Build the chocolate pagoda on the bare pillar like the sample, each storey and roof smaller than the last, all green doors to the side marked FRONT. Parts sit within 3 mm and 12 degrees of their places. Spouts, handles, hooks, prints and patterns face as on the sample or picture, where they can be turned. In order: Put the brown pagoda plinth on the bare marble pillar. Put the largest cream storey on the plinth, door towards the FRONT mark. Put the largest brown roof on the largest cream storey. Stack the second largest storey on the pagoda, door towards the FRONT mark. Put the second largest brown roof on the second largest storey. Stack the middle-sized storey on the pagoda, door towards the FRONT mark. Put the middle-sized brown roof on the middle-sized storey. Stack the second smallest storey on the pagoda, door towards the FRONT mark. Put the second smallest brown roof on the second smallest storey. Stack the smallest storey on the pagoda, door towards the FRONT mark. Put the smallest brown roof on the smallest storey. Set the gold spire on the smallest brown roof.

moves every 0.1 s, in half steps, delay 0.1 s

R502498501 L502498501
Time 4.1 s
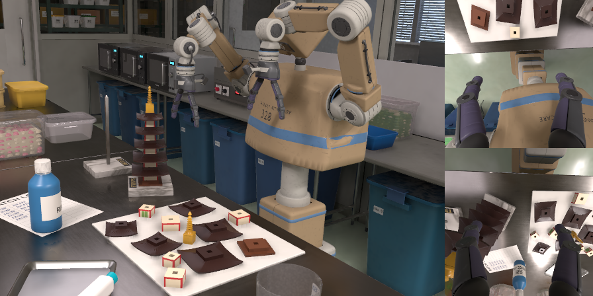C516 R471595654500600500556500417126t500426646i500574647e484517710 L533578614500600500444500583126t500575646i500426647e583508586

R502488501
R503472502
R503454502 L503498502
R503440502
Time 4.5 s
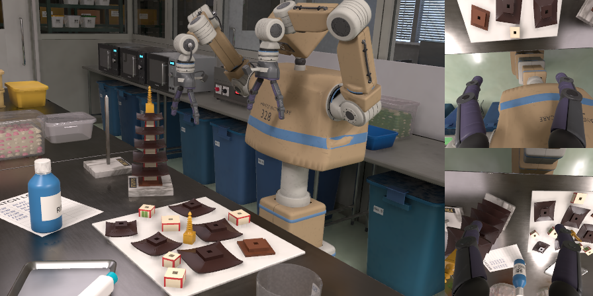C516 R471590654500600500556500417126t500426646i500574647e486515710 L533578615500600500444500583126t500575646i500426647e583508586

R504434500
R503438499
R502448501
R502462501
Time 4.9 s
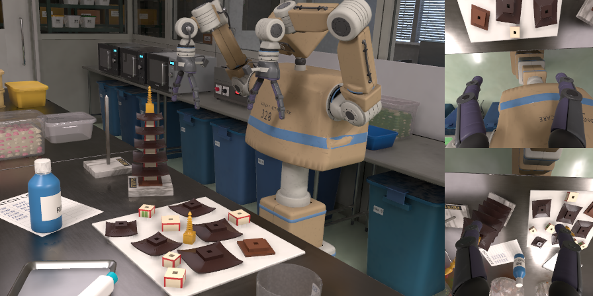C516 R471579654500600500556500417126t500426646i500574647e493512708 L533578615500600500444500583126t500575646i500426647e583508586

R502476501
hold
hold
hold
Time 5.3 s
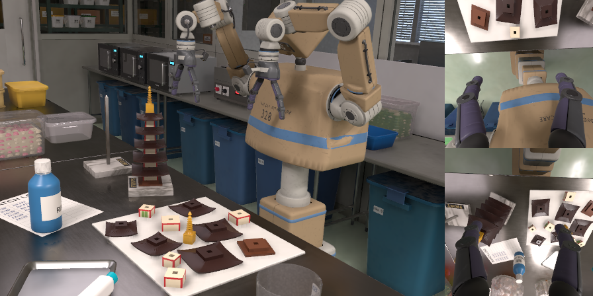C516 R471575654500600500556500417126t500426646i500574647e497510706 L533578614500600500444500583126t500575646i500426647e583508586

hold
R503498502
R504498505
R504496505
hold
R503498502
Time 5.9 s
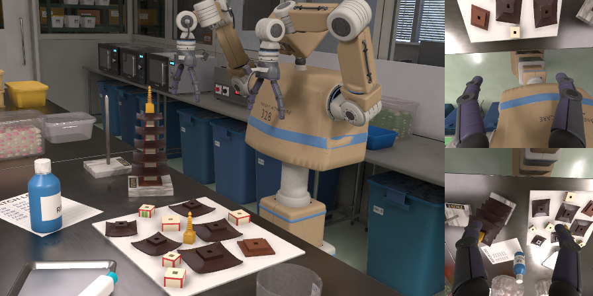C516 R471575655500600500556500417126t500426646i500574647e497510706 L533578615500600500444500583126t500575646i500426647e583508586

hold
R503498502 L502496501
R503490502e498494496 L503488502e494494498
R503474502e493484493 L503476502e490484494
R502460501e490472489 L503460502e487470494
R502448501e495466485 L502450501e489462498
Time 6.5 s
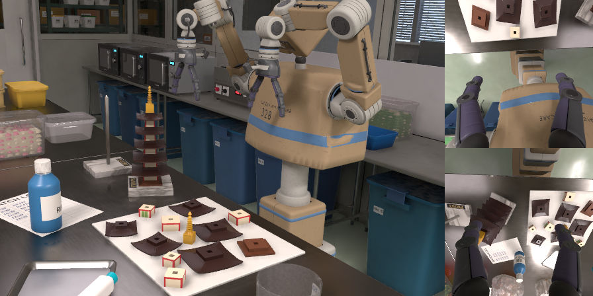C516 R472571655500600500556500417126t500426646i500574647e497506705 L533574615500600500444500583126t500575646i500426647e582505585

R503442502e504460483 L502442501e491458504
R503448502e505460489 L502448501e490460501
R503452502e504458493 L503452502e491462499
R502456501e500460496 L503456502e490462496
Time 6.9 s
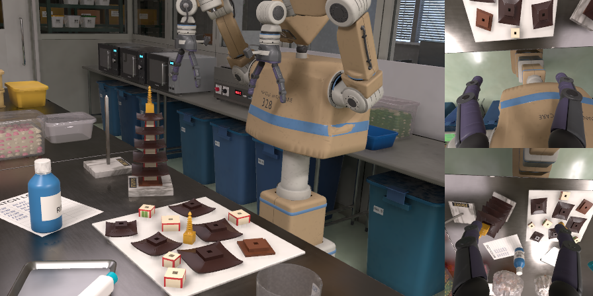C516 R472561655500600500556500417126t500426646i500574647e497500704 L533564614500600500444500583126t500575646i500426647e581498585

R502456501e499460494 L502456501e490462496
R501454503e500458496 L501454503e493460500
R503454502e499458497 L501454503e496458500
R503458502e497460498 L503458502e497460498
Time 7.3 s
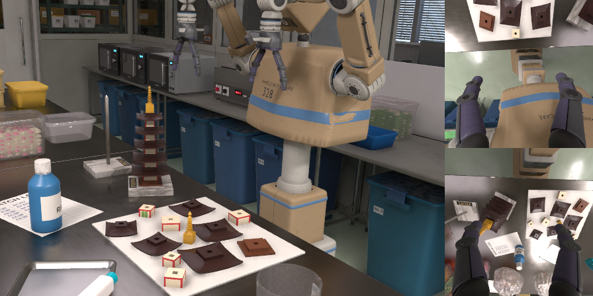C516 R471551655500600500556500417126t500426646i500574647e498488704 L533554614500600500444500583126t500575646i500426647e579487585

R503466502e487462501 L503466502e493464493
R503478502e487474501 L502478501e493476493
hold
R501500503
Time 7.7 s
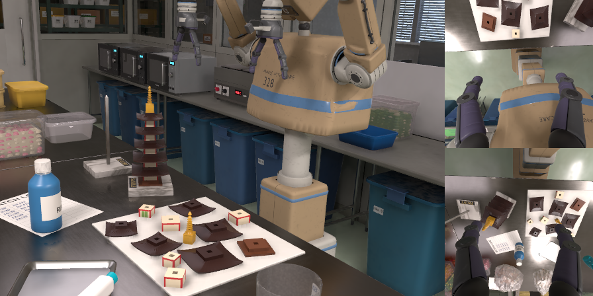C516 R472545655500600500556500417126t500426646i500574647e496483704 L533548615500600500444500583126t500575646i500426647e578482584

hold
R503496502
hold
L499498494t500488500i500512500
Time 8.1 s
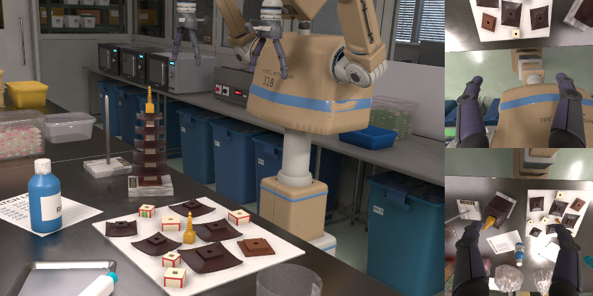C516 R471546655500600500556500417126t500426646i500574647e496483704 L533548614500600500444500583126t500575646i500426647e579482584

L491498477500498500500e508496503
L473504461501494498500t500489500i500511500e507492512
L450512452502490497500t500493499i500510499e492494523
L433524448502486497500t500494500i500511500e464506522
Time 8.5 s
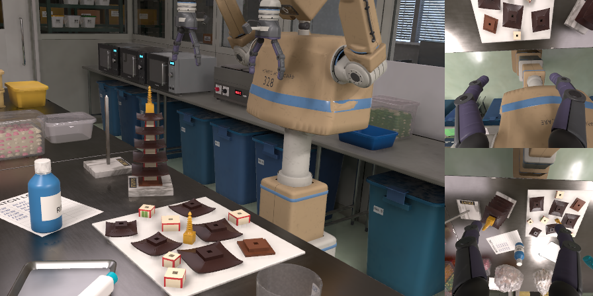C516 R471545655500600500556500417126t500426646i500574647e496483704 L530549610501600500443500582108t500562646i500438647e580481584

L426538448504484498500t500495500i500511500e442524513
L430554450504482498500t500494500i500512500
L436566452505480496500t500493500i500512500
L448574455505478496500t500492500i500505500
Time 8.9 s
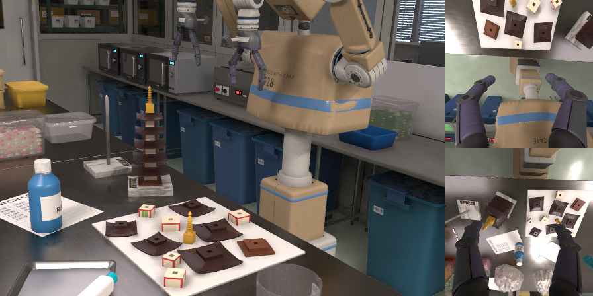C516 R471546655500600500556500417126t500426646i500574647e496483704 L514559598505600504432500574084t500554646i500453647e566488587

L460584455505476496500t500492500i500505500
L473588452506472494500t500492500
L486592451509470494500t500501500i500501500
L499592450508468495500t500496500i500513499
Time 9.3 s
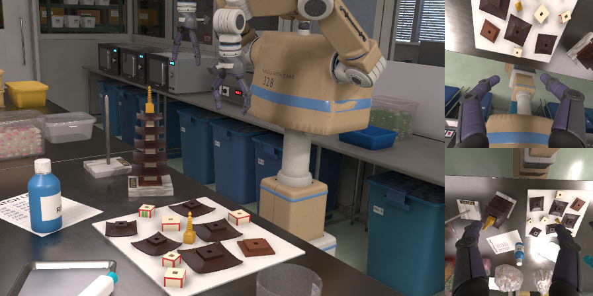C516 R471545655500600500556500417126t500426646i500574647e496483704 L506576588508599510420500560069t500544646i500459647e557500580

L513590449509466496500t500496500i500501500
L525586450510466495500t500488499i500515498
L534584450512466496500t500498500i500495500
L539582454511466498500
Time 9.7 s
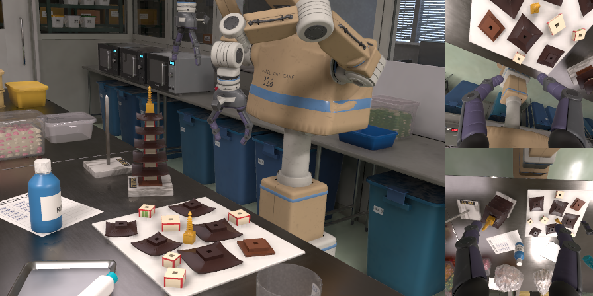C516 R471545654500600500556500417126t500426646i500574647e496483705 L508593578509598519409500542058t500540646i500465646e557510570

L542580456511466498500
L542582456511464498500
L541582458511466498500
L540586459512466500500
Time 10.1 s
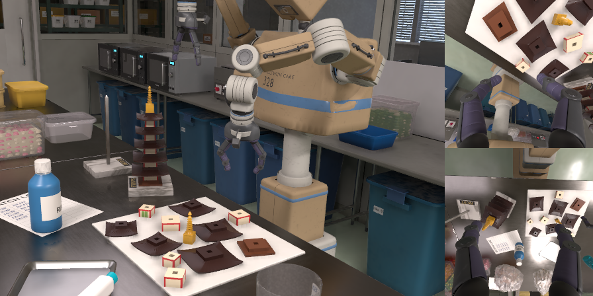C516 R471545654500600500556500417126t500426646i500574647e496483705 L517613567505595530401500515063t500540646i500461646e567527554

L537588460512468500500
L533586464511470502500
L528588468509472501500
L520584472508476503500
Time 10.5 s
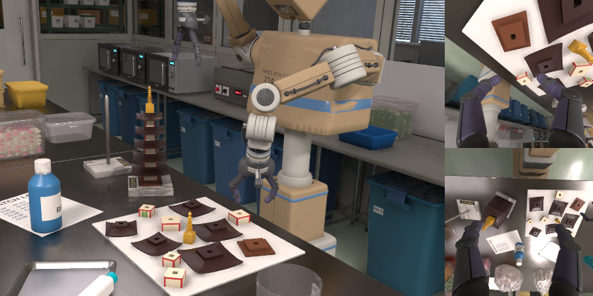C516 R472545654500600500556500417126t500426646i500574647e496483705 L523630560498592538400500495063t500540646i500460646e573538549

L514574478506480502500
L507556485503486502500
L503540492502490501500
L502522497502494501500
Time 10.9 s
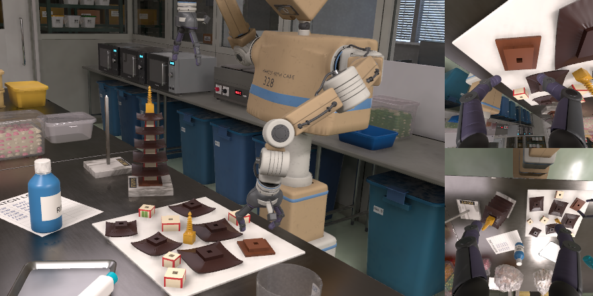C516 R471545654500600500556500417126t500426646i500574647e496483705 L526647554491590542402500480063t500540646i500460646e574550548

L502510501
hold
hold
hold
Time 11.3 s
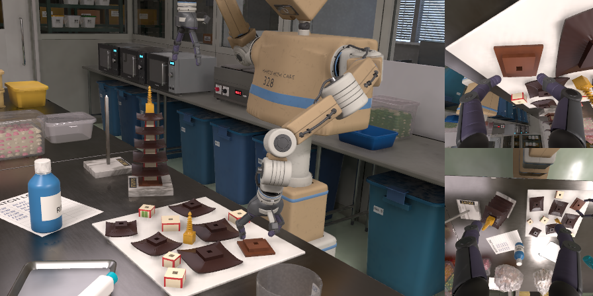C516 R471545654500600500556500417126t500426646i500574647e496483705 L526650553490590543403500477063t500540646i500460646e574553549

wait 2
L503492507
hold
L501494506
hold
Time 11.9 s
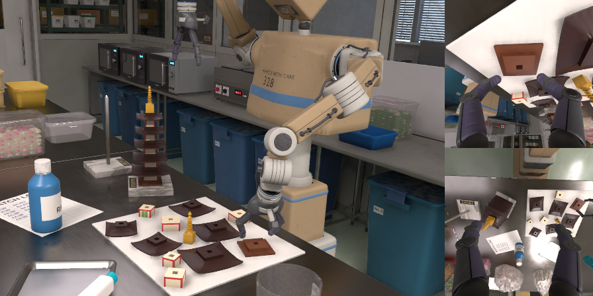C516 R471545654500600500556500417126t500426646i500574647e496483705 L526650554490590543403500477063t500540646i500460646e574553548

hold
L502498504
L501510503
L500522500i500501500
L501524503t500496500i500506500
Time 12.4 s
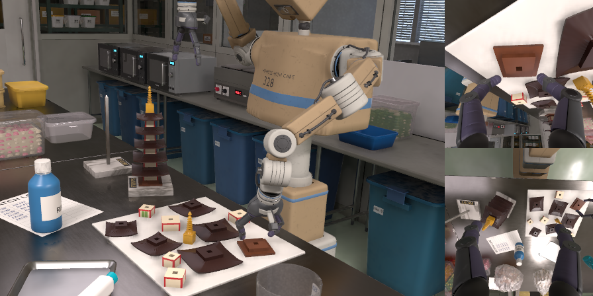C516 R472545654500600500556500417126t500426646i500574647e496483705 L526652554490590543403500477063t500540646i500460646e574554549

L502520504497500501500t500497500i500503500
L501514503t500496500i500506500
L501508503t500499500i500500501
Li500499500
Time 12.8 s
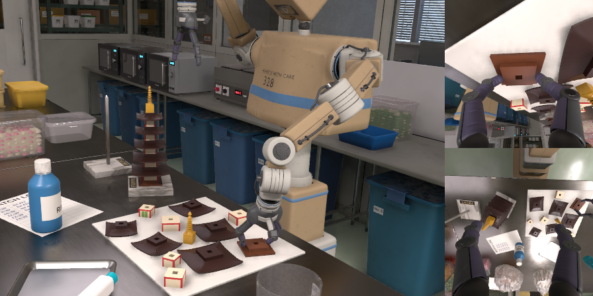C516 R472545654500600500556500417126t500426646i500574647e496483705 L526656553490590542403500477056t500537646i500465647e572558550

L502500504
hold
Lt500495500i500500501
hold
Lt500499499i500501500
Lt500496499i500507499
Lt500492498i500513498
Lt500489498i500516497
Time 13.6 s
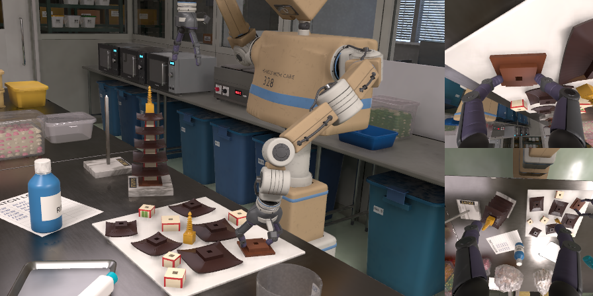C516 R471545654500600500556500417126t500426646i500574647e496483704 L526656554490590542403500477053t500535646i500465646e572558551

hold
Lt500489498i500515497
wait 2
L502484504
L502468504500498500500
L501446503500494500500
L501428503500492500500
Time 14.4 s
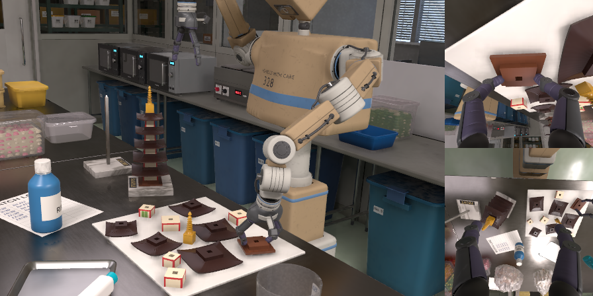C516 R471545654500600500556500417126t500426646i500574647e496483704 L526653554490590542403500476052t500534646i500466646e575554548

L502410504500486500500
L502396504500480500500
L501390506502476501500
L500386504503470499500
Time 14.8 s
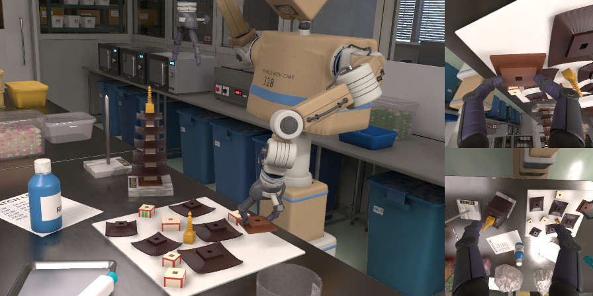C516 R472545654500600500556500417126t500426646i500574647e496483705 L525634553484590540406499465052t500534646i500466646e586542543

L498384503501466498500e542446494
L498384503501466498500e541450495
L495386504502464501500e538452500
L493386503502462501500e531458503
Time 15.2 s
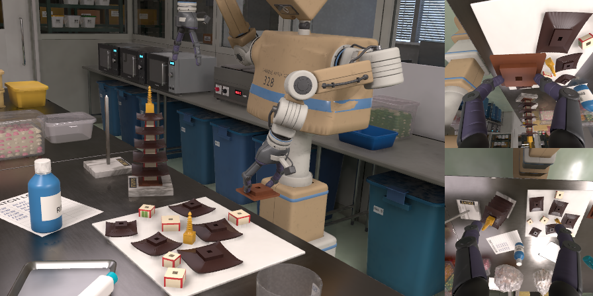C516 R472545654500600500556500417126t500426646i500574647e496482705 L525613553476590536416499446052t500534646i500466646e594534542

L493386503501462498500
L492386502501462498500
L489390502501464498500e506450513
L487390501501462498500e503440518
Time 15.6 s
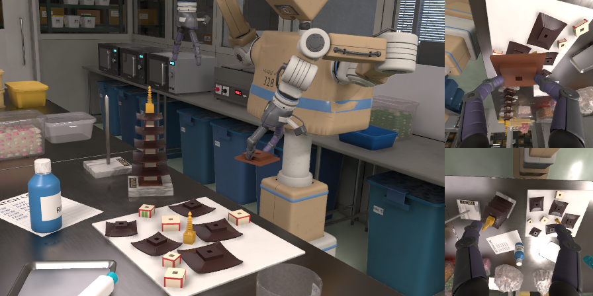C516 R472545654500600500556500417126t500426646i500574647e496483704 L523590553466590528435499424052t500534646i500466646e601525543

L485394502500462500500e498432525
L483400501500464500500e493432529
L483412501500468500500e491438530
L484432499500472500500e487450527
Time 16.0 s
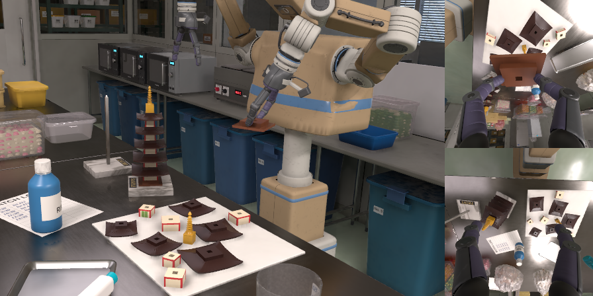C516 R472545654500600500556500417126t500426646i500574647e496483704 L520568552460590518457499410052t500534646i500466646e602512548

L487452499500480500500e486466522
L490466501500486500500e486478515
L496480502
hold
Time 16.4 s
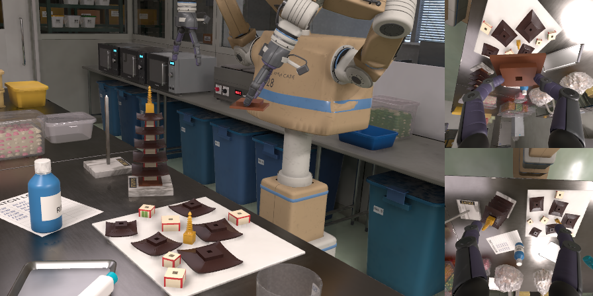C516 R471545654500600500556500417126t500426646i500574647e496482704 L516556551458590512473500404052t500534646i500466646e600503552

L501496506500500500500
L501498506
B500500499
B501497492
B502491480
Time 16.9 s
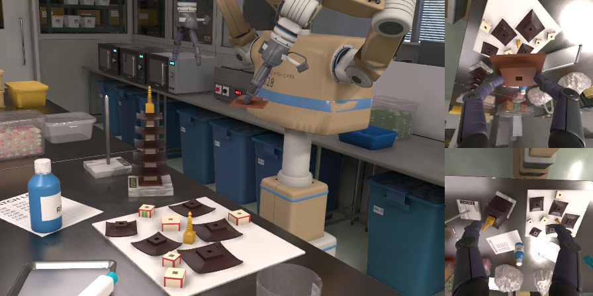C516 R472545654500600500556500417126t500426646i500574647e496482705 L516556551458590512473500404052t500534646i500466646e600503552

B504484465
B505478451
B506472439
B507469432
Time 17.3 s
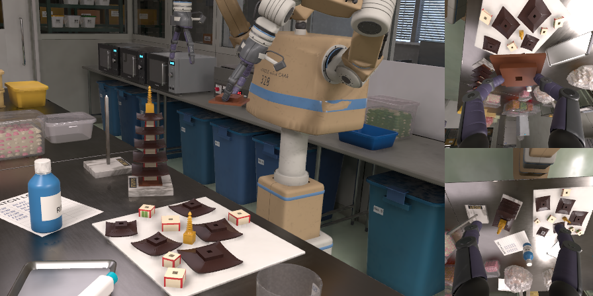C516 R464545671500600500546500411126t500426646i500574647e494483722 L497556563459590517462500407052t500534646i500466646e575503557

B507467426
B507467426
B507467426
B506469432
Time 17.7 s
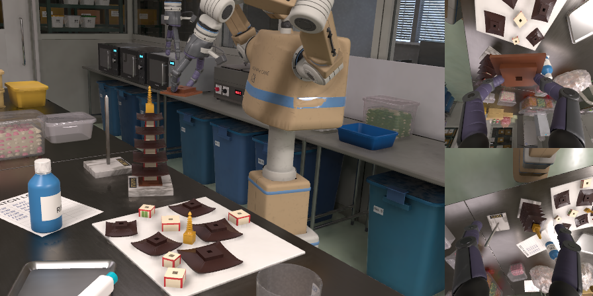C516 R457545700500600500528500404126t500426646i500574647e495482741 L469556588463590524446500416052t500534646i500466646e549503565

B505472439
B505479452
B504484464
B502491480
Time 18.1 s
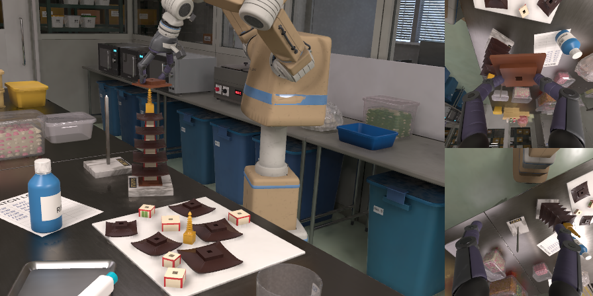C516 R455545729500600500511500401126t500426646i500574647e500482762 L447556617468590530432500427052t500534646i500466646e522503579

B502496490
B504496487
B509492475
B514487459
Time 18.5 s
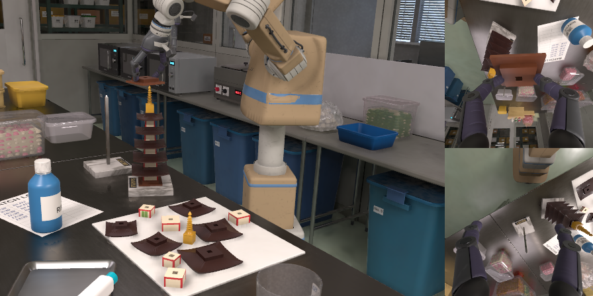C516 R456545736500600500505500400126t500426646i500574647e502483769 L441556625469590532428500431052t500534646i500466646e510503585

B518483446
B521480436
B524477429
B525476425
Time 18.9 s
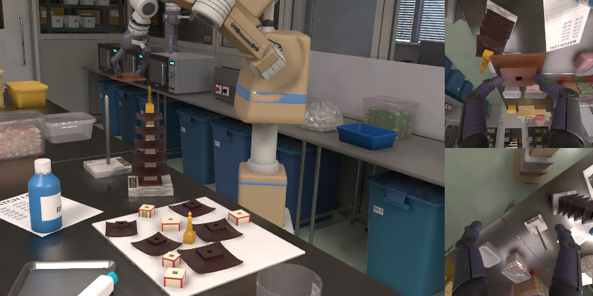C516 R454546761500600500488500401126t500426646i500574647e506483786 L421556653476590536417500444052t500534646i500466646e481503603

B524476426
B523477428
B521479434
B519482444
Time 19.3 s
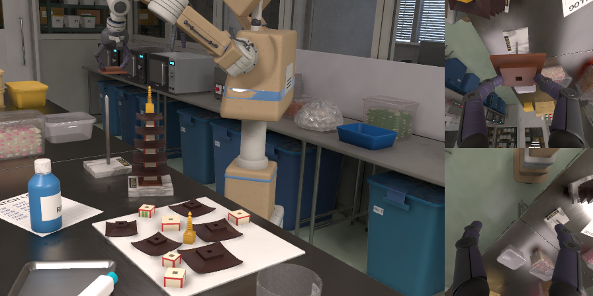C516 R457545786500600500470500405126t500426646i500574647e512482799 L405556686483590540408500461052t500534646i500466646e458503622

B515486457
B510490470
B505495485
hold
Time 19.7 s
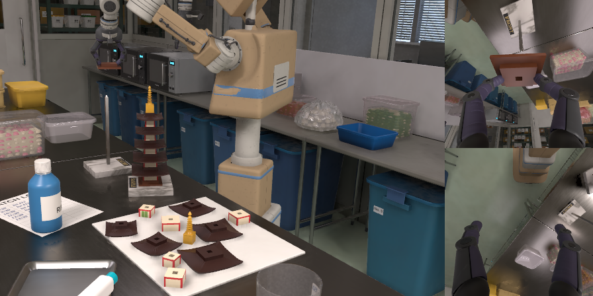C516 R463545805500600500457500410126t500426646i500574647e519482810 L397556714488590542403500474052t500534646i500466646e441503642

hold
hold
hold
hold
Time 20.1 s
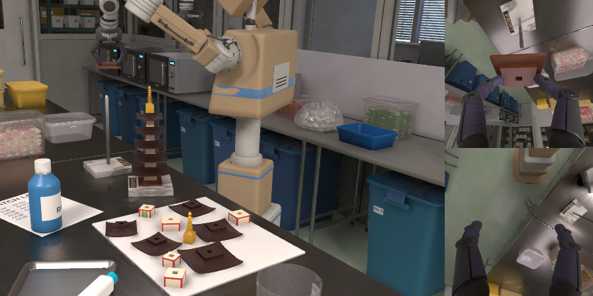C516 R463545804500600500457500410126t500426646i500574647e519482809 L397556713488590543403500474052t500534646i500466646e441503643

hold
hold
hold
hold
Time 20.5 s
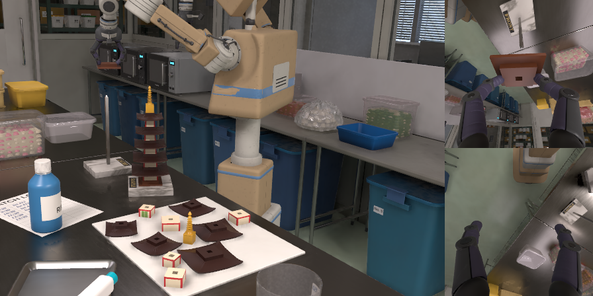C516 R463545805500600500457500410126t500426646i500574647e519482809 L397556713488590542403500474052t500534646i500466646e441503642

hold
L501506506500498500500
L497518508500496500500
L494532510500492500500
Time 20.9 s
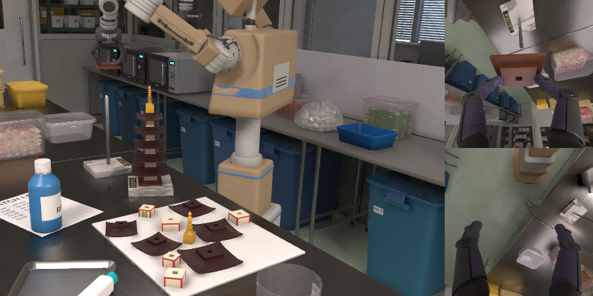C516 R463545805500600500457500410126t500426646i500574647e519482809 L397557714488590542404500473052t500534646i500466646e440504643

L494544510500488500500
L495556511500482500500
L496564510500476500500
L497562508500476500500
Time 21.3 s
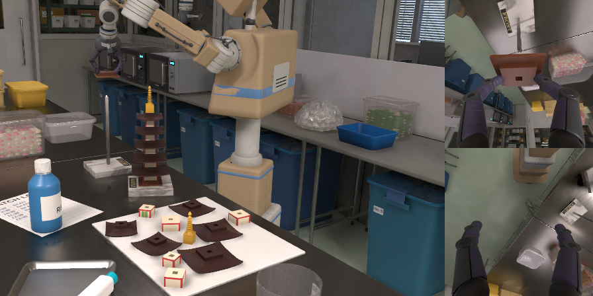C516 R463545805500600500457500410126t500426646i500574647e519482809 L394568716484590541407500463052t500534646i500466646e436510642

L501552506499480502500
L502542504499484502500
L503528502500490500500
L504514500
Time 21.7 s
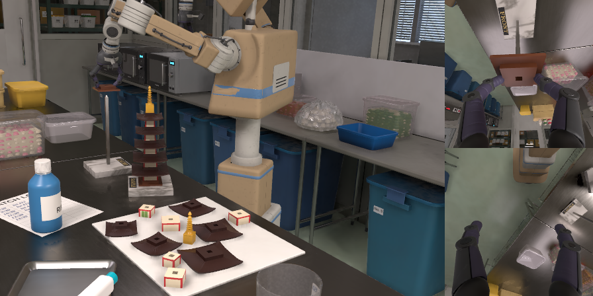C516 R463545805500600500457500410126t500426646i500574647e519482809 L393579717479590538413500452052t500534646i500466646e435514642

L504502500
hold
hold
L503502502
L503510502
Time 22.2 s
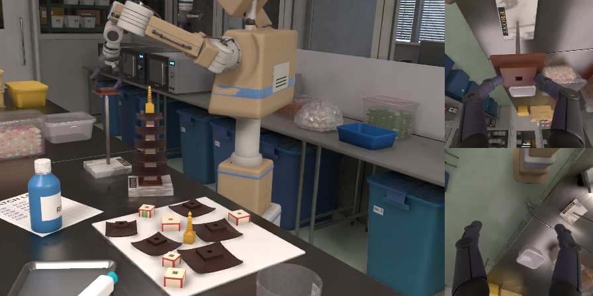C516 R463545805500600500457500410126t500426646i500574647e519482809 L393581717478590538413500450052t500534646i500466646e434515642

L502516501
L502518501
L504520500e497504505
L504524500
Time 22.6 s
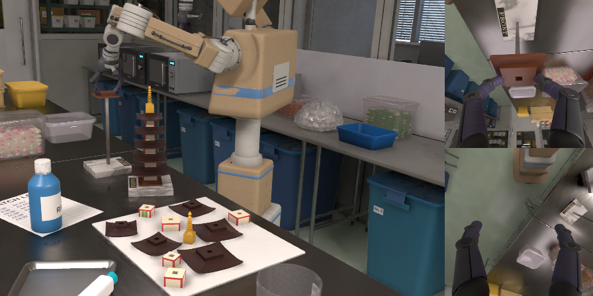C516 R463545805500600500457500410126t500426646i500574647e519482809 L393584717479590538413500450052t500534646i500466646e433517642

L504530500
L503536499
L503546499
L504556498
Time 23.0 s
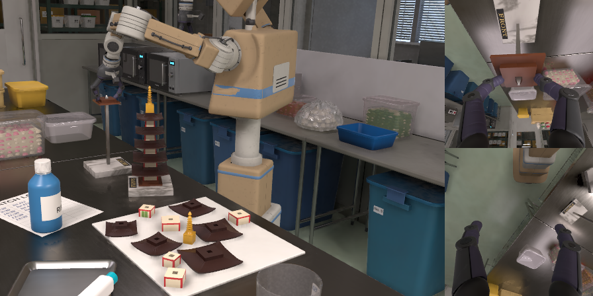C516 R463545805500600500457500410126t500426646i500574647e519483809 L393591717479590538413500450052t500534646i500466646e432519642

L504566498
L504572498
L504574498
L504574498
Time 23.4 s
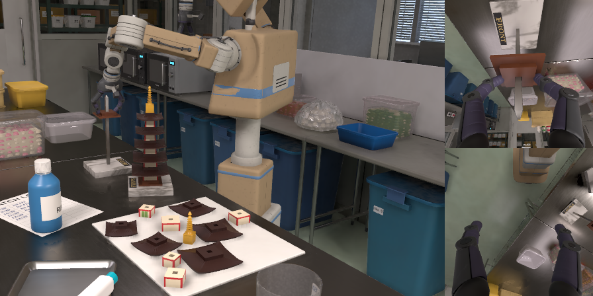C516 R463545805500600500457500410126t500426646i500574647e519483809 L393607717479590538413500450052t500534646i500466646e430528643

L504574498e489534514
L504574498
L504576498
L504576498
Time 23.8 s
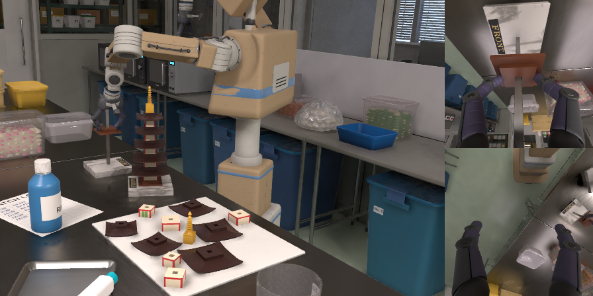C516 R463545805500600500457500410126t500426646i500574647e519483809 L393623717479590538413500450052t500534646i500466646e428536645

L504576498
L504574498
L504570498
L504564498
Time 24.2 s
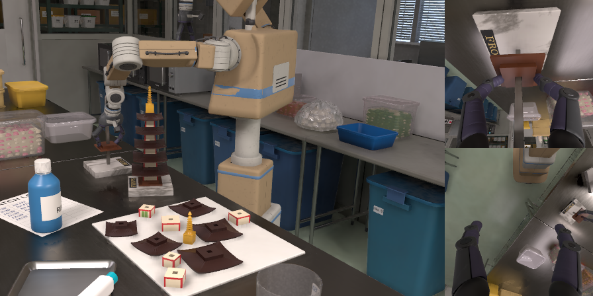C516 R463545805500600500457500410126t500426646i500574647e519483809 L393639717479590538413500450052t500534646i500466646e426545648

L504554498
L504544498e497524519
L504530498
L504520498
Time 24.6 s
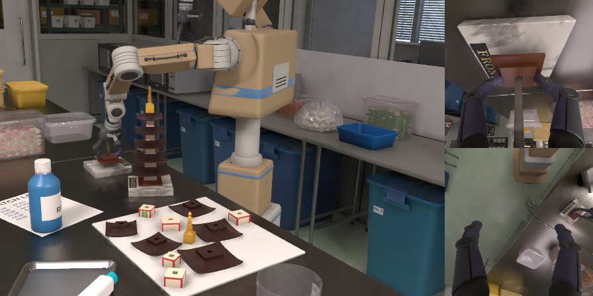C516 R463545805500600500457500410126t500426646i500574647e519483809 L393650717479590538413500450052t500534646i500466646e426551651

L504510498
hold
hold
hold
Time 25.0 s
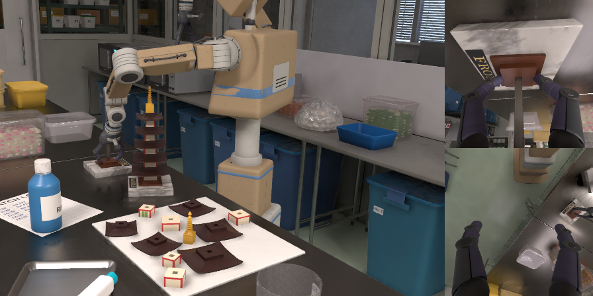C516 R463545805500600500457500410126t500426646i500574647e519483809 L393652717478590538413500450052t500534646i500466646e426552651

Lt500495499i500508499
L504494498t500499500i500500501
L506486494t500502500i500498500
L508476491t500504500i500496500
L510458488t500506500i500495499
L512442481500498500500i500496500
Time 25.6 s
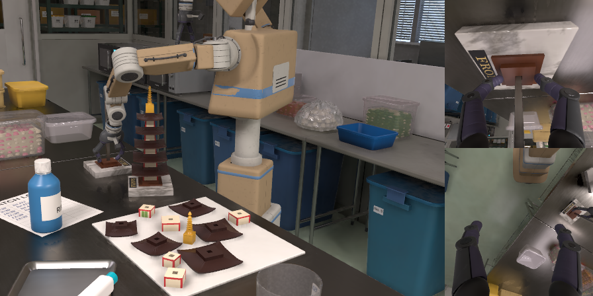C516 R463545805500600500457500410126t500426646i500574647e519483809 L394650716478590538413500450056t500536646i500464647e426551650

L513422480
L513408480500498500500t500499500i500501500
L513396480498496499500t500495500i500507500e515444465
L513390480498496499500t500497500i500502500e518440469
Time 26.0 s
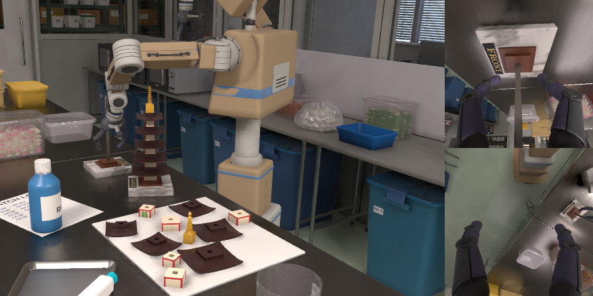C516 R463545805500600500457500410126t500426646i500574647e519482809 L396633711477590537414500449063t500540646i500461646e430539639

L512388481500496500500t500496500i500506500e520444472
L509390482500496500500t500501500i500499500e523448472
L509388482498494499500t500501500
L508388484498492499500
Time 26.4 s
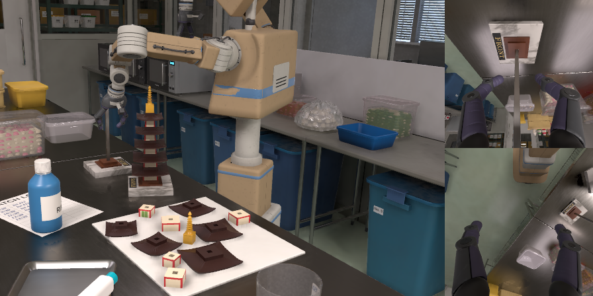C516 R463545805500600500457500410126t500426646i500574647e519483809 L398613707476590537416500446055t500537646i500465646e433530633

L505386484498492499500
L505386484498492499500
L504384483498490499500
L502386485498488499500e519448503
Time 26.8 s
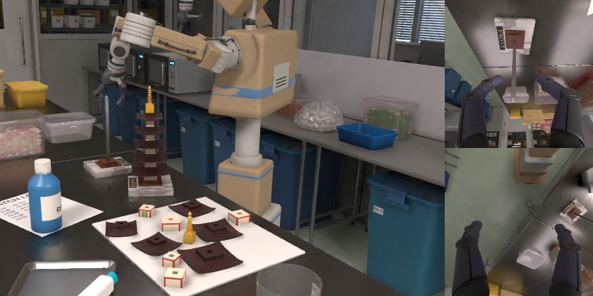C516 R463545805500600500457500410126t500426646i500574647e519483809 L399587703474590535419500441058t500538646i500463646e439519629

L501390484500488500500e523440508
L499390483500488500500e529436511
L499404483498488499500e529440514
L499420483498488499500e525450513
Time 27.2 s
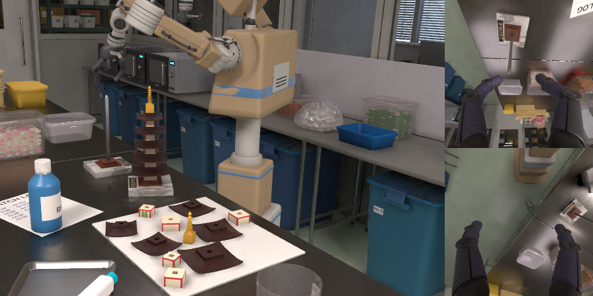C516 R463545805500600500457500410126t500426646i500574647e519482810 L398568699471590533424500435058t500538646i500463646e444510629

L500440486500490500500e517466511
L500460488500494500500
L502476494
hold
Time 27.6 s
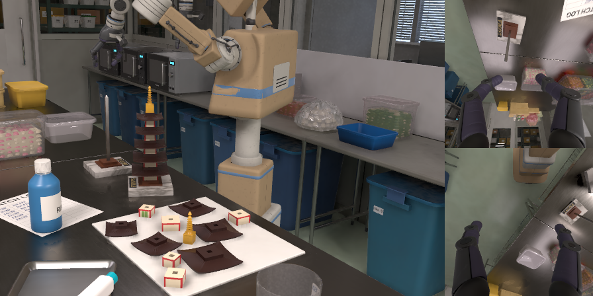C516 R463545805500600500457500410126t500426646i500574647e518483809 L397554695469590531429500430058t500538646i500463646e448502631

L503496502
hold
hold
hold
B499501503
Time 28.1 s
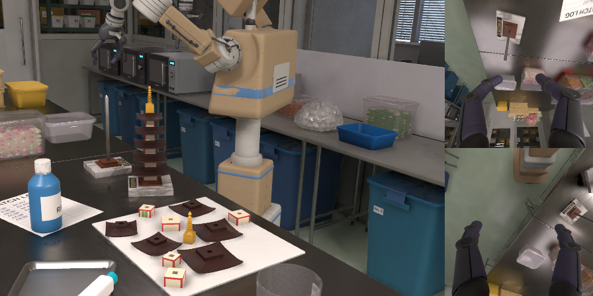C516 R463545805500600500457500410126t500426646i500574647e519483809 L397554695470590531429500430058t500538646i500463646e448502631

B495505513
B490510528
B485515543
B480519555
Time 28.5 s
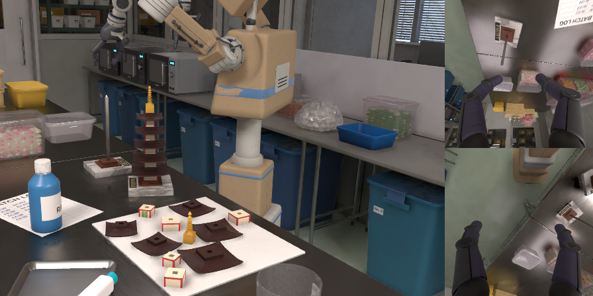C516 R459545795500600500464500407126t500426646i500574647e515482804 L402554682467590528434500425058t500538646i500463646e458502620

B476522565
B473524572
B471526576
B471526576
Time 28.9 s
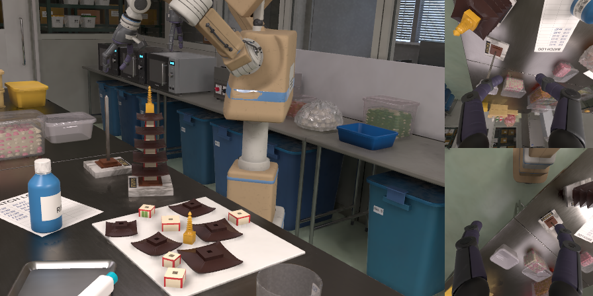C516 R454545769500600500480500402126t500426646i500574647e508482791 L417554647463590522448500414058t500538646i500463646e478502601

B474524571
B476523566
B479519556
B483515544
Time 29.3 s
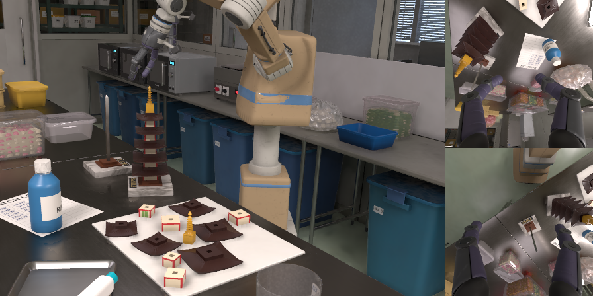C516 R454545740500600500500500400126t500426646i500574647e502483771 L442554613459590515466500406058t500538646i500463646e512502579

B489510529
B495506515
hold
hold
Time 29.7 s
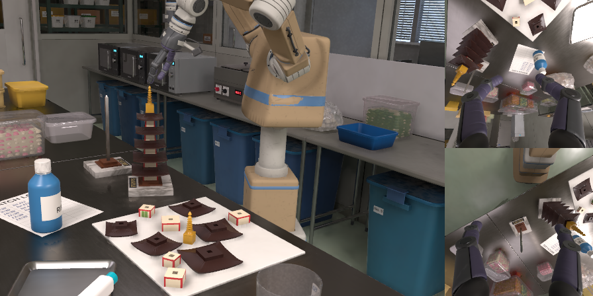C516 R455545729500600500508500400126t500426646i500574647e500483761 L453554601458590511473500404058t500538646i500463646e529502572

hold
hold
hold
hold
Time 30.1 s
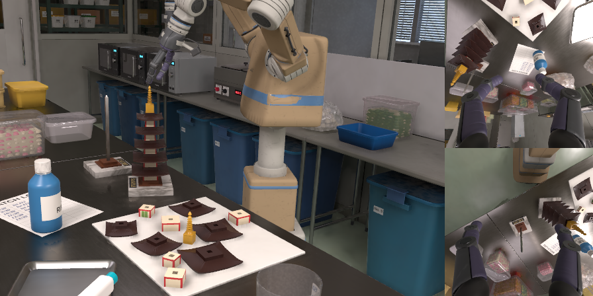C516 R455545729500600500508500400126t500426646i500574647e501482761 L452554601458590511473500404058t500538646i500463646e529502571

hold
hold
L512504493500494500500
L522518481500490500500
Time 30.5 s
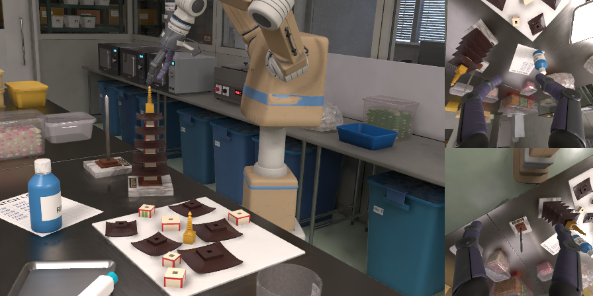C516 R455546729500600500508500400126t500426646i500574647e501483761 L453554601458590511475500403058t500538646i500463646e530503571

L526544474500488500500
L525568476500486500500
R503498502 L521588482500486500500
L517598485500486500500
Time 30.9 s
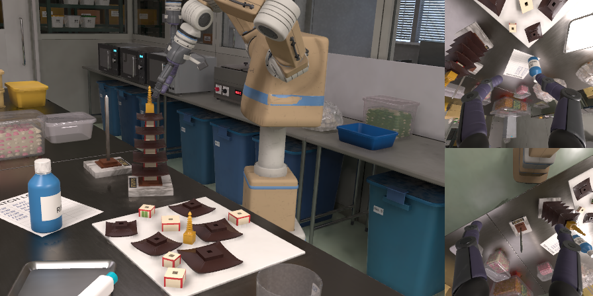C516 R455545729500600500508500400126t500426646i500574647e501483761 L457568595457590507484500401058t500538646i500463646e533512564

L516598486500488500500e505548477
L517598487499488502500e506542483
L516596489499488502500e500546486
L516596489500488500500e499556483
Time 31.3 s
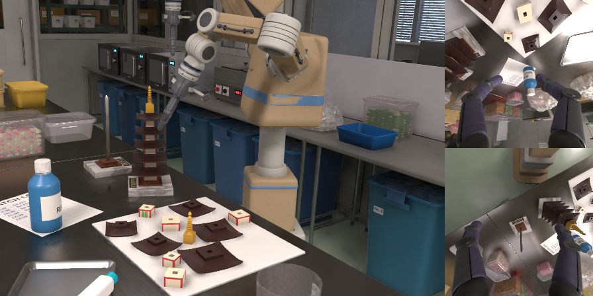C516 R455545729500600500508500400126t500426646i500574647e501482761 L460589592456590503493500400058t500538646i500463646e534522560

L516598486500488500500e497560486
L516598486500488500500e498558489
L515600488500488500500e499558490
L512596489499490502500e496546495
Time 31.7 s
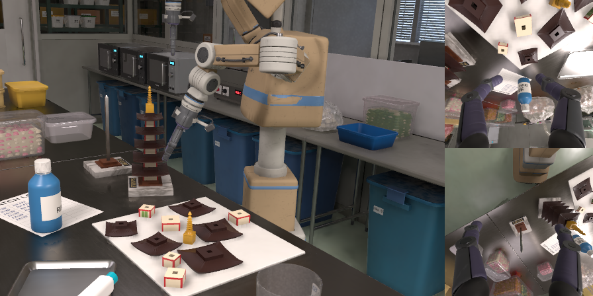C516 R455545729500600500508500400126t500426646i500574647e501482761 L463611589457590499502500400058t500538646i500463646e534534557

L511598490499490502500e492542497
L513600491499490502500e493544500
L512598493499492502500
L510592492500494500500
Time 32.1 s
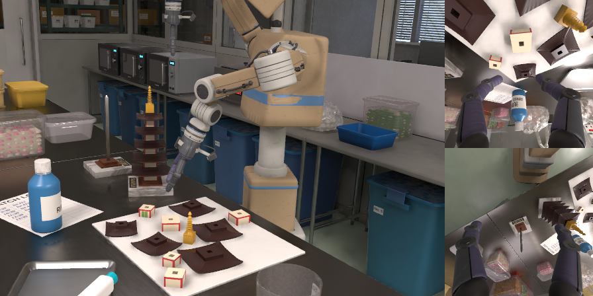C516 R455545729500600500508500400126t500426646i500574647e501483761 L465633586457590495509499400058t500538646i500463646e532543557

L508578495502496501500
L507566497501496503500
L503550499
L502532501
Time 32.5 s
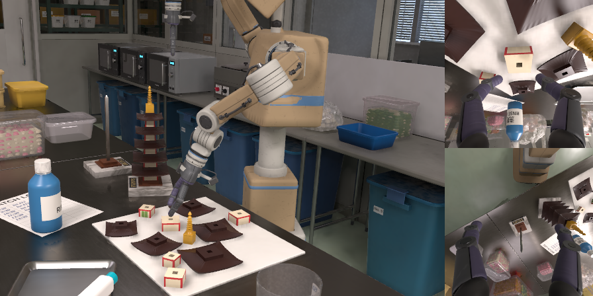C516 R455545729500600500508500400126t500426646i500574647e501483761 L466647585457590494512500401058t500538646i500463646e529548558

L502514501500500500500
hold
hold
L502506504
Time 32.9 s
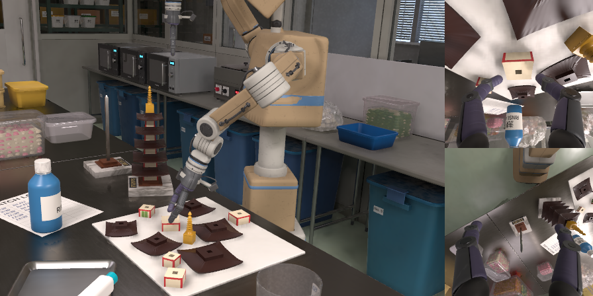C516 R455545729500600500508500400126t500426646i500574647e501483761 L466650585457590494512500401058t500538646i500463646e528550559

L505514503t500499500i500501500
L505516503t500496500i500506500
L503512502t500497500i500503500e501518503
L501508503t500496500i500505500e503514499
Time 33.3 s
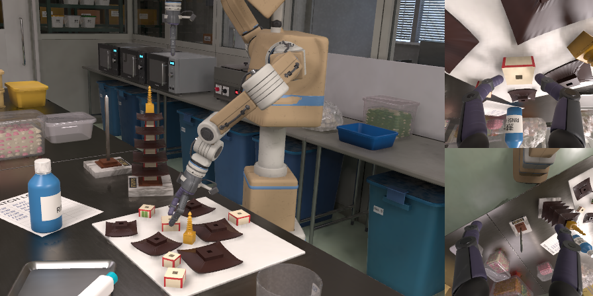C516 R455545729500600500508500400126t500426646i500574647e501483761 L466653585457590494512500401054t500536646i500466646e527551559

L502506501t500499500i500499500e500508500
Le494500501
Lt500501500
hold
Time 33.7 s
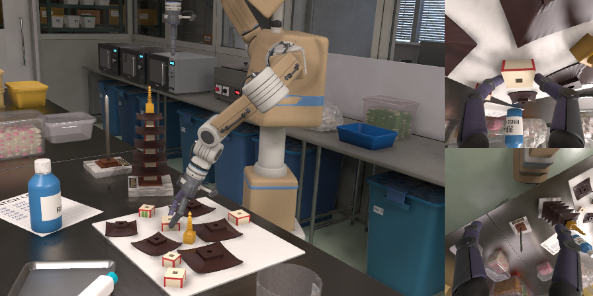C516 R455545729500600500508500400126t500426646i500574647e501483761 L466655585457590494512500401052t500535646i500466646e527553560

Lt500495500i500505500
Lt500495500
Lt500499500
Lt500497499i500505499
Lt500493499i500511498
Lt500489497i500515496
hold
Lt500489498i500516497
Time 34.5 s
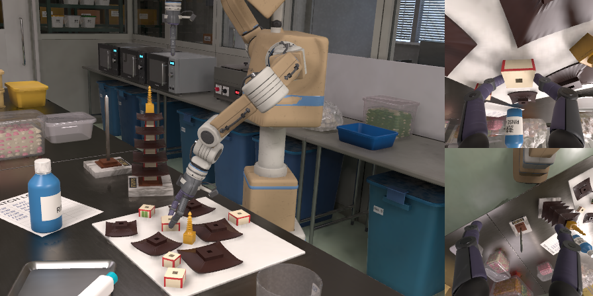C516 R455545729500600500508500400126t500426646i500574647e501483761 L466655585457590494512500401047t500532646i500468646e527553560

hold
hold
L503484502
L503468502
L501446503
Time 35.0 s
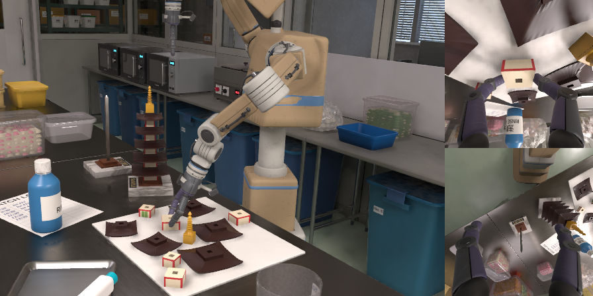C516 R455545729500600500508500400126t500426646i500574647e501483761 L466653585457590494512500401047t500532646i500468647e527553559

L500430504502502501500
L500412504500506500500
L500398504500510500500
L497388505500512500500
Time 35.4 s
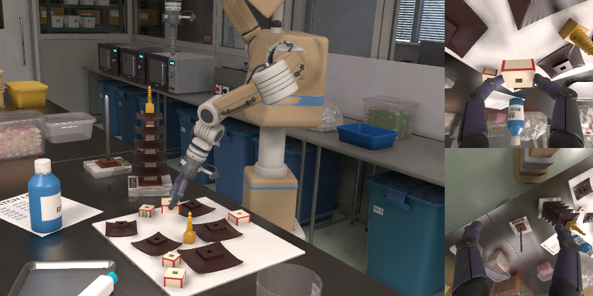C516 R455545729500600500508500400126t500426646i500574647e501483761 L466635585456590497508500400047t500532646i500468647e535546557

L496386507500514500500
L493382507498516499500
L491384511498518499500
L490384512500518500500e494462506
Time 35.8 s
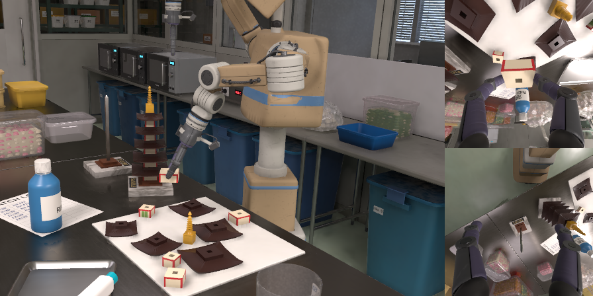C516 R455545729500600500508500400126t500426646i500574647e501483761 L464612586456590501497500400047t500532646i500468647e538540556

L489386514501518498500
L488386516501518498500
L485386519500518500500
L482386521498518499500e473438516
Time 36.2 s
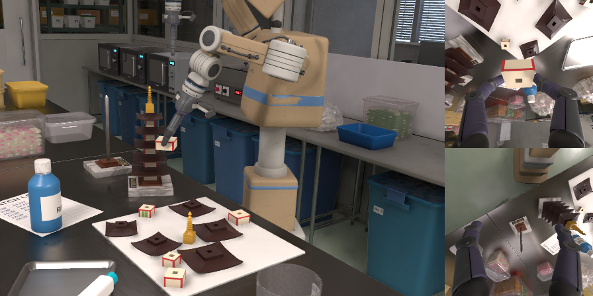C516 R455545729500600500508500400126t500426646i500574647e501483761 L462592589456590507486500401047t500532646i500468647e537534556

L479390525498520499500e476424523
L474390526500520500500e478414531
L473398528500518500500e479416537
L472410529500516500500e481422540
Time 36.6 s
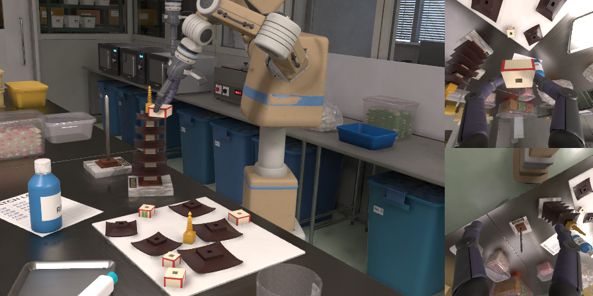C516 R455545729500600500508500400126t500426646i500574647e501483761 L457569593458590512472500404047t500532646i500468647e533520561

L476428527500514500500e484434540
L481444523500512500500e484452533
L485462519499508502500e485472524
L492480512
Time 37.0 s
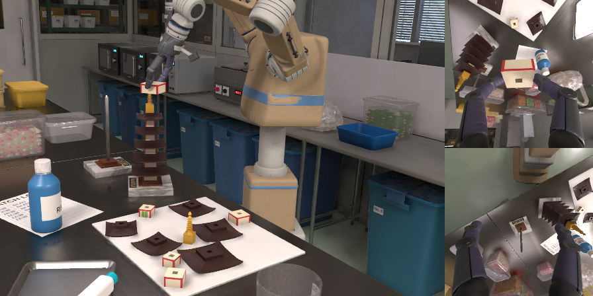C516 R455545729500600500508500400126t500426646i500574647e501483761 L452556598460590516463500407047t500532646i500468647e530506569

hold
hold
L502496504
L502496504
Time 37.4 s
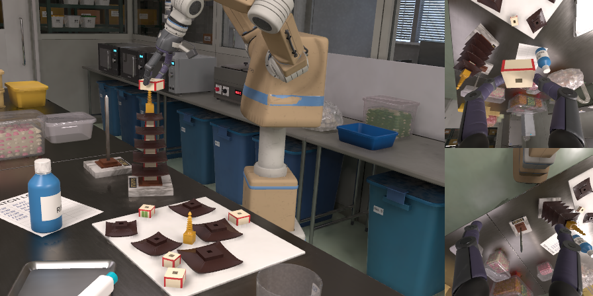C516 R455545729500600500508500400126t500426646i500574647e501483761 L451555599459590516462500407047t500532646i500468647e529504570

B501499493
B503496479
B506493464
B509491452
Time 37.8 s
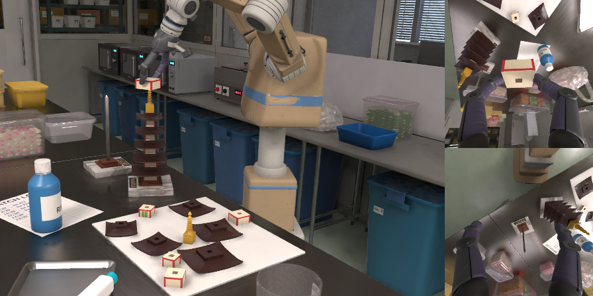C516 R456545733500600500504500400126t500426646i500574647e502483763 L446555603460590518459500409047t500532646i500468647e525504571

B511488440
B511487432
B512486426
B512485423
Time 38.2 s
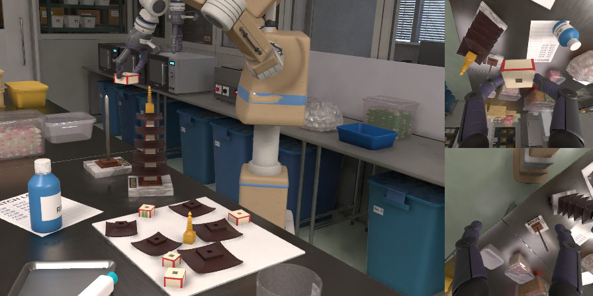C516 R459545759500600500483500401126t500426646i500574647e512483778 L423555633465590526441500419047t500532646i500468647e492504586

B512485426
B511486430
B510488439
B509490449
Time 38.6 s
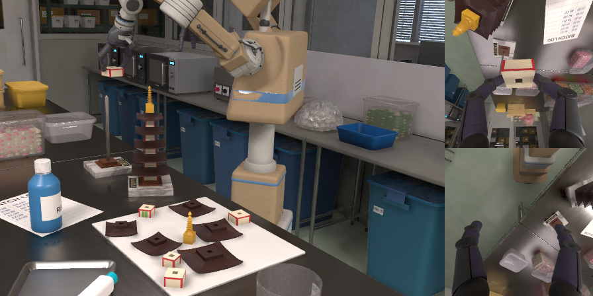C516 R469545782500600500463500407126t500426646i500574647e524483790 L408555667471590532426500433047t500532646i500468647e466504606

B507493463
B504496476
hold
hold
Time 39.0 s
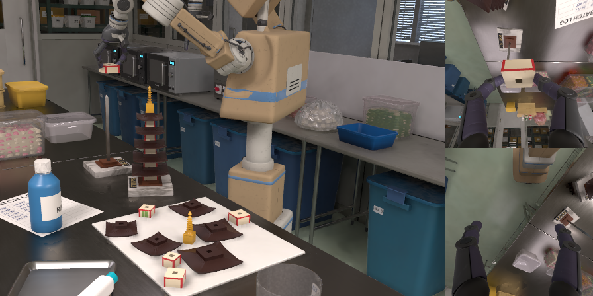C516 R474545790500600500457500410126t500426646i500574647e529483794 L404555680473590534421500439047t500532646i500468647e458504614

hold
hold
hold
hold
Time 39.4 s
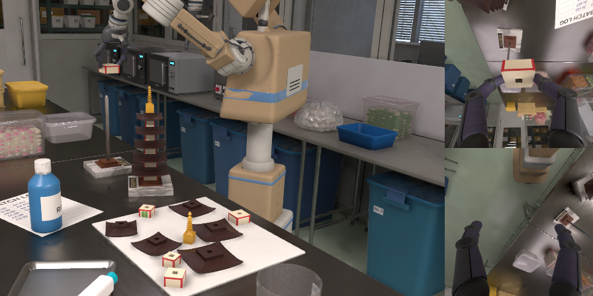C516 R474545789500600500457500410126t500426646i500574647e529483794 L404555679473590535421500439047t500532646i500468647e458504615

hold
hold
L501498510500502500500
L497502524500504500500
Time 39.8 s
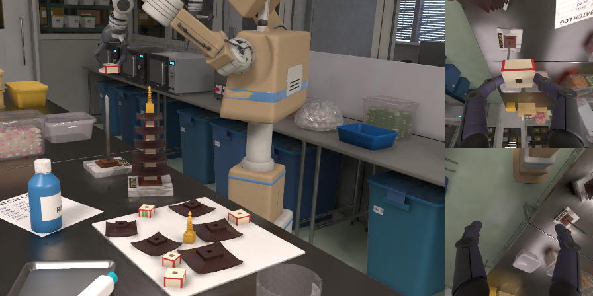C516 R474545789500600500457500410126t500426646i500574647e529483794 L404555679473590535421500439047t500532646i500468647e457504615

L493508541500506500500
L488512552500508500500
L484516566500510500500
L482524576500510500500
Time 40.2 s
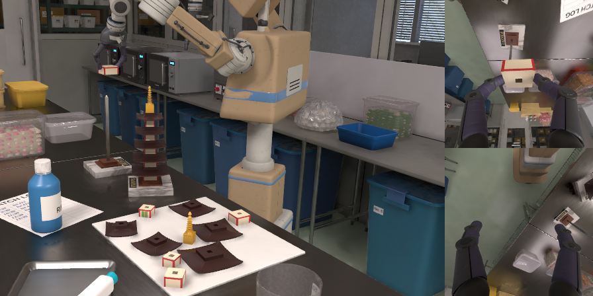C516 R473545789500600500457500410126t500426646i500574647e529483794 L402557688475590536418500443047t500532646i500468647e454503620

L481534583500508500500
L479540586500508500500
L480546580502506501500
L483550572501504503500
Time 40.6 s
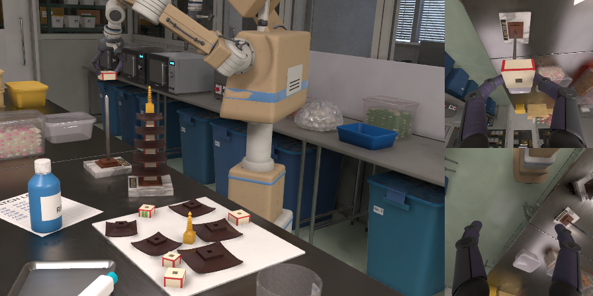C516 R473545789500600500457500410126t500426646i500574647e529483794 L396567707478590537414500449047t500532646i500469647e446505638

L489550555501504503500
L494546539
L497538524
L499528513
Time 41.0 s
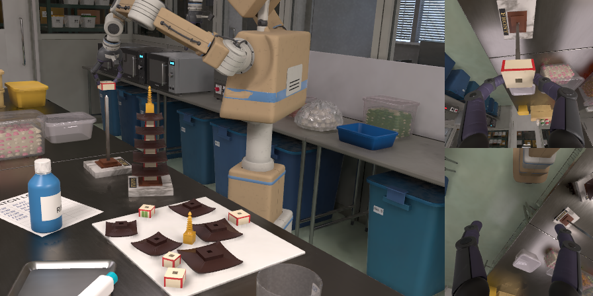C516 R473545789500600500457500410126t500426646i500574647e529483794 L394577716478590537413500450047t500532646i500469647e442510645

L501514506
L503502502
hold
hold
L504504500
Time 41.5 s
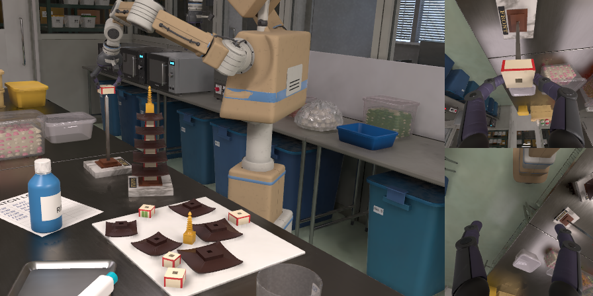C516 R474545789500600500457500410126t500426646i500574647e529483794 L393579717478590537413500450047t500532646i500469647e441511646

L504512500e498504503
L504516500e498506503
L504518500e495510504
L504522500e493514503
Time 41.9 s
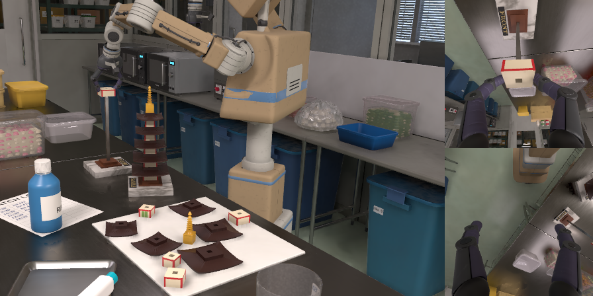C516 R473545789500600500457500410126t500426646i500574647e529483794 L394582717478590537413500450047t500532646i500469647e441512646

L503524499e492516502
L504534500e491520504
L504542500
L504552500
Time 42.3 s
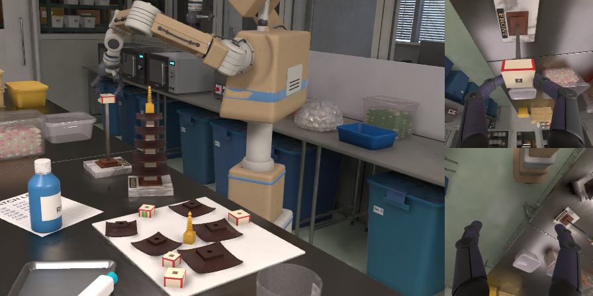C516 R473545789500600500457500410126t500426646i500574647e529482794 L394589717478590537413500450047t500532646i500469647e440515645

L503560499
L504570500
L504574500
L504576500
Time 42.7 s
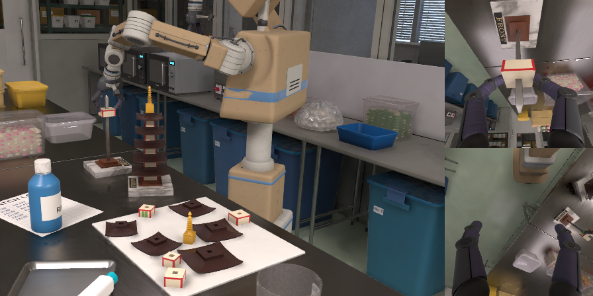C516 R473545789500600500457500410126t500426646i500574647e529483794 L394603717478590537413500450047t500532646i500469647e437522645

L503576499
L504576500e490544515
L504576500e492546516
L503574502e494546517
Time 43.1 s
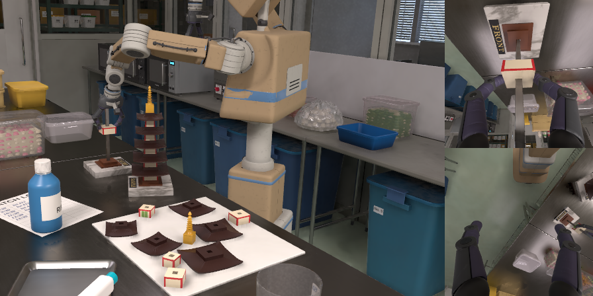C516 R473545789500600500457500410126t500426646i500574647e529482794 L394620717478590537413500450047t500532646i500469647e435531647

L503576499e494550520
L503570499
L503566499
L504556500
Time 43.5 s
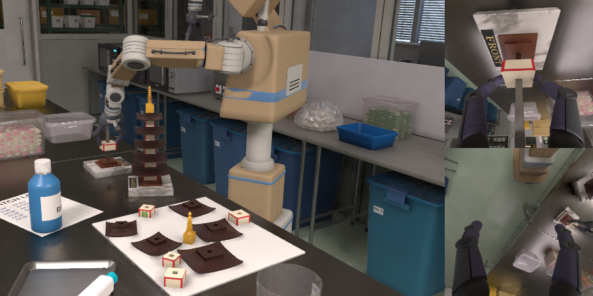C516 R473545789500600500457500410126t500426646i500574647e529482794 L393637717478590537413500450047t500532646i500469647e434541650

L504544500
L504530500
L504518500
L503508499
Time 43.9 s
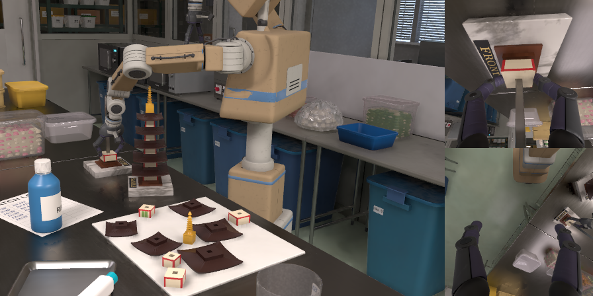C516 R473545789500600500457500410126t500426646i500574647e529482794 L394646717478590537413500450047t500532646i500469647e434549653

hold
hold
Lt500495499i500508498
L503494499t500501500i500501500
L505486496t500502500i500498500
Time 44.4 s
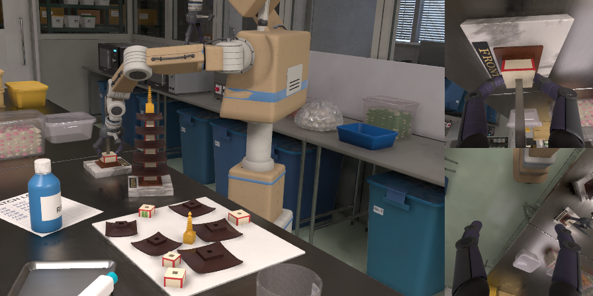C516 R473545789500600500457500410126t500426646i500574647e529482794 L394646717478590537413500450048t500533646i500468647e434550653

L508476491t500504500i500496500
L512462481t500506500i500494500
L513448473t500505500
L513432461501498498500t500502500
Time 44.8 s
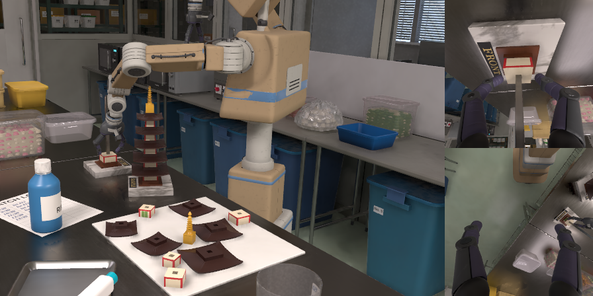C516 R473545789500600500457500410126t500426646i500574647e529482794 L395641714478590537413500450058t500538646i500464647e434547649

L511420453i500499500e509444444
L505414444500496500500
L499410438498494499500
L492412434498492499500
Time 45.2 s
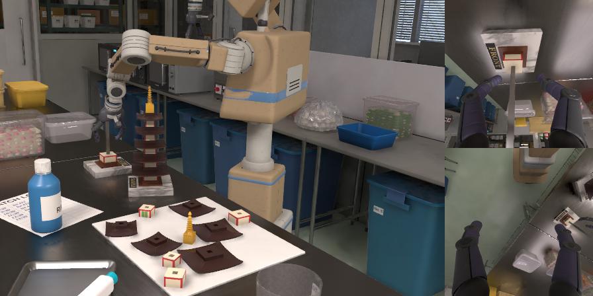C516 R473545789500600500457500410126t500426646i500574647e529483794 L396625703477590537415500448060t500539646i500462647e436536636

L488416429500490500500
L482422424500488500500
L475426420498486499500
L470432417498486499500
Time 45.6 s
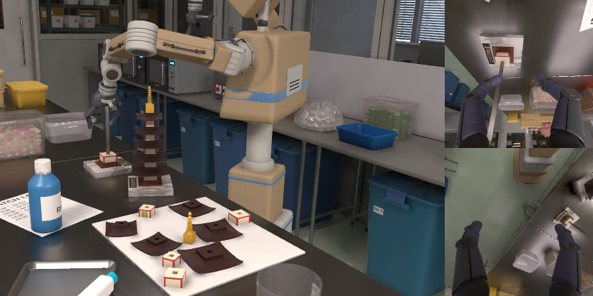C516 R473545789500600500457500410126t500426646i500574647e529483794 L391607686474590535420500440060t500539646i500462647e443527620

L468440416498486499500
L468448413500484500500
L468454413500484500500
L471464422498486499500
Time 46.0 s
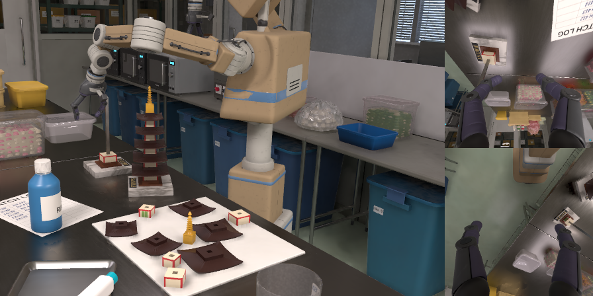C516 R473545789500600500457500410126t500426646i500574647e529483794 L385597670471590533426500433060t500539646i500462647e447525614

L475472435498490499500
L482480450499492502500
L489486465499494502500
L496492483
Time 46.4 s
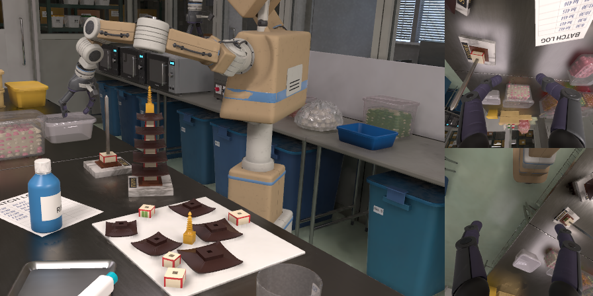C516 R473545789500600500457500410126t500426646i500574647e529483794 L379592656469590531431500428060t500539646i500462647e450525610

L500494496
L502496501500498500500
hold
hold
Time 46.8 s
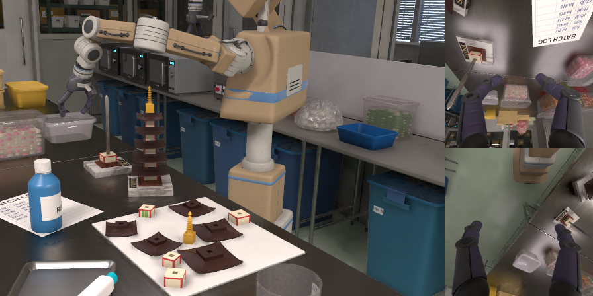C516 R473545789500600500457500410126t500426646i500574647e529483794 L379592655468590530432500427060t500539646i500462647e450525610

hold
B499500506
B497501516
B494502528
B492503539
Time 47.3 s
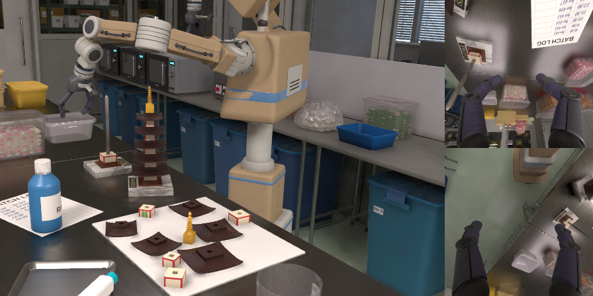C516 R472545788500600500459500409126t500426646i500574647e528483793 L380592652468590529433500426060t500539646i500462647e453525608

B489503551
B488504559
B486504566
B485504572
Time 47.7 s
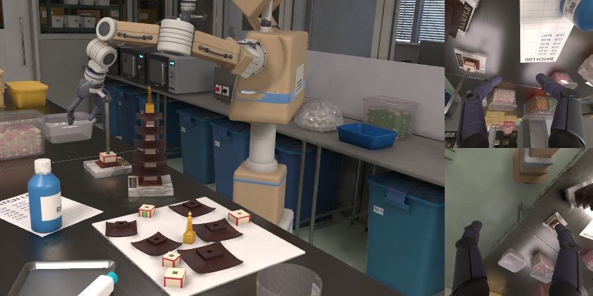C516 R465545772500600500474500403126t500426646i500574647e518483785 L396592623463590524446500416060t500539646i500462647e479525589

B484505578
B483505582
B483505580
B483505579
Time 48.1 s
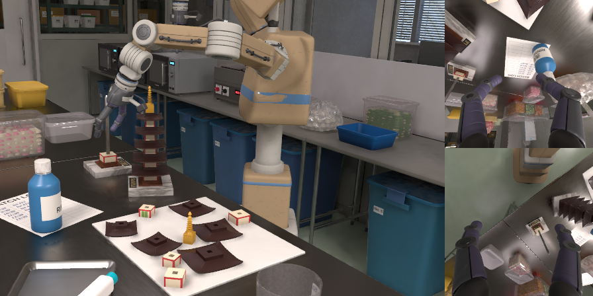C516 R460545751500600500494500400126t500426646i500574647e510483777 L422592592459590516464500407060t500539646i500462647e506525576

B484505576
B485504570
B486504566
B488503557
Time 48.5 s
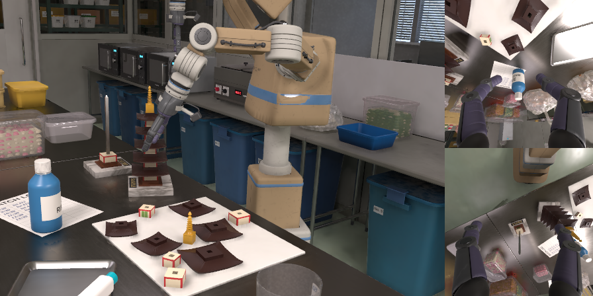C516 R459545725500600500518500402126t500426646i500574647e501483761 L461592561457590506488501401060t500539646i500462647e550525567

B490503547
B493502536
B495502525
R500500504 B497501514
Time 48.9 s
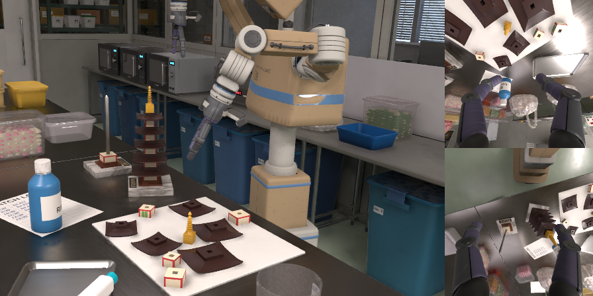C516 R461545712500600500531500405126t500426646i500574647e498483753 L485592550456590500501501400060t500539646i500462647e569525566

hold
hold
B500500500
L506498499500494500500
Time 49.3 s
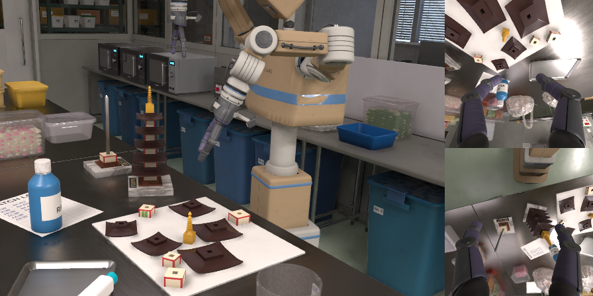C516 R461545711500600500532500405126t500426646i500574647e498483753 L488592548456590499502500400060t500539646i500462647e570525566

L512504493499486502500
L516526486499480502500
L518552483500476500500
L518576483499474497500
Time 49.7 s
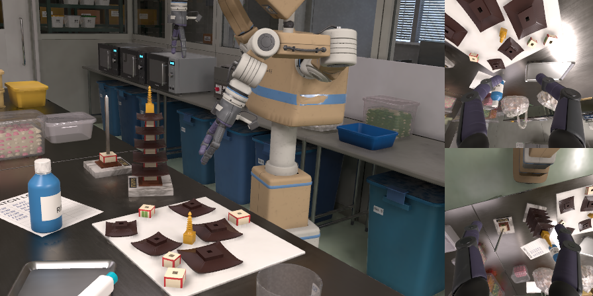C516 R462545710500600500532500405126t500426646i500574647e498483753 L489594546456590495511500401060t500539646i500462647e572527566

L517590485498474499500
L516596486499476502500
L515594488499478502500
L513592491500480500500
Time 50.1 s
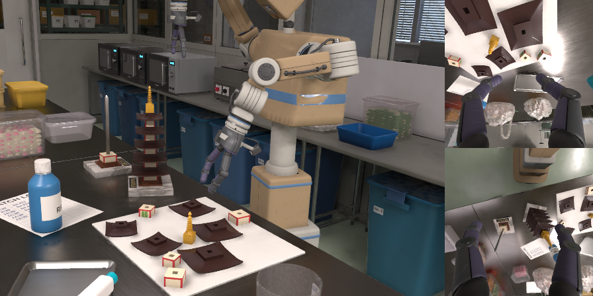C516 R461545710500600500532500405126t500426646i500574647e498483753 L492613542458590487529500404060t500539646i500462647e573534564

Re500502493 L509594494500482500500e478548500
L508594495499486502500
L507588497499488502500
L506572499499492502500
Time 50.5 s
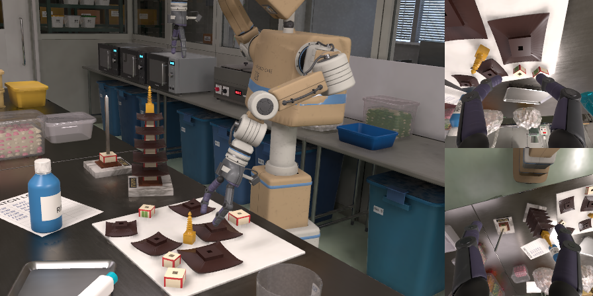C516 R462545711500600500532500405126t500426646i500574647e498483753 L494634540460590482541500409060t500539646i500462647e570544564

L504560500499494502500
L503546502500496500500
L503530502500496500500
L501514503
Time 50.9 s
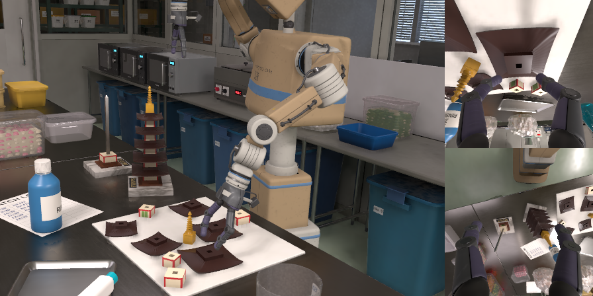C516 R462545710500600500532500405126t500426646i500574647e498483753 L495649539461590480546500411060t500539646i500462647e565551565

L501502503
hold
hold
L503504502
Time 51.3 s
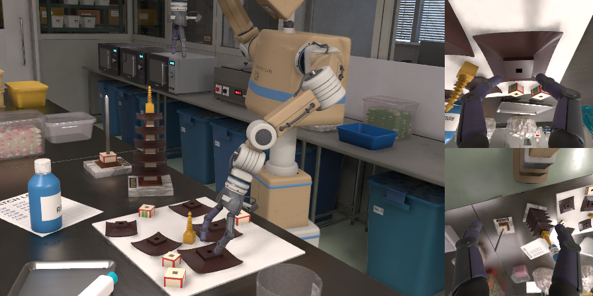C516 R462545711500600500532500405126t500426646i500574647e498483753 L495650539461590480546500411060t500539646i500462647e564552566

L502514501t500496500i500504500
L501518503i500505499
L501516503i500503500
L502510504t500496499i500506499
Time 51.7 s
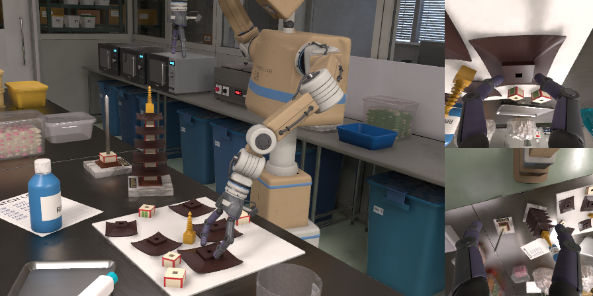C516 R462545710500600500532500405126t500426646i500574647e498483753 L495654539461590480546500411054t500535646i500465646e563553566

L502506504t500499500i500500501
Li500499500
Lt500501500
hold
Lt500495500i500505500
hold
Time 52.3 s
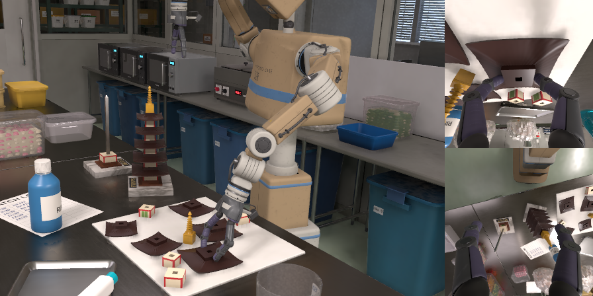C516 R462545710500600500532500405126t500426646i500574647e498483753 L495655539461590480546500411052t500534646i500466646e563555566

Lt500501500
Lt500498499i500504499
Lt500493498i500509498
Lt500488498i500514497
Lt500488498i500514497
Li500515497
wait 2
L501484503
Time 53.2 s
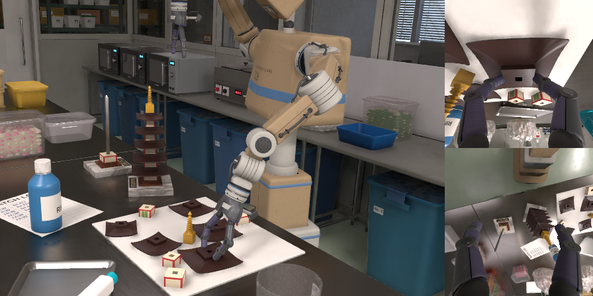C516 R462545710500600500532500405126t500426646i500574647e498483753 L495655539461590480546500411048t500532646i500468646e563555566

L501468503498502499500
L500444504497504501500
L501426510499506502500
L498410515500510500500e520456491
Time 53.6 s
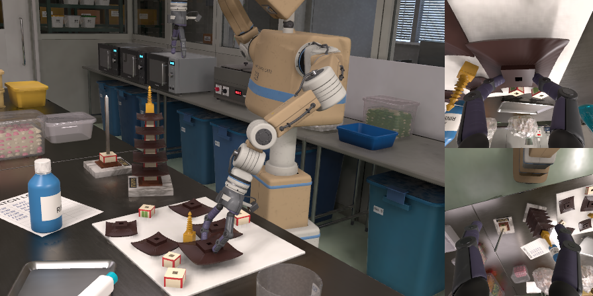C516 R461545710500600500532500405126t500426646i500574647e498483753 L495648539461590480545500411048t500532646i500467646e565552565

L495398518500514500500e517452492
L492390523500518500500
L490390531501520498500
L487390539501524498500
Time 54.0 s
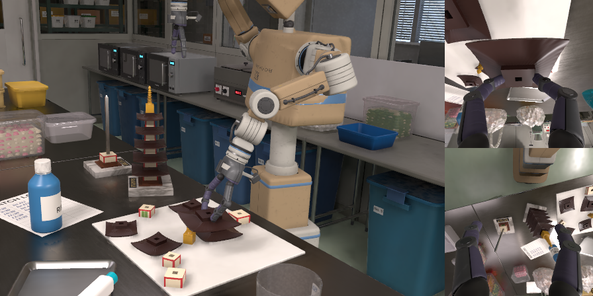C516 R462545710500600500532500405126t500426646i500574647e498483753 L493624544458590485533500406048t500532646i500467646e572540564

L485394542500524500500
L483396549500526500500
L479396555500528500500
L477398562501528498500
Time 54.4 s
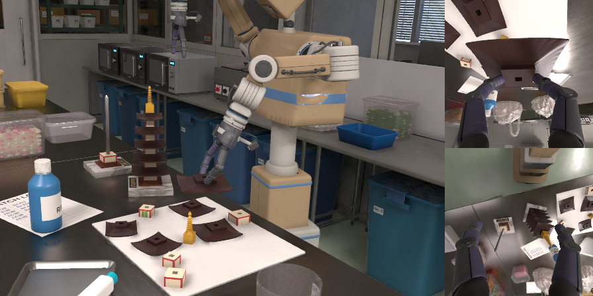C516 R462545710500600500532500405126t500426646i500574647e498483753 L489604553456590493515499401048t500532646i500467646e573533564

L475402565501526498500e471454512
L474408571501526498500e466450516
L472414574500526500500e462452519
L470418581500528500500e458454521
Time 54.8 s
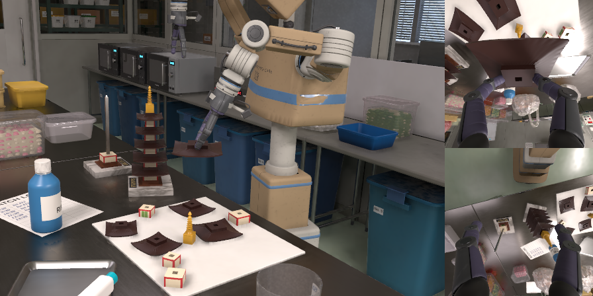C516 R461545711500600500532500405126t500426646i500574647e498483753 L484587565456590500499500400048t500532646i500467646e570526566

L468422584500528500500e455452526
L467428586500526500500e456446531
L466434587500526500500e456448536
L466438590502526501500e452456538
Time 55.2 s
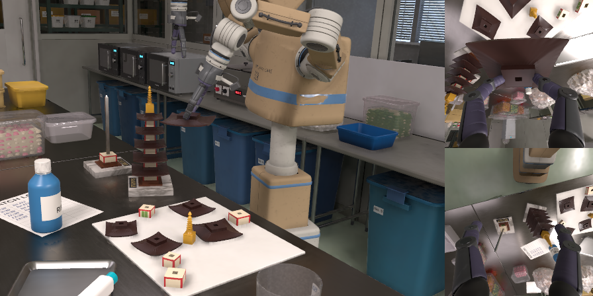C516 R462545711500600500532500405126t500426646i500574647e498483753 L476571584457590509477499403048t500532646i500467646e560513573

L464442593502526501500e449458543
L465448592500526500500e448464545
L465452592500526500500e448468548
L471462583500522500500
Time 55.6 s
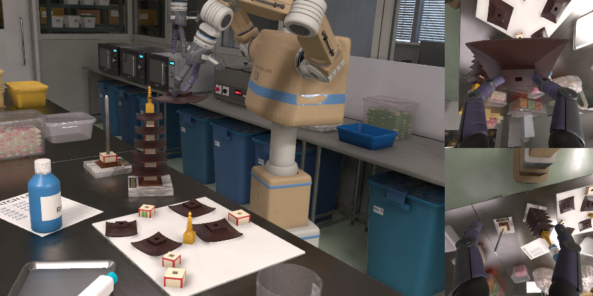C516 R462545710500600500532500405126t500426646i500574647e498483753 L469561601460590516461499408048t500532646i500467646e552507580

L474468571502518501500
L482476555502514501500
L488484537500510500500
L494490520
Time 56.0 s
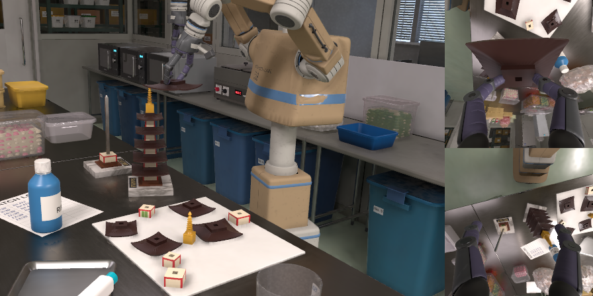C516 R461545711500600500532500405126t500426646i500574647e498483752 L464556615462590522450500413048t500532646i500467646e545502588

L499494509
hold
hold
hold
hold
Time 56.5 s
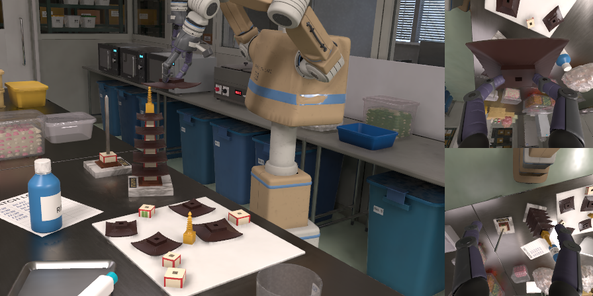C516 R462545711500600500532500405126t500426646i500574647e498483752 L463555616462590522449500414048t500532646i500467646e543502590

L505498503
hold
hold
hold
B502498497
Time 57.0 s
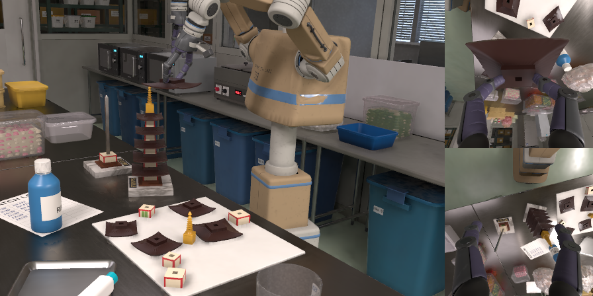C516 R462545711500600500532500405126t500426646i500574647e498483753 L464555616462590522449500414048t500532646i500467646e543502589

B507492486
B514482472
B521473457
L491498513 B526465445
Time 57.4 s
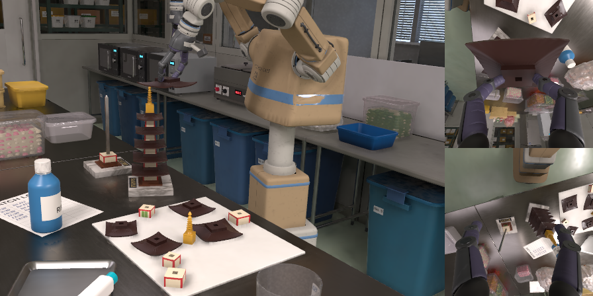C516 R459545716500600501528501404126t500426646i500574647e496483758 L458555621463590524446500416048t500532646i500467646e534502593

B531459435
B534454429
B536451425
B535452426
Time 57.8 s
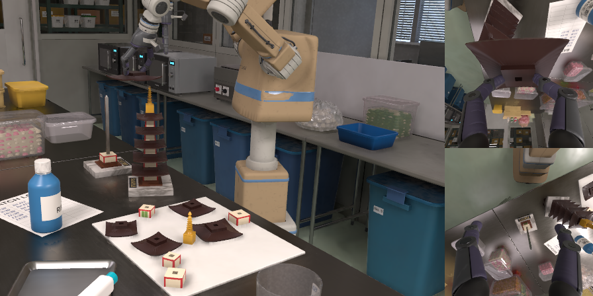C516 R444545753500600500508500400126t500426646i500574647e489483789 L422556661469590530430500429048t500532646i500467646e488502620

B533455430
B530460437
B526465445
B519475460
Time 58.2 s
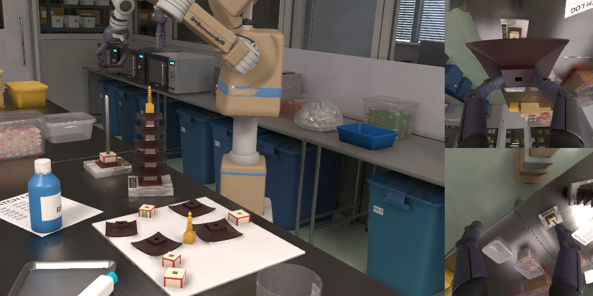C516 R438545790500600500488500401126t500426646i500574647e490482814 L399555704476590536417500444048t500532646i500467646e457502647

B513484474
hold
hold
hold
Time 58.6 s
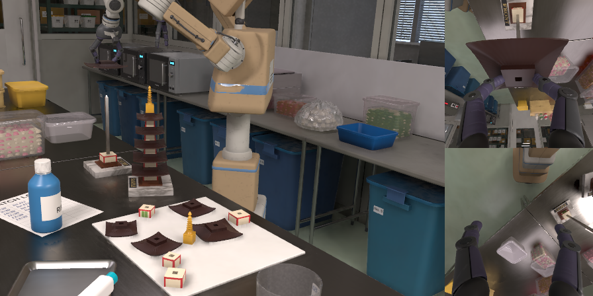C516 R437545802500600500482500402126t500426646i500574647e490482820 L393555719478590537414500450048t500532646i500467646e450502655

hold
hold
hold
hold
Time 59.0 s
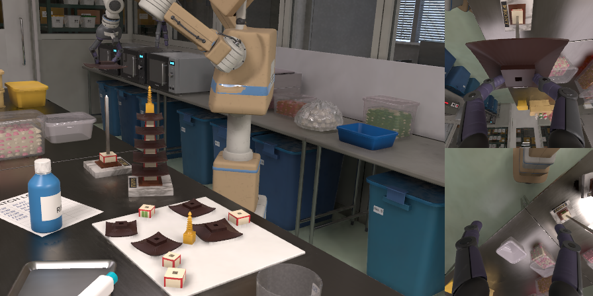C516 R437545801500600500482500402126t500426646i500574647e490483820 L393556718478590537414500450048t500532646i500467646e449502656

hold
hold
L504506500
R503500502 L504518500
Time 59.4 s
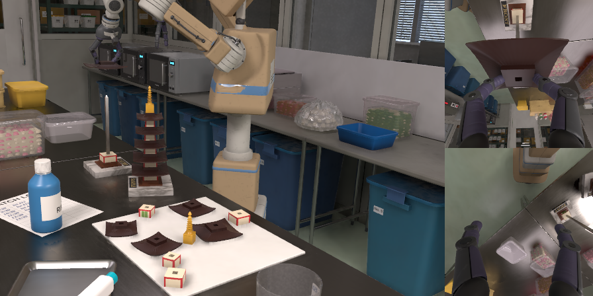C516 R438545801500600500482500402126t500426646i500574647e490483820 L393556717478590537414500450048t500532646i500467646e449502655

L504532500
L506544499
L506556499
L506564499
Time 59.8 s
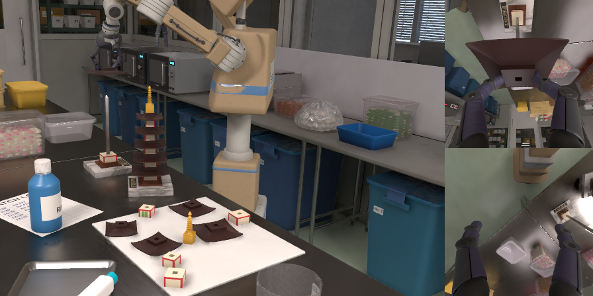C516 R437545801500600500482500402126t500426646i500574647e490483820 L393562717478590537414500450048t500532646i500467646e448505653

L504562500
L504552500
L504540500
L504526500
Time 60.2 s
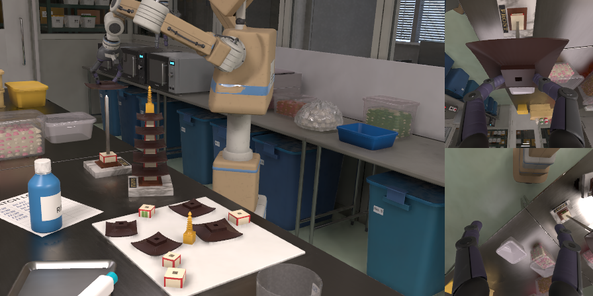C516 R437545801500600500482500402126t500426646i500574647e490483820 L393577717478590537414500450048t500532646i500467646e445514649

L504512500
hold
hold
L503496502
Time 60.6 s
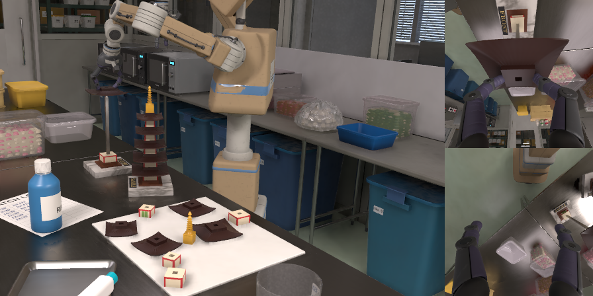C516 R437545801500600500482500402126t500426646i500574647e490483820 L393580717478590537414500450048t500532646i500467646e444515649

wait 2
L503502502502500501500
L502508504
L501514503
L502516501
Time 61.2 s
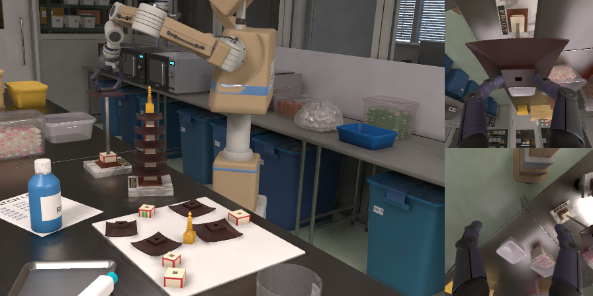C516 R437545801500600500482500402126t500426646i500574647e490483820 L393582717478590538414500450048t500532646i500467646e444516648

L503520502
L504522500
L504526500
L503534502
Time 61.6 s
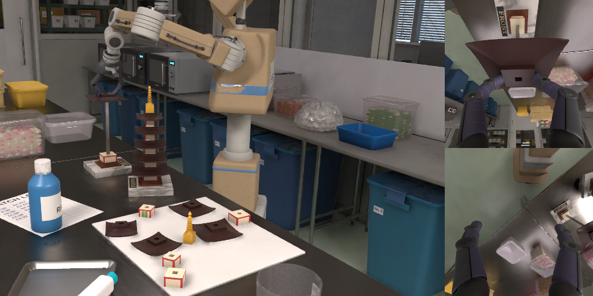C516 R437545801500600500482500402126t500426646i500574647e490483820 L393587717478590538414500450048t500532646i500467646e443520648

L503544502e492516505
L503550502e491522504
L503558502
L503566502
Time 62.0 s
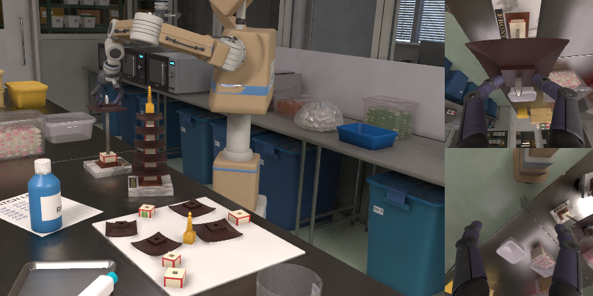C516 R437545801500600500482500402126t500426646i500574647e490483820 L393597717478590538414500450048t500532646i500467646e442523648

L503572502
L502570501
L503570502
L503570502
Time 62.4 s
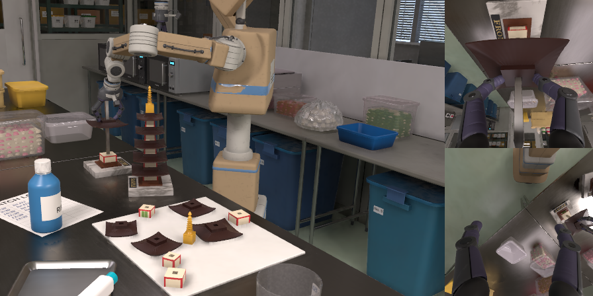C516 R437545801500600500482500402126t500426646i500574647e490483820 L393613717478590538414500450048t500532646i500467646e440531648

L503570502
L502570501e491538513
L502564501
L503558502
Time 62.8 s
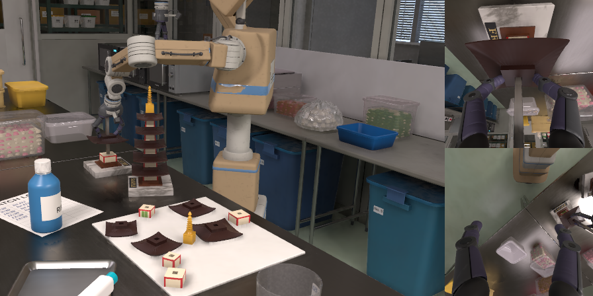C516 R437545801500600500482500402126t500426646i500574647e490483820 L393628717478590538414500450048t500532646i500467646e438540649

L503548502
L503540499
L502528501
L503518502
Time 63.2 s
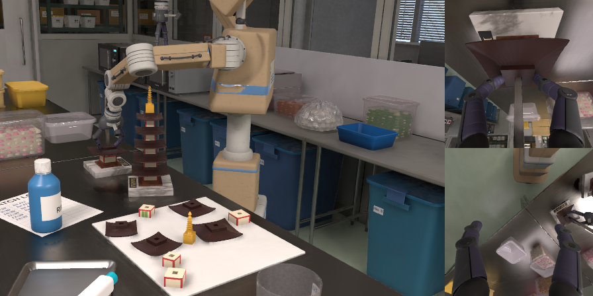C516 R437545801500600500482500402126t500426646i500574647e490483820 L393639717478590538414500450048t500532646i500467646e437548652

L503506502
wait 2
Lt500495499i500508499
L503494499t500500499i500501500
L505486496t500502500i500498500
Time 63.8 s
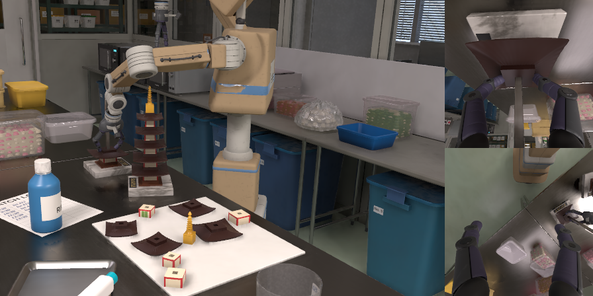C516 R437545801500600500482500402126t500426646i500574647e490483820 L393640717478590538414500450049t500533646i500467647e437548652

L509474494t500504500i500496500
L513458487t500507500i500494500
L515444481t500506500i500496500
L517422477500502500500t500503500
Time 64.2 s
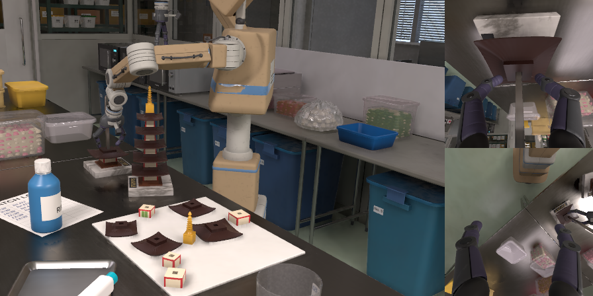C516 R437545801500600500482500402126t500426646i500574647e490483820 L395633714477590538414500449061t500539646i500462647e439544647

L519406477t500499500i500501500e517444473
L519396477498504499500t500495500i500506499
L522390476498504499500t500496500i500504500
L521388478499506497500t500497500i500505500
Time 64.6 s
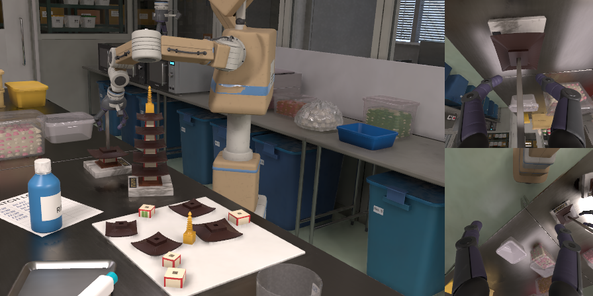C516 R437545801500600500482500402126t500426646i500574647e490483820 L398615710478590538413499451056t500537646i500464646e443535641

L520386480499506497500t500499500i500500501
L519390481498506499500i500499500
L521388482500508500500e529444488
L522388483501508498500
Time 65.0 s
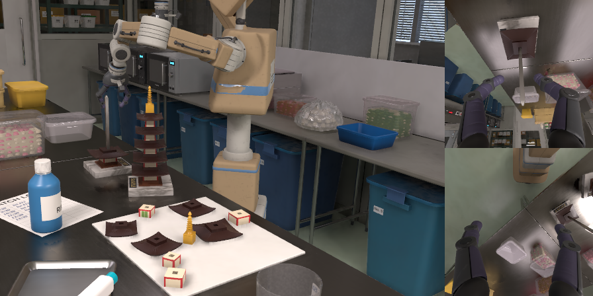C516 R437545801500600500482500402126t500426646i500574647e490483819 L402592705479590539411499455053t500535646i500465647e449524635

L523386482499510497500t500501500
L526390481498510499500
L528394482498512499500
L529406481498512499500e530450505
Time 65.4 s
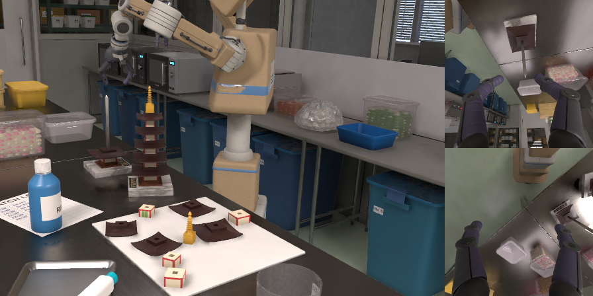C516 R437545801500600500482500402126t500426646i500574647e490483820 L407567700483590541408500462054t500536646i500465646e457512632

L528422482500510500500e535448505
L526440486500508500500e531456503
L521460490e518472505
L512478496498504499500
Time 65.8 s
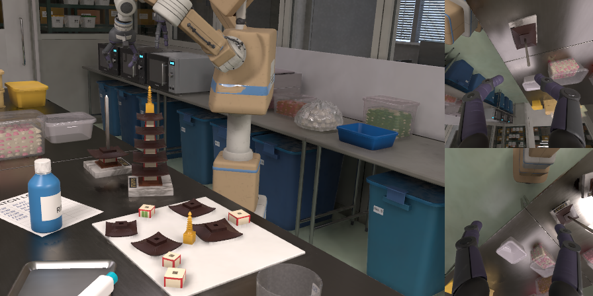C516 R438545801500600500482500402126t500426646i500574647e490483820 L412555696485590542406500467054t500536646i500465646e464503632

hold
hold
hold
hold
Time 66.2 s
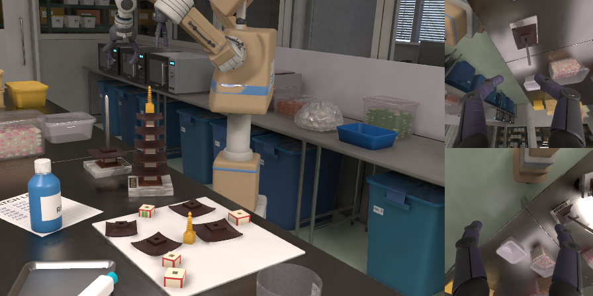C516 R437546801500600500482500402126t500426646i500574647e490483820 L412554696486590541405500468054t500536646i500465646e464503633

B497504506
B491511518
B484518532
B477525544
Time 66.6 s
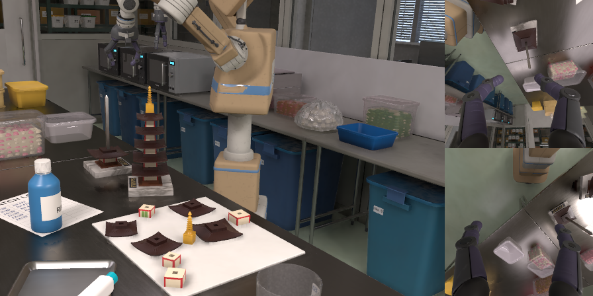C516 R437546793500600500487500401126t500426646i500574647e489483814 L417554687484590540407500463054t500536646i500465646e473503625

B472531553
B467535561
B465537567
B463539570
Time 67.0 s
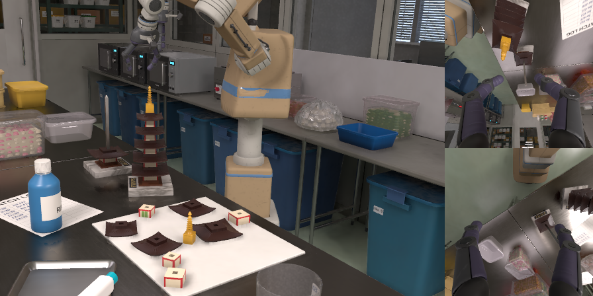C516 R441545765500600500501500400126t500426646i500574647e489482798 L436554657478590538413500450054t500536646i500465646e495503608

L501496506500500500500 B463539570
B465537566
B467535562
L500498507 B472531554
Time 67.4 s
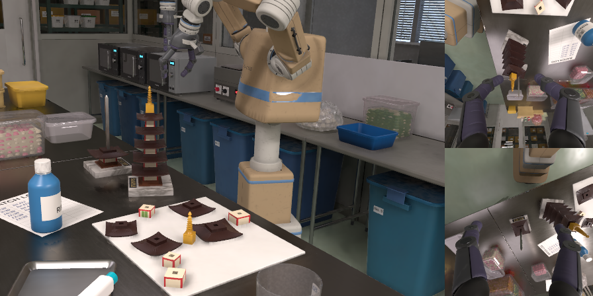C516 R453545727500600500523500403126t500426646i500574647e493483766 L472554621470590532426500432054t500536646i500465646e545503584

B478525543
B484518531
B491510517
hold
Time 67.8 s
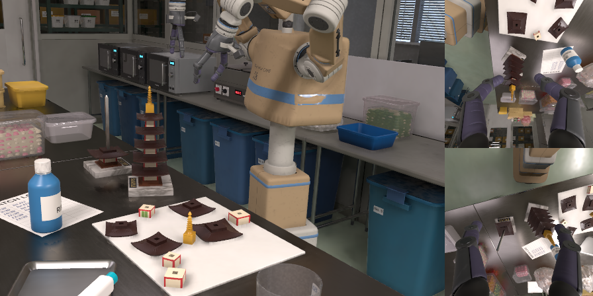C516 R461545711500600500532500405126t500426646i500574647e496483754 L490554607467590530433500426054t500536646i500465646e565503578

hold
hold
R507496500
hold
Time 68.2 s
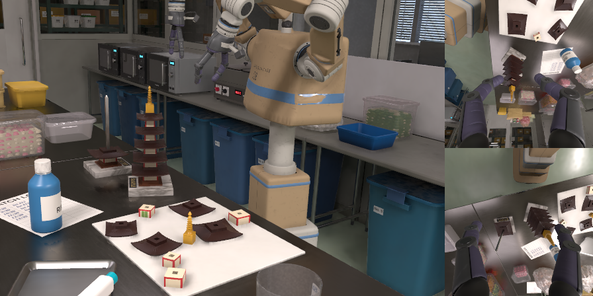C516 R460546712500600500532500405126t500426646i500574647e497483753 L489554608467590529433500426054t500536646i500465646e566503578

hold
hold
hold
hold
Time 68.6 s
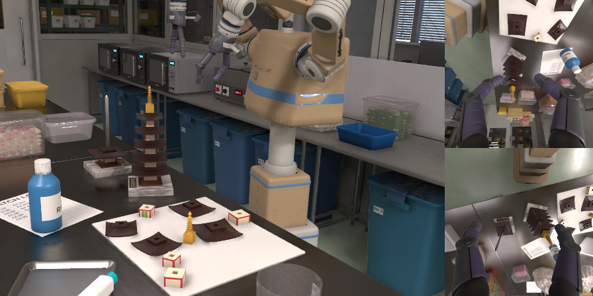C516 R460545711500600500532500405126t500426646i500574647e497483753 L490554607467590529433500426054t500536646i500465646e566503578

hold
L520502498498500499500
L536512492497502498500
L542538489493504493500
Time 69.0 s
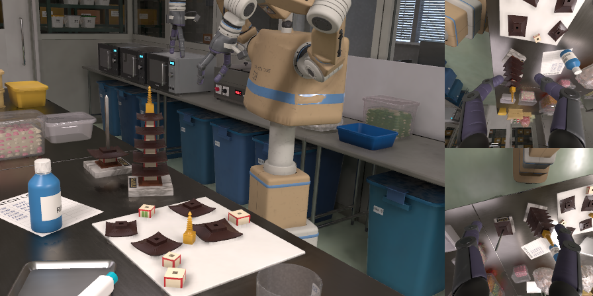C516 R460545711500600500532500405126t500426646i500574647e497483753 L493555606468590528433500426054t500536646i500465646e569504576

L541564491489506488500
L536582492488506485500
L532594494488508485500
L529598495489508488500e490530486
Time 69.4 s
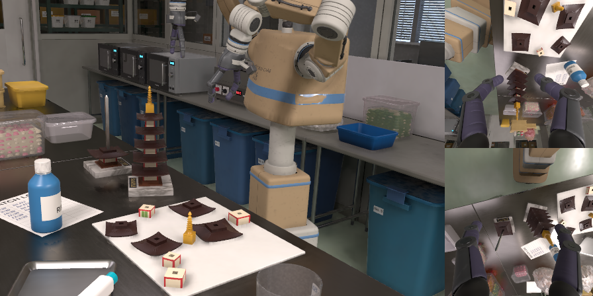C516 R460545711500600500532500405126t500426646i500574647e497483753 L500572604478595522429500429054t500536646i500465646e569510573

L528598494491508492500e492532486
L528598494493508496500e496538483
L529600495495510497500e497544482
L527598496498510499500
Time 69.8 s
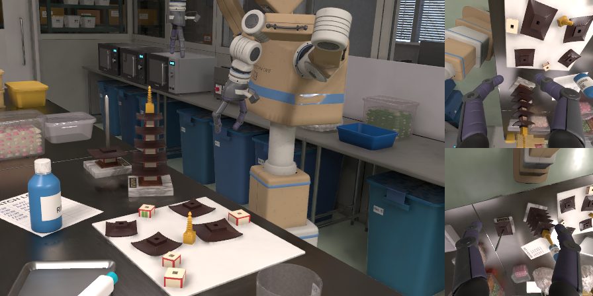C516 R460545711500600500532500405126t500426646i500574647e497483753 L506594602484597519425500434054t500536646i500465646e568517570

L525600494502510501500
L526598493504510505500e515568481
L526600493506510506500e523580479
L523598493507510507500e520570487
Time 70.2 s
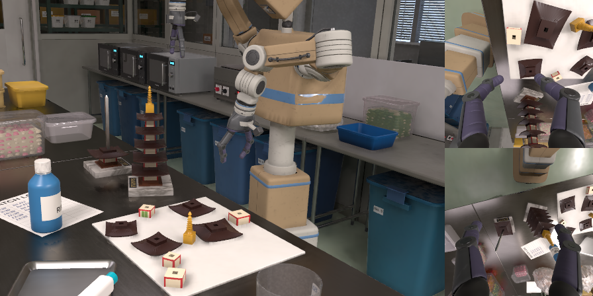C516 R460545711500600500532500405126t500426646i500574647e497483753 L511613600484596522421501439054t500536646i500465646e570527567

L521600492509510508500e520562491
L520598494511508509500e518554495
L518594495511506509500e511548498
L514582497511506509500e504542500
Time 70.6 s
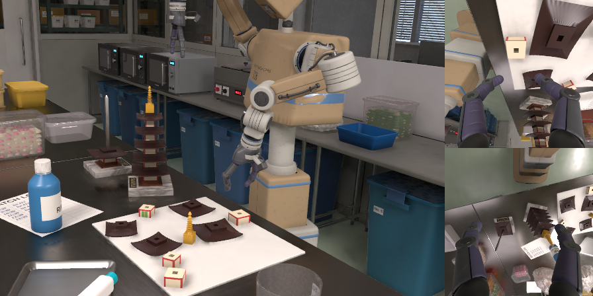C516 R460545711500600500532500405126t500426646i500574647e496483754 L515637598481593531416501445054t500536646i500465646e574543564

L511570498508506510500e502540501
L508550498507504507500e499532502
L504532500506502506500e499520502
L502516501
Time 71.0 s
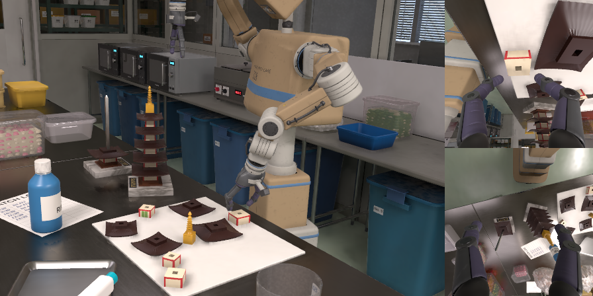C516 R460545711500600500532500405126t500426646i500574647e497483753 L517649598478590537415500448054t500536646i500465646e575550565

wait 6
L501496503
hold
hold
L502504501
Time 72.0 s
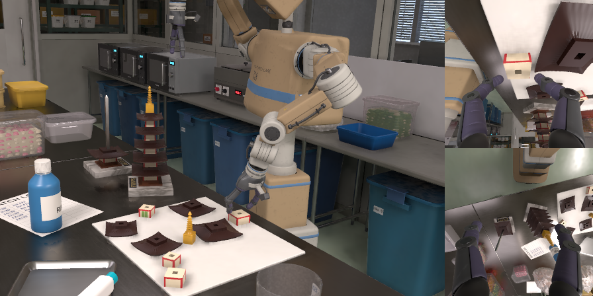C516 R460545711500600500532500405126t500426646i500574647e497483753 L516650598477590537415500448054t500536646i500465646e575550565

L504514500i500501500
L503516502t500496499i500506499
L502514504500498500500t500497500i500503500
L501510503t500497500i500505500
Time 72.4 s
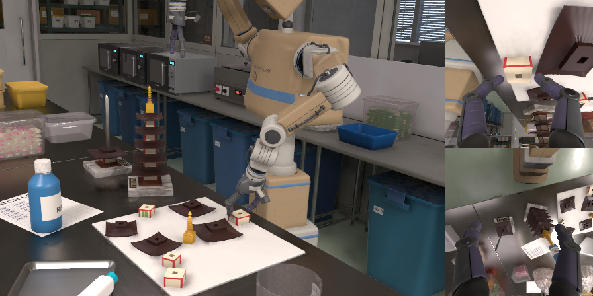C516 R460545711500600500532500405126t500426646i500574647e497483753 L517653598477590538415500448050t500534645i500468646e573551565

L502506501t500501501i500500501
Lt500500501
Li500499500
Lt500499500
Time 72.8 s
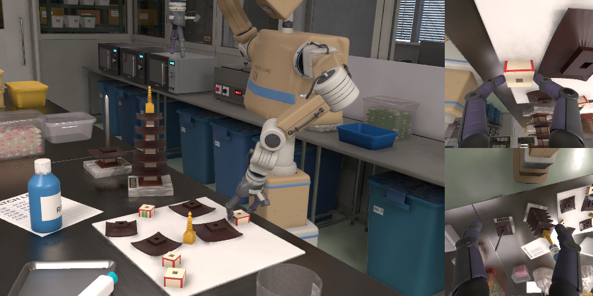C516 R460545711500600500532500405126t500426646i500574647e497483753 L517655597477590537415500447048t500533646i500468647e573552565

Lt500494500i500505500
hold
Lt500498500i500505500
Lt500497499i500506499
L502498504t500493498i500511497
Lt500488497i500515496
Lt500489497i500515496
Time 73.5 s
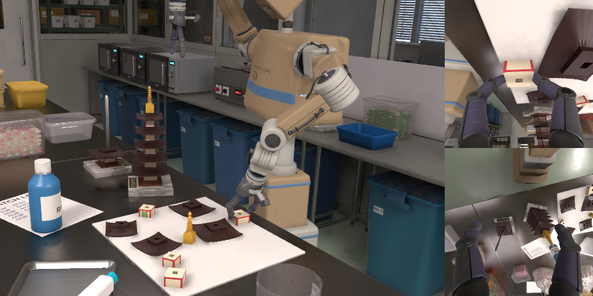C516 R460545711500600500532500405126t500426646i500574647e497483753 L517655597477590537415500447043t500530646i500471647e573552565

Lt500488497i500516496
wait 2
L501484503
L501470503
L501452503
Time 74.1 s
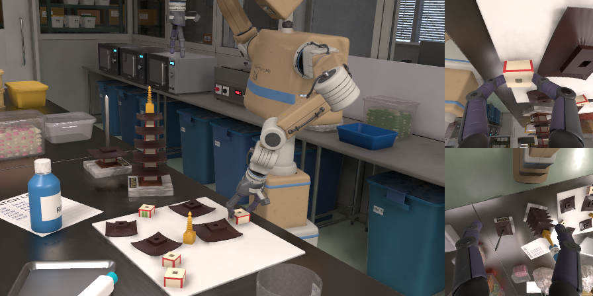C516 R460545711500600500532500405126t500426646i500574647e497483753 L517652598477590537415500447042t500529646i500471647e574551565

L498436503500498500500
L495418504500496500500
L493408507501496498500
L487398509501494498500
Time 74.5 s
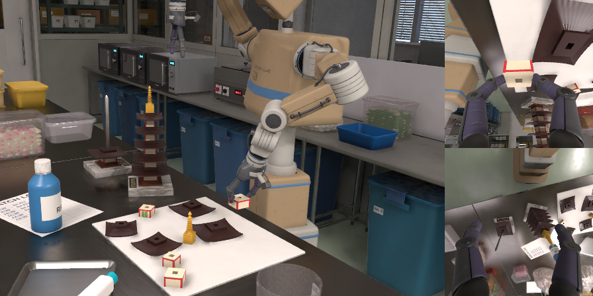C516 R460545711500600500532500405126t500426646i500574647e497483753 L516639598476590537416499446042t500529646i500471647e579547564

L485394509500492500500
L481394512500490500500
L478396512501490498500e493466500
L474396514501490498500
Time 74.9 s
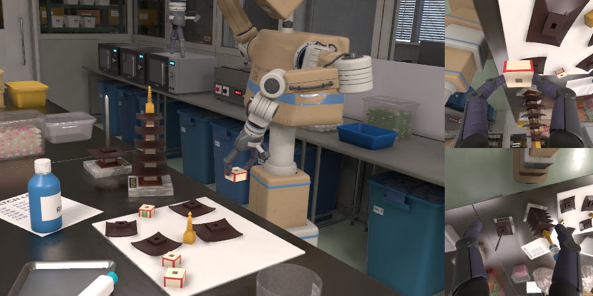C516 R460545711500600500532500405126t500426646i500574647e497483753 L512618599473590535420499440042t500529646i500471647e583542564

L469394516500490500500
L465400518500490500500
L462402519501490498500
L456402521501488498500
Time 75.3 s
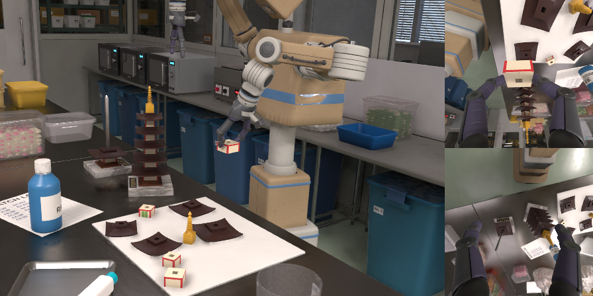C516 R460545711500600500532500405126t500426646i500574647e497483753 L504594602471590533425500433042t500529646i500471647e577532565

L452406524500488500500
L446408525500488500500e444440521
L442412527500490500500e446430529
L440418528500490500500e448426538
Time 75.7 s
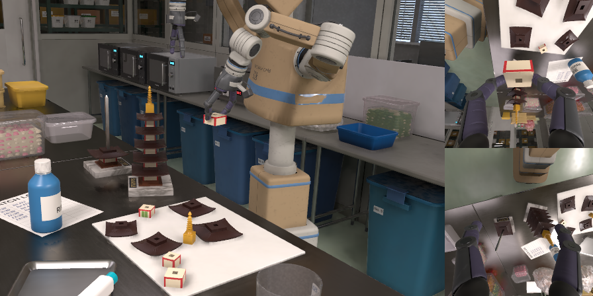C516 R460545711500600500532500405126t500426646i500574647e497483753 L493576607469590530431500427042t500529646i500471647e566520569

L436424530499488502500e446432544
L431428530499488502500e441440548
L431436530500488500500e439450551
L437448529500490500500e448456552
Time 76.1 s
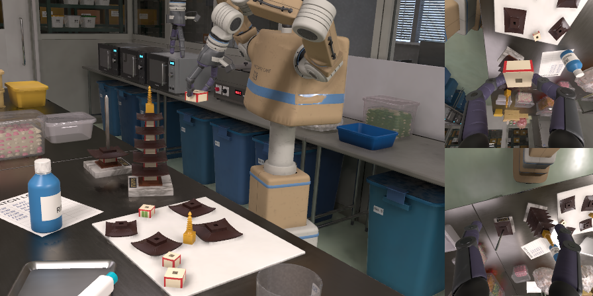C516 R460545711500600500532500405126t500426646i500574647e497483753 L480562611466590528437500423042t500529646i500471647e558509576

L446460525499492502500e458464547
L459470519499494502500e466476538
L471478515
L486488510501498503500
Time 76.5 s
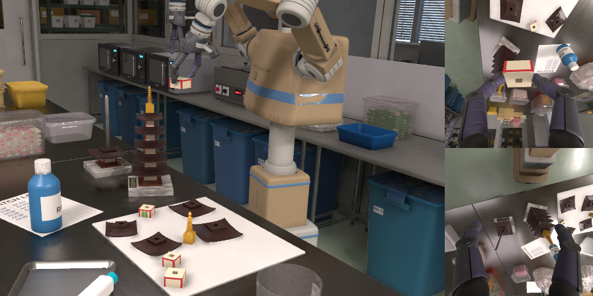C516 R460545711500600500532500405126t500426646i500574647e497483753 L469555616465590526441500419042t500529646i500471647e547501588

hold
hold
hold
hold
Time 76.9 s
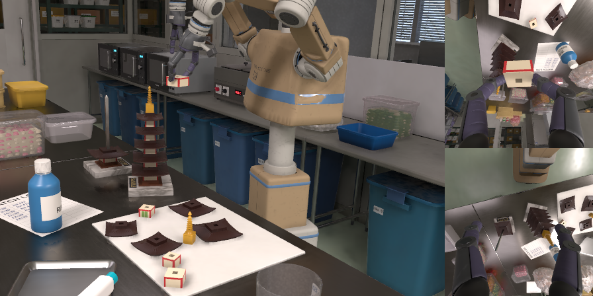C516 R460545711500600500532500405126t500426646i500574647e497483753 L468554616464590526441500419042t500529646i500471647e547501588

hold
hold
L503498502
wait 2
L502498504
hold
B501499497
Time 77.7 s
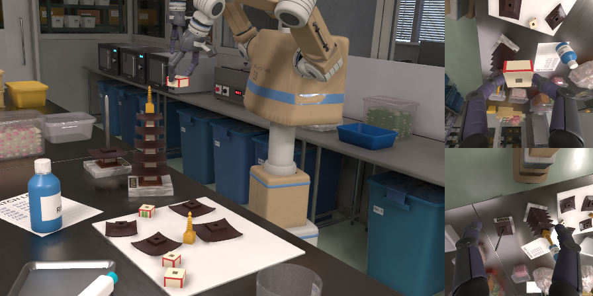C516 R460545711500600500532500405126t500426646i500574647e497483753 L468555616464590526441500419042t500529646i500471647e547501587

B505495487
B510490472
L497498508 B515484458
B520479445
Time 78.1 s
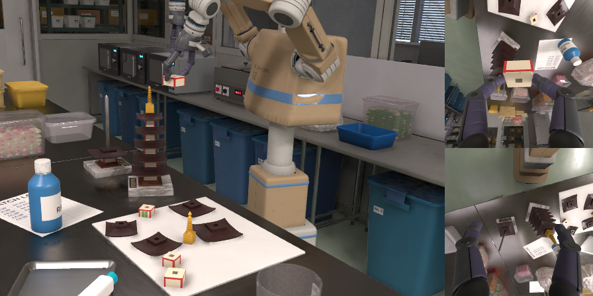C516 R459545716500600500529500404126t500426646i500574647e496483757 L463555621465589527438500421042t500529646i500471647e540501590

L497498508498500499500 B523475436
L502496504 B525473429
B526471424
B526471424
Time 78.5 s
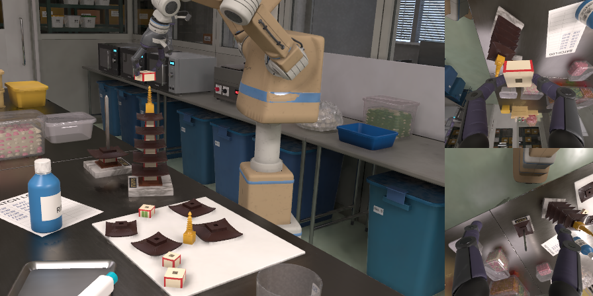C516 R450546742500600500511500401126t500426646i500574647e495483775 L436555647471590533425500434042t500529646i500471647e508501603

B525472429
B523475435
B520479444
B515484458
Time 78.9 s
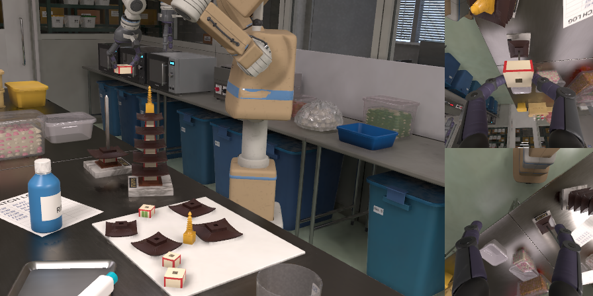C516 R447545776500600500488500401126t500426646i500574647e499483799 L412555687479590538412500453042t500529646i500471647e469501628

B510489471
B504495486
hold
hold
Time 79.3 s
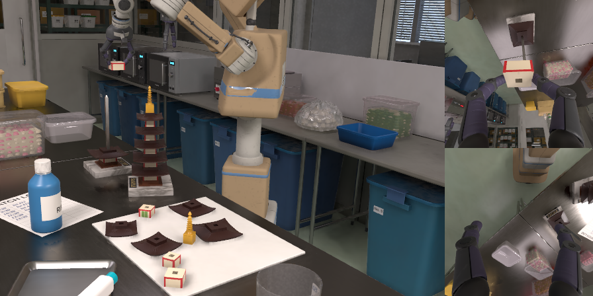C516 R448545787500600500481500402126t500426646i500574647e501483805 L407555701482590539409500459042t500529646i500471647e462501635

hold
hold
hold
hold
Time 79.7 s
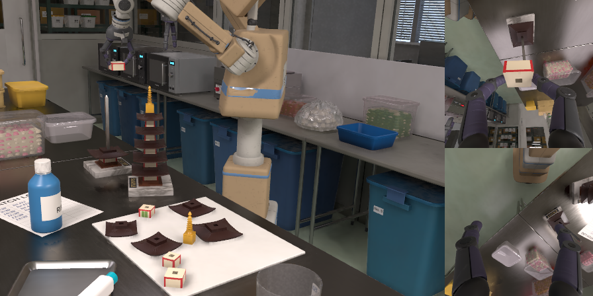C516 R448545786500600500481500402126t500426646i500574647e500483804 L407555699482590540409500459042t500529646i500471647e461501636

hold
hold
hold
hold
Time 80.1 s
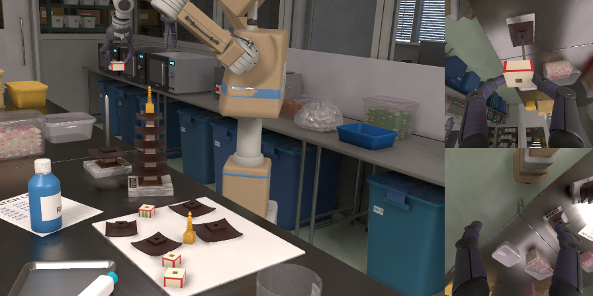C516 R448545786500600500481500402126t500426646i500574647e500483804 L407555700482590540409500459042t500529646i500471647e461501635

L496502510
L491506518
L483514530500498500500
L478520538
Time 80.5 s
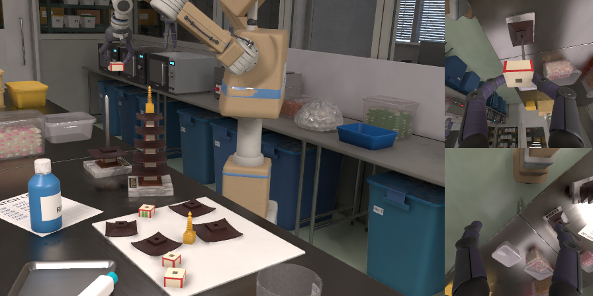C516 R448545786500600500481500402126t500426646i500574647e500483804 L406555701482590540409500459042t500529646i500471647e460501637

L471532546500496500500
L466544550499494502500
L467556548499492502500
L471560541502492501500
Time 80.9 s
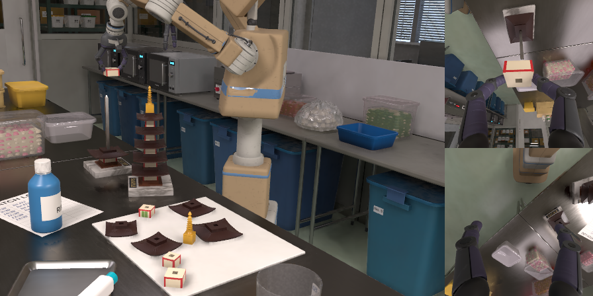C516 R448545786500600500481500402126t500426646i500574647e500483804 L398564711481590539410500456042t500529646i500471647e453506649

L481556530502492501500
L489548521501492503500
L496538514
L500528507500496500500
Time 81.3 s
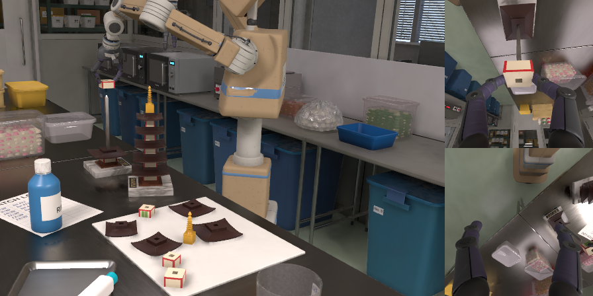C516 R448545786500600500481500402126t500426646i500574647e500483804 L394576717478590538413500451042t500529646i500471647e449512652

L502516501500498500500
hold
hold
hold
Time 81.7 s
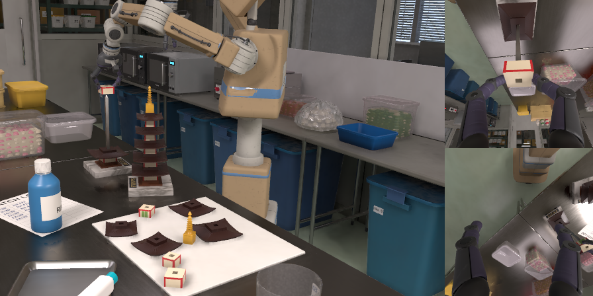C516 R448545786500600500481500402126t500426646i500574647e500483804 L393580717478590538413500450042t500529646i500471647e449513652

hold
L504502500
L504510500
L504516500
L503518499
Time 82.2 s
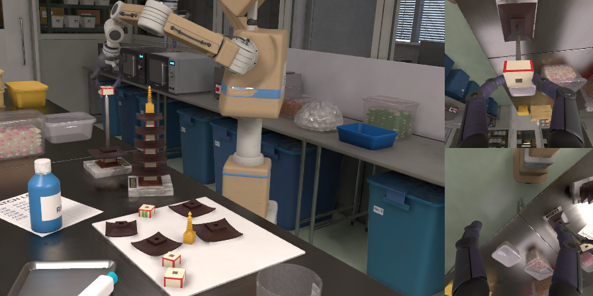C516 R448545786500600500481500402126t500426646i500574647e500483804 L393581717478590538413500450042t500529646i500471647e448514652

L503520499
L504524500
L504530500
L504536500
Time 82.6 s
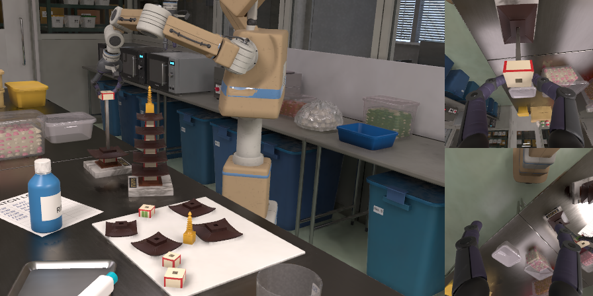C516 R448545786500600500481500402126t500426646i500574647e500483804 L393586717478590538413500450042t500529646i500471647e447518651

L503548499
L503556499
L503564502e490534505
L504570500e490536505
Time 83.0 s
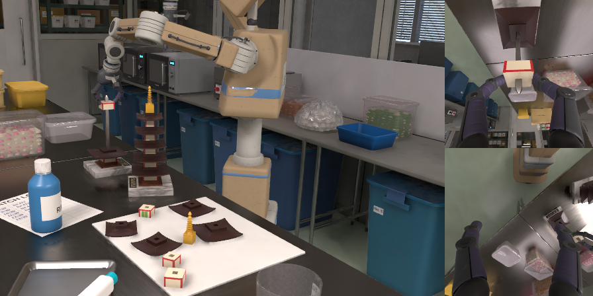C516 R448545786500600500481500402126t500426646i500574647e500483804 L393596717478590538413500450042t500529646i500471647e446523650

L504574500
L503572499
L504574500
L504572500
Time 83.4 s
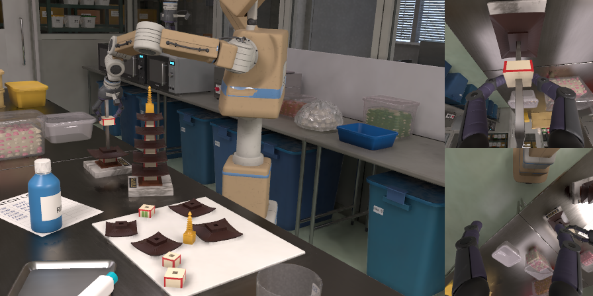C516 R448545786500600500481500402126t500426646i500574647e500483804 L393612717478590538413500450042t500529646i500471647e444531651

L502568501
L502562501
L503552499
L504542500
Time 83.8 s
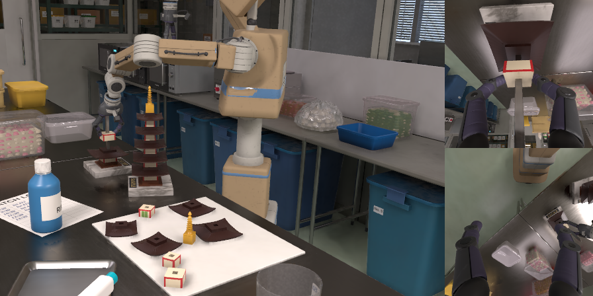C516 R448545786500600500481500402126t500426646i500574647e500483804 L393627717478590538413500450042t500529646i500471647e442540652

L504528500
L504518500
L503508499
hold
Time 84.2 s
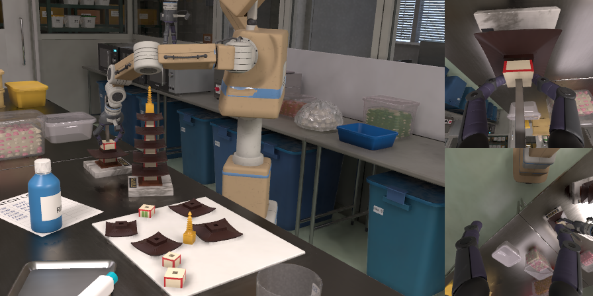C516 R448545786500600500481500402126t500426646i500574647e500483804 L393635717478590538413500450042t500529646i500471647e442546653

hold
Lt500492499i500513497
L503494499t500497499i500504499
L505486496t500501500i500499500
L510474492t500503500i500497500
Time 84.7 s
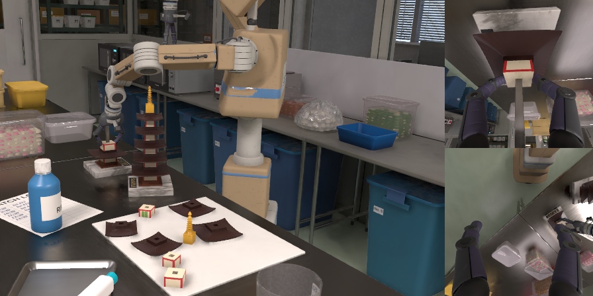C516 R448545786500600500481500402126t500426646i500574647e500483804 L393634717478590538413500450043t500530646i500470647e442546653

L512458484t500505500i500495500
L516440479t500506500i500494500e506458473
L517424473500502500500t500504500i500496500e510446466
L520408468500504500500
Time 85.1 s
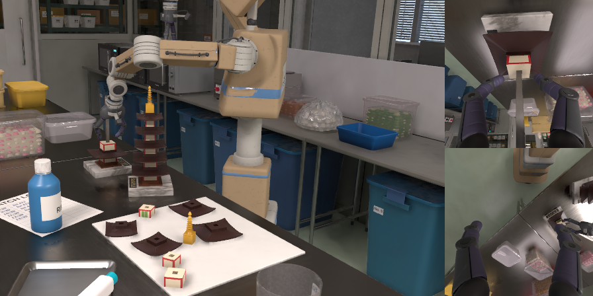C516 R448545786500600500481500402126t500426646i500574647e500483804 L396625713478590538413499450054t500536646i500465647e443540648

L521398466503506499500
L520392465503506499500
L520390465503508499500
L520392465502510501500
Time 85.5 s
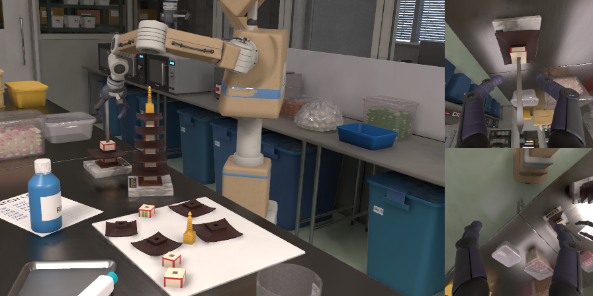C516 R448545786500600500481500402126t500426646i500574647e500483804 L399604706479589540412500453056t500537646i500464647e448528637

L519388462502510501500
L520390461504512500500e535448470
L521394459504514500500
L521396456504516500500
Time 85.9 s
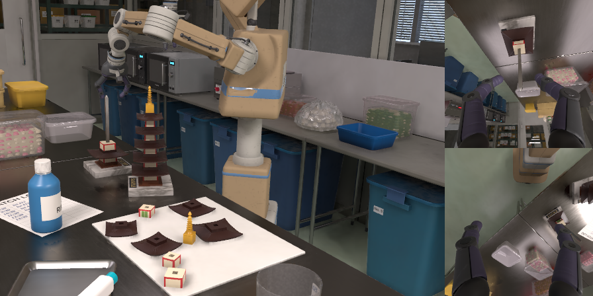C516 R448545786500600500481500402126t500426646i500574647e500483804 L403582698481588544408500460056t500537646i500464647e455517629

L522398450504516500500
L522406447506516502500
L523420448506516502500
L523438453504516500500
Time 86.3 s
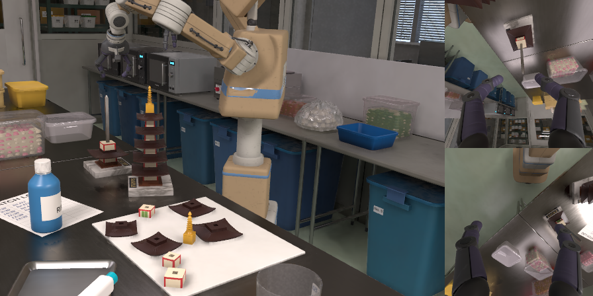C516 R448545786500600500481500402126t500426646i500574647e500483804 L407562687484585550404500471056t500537646i500464647e463510622

L519454460503512499500
L513470473502508501500
L509482487
L505492496500502500500
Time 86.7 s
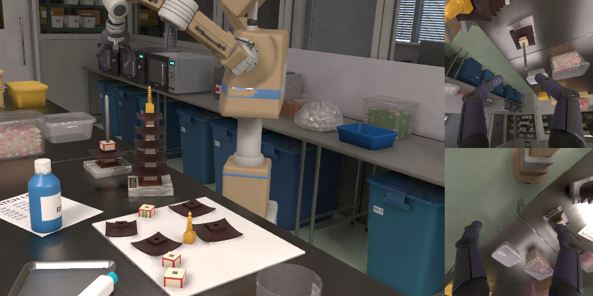C516 R448545786500600500481500402126t500426646i500574647e500483804 L410554679488584553402500478056t500537646i500464647e468507619

hold
hold
hold
B496503503
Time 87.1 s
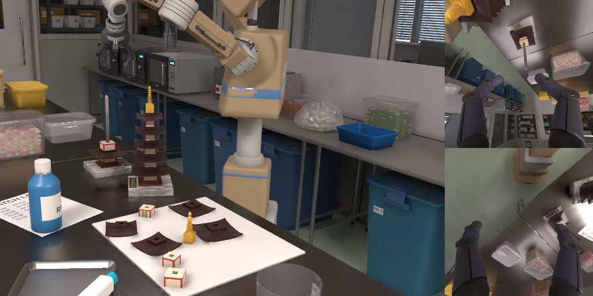C516 R448545786500600500481500402126t500426646i500574647e500483804 L410554679488584553402500478056t500537646i500464647e468507619

B488509509
B479516517
B471521523
B464526528
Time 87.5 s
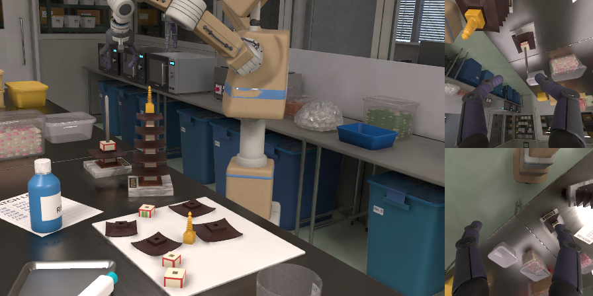C516 R451545778500600500484500401126t500426646i500574647e503483799 L416554670487584552403500475056t500537646i500464647e476507612

B458530532
B454532535
B454532536
B454533536
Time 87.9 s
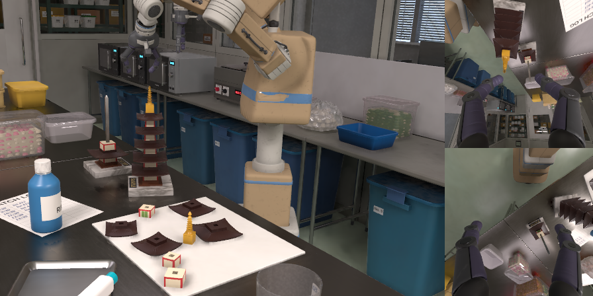C516 R462545754500600500494500400126t500426646i500574647e511483781 L439554643482584551406500466056t500537646i500464647e501507593

B455532535
B460528530
B466525526
B473520521
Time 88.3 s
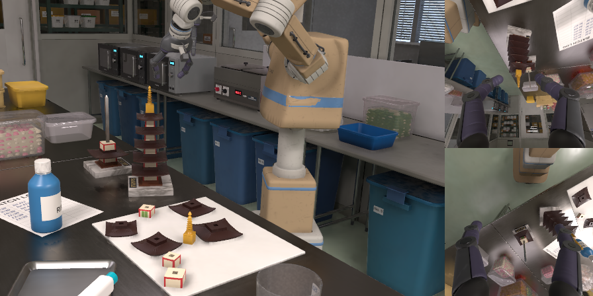C516 R478545729500600500504500400126t500426646i500574647e524483759 L465554616476584549410500456056t500537646i500464647e535507572

B481514515
B490508508
hold
hold
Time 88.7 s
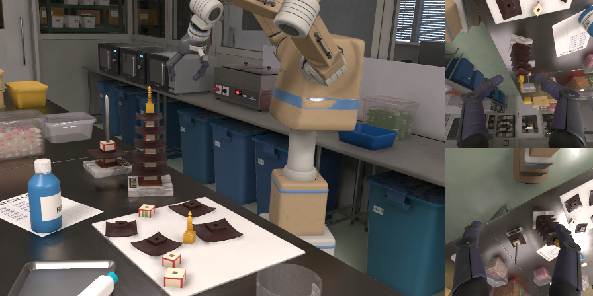C516 R482545723500600500507500400126t500426646i500574647e527483754 L473554610475584548411500454056t500537646i500464647e544506568

L502498504
hold
hold
hold
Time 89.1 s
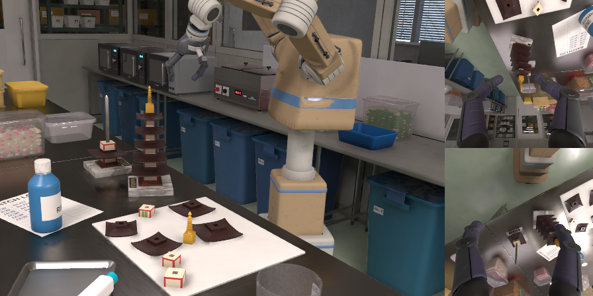C516 R481545723500600500507500400126t500426646i500574647e527483754 L472554610475584548411500454056t500537646i500464647e544507567

hold
hold
L515500488
L530506472500502500500
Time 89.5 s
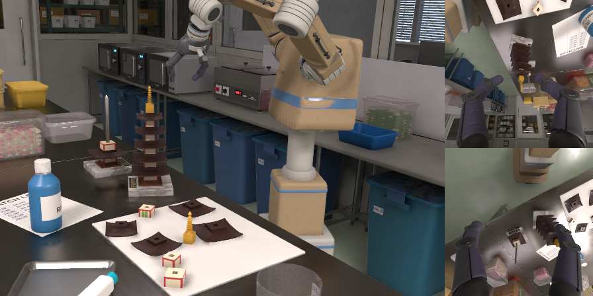C516 R481545723500600500507500400126t500426646i500574647e527483754 L472554610475584548411500454056t500537646i500464647e544507567

L541530458502502501500
L543558454502504501500
L541580458
L535592463
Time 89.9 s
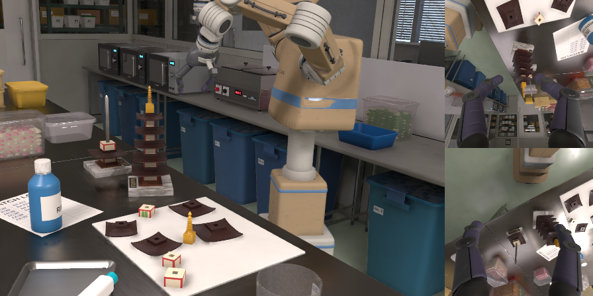C516 R481545723500600500507500400126t500426646i500574647e527483754 L481565599475583549410500456056t500537646i500464647e553516558

L529596469500502500500
L527598472
L529600473500502500500
L529600473
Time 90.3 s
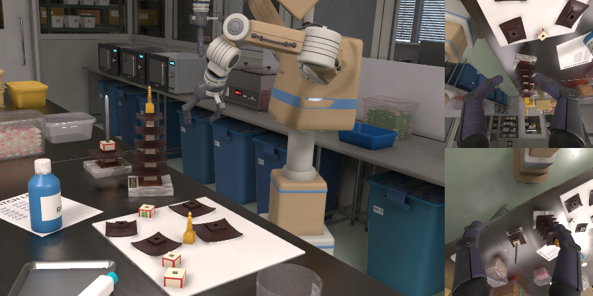C516 R481545723500600500507500400126t500426646i500574647e527483754 L486587593476583550410500457056t500537646i500464647e559528552

L530600472
L527598472
L526600474
L524600477499502502500
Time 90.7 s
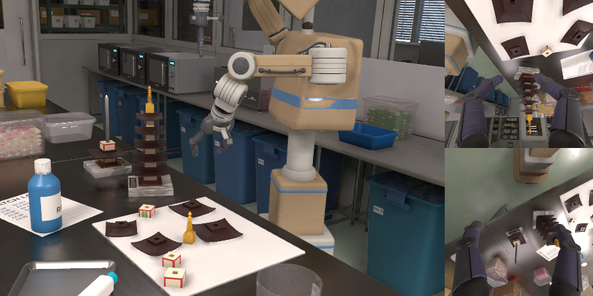C516 R481545723500600500507500400126t500426646i500574647e527483754 L491606587477583550410500457056t500537646i500464647e562536550

L524602477
L522604476
L520600480
L518596483e479540503
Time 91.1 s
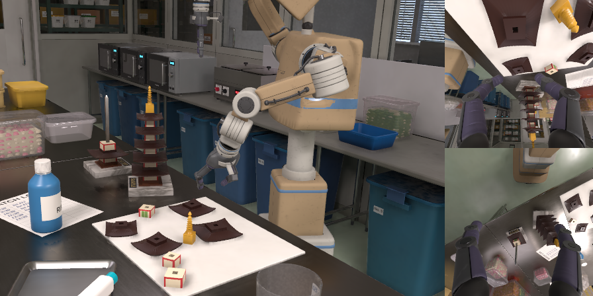C516 R481545723500600500507500400126t500426646i500574647e527483754 L496629582477583551409500459056t500537646i500464647e563542549

L515586488
L511572490
L507552493
L507536497
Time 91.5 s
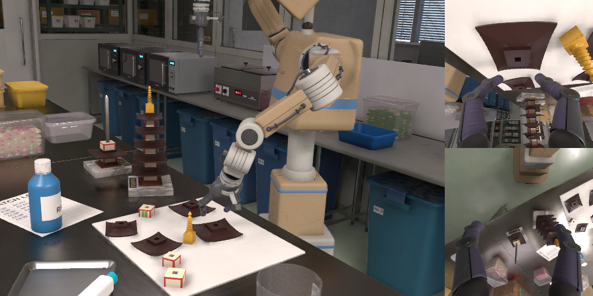C516 R481545723500600500507500400126t500426646i500574647e527483754 L498646579477583551409500459056t500537646i500464647e558549551

L504516500
hold
hold
hold
hold
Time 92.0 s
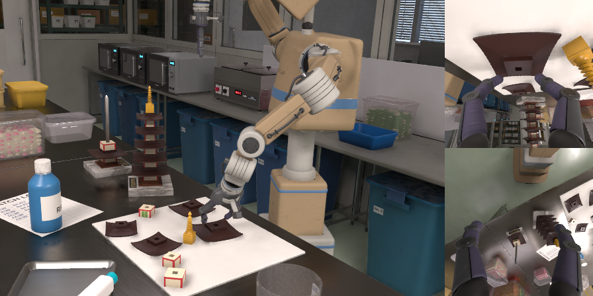C516 R481545723500600500507500400126t500426646i500574647e527483754 L498650578477583550409500458056t500537646i500464647e557551551

hold
L501496503
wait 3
L504506500
L504516500t500496500i500504500
L504520500t500496499i500505499
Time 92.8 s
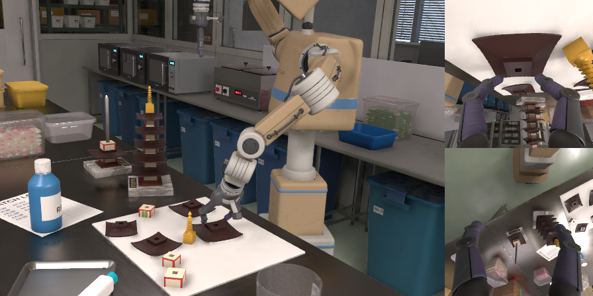C516 R481545723500600500507500400126t500426646i500574647e527483754 L499651578477583550409500458056t500537646i500464647e557552551

L502518501t500497500i500503500
L502512501500500500500t500496499i500506499
L502506504t500499500i500501500
L501502503i500499500
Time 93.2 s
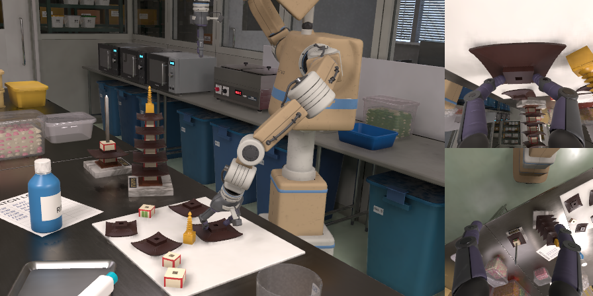C516 R481545723500600500507500400126t500426646i500574647e527483754 L499655578477583551409500458046t500532646i500469646e555554552

hold
L503498502i500499501
R503498502 Lt500496501
Lt500495500
Lt500499500i500501500
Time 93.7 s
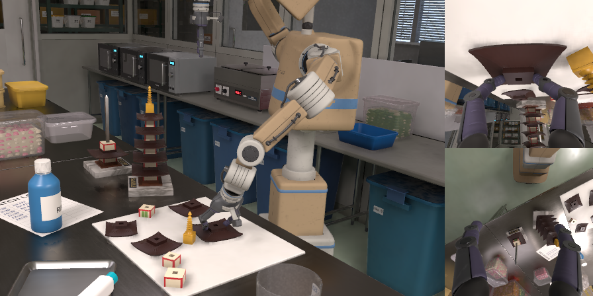C516 R481545723500600500507500400126t500426646i500574647e527483754 L498656578477583551409500458047t500531646i500468647e554554552

Lt500497499i500507499
Lt500493498i500513497
Lt500490497i500516496
Li500515497
Lt500490497i500515497
Lt500490498
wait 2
L501484503
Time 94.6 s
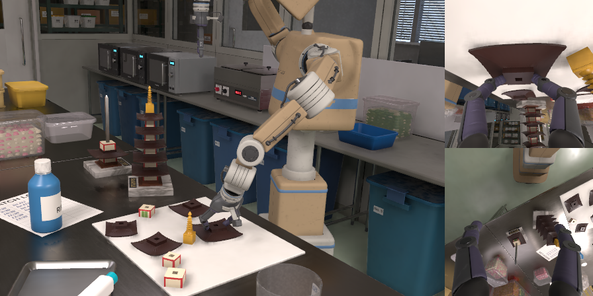C516 R481545723500600500507500400126t500426646i500574647e527483754 L499656578477583551409500458043t500530646i500470646e554554552

L501468503
L501446503502498501500
L501426503500494500500
L496406502500490500500
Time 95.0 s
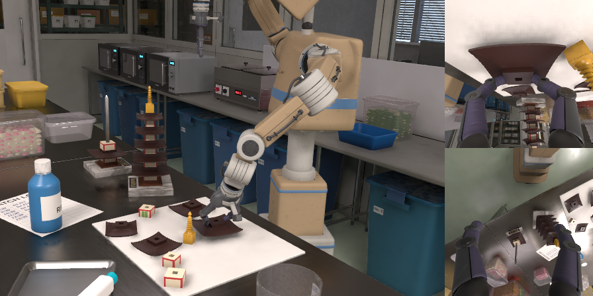C516 R481545723500600500507500400126t500426646i500574647e527483754 L498648578476583551410500457043t500530646i500470646e559550550

L491394504500486500500
L488386504500482500500
L483384504500478500500
L477382502502476501500
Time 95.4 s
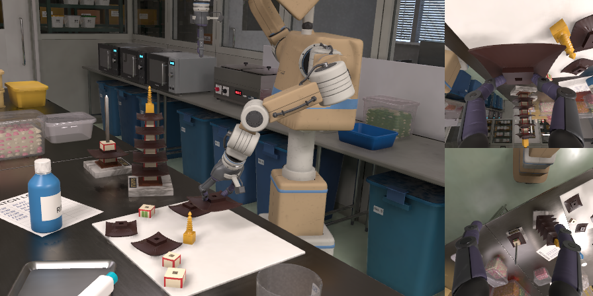C516 R481545723500600500507500400126t500426646i500574647e527483754 L496627578470583547415499447043t500530646i500470646e570544548

L475386503503474499500
L469390504501474498500
L463390505500474500500
L456390505500474500500
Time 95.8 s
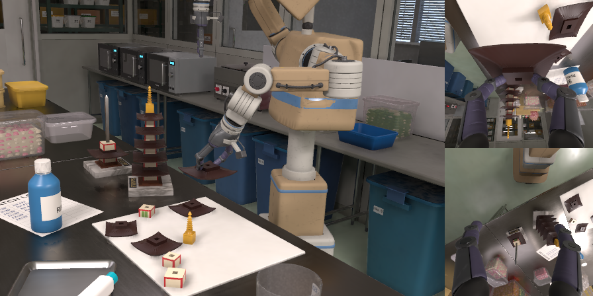C516 R481545723500600500507500400126t500426646i500574647e527483754 L490604578462583541427500432043t500530646i500470646e571541548

L453394503500474500500
L447394504500472500500e452454512
L442398506500472500500
L436404504500472500500
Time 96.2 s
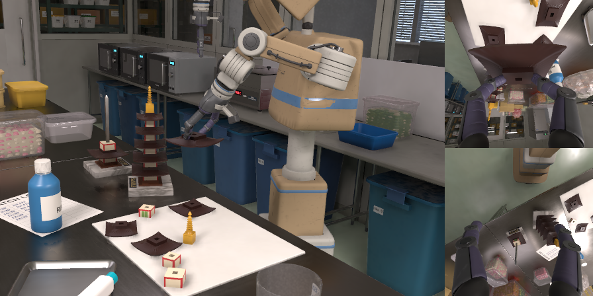C516 R481545723500600500507500400126t500426646i500574647e527483754 L479583578455583533441500419043t500530646i500470646e562533550

L430410505500472500500e435438532
L426418505500472500500e438426541
L424424504500472500500e442422551
L430436503499474502500e442436553
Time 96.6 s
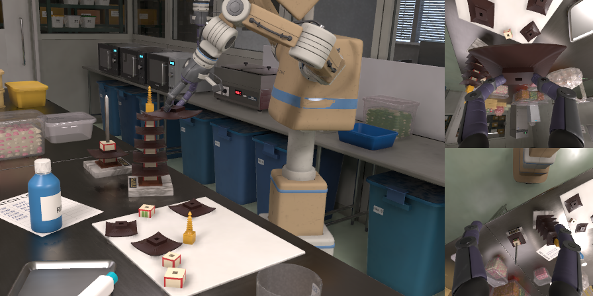C516 R481545723500600500507500400126t500426646i500574647e527483754 L465567578450583525457501410043t500530646i500470646e552522556

L437450502499478502500
L451464502499484502500
L466476502499490502500
L483486501499494502500
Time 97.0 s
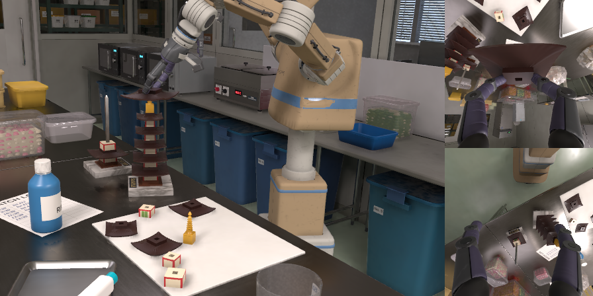C516 R481545723500600500507500400126t500426646i500574647e527483754 L451557578447583517471501404043t500530646i500470646e541512566

L498494503
hold
hold
hold
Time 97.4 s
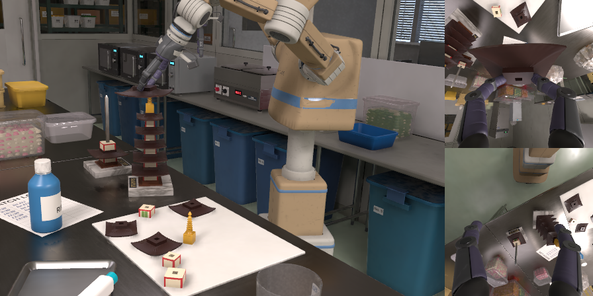C516 R481545723500600500507500400126t500426646i500574647e528483754 L449555578446583515474500403043t500530646i500470646e539511568

hold
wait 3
L505496503 B500500498
B502499490
B504498478
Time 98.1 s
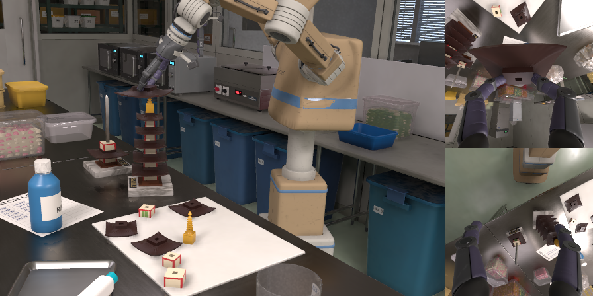C516 R481545723500600500507500400126t500426646i500574647e528483754 L449555578446583515474500404043t500530646i500470646e539511568

B505497466
B507495455
B509494444
L504496505 B510493436
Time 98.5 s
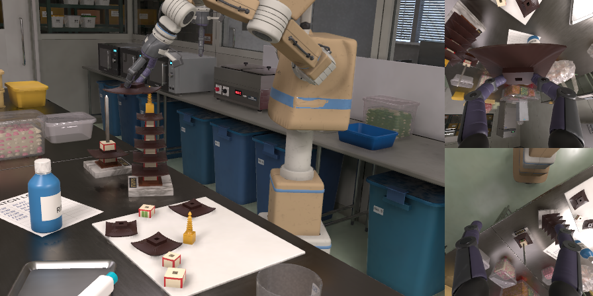C516 R483545735500600500496500400126t500426646i500574647e533483762 L434555594448583521463500407043t500530646i500470646e520511576

B511493429
B512492424
B513492421
B513491419
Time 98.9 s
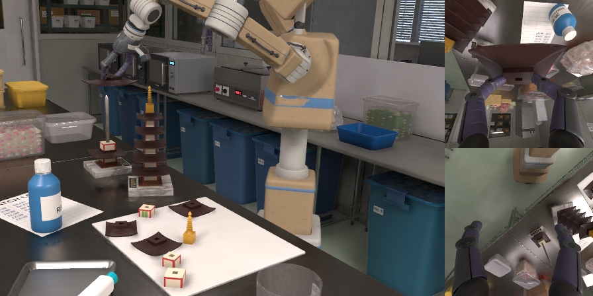C516 R489545757500600500475500403126t500426646i500574647e545483773 L412556629454583531445500417043t500530646i500470646e492511594

B513491418
B512491421
B511492426
B511493431
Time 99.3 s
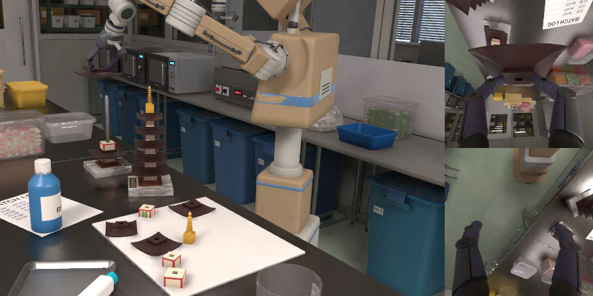C516 R502545780500600500453500412126t500426646i500574647e560483782 L397556673462583541427500432043t500530646i500470646e467511620

B510494438
B509494446
B507495457
B505497468
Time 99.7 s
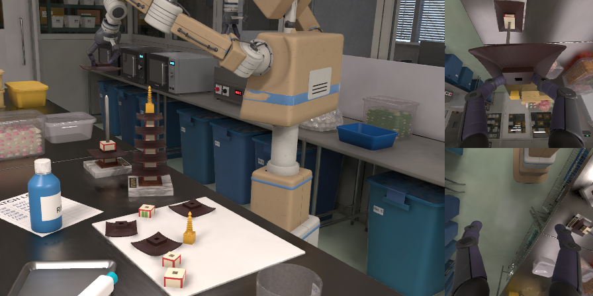C516 R514545794500600500439500421126t500426646i500574647e570483786 L393556707470583547416500446043t500530646i500470646e453511641

B503498479
hold
hold
hold
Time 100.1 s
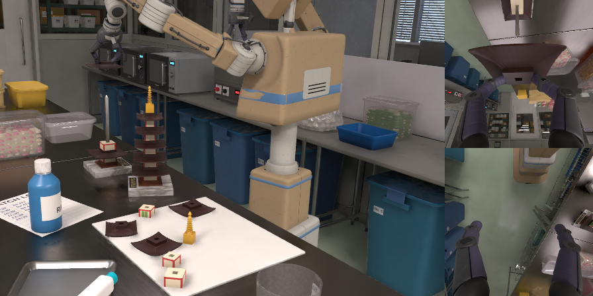C516 R518545798500600500435500424126t500426646i500574647e573483787 L393555717472583548413500450043t500530646i500470646e450511646

hold
hold
hold
hold
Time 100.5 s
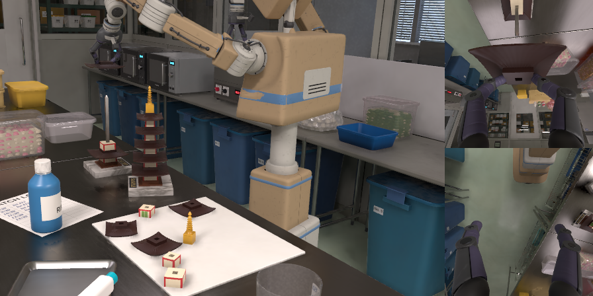C516 R518545797500600500435500424126t500426646i500574647e573483787 L393556717472583549413500450043t500530646i500470646e450511646

hold
hold
L504506500
L506518502
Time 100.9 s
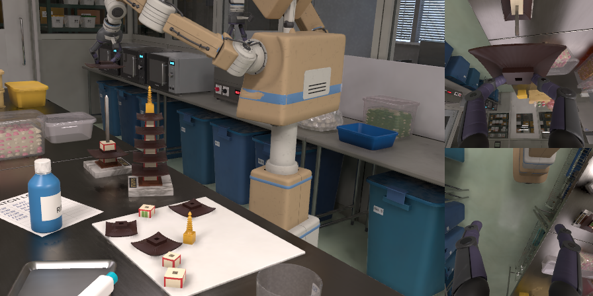C516 R518545797500600500435500424126t500426646i500574647e573483787 L393556717472583548413500450043t500530646i500470646e450511646

L507532500
L506544499
L506556499
L506564499
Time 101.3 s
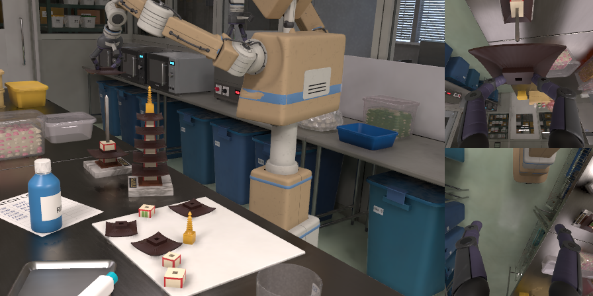C516 R518545797500600500435500424126t500426646i500574647e573483787 L393564717472583548414500450043t500530646i500470646e448517643

L506562499
L506552499
L506538499
L506526502
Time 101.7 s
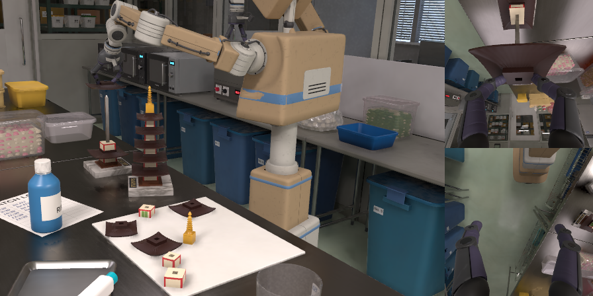C516 R518545797500600500435500424126t500426646i500574647e573483787 L393577717472583548413500450043t500530646i500470646e447523640

L504512500
L504500500502500501500
hold
hold
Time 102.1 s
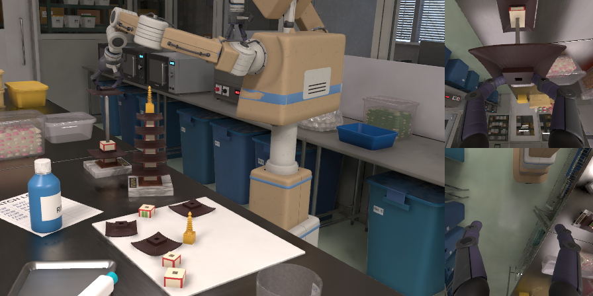C516 R518545798500600500435500424126t500426646i500574647e573483787 L393580717472583549413500450043t500530646i500470646e446524639

hold
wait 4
L503502499
L504508498499502502500
L504514498
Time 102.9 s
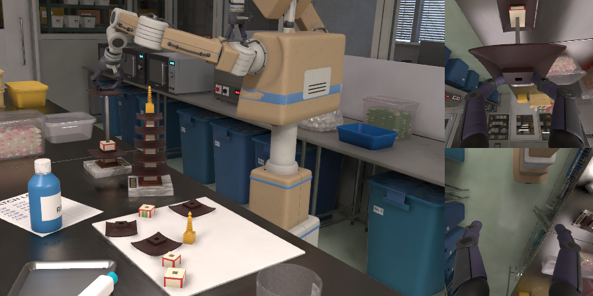C516 R518545797500600500435500424126t500426646i500574647e573483787 L393581717472583549413500450043t500530646i500470646e446525639

L506518499
L504522500
L504524500
L503530499
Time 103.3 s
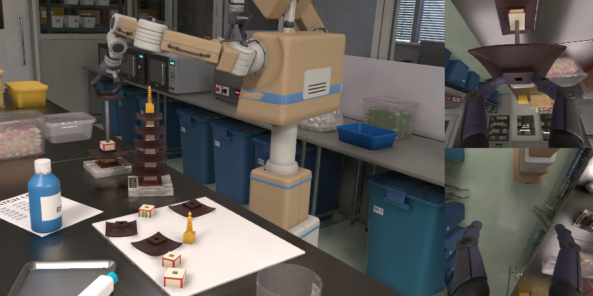C516 R518545797500600500435500424126t500426646i500574647e573483787 L393586717472583549413500451043t500530646i500470646e446527639

L503536499
L504548498e495518504
L504558498e495520504
L503566499
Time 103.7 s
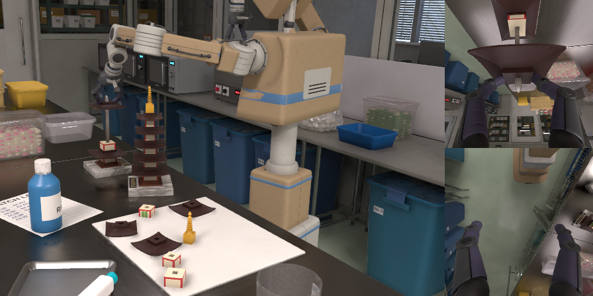C516 R518545797500600500435500424126t500426646i500574647e573483787 L393597717472583549413500451043t500529646i500470646e445531638

L503572499
L503574499
L504574498
L503570499
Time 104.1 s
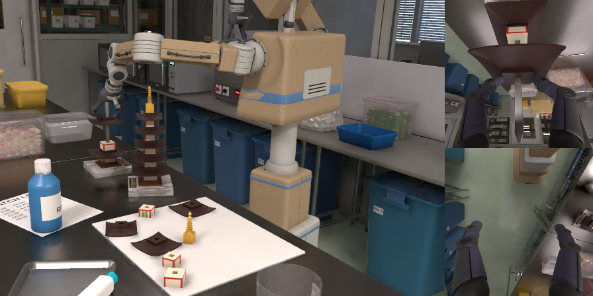C516 R518545797500600500435500424126t500426646i500574647e573483787 L393613717472583549413500451043t500529646i500469646e444538639

L503564499
L503554499
L503544499
L503530499
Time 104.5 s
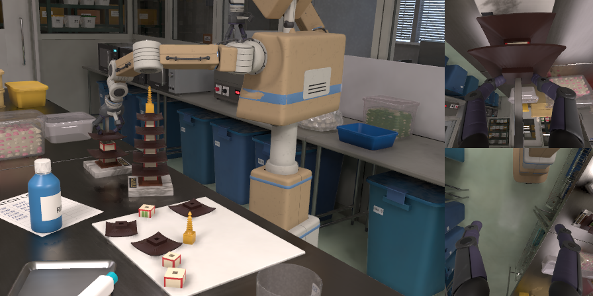C516 R518545797500600500435500424126t500426646i500574647e573483787 L393625717472583549413500451043t500529646i500469646e443544641

L504518498
L503508499
hold
hold
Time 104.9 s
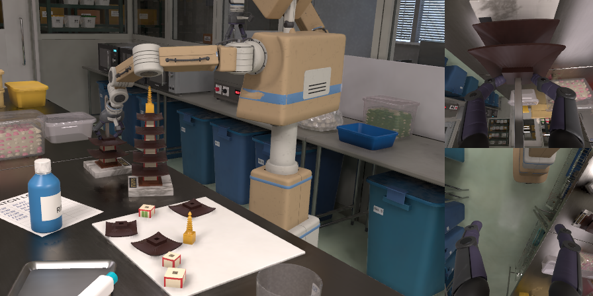C516 R518545797500600500435500424126t500426646i500574647e573483787 L393629717472583549413500451043t500529646i500469646e443546642

hold
L503498499
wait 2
Lt500495499i500508499
L503496499t500501500i500501500
L506488494t500502500i500498500
L508478491t500504500i500496500
L512460484t500507500i500495500
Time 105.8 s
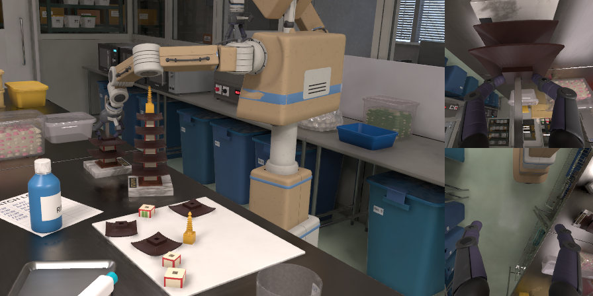C516 R518545798500600500435500424126t500426646i500574647e573483787 L394627716472583549413500451048t500532646i500467647e444545640

L517442477t500506500i500496500e510470473
L518424469498500499500t500503500i500498500
L515410465498498499500t500499500i500501500
L512402463t500495499i500506499
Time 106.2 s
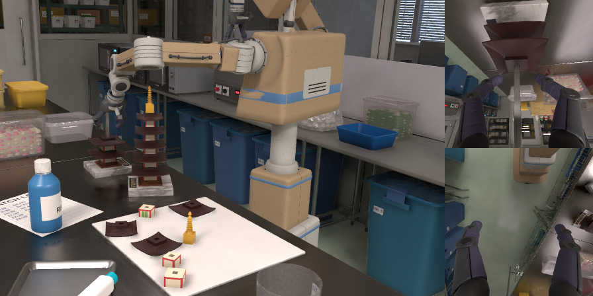C516 R518545797500600500435500424126t500426646i500574647e573483788 L396615711472583548413499450057t500537646i500464647e445540634

L507394459t500497500i500504500
L501392458500498500500t500497500i500505500
L495396459t500501500i500500501
L487398456498498499500t500500501
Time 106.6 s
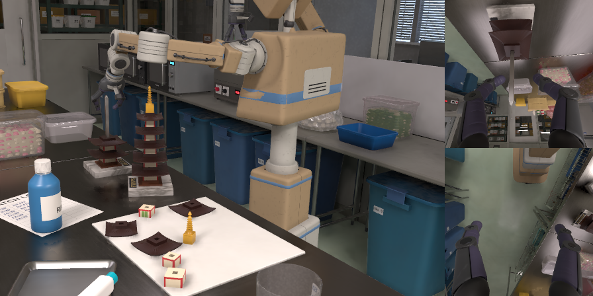C516 R518545797500600500435500424126t500426646i500574647e573483788 L396594702470582548414499449048t500533646i500469646e450534625

L481402455498496499500i500499500
L477416457e505464508
L476430459
L481452467500498500500
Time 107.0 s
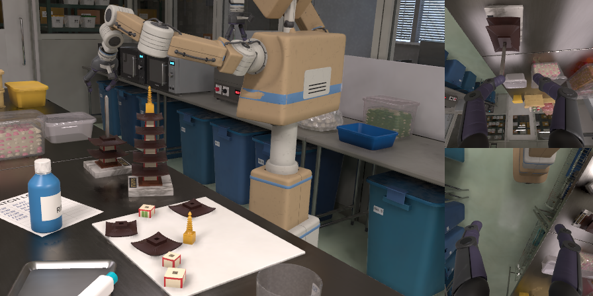C516 R518545798500600500435500424126t500426646i500574647e573483787 L391576692470583548415499447049t500533647i500468647e452528623

L487468475t500500499
L494482487500498500500
hold
L504496500
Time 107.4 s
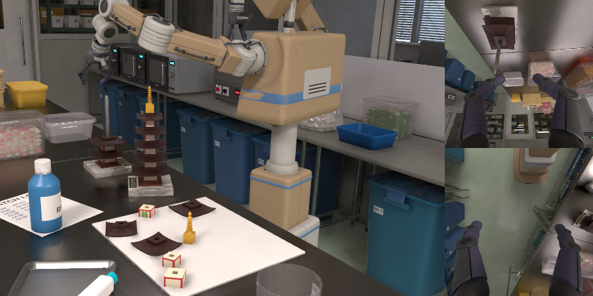C516 R518545797500600500435500424126t500426646i500574647e573483787 L388571688470583547416500446049t500533646i500468647e452525624

hold
hold
B498502506
B495507516
B491512528
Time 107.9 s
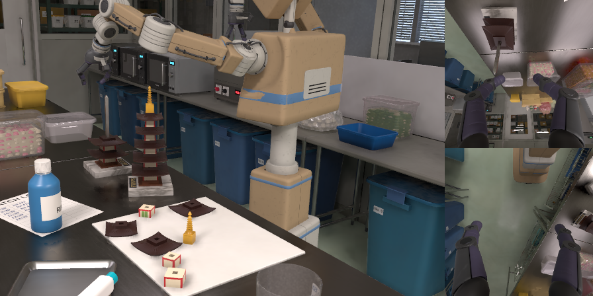C516 R516545796500600500436500423126t500426646i500574647e571483786 L389571684469583546417500444049t500533646i500468647e454525620

B487516539
B483520549
B480524558
B477527566
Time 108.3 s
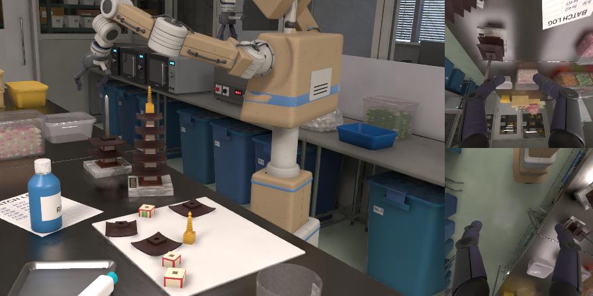C516 R506545780500600500446500416126t500426646i500574647e564483779 L392571654464583543424500435049t500533646i500468647e462525603

B475530573
B473531577
B472532580
B472532580
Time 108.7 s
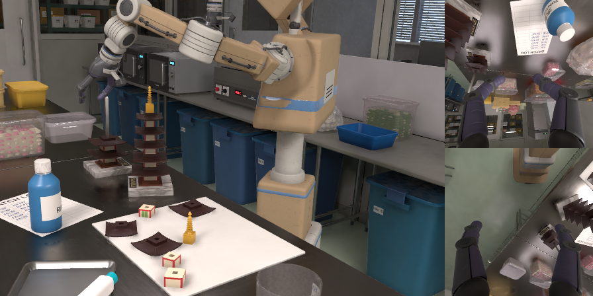C516 R492545749501600500465500406126t500426646i500574647e549483761 L408571601455583534439500420049t500533646i500468647e486525568

B472532579
B473531578
B475529574
B477527568
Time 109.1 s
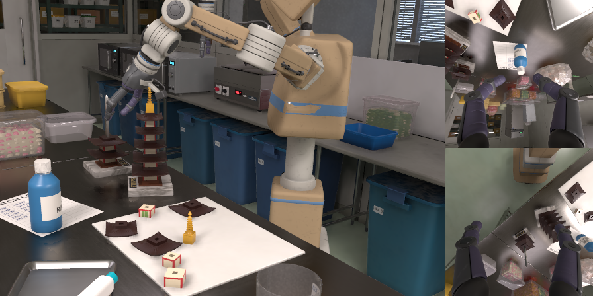C516 R485545710500600500490500401126t500426646i500574647e536483733 L441571546448583522462500408049t500533646i500468647e530525530

B480524558
B483521549
B487516539
B490512529
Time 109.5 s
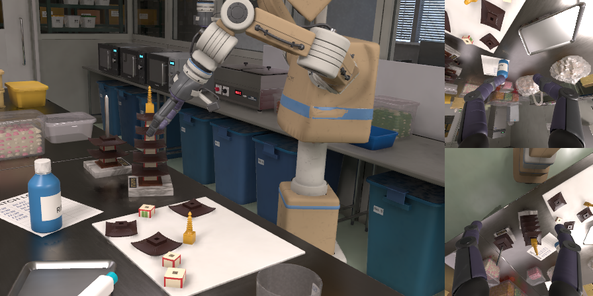C516 R486545687500600500505500400126t500426646i500574647e532483717 L467571518445583514476500403049t500533646i500468647e557525516

B494507516
hold
hold
hold
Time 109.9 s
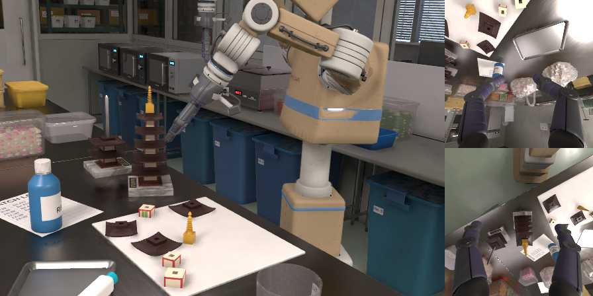C516 R486545682500600500508500400126t500426646i500574647e532483714 L473571513445583512479500402049t500533646i500468647e562525513

hold
hold
hold
hold
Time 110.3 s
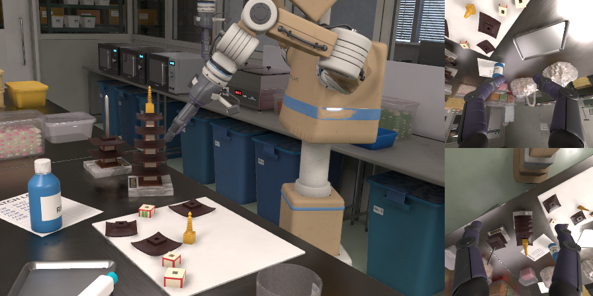C516 R486545682500600500508500400126t500426646i500574647e532483714 L472571513445583512479500402049t500533646i500468647e562525513

hold
L504514500
L508534495
L509560494500498500500
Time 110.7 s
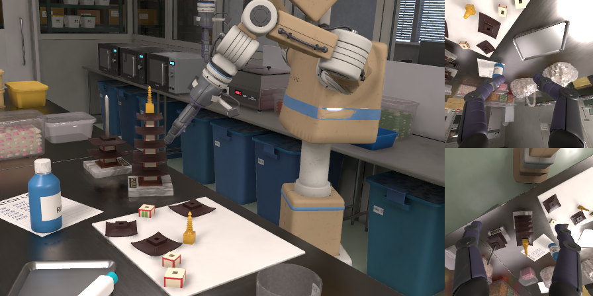C516 R486545683500600500508500400126t500426646i500574647e532483714 L473575512445583512479500402049t500533646i500468647e563527512

L508578495
L507592497500498500500
L506596499500496500500
L506600499
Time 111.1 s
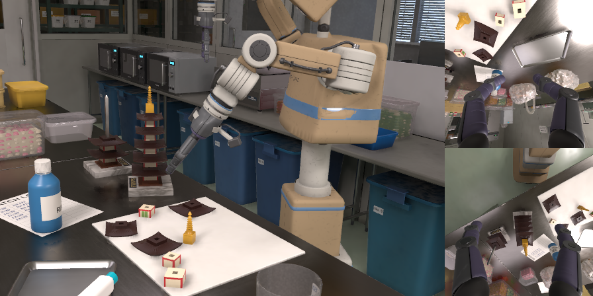C516 R486545682500600500508500400126t500426646i500574647e532483714 L473594511445583511481500402049t500533646i500468647e566535510

L508602498499496502500
L508602498499496502500
L506600499
L506602499500496500500e479522503
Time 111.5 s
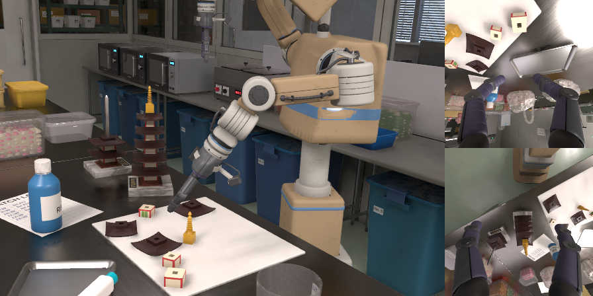C516 R486545682500600500508500400126t500426646i500574647e532483714 L474616510445583510483500401049t500533646i500468647e566542510

L504600498
L503598499499496502500
L504594500
L504582500499498502500
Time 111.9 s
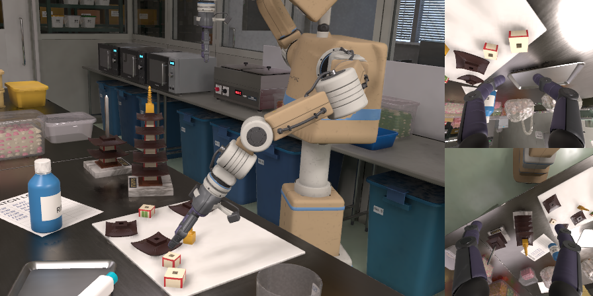C516 R486545682500600500508500400126t500426646i500574647e532483714 L475637510445583508485500401049t500533646i500468647e561548512

L503566502
L503550502500498500500
L503534502
L501516503
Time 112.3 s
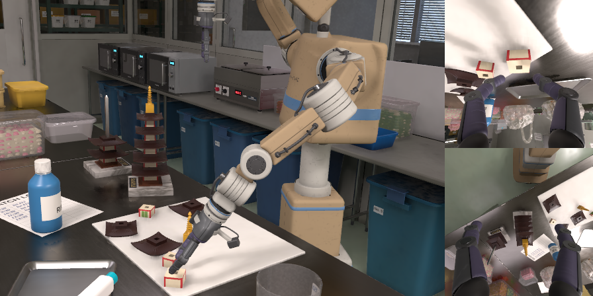C516 R486545682500600500508500400126t500426646i500574647e532483714 L475649509445583508486500401049t500533646i500468647e557553513

hold
hold
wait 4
L502494501
hold
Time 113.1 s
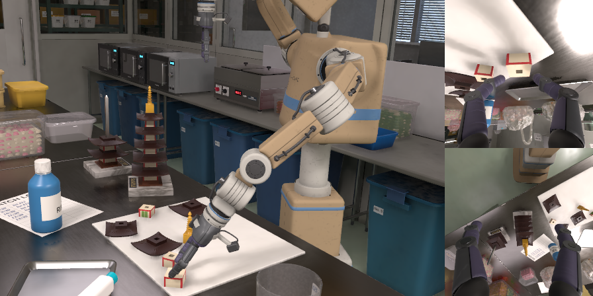C516 R486545682500600500508500400126t500426646i500574647e532483714 L475650509445583508486500401049t500533646i500468647e556554514

hold
L503496502
L503498502
L503506502
L503514502i500501500
L503516502t500496500i500506499
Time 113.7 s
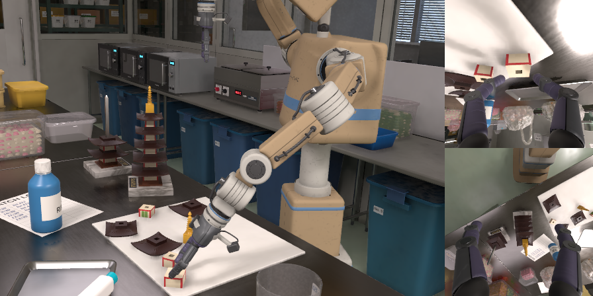C516 R486545682500600500508500400126t500426646i500574647e532483714 L475651509445583508486500401049t500533646i500468647e556555514

L505514503t500497500i500503500
L503510502t500497499i500505499
L503506502t500500501i500500501
Li500499500
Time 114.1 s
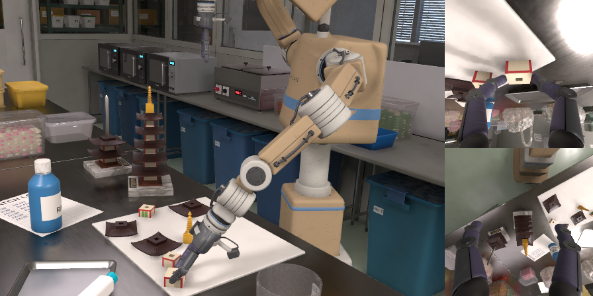C516 R486545682500600500508500400126t500426646i500574647e532483714 L475655509445583508486500401042t500530645i500472646e555557515

Lt500500501
Lt500494500i500505500
Li500505500
Lt500497499i500501500
Lt500496498i500505498
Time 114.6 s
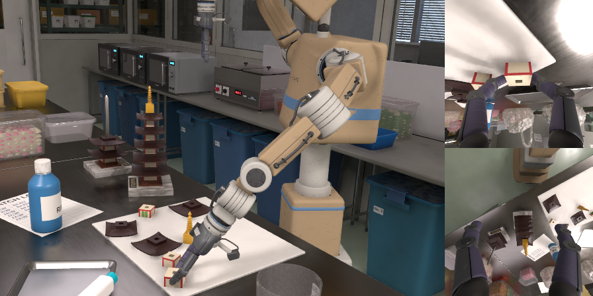C516 R486545682500600500508500400126t500426646i500574647e532483714 L475655509445583508486500401039t500528647i500472647e554557515

Lt500492498i500512497
Lt500490497i500516495
hold
Lt500490497i500515496
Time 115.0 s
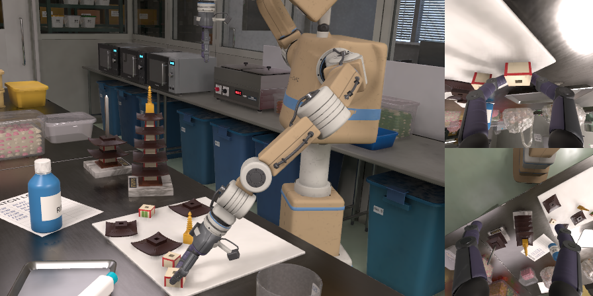C516 R486545682500600500508500400126t500426646i500574647e532483714 L475655509445583508486500401038t500527646i500473646e554557515

hold
hold
L501484503
L501468503
L502450504499502502500
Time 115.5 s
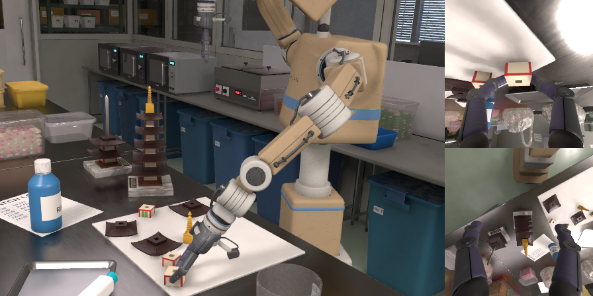C516 R486545682500600500508500400126t500426646i500574647e532483714 L475653509445583508486500401037t500527646i500473646e555556515

L502432504499504502500
L502414508500506500500e520456487
L500402512501510498500e516452489
L498396515500514500500
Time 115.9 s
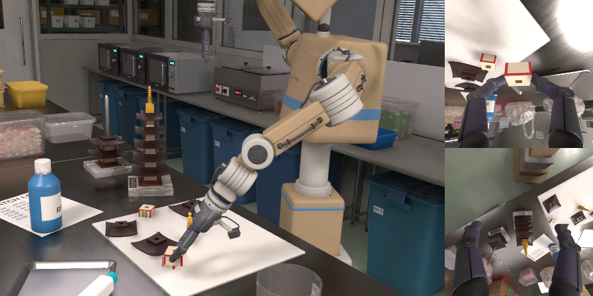C516 R486545682500600500508500400126t500426646i500574647e532483714 L475639510445583509483500401037t500527646i500473646e560550512

L497390519500518500500
L496390526500520500500
L494390532501520498500
L494394536501520498500
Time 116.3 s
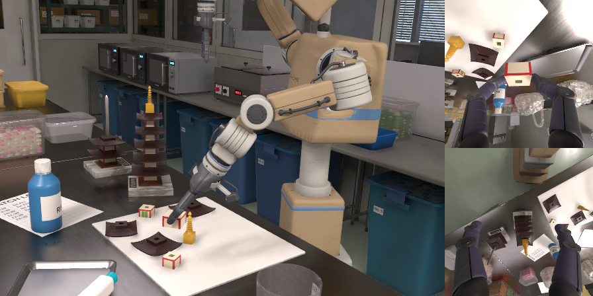C516 R486545682500600500508500400126t500426646i500574647e532483714 L474617514446583516471499404037t500527646i500473646e565542510

L491394544501522498500
L488398552500524500500
L487400558500524500500
L486410562500522500500e464454520
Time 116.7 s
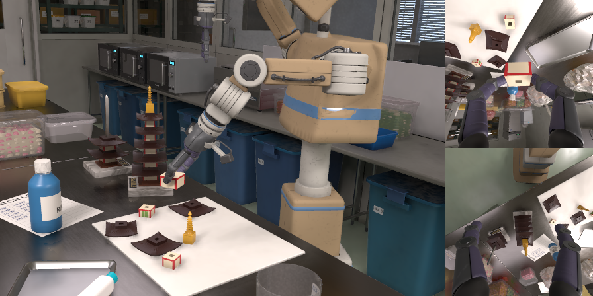C516 R486545682500600500508500400126t500426646i500574647e532483714 L472596523449583524456499410037t500527646i500473646e563535511

L485418564501520498500
L486432562500520500500
L488448556500516500500
L491462544500512500500
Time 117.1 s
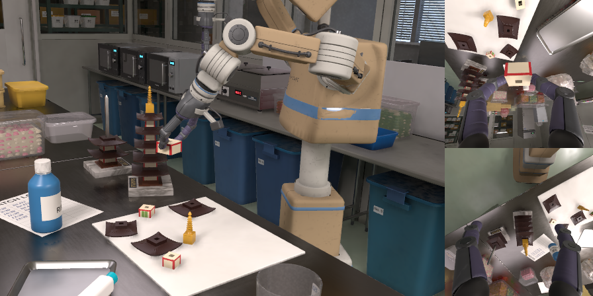C516 R486545683500600500508500400126t500426646i500574647e532483714 L468580537454583532443499418037t500527646i500473646e556525516

L495472535500510500500
L499486521
hold
hold
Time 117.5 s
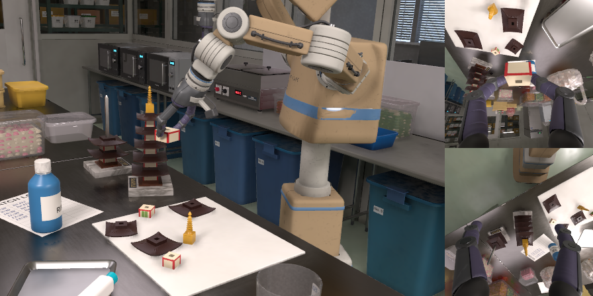C516 R486545682500600500508500400126t500426646i500574647e532483714 L467577541455583534439500421037t500527646i500473646e553523517

hold
hold
hold
L505498503
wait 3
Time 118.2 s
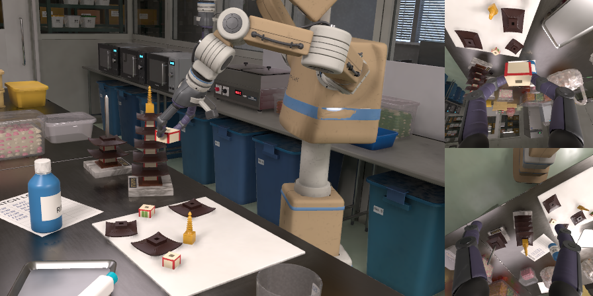C516 R486545682500600500508500400126t500426646i500574647e532483714 L467577541455583534439500421037t500527646i500473646e554524517

B501498499
B505493496
L501496506 B511484493
B518475489
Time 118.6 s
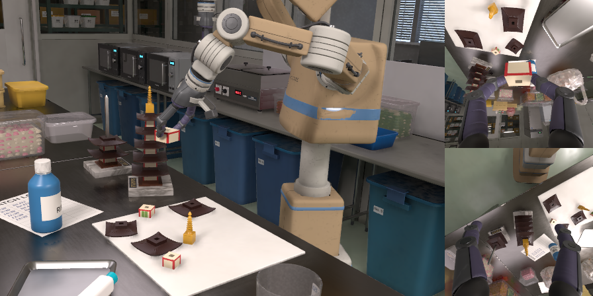C516 R486545684500600500507500400126t500426646i500574647e530483718 L465577543455583534439500421037t500527646i500473646e550524521

B523467485
B528460480
B531455478
B534450476
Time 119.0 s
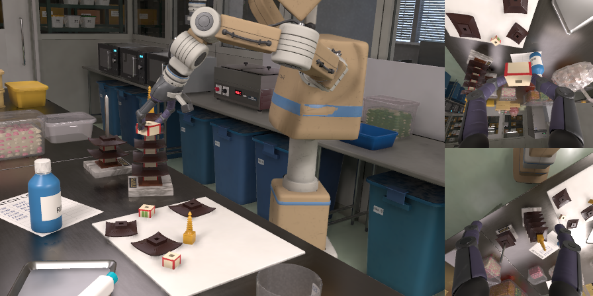C516 R475545704500600500502500400126t500426646i500574647e522483736 L448577564457583536435500424037t500527646i500473646e530523538

B537446474
B539442472
B539442473
B539443473
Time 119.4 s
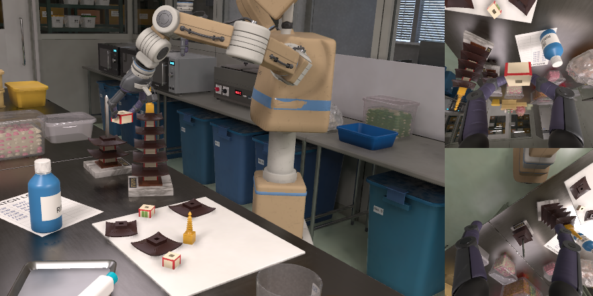C516 R463545734500600500495500400126t500426646i500574647e511483763 L425577597460583539429500429037t500527646i500473646e505524565

B539444473
B536447475
B533451477
B529457479
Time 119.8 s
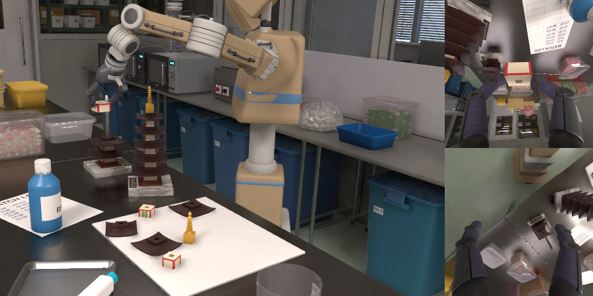C516 R452545764500600500487500401126t500426646i500574647e503483789 L404577630463583542424500435037t500527646i500473646e482524592

B524465483
R507498497 B519472487
B513482491
B508490495
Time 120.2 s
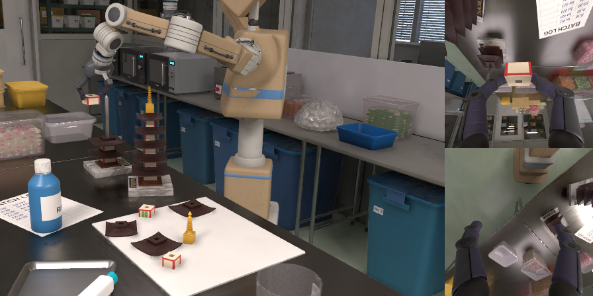C516 R447545784500600500482500402126t500426646i500574647e500483803 L393577653465583544421499438037t500527646i500473646e471524607

hold
hold
hold
hold
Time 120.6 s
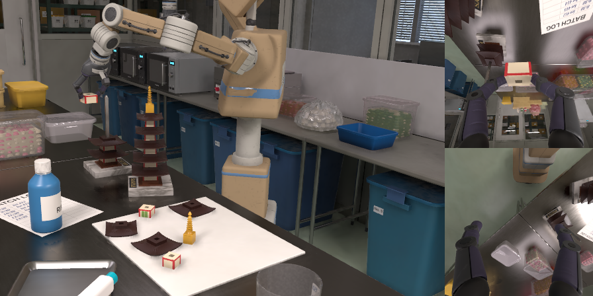C516 R447545786500600500482500402126t500426646i500574647e499483804 L392577654465583544421500439037t500527646i500473646e470524608

hold
hold
hold
hold
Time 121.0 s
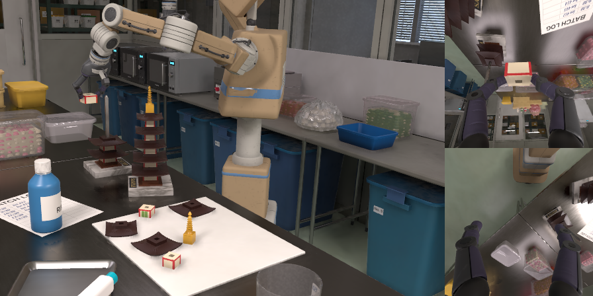C516 R447545786500600500482500402126t500426646i500574647e499483804 L392577655465583544421500439037t500527646i500473646e469524609

L504496512
L503496528
L503498547500502500500
L505498563
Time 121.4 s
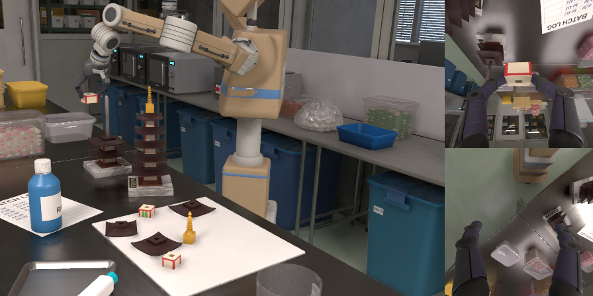C516 R447545785500600500482500402126t500426646i500574647e499483804 L392577657465583544421500439037t500527646i500473646e469524609

L504498579500502500500
L506498591500504500500
L508498600
L506498603502504501500
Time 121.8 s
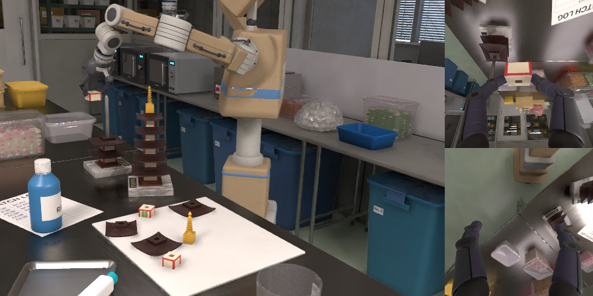C516 R447545786500600500482500402126t500426646i500574647e499483804 L392578672467583544420500440037t500527646i500473646e464523614

L506498603500506500500e463488555
L506500606500508500500e460488562
L505500600500508500500e464490565
L505500600502508501500e465494566
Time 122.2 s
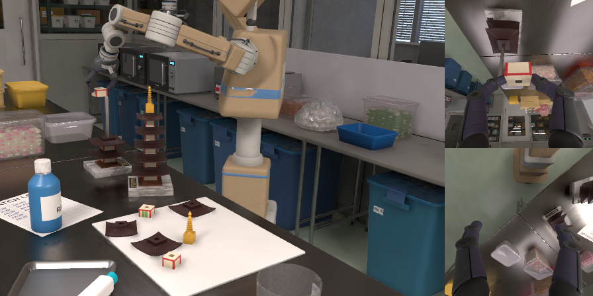C516 R447545786500600500482500402126t500426646i500574647e499483804 L393578693468583546418500443037t500527646i500473646e456520625

L505502586502508501500
L505502570502508501500
L504502553500506500500
L506500539500504500500
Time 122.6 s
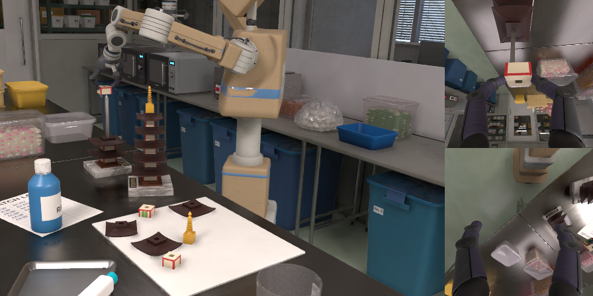C516 R447545786500600500482500402126t500426646i500574647e499483804 L393579713472583548414500449037t500527646i500473646e450520639

L504498519
hold
hold
hold
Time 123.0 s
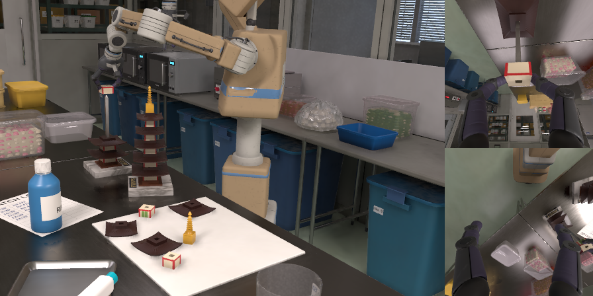C516 R447545786500600500482500402126t500426646i500574647e499483804 L394580717472583548414500450037t500527646i500473646e449520641

L503496502
L503498502
L503504502
L503510502499502502500
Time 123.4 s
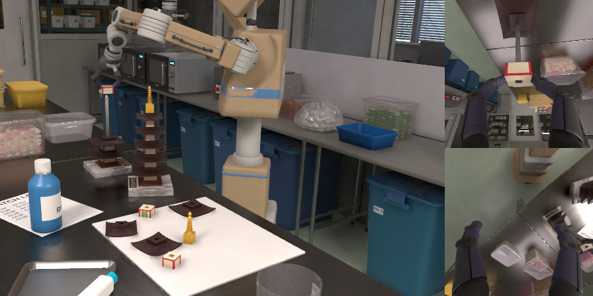C516 R447545786500600500482500402126t500426646i500574647e499483804 L393580717472583548413500450037t500527646i500473646e449520641

L503514502
L504516500
L504520500
L503522502
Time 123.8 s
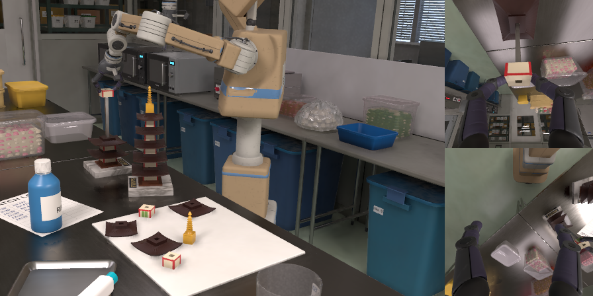C516 R447545786500600500482500402126t500426646i500574647e499483804 L394584717472583548413500451037t500527646i500473646e449521641

L502526501
L503532499
L504540500i500516496
L504550500
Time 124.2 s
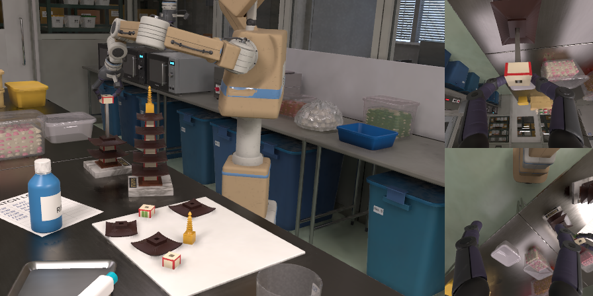C516 R447545786500600500482500402126t500426646i500574647e499483804 L393590717472583548413500451037t500527646i500473646e448525640

L502558501
L502566501
L504568500e492538505
L504568500e493536507
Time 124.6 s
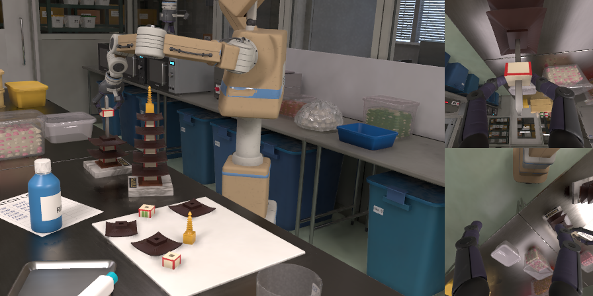C516 R447545786500600500482500402126t500426646i500574647e499483804 L393604717472583548413500451037t500527646i500473646e446532640

L503564502e494536510
L502558501
L504548500
L503536502
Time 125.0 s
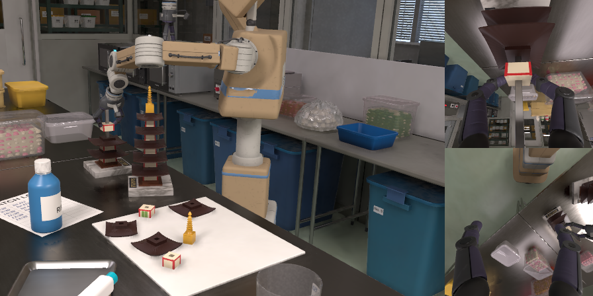C516 R447545786500600500482500402126t500426646i500574647e499483804 L393619717472583548413500451037t500527646i500473646e445541641

L502526501
L503518499
L504506500
hold
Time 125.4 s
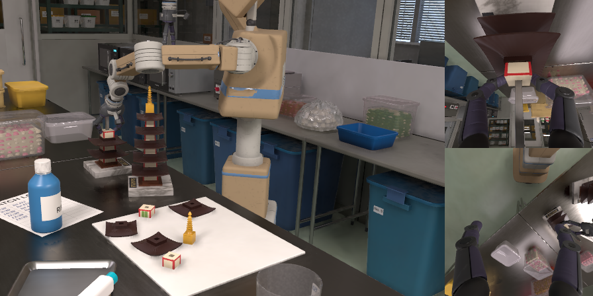C516 R447545786500600500482500402126t500426646i500574647e499483804 L393623717472583548413500451037t500527646i500473646e445544642

L502498501
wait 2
Lt500493499i500512497
L504494500t500498499i500504499
L507486497t500501500i500499500
L508476491t500503500i500497500
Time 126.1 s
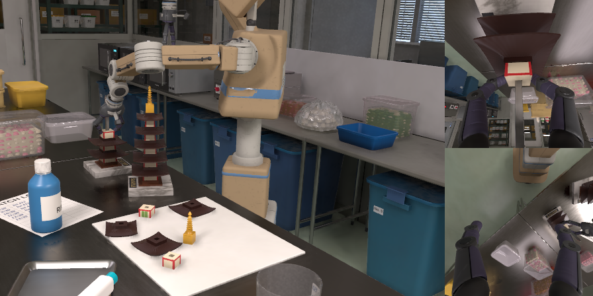C516 R447545786500600500482500402126t500426646i500574647e499483804 L393623717472583548413500451038t500527646i500473646e445544642

L512460484t500504500i500495500
L517442477t500506500i500494500
L521422471t500504500i500496500
L521408466t500501500i500499500
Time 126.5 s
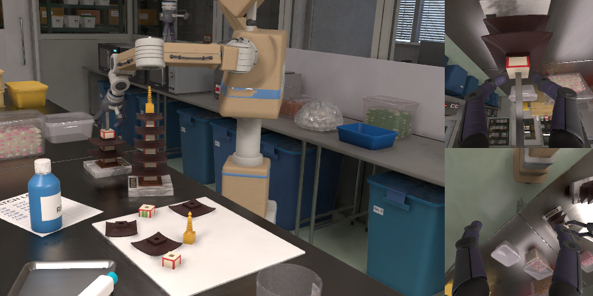C516 R447545786500600500482500402126t500426646i500574647e499483804 L396614713472583548413499450049t500533646i500467646e448537635

L524400466e523444467
L525394464498502496500e527438469
L525392464e528442475
L525390461e531448474
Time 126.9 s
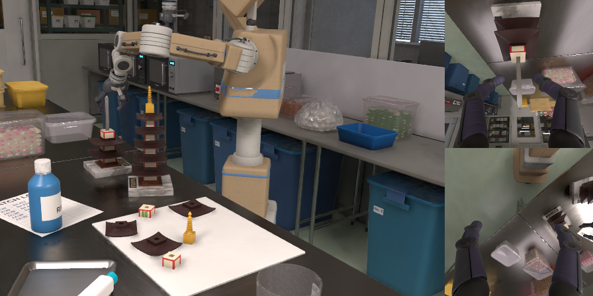C516 R447545786500600500482500402126t500426646i500574647e499483804 L400596706472583548413499451050t500533646i500467646e452528628

L526390460497500498500e533448478
L527396458e531450484
L531400456497502498500
L531404451497502498500
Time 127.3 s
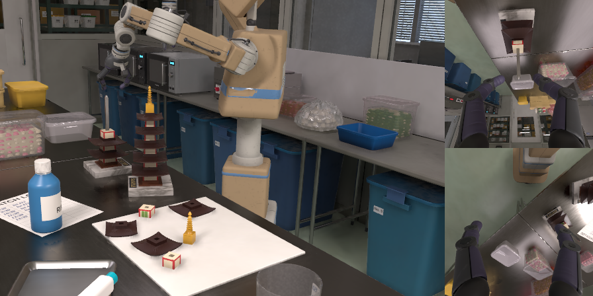C516 R447545786500600500482500402126t500426646i500574647e499483804 L405571696473584547413500451050t500533646i500467646e461516621

L531420451495502497500
L529436454e531466489
L525454464497502498500e529470492
L519470474e519480496
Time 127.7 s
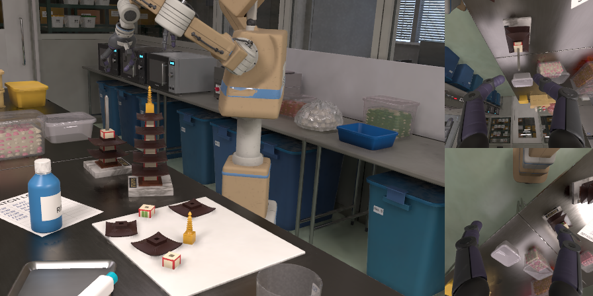C516 R447545786500600500482500402126t500426646i500574647e499483804 L411556685474585545412499452050t500533646i500467646e469509617

L510484488
hold
L503498502
hold
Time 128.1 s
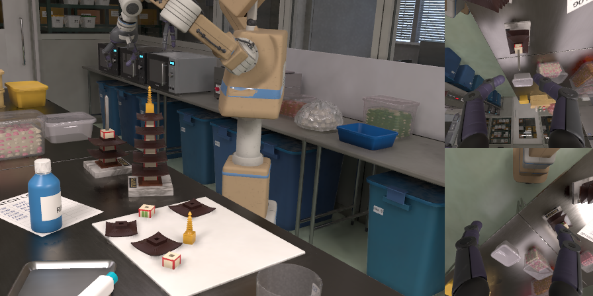C516 R447545786500600500482500402126t500426646i500574647e499483804 L412554682475586545412500452050t500533646i500467646e470508617

B499500501
B493501510
B482504527
B470506545
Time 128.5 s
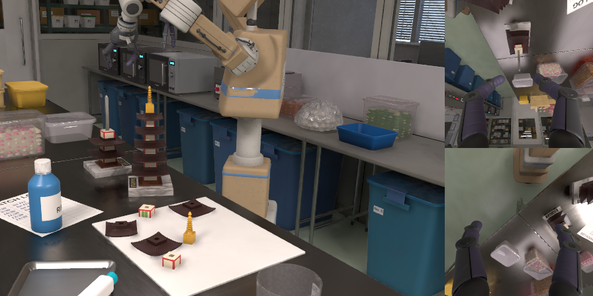C516 R446545785500600500483500401126t500426646i500574647e500483803 L413554681475586545413500451050t500533646i500467646e472508616

B462507557
B458507563
B459506560
B466505549
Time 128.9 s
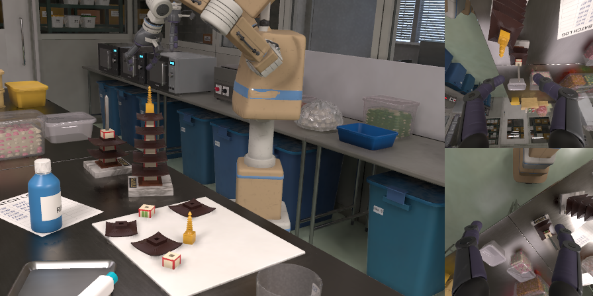C516 R456545763500600500500500400126t500426646i500574647e504483790 L441554655467586540422499437050t500533646i500467646e514508600

B478504533
hold
L493500503
hold
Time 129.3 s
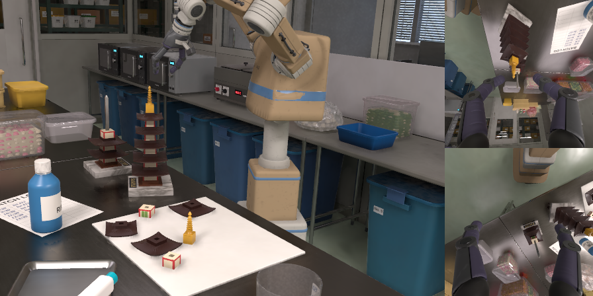C516 R461545755500600500508500400126t500426646i500574647e506483786 L454554646464586537428499431050t500533646i500467646e526508598

hold
hold
hold
hold
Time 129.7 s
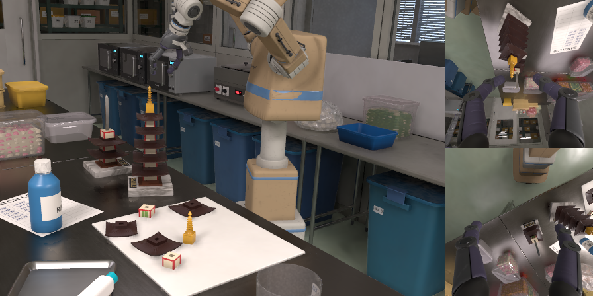C516 R460545755500600500508500400126t500426646i500574647e506483786 L454554646464586537428500431050t500533646i500467646e527508597

hold
hold
hold
L507498500
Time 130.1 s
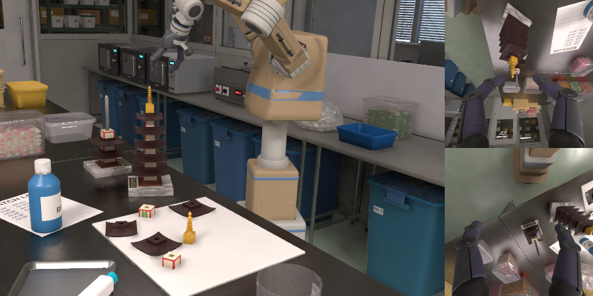C516 R460545755500600500508500400126t500426646i500574647e506483786 L453554646464586537428500431050t500533646i500467646e526508598

L519500488
L529506476e527504484
L537530464e536518473
L542558460499502497500
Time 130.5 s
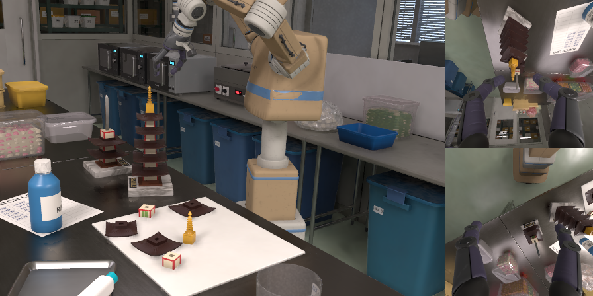C516 R460545755500600500508500400126t500426646i500574647e506483786 L456555643464586537428499431050t500533646i500467646e530509595

L541580462
L535592468
L531598474497500498500
L529600476
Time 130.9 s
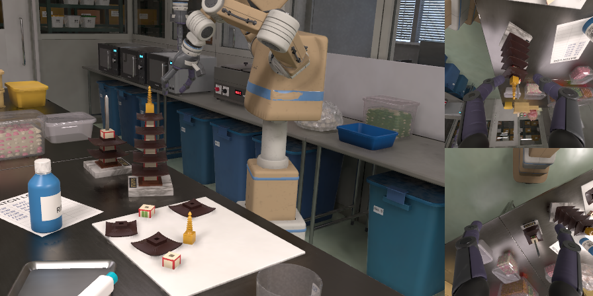C516 R460545755500600500508500400126t500426646i500574647e506483786 L465574634466586537427500432050t500533646i500467646e539523586

L528598475497500498500
L528598475
L528598475497502498500
L527598477
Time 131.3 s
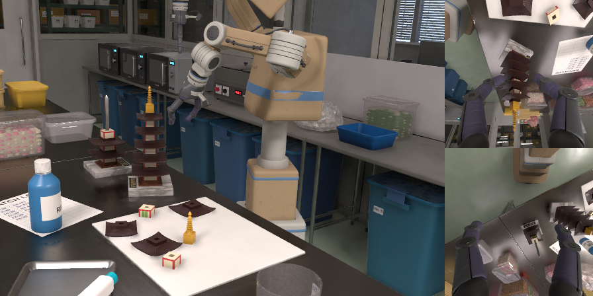C516 R460545755500600500508500400126t500426646i500574647e506483786 L469593629467587536427500432050t500533646i500467646e543531583

L526598478497500498500
L526602478497500498500
L523602479
L521600482498500499500
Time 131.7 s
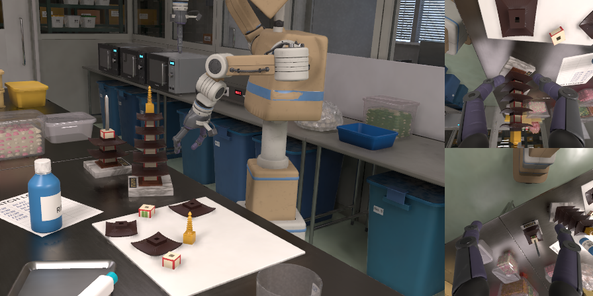C516 R460545755500600500508500400126t500426646i500574647e506483786 L475617623469589534426500433050t500533646i500467646e546541581

L520600484498500499500
L519596486497500501500
L515586488497500501500e480528506
L510572492e480530506
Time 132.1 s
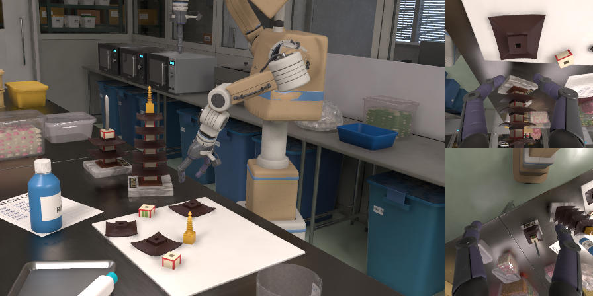C516 R460545755500600500508500400126t500426646i500574647e506483786 L479639619470590533426500433050t500533646i500467646e544546582

L508554495e482526505
L507534497497500501500
L504516500
L503504502500500500500
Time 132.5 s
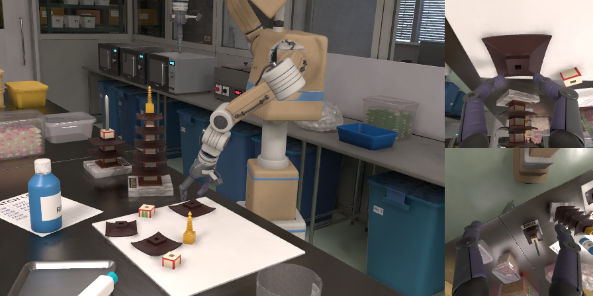C516 R460545755500600500508500400126t500426646i500574647e506483786 L480650618471590532425500433050t500533646i500467646e541550583

hold
hold
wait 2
L501494503
L499494502
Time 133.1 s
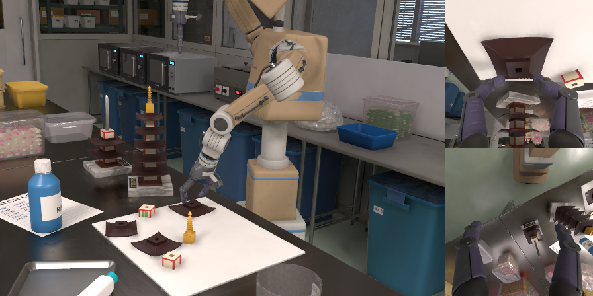C516 R460545755500600500508500400126t500426646i500574647e506483786 L480650618471590533426500433050t500533646i500467646e541550583

hold
hold
hold
L505508503
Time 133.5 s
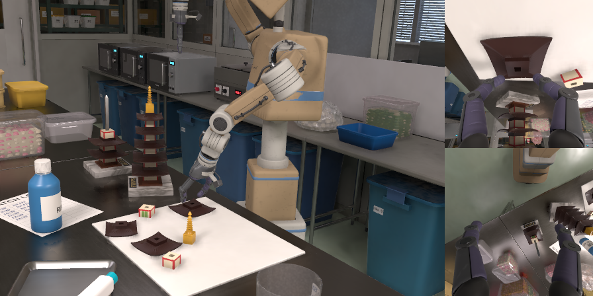C516 R460545755500600500508500400126t500426646i500574647e506483786 L480650618471590533426500433050t500533646i500467646e541550583

L508518503t500497500i500504500
L506522502t500496499i500505499
L503518502t500497500i500503500
L502512501t500497500i500504500
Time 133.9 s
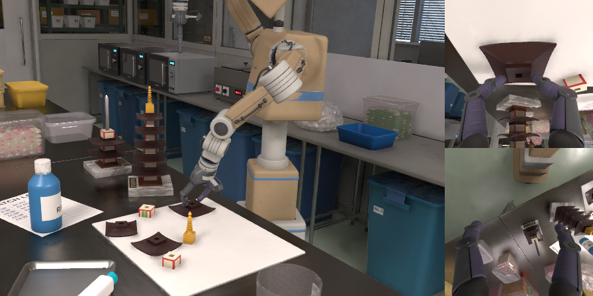C516 R460545755500600500508500400126t500426646i500574647e506483786 L480654618471590533425500433043t500530646i500470646e540551583

L503506502t500500501i500500501
L501502503
hold
hold
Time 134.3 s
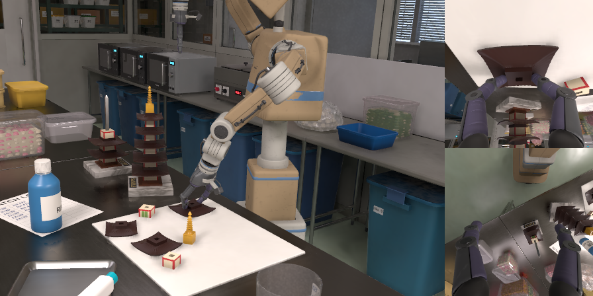C516 R460545755500600500508500400126t500426646i500574647e506483786 L480655618471590533425500433042t500530647i500471646e539552583

Lt500494499
hold
Lt500498499i500502500
Lt500496498i500509498
Lt500492498i500515497
Lt500490497i500516496
hold
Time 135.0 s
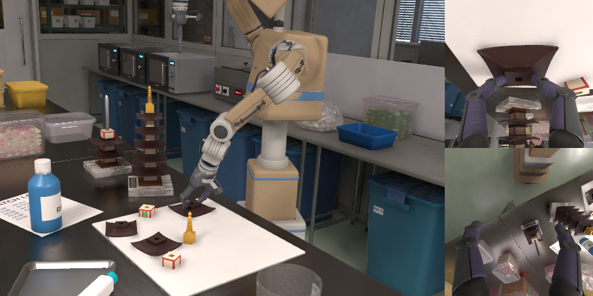C516 R460545755500600500508500400126t500426646i500574647e506483786 L480655618471590533426501433039t500528646i500473646e538552584

Lt500489498
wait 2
L503486502
L503472502
L500450504t500492498i500512498
L500434504t500495499i500507499
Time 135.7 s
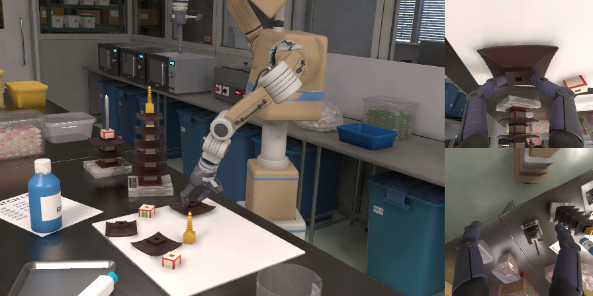C516 R460545755500600500508500400126t500426646i500574647e506483786 L480652618471590533426500433038t500528646i500473646e541550583

L497416508t500494498i500509498
L495406511t500493498i500511497
L491394513t500492498i500513497
L488394516500498500500t500491497i500514496
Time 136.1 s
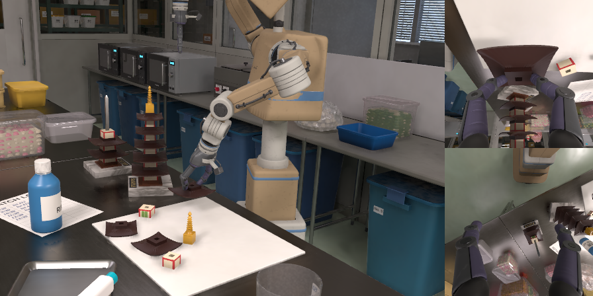C516 R460545755500600500508500400126t500426646i500574647e506483786 L479635619470590533426500433039t500528646i500472646e547545581

L485392519t500490497i500515496
L483392523
L478392527
L475394532501498498500e464464508
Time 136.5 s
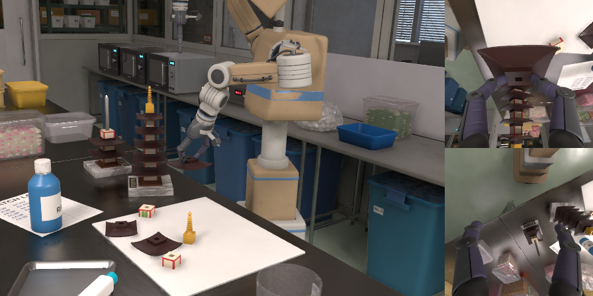C516 R460545755500600500508500400126t500426646i500574647e506483786 L476616622470590532426499432038t500527646i500472646e548542581

L471396534e458456511
L469400535e452452517
L466404538
L463404543500500500500
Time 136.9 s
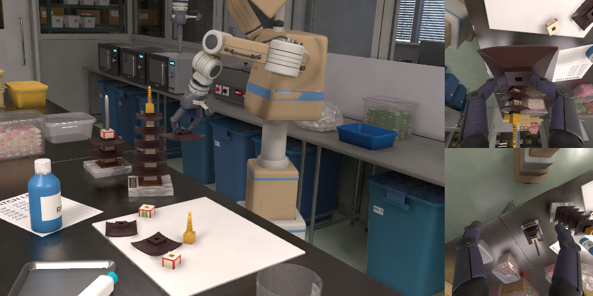C516 R460545755500600500508500400126t500426646i500574647e506483786 L470595628470590532427500431038t500527646i500472646e540534583

L460410548500498500500e447436535
L456414550e452424543
L451416554e453420551
L450422556500498500500e452428557
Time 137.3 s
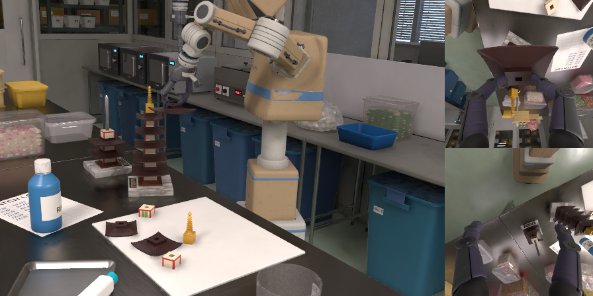C516 R460545755500600500508500400126t500426646i500574647e506483786 L461576637470590532428500431038t500527646i500472646e530521590

L449430558e450438563
L446436558499498502500
L451448554
L458458547
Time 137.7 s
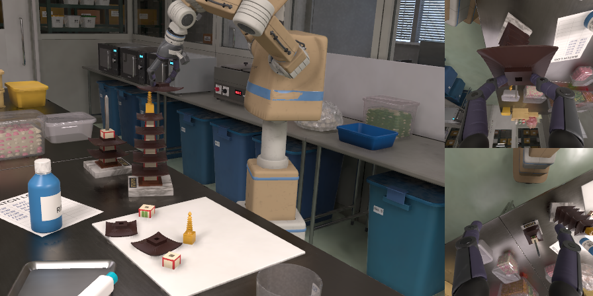C516 R460545755500600500508500400126t500426646i500574647e506483786 L450562649470590531429500430038t500527646i500472646e520507603

L470470536
L478478527
L490488515
hold
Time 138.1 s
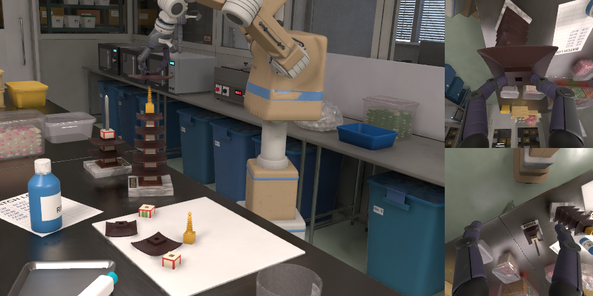C516 R460545755500600500508500400126t500426646i500574647e506483786 L442555657469590531429500430038t500527646i500472646e513502613

hold
hold
hold
hold
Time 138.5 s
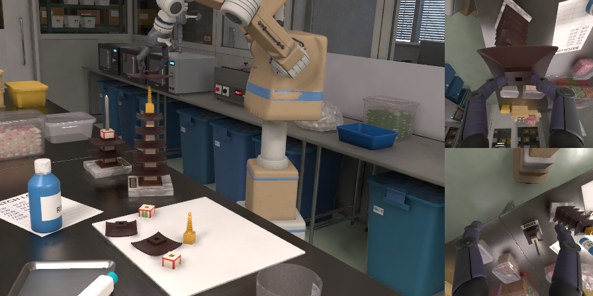C516 R460545755500600500508500400126t500426646i500574647e506483786 L442555657469590531429500430038t500527646i500472646e513502613

L505498503
hold
hold
hold
B502500496
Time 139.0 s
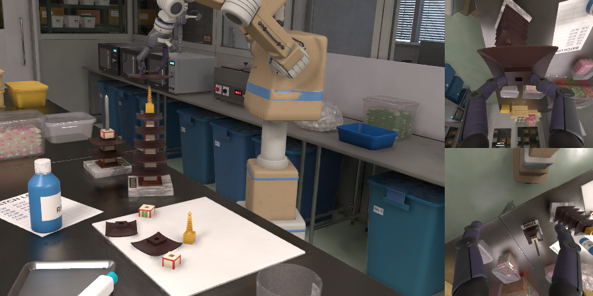C516 R460545755500600500508500400126t500426646i500574647e506483786 L442555657469590531429500430038t500527646i500472646e513502613

B509498486
B518495471
B527493458
B533491448
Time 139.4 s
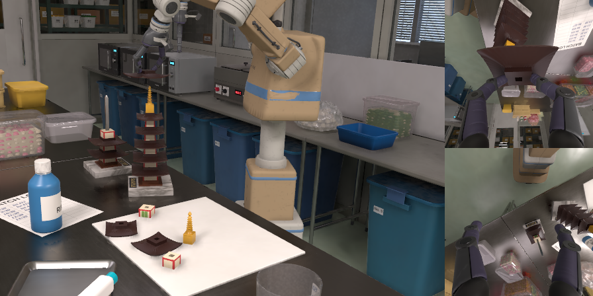C516 R458545761500600500502500400126t500426646i500574647e504483791 L434555664471590533425500434038t500527646i500472646e498502618

B535490444
B533491447
B529493454
B523494464
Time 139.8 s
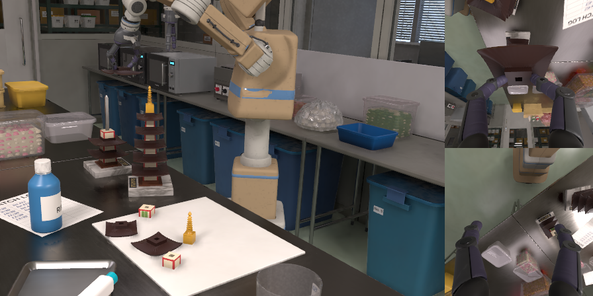C516 R449546778501600500489500401126t500426646i500574647e501483799 L412556685476590536417500445038t500527646i500472646e475502628

L508496498 B513497480
hold
hold
hold
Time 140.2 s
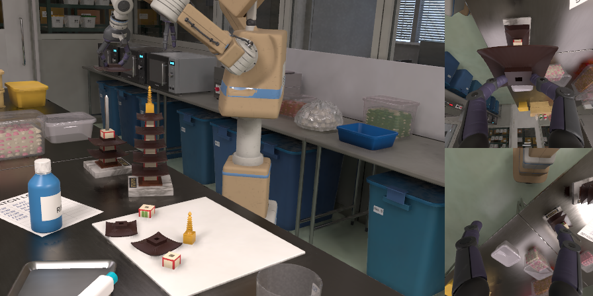C516 R447545786500600500482500402126t500426646i500574647e501483804 L404555696478590538413500451038t500527646i500472646e462502634

hold
Lt500491498i500516495
hold
hold
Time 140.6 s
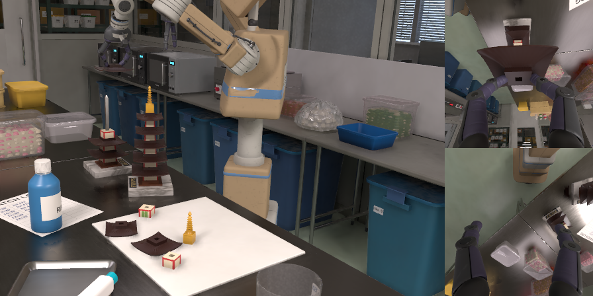C516 R448545785500600500482500402126t500426646i500574647e500483803 L405556696478590538413500451038t500528646i500473646e462502635

hold
hold
hold
L498500511
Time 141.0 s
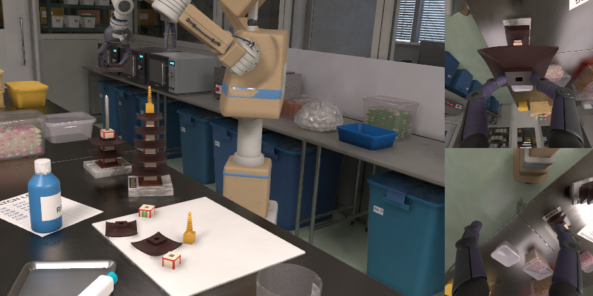C516 R448545785500600500482500402126t500426646i500574647e500483804 L405555695478590538413500451038t500528646i500473646e462502634

L493506522
L487512535
L482520543
L477530552502498501500
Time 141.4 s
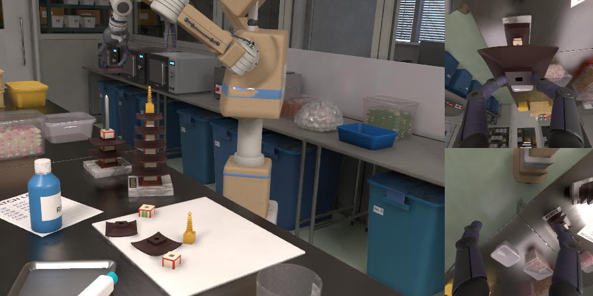C516 R448545785500600500482500402126t500426646i500574647e500483804 L403557699478590538413500451038t500528646i500473646e460503638

L474542559
L475552558
L476560553
L484558540
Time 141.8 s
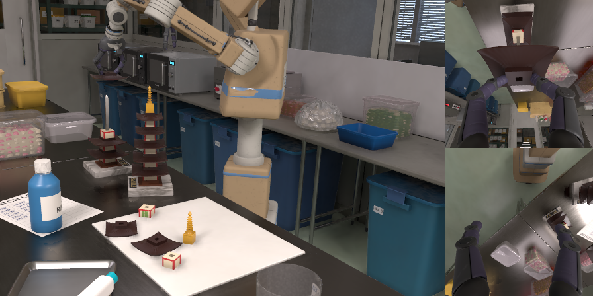C516 R448545785500600500482500402126t500426646i500574647e500483804 L397566711478590538413500450038t500528646i500473646e454507647

L490552527
L498540515
L500528507
L502514504
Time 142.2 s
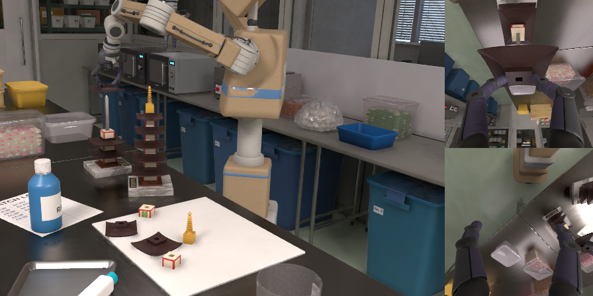C516 R448545785500600500482500402126t500426646i500574647e500483804 L394578717478590538413500450038t500528646i500473646e450514652

hold
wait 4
L503496499
hold
hold
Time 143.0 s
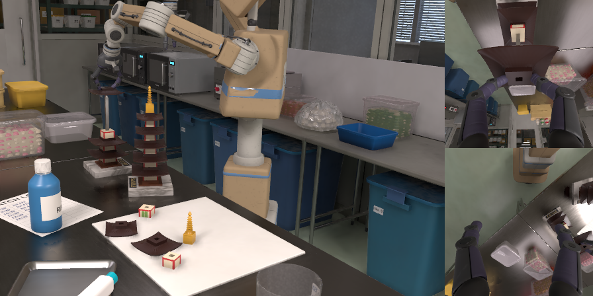C516 R448545785500600500482500402126t500426646i500574647e500483804 L393580717478590538413500450038t500528646i500473646e449515652

hold
L504502500
L506508499
L506514499
L504518500
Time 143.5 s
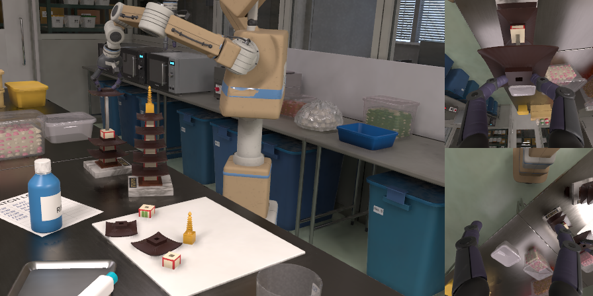C516 R448545785500600500482500402126t500426646i500574647e500483804 L393582717477590538413500450038t500528646i500473646e449515651

L503520502
L502522501
L504526500
L506534499
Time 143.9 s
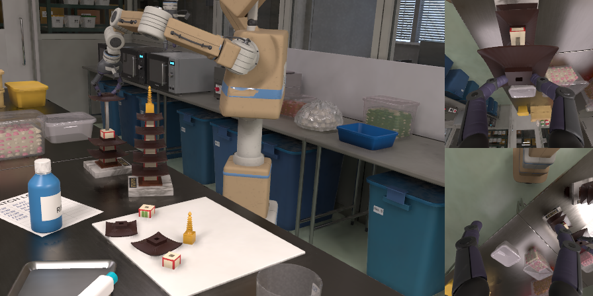C516 R448545785500600500482500402126t500426646i500574647e500483804 L393587717478590538413500450038t500528646i500473646e448518651

L503540499
L503550499
L504558500
L504566500e490536505
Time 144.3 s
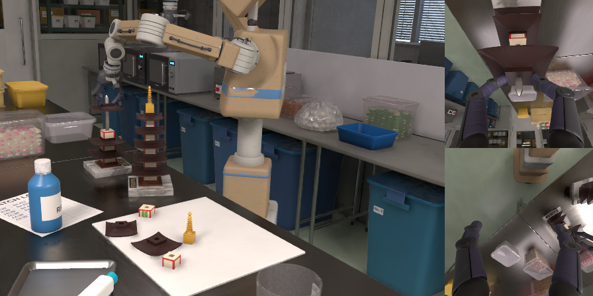C516 R448545785500600500482500402126t500426646i500574647e500483804 L393597717478590538413500450038t500528646i500473646e447523650

L504564500e491534506
L503558499e492532509
L504548500
L503536499
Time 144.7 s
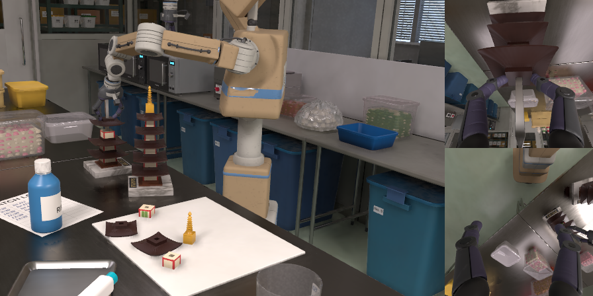C516 R448545785500600500482500402126t500426646i500574647e500483804 L393612717478590538413500450038t500528646i500473646e445532650

L503526499
L504518500
hold
hold
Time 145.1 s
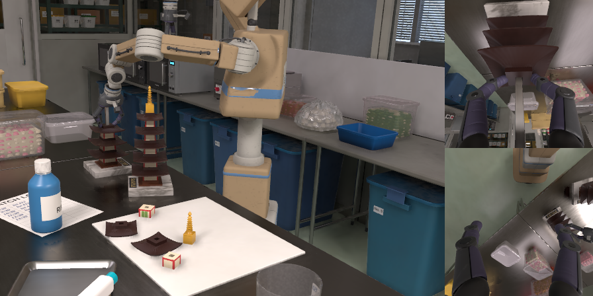C516 R448545785500600500482500402126t500426646i500574647e500483804 L394617717478590538413500450038t500528646i500473646e444535651

hold
Lt500495499i500507498
L503494499t500499500i500501500
L506486494t500502500i500498500
L510478488t500504500i500496500
L515468476t500506500i500495500
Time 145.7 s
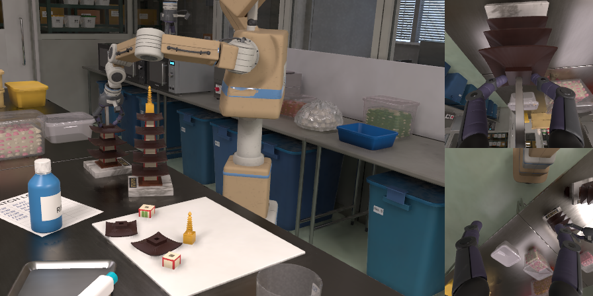C516 R448545785500600500482500402126t500426646i500574647e500483804 L394615716478590538413500450043t500530646i500471646e445534649

L521460463
L528454444t500502500
L529452428501502498500t500498499i500501500
L525454412501504498500t500494499i500506500
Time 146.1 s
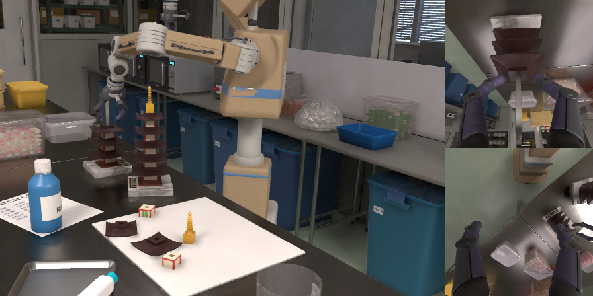C516 R448545785500600500482500402126t500426646i500574647e500483804 L399606705477589539413500450050t500534646i500467646e449529636

L521462404t500497500i500503501
L511470398498506499500t500496500i500505500
L500476396498508499500t500500501i500499500
L487482397498508499500t500501500e529492462
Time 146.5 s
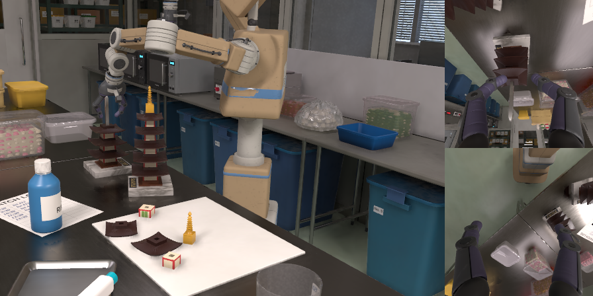C516 R448545785500600500482500402126t500426646i500574647e500483804 L401600684479589540411500454041t500529646i500472646e458527621

L481488396500508500500t500501500e521494475
L478494396500510500500
L477500398498510499500
L480506397497512501500
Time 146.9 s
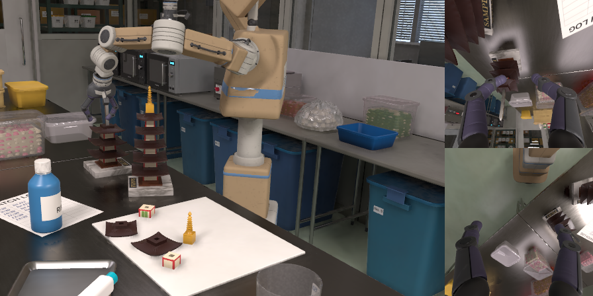C516 R448545785500600500482500402126t500426646i500574647e500483804 L396599661483589541408501460044t500531646i500470646e461526617

L487512397499516502500
L503518398499518502500e486520510
L518524400497520501500e483524515
L541532410497524501500e491528504
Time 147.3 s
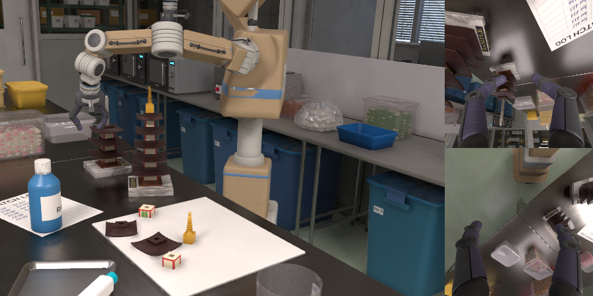C516 R448545785500600500482500402126t500426646i500574647e500483804 L395602642487589543405500470044t500531646i500470646e461528617

L557534422497526501500e503520492
L571536434500524500500e516520475
L580538444500524500500e527520465
L587542453498524499500
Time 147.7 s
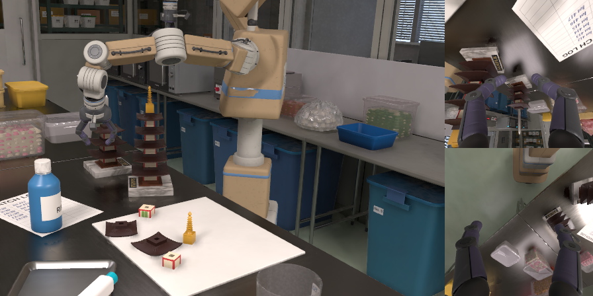C516 R448545785500600500482500402126t500426646i500574647e500483804 L409612624495589545401500489044t500531646i500470646e465534611

L588544459498524499500
L587550463498522499500
L586554465500522500500
L583558467500522500500e529536476
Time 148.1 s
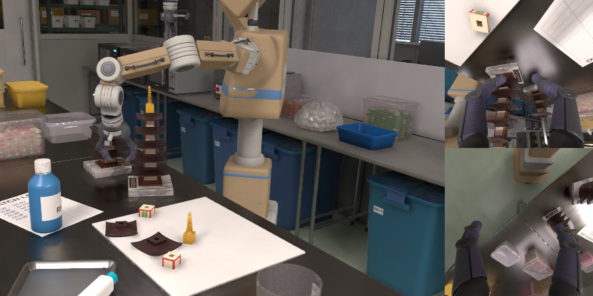C516 R448545785500600500482500402126t500426646i500574647e500483804 L426623615503590544400500506044t500531646i500470646e474538603

L577564468500520500500e523540482
L569570470498518499500e514540490
L559574474497516501500e509540494
L543568477499512502500
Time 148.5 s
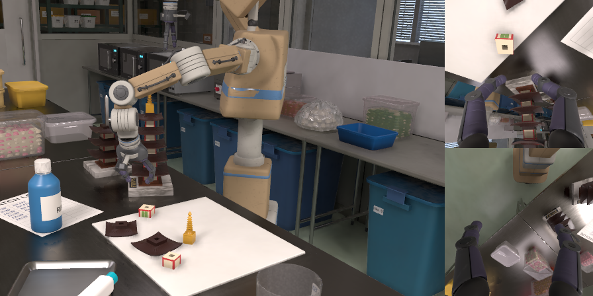C516 R448545785500600500482500402126t500426646i500574647e500483804 L440638609509590543402500520044t500531646i500470646e479546599

L531562482500510500500
L517548487
L512532493499504502500
L507516497
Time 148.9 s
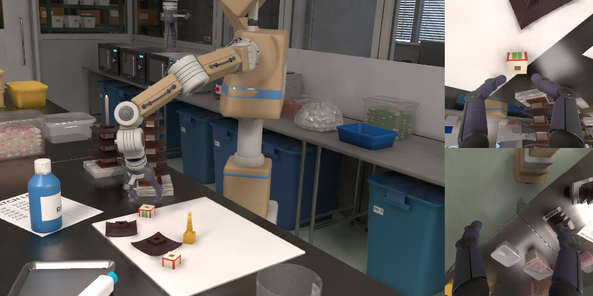C516 R448545785500600500482500402126t500426646i500574647e500483804 L445649605511590543403501524044t500531646i500470646e477551601

hold
hold
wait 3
L502494504
hold
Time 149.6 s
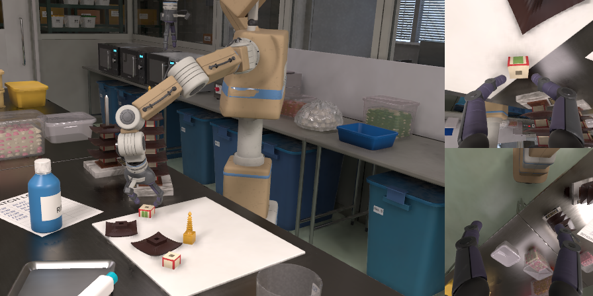C516 R448545785500600500482500402126t500426646i500574647e500483804 L445650605511590543403500525044t500531646i500470646e477552601

hold
hold
L503506502
L505516503t500499500i500501500
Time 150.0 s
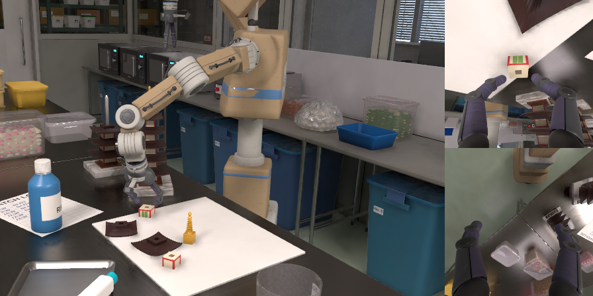C516 R448545785500600500482500402126t500426646i500574647e500483804 L445651605511590543403500525044t500531646i500470646e477553601

L505518503t500496499i500506499
L503514502t500497500i500503500
L502510501t500497499i500504499
L502504504t500501500i500499500
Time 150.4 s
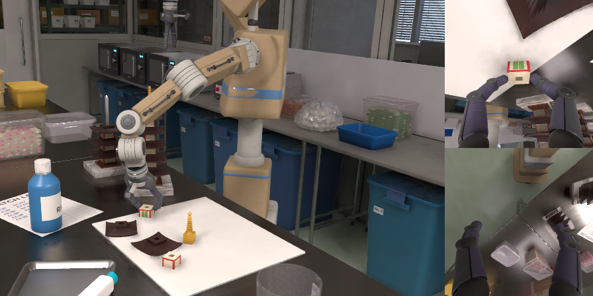C516 R448545785500600500482500402126t500426646i500574647e500483804 L445654605511590543403500525037t500527646i500473646e476555602

L502500504500498500500t500500501i500500501
Lt500500501
L503496502t500498500i500504500
Lt500494500i500505500
Li500505500
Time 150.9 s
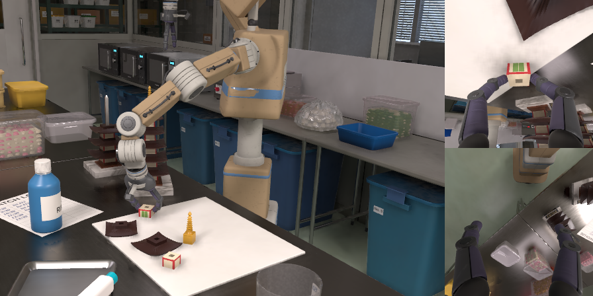C516 R448545785500600500482500402126t500426646i500574647e500483804 L445655605511590543403500524035t500526646i500474647e476555602

Lt500498499i500504499
Lt500495498i500510497
Lt500491497i500516495
Lt500490497
Lt500489497i500515495
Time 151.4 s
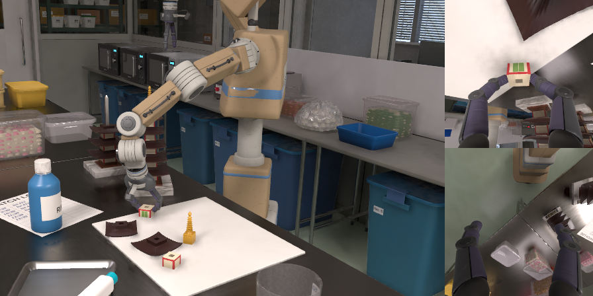C516 R448545785500600500482500402126t500426646i500574647e500483804 L445655605511590543403500524032t500525646i500476646e476555602

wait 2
L502482504
L502466504
L499448509
L495436516498498499500
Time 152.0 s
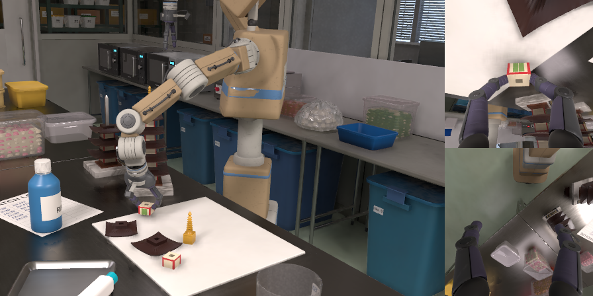C516 R448545785500600500482500402126t500426646i500574647e500483804 L445651605511590543403500524032t500525646i500476646e477552601

L486422526497494501500
L475414539497490501500
L462416552497486501500
L450426560496482500500
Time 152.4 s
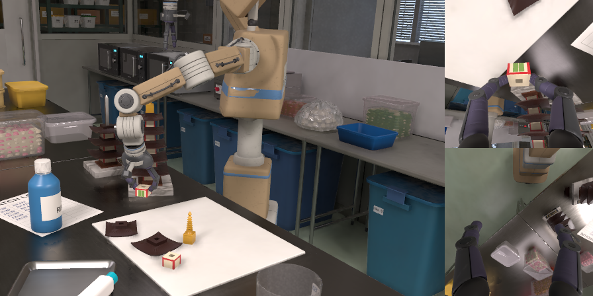C516 R448545785500600500482500402126t500426646i500574647e500483804 L440635611507591541402500519032t500525646i500476646e482545597

L438440567493478500500
L431450572491476499500
L429458571491474499500
L428462573491470499500
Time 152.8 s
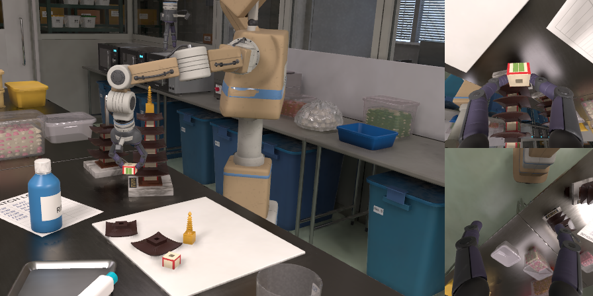C516 R448545785500600500482500402126t500426646i500574647e500483804 L428625623502593537400500505032t500525646i500476646e478542599

L432466573491468499500
L433464576490466501500
L438462575491464499500
L445462572491462499500e450476553
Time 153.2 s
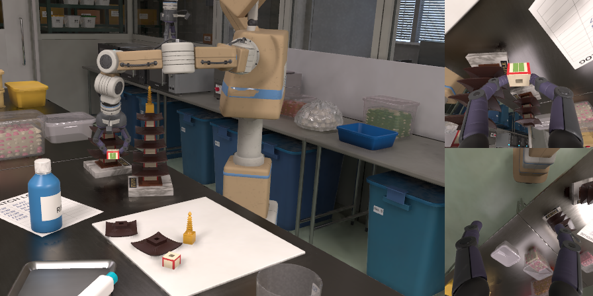C516 R448545785500600500482500402126t500426646i500574647e500483804 L411617640494595529402500479032t500525646i500476646e465538610

L453462570494462498500e455472552
L463460566494462498500e461472551
L470458562496462500500e465468551
L476456563496462500500e468466553
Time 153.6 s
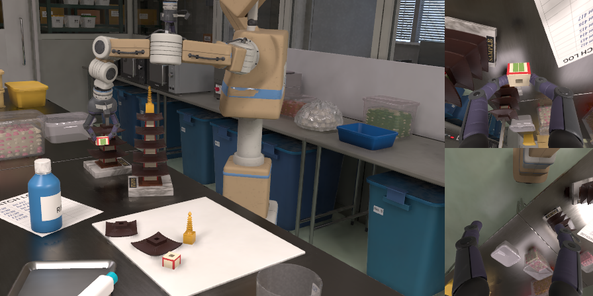C516 R448545785500600500482500402126t500426646i500574647e500483804 L402610652489597523410500457032t500525646i500476646e459534617

L483456560497462498500e475464550
L488456556498462499500e478466550
L489454555500464500500e482462550
L492456557500462500500e483466553
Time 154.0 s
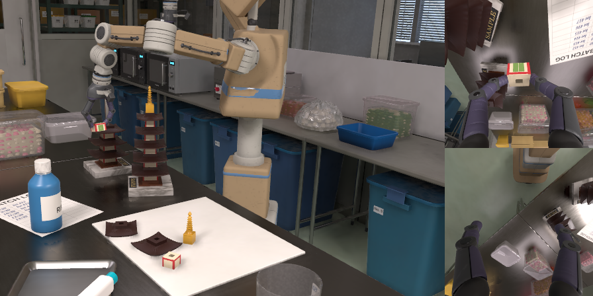C516 R448545785500600500482500402126t500426646i500574647e500483804 L396602664485597517425500434032t500525646i500476646e454526627

L495456556500462500500e486464555
L498456556500462500500e489466555
L500458552500462500500e493462555
L500460552502462501500e493468555
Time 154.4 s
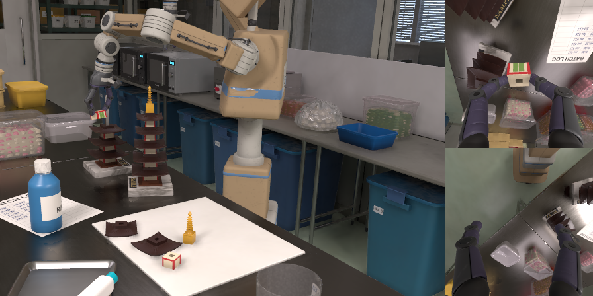C516 R448545785500600500482500402126t500426646i500574647e500483803 L394593675481597512445500416032t500525646i500476646e452519637

L503462552501462503500e494474553
L503464552502462504500e497474553
L504466550502462504500e501472555
L505468548501464506500e502476556
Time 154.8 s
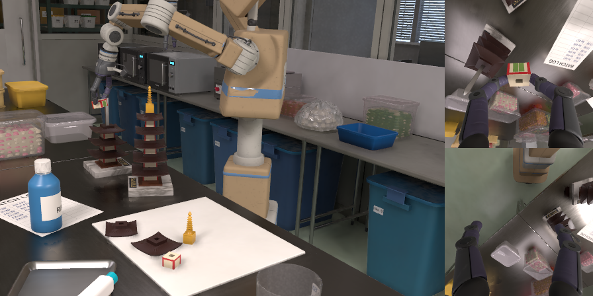C516 R448545785500600500482500402126t500426646i500574647e500483804 L394586686477597507471500404032t500525646i500476646e452512647

L504472550500464507500e501482558
L504476550502464508500e502484560
L505480548501464510500e504486564
L504484545498464511500e506492568
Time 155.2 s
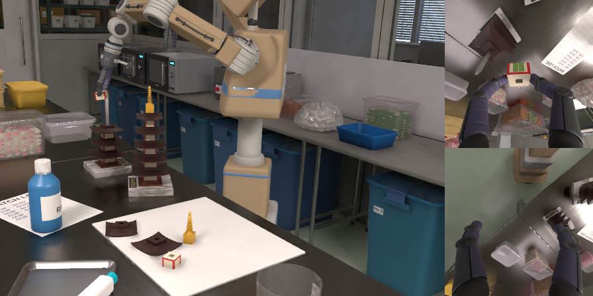C516 R448545785500600500482500402126t500426646i500574647e500483804 L394580696471596501497500400032t500525646i500476646e453507658

L503486547498464511500e507494575
L502488549498464511500e510498582
L504494550498464511500e511508587
L505498548497466512500e516514591
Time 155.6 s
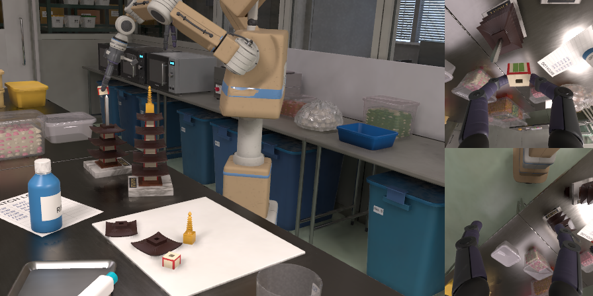C516 R448545785500600500482500402126t500426646i500574647e500483804 L394578706465593491524500403032t500525646i500476646e455505673

L504502543496470510500e520520588
L502502537497476508500
L503504528498484506500
L504504519500490504500
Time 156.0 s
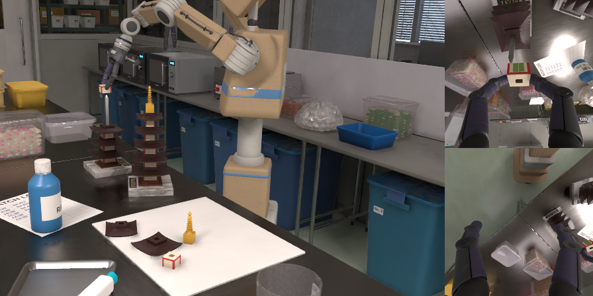C516 R448545786500600500482500402126t500426646i500574647e500483803 L394578716462590480546500411032t500525646i500476646e459509693

L504504509499494502500
hold
hold
hold
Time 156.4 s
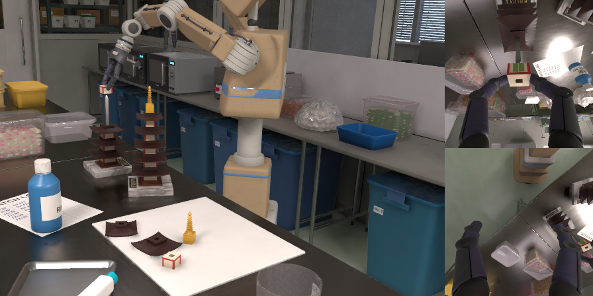C516 R448545786500600500482500402126t500426646i500574647e500483804 L394579718462590478549500413032t500525646i500476646e460511696

hold
hold
L506498494
L505498492
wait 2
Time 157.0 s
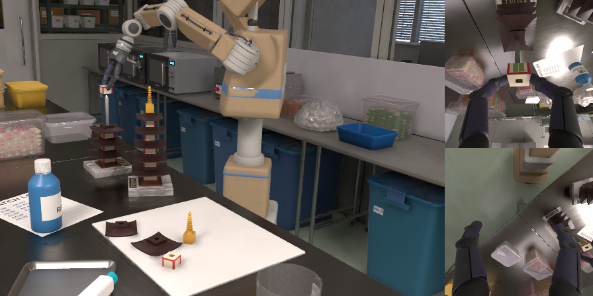C516 R448545786500600500482500402126t500426646i500574647e500483804 L394579717462590478549500413032t500525646i500476646e459510695

hold
L506504499500498500500
L504512500499496502500
L503518499
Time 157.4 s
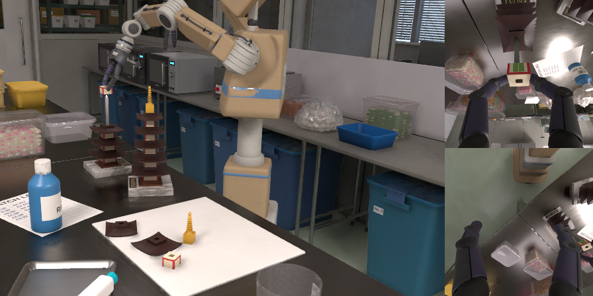C516 R448545786500600500482500402126t500426646i500574647e500483804 L394581718462590478550500413032t500525646i500476646e459511696

L504520498
L504522498
L504526498
L505532496
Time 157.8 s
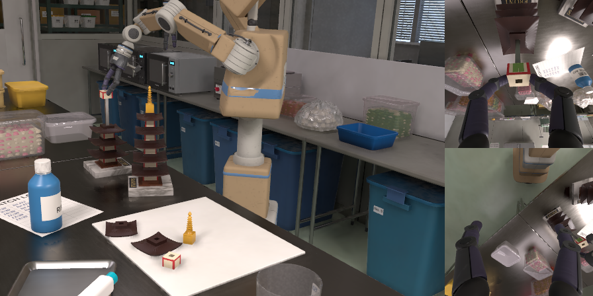C516 R448545786500600500482500402126t500426646i500574647e500483804 L394586718461589477550500414032t500525646i500476646e458514695

L505538496
L503548495
L505558496
L505562496
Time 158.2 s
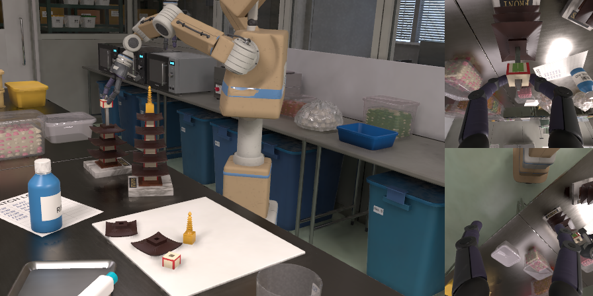C516 R448545786500600500482500402126t500426646i500574647e500483804 L394596718462589477550500414032t500524646i500475646e455519694

L503562495
L503554495
L505544496
L505532496
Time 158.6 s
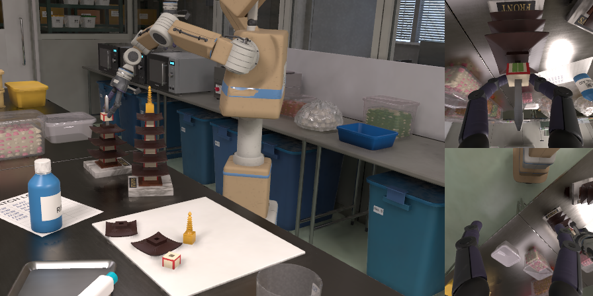C516 R448545786500600500482500402126t500426646i500574647e500483804 L394607718462589477550500414032t500524646i500475646e453525694

L505522496
L503508495
L503500495
hold
hold
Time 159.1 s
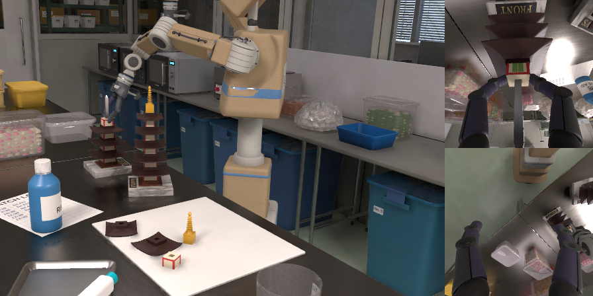C516 R448545786500600500482500402126t500426646i500574647e500483804 L394611718461589477550500414032t500524646i500475646e452528695

L503498495t500495498i500508498
L505496496t500501500i500501500
L508488498t500502500i500498500
L516476501t500504500i500496500
L529462507t500506500i500495500e509470501
L542454508501500498500i500496500e511460498
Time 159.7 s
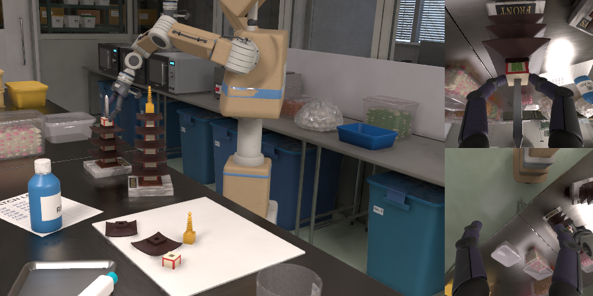C516 R448545786500600500482500402126t500426646i500574647e500483804 L395609718462589477550500414038t500526646i500471647e452526694

L555444495502498497500i500498500e510446478
L561440475504496493500e510434459
L549450441506496490500i500501500e500438429
L532464409506494487500e492454405
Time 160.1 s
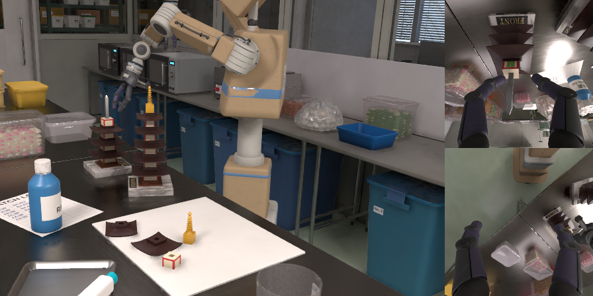C516 R448545786500600500482500402126t500426646i500574647e500483803 L406597716464591479551500414046t500531646i500468647e454511684

L509480392506494487500
L493490389508494488500
L488498388508494488500
L487502390505494489500
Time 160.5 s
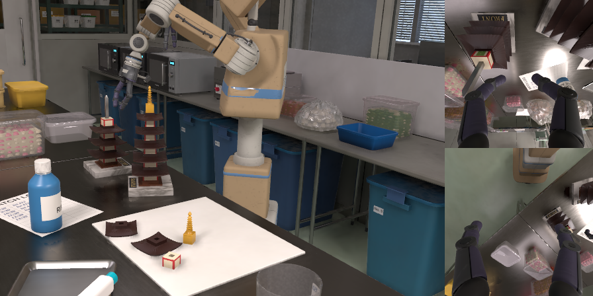C516 R448545786500600500482500402126t500426646i500574647e500483804 L408594697471594482554501416045t500531646i500469647e453507667

L489504391504496490500e505506418
L490504392504496493500e509510418
L494506394503496495500e511518419
L497510394503494495500e514520426
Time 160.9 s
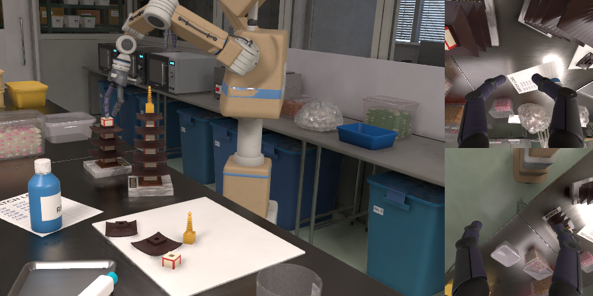C516 R448545785500600500482500402126t500426646i500574647e500483804 L405595674478597485557500418045t500531646i500469647e454508647

L500512391503494495500
L504514393502496497500
L511514393501496498500
L517516395500494500500
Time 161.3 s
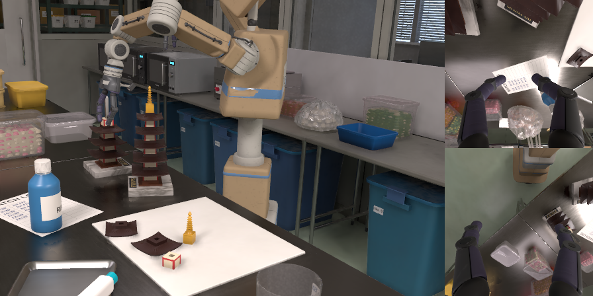C516 R448545785500600500482500402126t500426646i500574647e500483804 L404598651483598487560500420045t500531646i500469647e458512630

L523518396
L528518400497496501500
L535520404496494502500e540538438
L542522404496494502500
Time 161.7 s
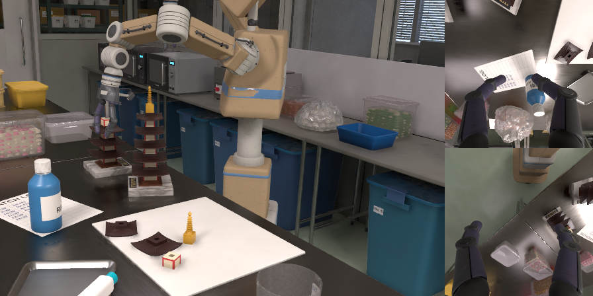C516 R448545785500600500482500402126t500426646i500574647e500483804 L408603629483598487562500422045t500531646i500469647e466518616

L547524407495496504500
L552524407495496504500e561552442
L557526411494494506500e566562445
L560528413494494506500e573570449
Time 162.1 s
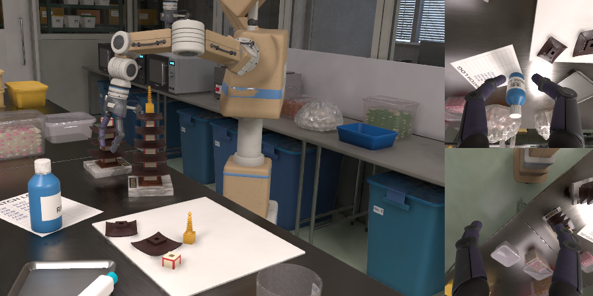C516 R448545785500600500482500402126t500426646i500574647e500483804 L418609606481597484565500424045t500531646i500469647e482531599

L562530418494496506500e572570458
L563534419492496505500
L565536420491496506500
L564538425493494507500e581546481
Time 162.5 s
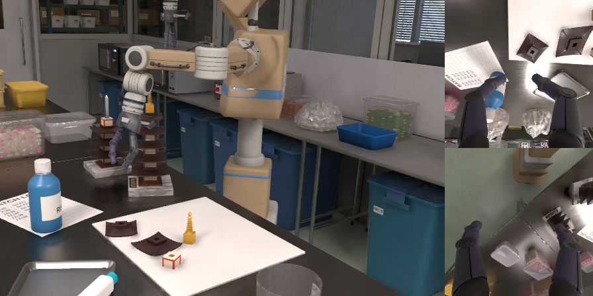C516 R448545785500600500482500402126t500426646i500574647e500483804 L431616588478595480568500426045t500531646i500469647e499546591

L566542426493494507500e581526488
L567544424491496506500
L563548431490496508500
L562556435493496507500
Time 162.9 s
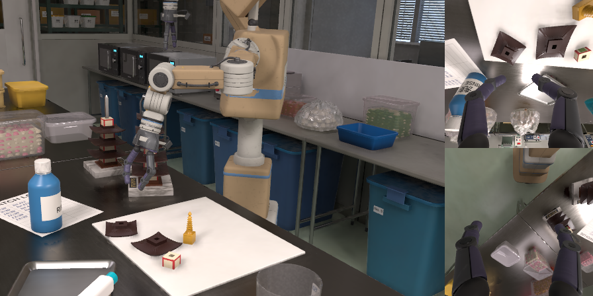C516 R448545785500600500482500402126t500426646i500574647e500483804 L442625574475594475570500428045t500531646i500469647e512550589

L559566440493496507500
L552568445494498506500
L540566456495498504500e520522506
L528560471497498505500
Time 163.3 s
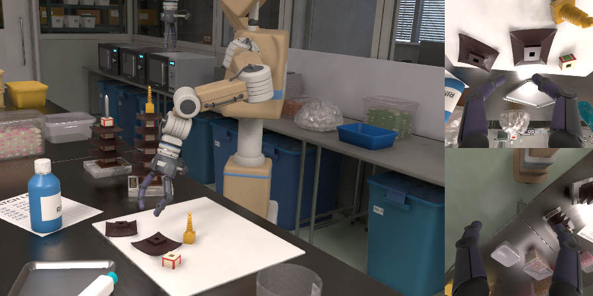C516 R448545785500600500482500402126t500426646i500574647e500483804 L454638560471591470572500430045t500531646i500469647e524554590

L516548482
L511534490
L505516496
hold
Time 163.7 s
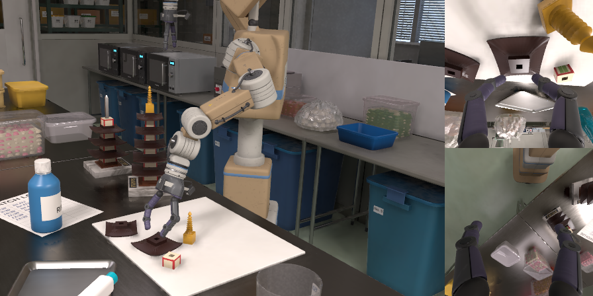C516 R448545785500600500482500402126t500426646i500574647e500483804 L458649555470590469572500431045t500531646i500469647e525557591

L501496503
hold
L502498504
L506502506
L506506509
L507510507
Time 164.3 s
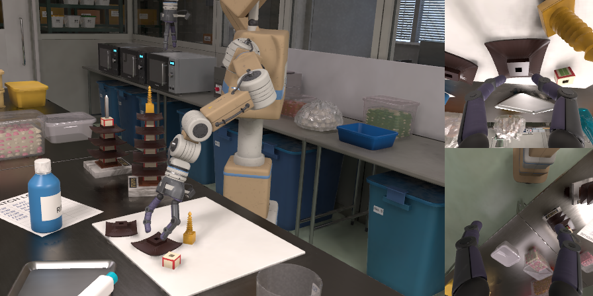C516 R448545785500600500482500402126t500426646i500574647e500483804 L458651555470590469572500431045t500531646i500469647e525558591

L504512505t500497500i500504500
L502512501i500505499
L502510501i500503500
L503508502t500497500i500506499
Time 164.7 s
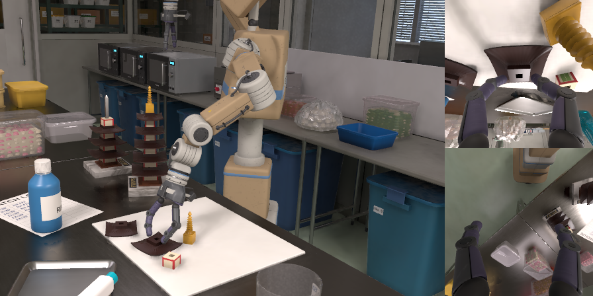C516 R448545785500600500482500402126t500426646i500574647e500483804 L459654555470590469572500431039t500529646i500473646e524559591

L502504504t500499500i500501500
Li500499500
hold
L504500500498498499500i500504501
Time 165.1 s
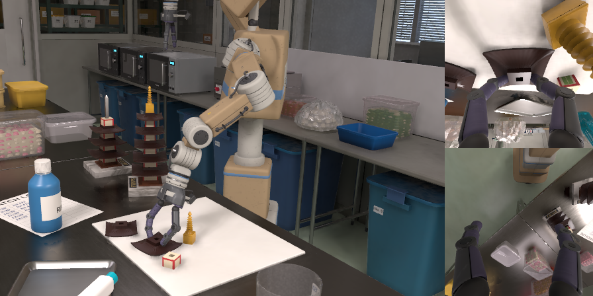C516 R448545785500600500482500402126t500426646i500574647e500483804 L458655556470590469572500431038t500528646i500474646e523559591

Li500504501
hold
L504500500i500505500
Lt500497500i500505499
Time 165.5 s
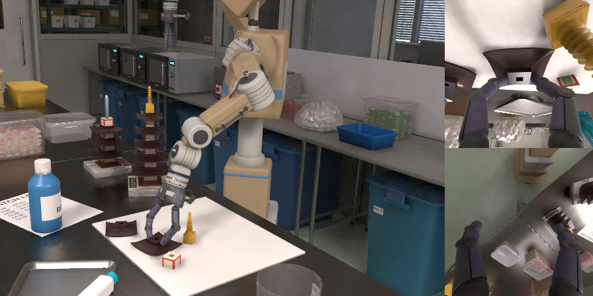C516 R448545785500600500482500402126t500426646i500574647e500483803 L458655556470590468573500431037t500528646i500475647e523559591

Lt500493498i500510497
Lt500489497i500515495
hold
Li500515496
Li500514496
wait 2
L506486502
L505470503500502500500
L499448509500504500500t500492498i500512497
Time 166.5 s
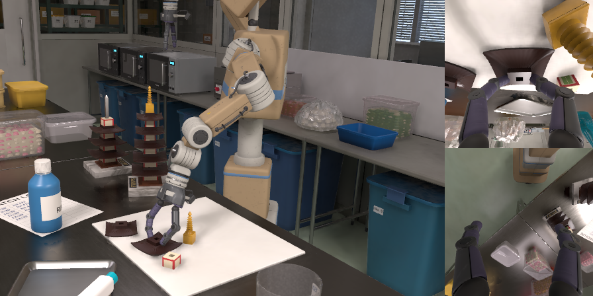C516 R448545785500600500482500402126t500426646i500574647e500483803 L459655555470590468573500431034t500527646i500476646e523559591

L494432517500506500500t500495499i500507499
L484420533500512500500t500494499i500509498e519484500
L473418547500518500500t500493498i500510497e510486499
L460426560498524499500t500492498i500512497e493484496
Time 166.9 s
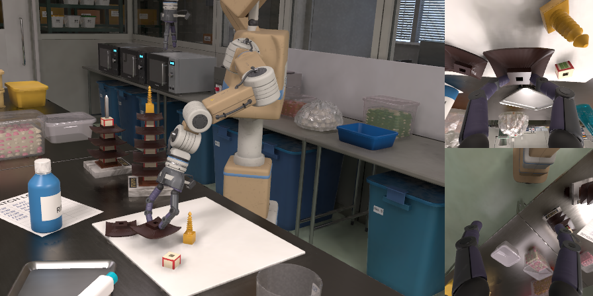C516 R448545785500600500482500402126t500426646i500574647e500483804 L457642559468590470569500428034t500527646i500476646e528555591

L450438570498528499500t500491497i500514496e475486494
L442452579500530500500
L438464582502530501500
L435472584502530501500t500491498
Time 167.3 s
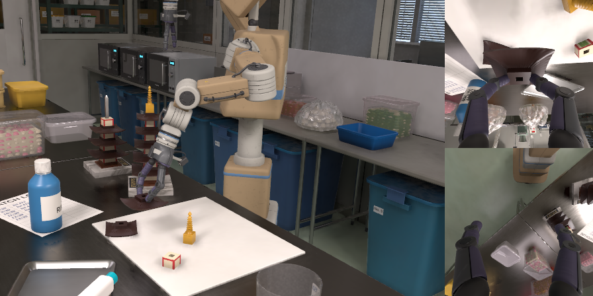C516 R448545785500600500482500402126t500426646i500574647e500483804 L445629575463590477552499415034t500526645i500476646e522552590

L433476587500530500500
L435478587500530500500
L437480588500530500500
L439480589500530500500
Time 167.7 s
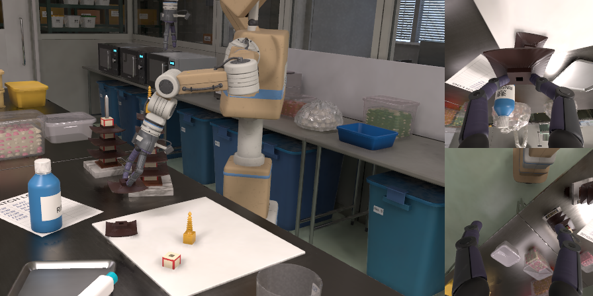C516 R448545785500600500482500402126t500426646i500574647e500483804 L432625591459590484535499406034t500527646i500476646e512549589

L440478587502530501500
L441476588502532501500
L443474589500532500500
L448470593500530500500
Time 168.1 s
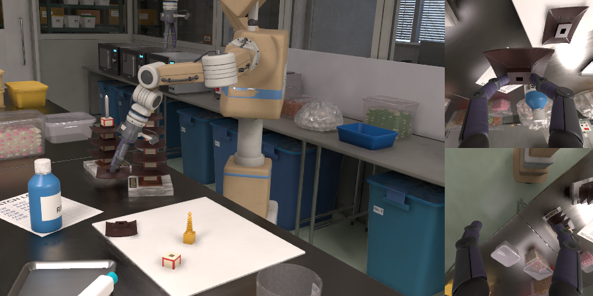C516 R448545785500600500482500402126t500426646i500574647e500483804 L419622609457590494513500401034t500527646i500476646e497545592

L452464590502530501500e433474531
L458458592502532501500
L461452591500532500500
L467450593500532500500
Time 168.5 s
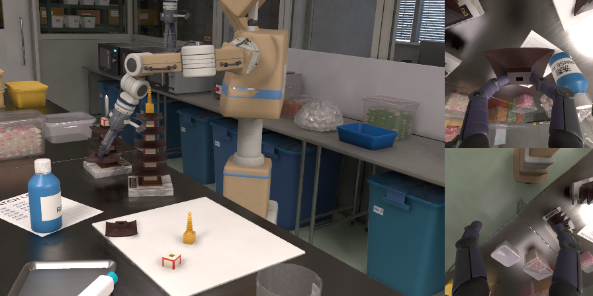C516 R448545785500600500482500402126t500426646i500574647e500483804 L408615628456590504491500400034t500527646i500476646e483539597

L473446592500532500500
L477442592502530501500
L480438591502530501500
L485438590500530500500e457462546
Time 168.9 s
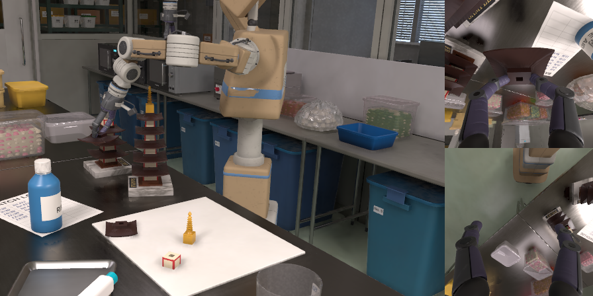C516 R448545785500600500482500402126t500426646i500574647e500483804 L401603650459590515466500406034t500527646i500476646e469532607

L489438592500530500500e459458550
L490438593500530500500
L491442592500530500500
L493442597502532501500
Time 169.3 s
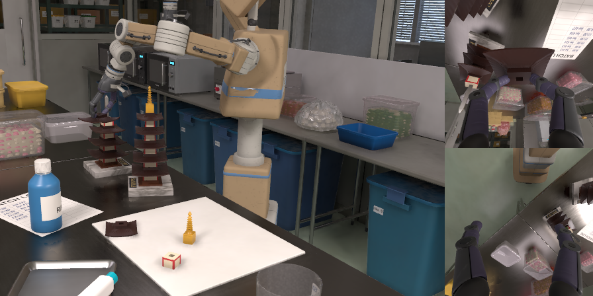C516 R448545785500600500482500402126t500426646i500574647e500483804 L398593667463590522449500414034t500527646i500476646e463525615

L494448598502532501500
L495454601500532500500
L494462603500530500500
L493472607502530501500e470476585
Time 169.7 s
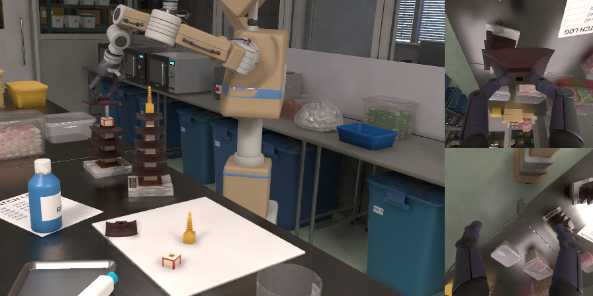C516 R448545785500600500482500402126t500426646i500574647e500483804 L396582690470590531428500430034t500527646i500476646e454518633

L495482601502528501500
L495490589501524503500
L497500576502520501500
L500504557502514501500
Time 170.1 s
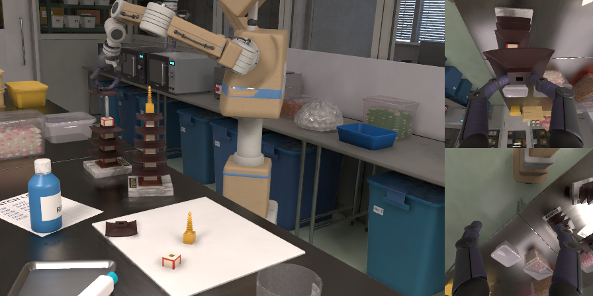C516 R448545785500600500482500402126t500426646i500574647e500483804 L394579709476590536417500444034t500527646i500476646e451515645

L500506540500508500500
L502502520
hold
hold
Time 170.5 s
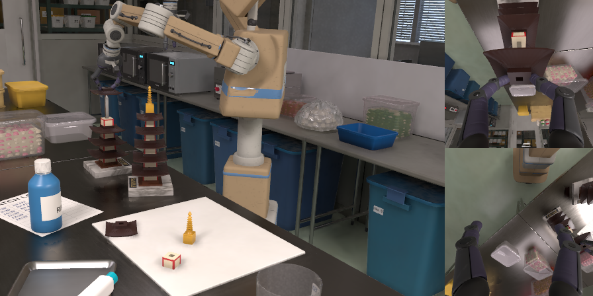C516 R448545785500600500482500402126t500426646i500574647e500483804 L393580718479590538413501450034t500527646i500476646e449516653

hold
hold
hold
L503498502
L502498504
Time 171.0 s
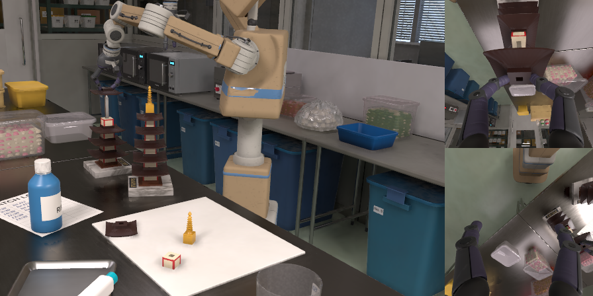C516 R448545785500600500482500402126t500426646i500574647e500483804 L393580718478590538413500450034t500527646i500476646e449516653

hold
hold
hold
L507502497
L506510494499502502500
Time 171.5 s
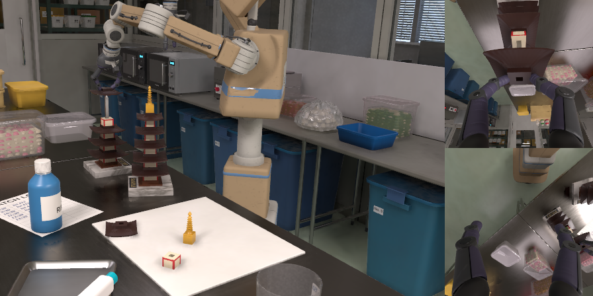C516 R448545785500600500482500402126t500426646i500574647e500483804 L393581718478590538414500450034t500527646i500476646e449516653

L505516496
L504518498
L504522500
L504524500
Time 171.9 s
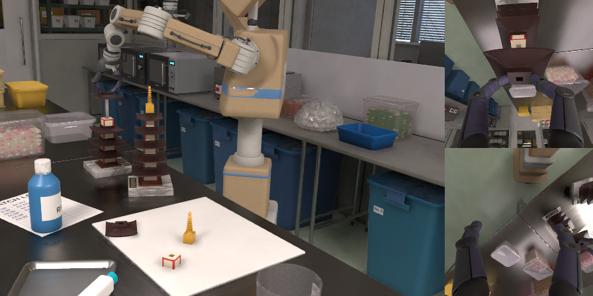C516 R448545785500600500482500402126t500426646i500574647e500483804 L394585718478590538413500451034t500527646i500476646e448519652

L504530500
L504538500
L504548500
L503552499
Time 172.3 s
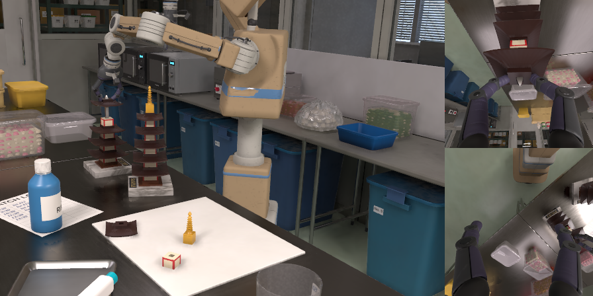C516 R448545785500600500482500402126t500426646i500574647e500483804 L394592718478590538413500451034t500527646i500476646e447522651

L503550499
L504542500
L504530500
L504520500
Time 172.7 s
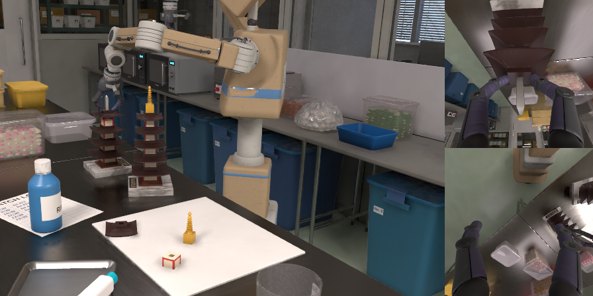C516 R448545785500600500482500402126t500426646i500574647e500483804 L394603718478590538413500451034t500527646i500477646e445528651

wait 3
L503500499
L503502499
hold
L504502500500500500500
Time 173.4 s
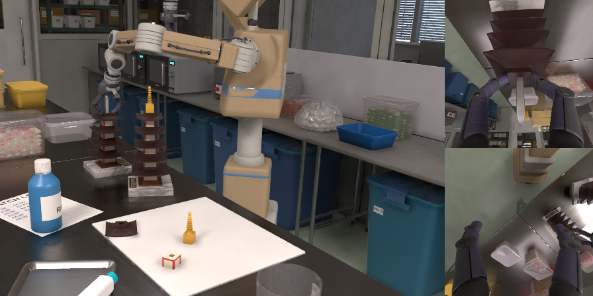C516 R448545785500600500482500402126t500426646i500574647e500483804 L394605718478590538413500451034t500527646i500477646e445530650

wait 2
L503500499t500495499i500507498
L503498499t500499500i500500501
L505490496t500502500i500498500
L509482489t500504500i500496500
L515468476t500507500i500492500
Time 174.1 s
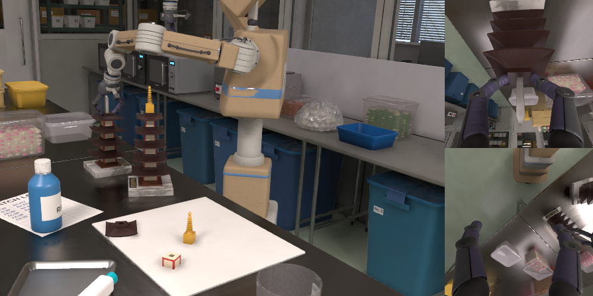C516 R448545785500600500482500402126t500426646i500574647e500483804 L394604717478590538413500451037t500529646i500475647e445529649

L519456462t500505500
L521448445500498500500t500502500i500495500e521468452
L520446427t500495500i500503500
L517450414500498500500t500496499i500507499
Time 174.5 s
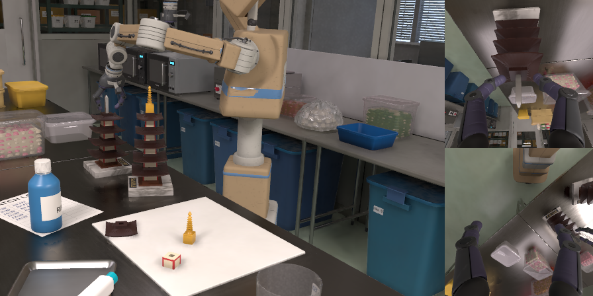C516 R448545785500600500482500402126t500426646i500574647e500483804 L397596709478590538413500450049t500534646i500468647e448525641

L515454405502496501500t500496500i500504500
L512458399502496501500t500496499i500505499
L510462399502496501500t500501500i500500501
L506466397501494498500t500500501i500499500
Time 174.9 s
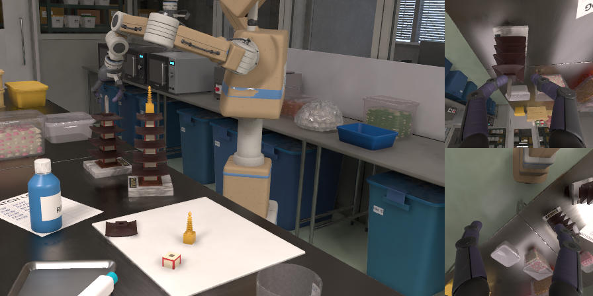C516 R448545785500600500482500402126t500426646i500574647e500483804 L399586687476589539415499448037t500528646i500474646e459522622

L504468396500494500500
L502472397502494501500t500499500e539496458
L503474395502494501500
L503476395502494501500
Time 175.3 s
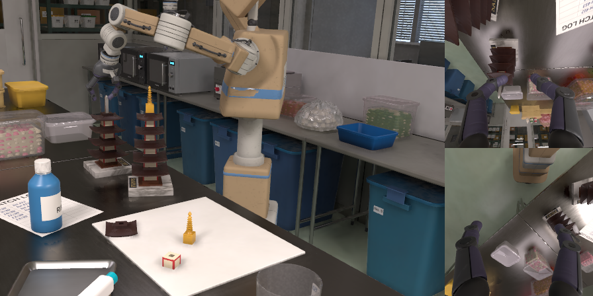C516 R448545785500600500482500402126t500426646i500574647e500483804 L400581667474588539417500444040t500529646i500472646e466522613

L504480401500494500500
L504484412499494502500
L503488428499494502500e514492492
L503490447e507486500
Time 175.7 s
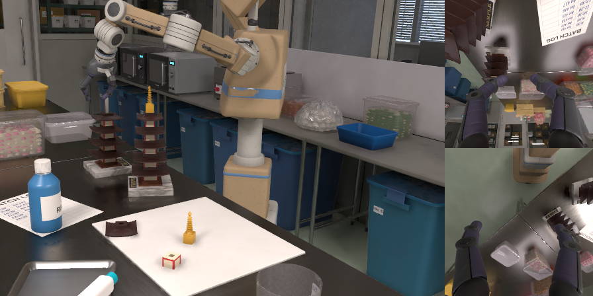C516 R448545785500600500482500402126t500426646i500574647e500483804 L399577646471587539419500441039t500528646i500472646e472522607

L502490463500498500500e503490502
L503494481500498500500
hold
hold
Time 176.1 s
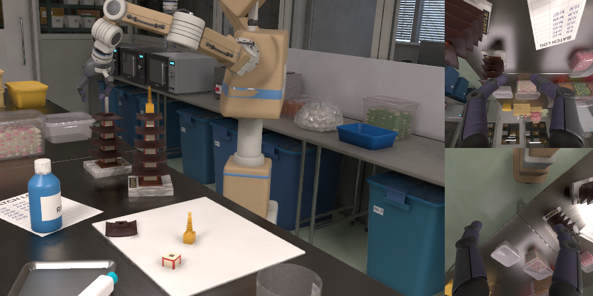C516 R448545785500600500482500402126t500426646i500574647e500483804 L399576637470587539421500439039t500528646i500472646e475521606

hold
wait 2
L504496505
hold
hold
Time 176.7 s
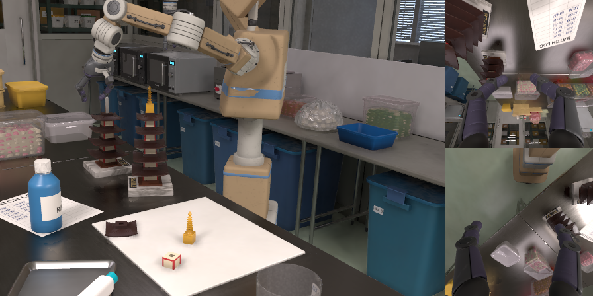C516 R448545785500600500482500402126t500426646i500574647e500483804 L399576637470587539421500439039t500528646i500472646e475521606

hold
B499501501
B496506503
B491512507
B487519511
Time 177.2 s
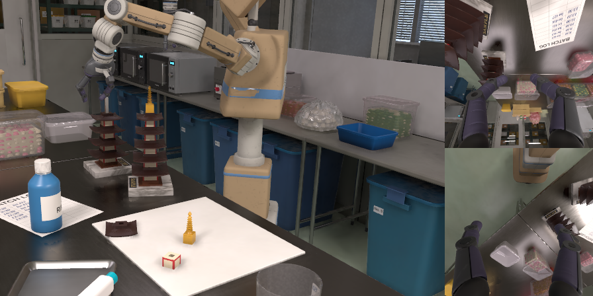C516 R448545783500600500483500401126t500426646i500574647e501483801 L401576634470587538421500438039t500528646i500472646e477521603

B482525515
B478531517
B474535520
B472538522
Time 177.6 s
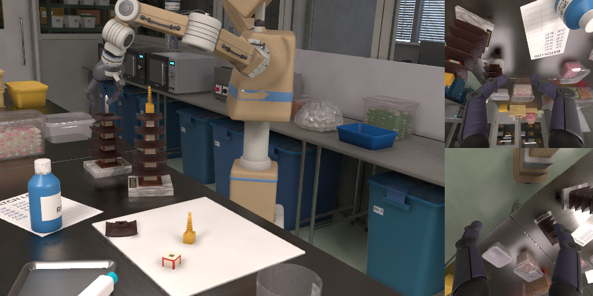C516 R453545764500600500488500401126t500426646i500574647e504483785 L413576613468587537424500434039t500528646i500472646e490521587

B470541524
B468543525
B467545526
B467544526
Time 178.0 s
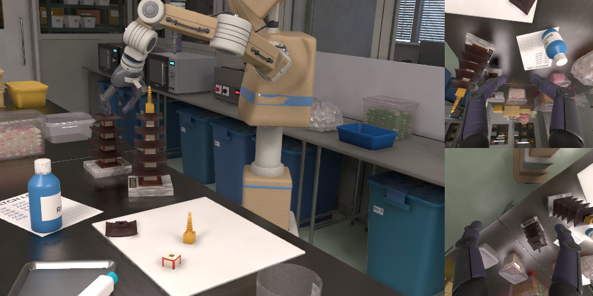C516 R460545738500600500495500400126t500426646i500574647e510483763 L432576585466587535429500429039t500528646i500472646e511521564

B468542525
B469541524
B473537522
L501496506 B476533520
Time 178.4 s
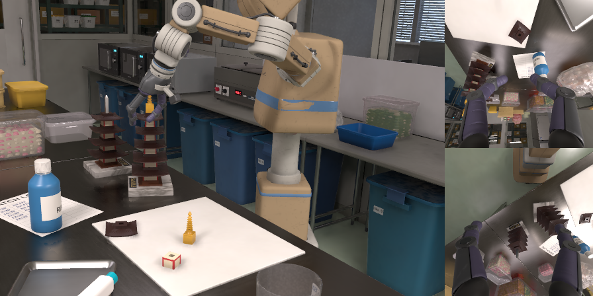C516 R469545716500600500501500400126t500426646i500574647e516483747 L450576562463587533434500425039t500528646i500472646e527521548

B479530517
B483524513
B487517510
B492510507
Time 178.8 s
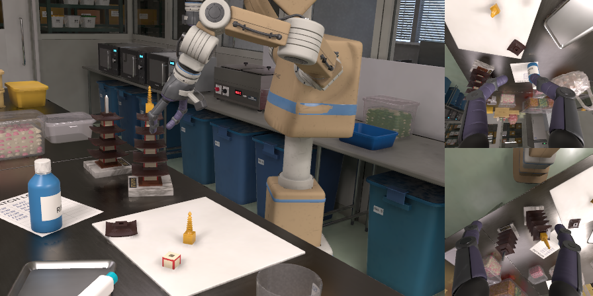C516 R476545701500600500506500400126t500426646i500574647e522483733 L464576545462587531437500422039t500528646i500472646e542521535

hold
hold
hold
hold
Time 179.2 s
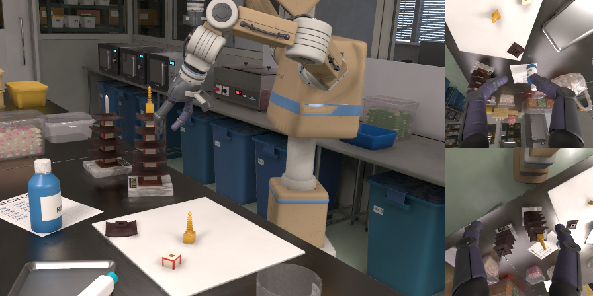C516 R476546699500600500507500400126t500426646i500574647e523483730 L466576544462587530438500422039t500528646i500472646e546521532

hold
hold
hold
hold
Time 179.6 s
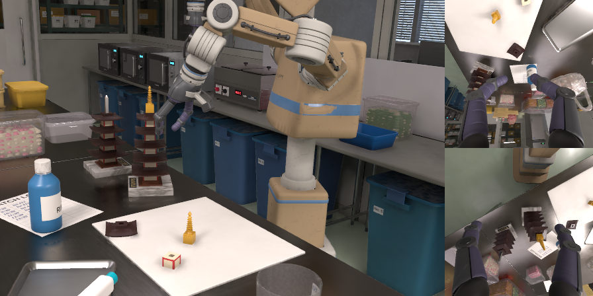C516 R477545698500600500507500400126t500426646i500574647e523483729 L466576543462587531438500421039t500528646i500472646e547521532

hold
hold
L504498500
L508506491501496503500
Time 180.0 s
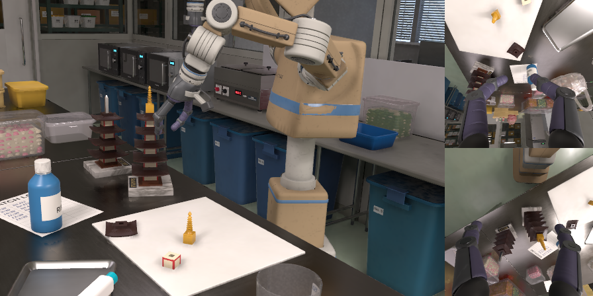C516 R477545699500600500507500400126t500426646i500574647e523483730 L466576543462587530438500422039t500528646i500472646e546521532

L512520481501492503500
L513546475501490503500
L512570477502490504500
L512586481502490504500
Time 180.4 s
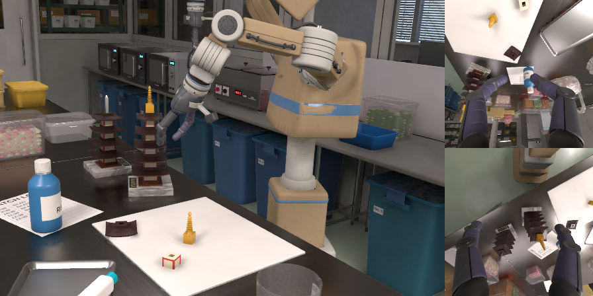C516 R477545699500600500507500400126t500426646i500574647e523483729 L468583539459586529442500418039t500528646i500472646e550525529

L511594483502490504500
L511598483502490504500
L510596485501492503500
L510598485501492503500
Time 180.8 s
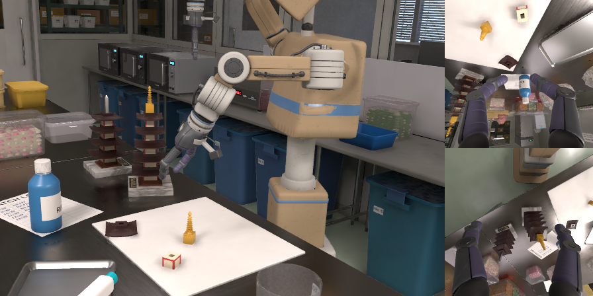C516 R477545699500600500507500400126t500426646i500574647e523483730 L469604534455585528448501415039t500528646i500472646e555535526

L509596487500492504500
L509598489501492506500
L509598489502492504500
L506596490501494503500
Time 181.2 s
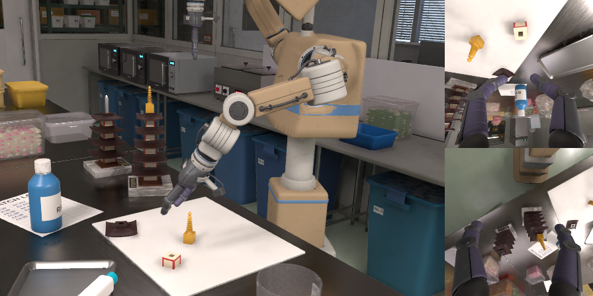C516 R477545699500600500507500400126t500426646i500574647e523483730 L470628531452584526453501412039t500528646i500472646e554544525

L504590493499496502500
L504580498499496502500
L504564500501496503500
L504546500
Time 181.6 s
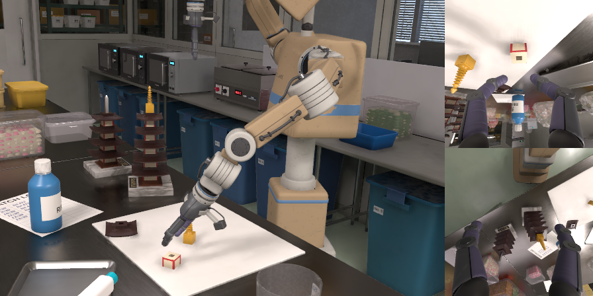C516 R477545699500600500507500400126t500426646i500574647e523483730 L471644530451583525455500410039t500528646i500472646e550549527

L504532500499498502500
L502516501
hold
hold
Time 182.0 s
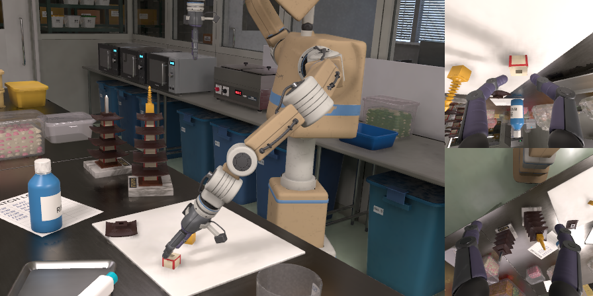C516 R477545699500600500507500400126t500426646i500574647e523483730 L471650529450583524456500410039t500528646i500472646e548554528

hold
hold
hold
L502494501
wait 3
L503506502
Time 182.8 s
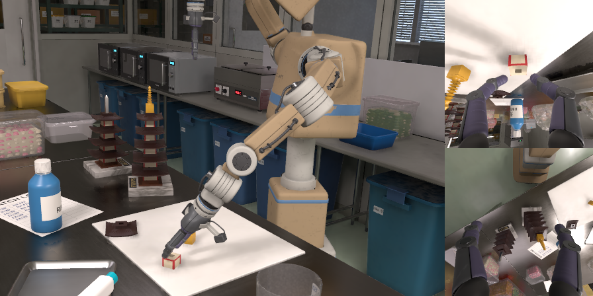C516 R477545699500600500507500400126t500426646i500574647e523483730 L471650529450583524456500410039t500528646i500472646e548554528

L506514502i500501500
L505516503t500496499i500506499
L503514502t500497500i500503500
L502510504t500497499i500504499
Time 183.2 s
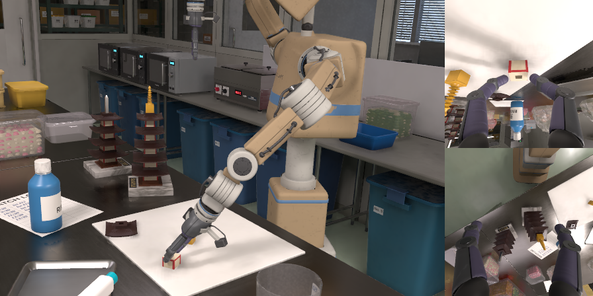C516 R477545699500600500507500400126t500426646i500574647e523483730 L471654529450583524456500410033t500526645i500476646e547556529

L503506502t500501501i500499501
Lt500497499i500505499
Lt500494499i500510498
hold
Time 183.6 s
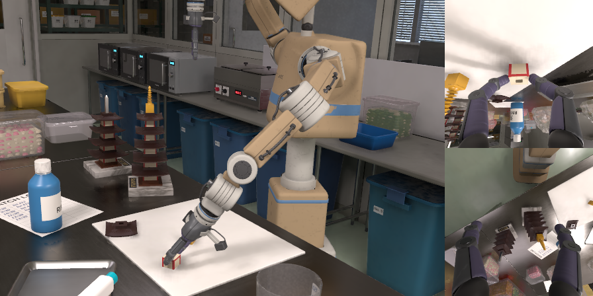C516 R477545699500600500507500400126t500426646i500574647e523483730 L471655529450583524456500410031t500524645i500477646e546557529

Lt500491498i500513496
Li500512496
Lt500490497i500513496
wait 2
L502484504
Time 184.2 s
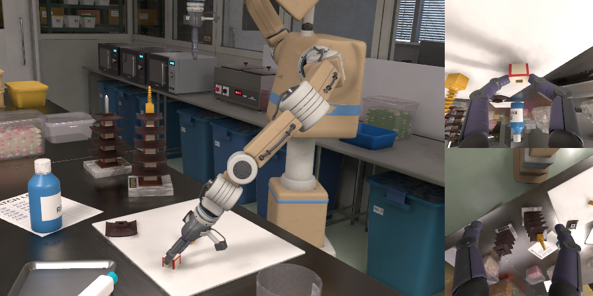C516 R477545699500600500507500400126t500426646i500574647e523483730 L471655529450583524456500410028t500523645i500479646e546557529

L502468504
L501448503
L500432504
L496412510
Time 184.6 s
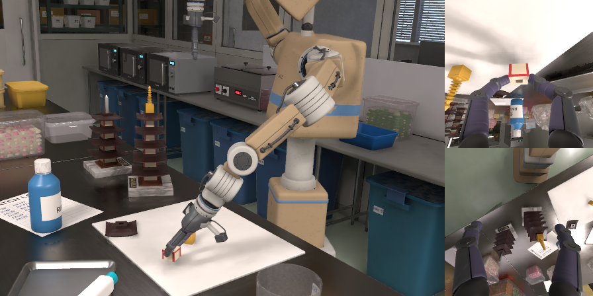C516 R477545699500600500507500400126t500426646i500574647e523483730 L471646529450583524457500410028t500523645i500479646e550552527

L494400513500502500500
L491392518e520458494
L490392520e512462496
L487390525501502498500e503466499
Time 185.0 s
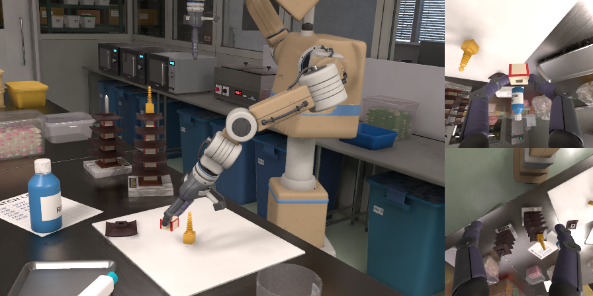C516 R477545699500600500507500400126t500426646i500574647e523483729 L469625532449583524456499410028t500523645i500479646e556543525

L482390529501504498500
L477390533
L475394539500502500500
L472396544500504500500
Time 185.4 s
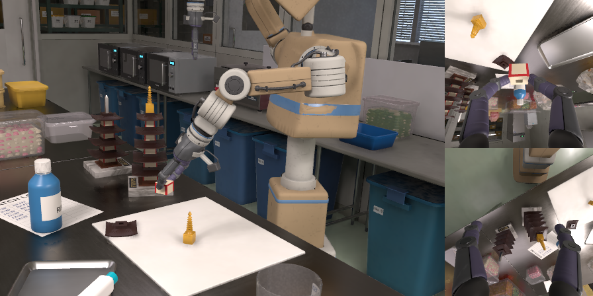C516 R477545699500600500507500400126t500426646i500574647e523483729 L464603538450583525455500411028t500523645i500479646e555537526

L470400547
L466404550
L463406555500502500500e451446528
L461412558500504500500
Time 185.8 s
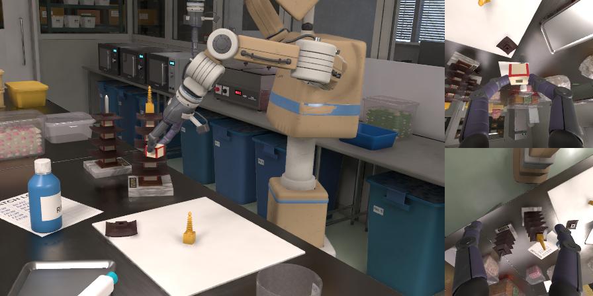C516 R477545699500600500507500400126t500426646i500574647e523483730 L457583548450583526453500412028t500523645i500479646e547528530

L459414561
L455422566500502500500
L452424571500502500500
L452434571500502500500
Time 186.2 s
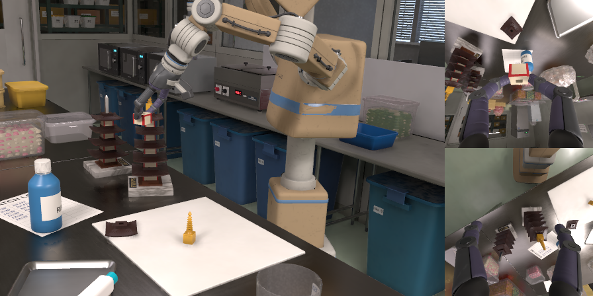C516 R477545699500600500507500400126t500426646i500574647e523483730 L449569559451583527452500413028t500523645i500479646e539520536

L451440573
L455450566500502500500
L462460556
L472472544501502503500
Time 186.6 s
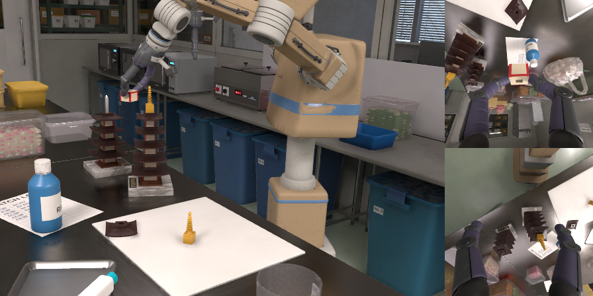C516 R477545699500600500507500400126t500426646i500574647e523483730 L438558573452583528450500413028t500523645i500479646e527511549

L482482531
L491488518
hold
hold
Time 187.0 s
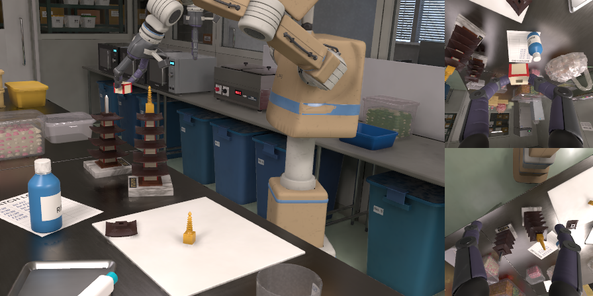C516 R477545699500600500507500400126t500426646i500574647e523483729 L434555579451583528450500414028t500523645i500479646e522509556

hold
hold
hold
L507498504
hold
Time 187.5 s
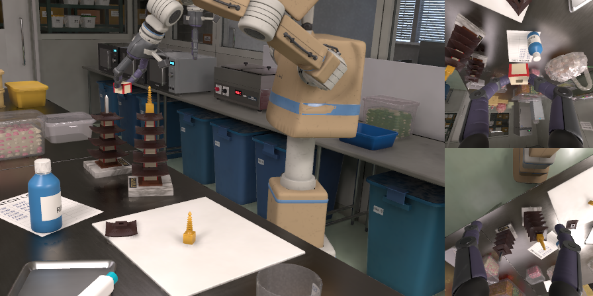C516 R477545699500600500507500400126t500426646i500574647e523483729 L434555579451583528450500414028t500523645i500479646e522509556

L505498503
hold
hold
B501498497
B505490487
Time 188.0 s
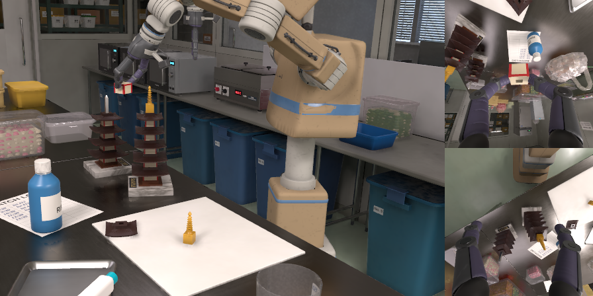C516 R477545699500600500507500400126t500426646i500574647e523483730 L434555579451583528450500414028t500523645i500479646e522509556

B510479472
L499498513498500499500 B514468458
B518459445
B521452435
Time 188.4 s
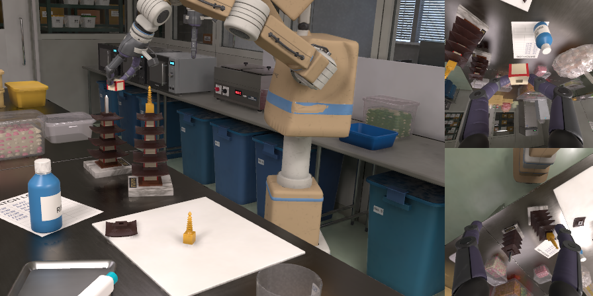C516 R475545712500600500499501400126t500426646i500574647e524483742 L425555596454583532443500418028t500523645i500479646e510509569

B523446428
B524442424
B523444426
B523445427
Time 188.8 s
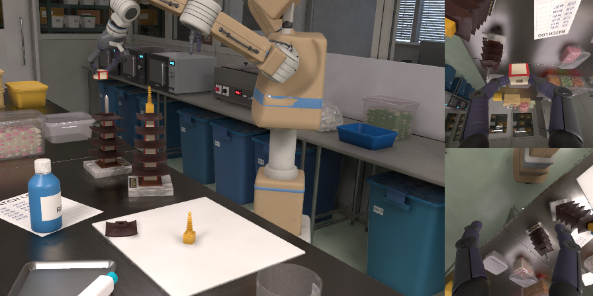C516 R476545754500600500480500402126t500426646i500574647e530483771 L403555650461583540428500430028t500523645i500479646e482509604

B521452435
B518459445
B514469458
B510479472
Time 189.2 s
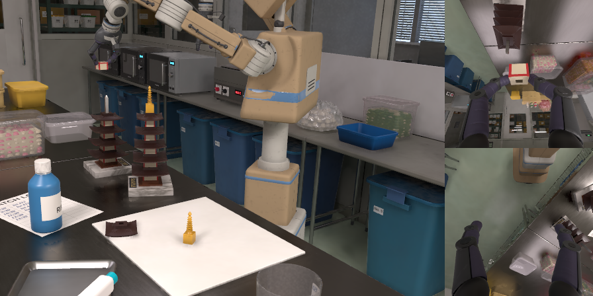C516 R487545794500600500460500408126t500426646i500574647e543483801 L394555707470583547415500447028t500523645i500479646e460509648

B504490487
hold
hold
hold
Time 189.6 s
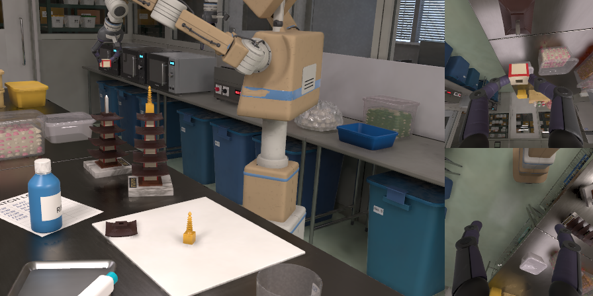C516 R490545800500600500457500410126t500426646i500574647e545483804 L394555717472583548414500450028t500523645i500479646e459509653

hold
hold
hold
hold
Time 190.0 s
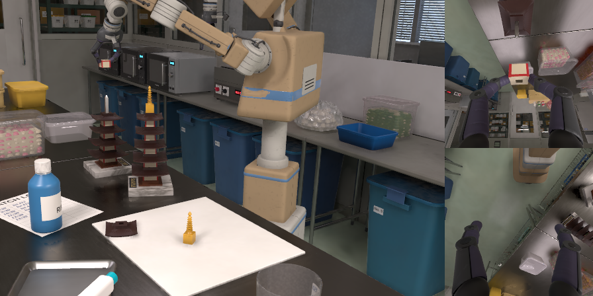C516 R489545800500600500457500410126t500426646i500574647e545483804 L393555716472583548414500450028t500523645i500479646e459509654

hold
L504508500
L505520503
L505534503
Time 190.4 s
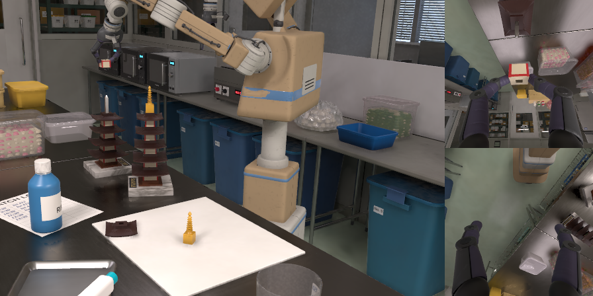C516 R489545800500600500457500410126t500426646i500574647e545483804 L393556716472583548414500450028t500523645i500479646e459509653

L506544502
L506556502
L506566502500502500500
L506562502
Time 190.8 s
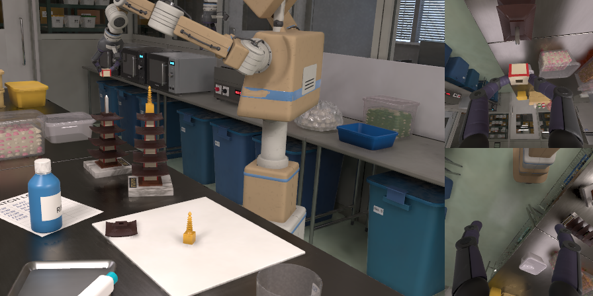C516 R489545800500600500457500410126t500426646i500574647e545483804 L394567716472583548414500450028t500523645i500479646e456517648

L505554503
L505542503
L504528500
L506514499
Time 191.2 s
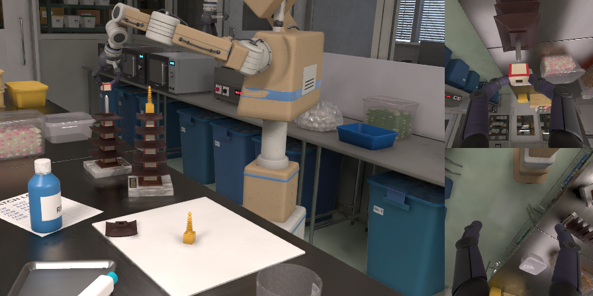C516 R489545800500600500457500410126t500426646i500574647e545483804 L394578717472583549413500450028t500523645i500479646e455522646

L504502500
hold
hold
hold
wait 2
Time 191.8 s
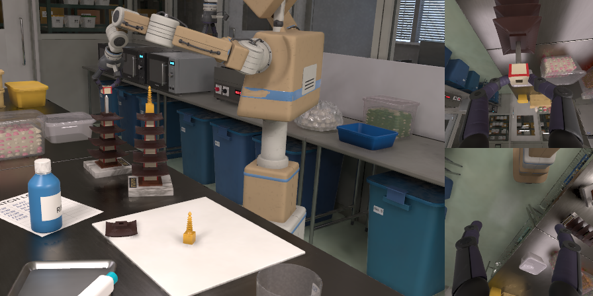C516 R489545800500600500457500410126t500426646i500574647e545483804 L394580717472583549413500450028t500523645i500479646e454523646

L503496502
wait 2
L504496500
hold
L504500500
L504506500
L504514500
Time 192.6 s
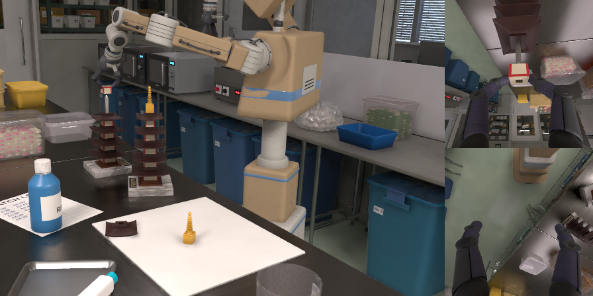C516 R489545800500600500457500410126t500426646i500574647e545483804 L394580717472583549413500450028t500523645i500479646e454523646

L504518500
L504522500
L504524500
L504530500
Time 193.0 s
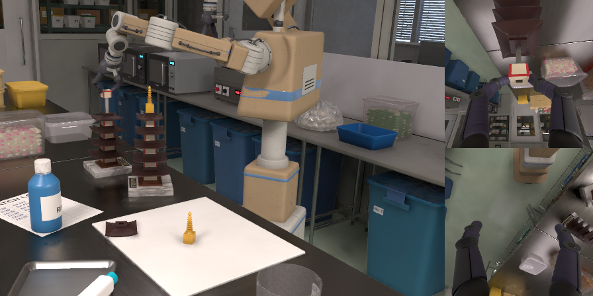C516 R489545800500600500457500410126t500426646i500574647e545483804 L394585717472583549413500450028t500523645i500479646e454526645

L504536500
L504542500
L504544500
L504538500
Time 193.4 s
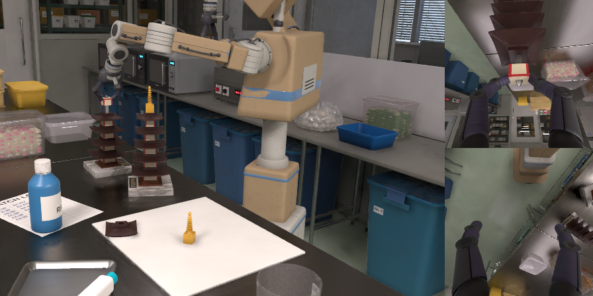C516 R489545800500600500457500410126t500426646i500574647e545483804 L394593717472583549413500450028t500523645i500479646e453531644

L503526499
L504512500
L504504500
hold
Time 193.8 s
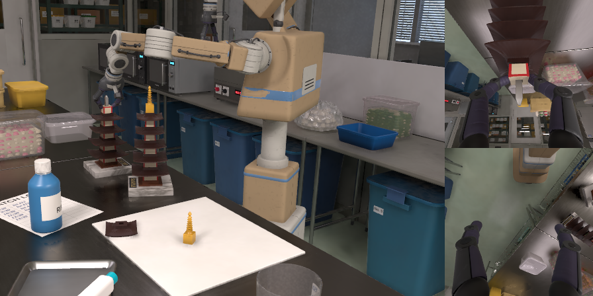C516 R489545800500600500457500410126t500426646i500574647e545483804 L394599717472583549413500450028t500523645i500479646e453533644

hold
Lt500495499i500507499
L504494500t500501500i500501500
L508486495t500502500i500498500
L510478488t500504500i500496500
L517470473500498500500t500503500e511482476
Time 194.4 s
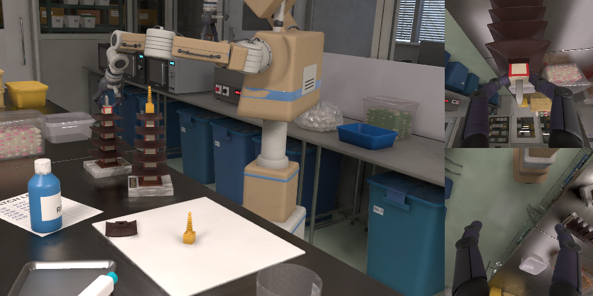C516 R489545800500600500457500410126t500426646i500574647e545483804 L394598716472583549413500450031t500525646i500477646e453533643

L525466457498496499500
L531470437497492498500t500502500i500497500
L532478421495488497500t500501500i500498500
R503500502 L529490407493484496500
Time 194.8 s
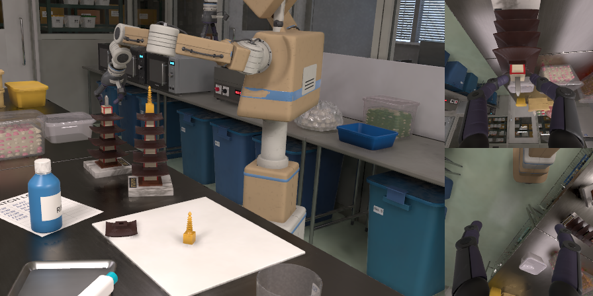C516 R489545800500600500457500410126t500426646i500574647e545483804 L398592707471583547415500448038t500528646i500474646e456530635

L521502400492482495500
L513514397491480492500
L506520397489478491500
L501526398488476490500
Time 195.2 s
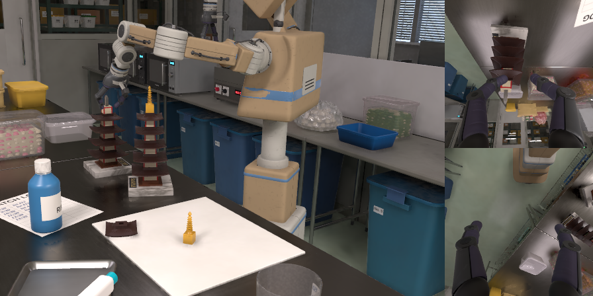C516 R489545800500600500457500410126t500426646i500574647e545483804 L402593686469587539422500437039t500528646i500472646e463531622

L497530401488476490500
L497532401490474489500
L497534401492474490500e512506484
L500536400493472493500
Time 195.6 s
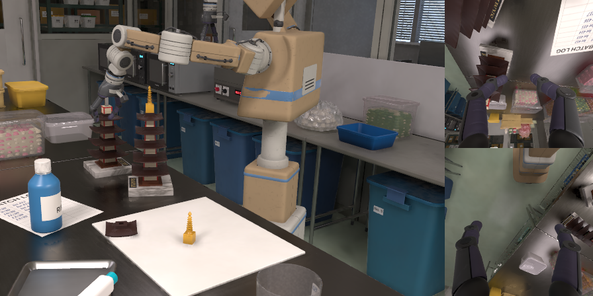C516 R489545800500600500457500410126t500426646i500574647e545483804 L400601662470592526437501423039t500528646i500472646e468534615

L503532402494472494500
L511534400496470495500
L517532402497470498500
L524532399497470501500
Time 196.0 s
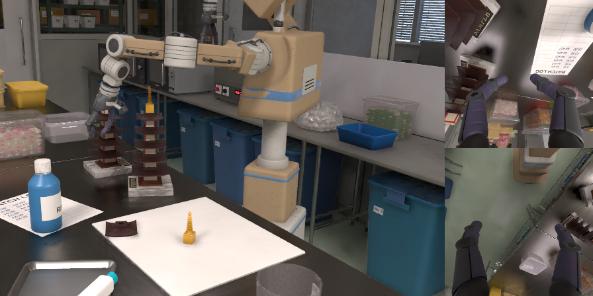C516 R489545800500600500457500410126t500426646i500574647e545483804 L401608644470594518451501413039t500528646i500472646e471537611

L531530403501470503500
L540530404501470506500
L545526408502472508500
L548526410501472510500
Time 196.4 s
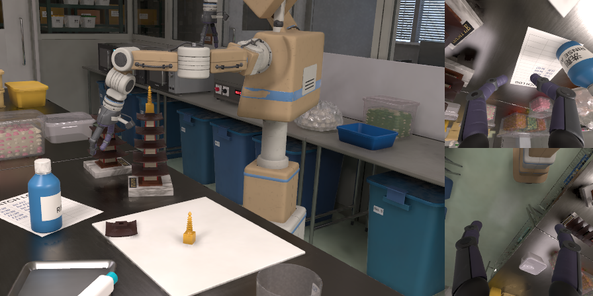C516 R489545800500600500457500410126t500426646i500574647e545483804 L406615622466593511471501404039t500528646i500472646e482543602

L551530412500472512500
L555536414501472513500e583538470
L557540418500474514500e586540477
L555548421500474514500e583540484
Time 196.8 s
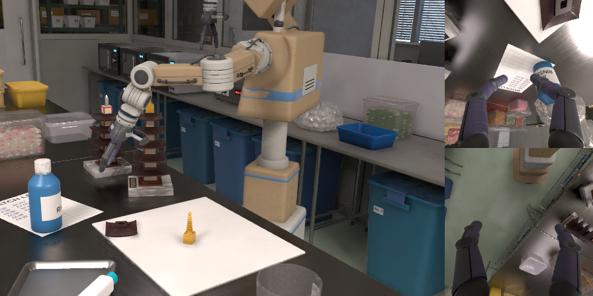C516 R489545800500600500457500410126t500426646i500574647e545483804 L416622603457590504491500400039t500528646i500472646e499550594

L552554426500476514500
L548564431499478513500
L541566443498482511500
L530566457499486509500
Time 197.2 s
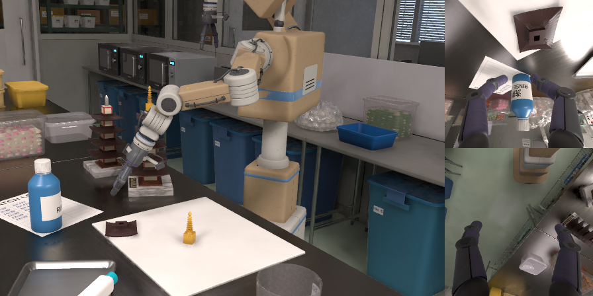C516 R489545800500600500457500410126t500426646i500574647e544483804 L427636585448585495510500401039t500528646i500472646e517559592

L520560468498490506500e509534508
L514548478498492503500
L510534488499494502500
L505516496
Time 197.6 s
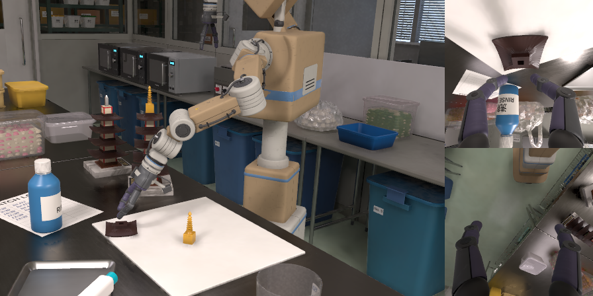C516 R489545800500600500457500410126t500426646i500574647e544483804 L430648579445583491517500401039t500528646i500472646e518563593

hold
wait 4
L502496501
hold
hold
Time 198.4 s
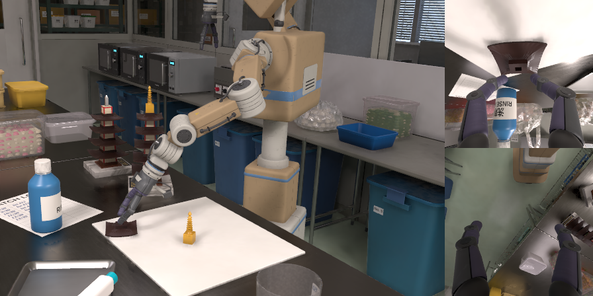C516 R489545800500600500457500410126t500426646i500574647e544483804 L431650578445583490518500402039t500528646i500472646e518565593

hold
L503504502
L507514504t500497500i500503500
L506518502i500505499
L504516500i500503500e497524508
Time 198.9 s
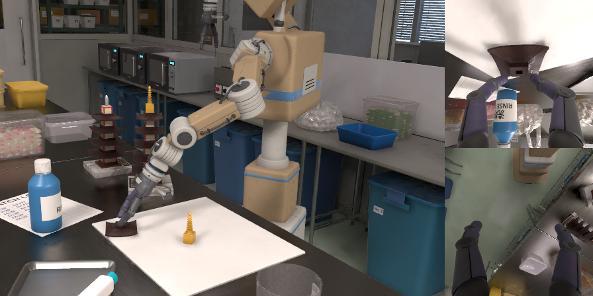C516 R489545800500600500457500410126t500426646i500574647e544483804 L431653578445583490518500402035t500526646i500474646e517566594

L502510501t500497499i500504499
L503508502t500501500i500499500
Lt500497499i500505499
Lt500493499i500510498
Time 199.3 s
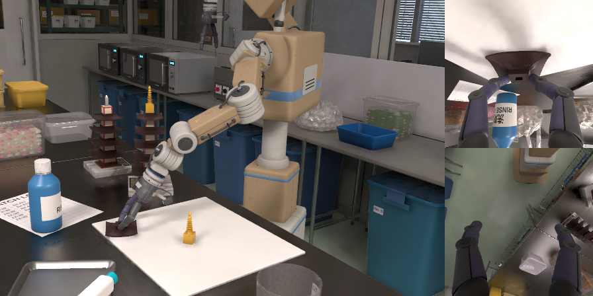C516 R489545800500600500457500410126t500426646i500574647e544483804 L431656578445583490518500402032t500525645i500476646e517569595

Lt500492498i500512497
Lt500495499i500508498
Lt500494499i500509498
hold
Lt500493498
Lt500492498i500510497
Li500511497
Lt500492498
L503490502i500512497
L503478502t500491498
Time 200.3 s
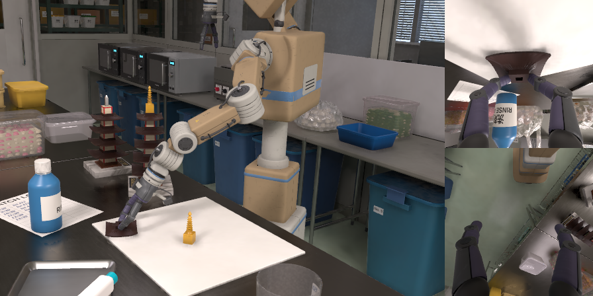C516 R489545800500600500457500410126t500426646i500574647e544483804 L431655578445583490518500402028t500523646i500478646e518569595

L502458504500502500500i500512496e510488495
L500438507500504500500
L500422514500506500500t500493498i500511497
L497406524499510502500t500492497i500512496
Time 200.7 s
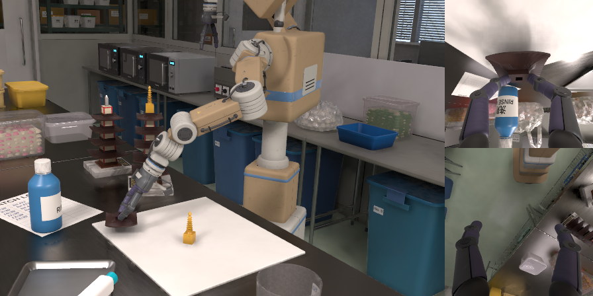C516 R489545800500600500457500410126t500426646i500574647e545483803 L431644580445583491516500401028t500523646i500478646e521564593

L494398532500514500500t500491497i500514496
L491396540500516500500i500514495e500468493
L488398549502518501500e493476496
L486402555502520501500
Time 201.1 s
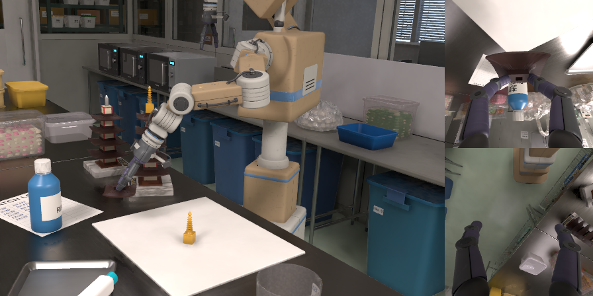C516 R489545800500600500457500410126t500426646i500574647e544483804 L429623588444583497505500400028t500523646i500478646e522557591

L485408564500520500500
L483414572500522500500
L480418580500524500500
L479424581500522500500
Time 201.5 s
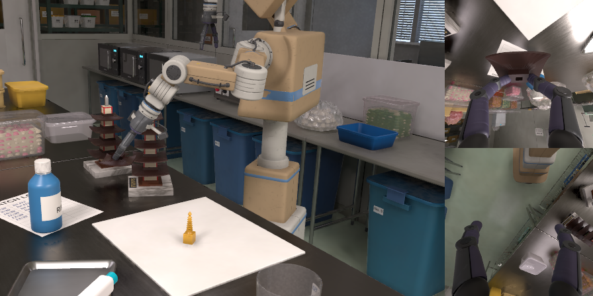C516 R489545800500600500457500410126t500426646i500574647e544483804 L425606602444583505489499401028t500523646i500478646e517551591

L480428584502522501500e451466502
Re499502497 L479434589503524499500e449456506
L479440593501524498500
L477444596500524500500
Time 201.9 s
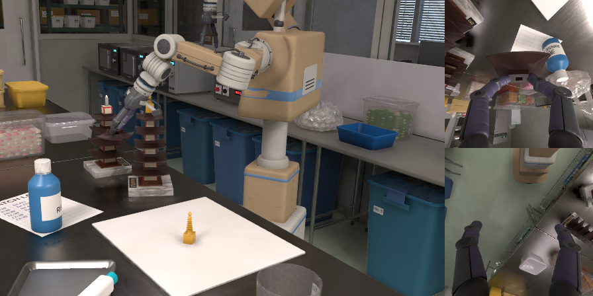C516 R489545800500600500457500410126t500426646i500574647e545483804 L421594618446583514475500403028t500523646i500478646e510545591

L474446597502524501500
L474450597502526501500
L480460587500522500500
L486470567500516500500
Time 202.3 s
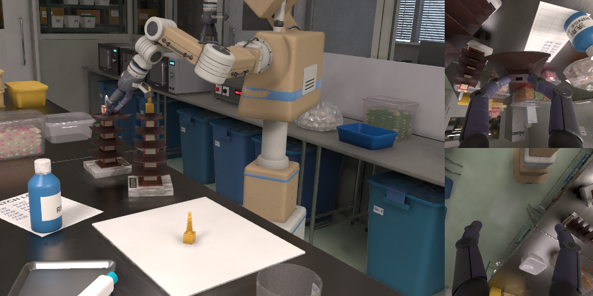C516 R489545800500600500457500410126t500426646i500574647e545483804 L414583640449583524457500410028t500523646i500478646e492541597

L489478550500512500500
L491482544502512501500
L492484550502512501500
Re498502496 L485482569500516500500e455482530
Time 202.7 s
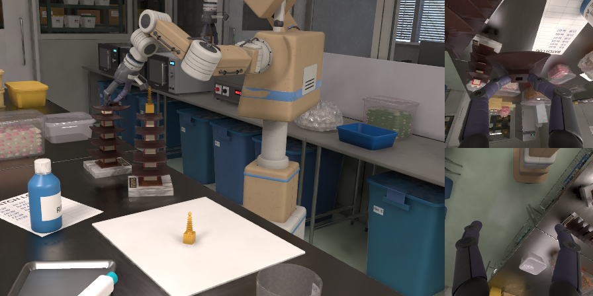C516 R489545800500600500457500410126t500426646i500574647e545483804 L412580649451583528450500413028t500523646i500478646e486540600

L477478592500522500500
L473476602499524502500
L476488608500526500500e443466556
L476492605500524500500e449464558
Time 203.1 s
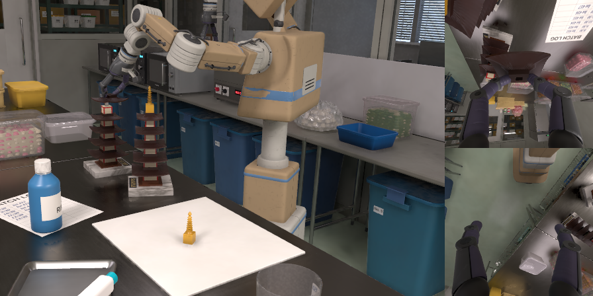C516 R489545800500600500457500410126t500426646i500574647e545483804 L407577668457583535437500422028t500523646i500478646e475535608

L474492604501524503500e449466565
L473496606501526503500
L473498606502526501500
L475500603502524501500
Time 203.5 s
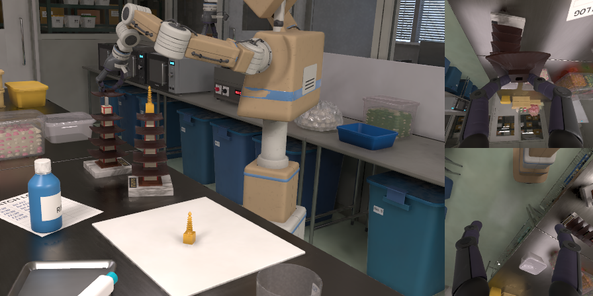C516 R489545800500600500457500410126t500426646i500574647e545483804 L401577691464583542424500435028t500523646i500478646e464529622

L477502599502522501500
L480504587500518500500
L482506576499516502500
L488506556501510503500
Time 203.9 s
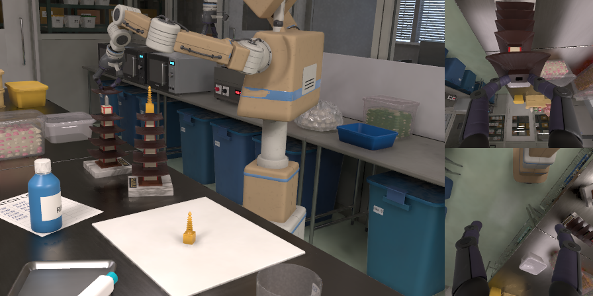C516 R489545800500600500457500410126t500426646i500574647e545483804 L395578710471583547415501447028t500523646i500478646e456526639

L494506539502506501500
L500504519
hold
L504496500501500503500
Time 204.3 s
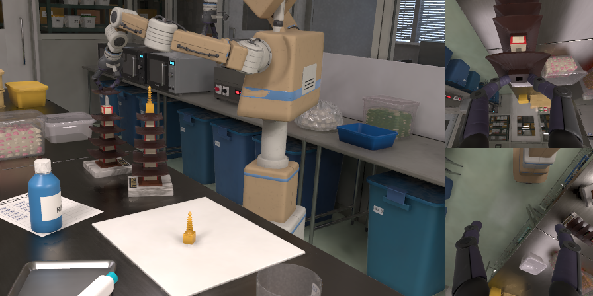C516 R489545800500600500457500410126t500426646i500574647e545483804 L393580717473583549413501451028t500523646i500478646e453526647

hold
hold
hold
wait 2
L507498500
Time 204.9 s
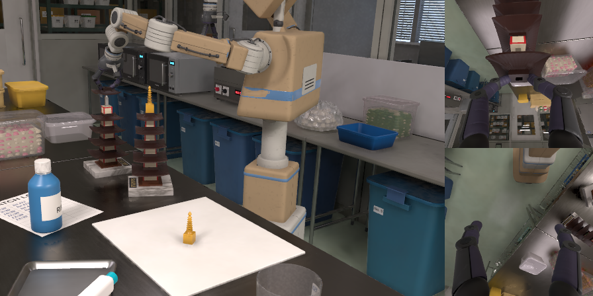C516 R489545800500600500457500410126t500426646i500574647e545483804 L393580717472583549413500451028t500523646i500478646e453527646

hold
L504496500
hold
hold
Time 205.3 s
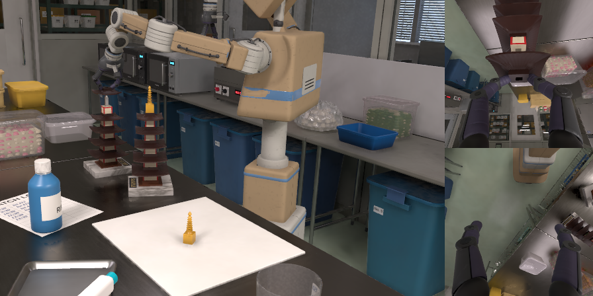C516 R489545800500600500457500410126t500426646i500574647e545483804 L394580717472583549413500451028t500523646i500478646e453527646

L503502502498500499500
L503510502
L503516502
L504518500
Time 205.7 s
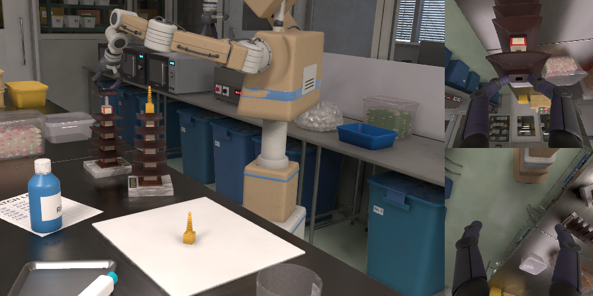C516 R489545800500600500457500410126t500426646i500574647e545483804 L393582718473583548413500451028t500523646i500478646e453527647

L506520499
L504524500
L504528500
L504530500
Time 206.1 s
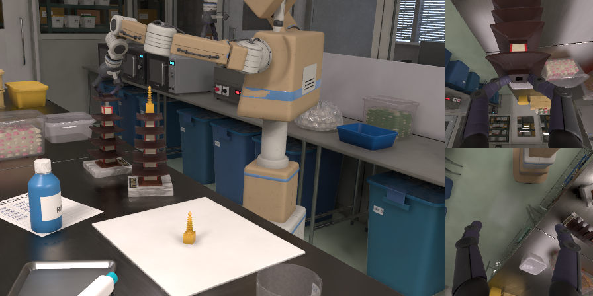C516 R489545800500600500457500410126t500426646i500574647e545483804 L394588717473583548413500451028t500523646i500478646e452531646

L504526500
L504518500t500492497i500511497
L504508500t500495498i500507498
Lt500496499i500505499
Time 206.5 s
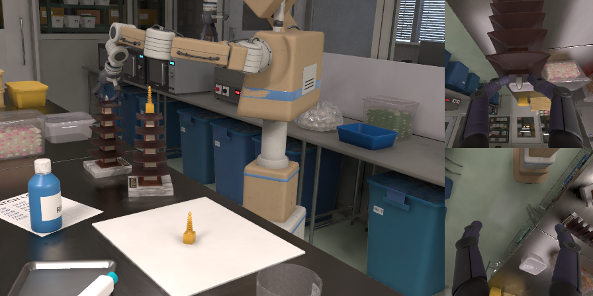C516 R489545800500600500457500410126t500426646i500574647e545483804 L393593717473583548413500451028t500523646i500478646e452533645

L504498500
Lt500495499i500506499
Lt500496499i500505499
Lt500499500i500502500
L504494500t500501500i500499500
L508486495t500503500i500497500
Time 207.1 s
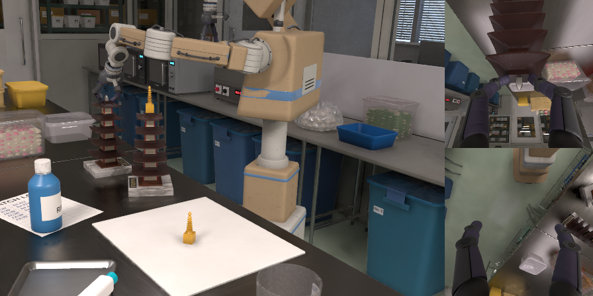C516 R489545800500600500457500410126t500426646i500574647e545483804 L393593717473583548413500451030t500524646i500478647e452533645

L512476489500498500500t500505500i500495500
L519464474500496500500t500505500i500494500
L525458457500494500500t500503500i500496500e515476465
L533454438500490500500e525482442
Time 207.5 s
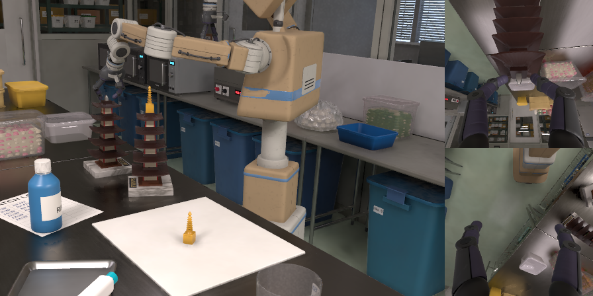C516 R489545800500600500457500410126t500426646i500574647e545483804 L396588713472583548414500449040t500529646i500472647e453532642

L538456422500486500500t500499500i500501500e531490432
L536462407498480499500t500496499i500506499
L532470397498476499500t500496500i500504500
L526478396498472499500t500496499i500505499
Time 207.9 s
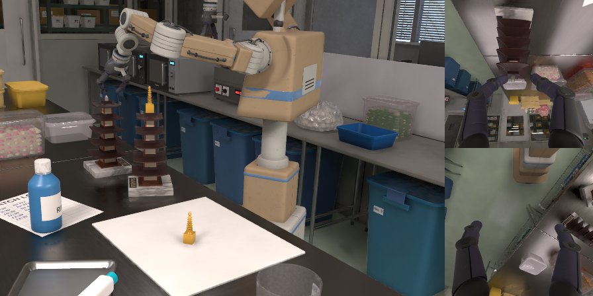C516 R489545800500600500457500410126t500426646i500574647e545483804 L403579693465583543422500437035t500527646i500475646e463529623

L520486394500470500500t500501500i500500501
L514494393500468500500t500499500
L509500392498466499500i500499500
L508506391498464499500
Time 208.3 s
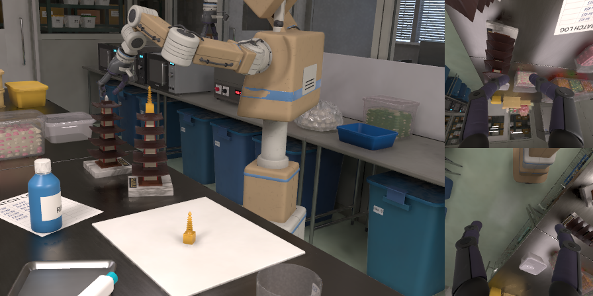C516 R489545800500600500457500410126t500426646i500574647e545483804 L405578670456583534439500421033t500525646i500475647e473533611

L509510392498464499500
L510514395500462500500t500501500
L511516400500462500500
L516520408498462499500
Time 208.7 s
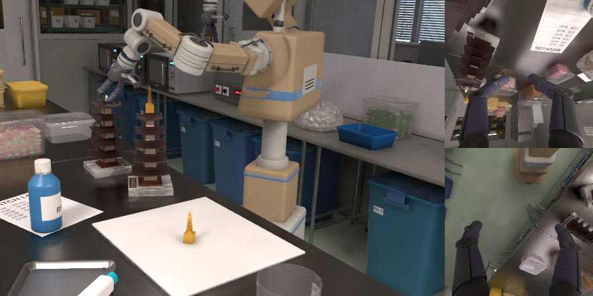C516 R489545800500600500457500410126t500426646i500574647e545483804 L406581647449583522462501408033t500525646i500475646e482539602

L519522417498464499500
L524524421499464502500
Re498502496 L528524418499462502500e543512477
L535526423500462500500e545506481
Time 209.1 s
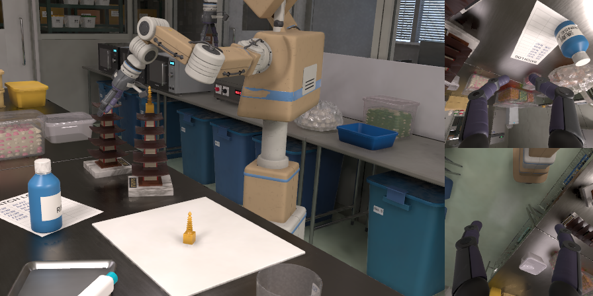C516 R489545800500600500457500410126t500426646i500574647e545483804 L409586631445583509484500401034t500526646i500475646e488542598

Re497500493 L539528428498462499500e545496481
L544530431500460500500e551490483
L551530435500460500500e549478486
L557532437500460500500e554470487
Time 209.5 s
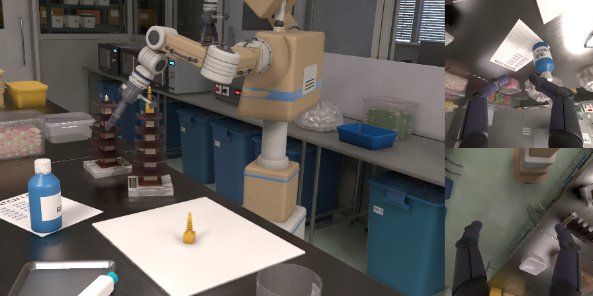C516 R489545800500600500457500410126t500426646i500574647e545483803 L417593615445583493513501401034t500526646i500475646e499542594

L563532443498462499500e551462490
L569534444497462501500e546466494
L571536448499462502500e544482495
L574538450500462500500
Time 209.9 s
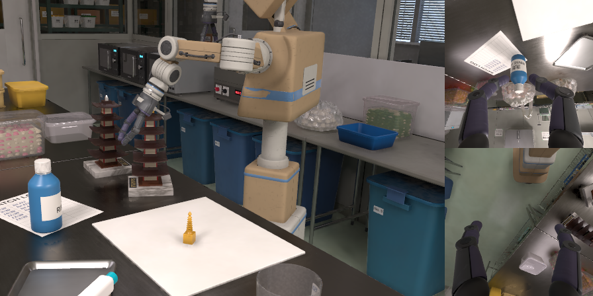C516 R489545800500600500457500410126t500426646i500574647e545483803 L432602600450583475544500410034t500526646i500475646e513534591

L576540451500462500500
L581542452500460500500
L584544454500460500500
L586548455501462498500
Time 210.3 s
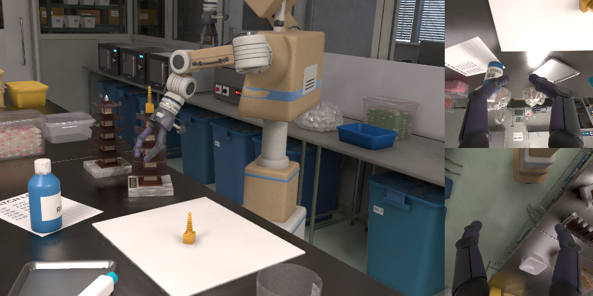C516 R489545800500600500457500410126t500426646i500574647e545483804 L446610591457583464564500423034t500526646i500475646e519533591

L586550455501462498500e526502500
L586552458500462500500e526506500
L586556458500462500500e522510500
L582562460500466500500e515514498
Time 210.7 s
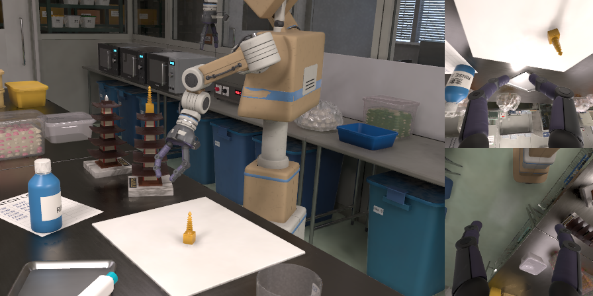C516 R489545800500600500457500410126t500426646i500574647e545483803 L464622581469583454583500444034t500526646i500475646e526532591

L574564462500468500500e511520498
L562562466500474500500e507524497
L550560470500480500500e504526498
L535548479500486500500
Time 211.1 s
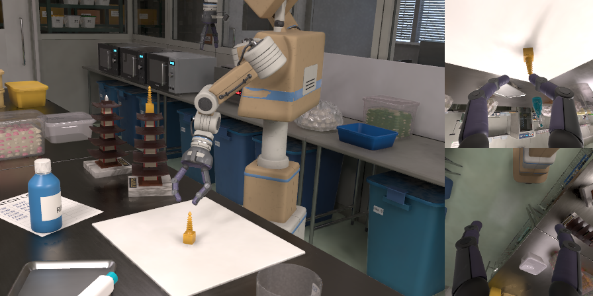C516 R489545800500600500457500410126t500426646i500574647e545483803 L479636573479583448593500463034t500526646i500475646e529536591

L521536485500490500500
L512522493
hold
hold
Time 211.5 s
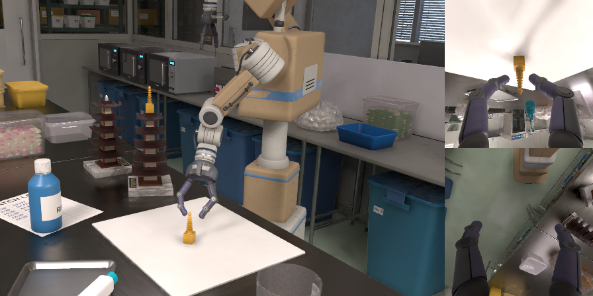C516 R489545800500600500457500410126t500426646i500574647e545483803 L482643570482583447595500469034t500526646i500475646e528540590

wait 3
L502498501
hold
hold
L502508497500498500500
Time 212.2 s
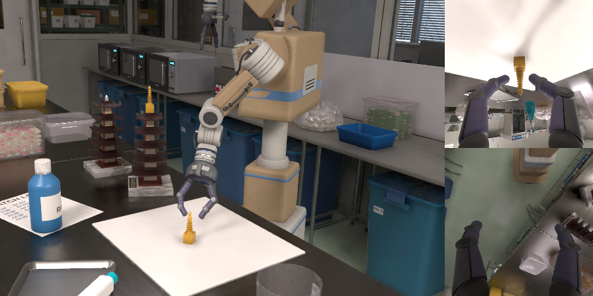C516 R489545800500600500457500410126t500426646i500574647e545483803 L482643570482583447595500469034t500526646i500475646e527540590

L502518489
L497528482
L495532478
L496532476t500496499i500505499
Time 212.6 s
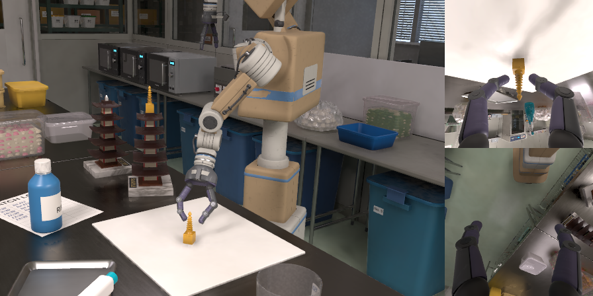C516 R489545800500600500457500410126t500426646i500574647e545483803 L481648567483583447595500470034t500526646i500475646e524543590

L496526481t500497500i500503500
L497520486t500498500i500504500
L499512490t500499501i500500501
Lt500497499i500504499
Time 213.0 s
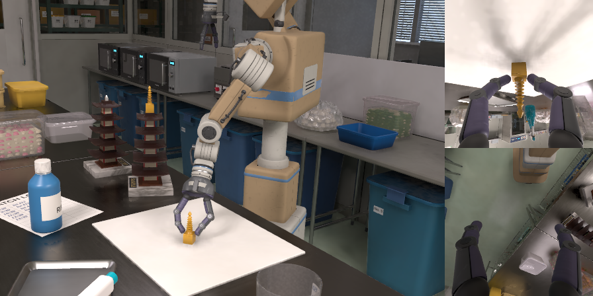C516 R489545800500600500457500410126t500426646i500574647e545483803 L480654563483583447595500469027t500523646i500479646e520545590

Lt500499500i500499500
hold
Lt500498500i500503499
Lt500494498i500510497
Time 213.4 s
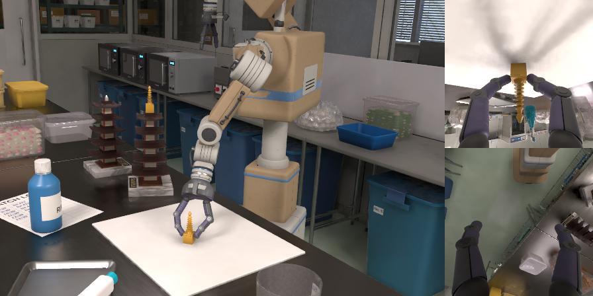C516 R489545800500600500457500410126t500426646i500574647e545483803 L480654563483583447595500469027t500522646i500479646e520546590

L502498501t500491497i500515495
hold
Lt500491497
Li500512496
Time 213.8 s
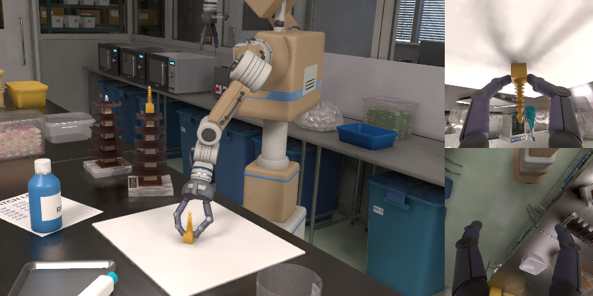C516 R489545800500600500457500410126t500426646i500574647e545483803 L480655563483583447595500469022t500520645i500481645e520546590

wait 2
L503482502
L502466504
L498448506500504500500e532478499
L492434512500508500500e538474500
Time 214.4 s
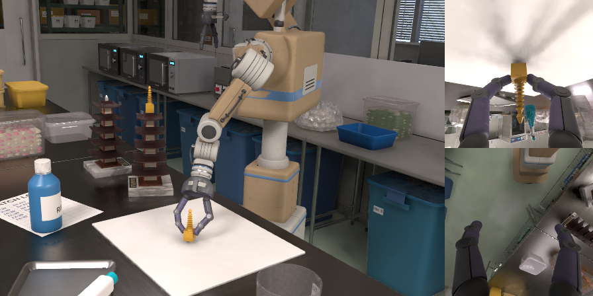C516 R489545800500600500457500410126t500426646i500574647e545483803 L480650563483583447595500469022t500520645i500481645e524543590

L479420522500514500500
L465414532500522500500
L447418542500528500500
L434426548499532502500
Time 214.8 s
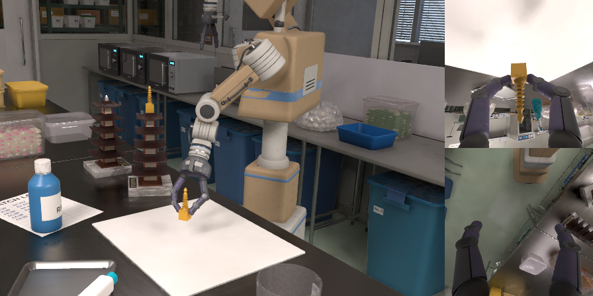C516 R489545800500600500457500410126t500426646i500574647e545483803 L475636567478583449592500460022t500520645i500481645e529537591

L422440552499534502500
L416452551500534500500e462502497
L413462551500534500500e454510497
L413466551499532502500e453512499
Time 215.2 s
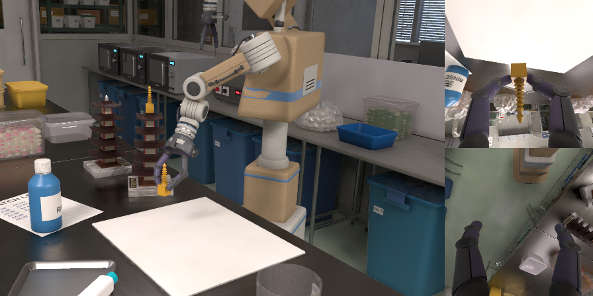C516 R489545800500600500457500410126t500426646i500574647e545483803 L459624578466583456579500439022t500520645i500481645e525533591

L413470554499534502500
L410472556500536500500
L411474557500536500500
L412474560499534502500
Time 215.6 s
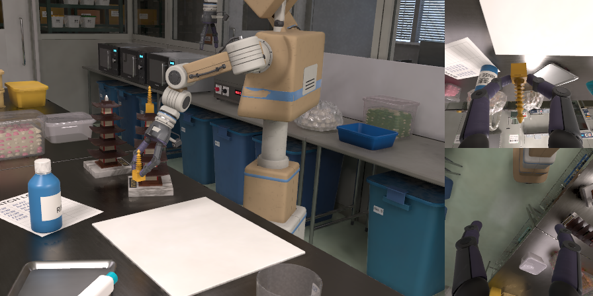C516 R489545800500600500457500410126t500426646i500574647e545483804 L440618589457583465562499422022t500520645i500481645e514535591

L417476563501536503500
L420476566502536501500
L421472568500538500500
L426470571499538502500
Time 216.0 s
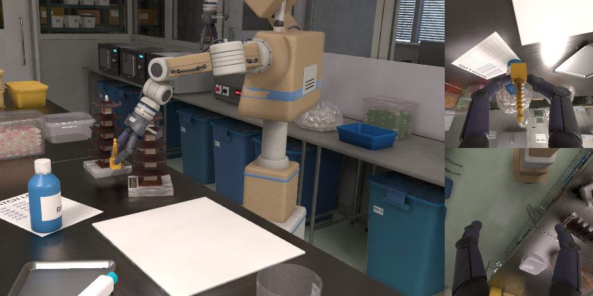C516 R489545800500600500457500410126t500426646i500574647e545483804 L421614602449583478540500408022t500520645i500481645e502538593

L429468578501538503500
L436468582501538503500
L444466585500538500500
L449462591500538500500
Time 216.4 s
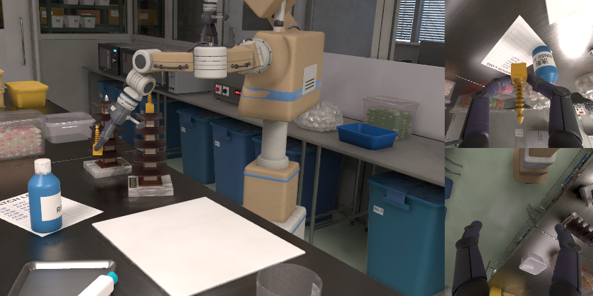C516 R489545800500600500457500410126t500426646i500574647e545483804 L405608618445583492514500401022t500520645i500481645e491541597

L461460591501538503500
L468458596501538503500
L475456598500536500500
L481454601500536500500
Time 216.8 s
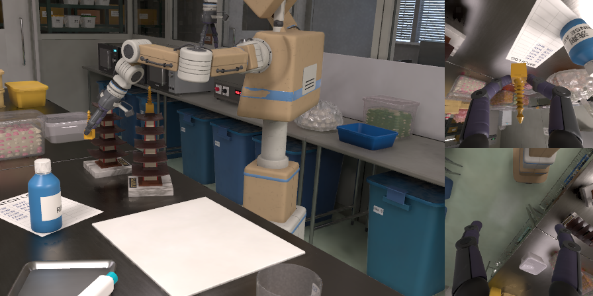C516 R489545800500600500457500410126t500426646i500574647e545483804 L395600641445583510482500402022t500520645i500481645e477544606

Re495502492 L486456600500536500500e452492543
L492456602500536500500
L497454602502536501500
L499456602502534501500
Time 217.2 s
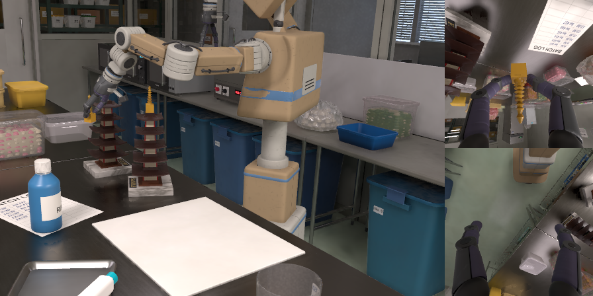C516 R489545800500600500457500410126t500426646i500574647e545483803 L392591662449583524457500410022t500520645i500481645e467542615

L502458601500534500500e461470554
L504458605500536500500e465456556
L506458603502534501500e469454556
L507464604502534501500e469458563
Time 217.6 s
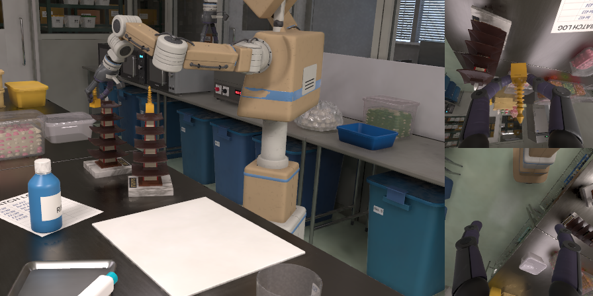C516 R489545800500600500457500410126t500426646i500574647e545483804 L392583684457583536436500423022t500520645i500481645e460534626

L507470604500534500500e469468571
L506476603499534502500e471478576
L505488593502530501500e475486572
L506498577502524501500
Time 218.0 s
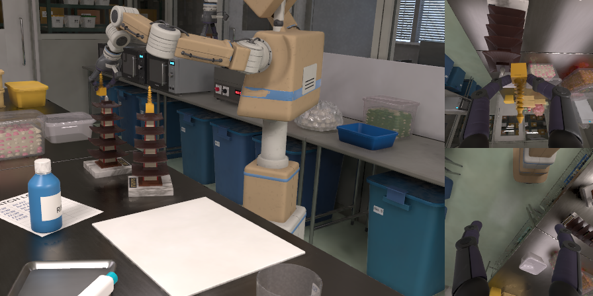C516 R489545800500600500457500410126t500426646i500574647e545482804 L392578703466583544421500439022t500520645i500481645e455529637

L506504558500516500500
L506506539500508500500
L507504523
hold
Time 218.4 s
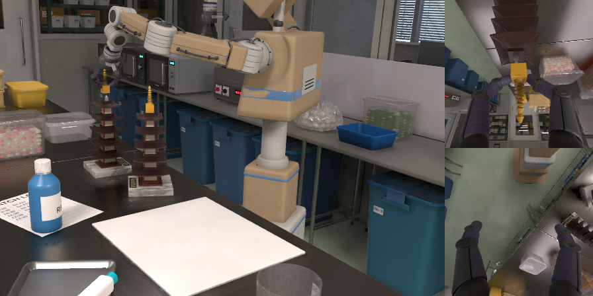C516 R489545800500600500457500410126t500426646i500574647e545482803 L393579717472583549413500450022t500520645i500481645e453529648

L504498500
hold
hold
hold
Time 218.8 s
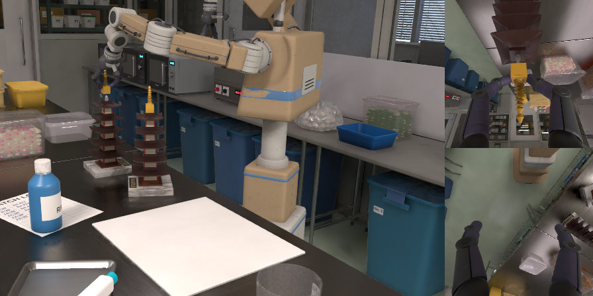C516 R489545800500600500457500410126t500426646i500574647e545482803 L393579717472583549414500450022t500520645i500481645e453529648

L506496502
hold
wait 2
L506502502498500499500
L506508502496500500500
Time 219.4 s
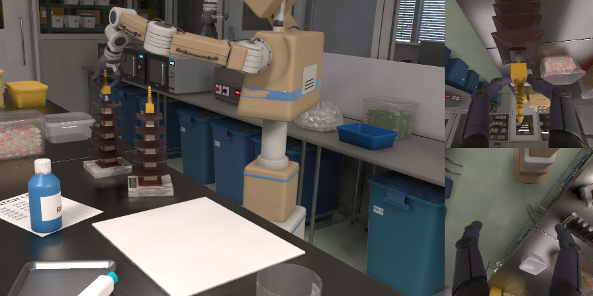C516 R489545800500600500457500410126t500426646i500574647e545482803 L393579717472583549414500450022t500520645i500481645e453529647

L506512502
L504514500
L504518500
L504518500
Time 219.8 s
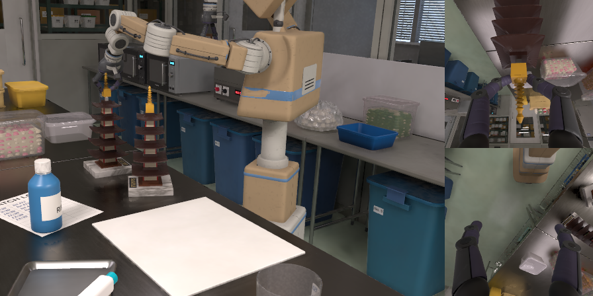C516 R489545800500600500457500410126t500426646i500574647e545482803 L393583718472584547414500450022t500520645i500481645e452530648

L504516500
L504512500
hold
hold
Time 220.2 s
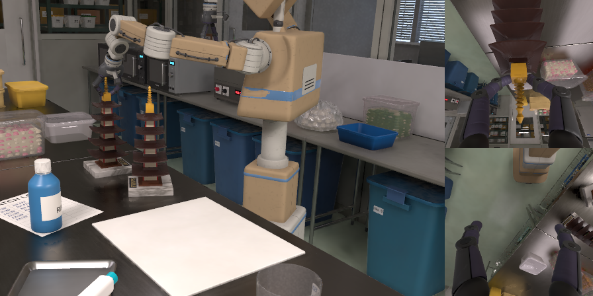C516 R489545800500600500457500410126t500426646i500574647e545482803 L393587717472584547414500450022t500520645i500481645e452532647

hold
Lt500496499i500506499
L504494500t500499500i500501500
L506486499502500501500t500502500i500498500
L508476495505500503500t500504500i500496500
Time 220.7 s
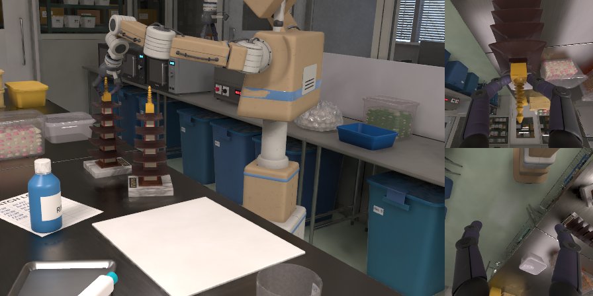C516 R489545800500600500457500410126t500426646i500574647e545482803 L393586717472584547414500450024t500521646i500480646e452532647

L513460487507500504500t500511500i500489500
L516444482510500506500t500521500i500478500
L519426474515500507500
L521412471516500508500t500511500i500487500
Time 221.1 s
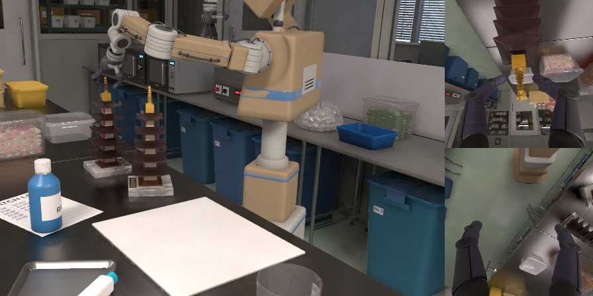C516 R489545800500600500457500410126t500426646i500574647e545482803 L395577714469579552414500449055t500537646i500466646e454531641

L522404469518500509500
L524404470517502511500
L523414472515502510500
L519426477513500509500
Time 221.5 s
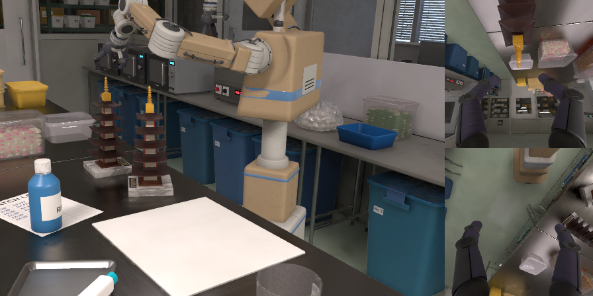C516 R489545800500600500457500410126t500426646i500574647e545482803 L399558708464570562413500450069t500543646i500457646e459528630

L515444484511500505500
L512458489508500503500
L506476494503500502500
hold
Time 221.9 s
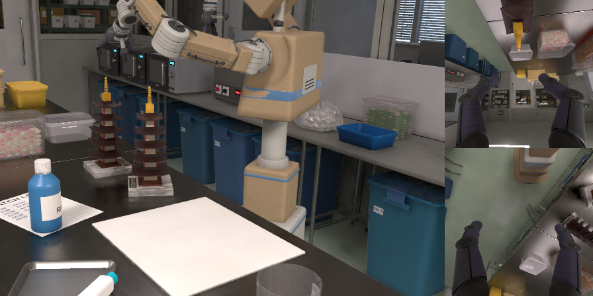C516 R489545800500600500457500410126t500426646i500574647e545483803 L401547704461564566414500449069t500543646i500457646e462527625

hold
hold
hold
hold
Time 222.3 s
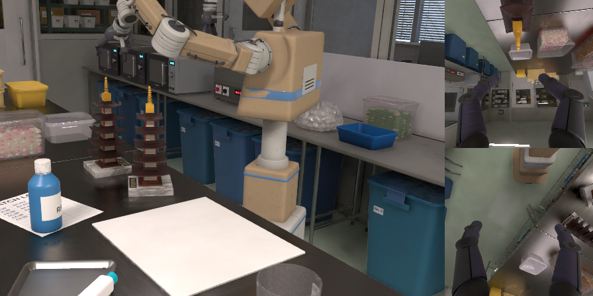C516 R489545800500600500457500410126t500426646i500574647e545483803 L401547704461564566414500450069t500543646i500457646e462527625

hold
hold
hold
hold
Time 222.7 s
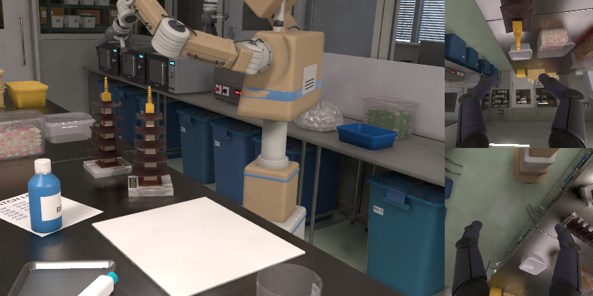C516 R489545800500600500457500410126t500426646i500574647e545482804 L401547704461564566414500450069t500543646i500457646e462527625

done
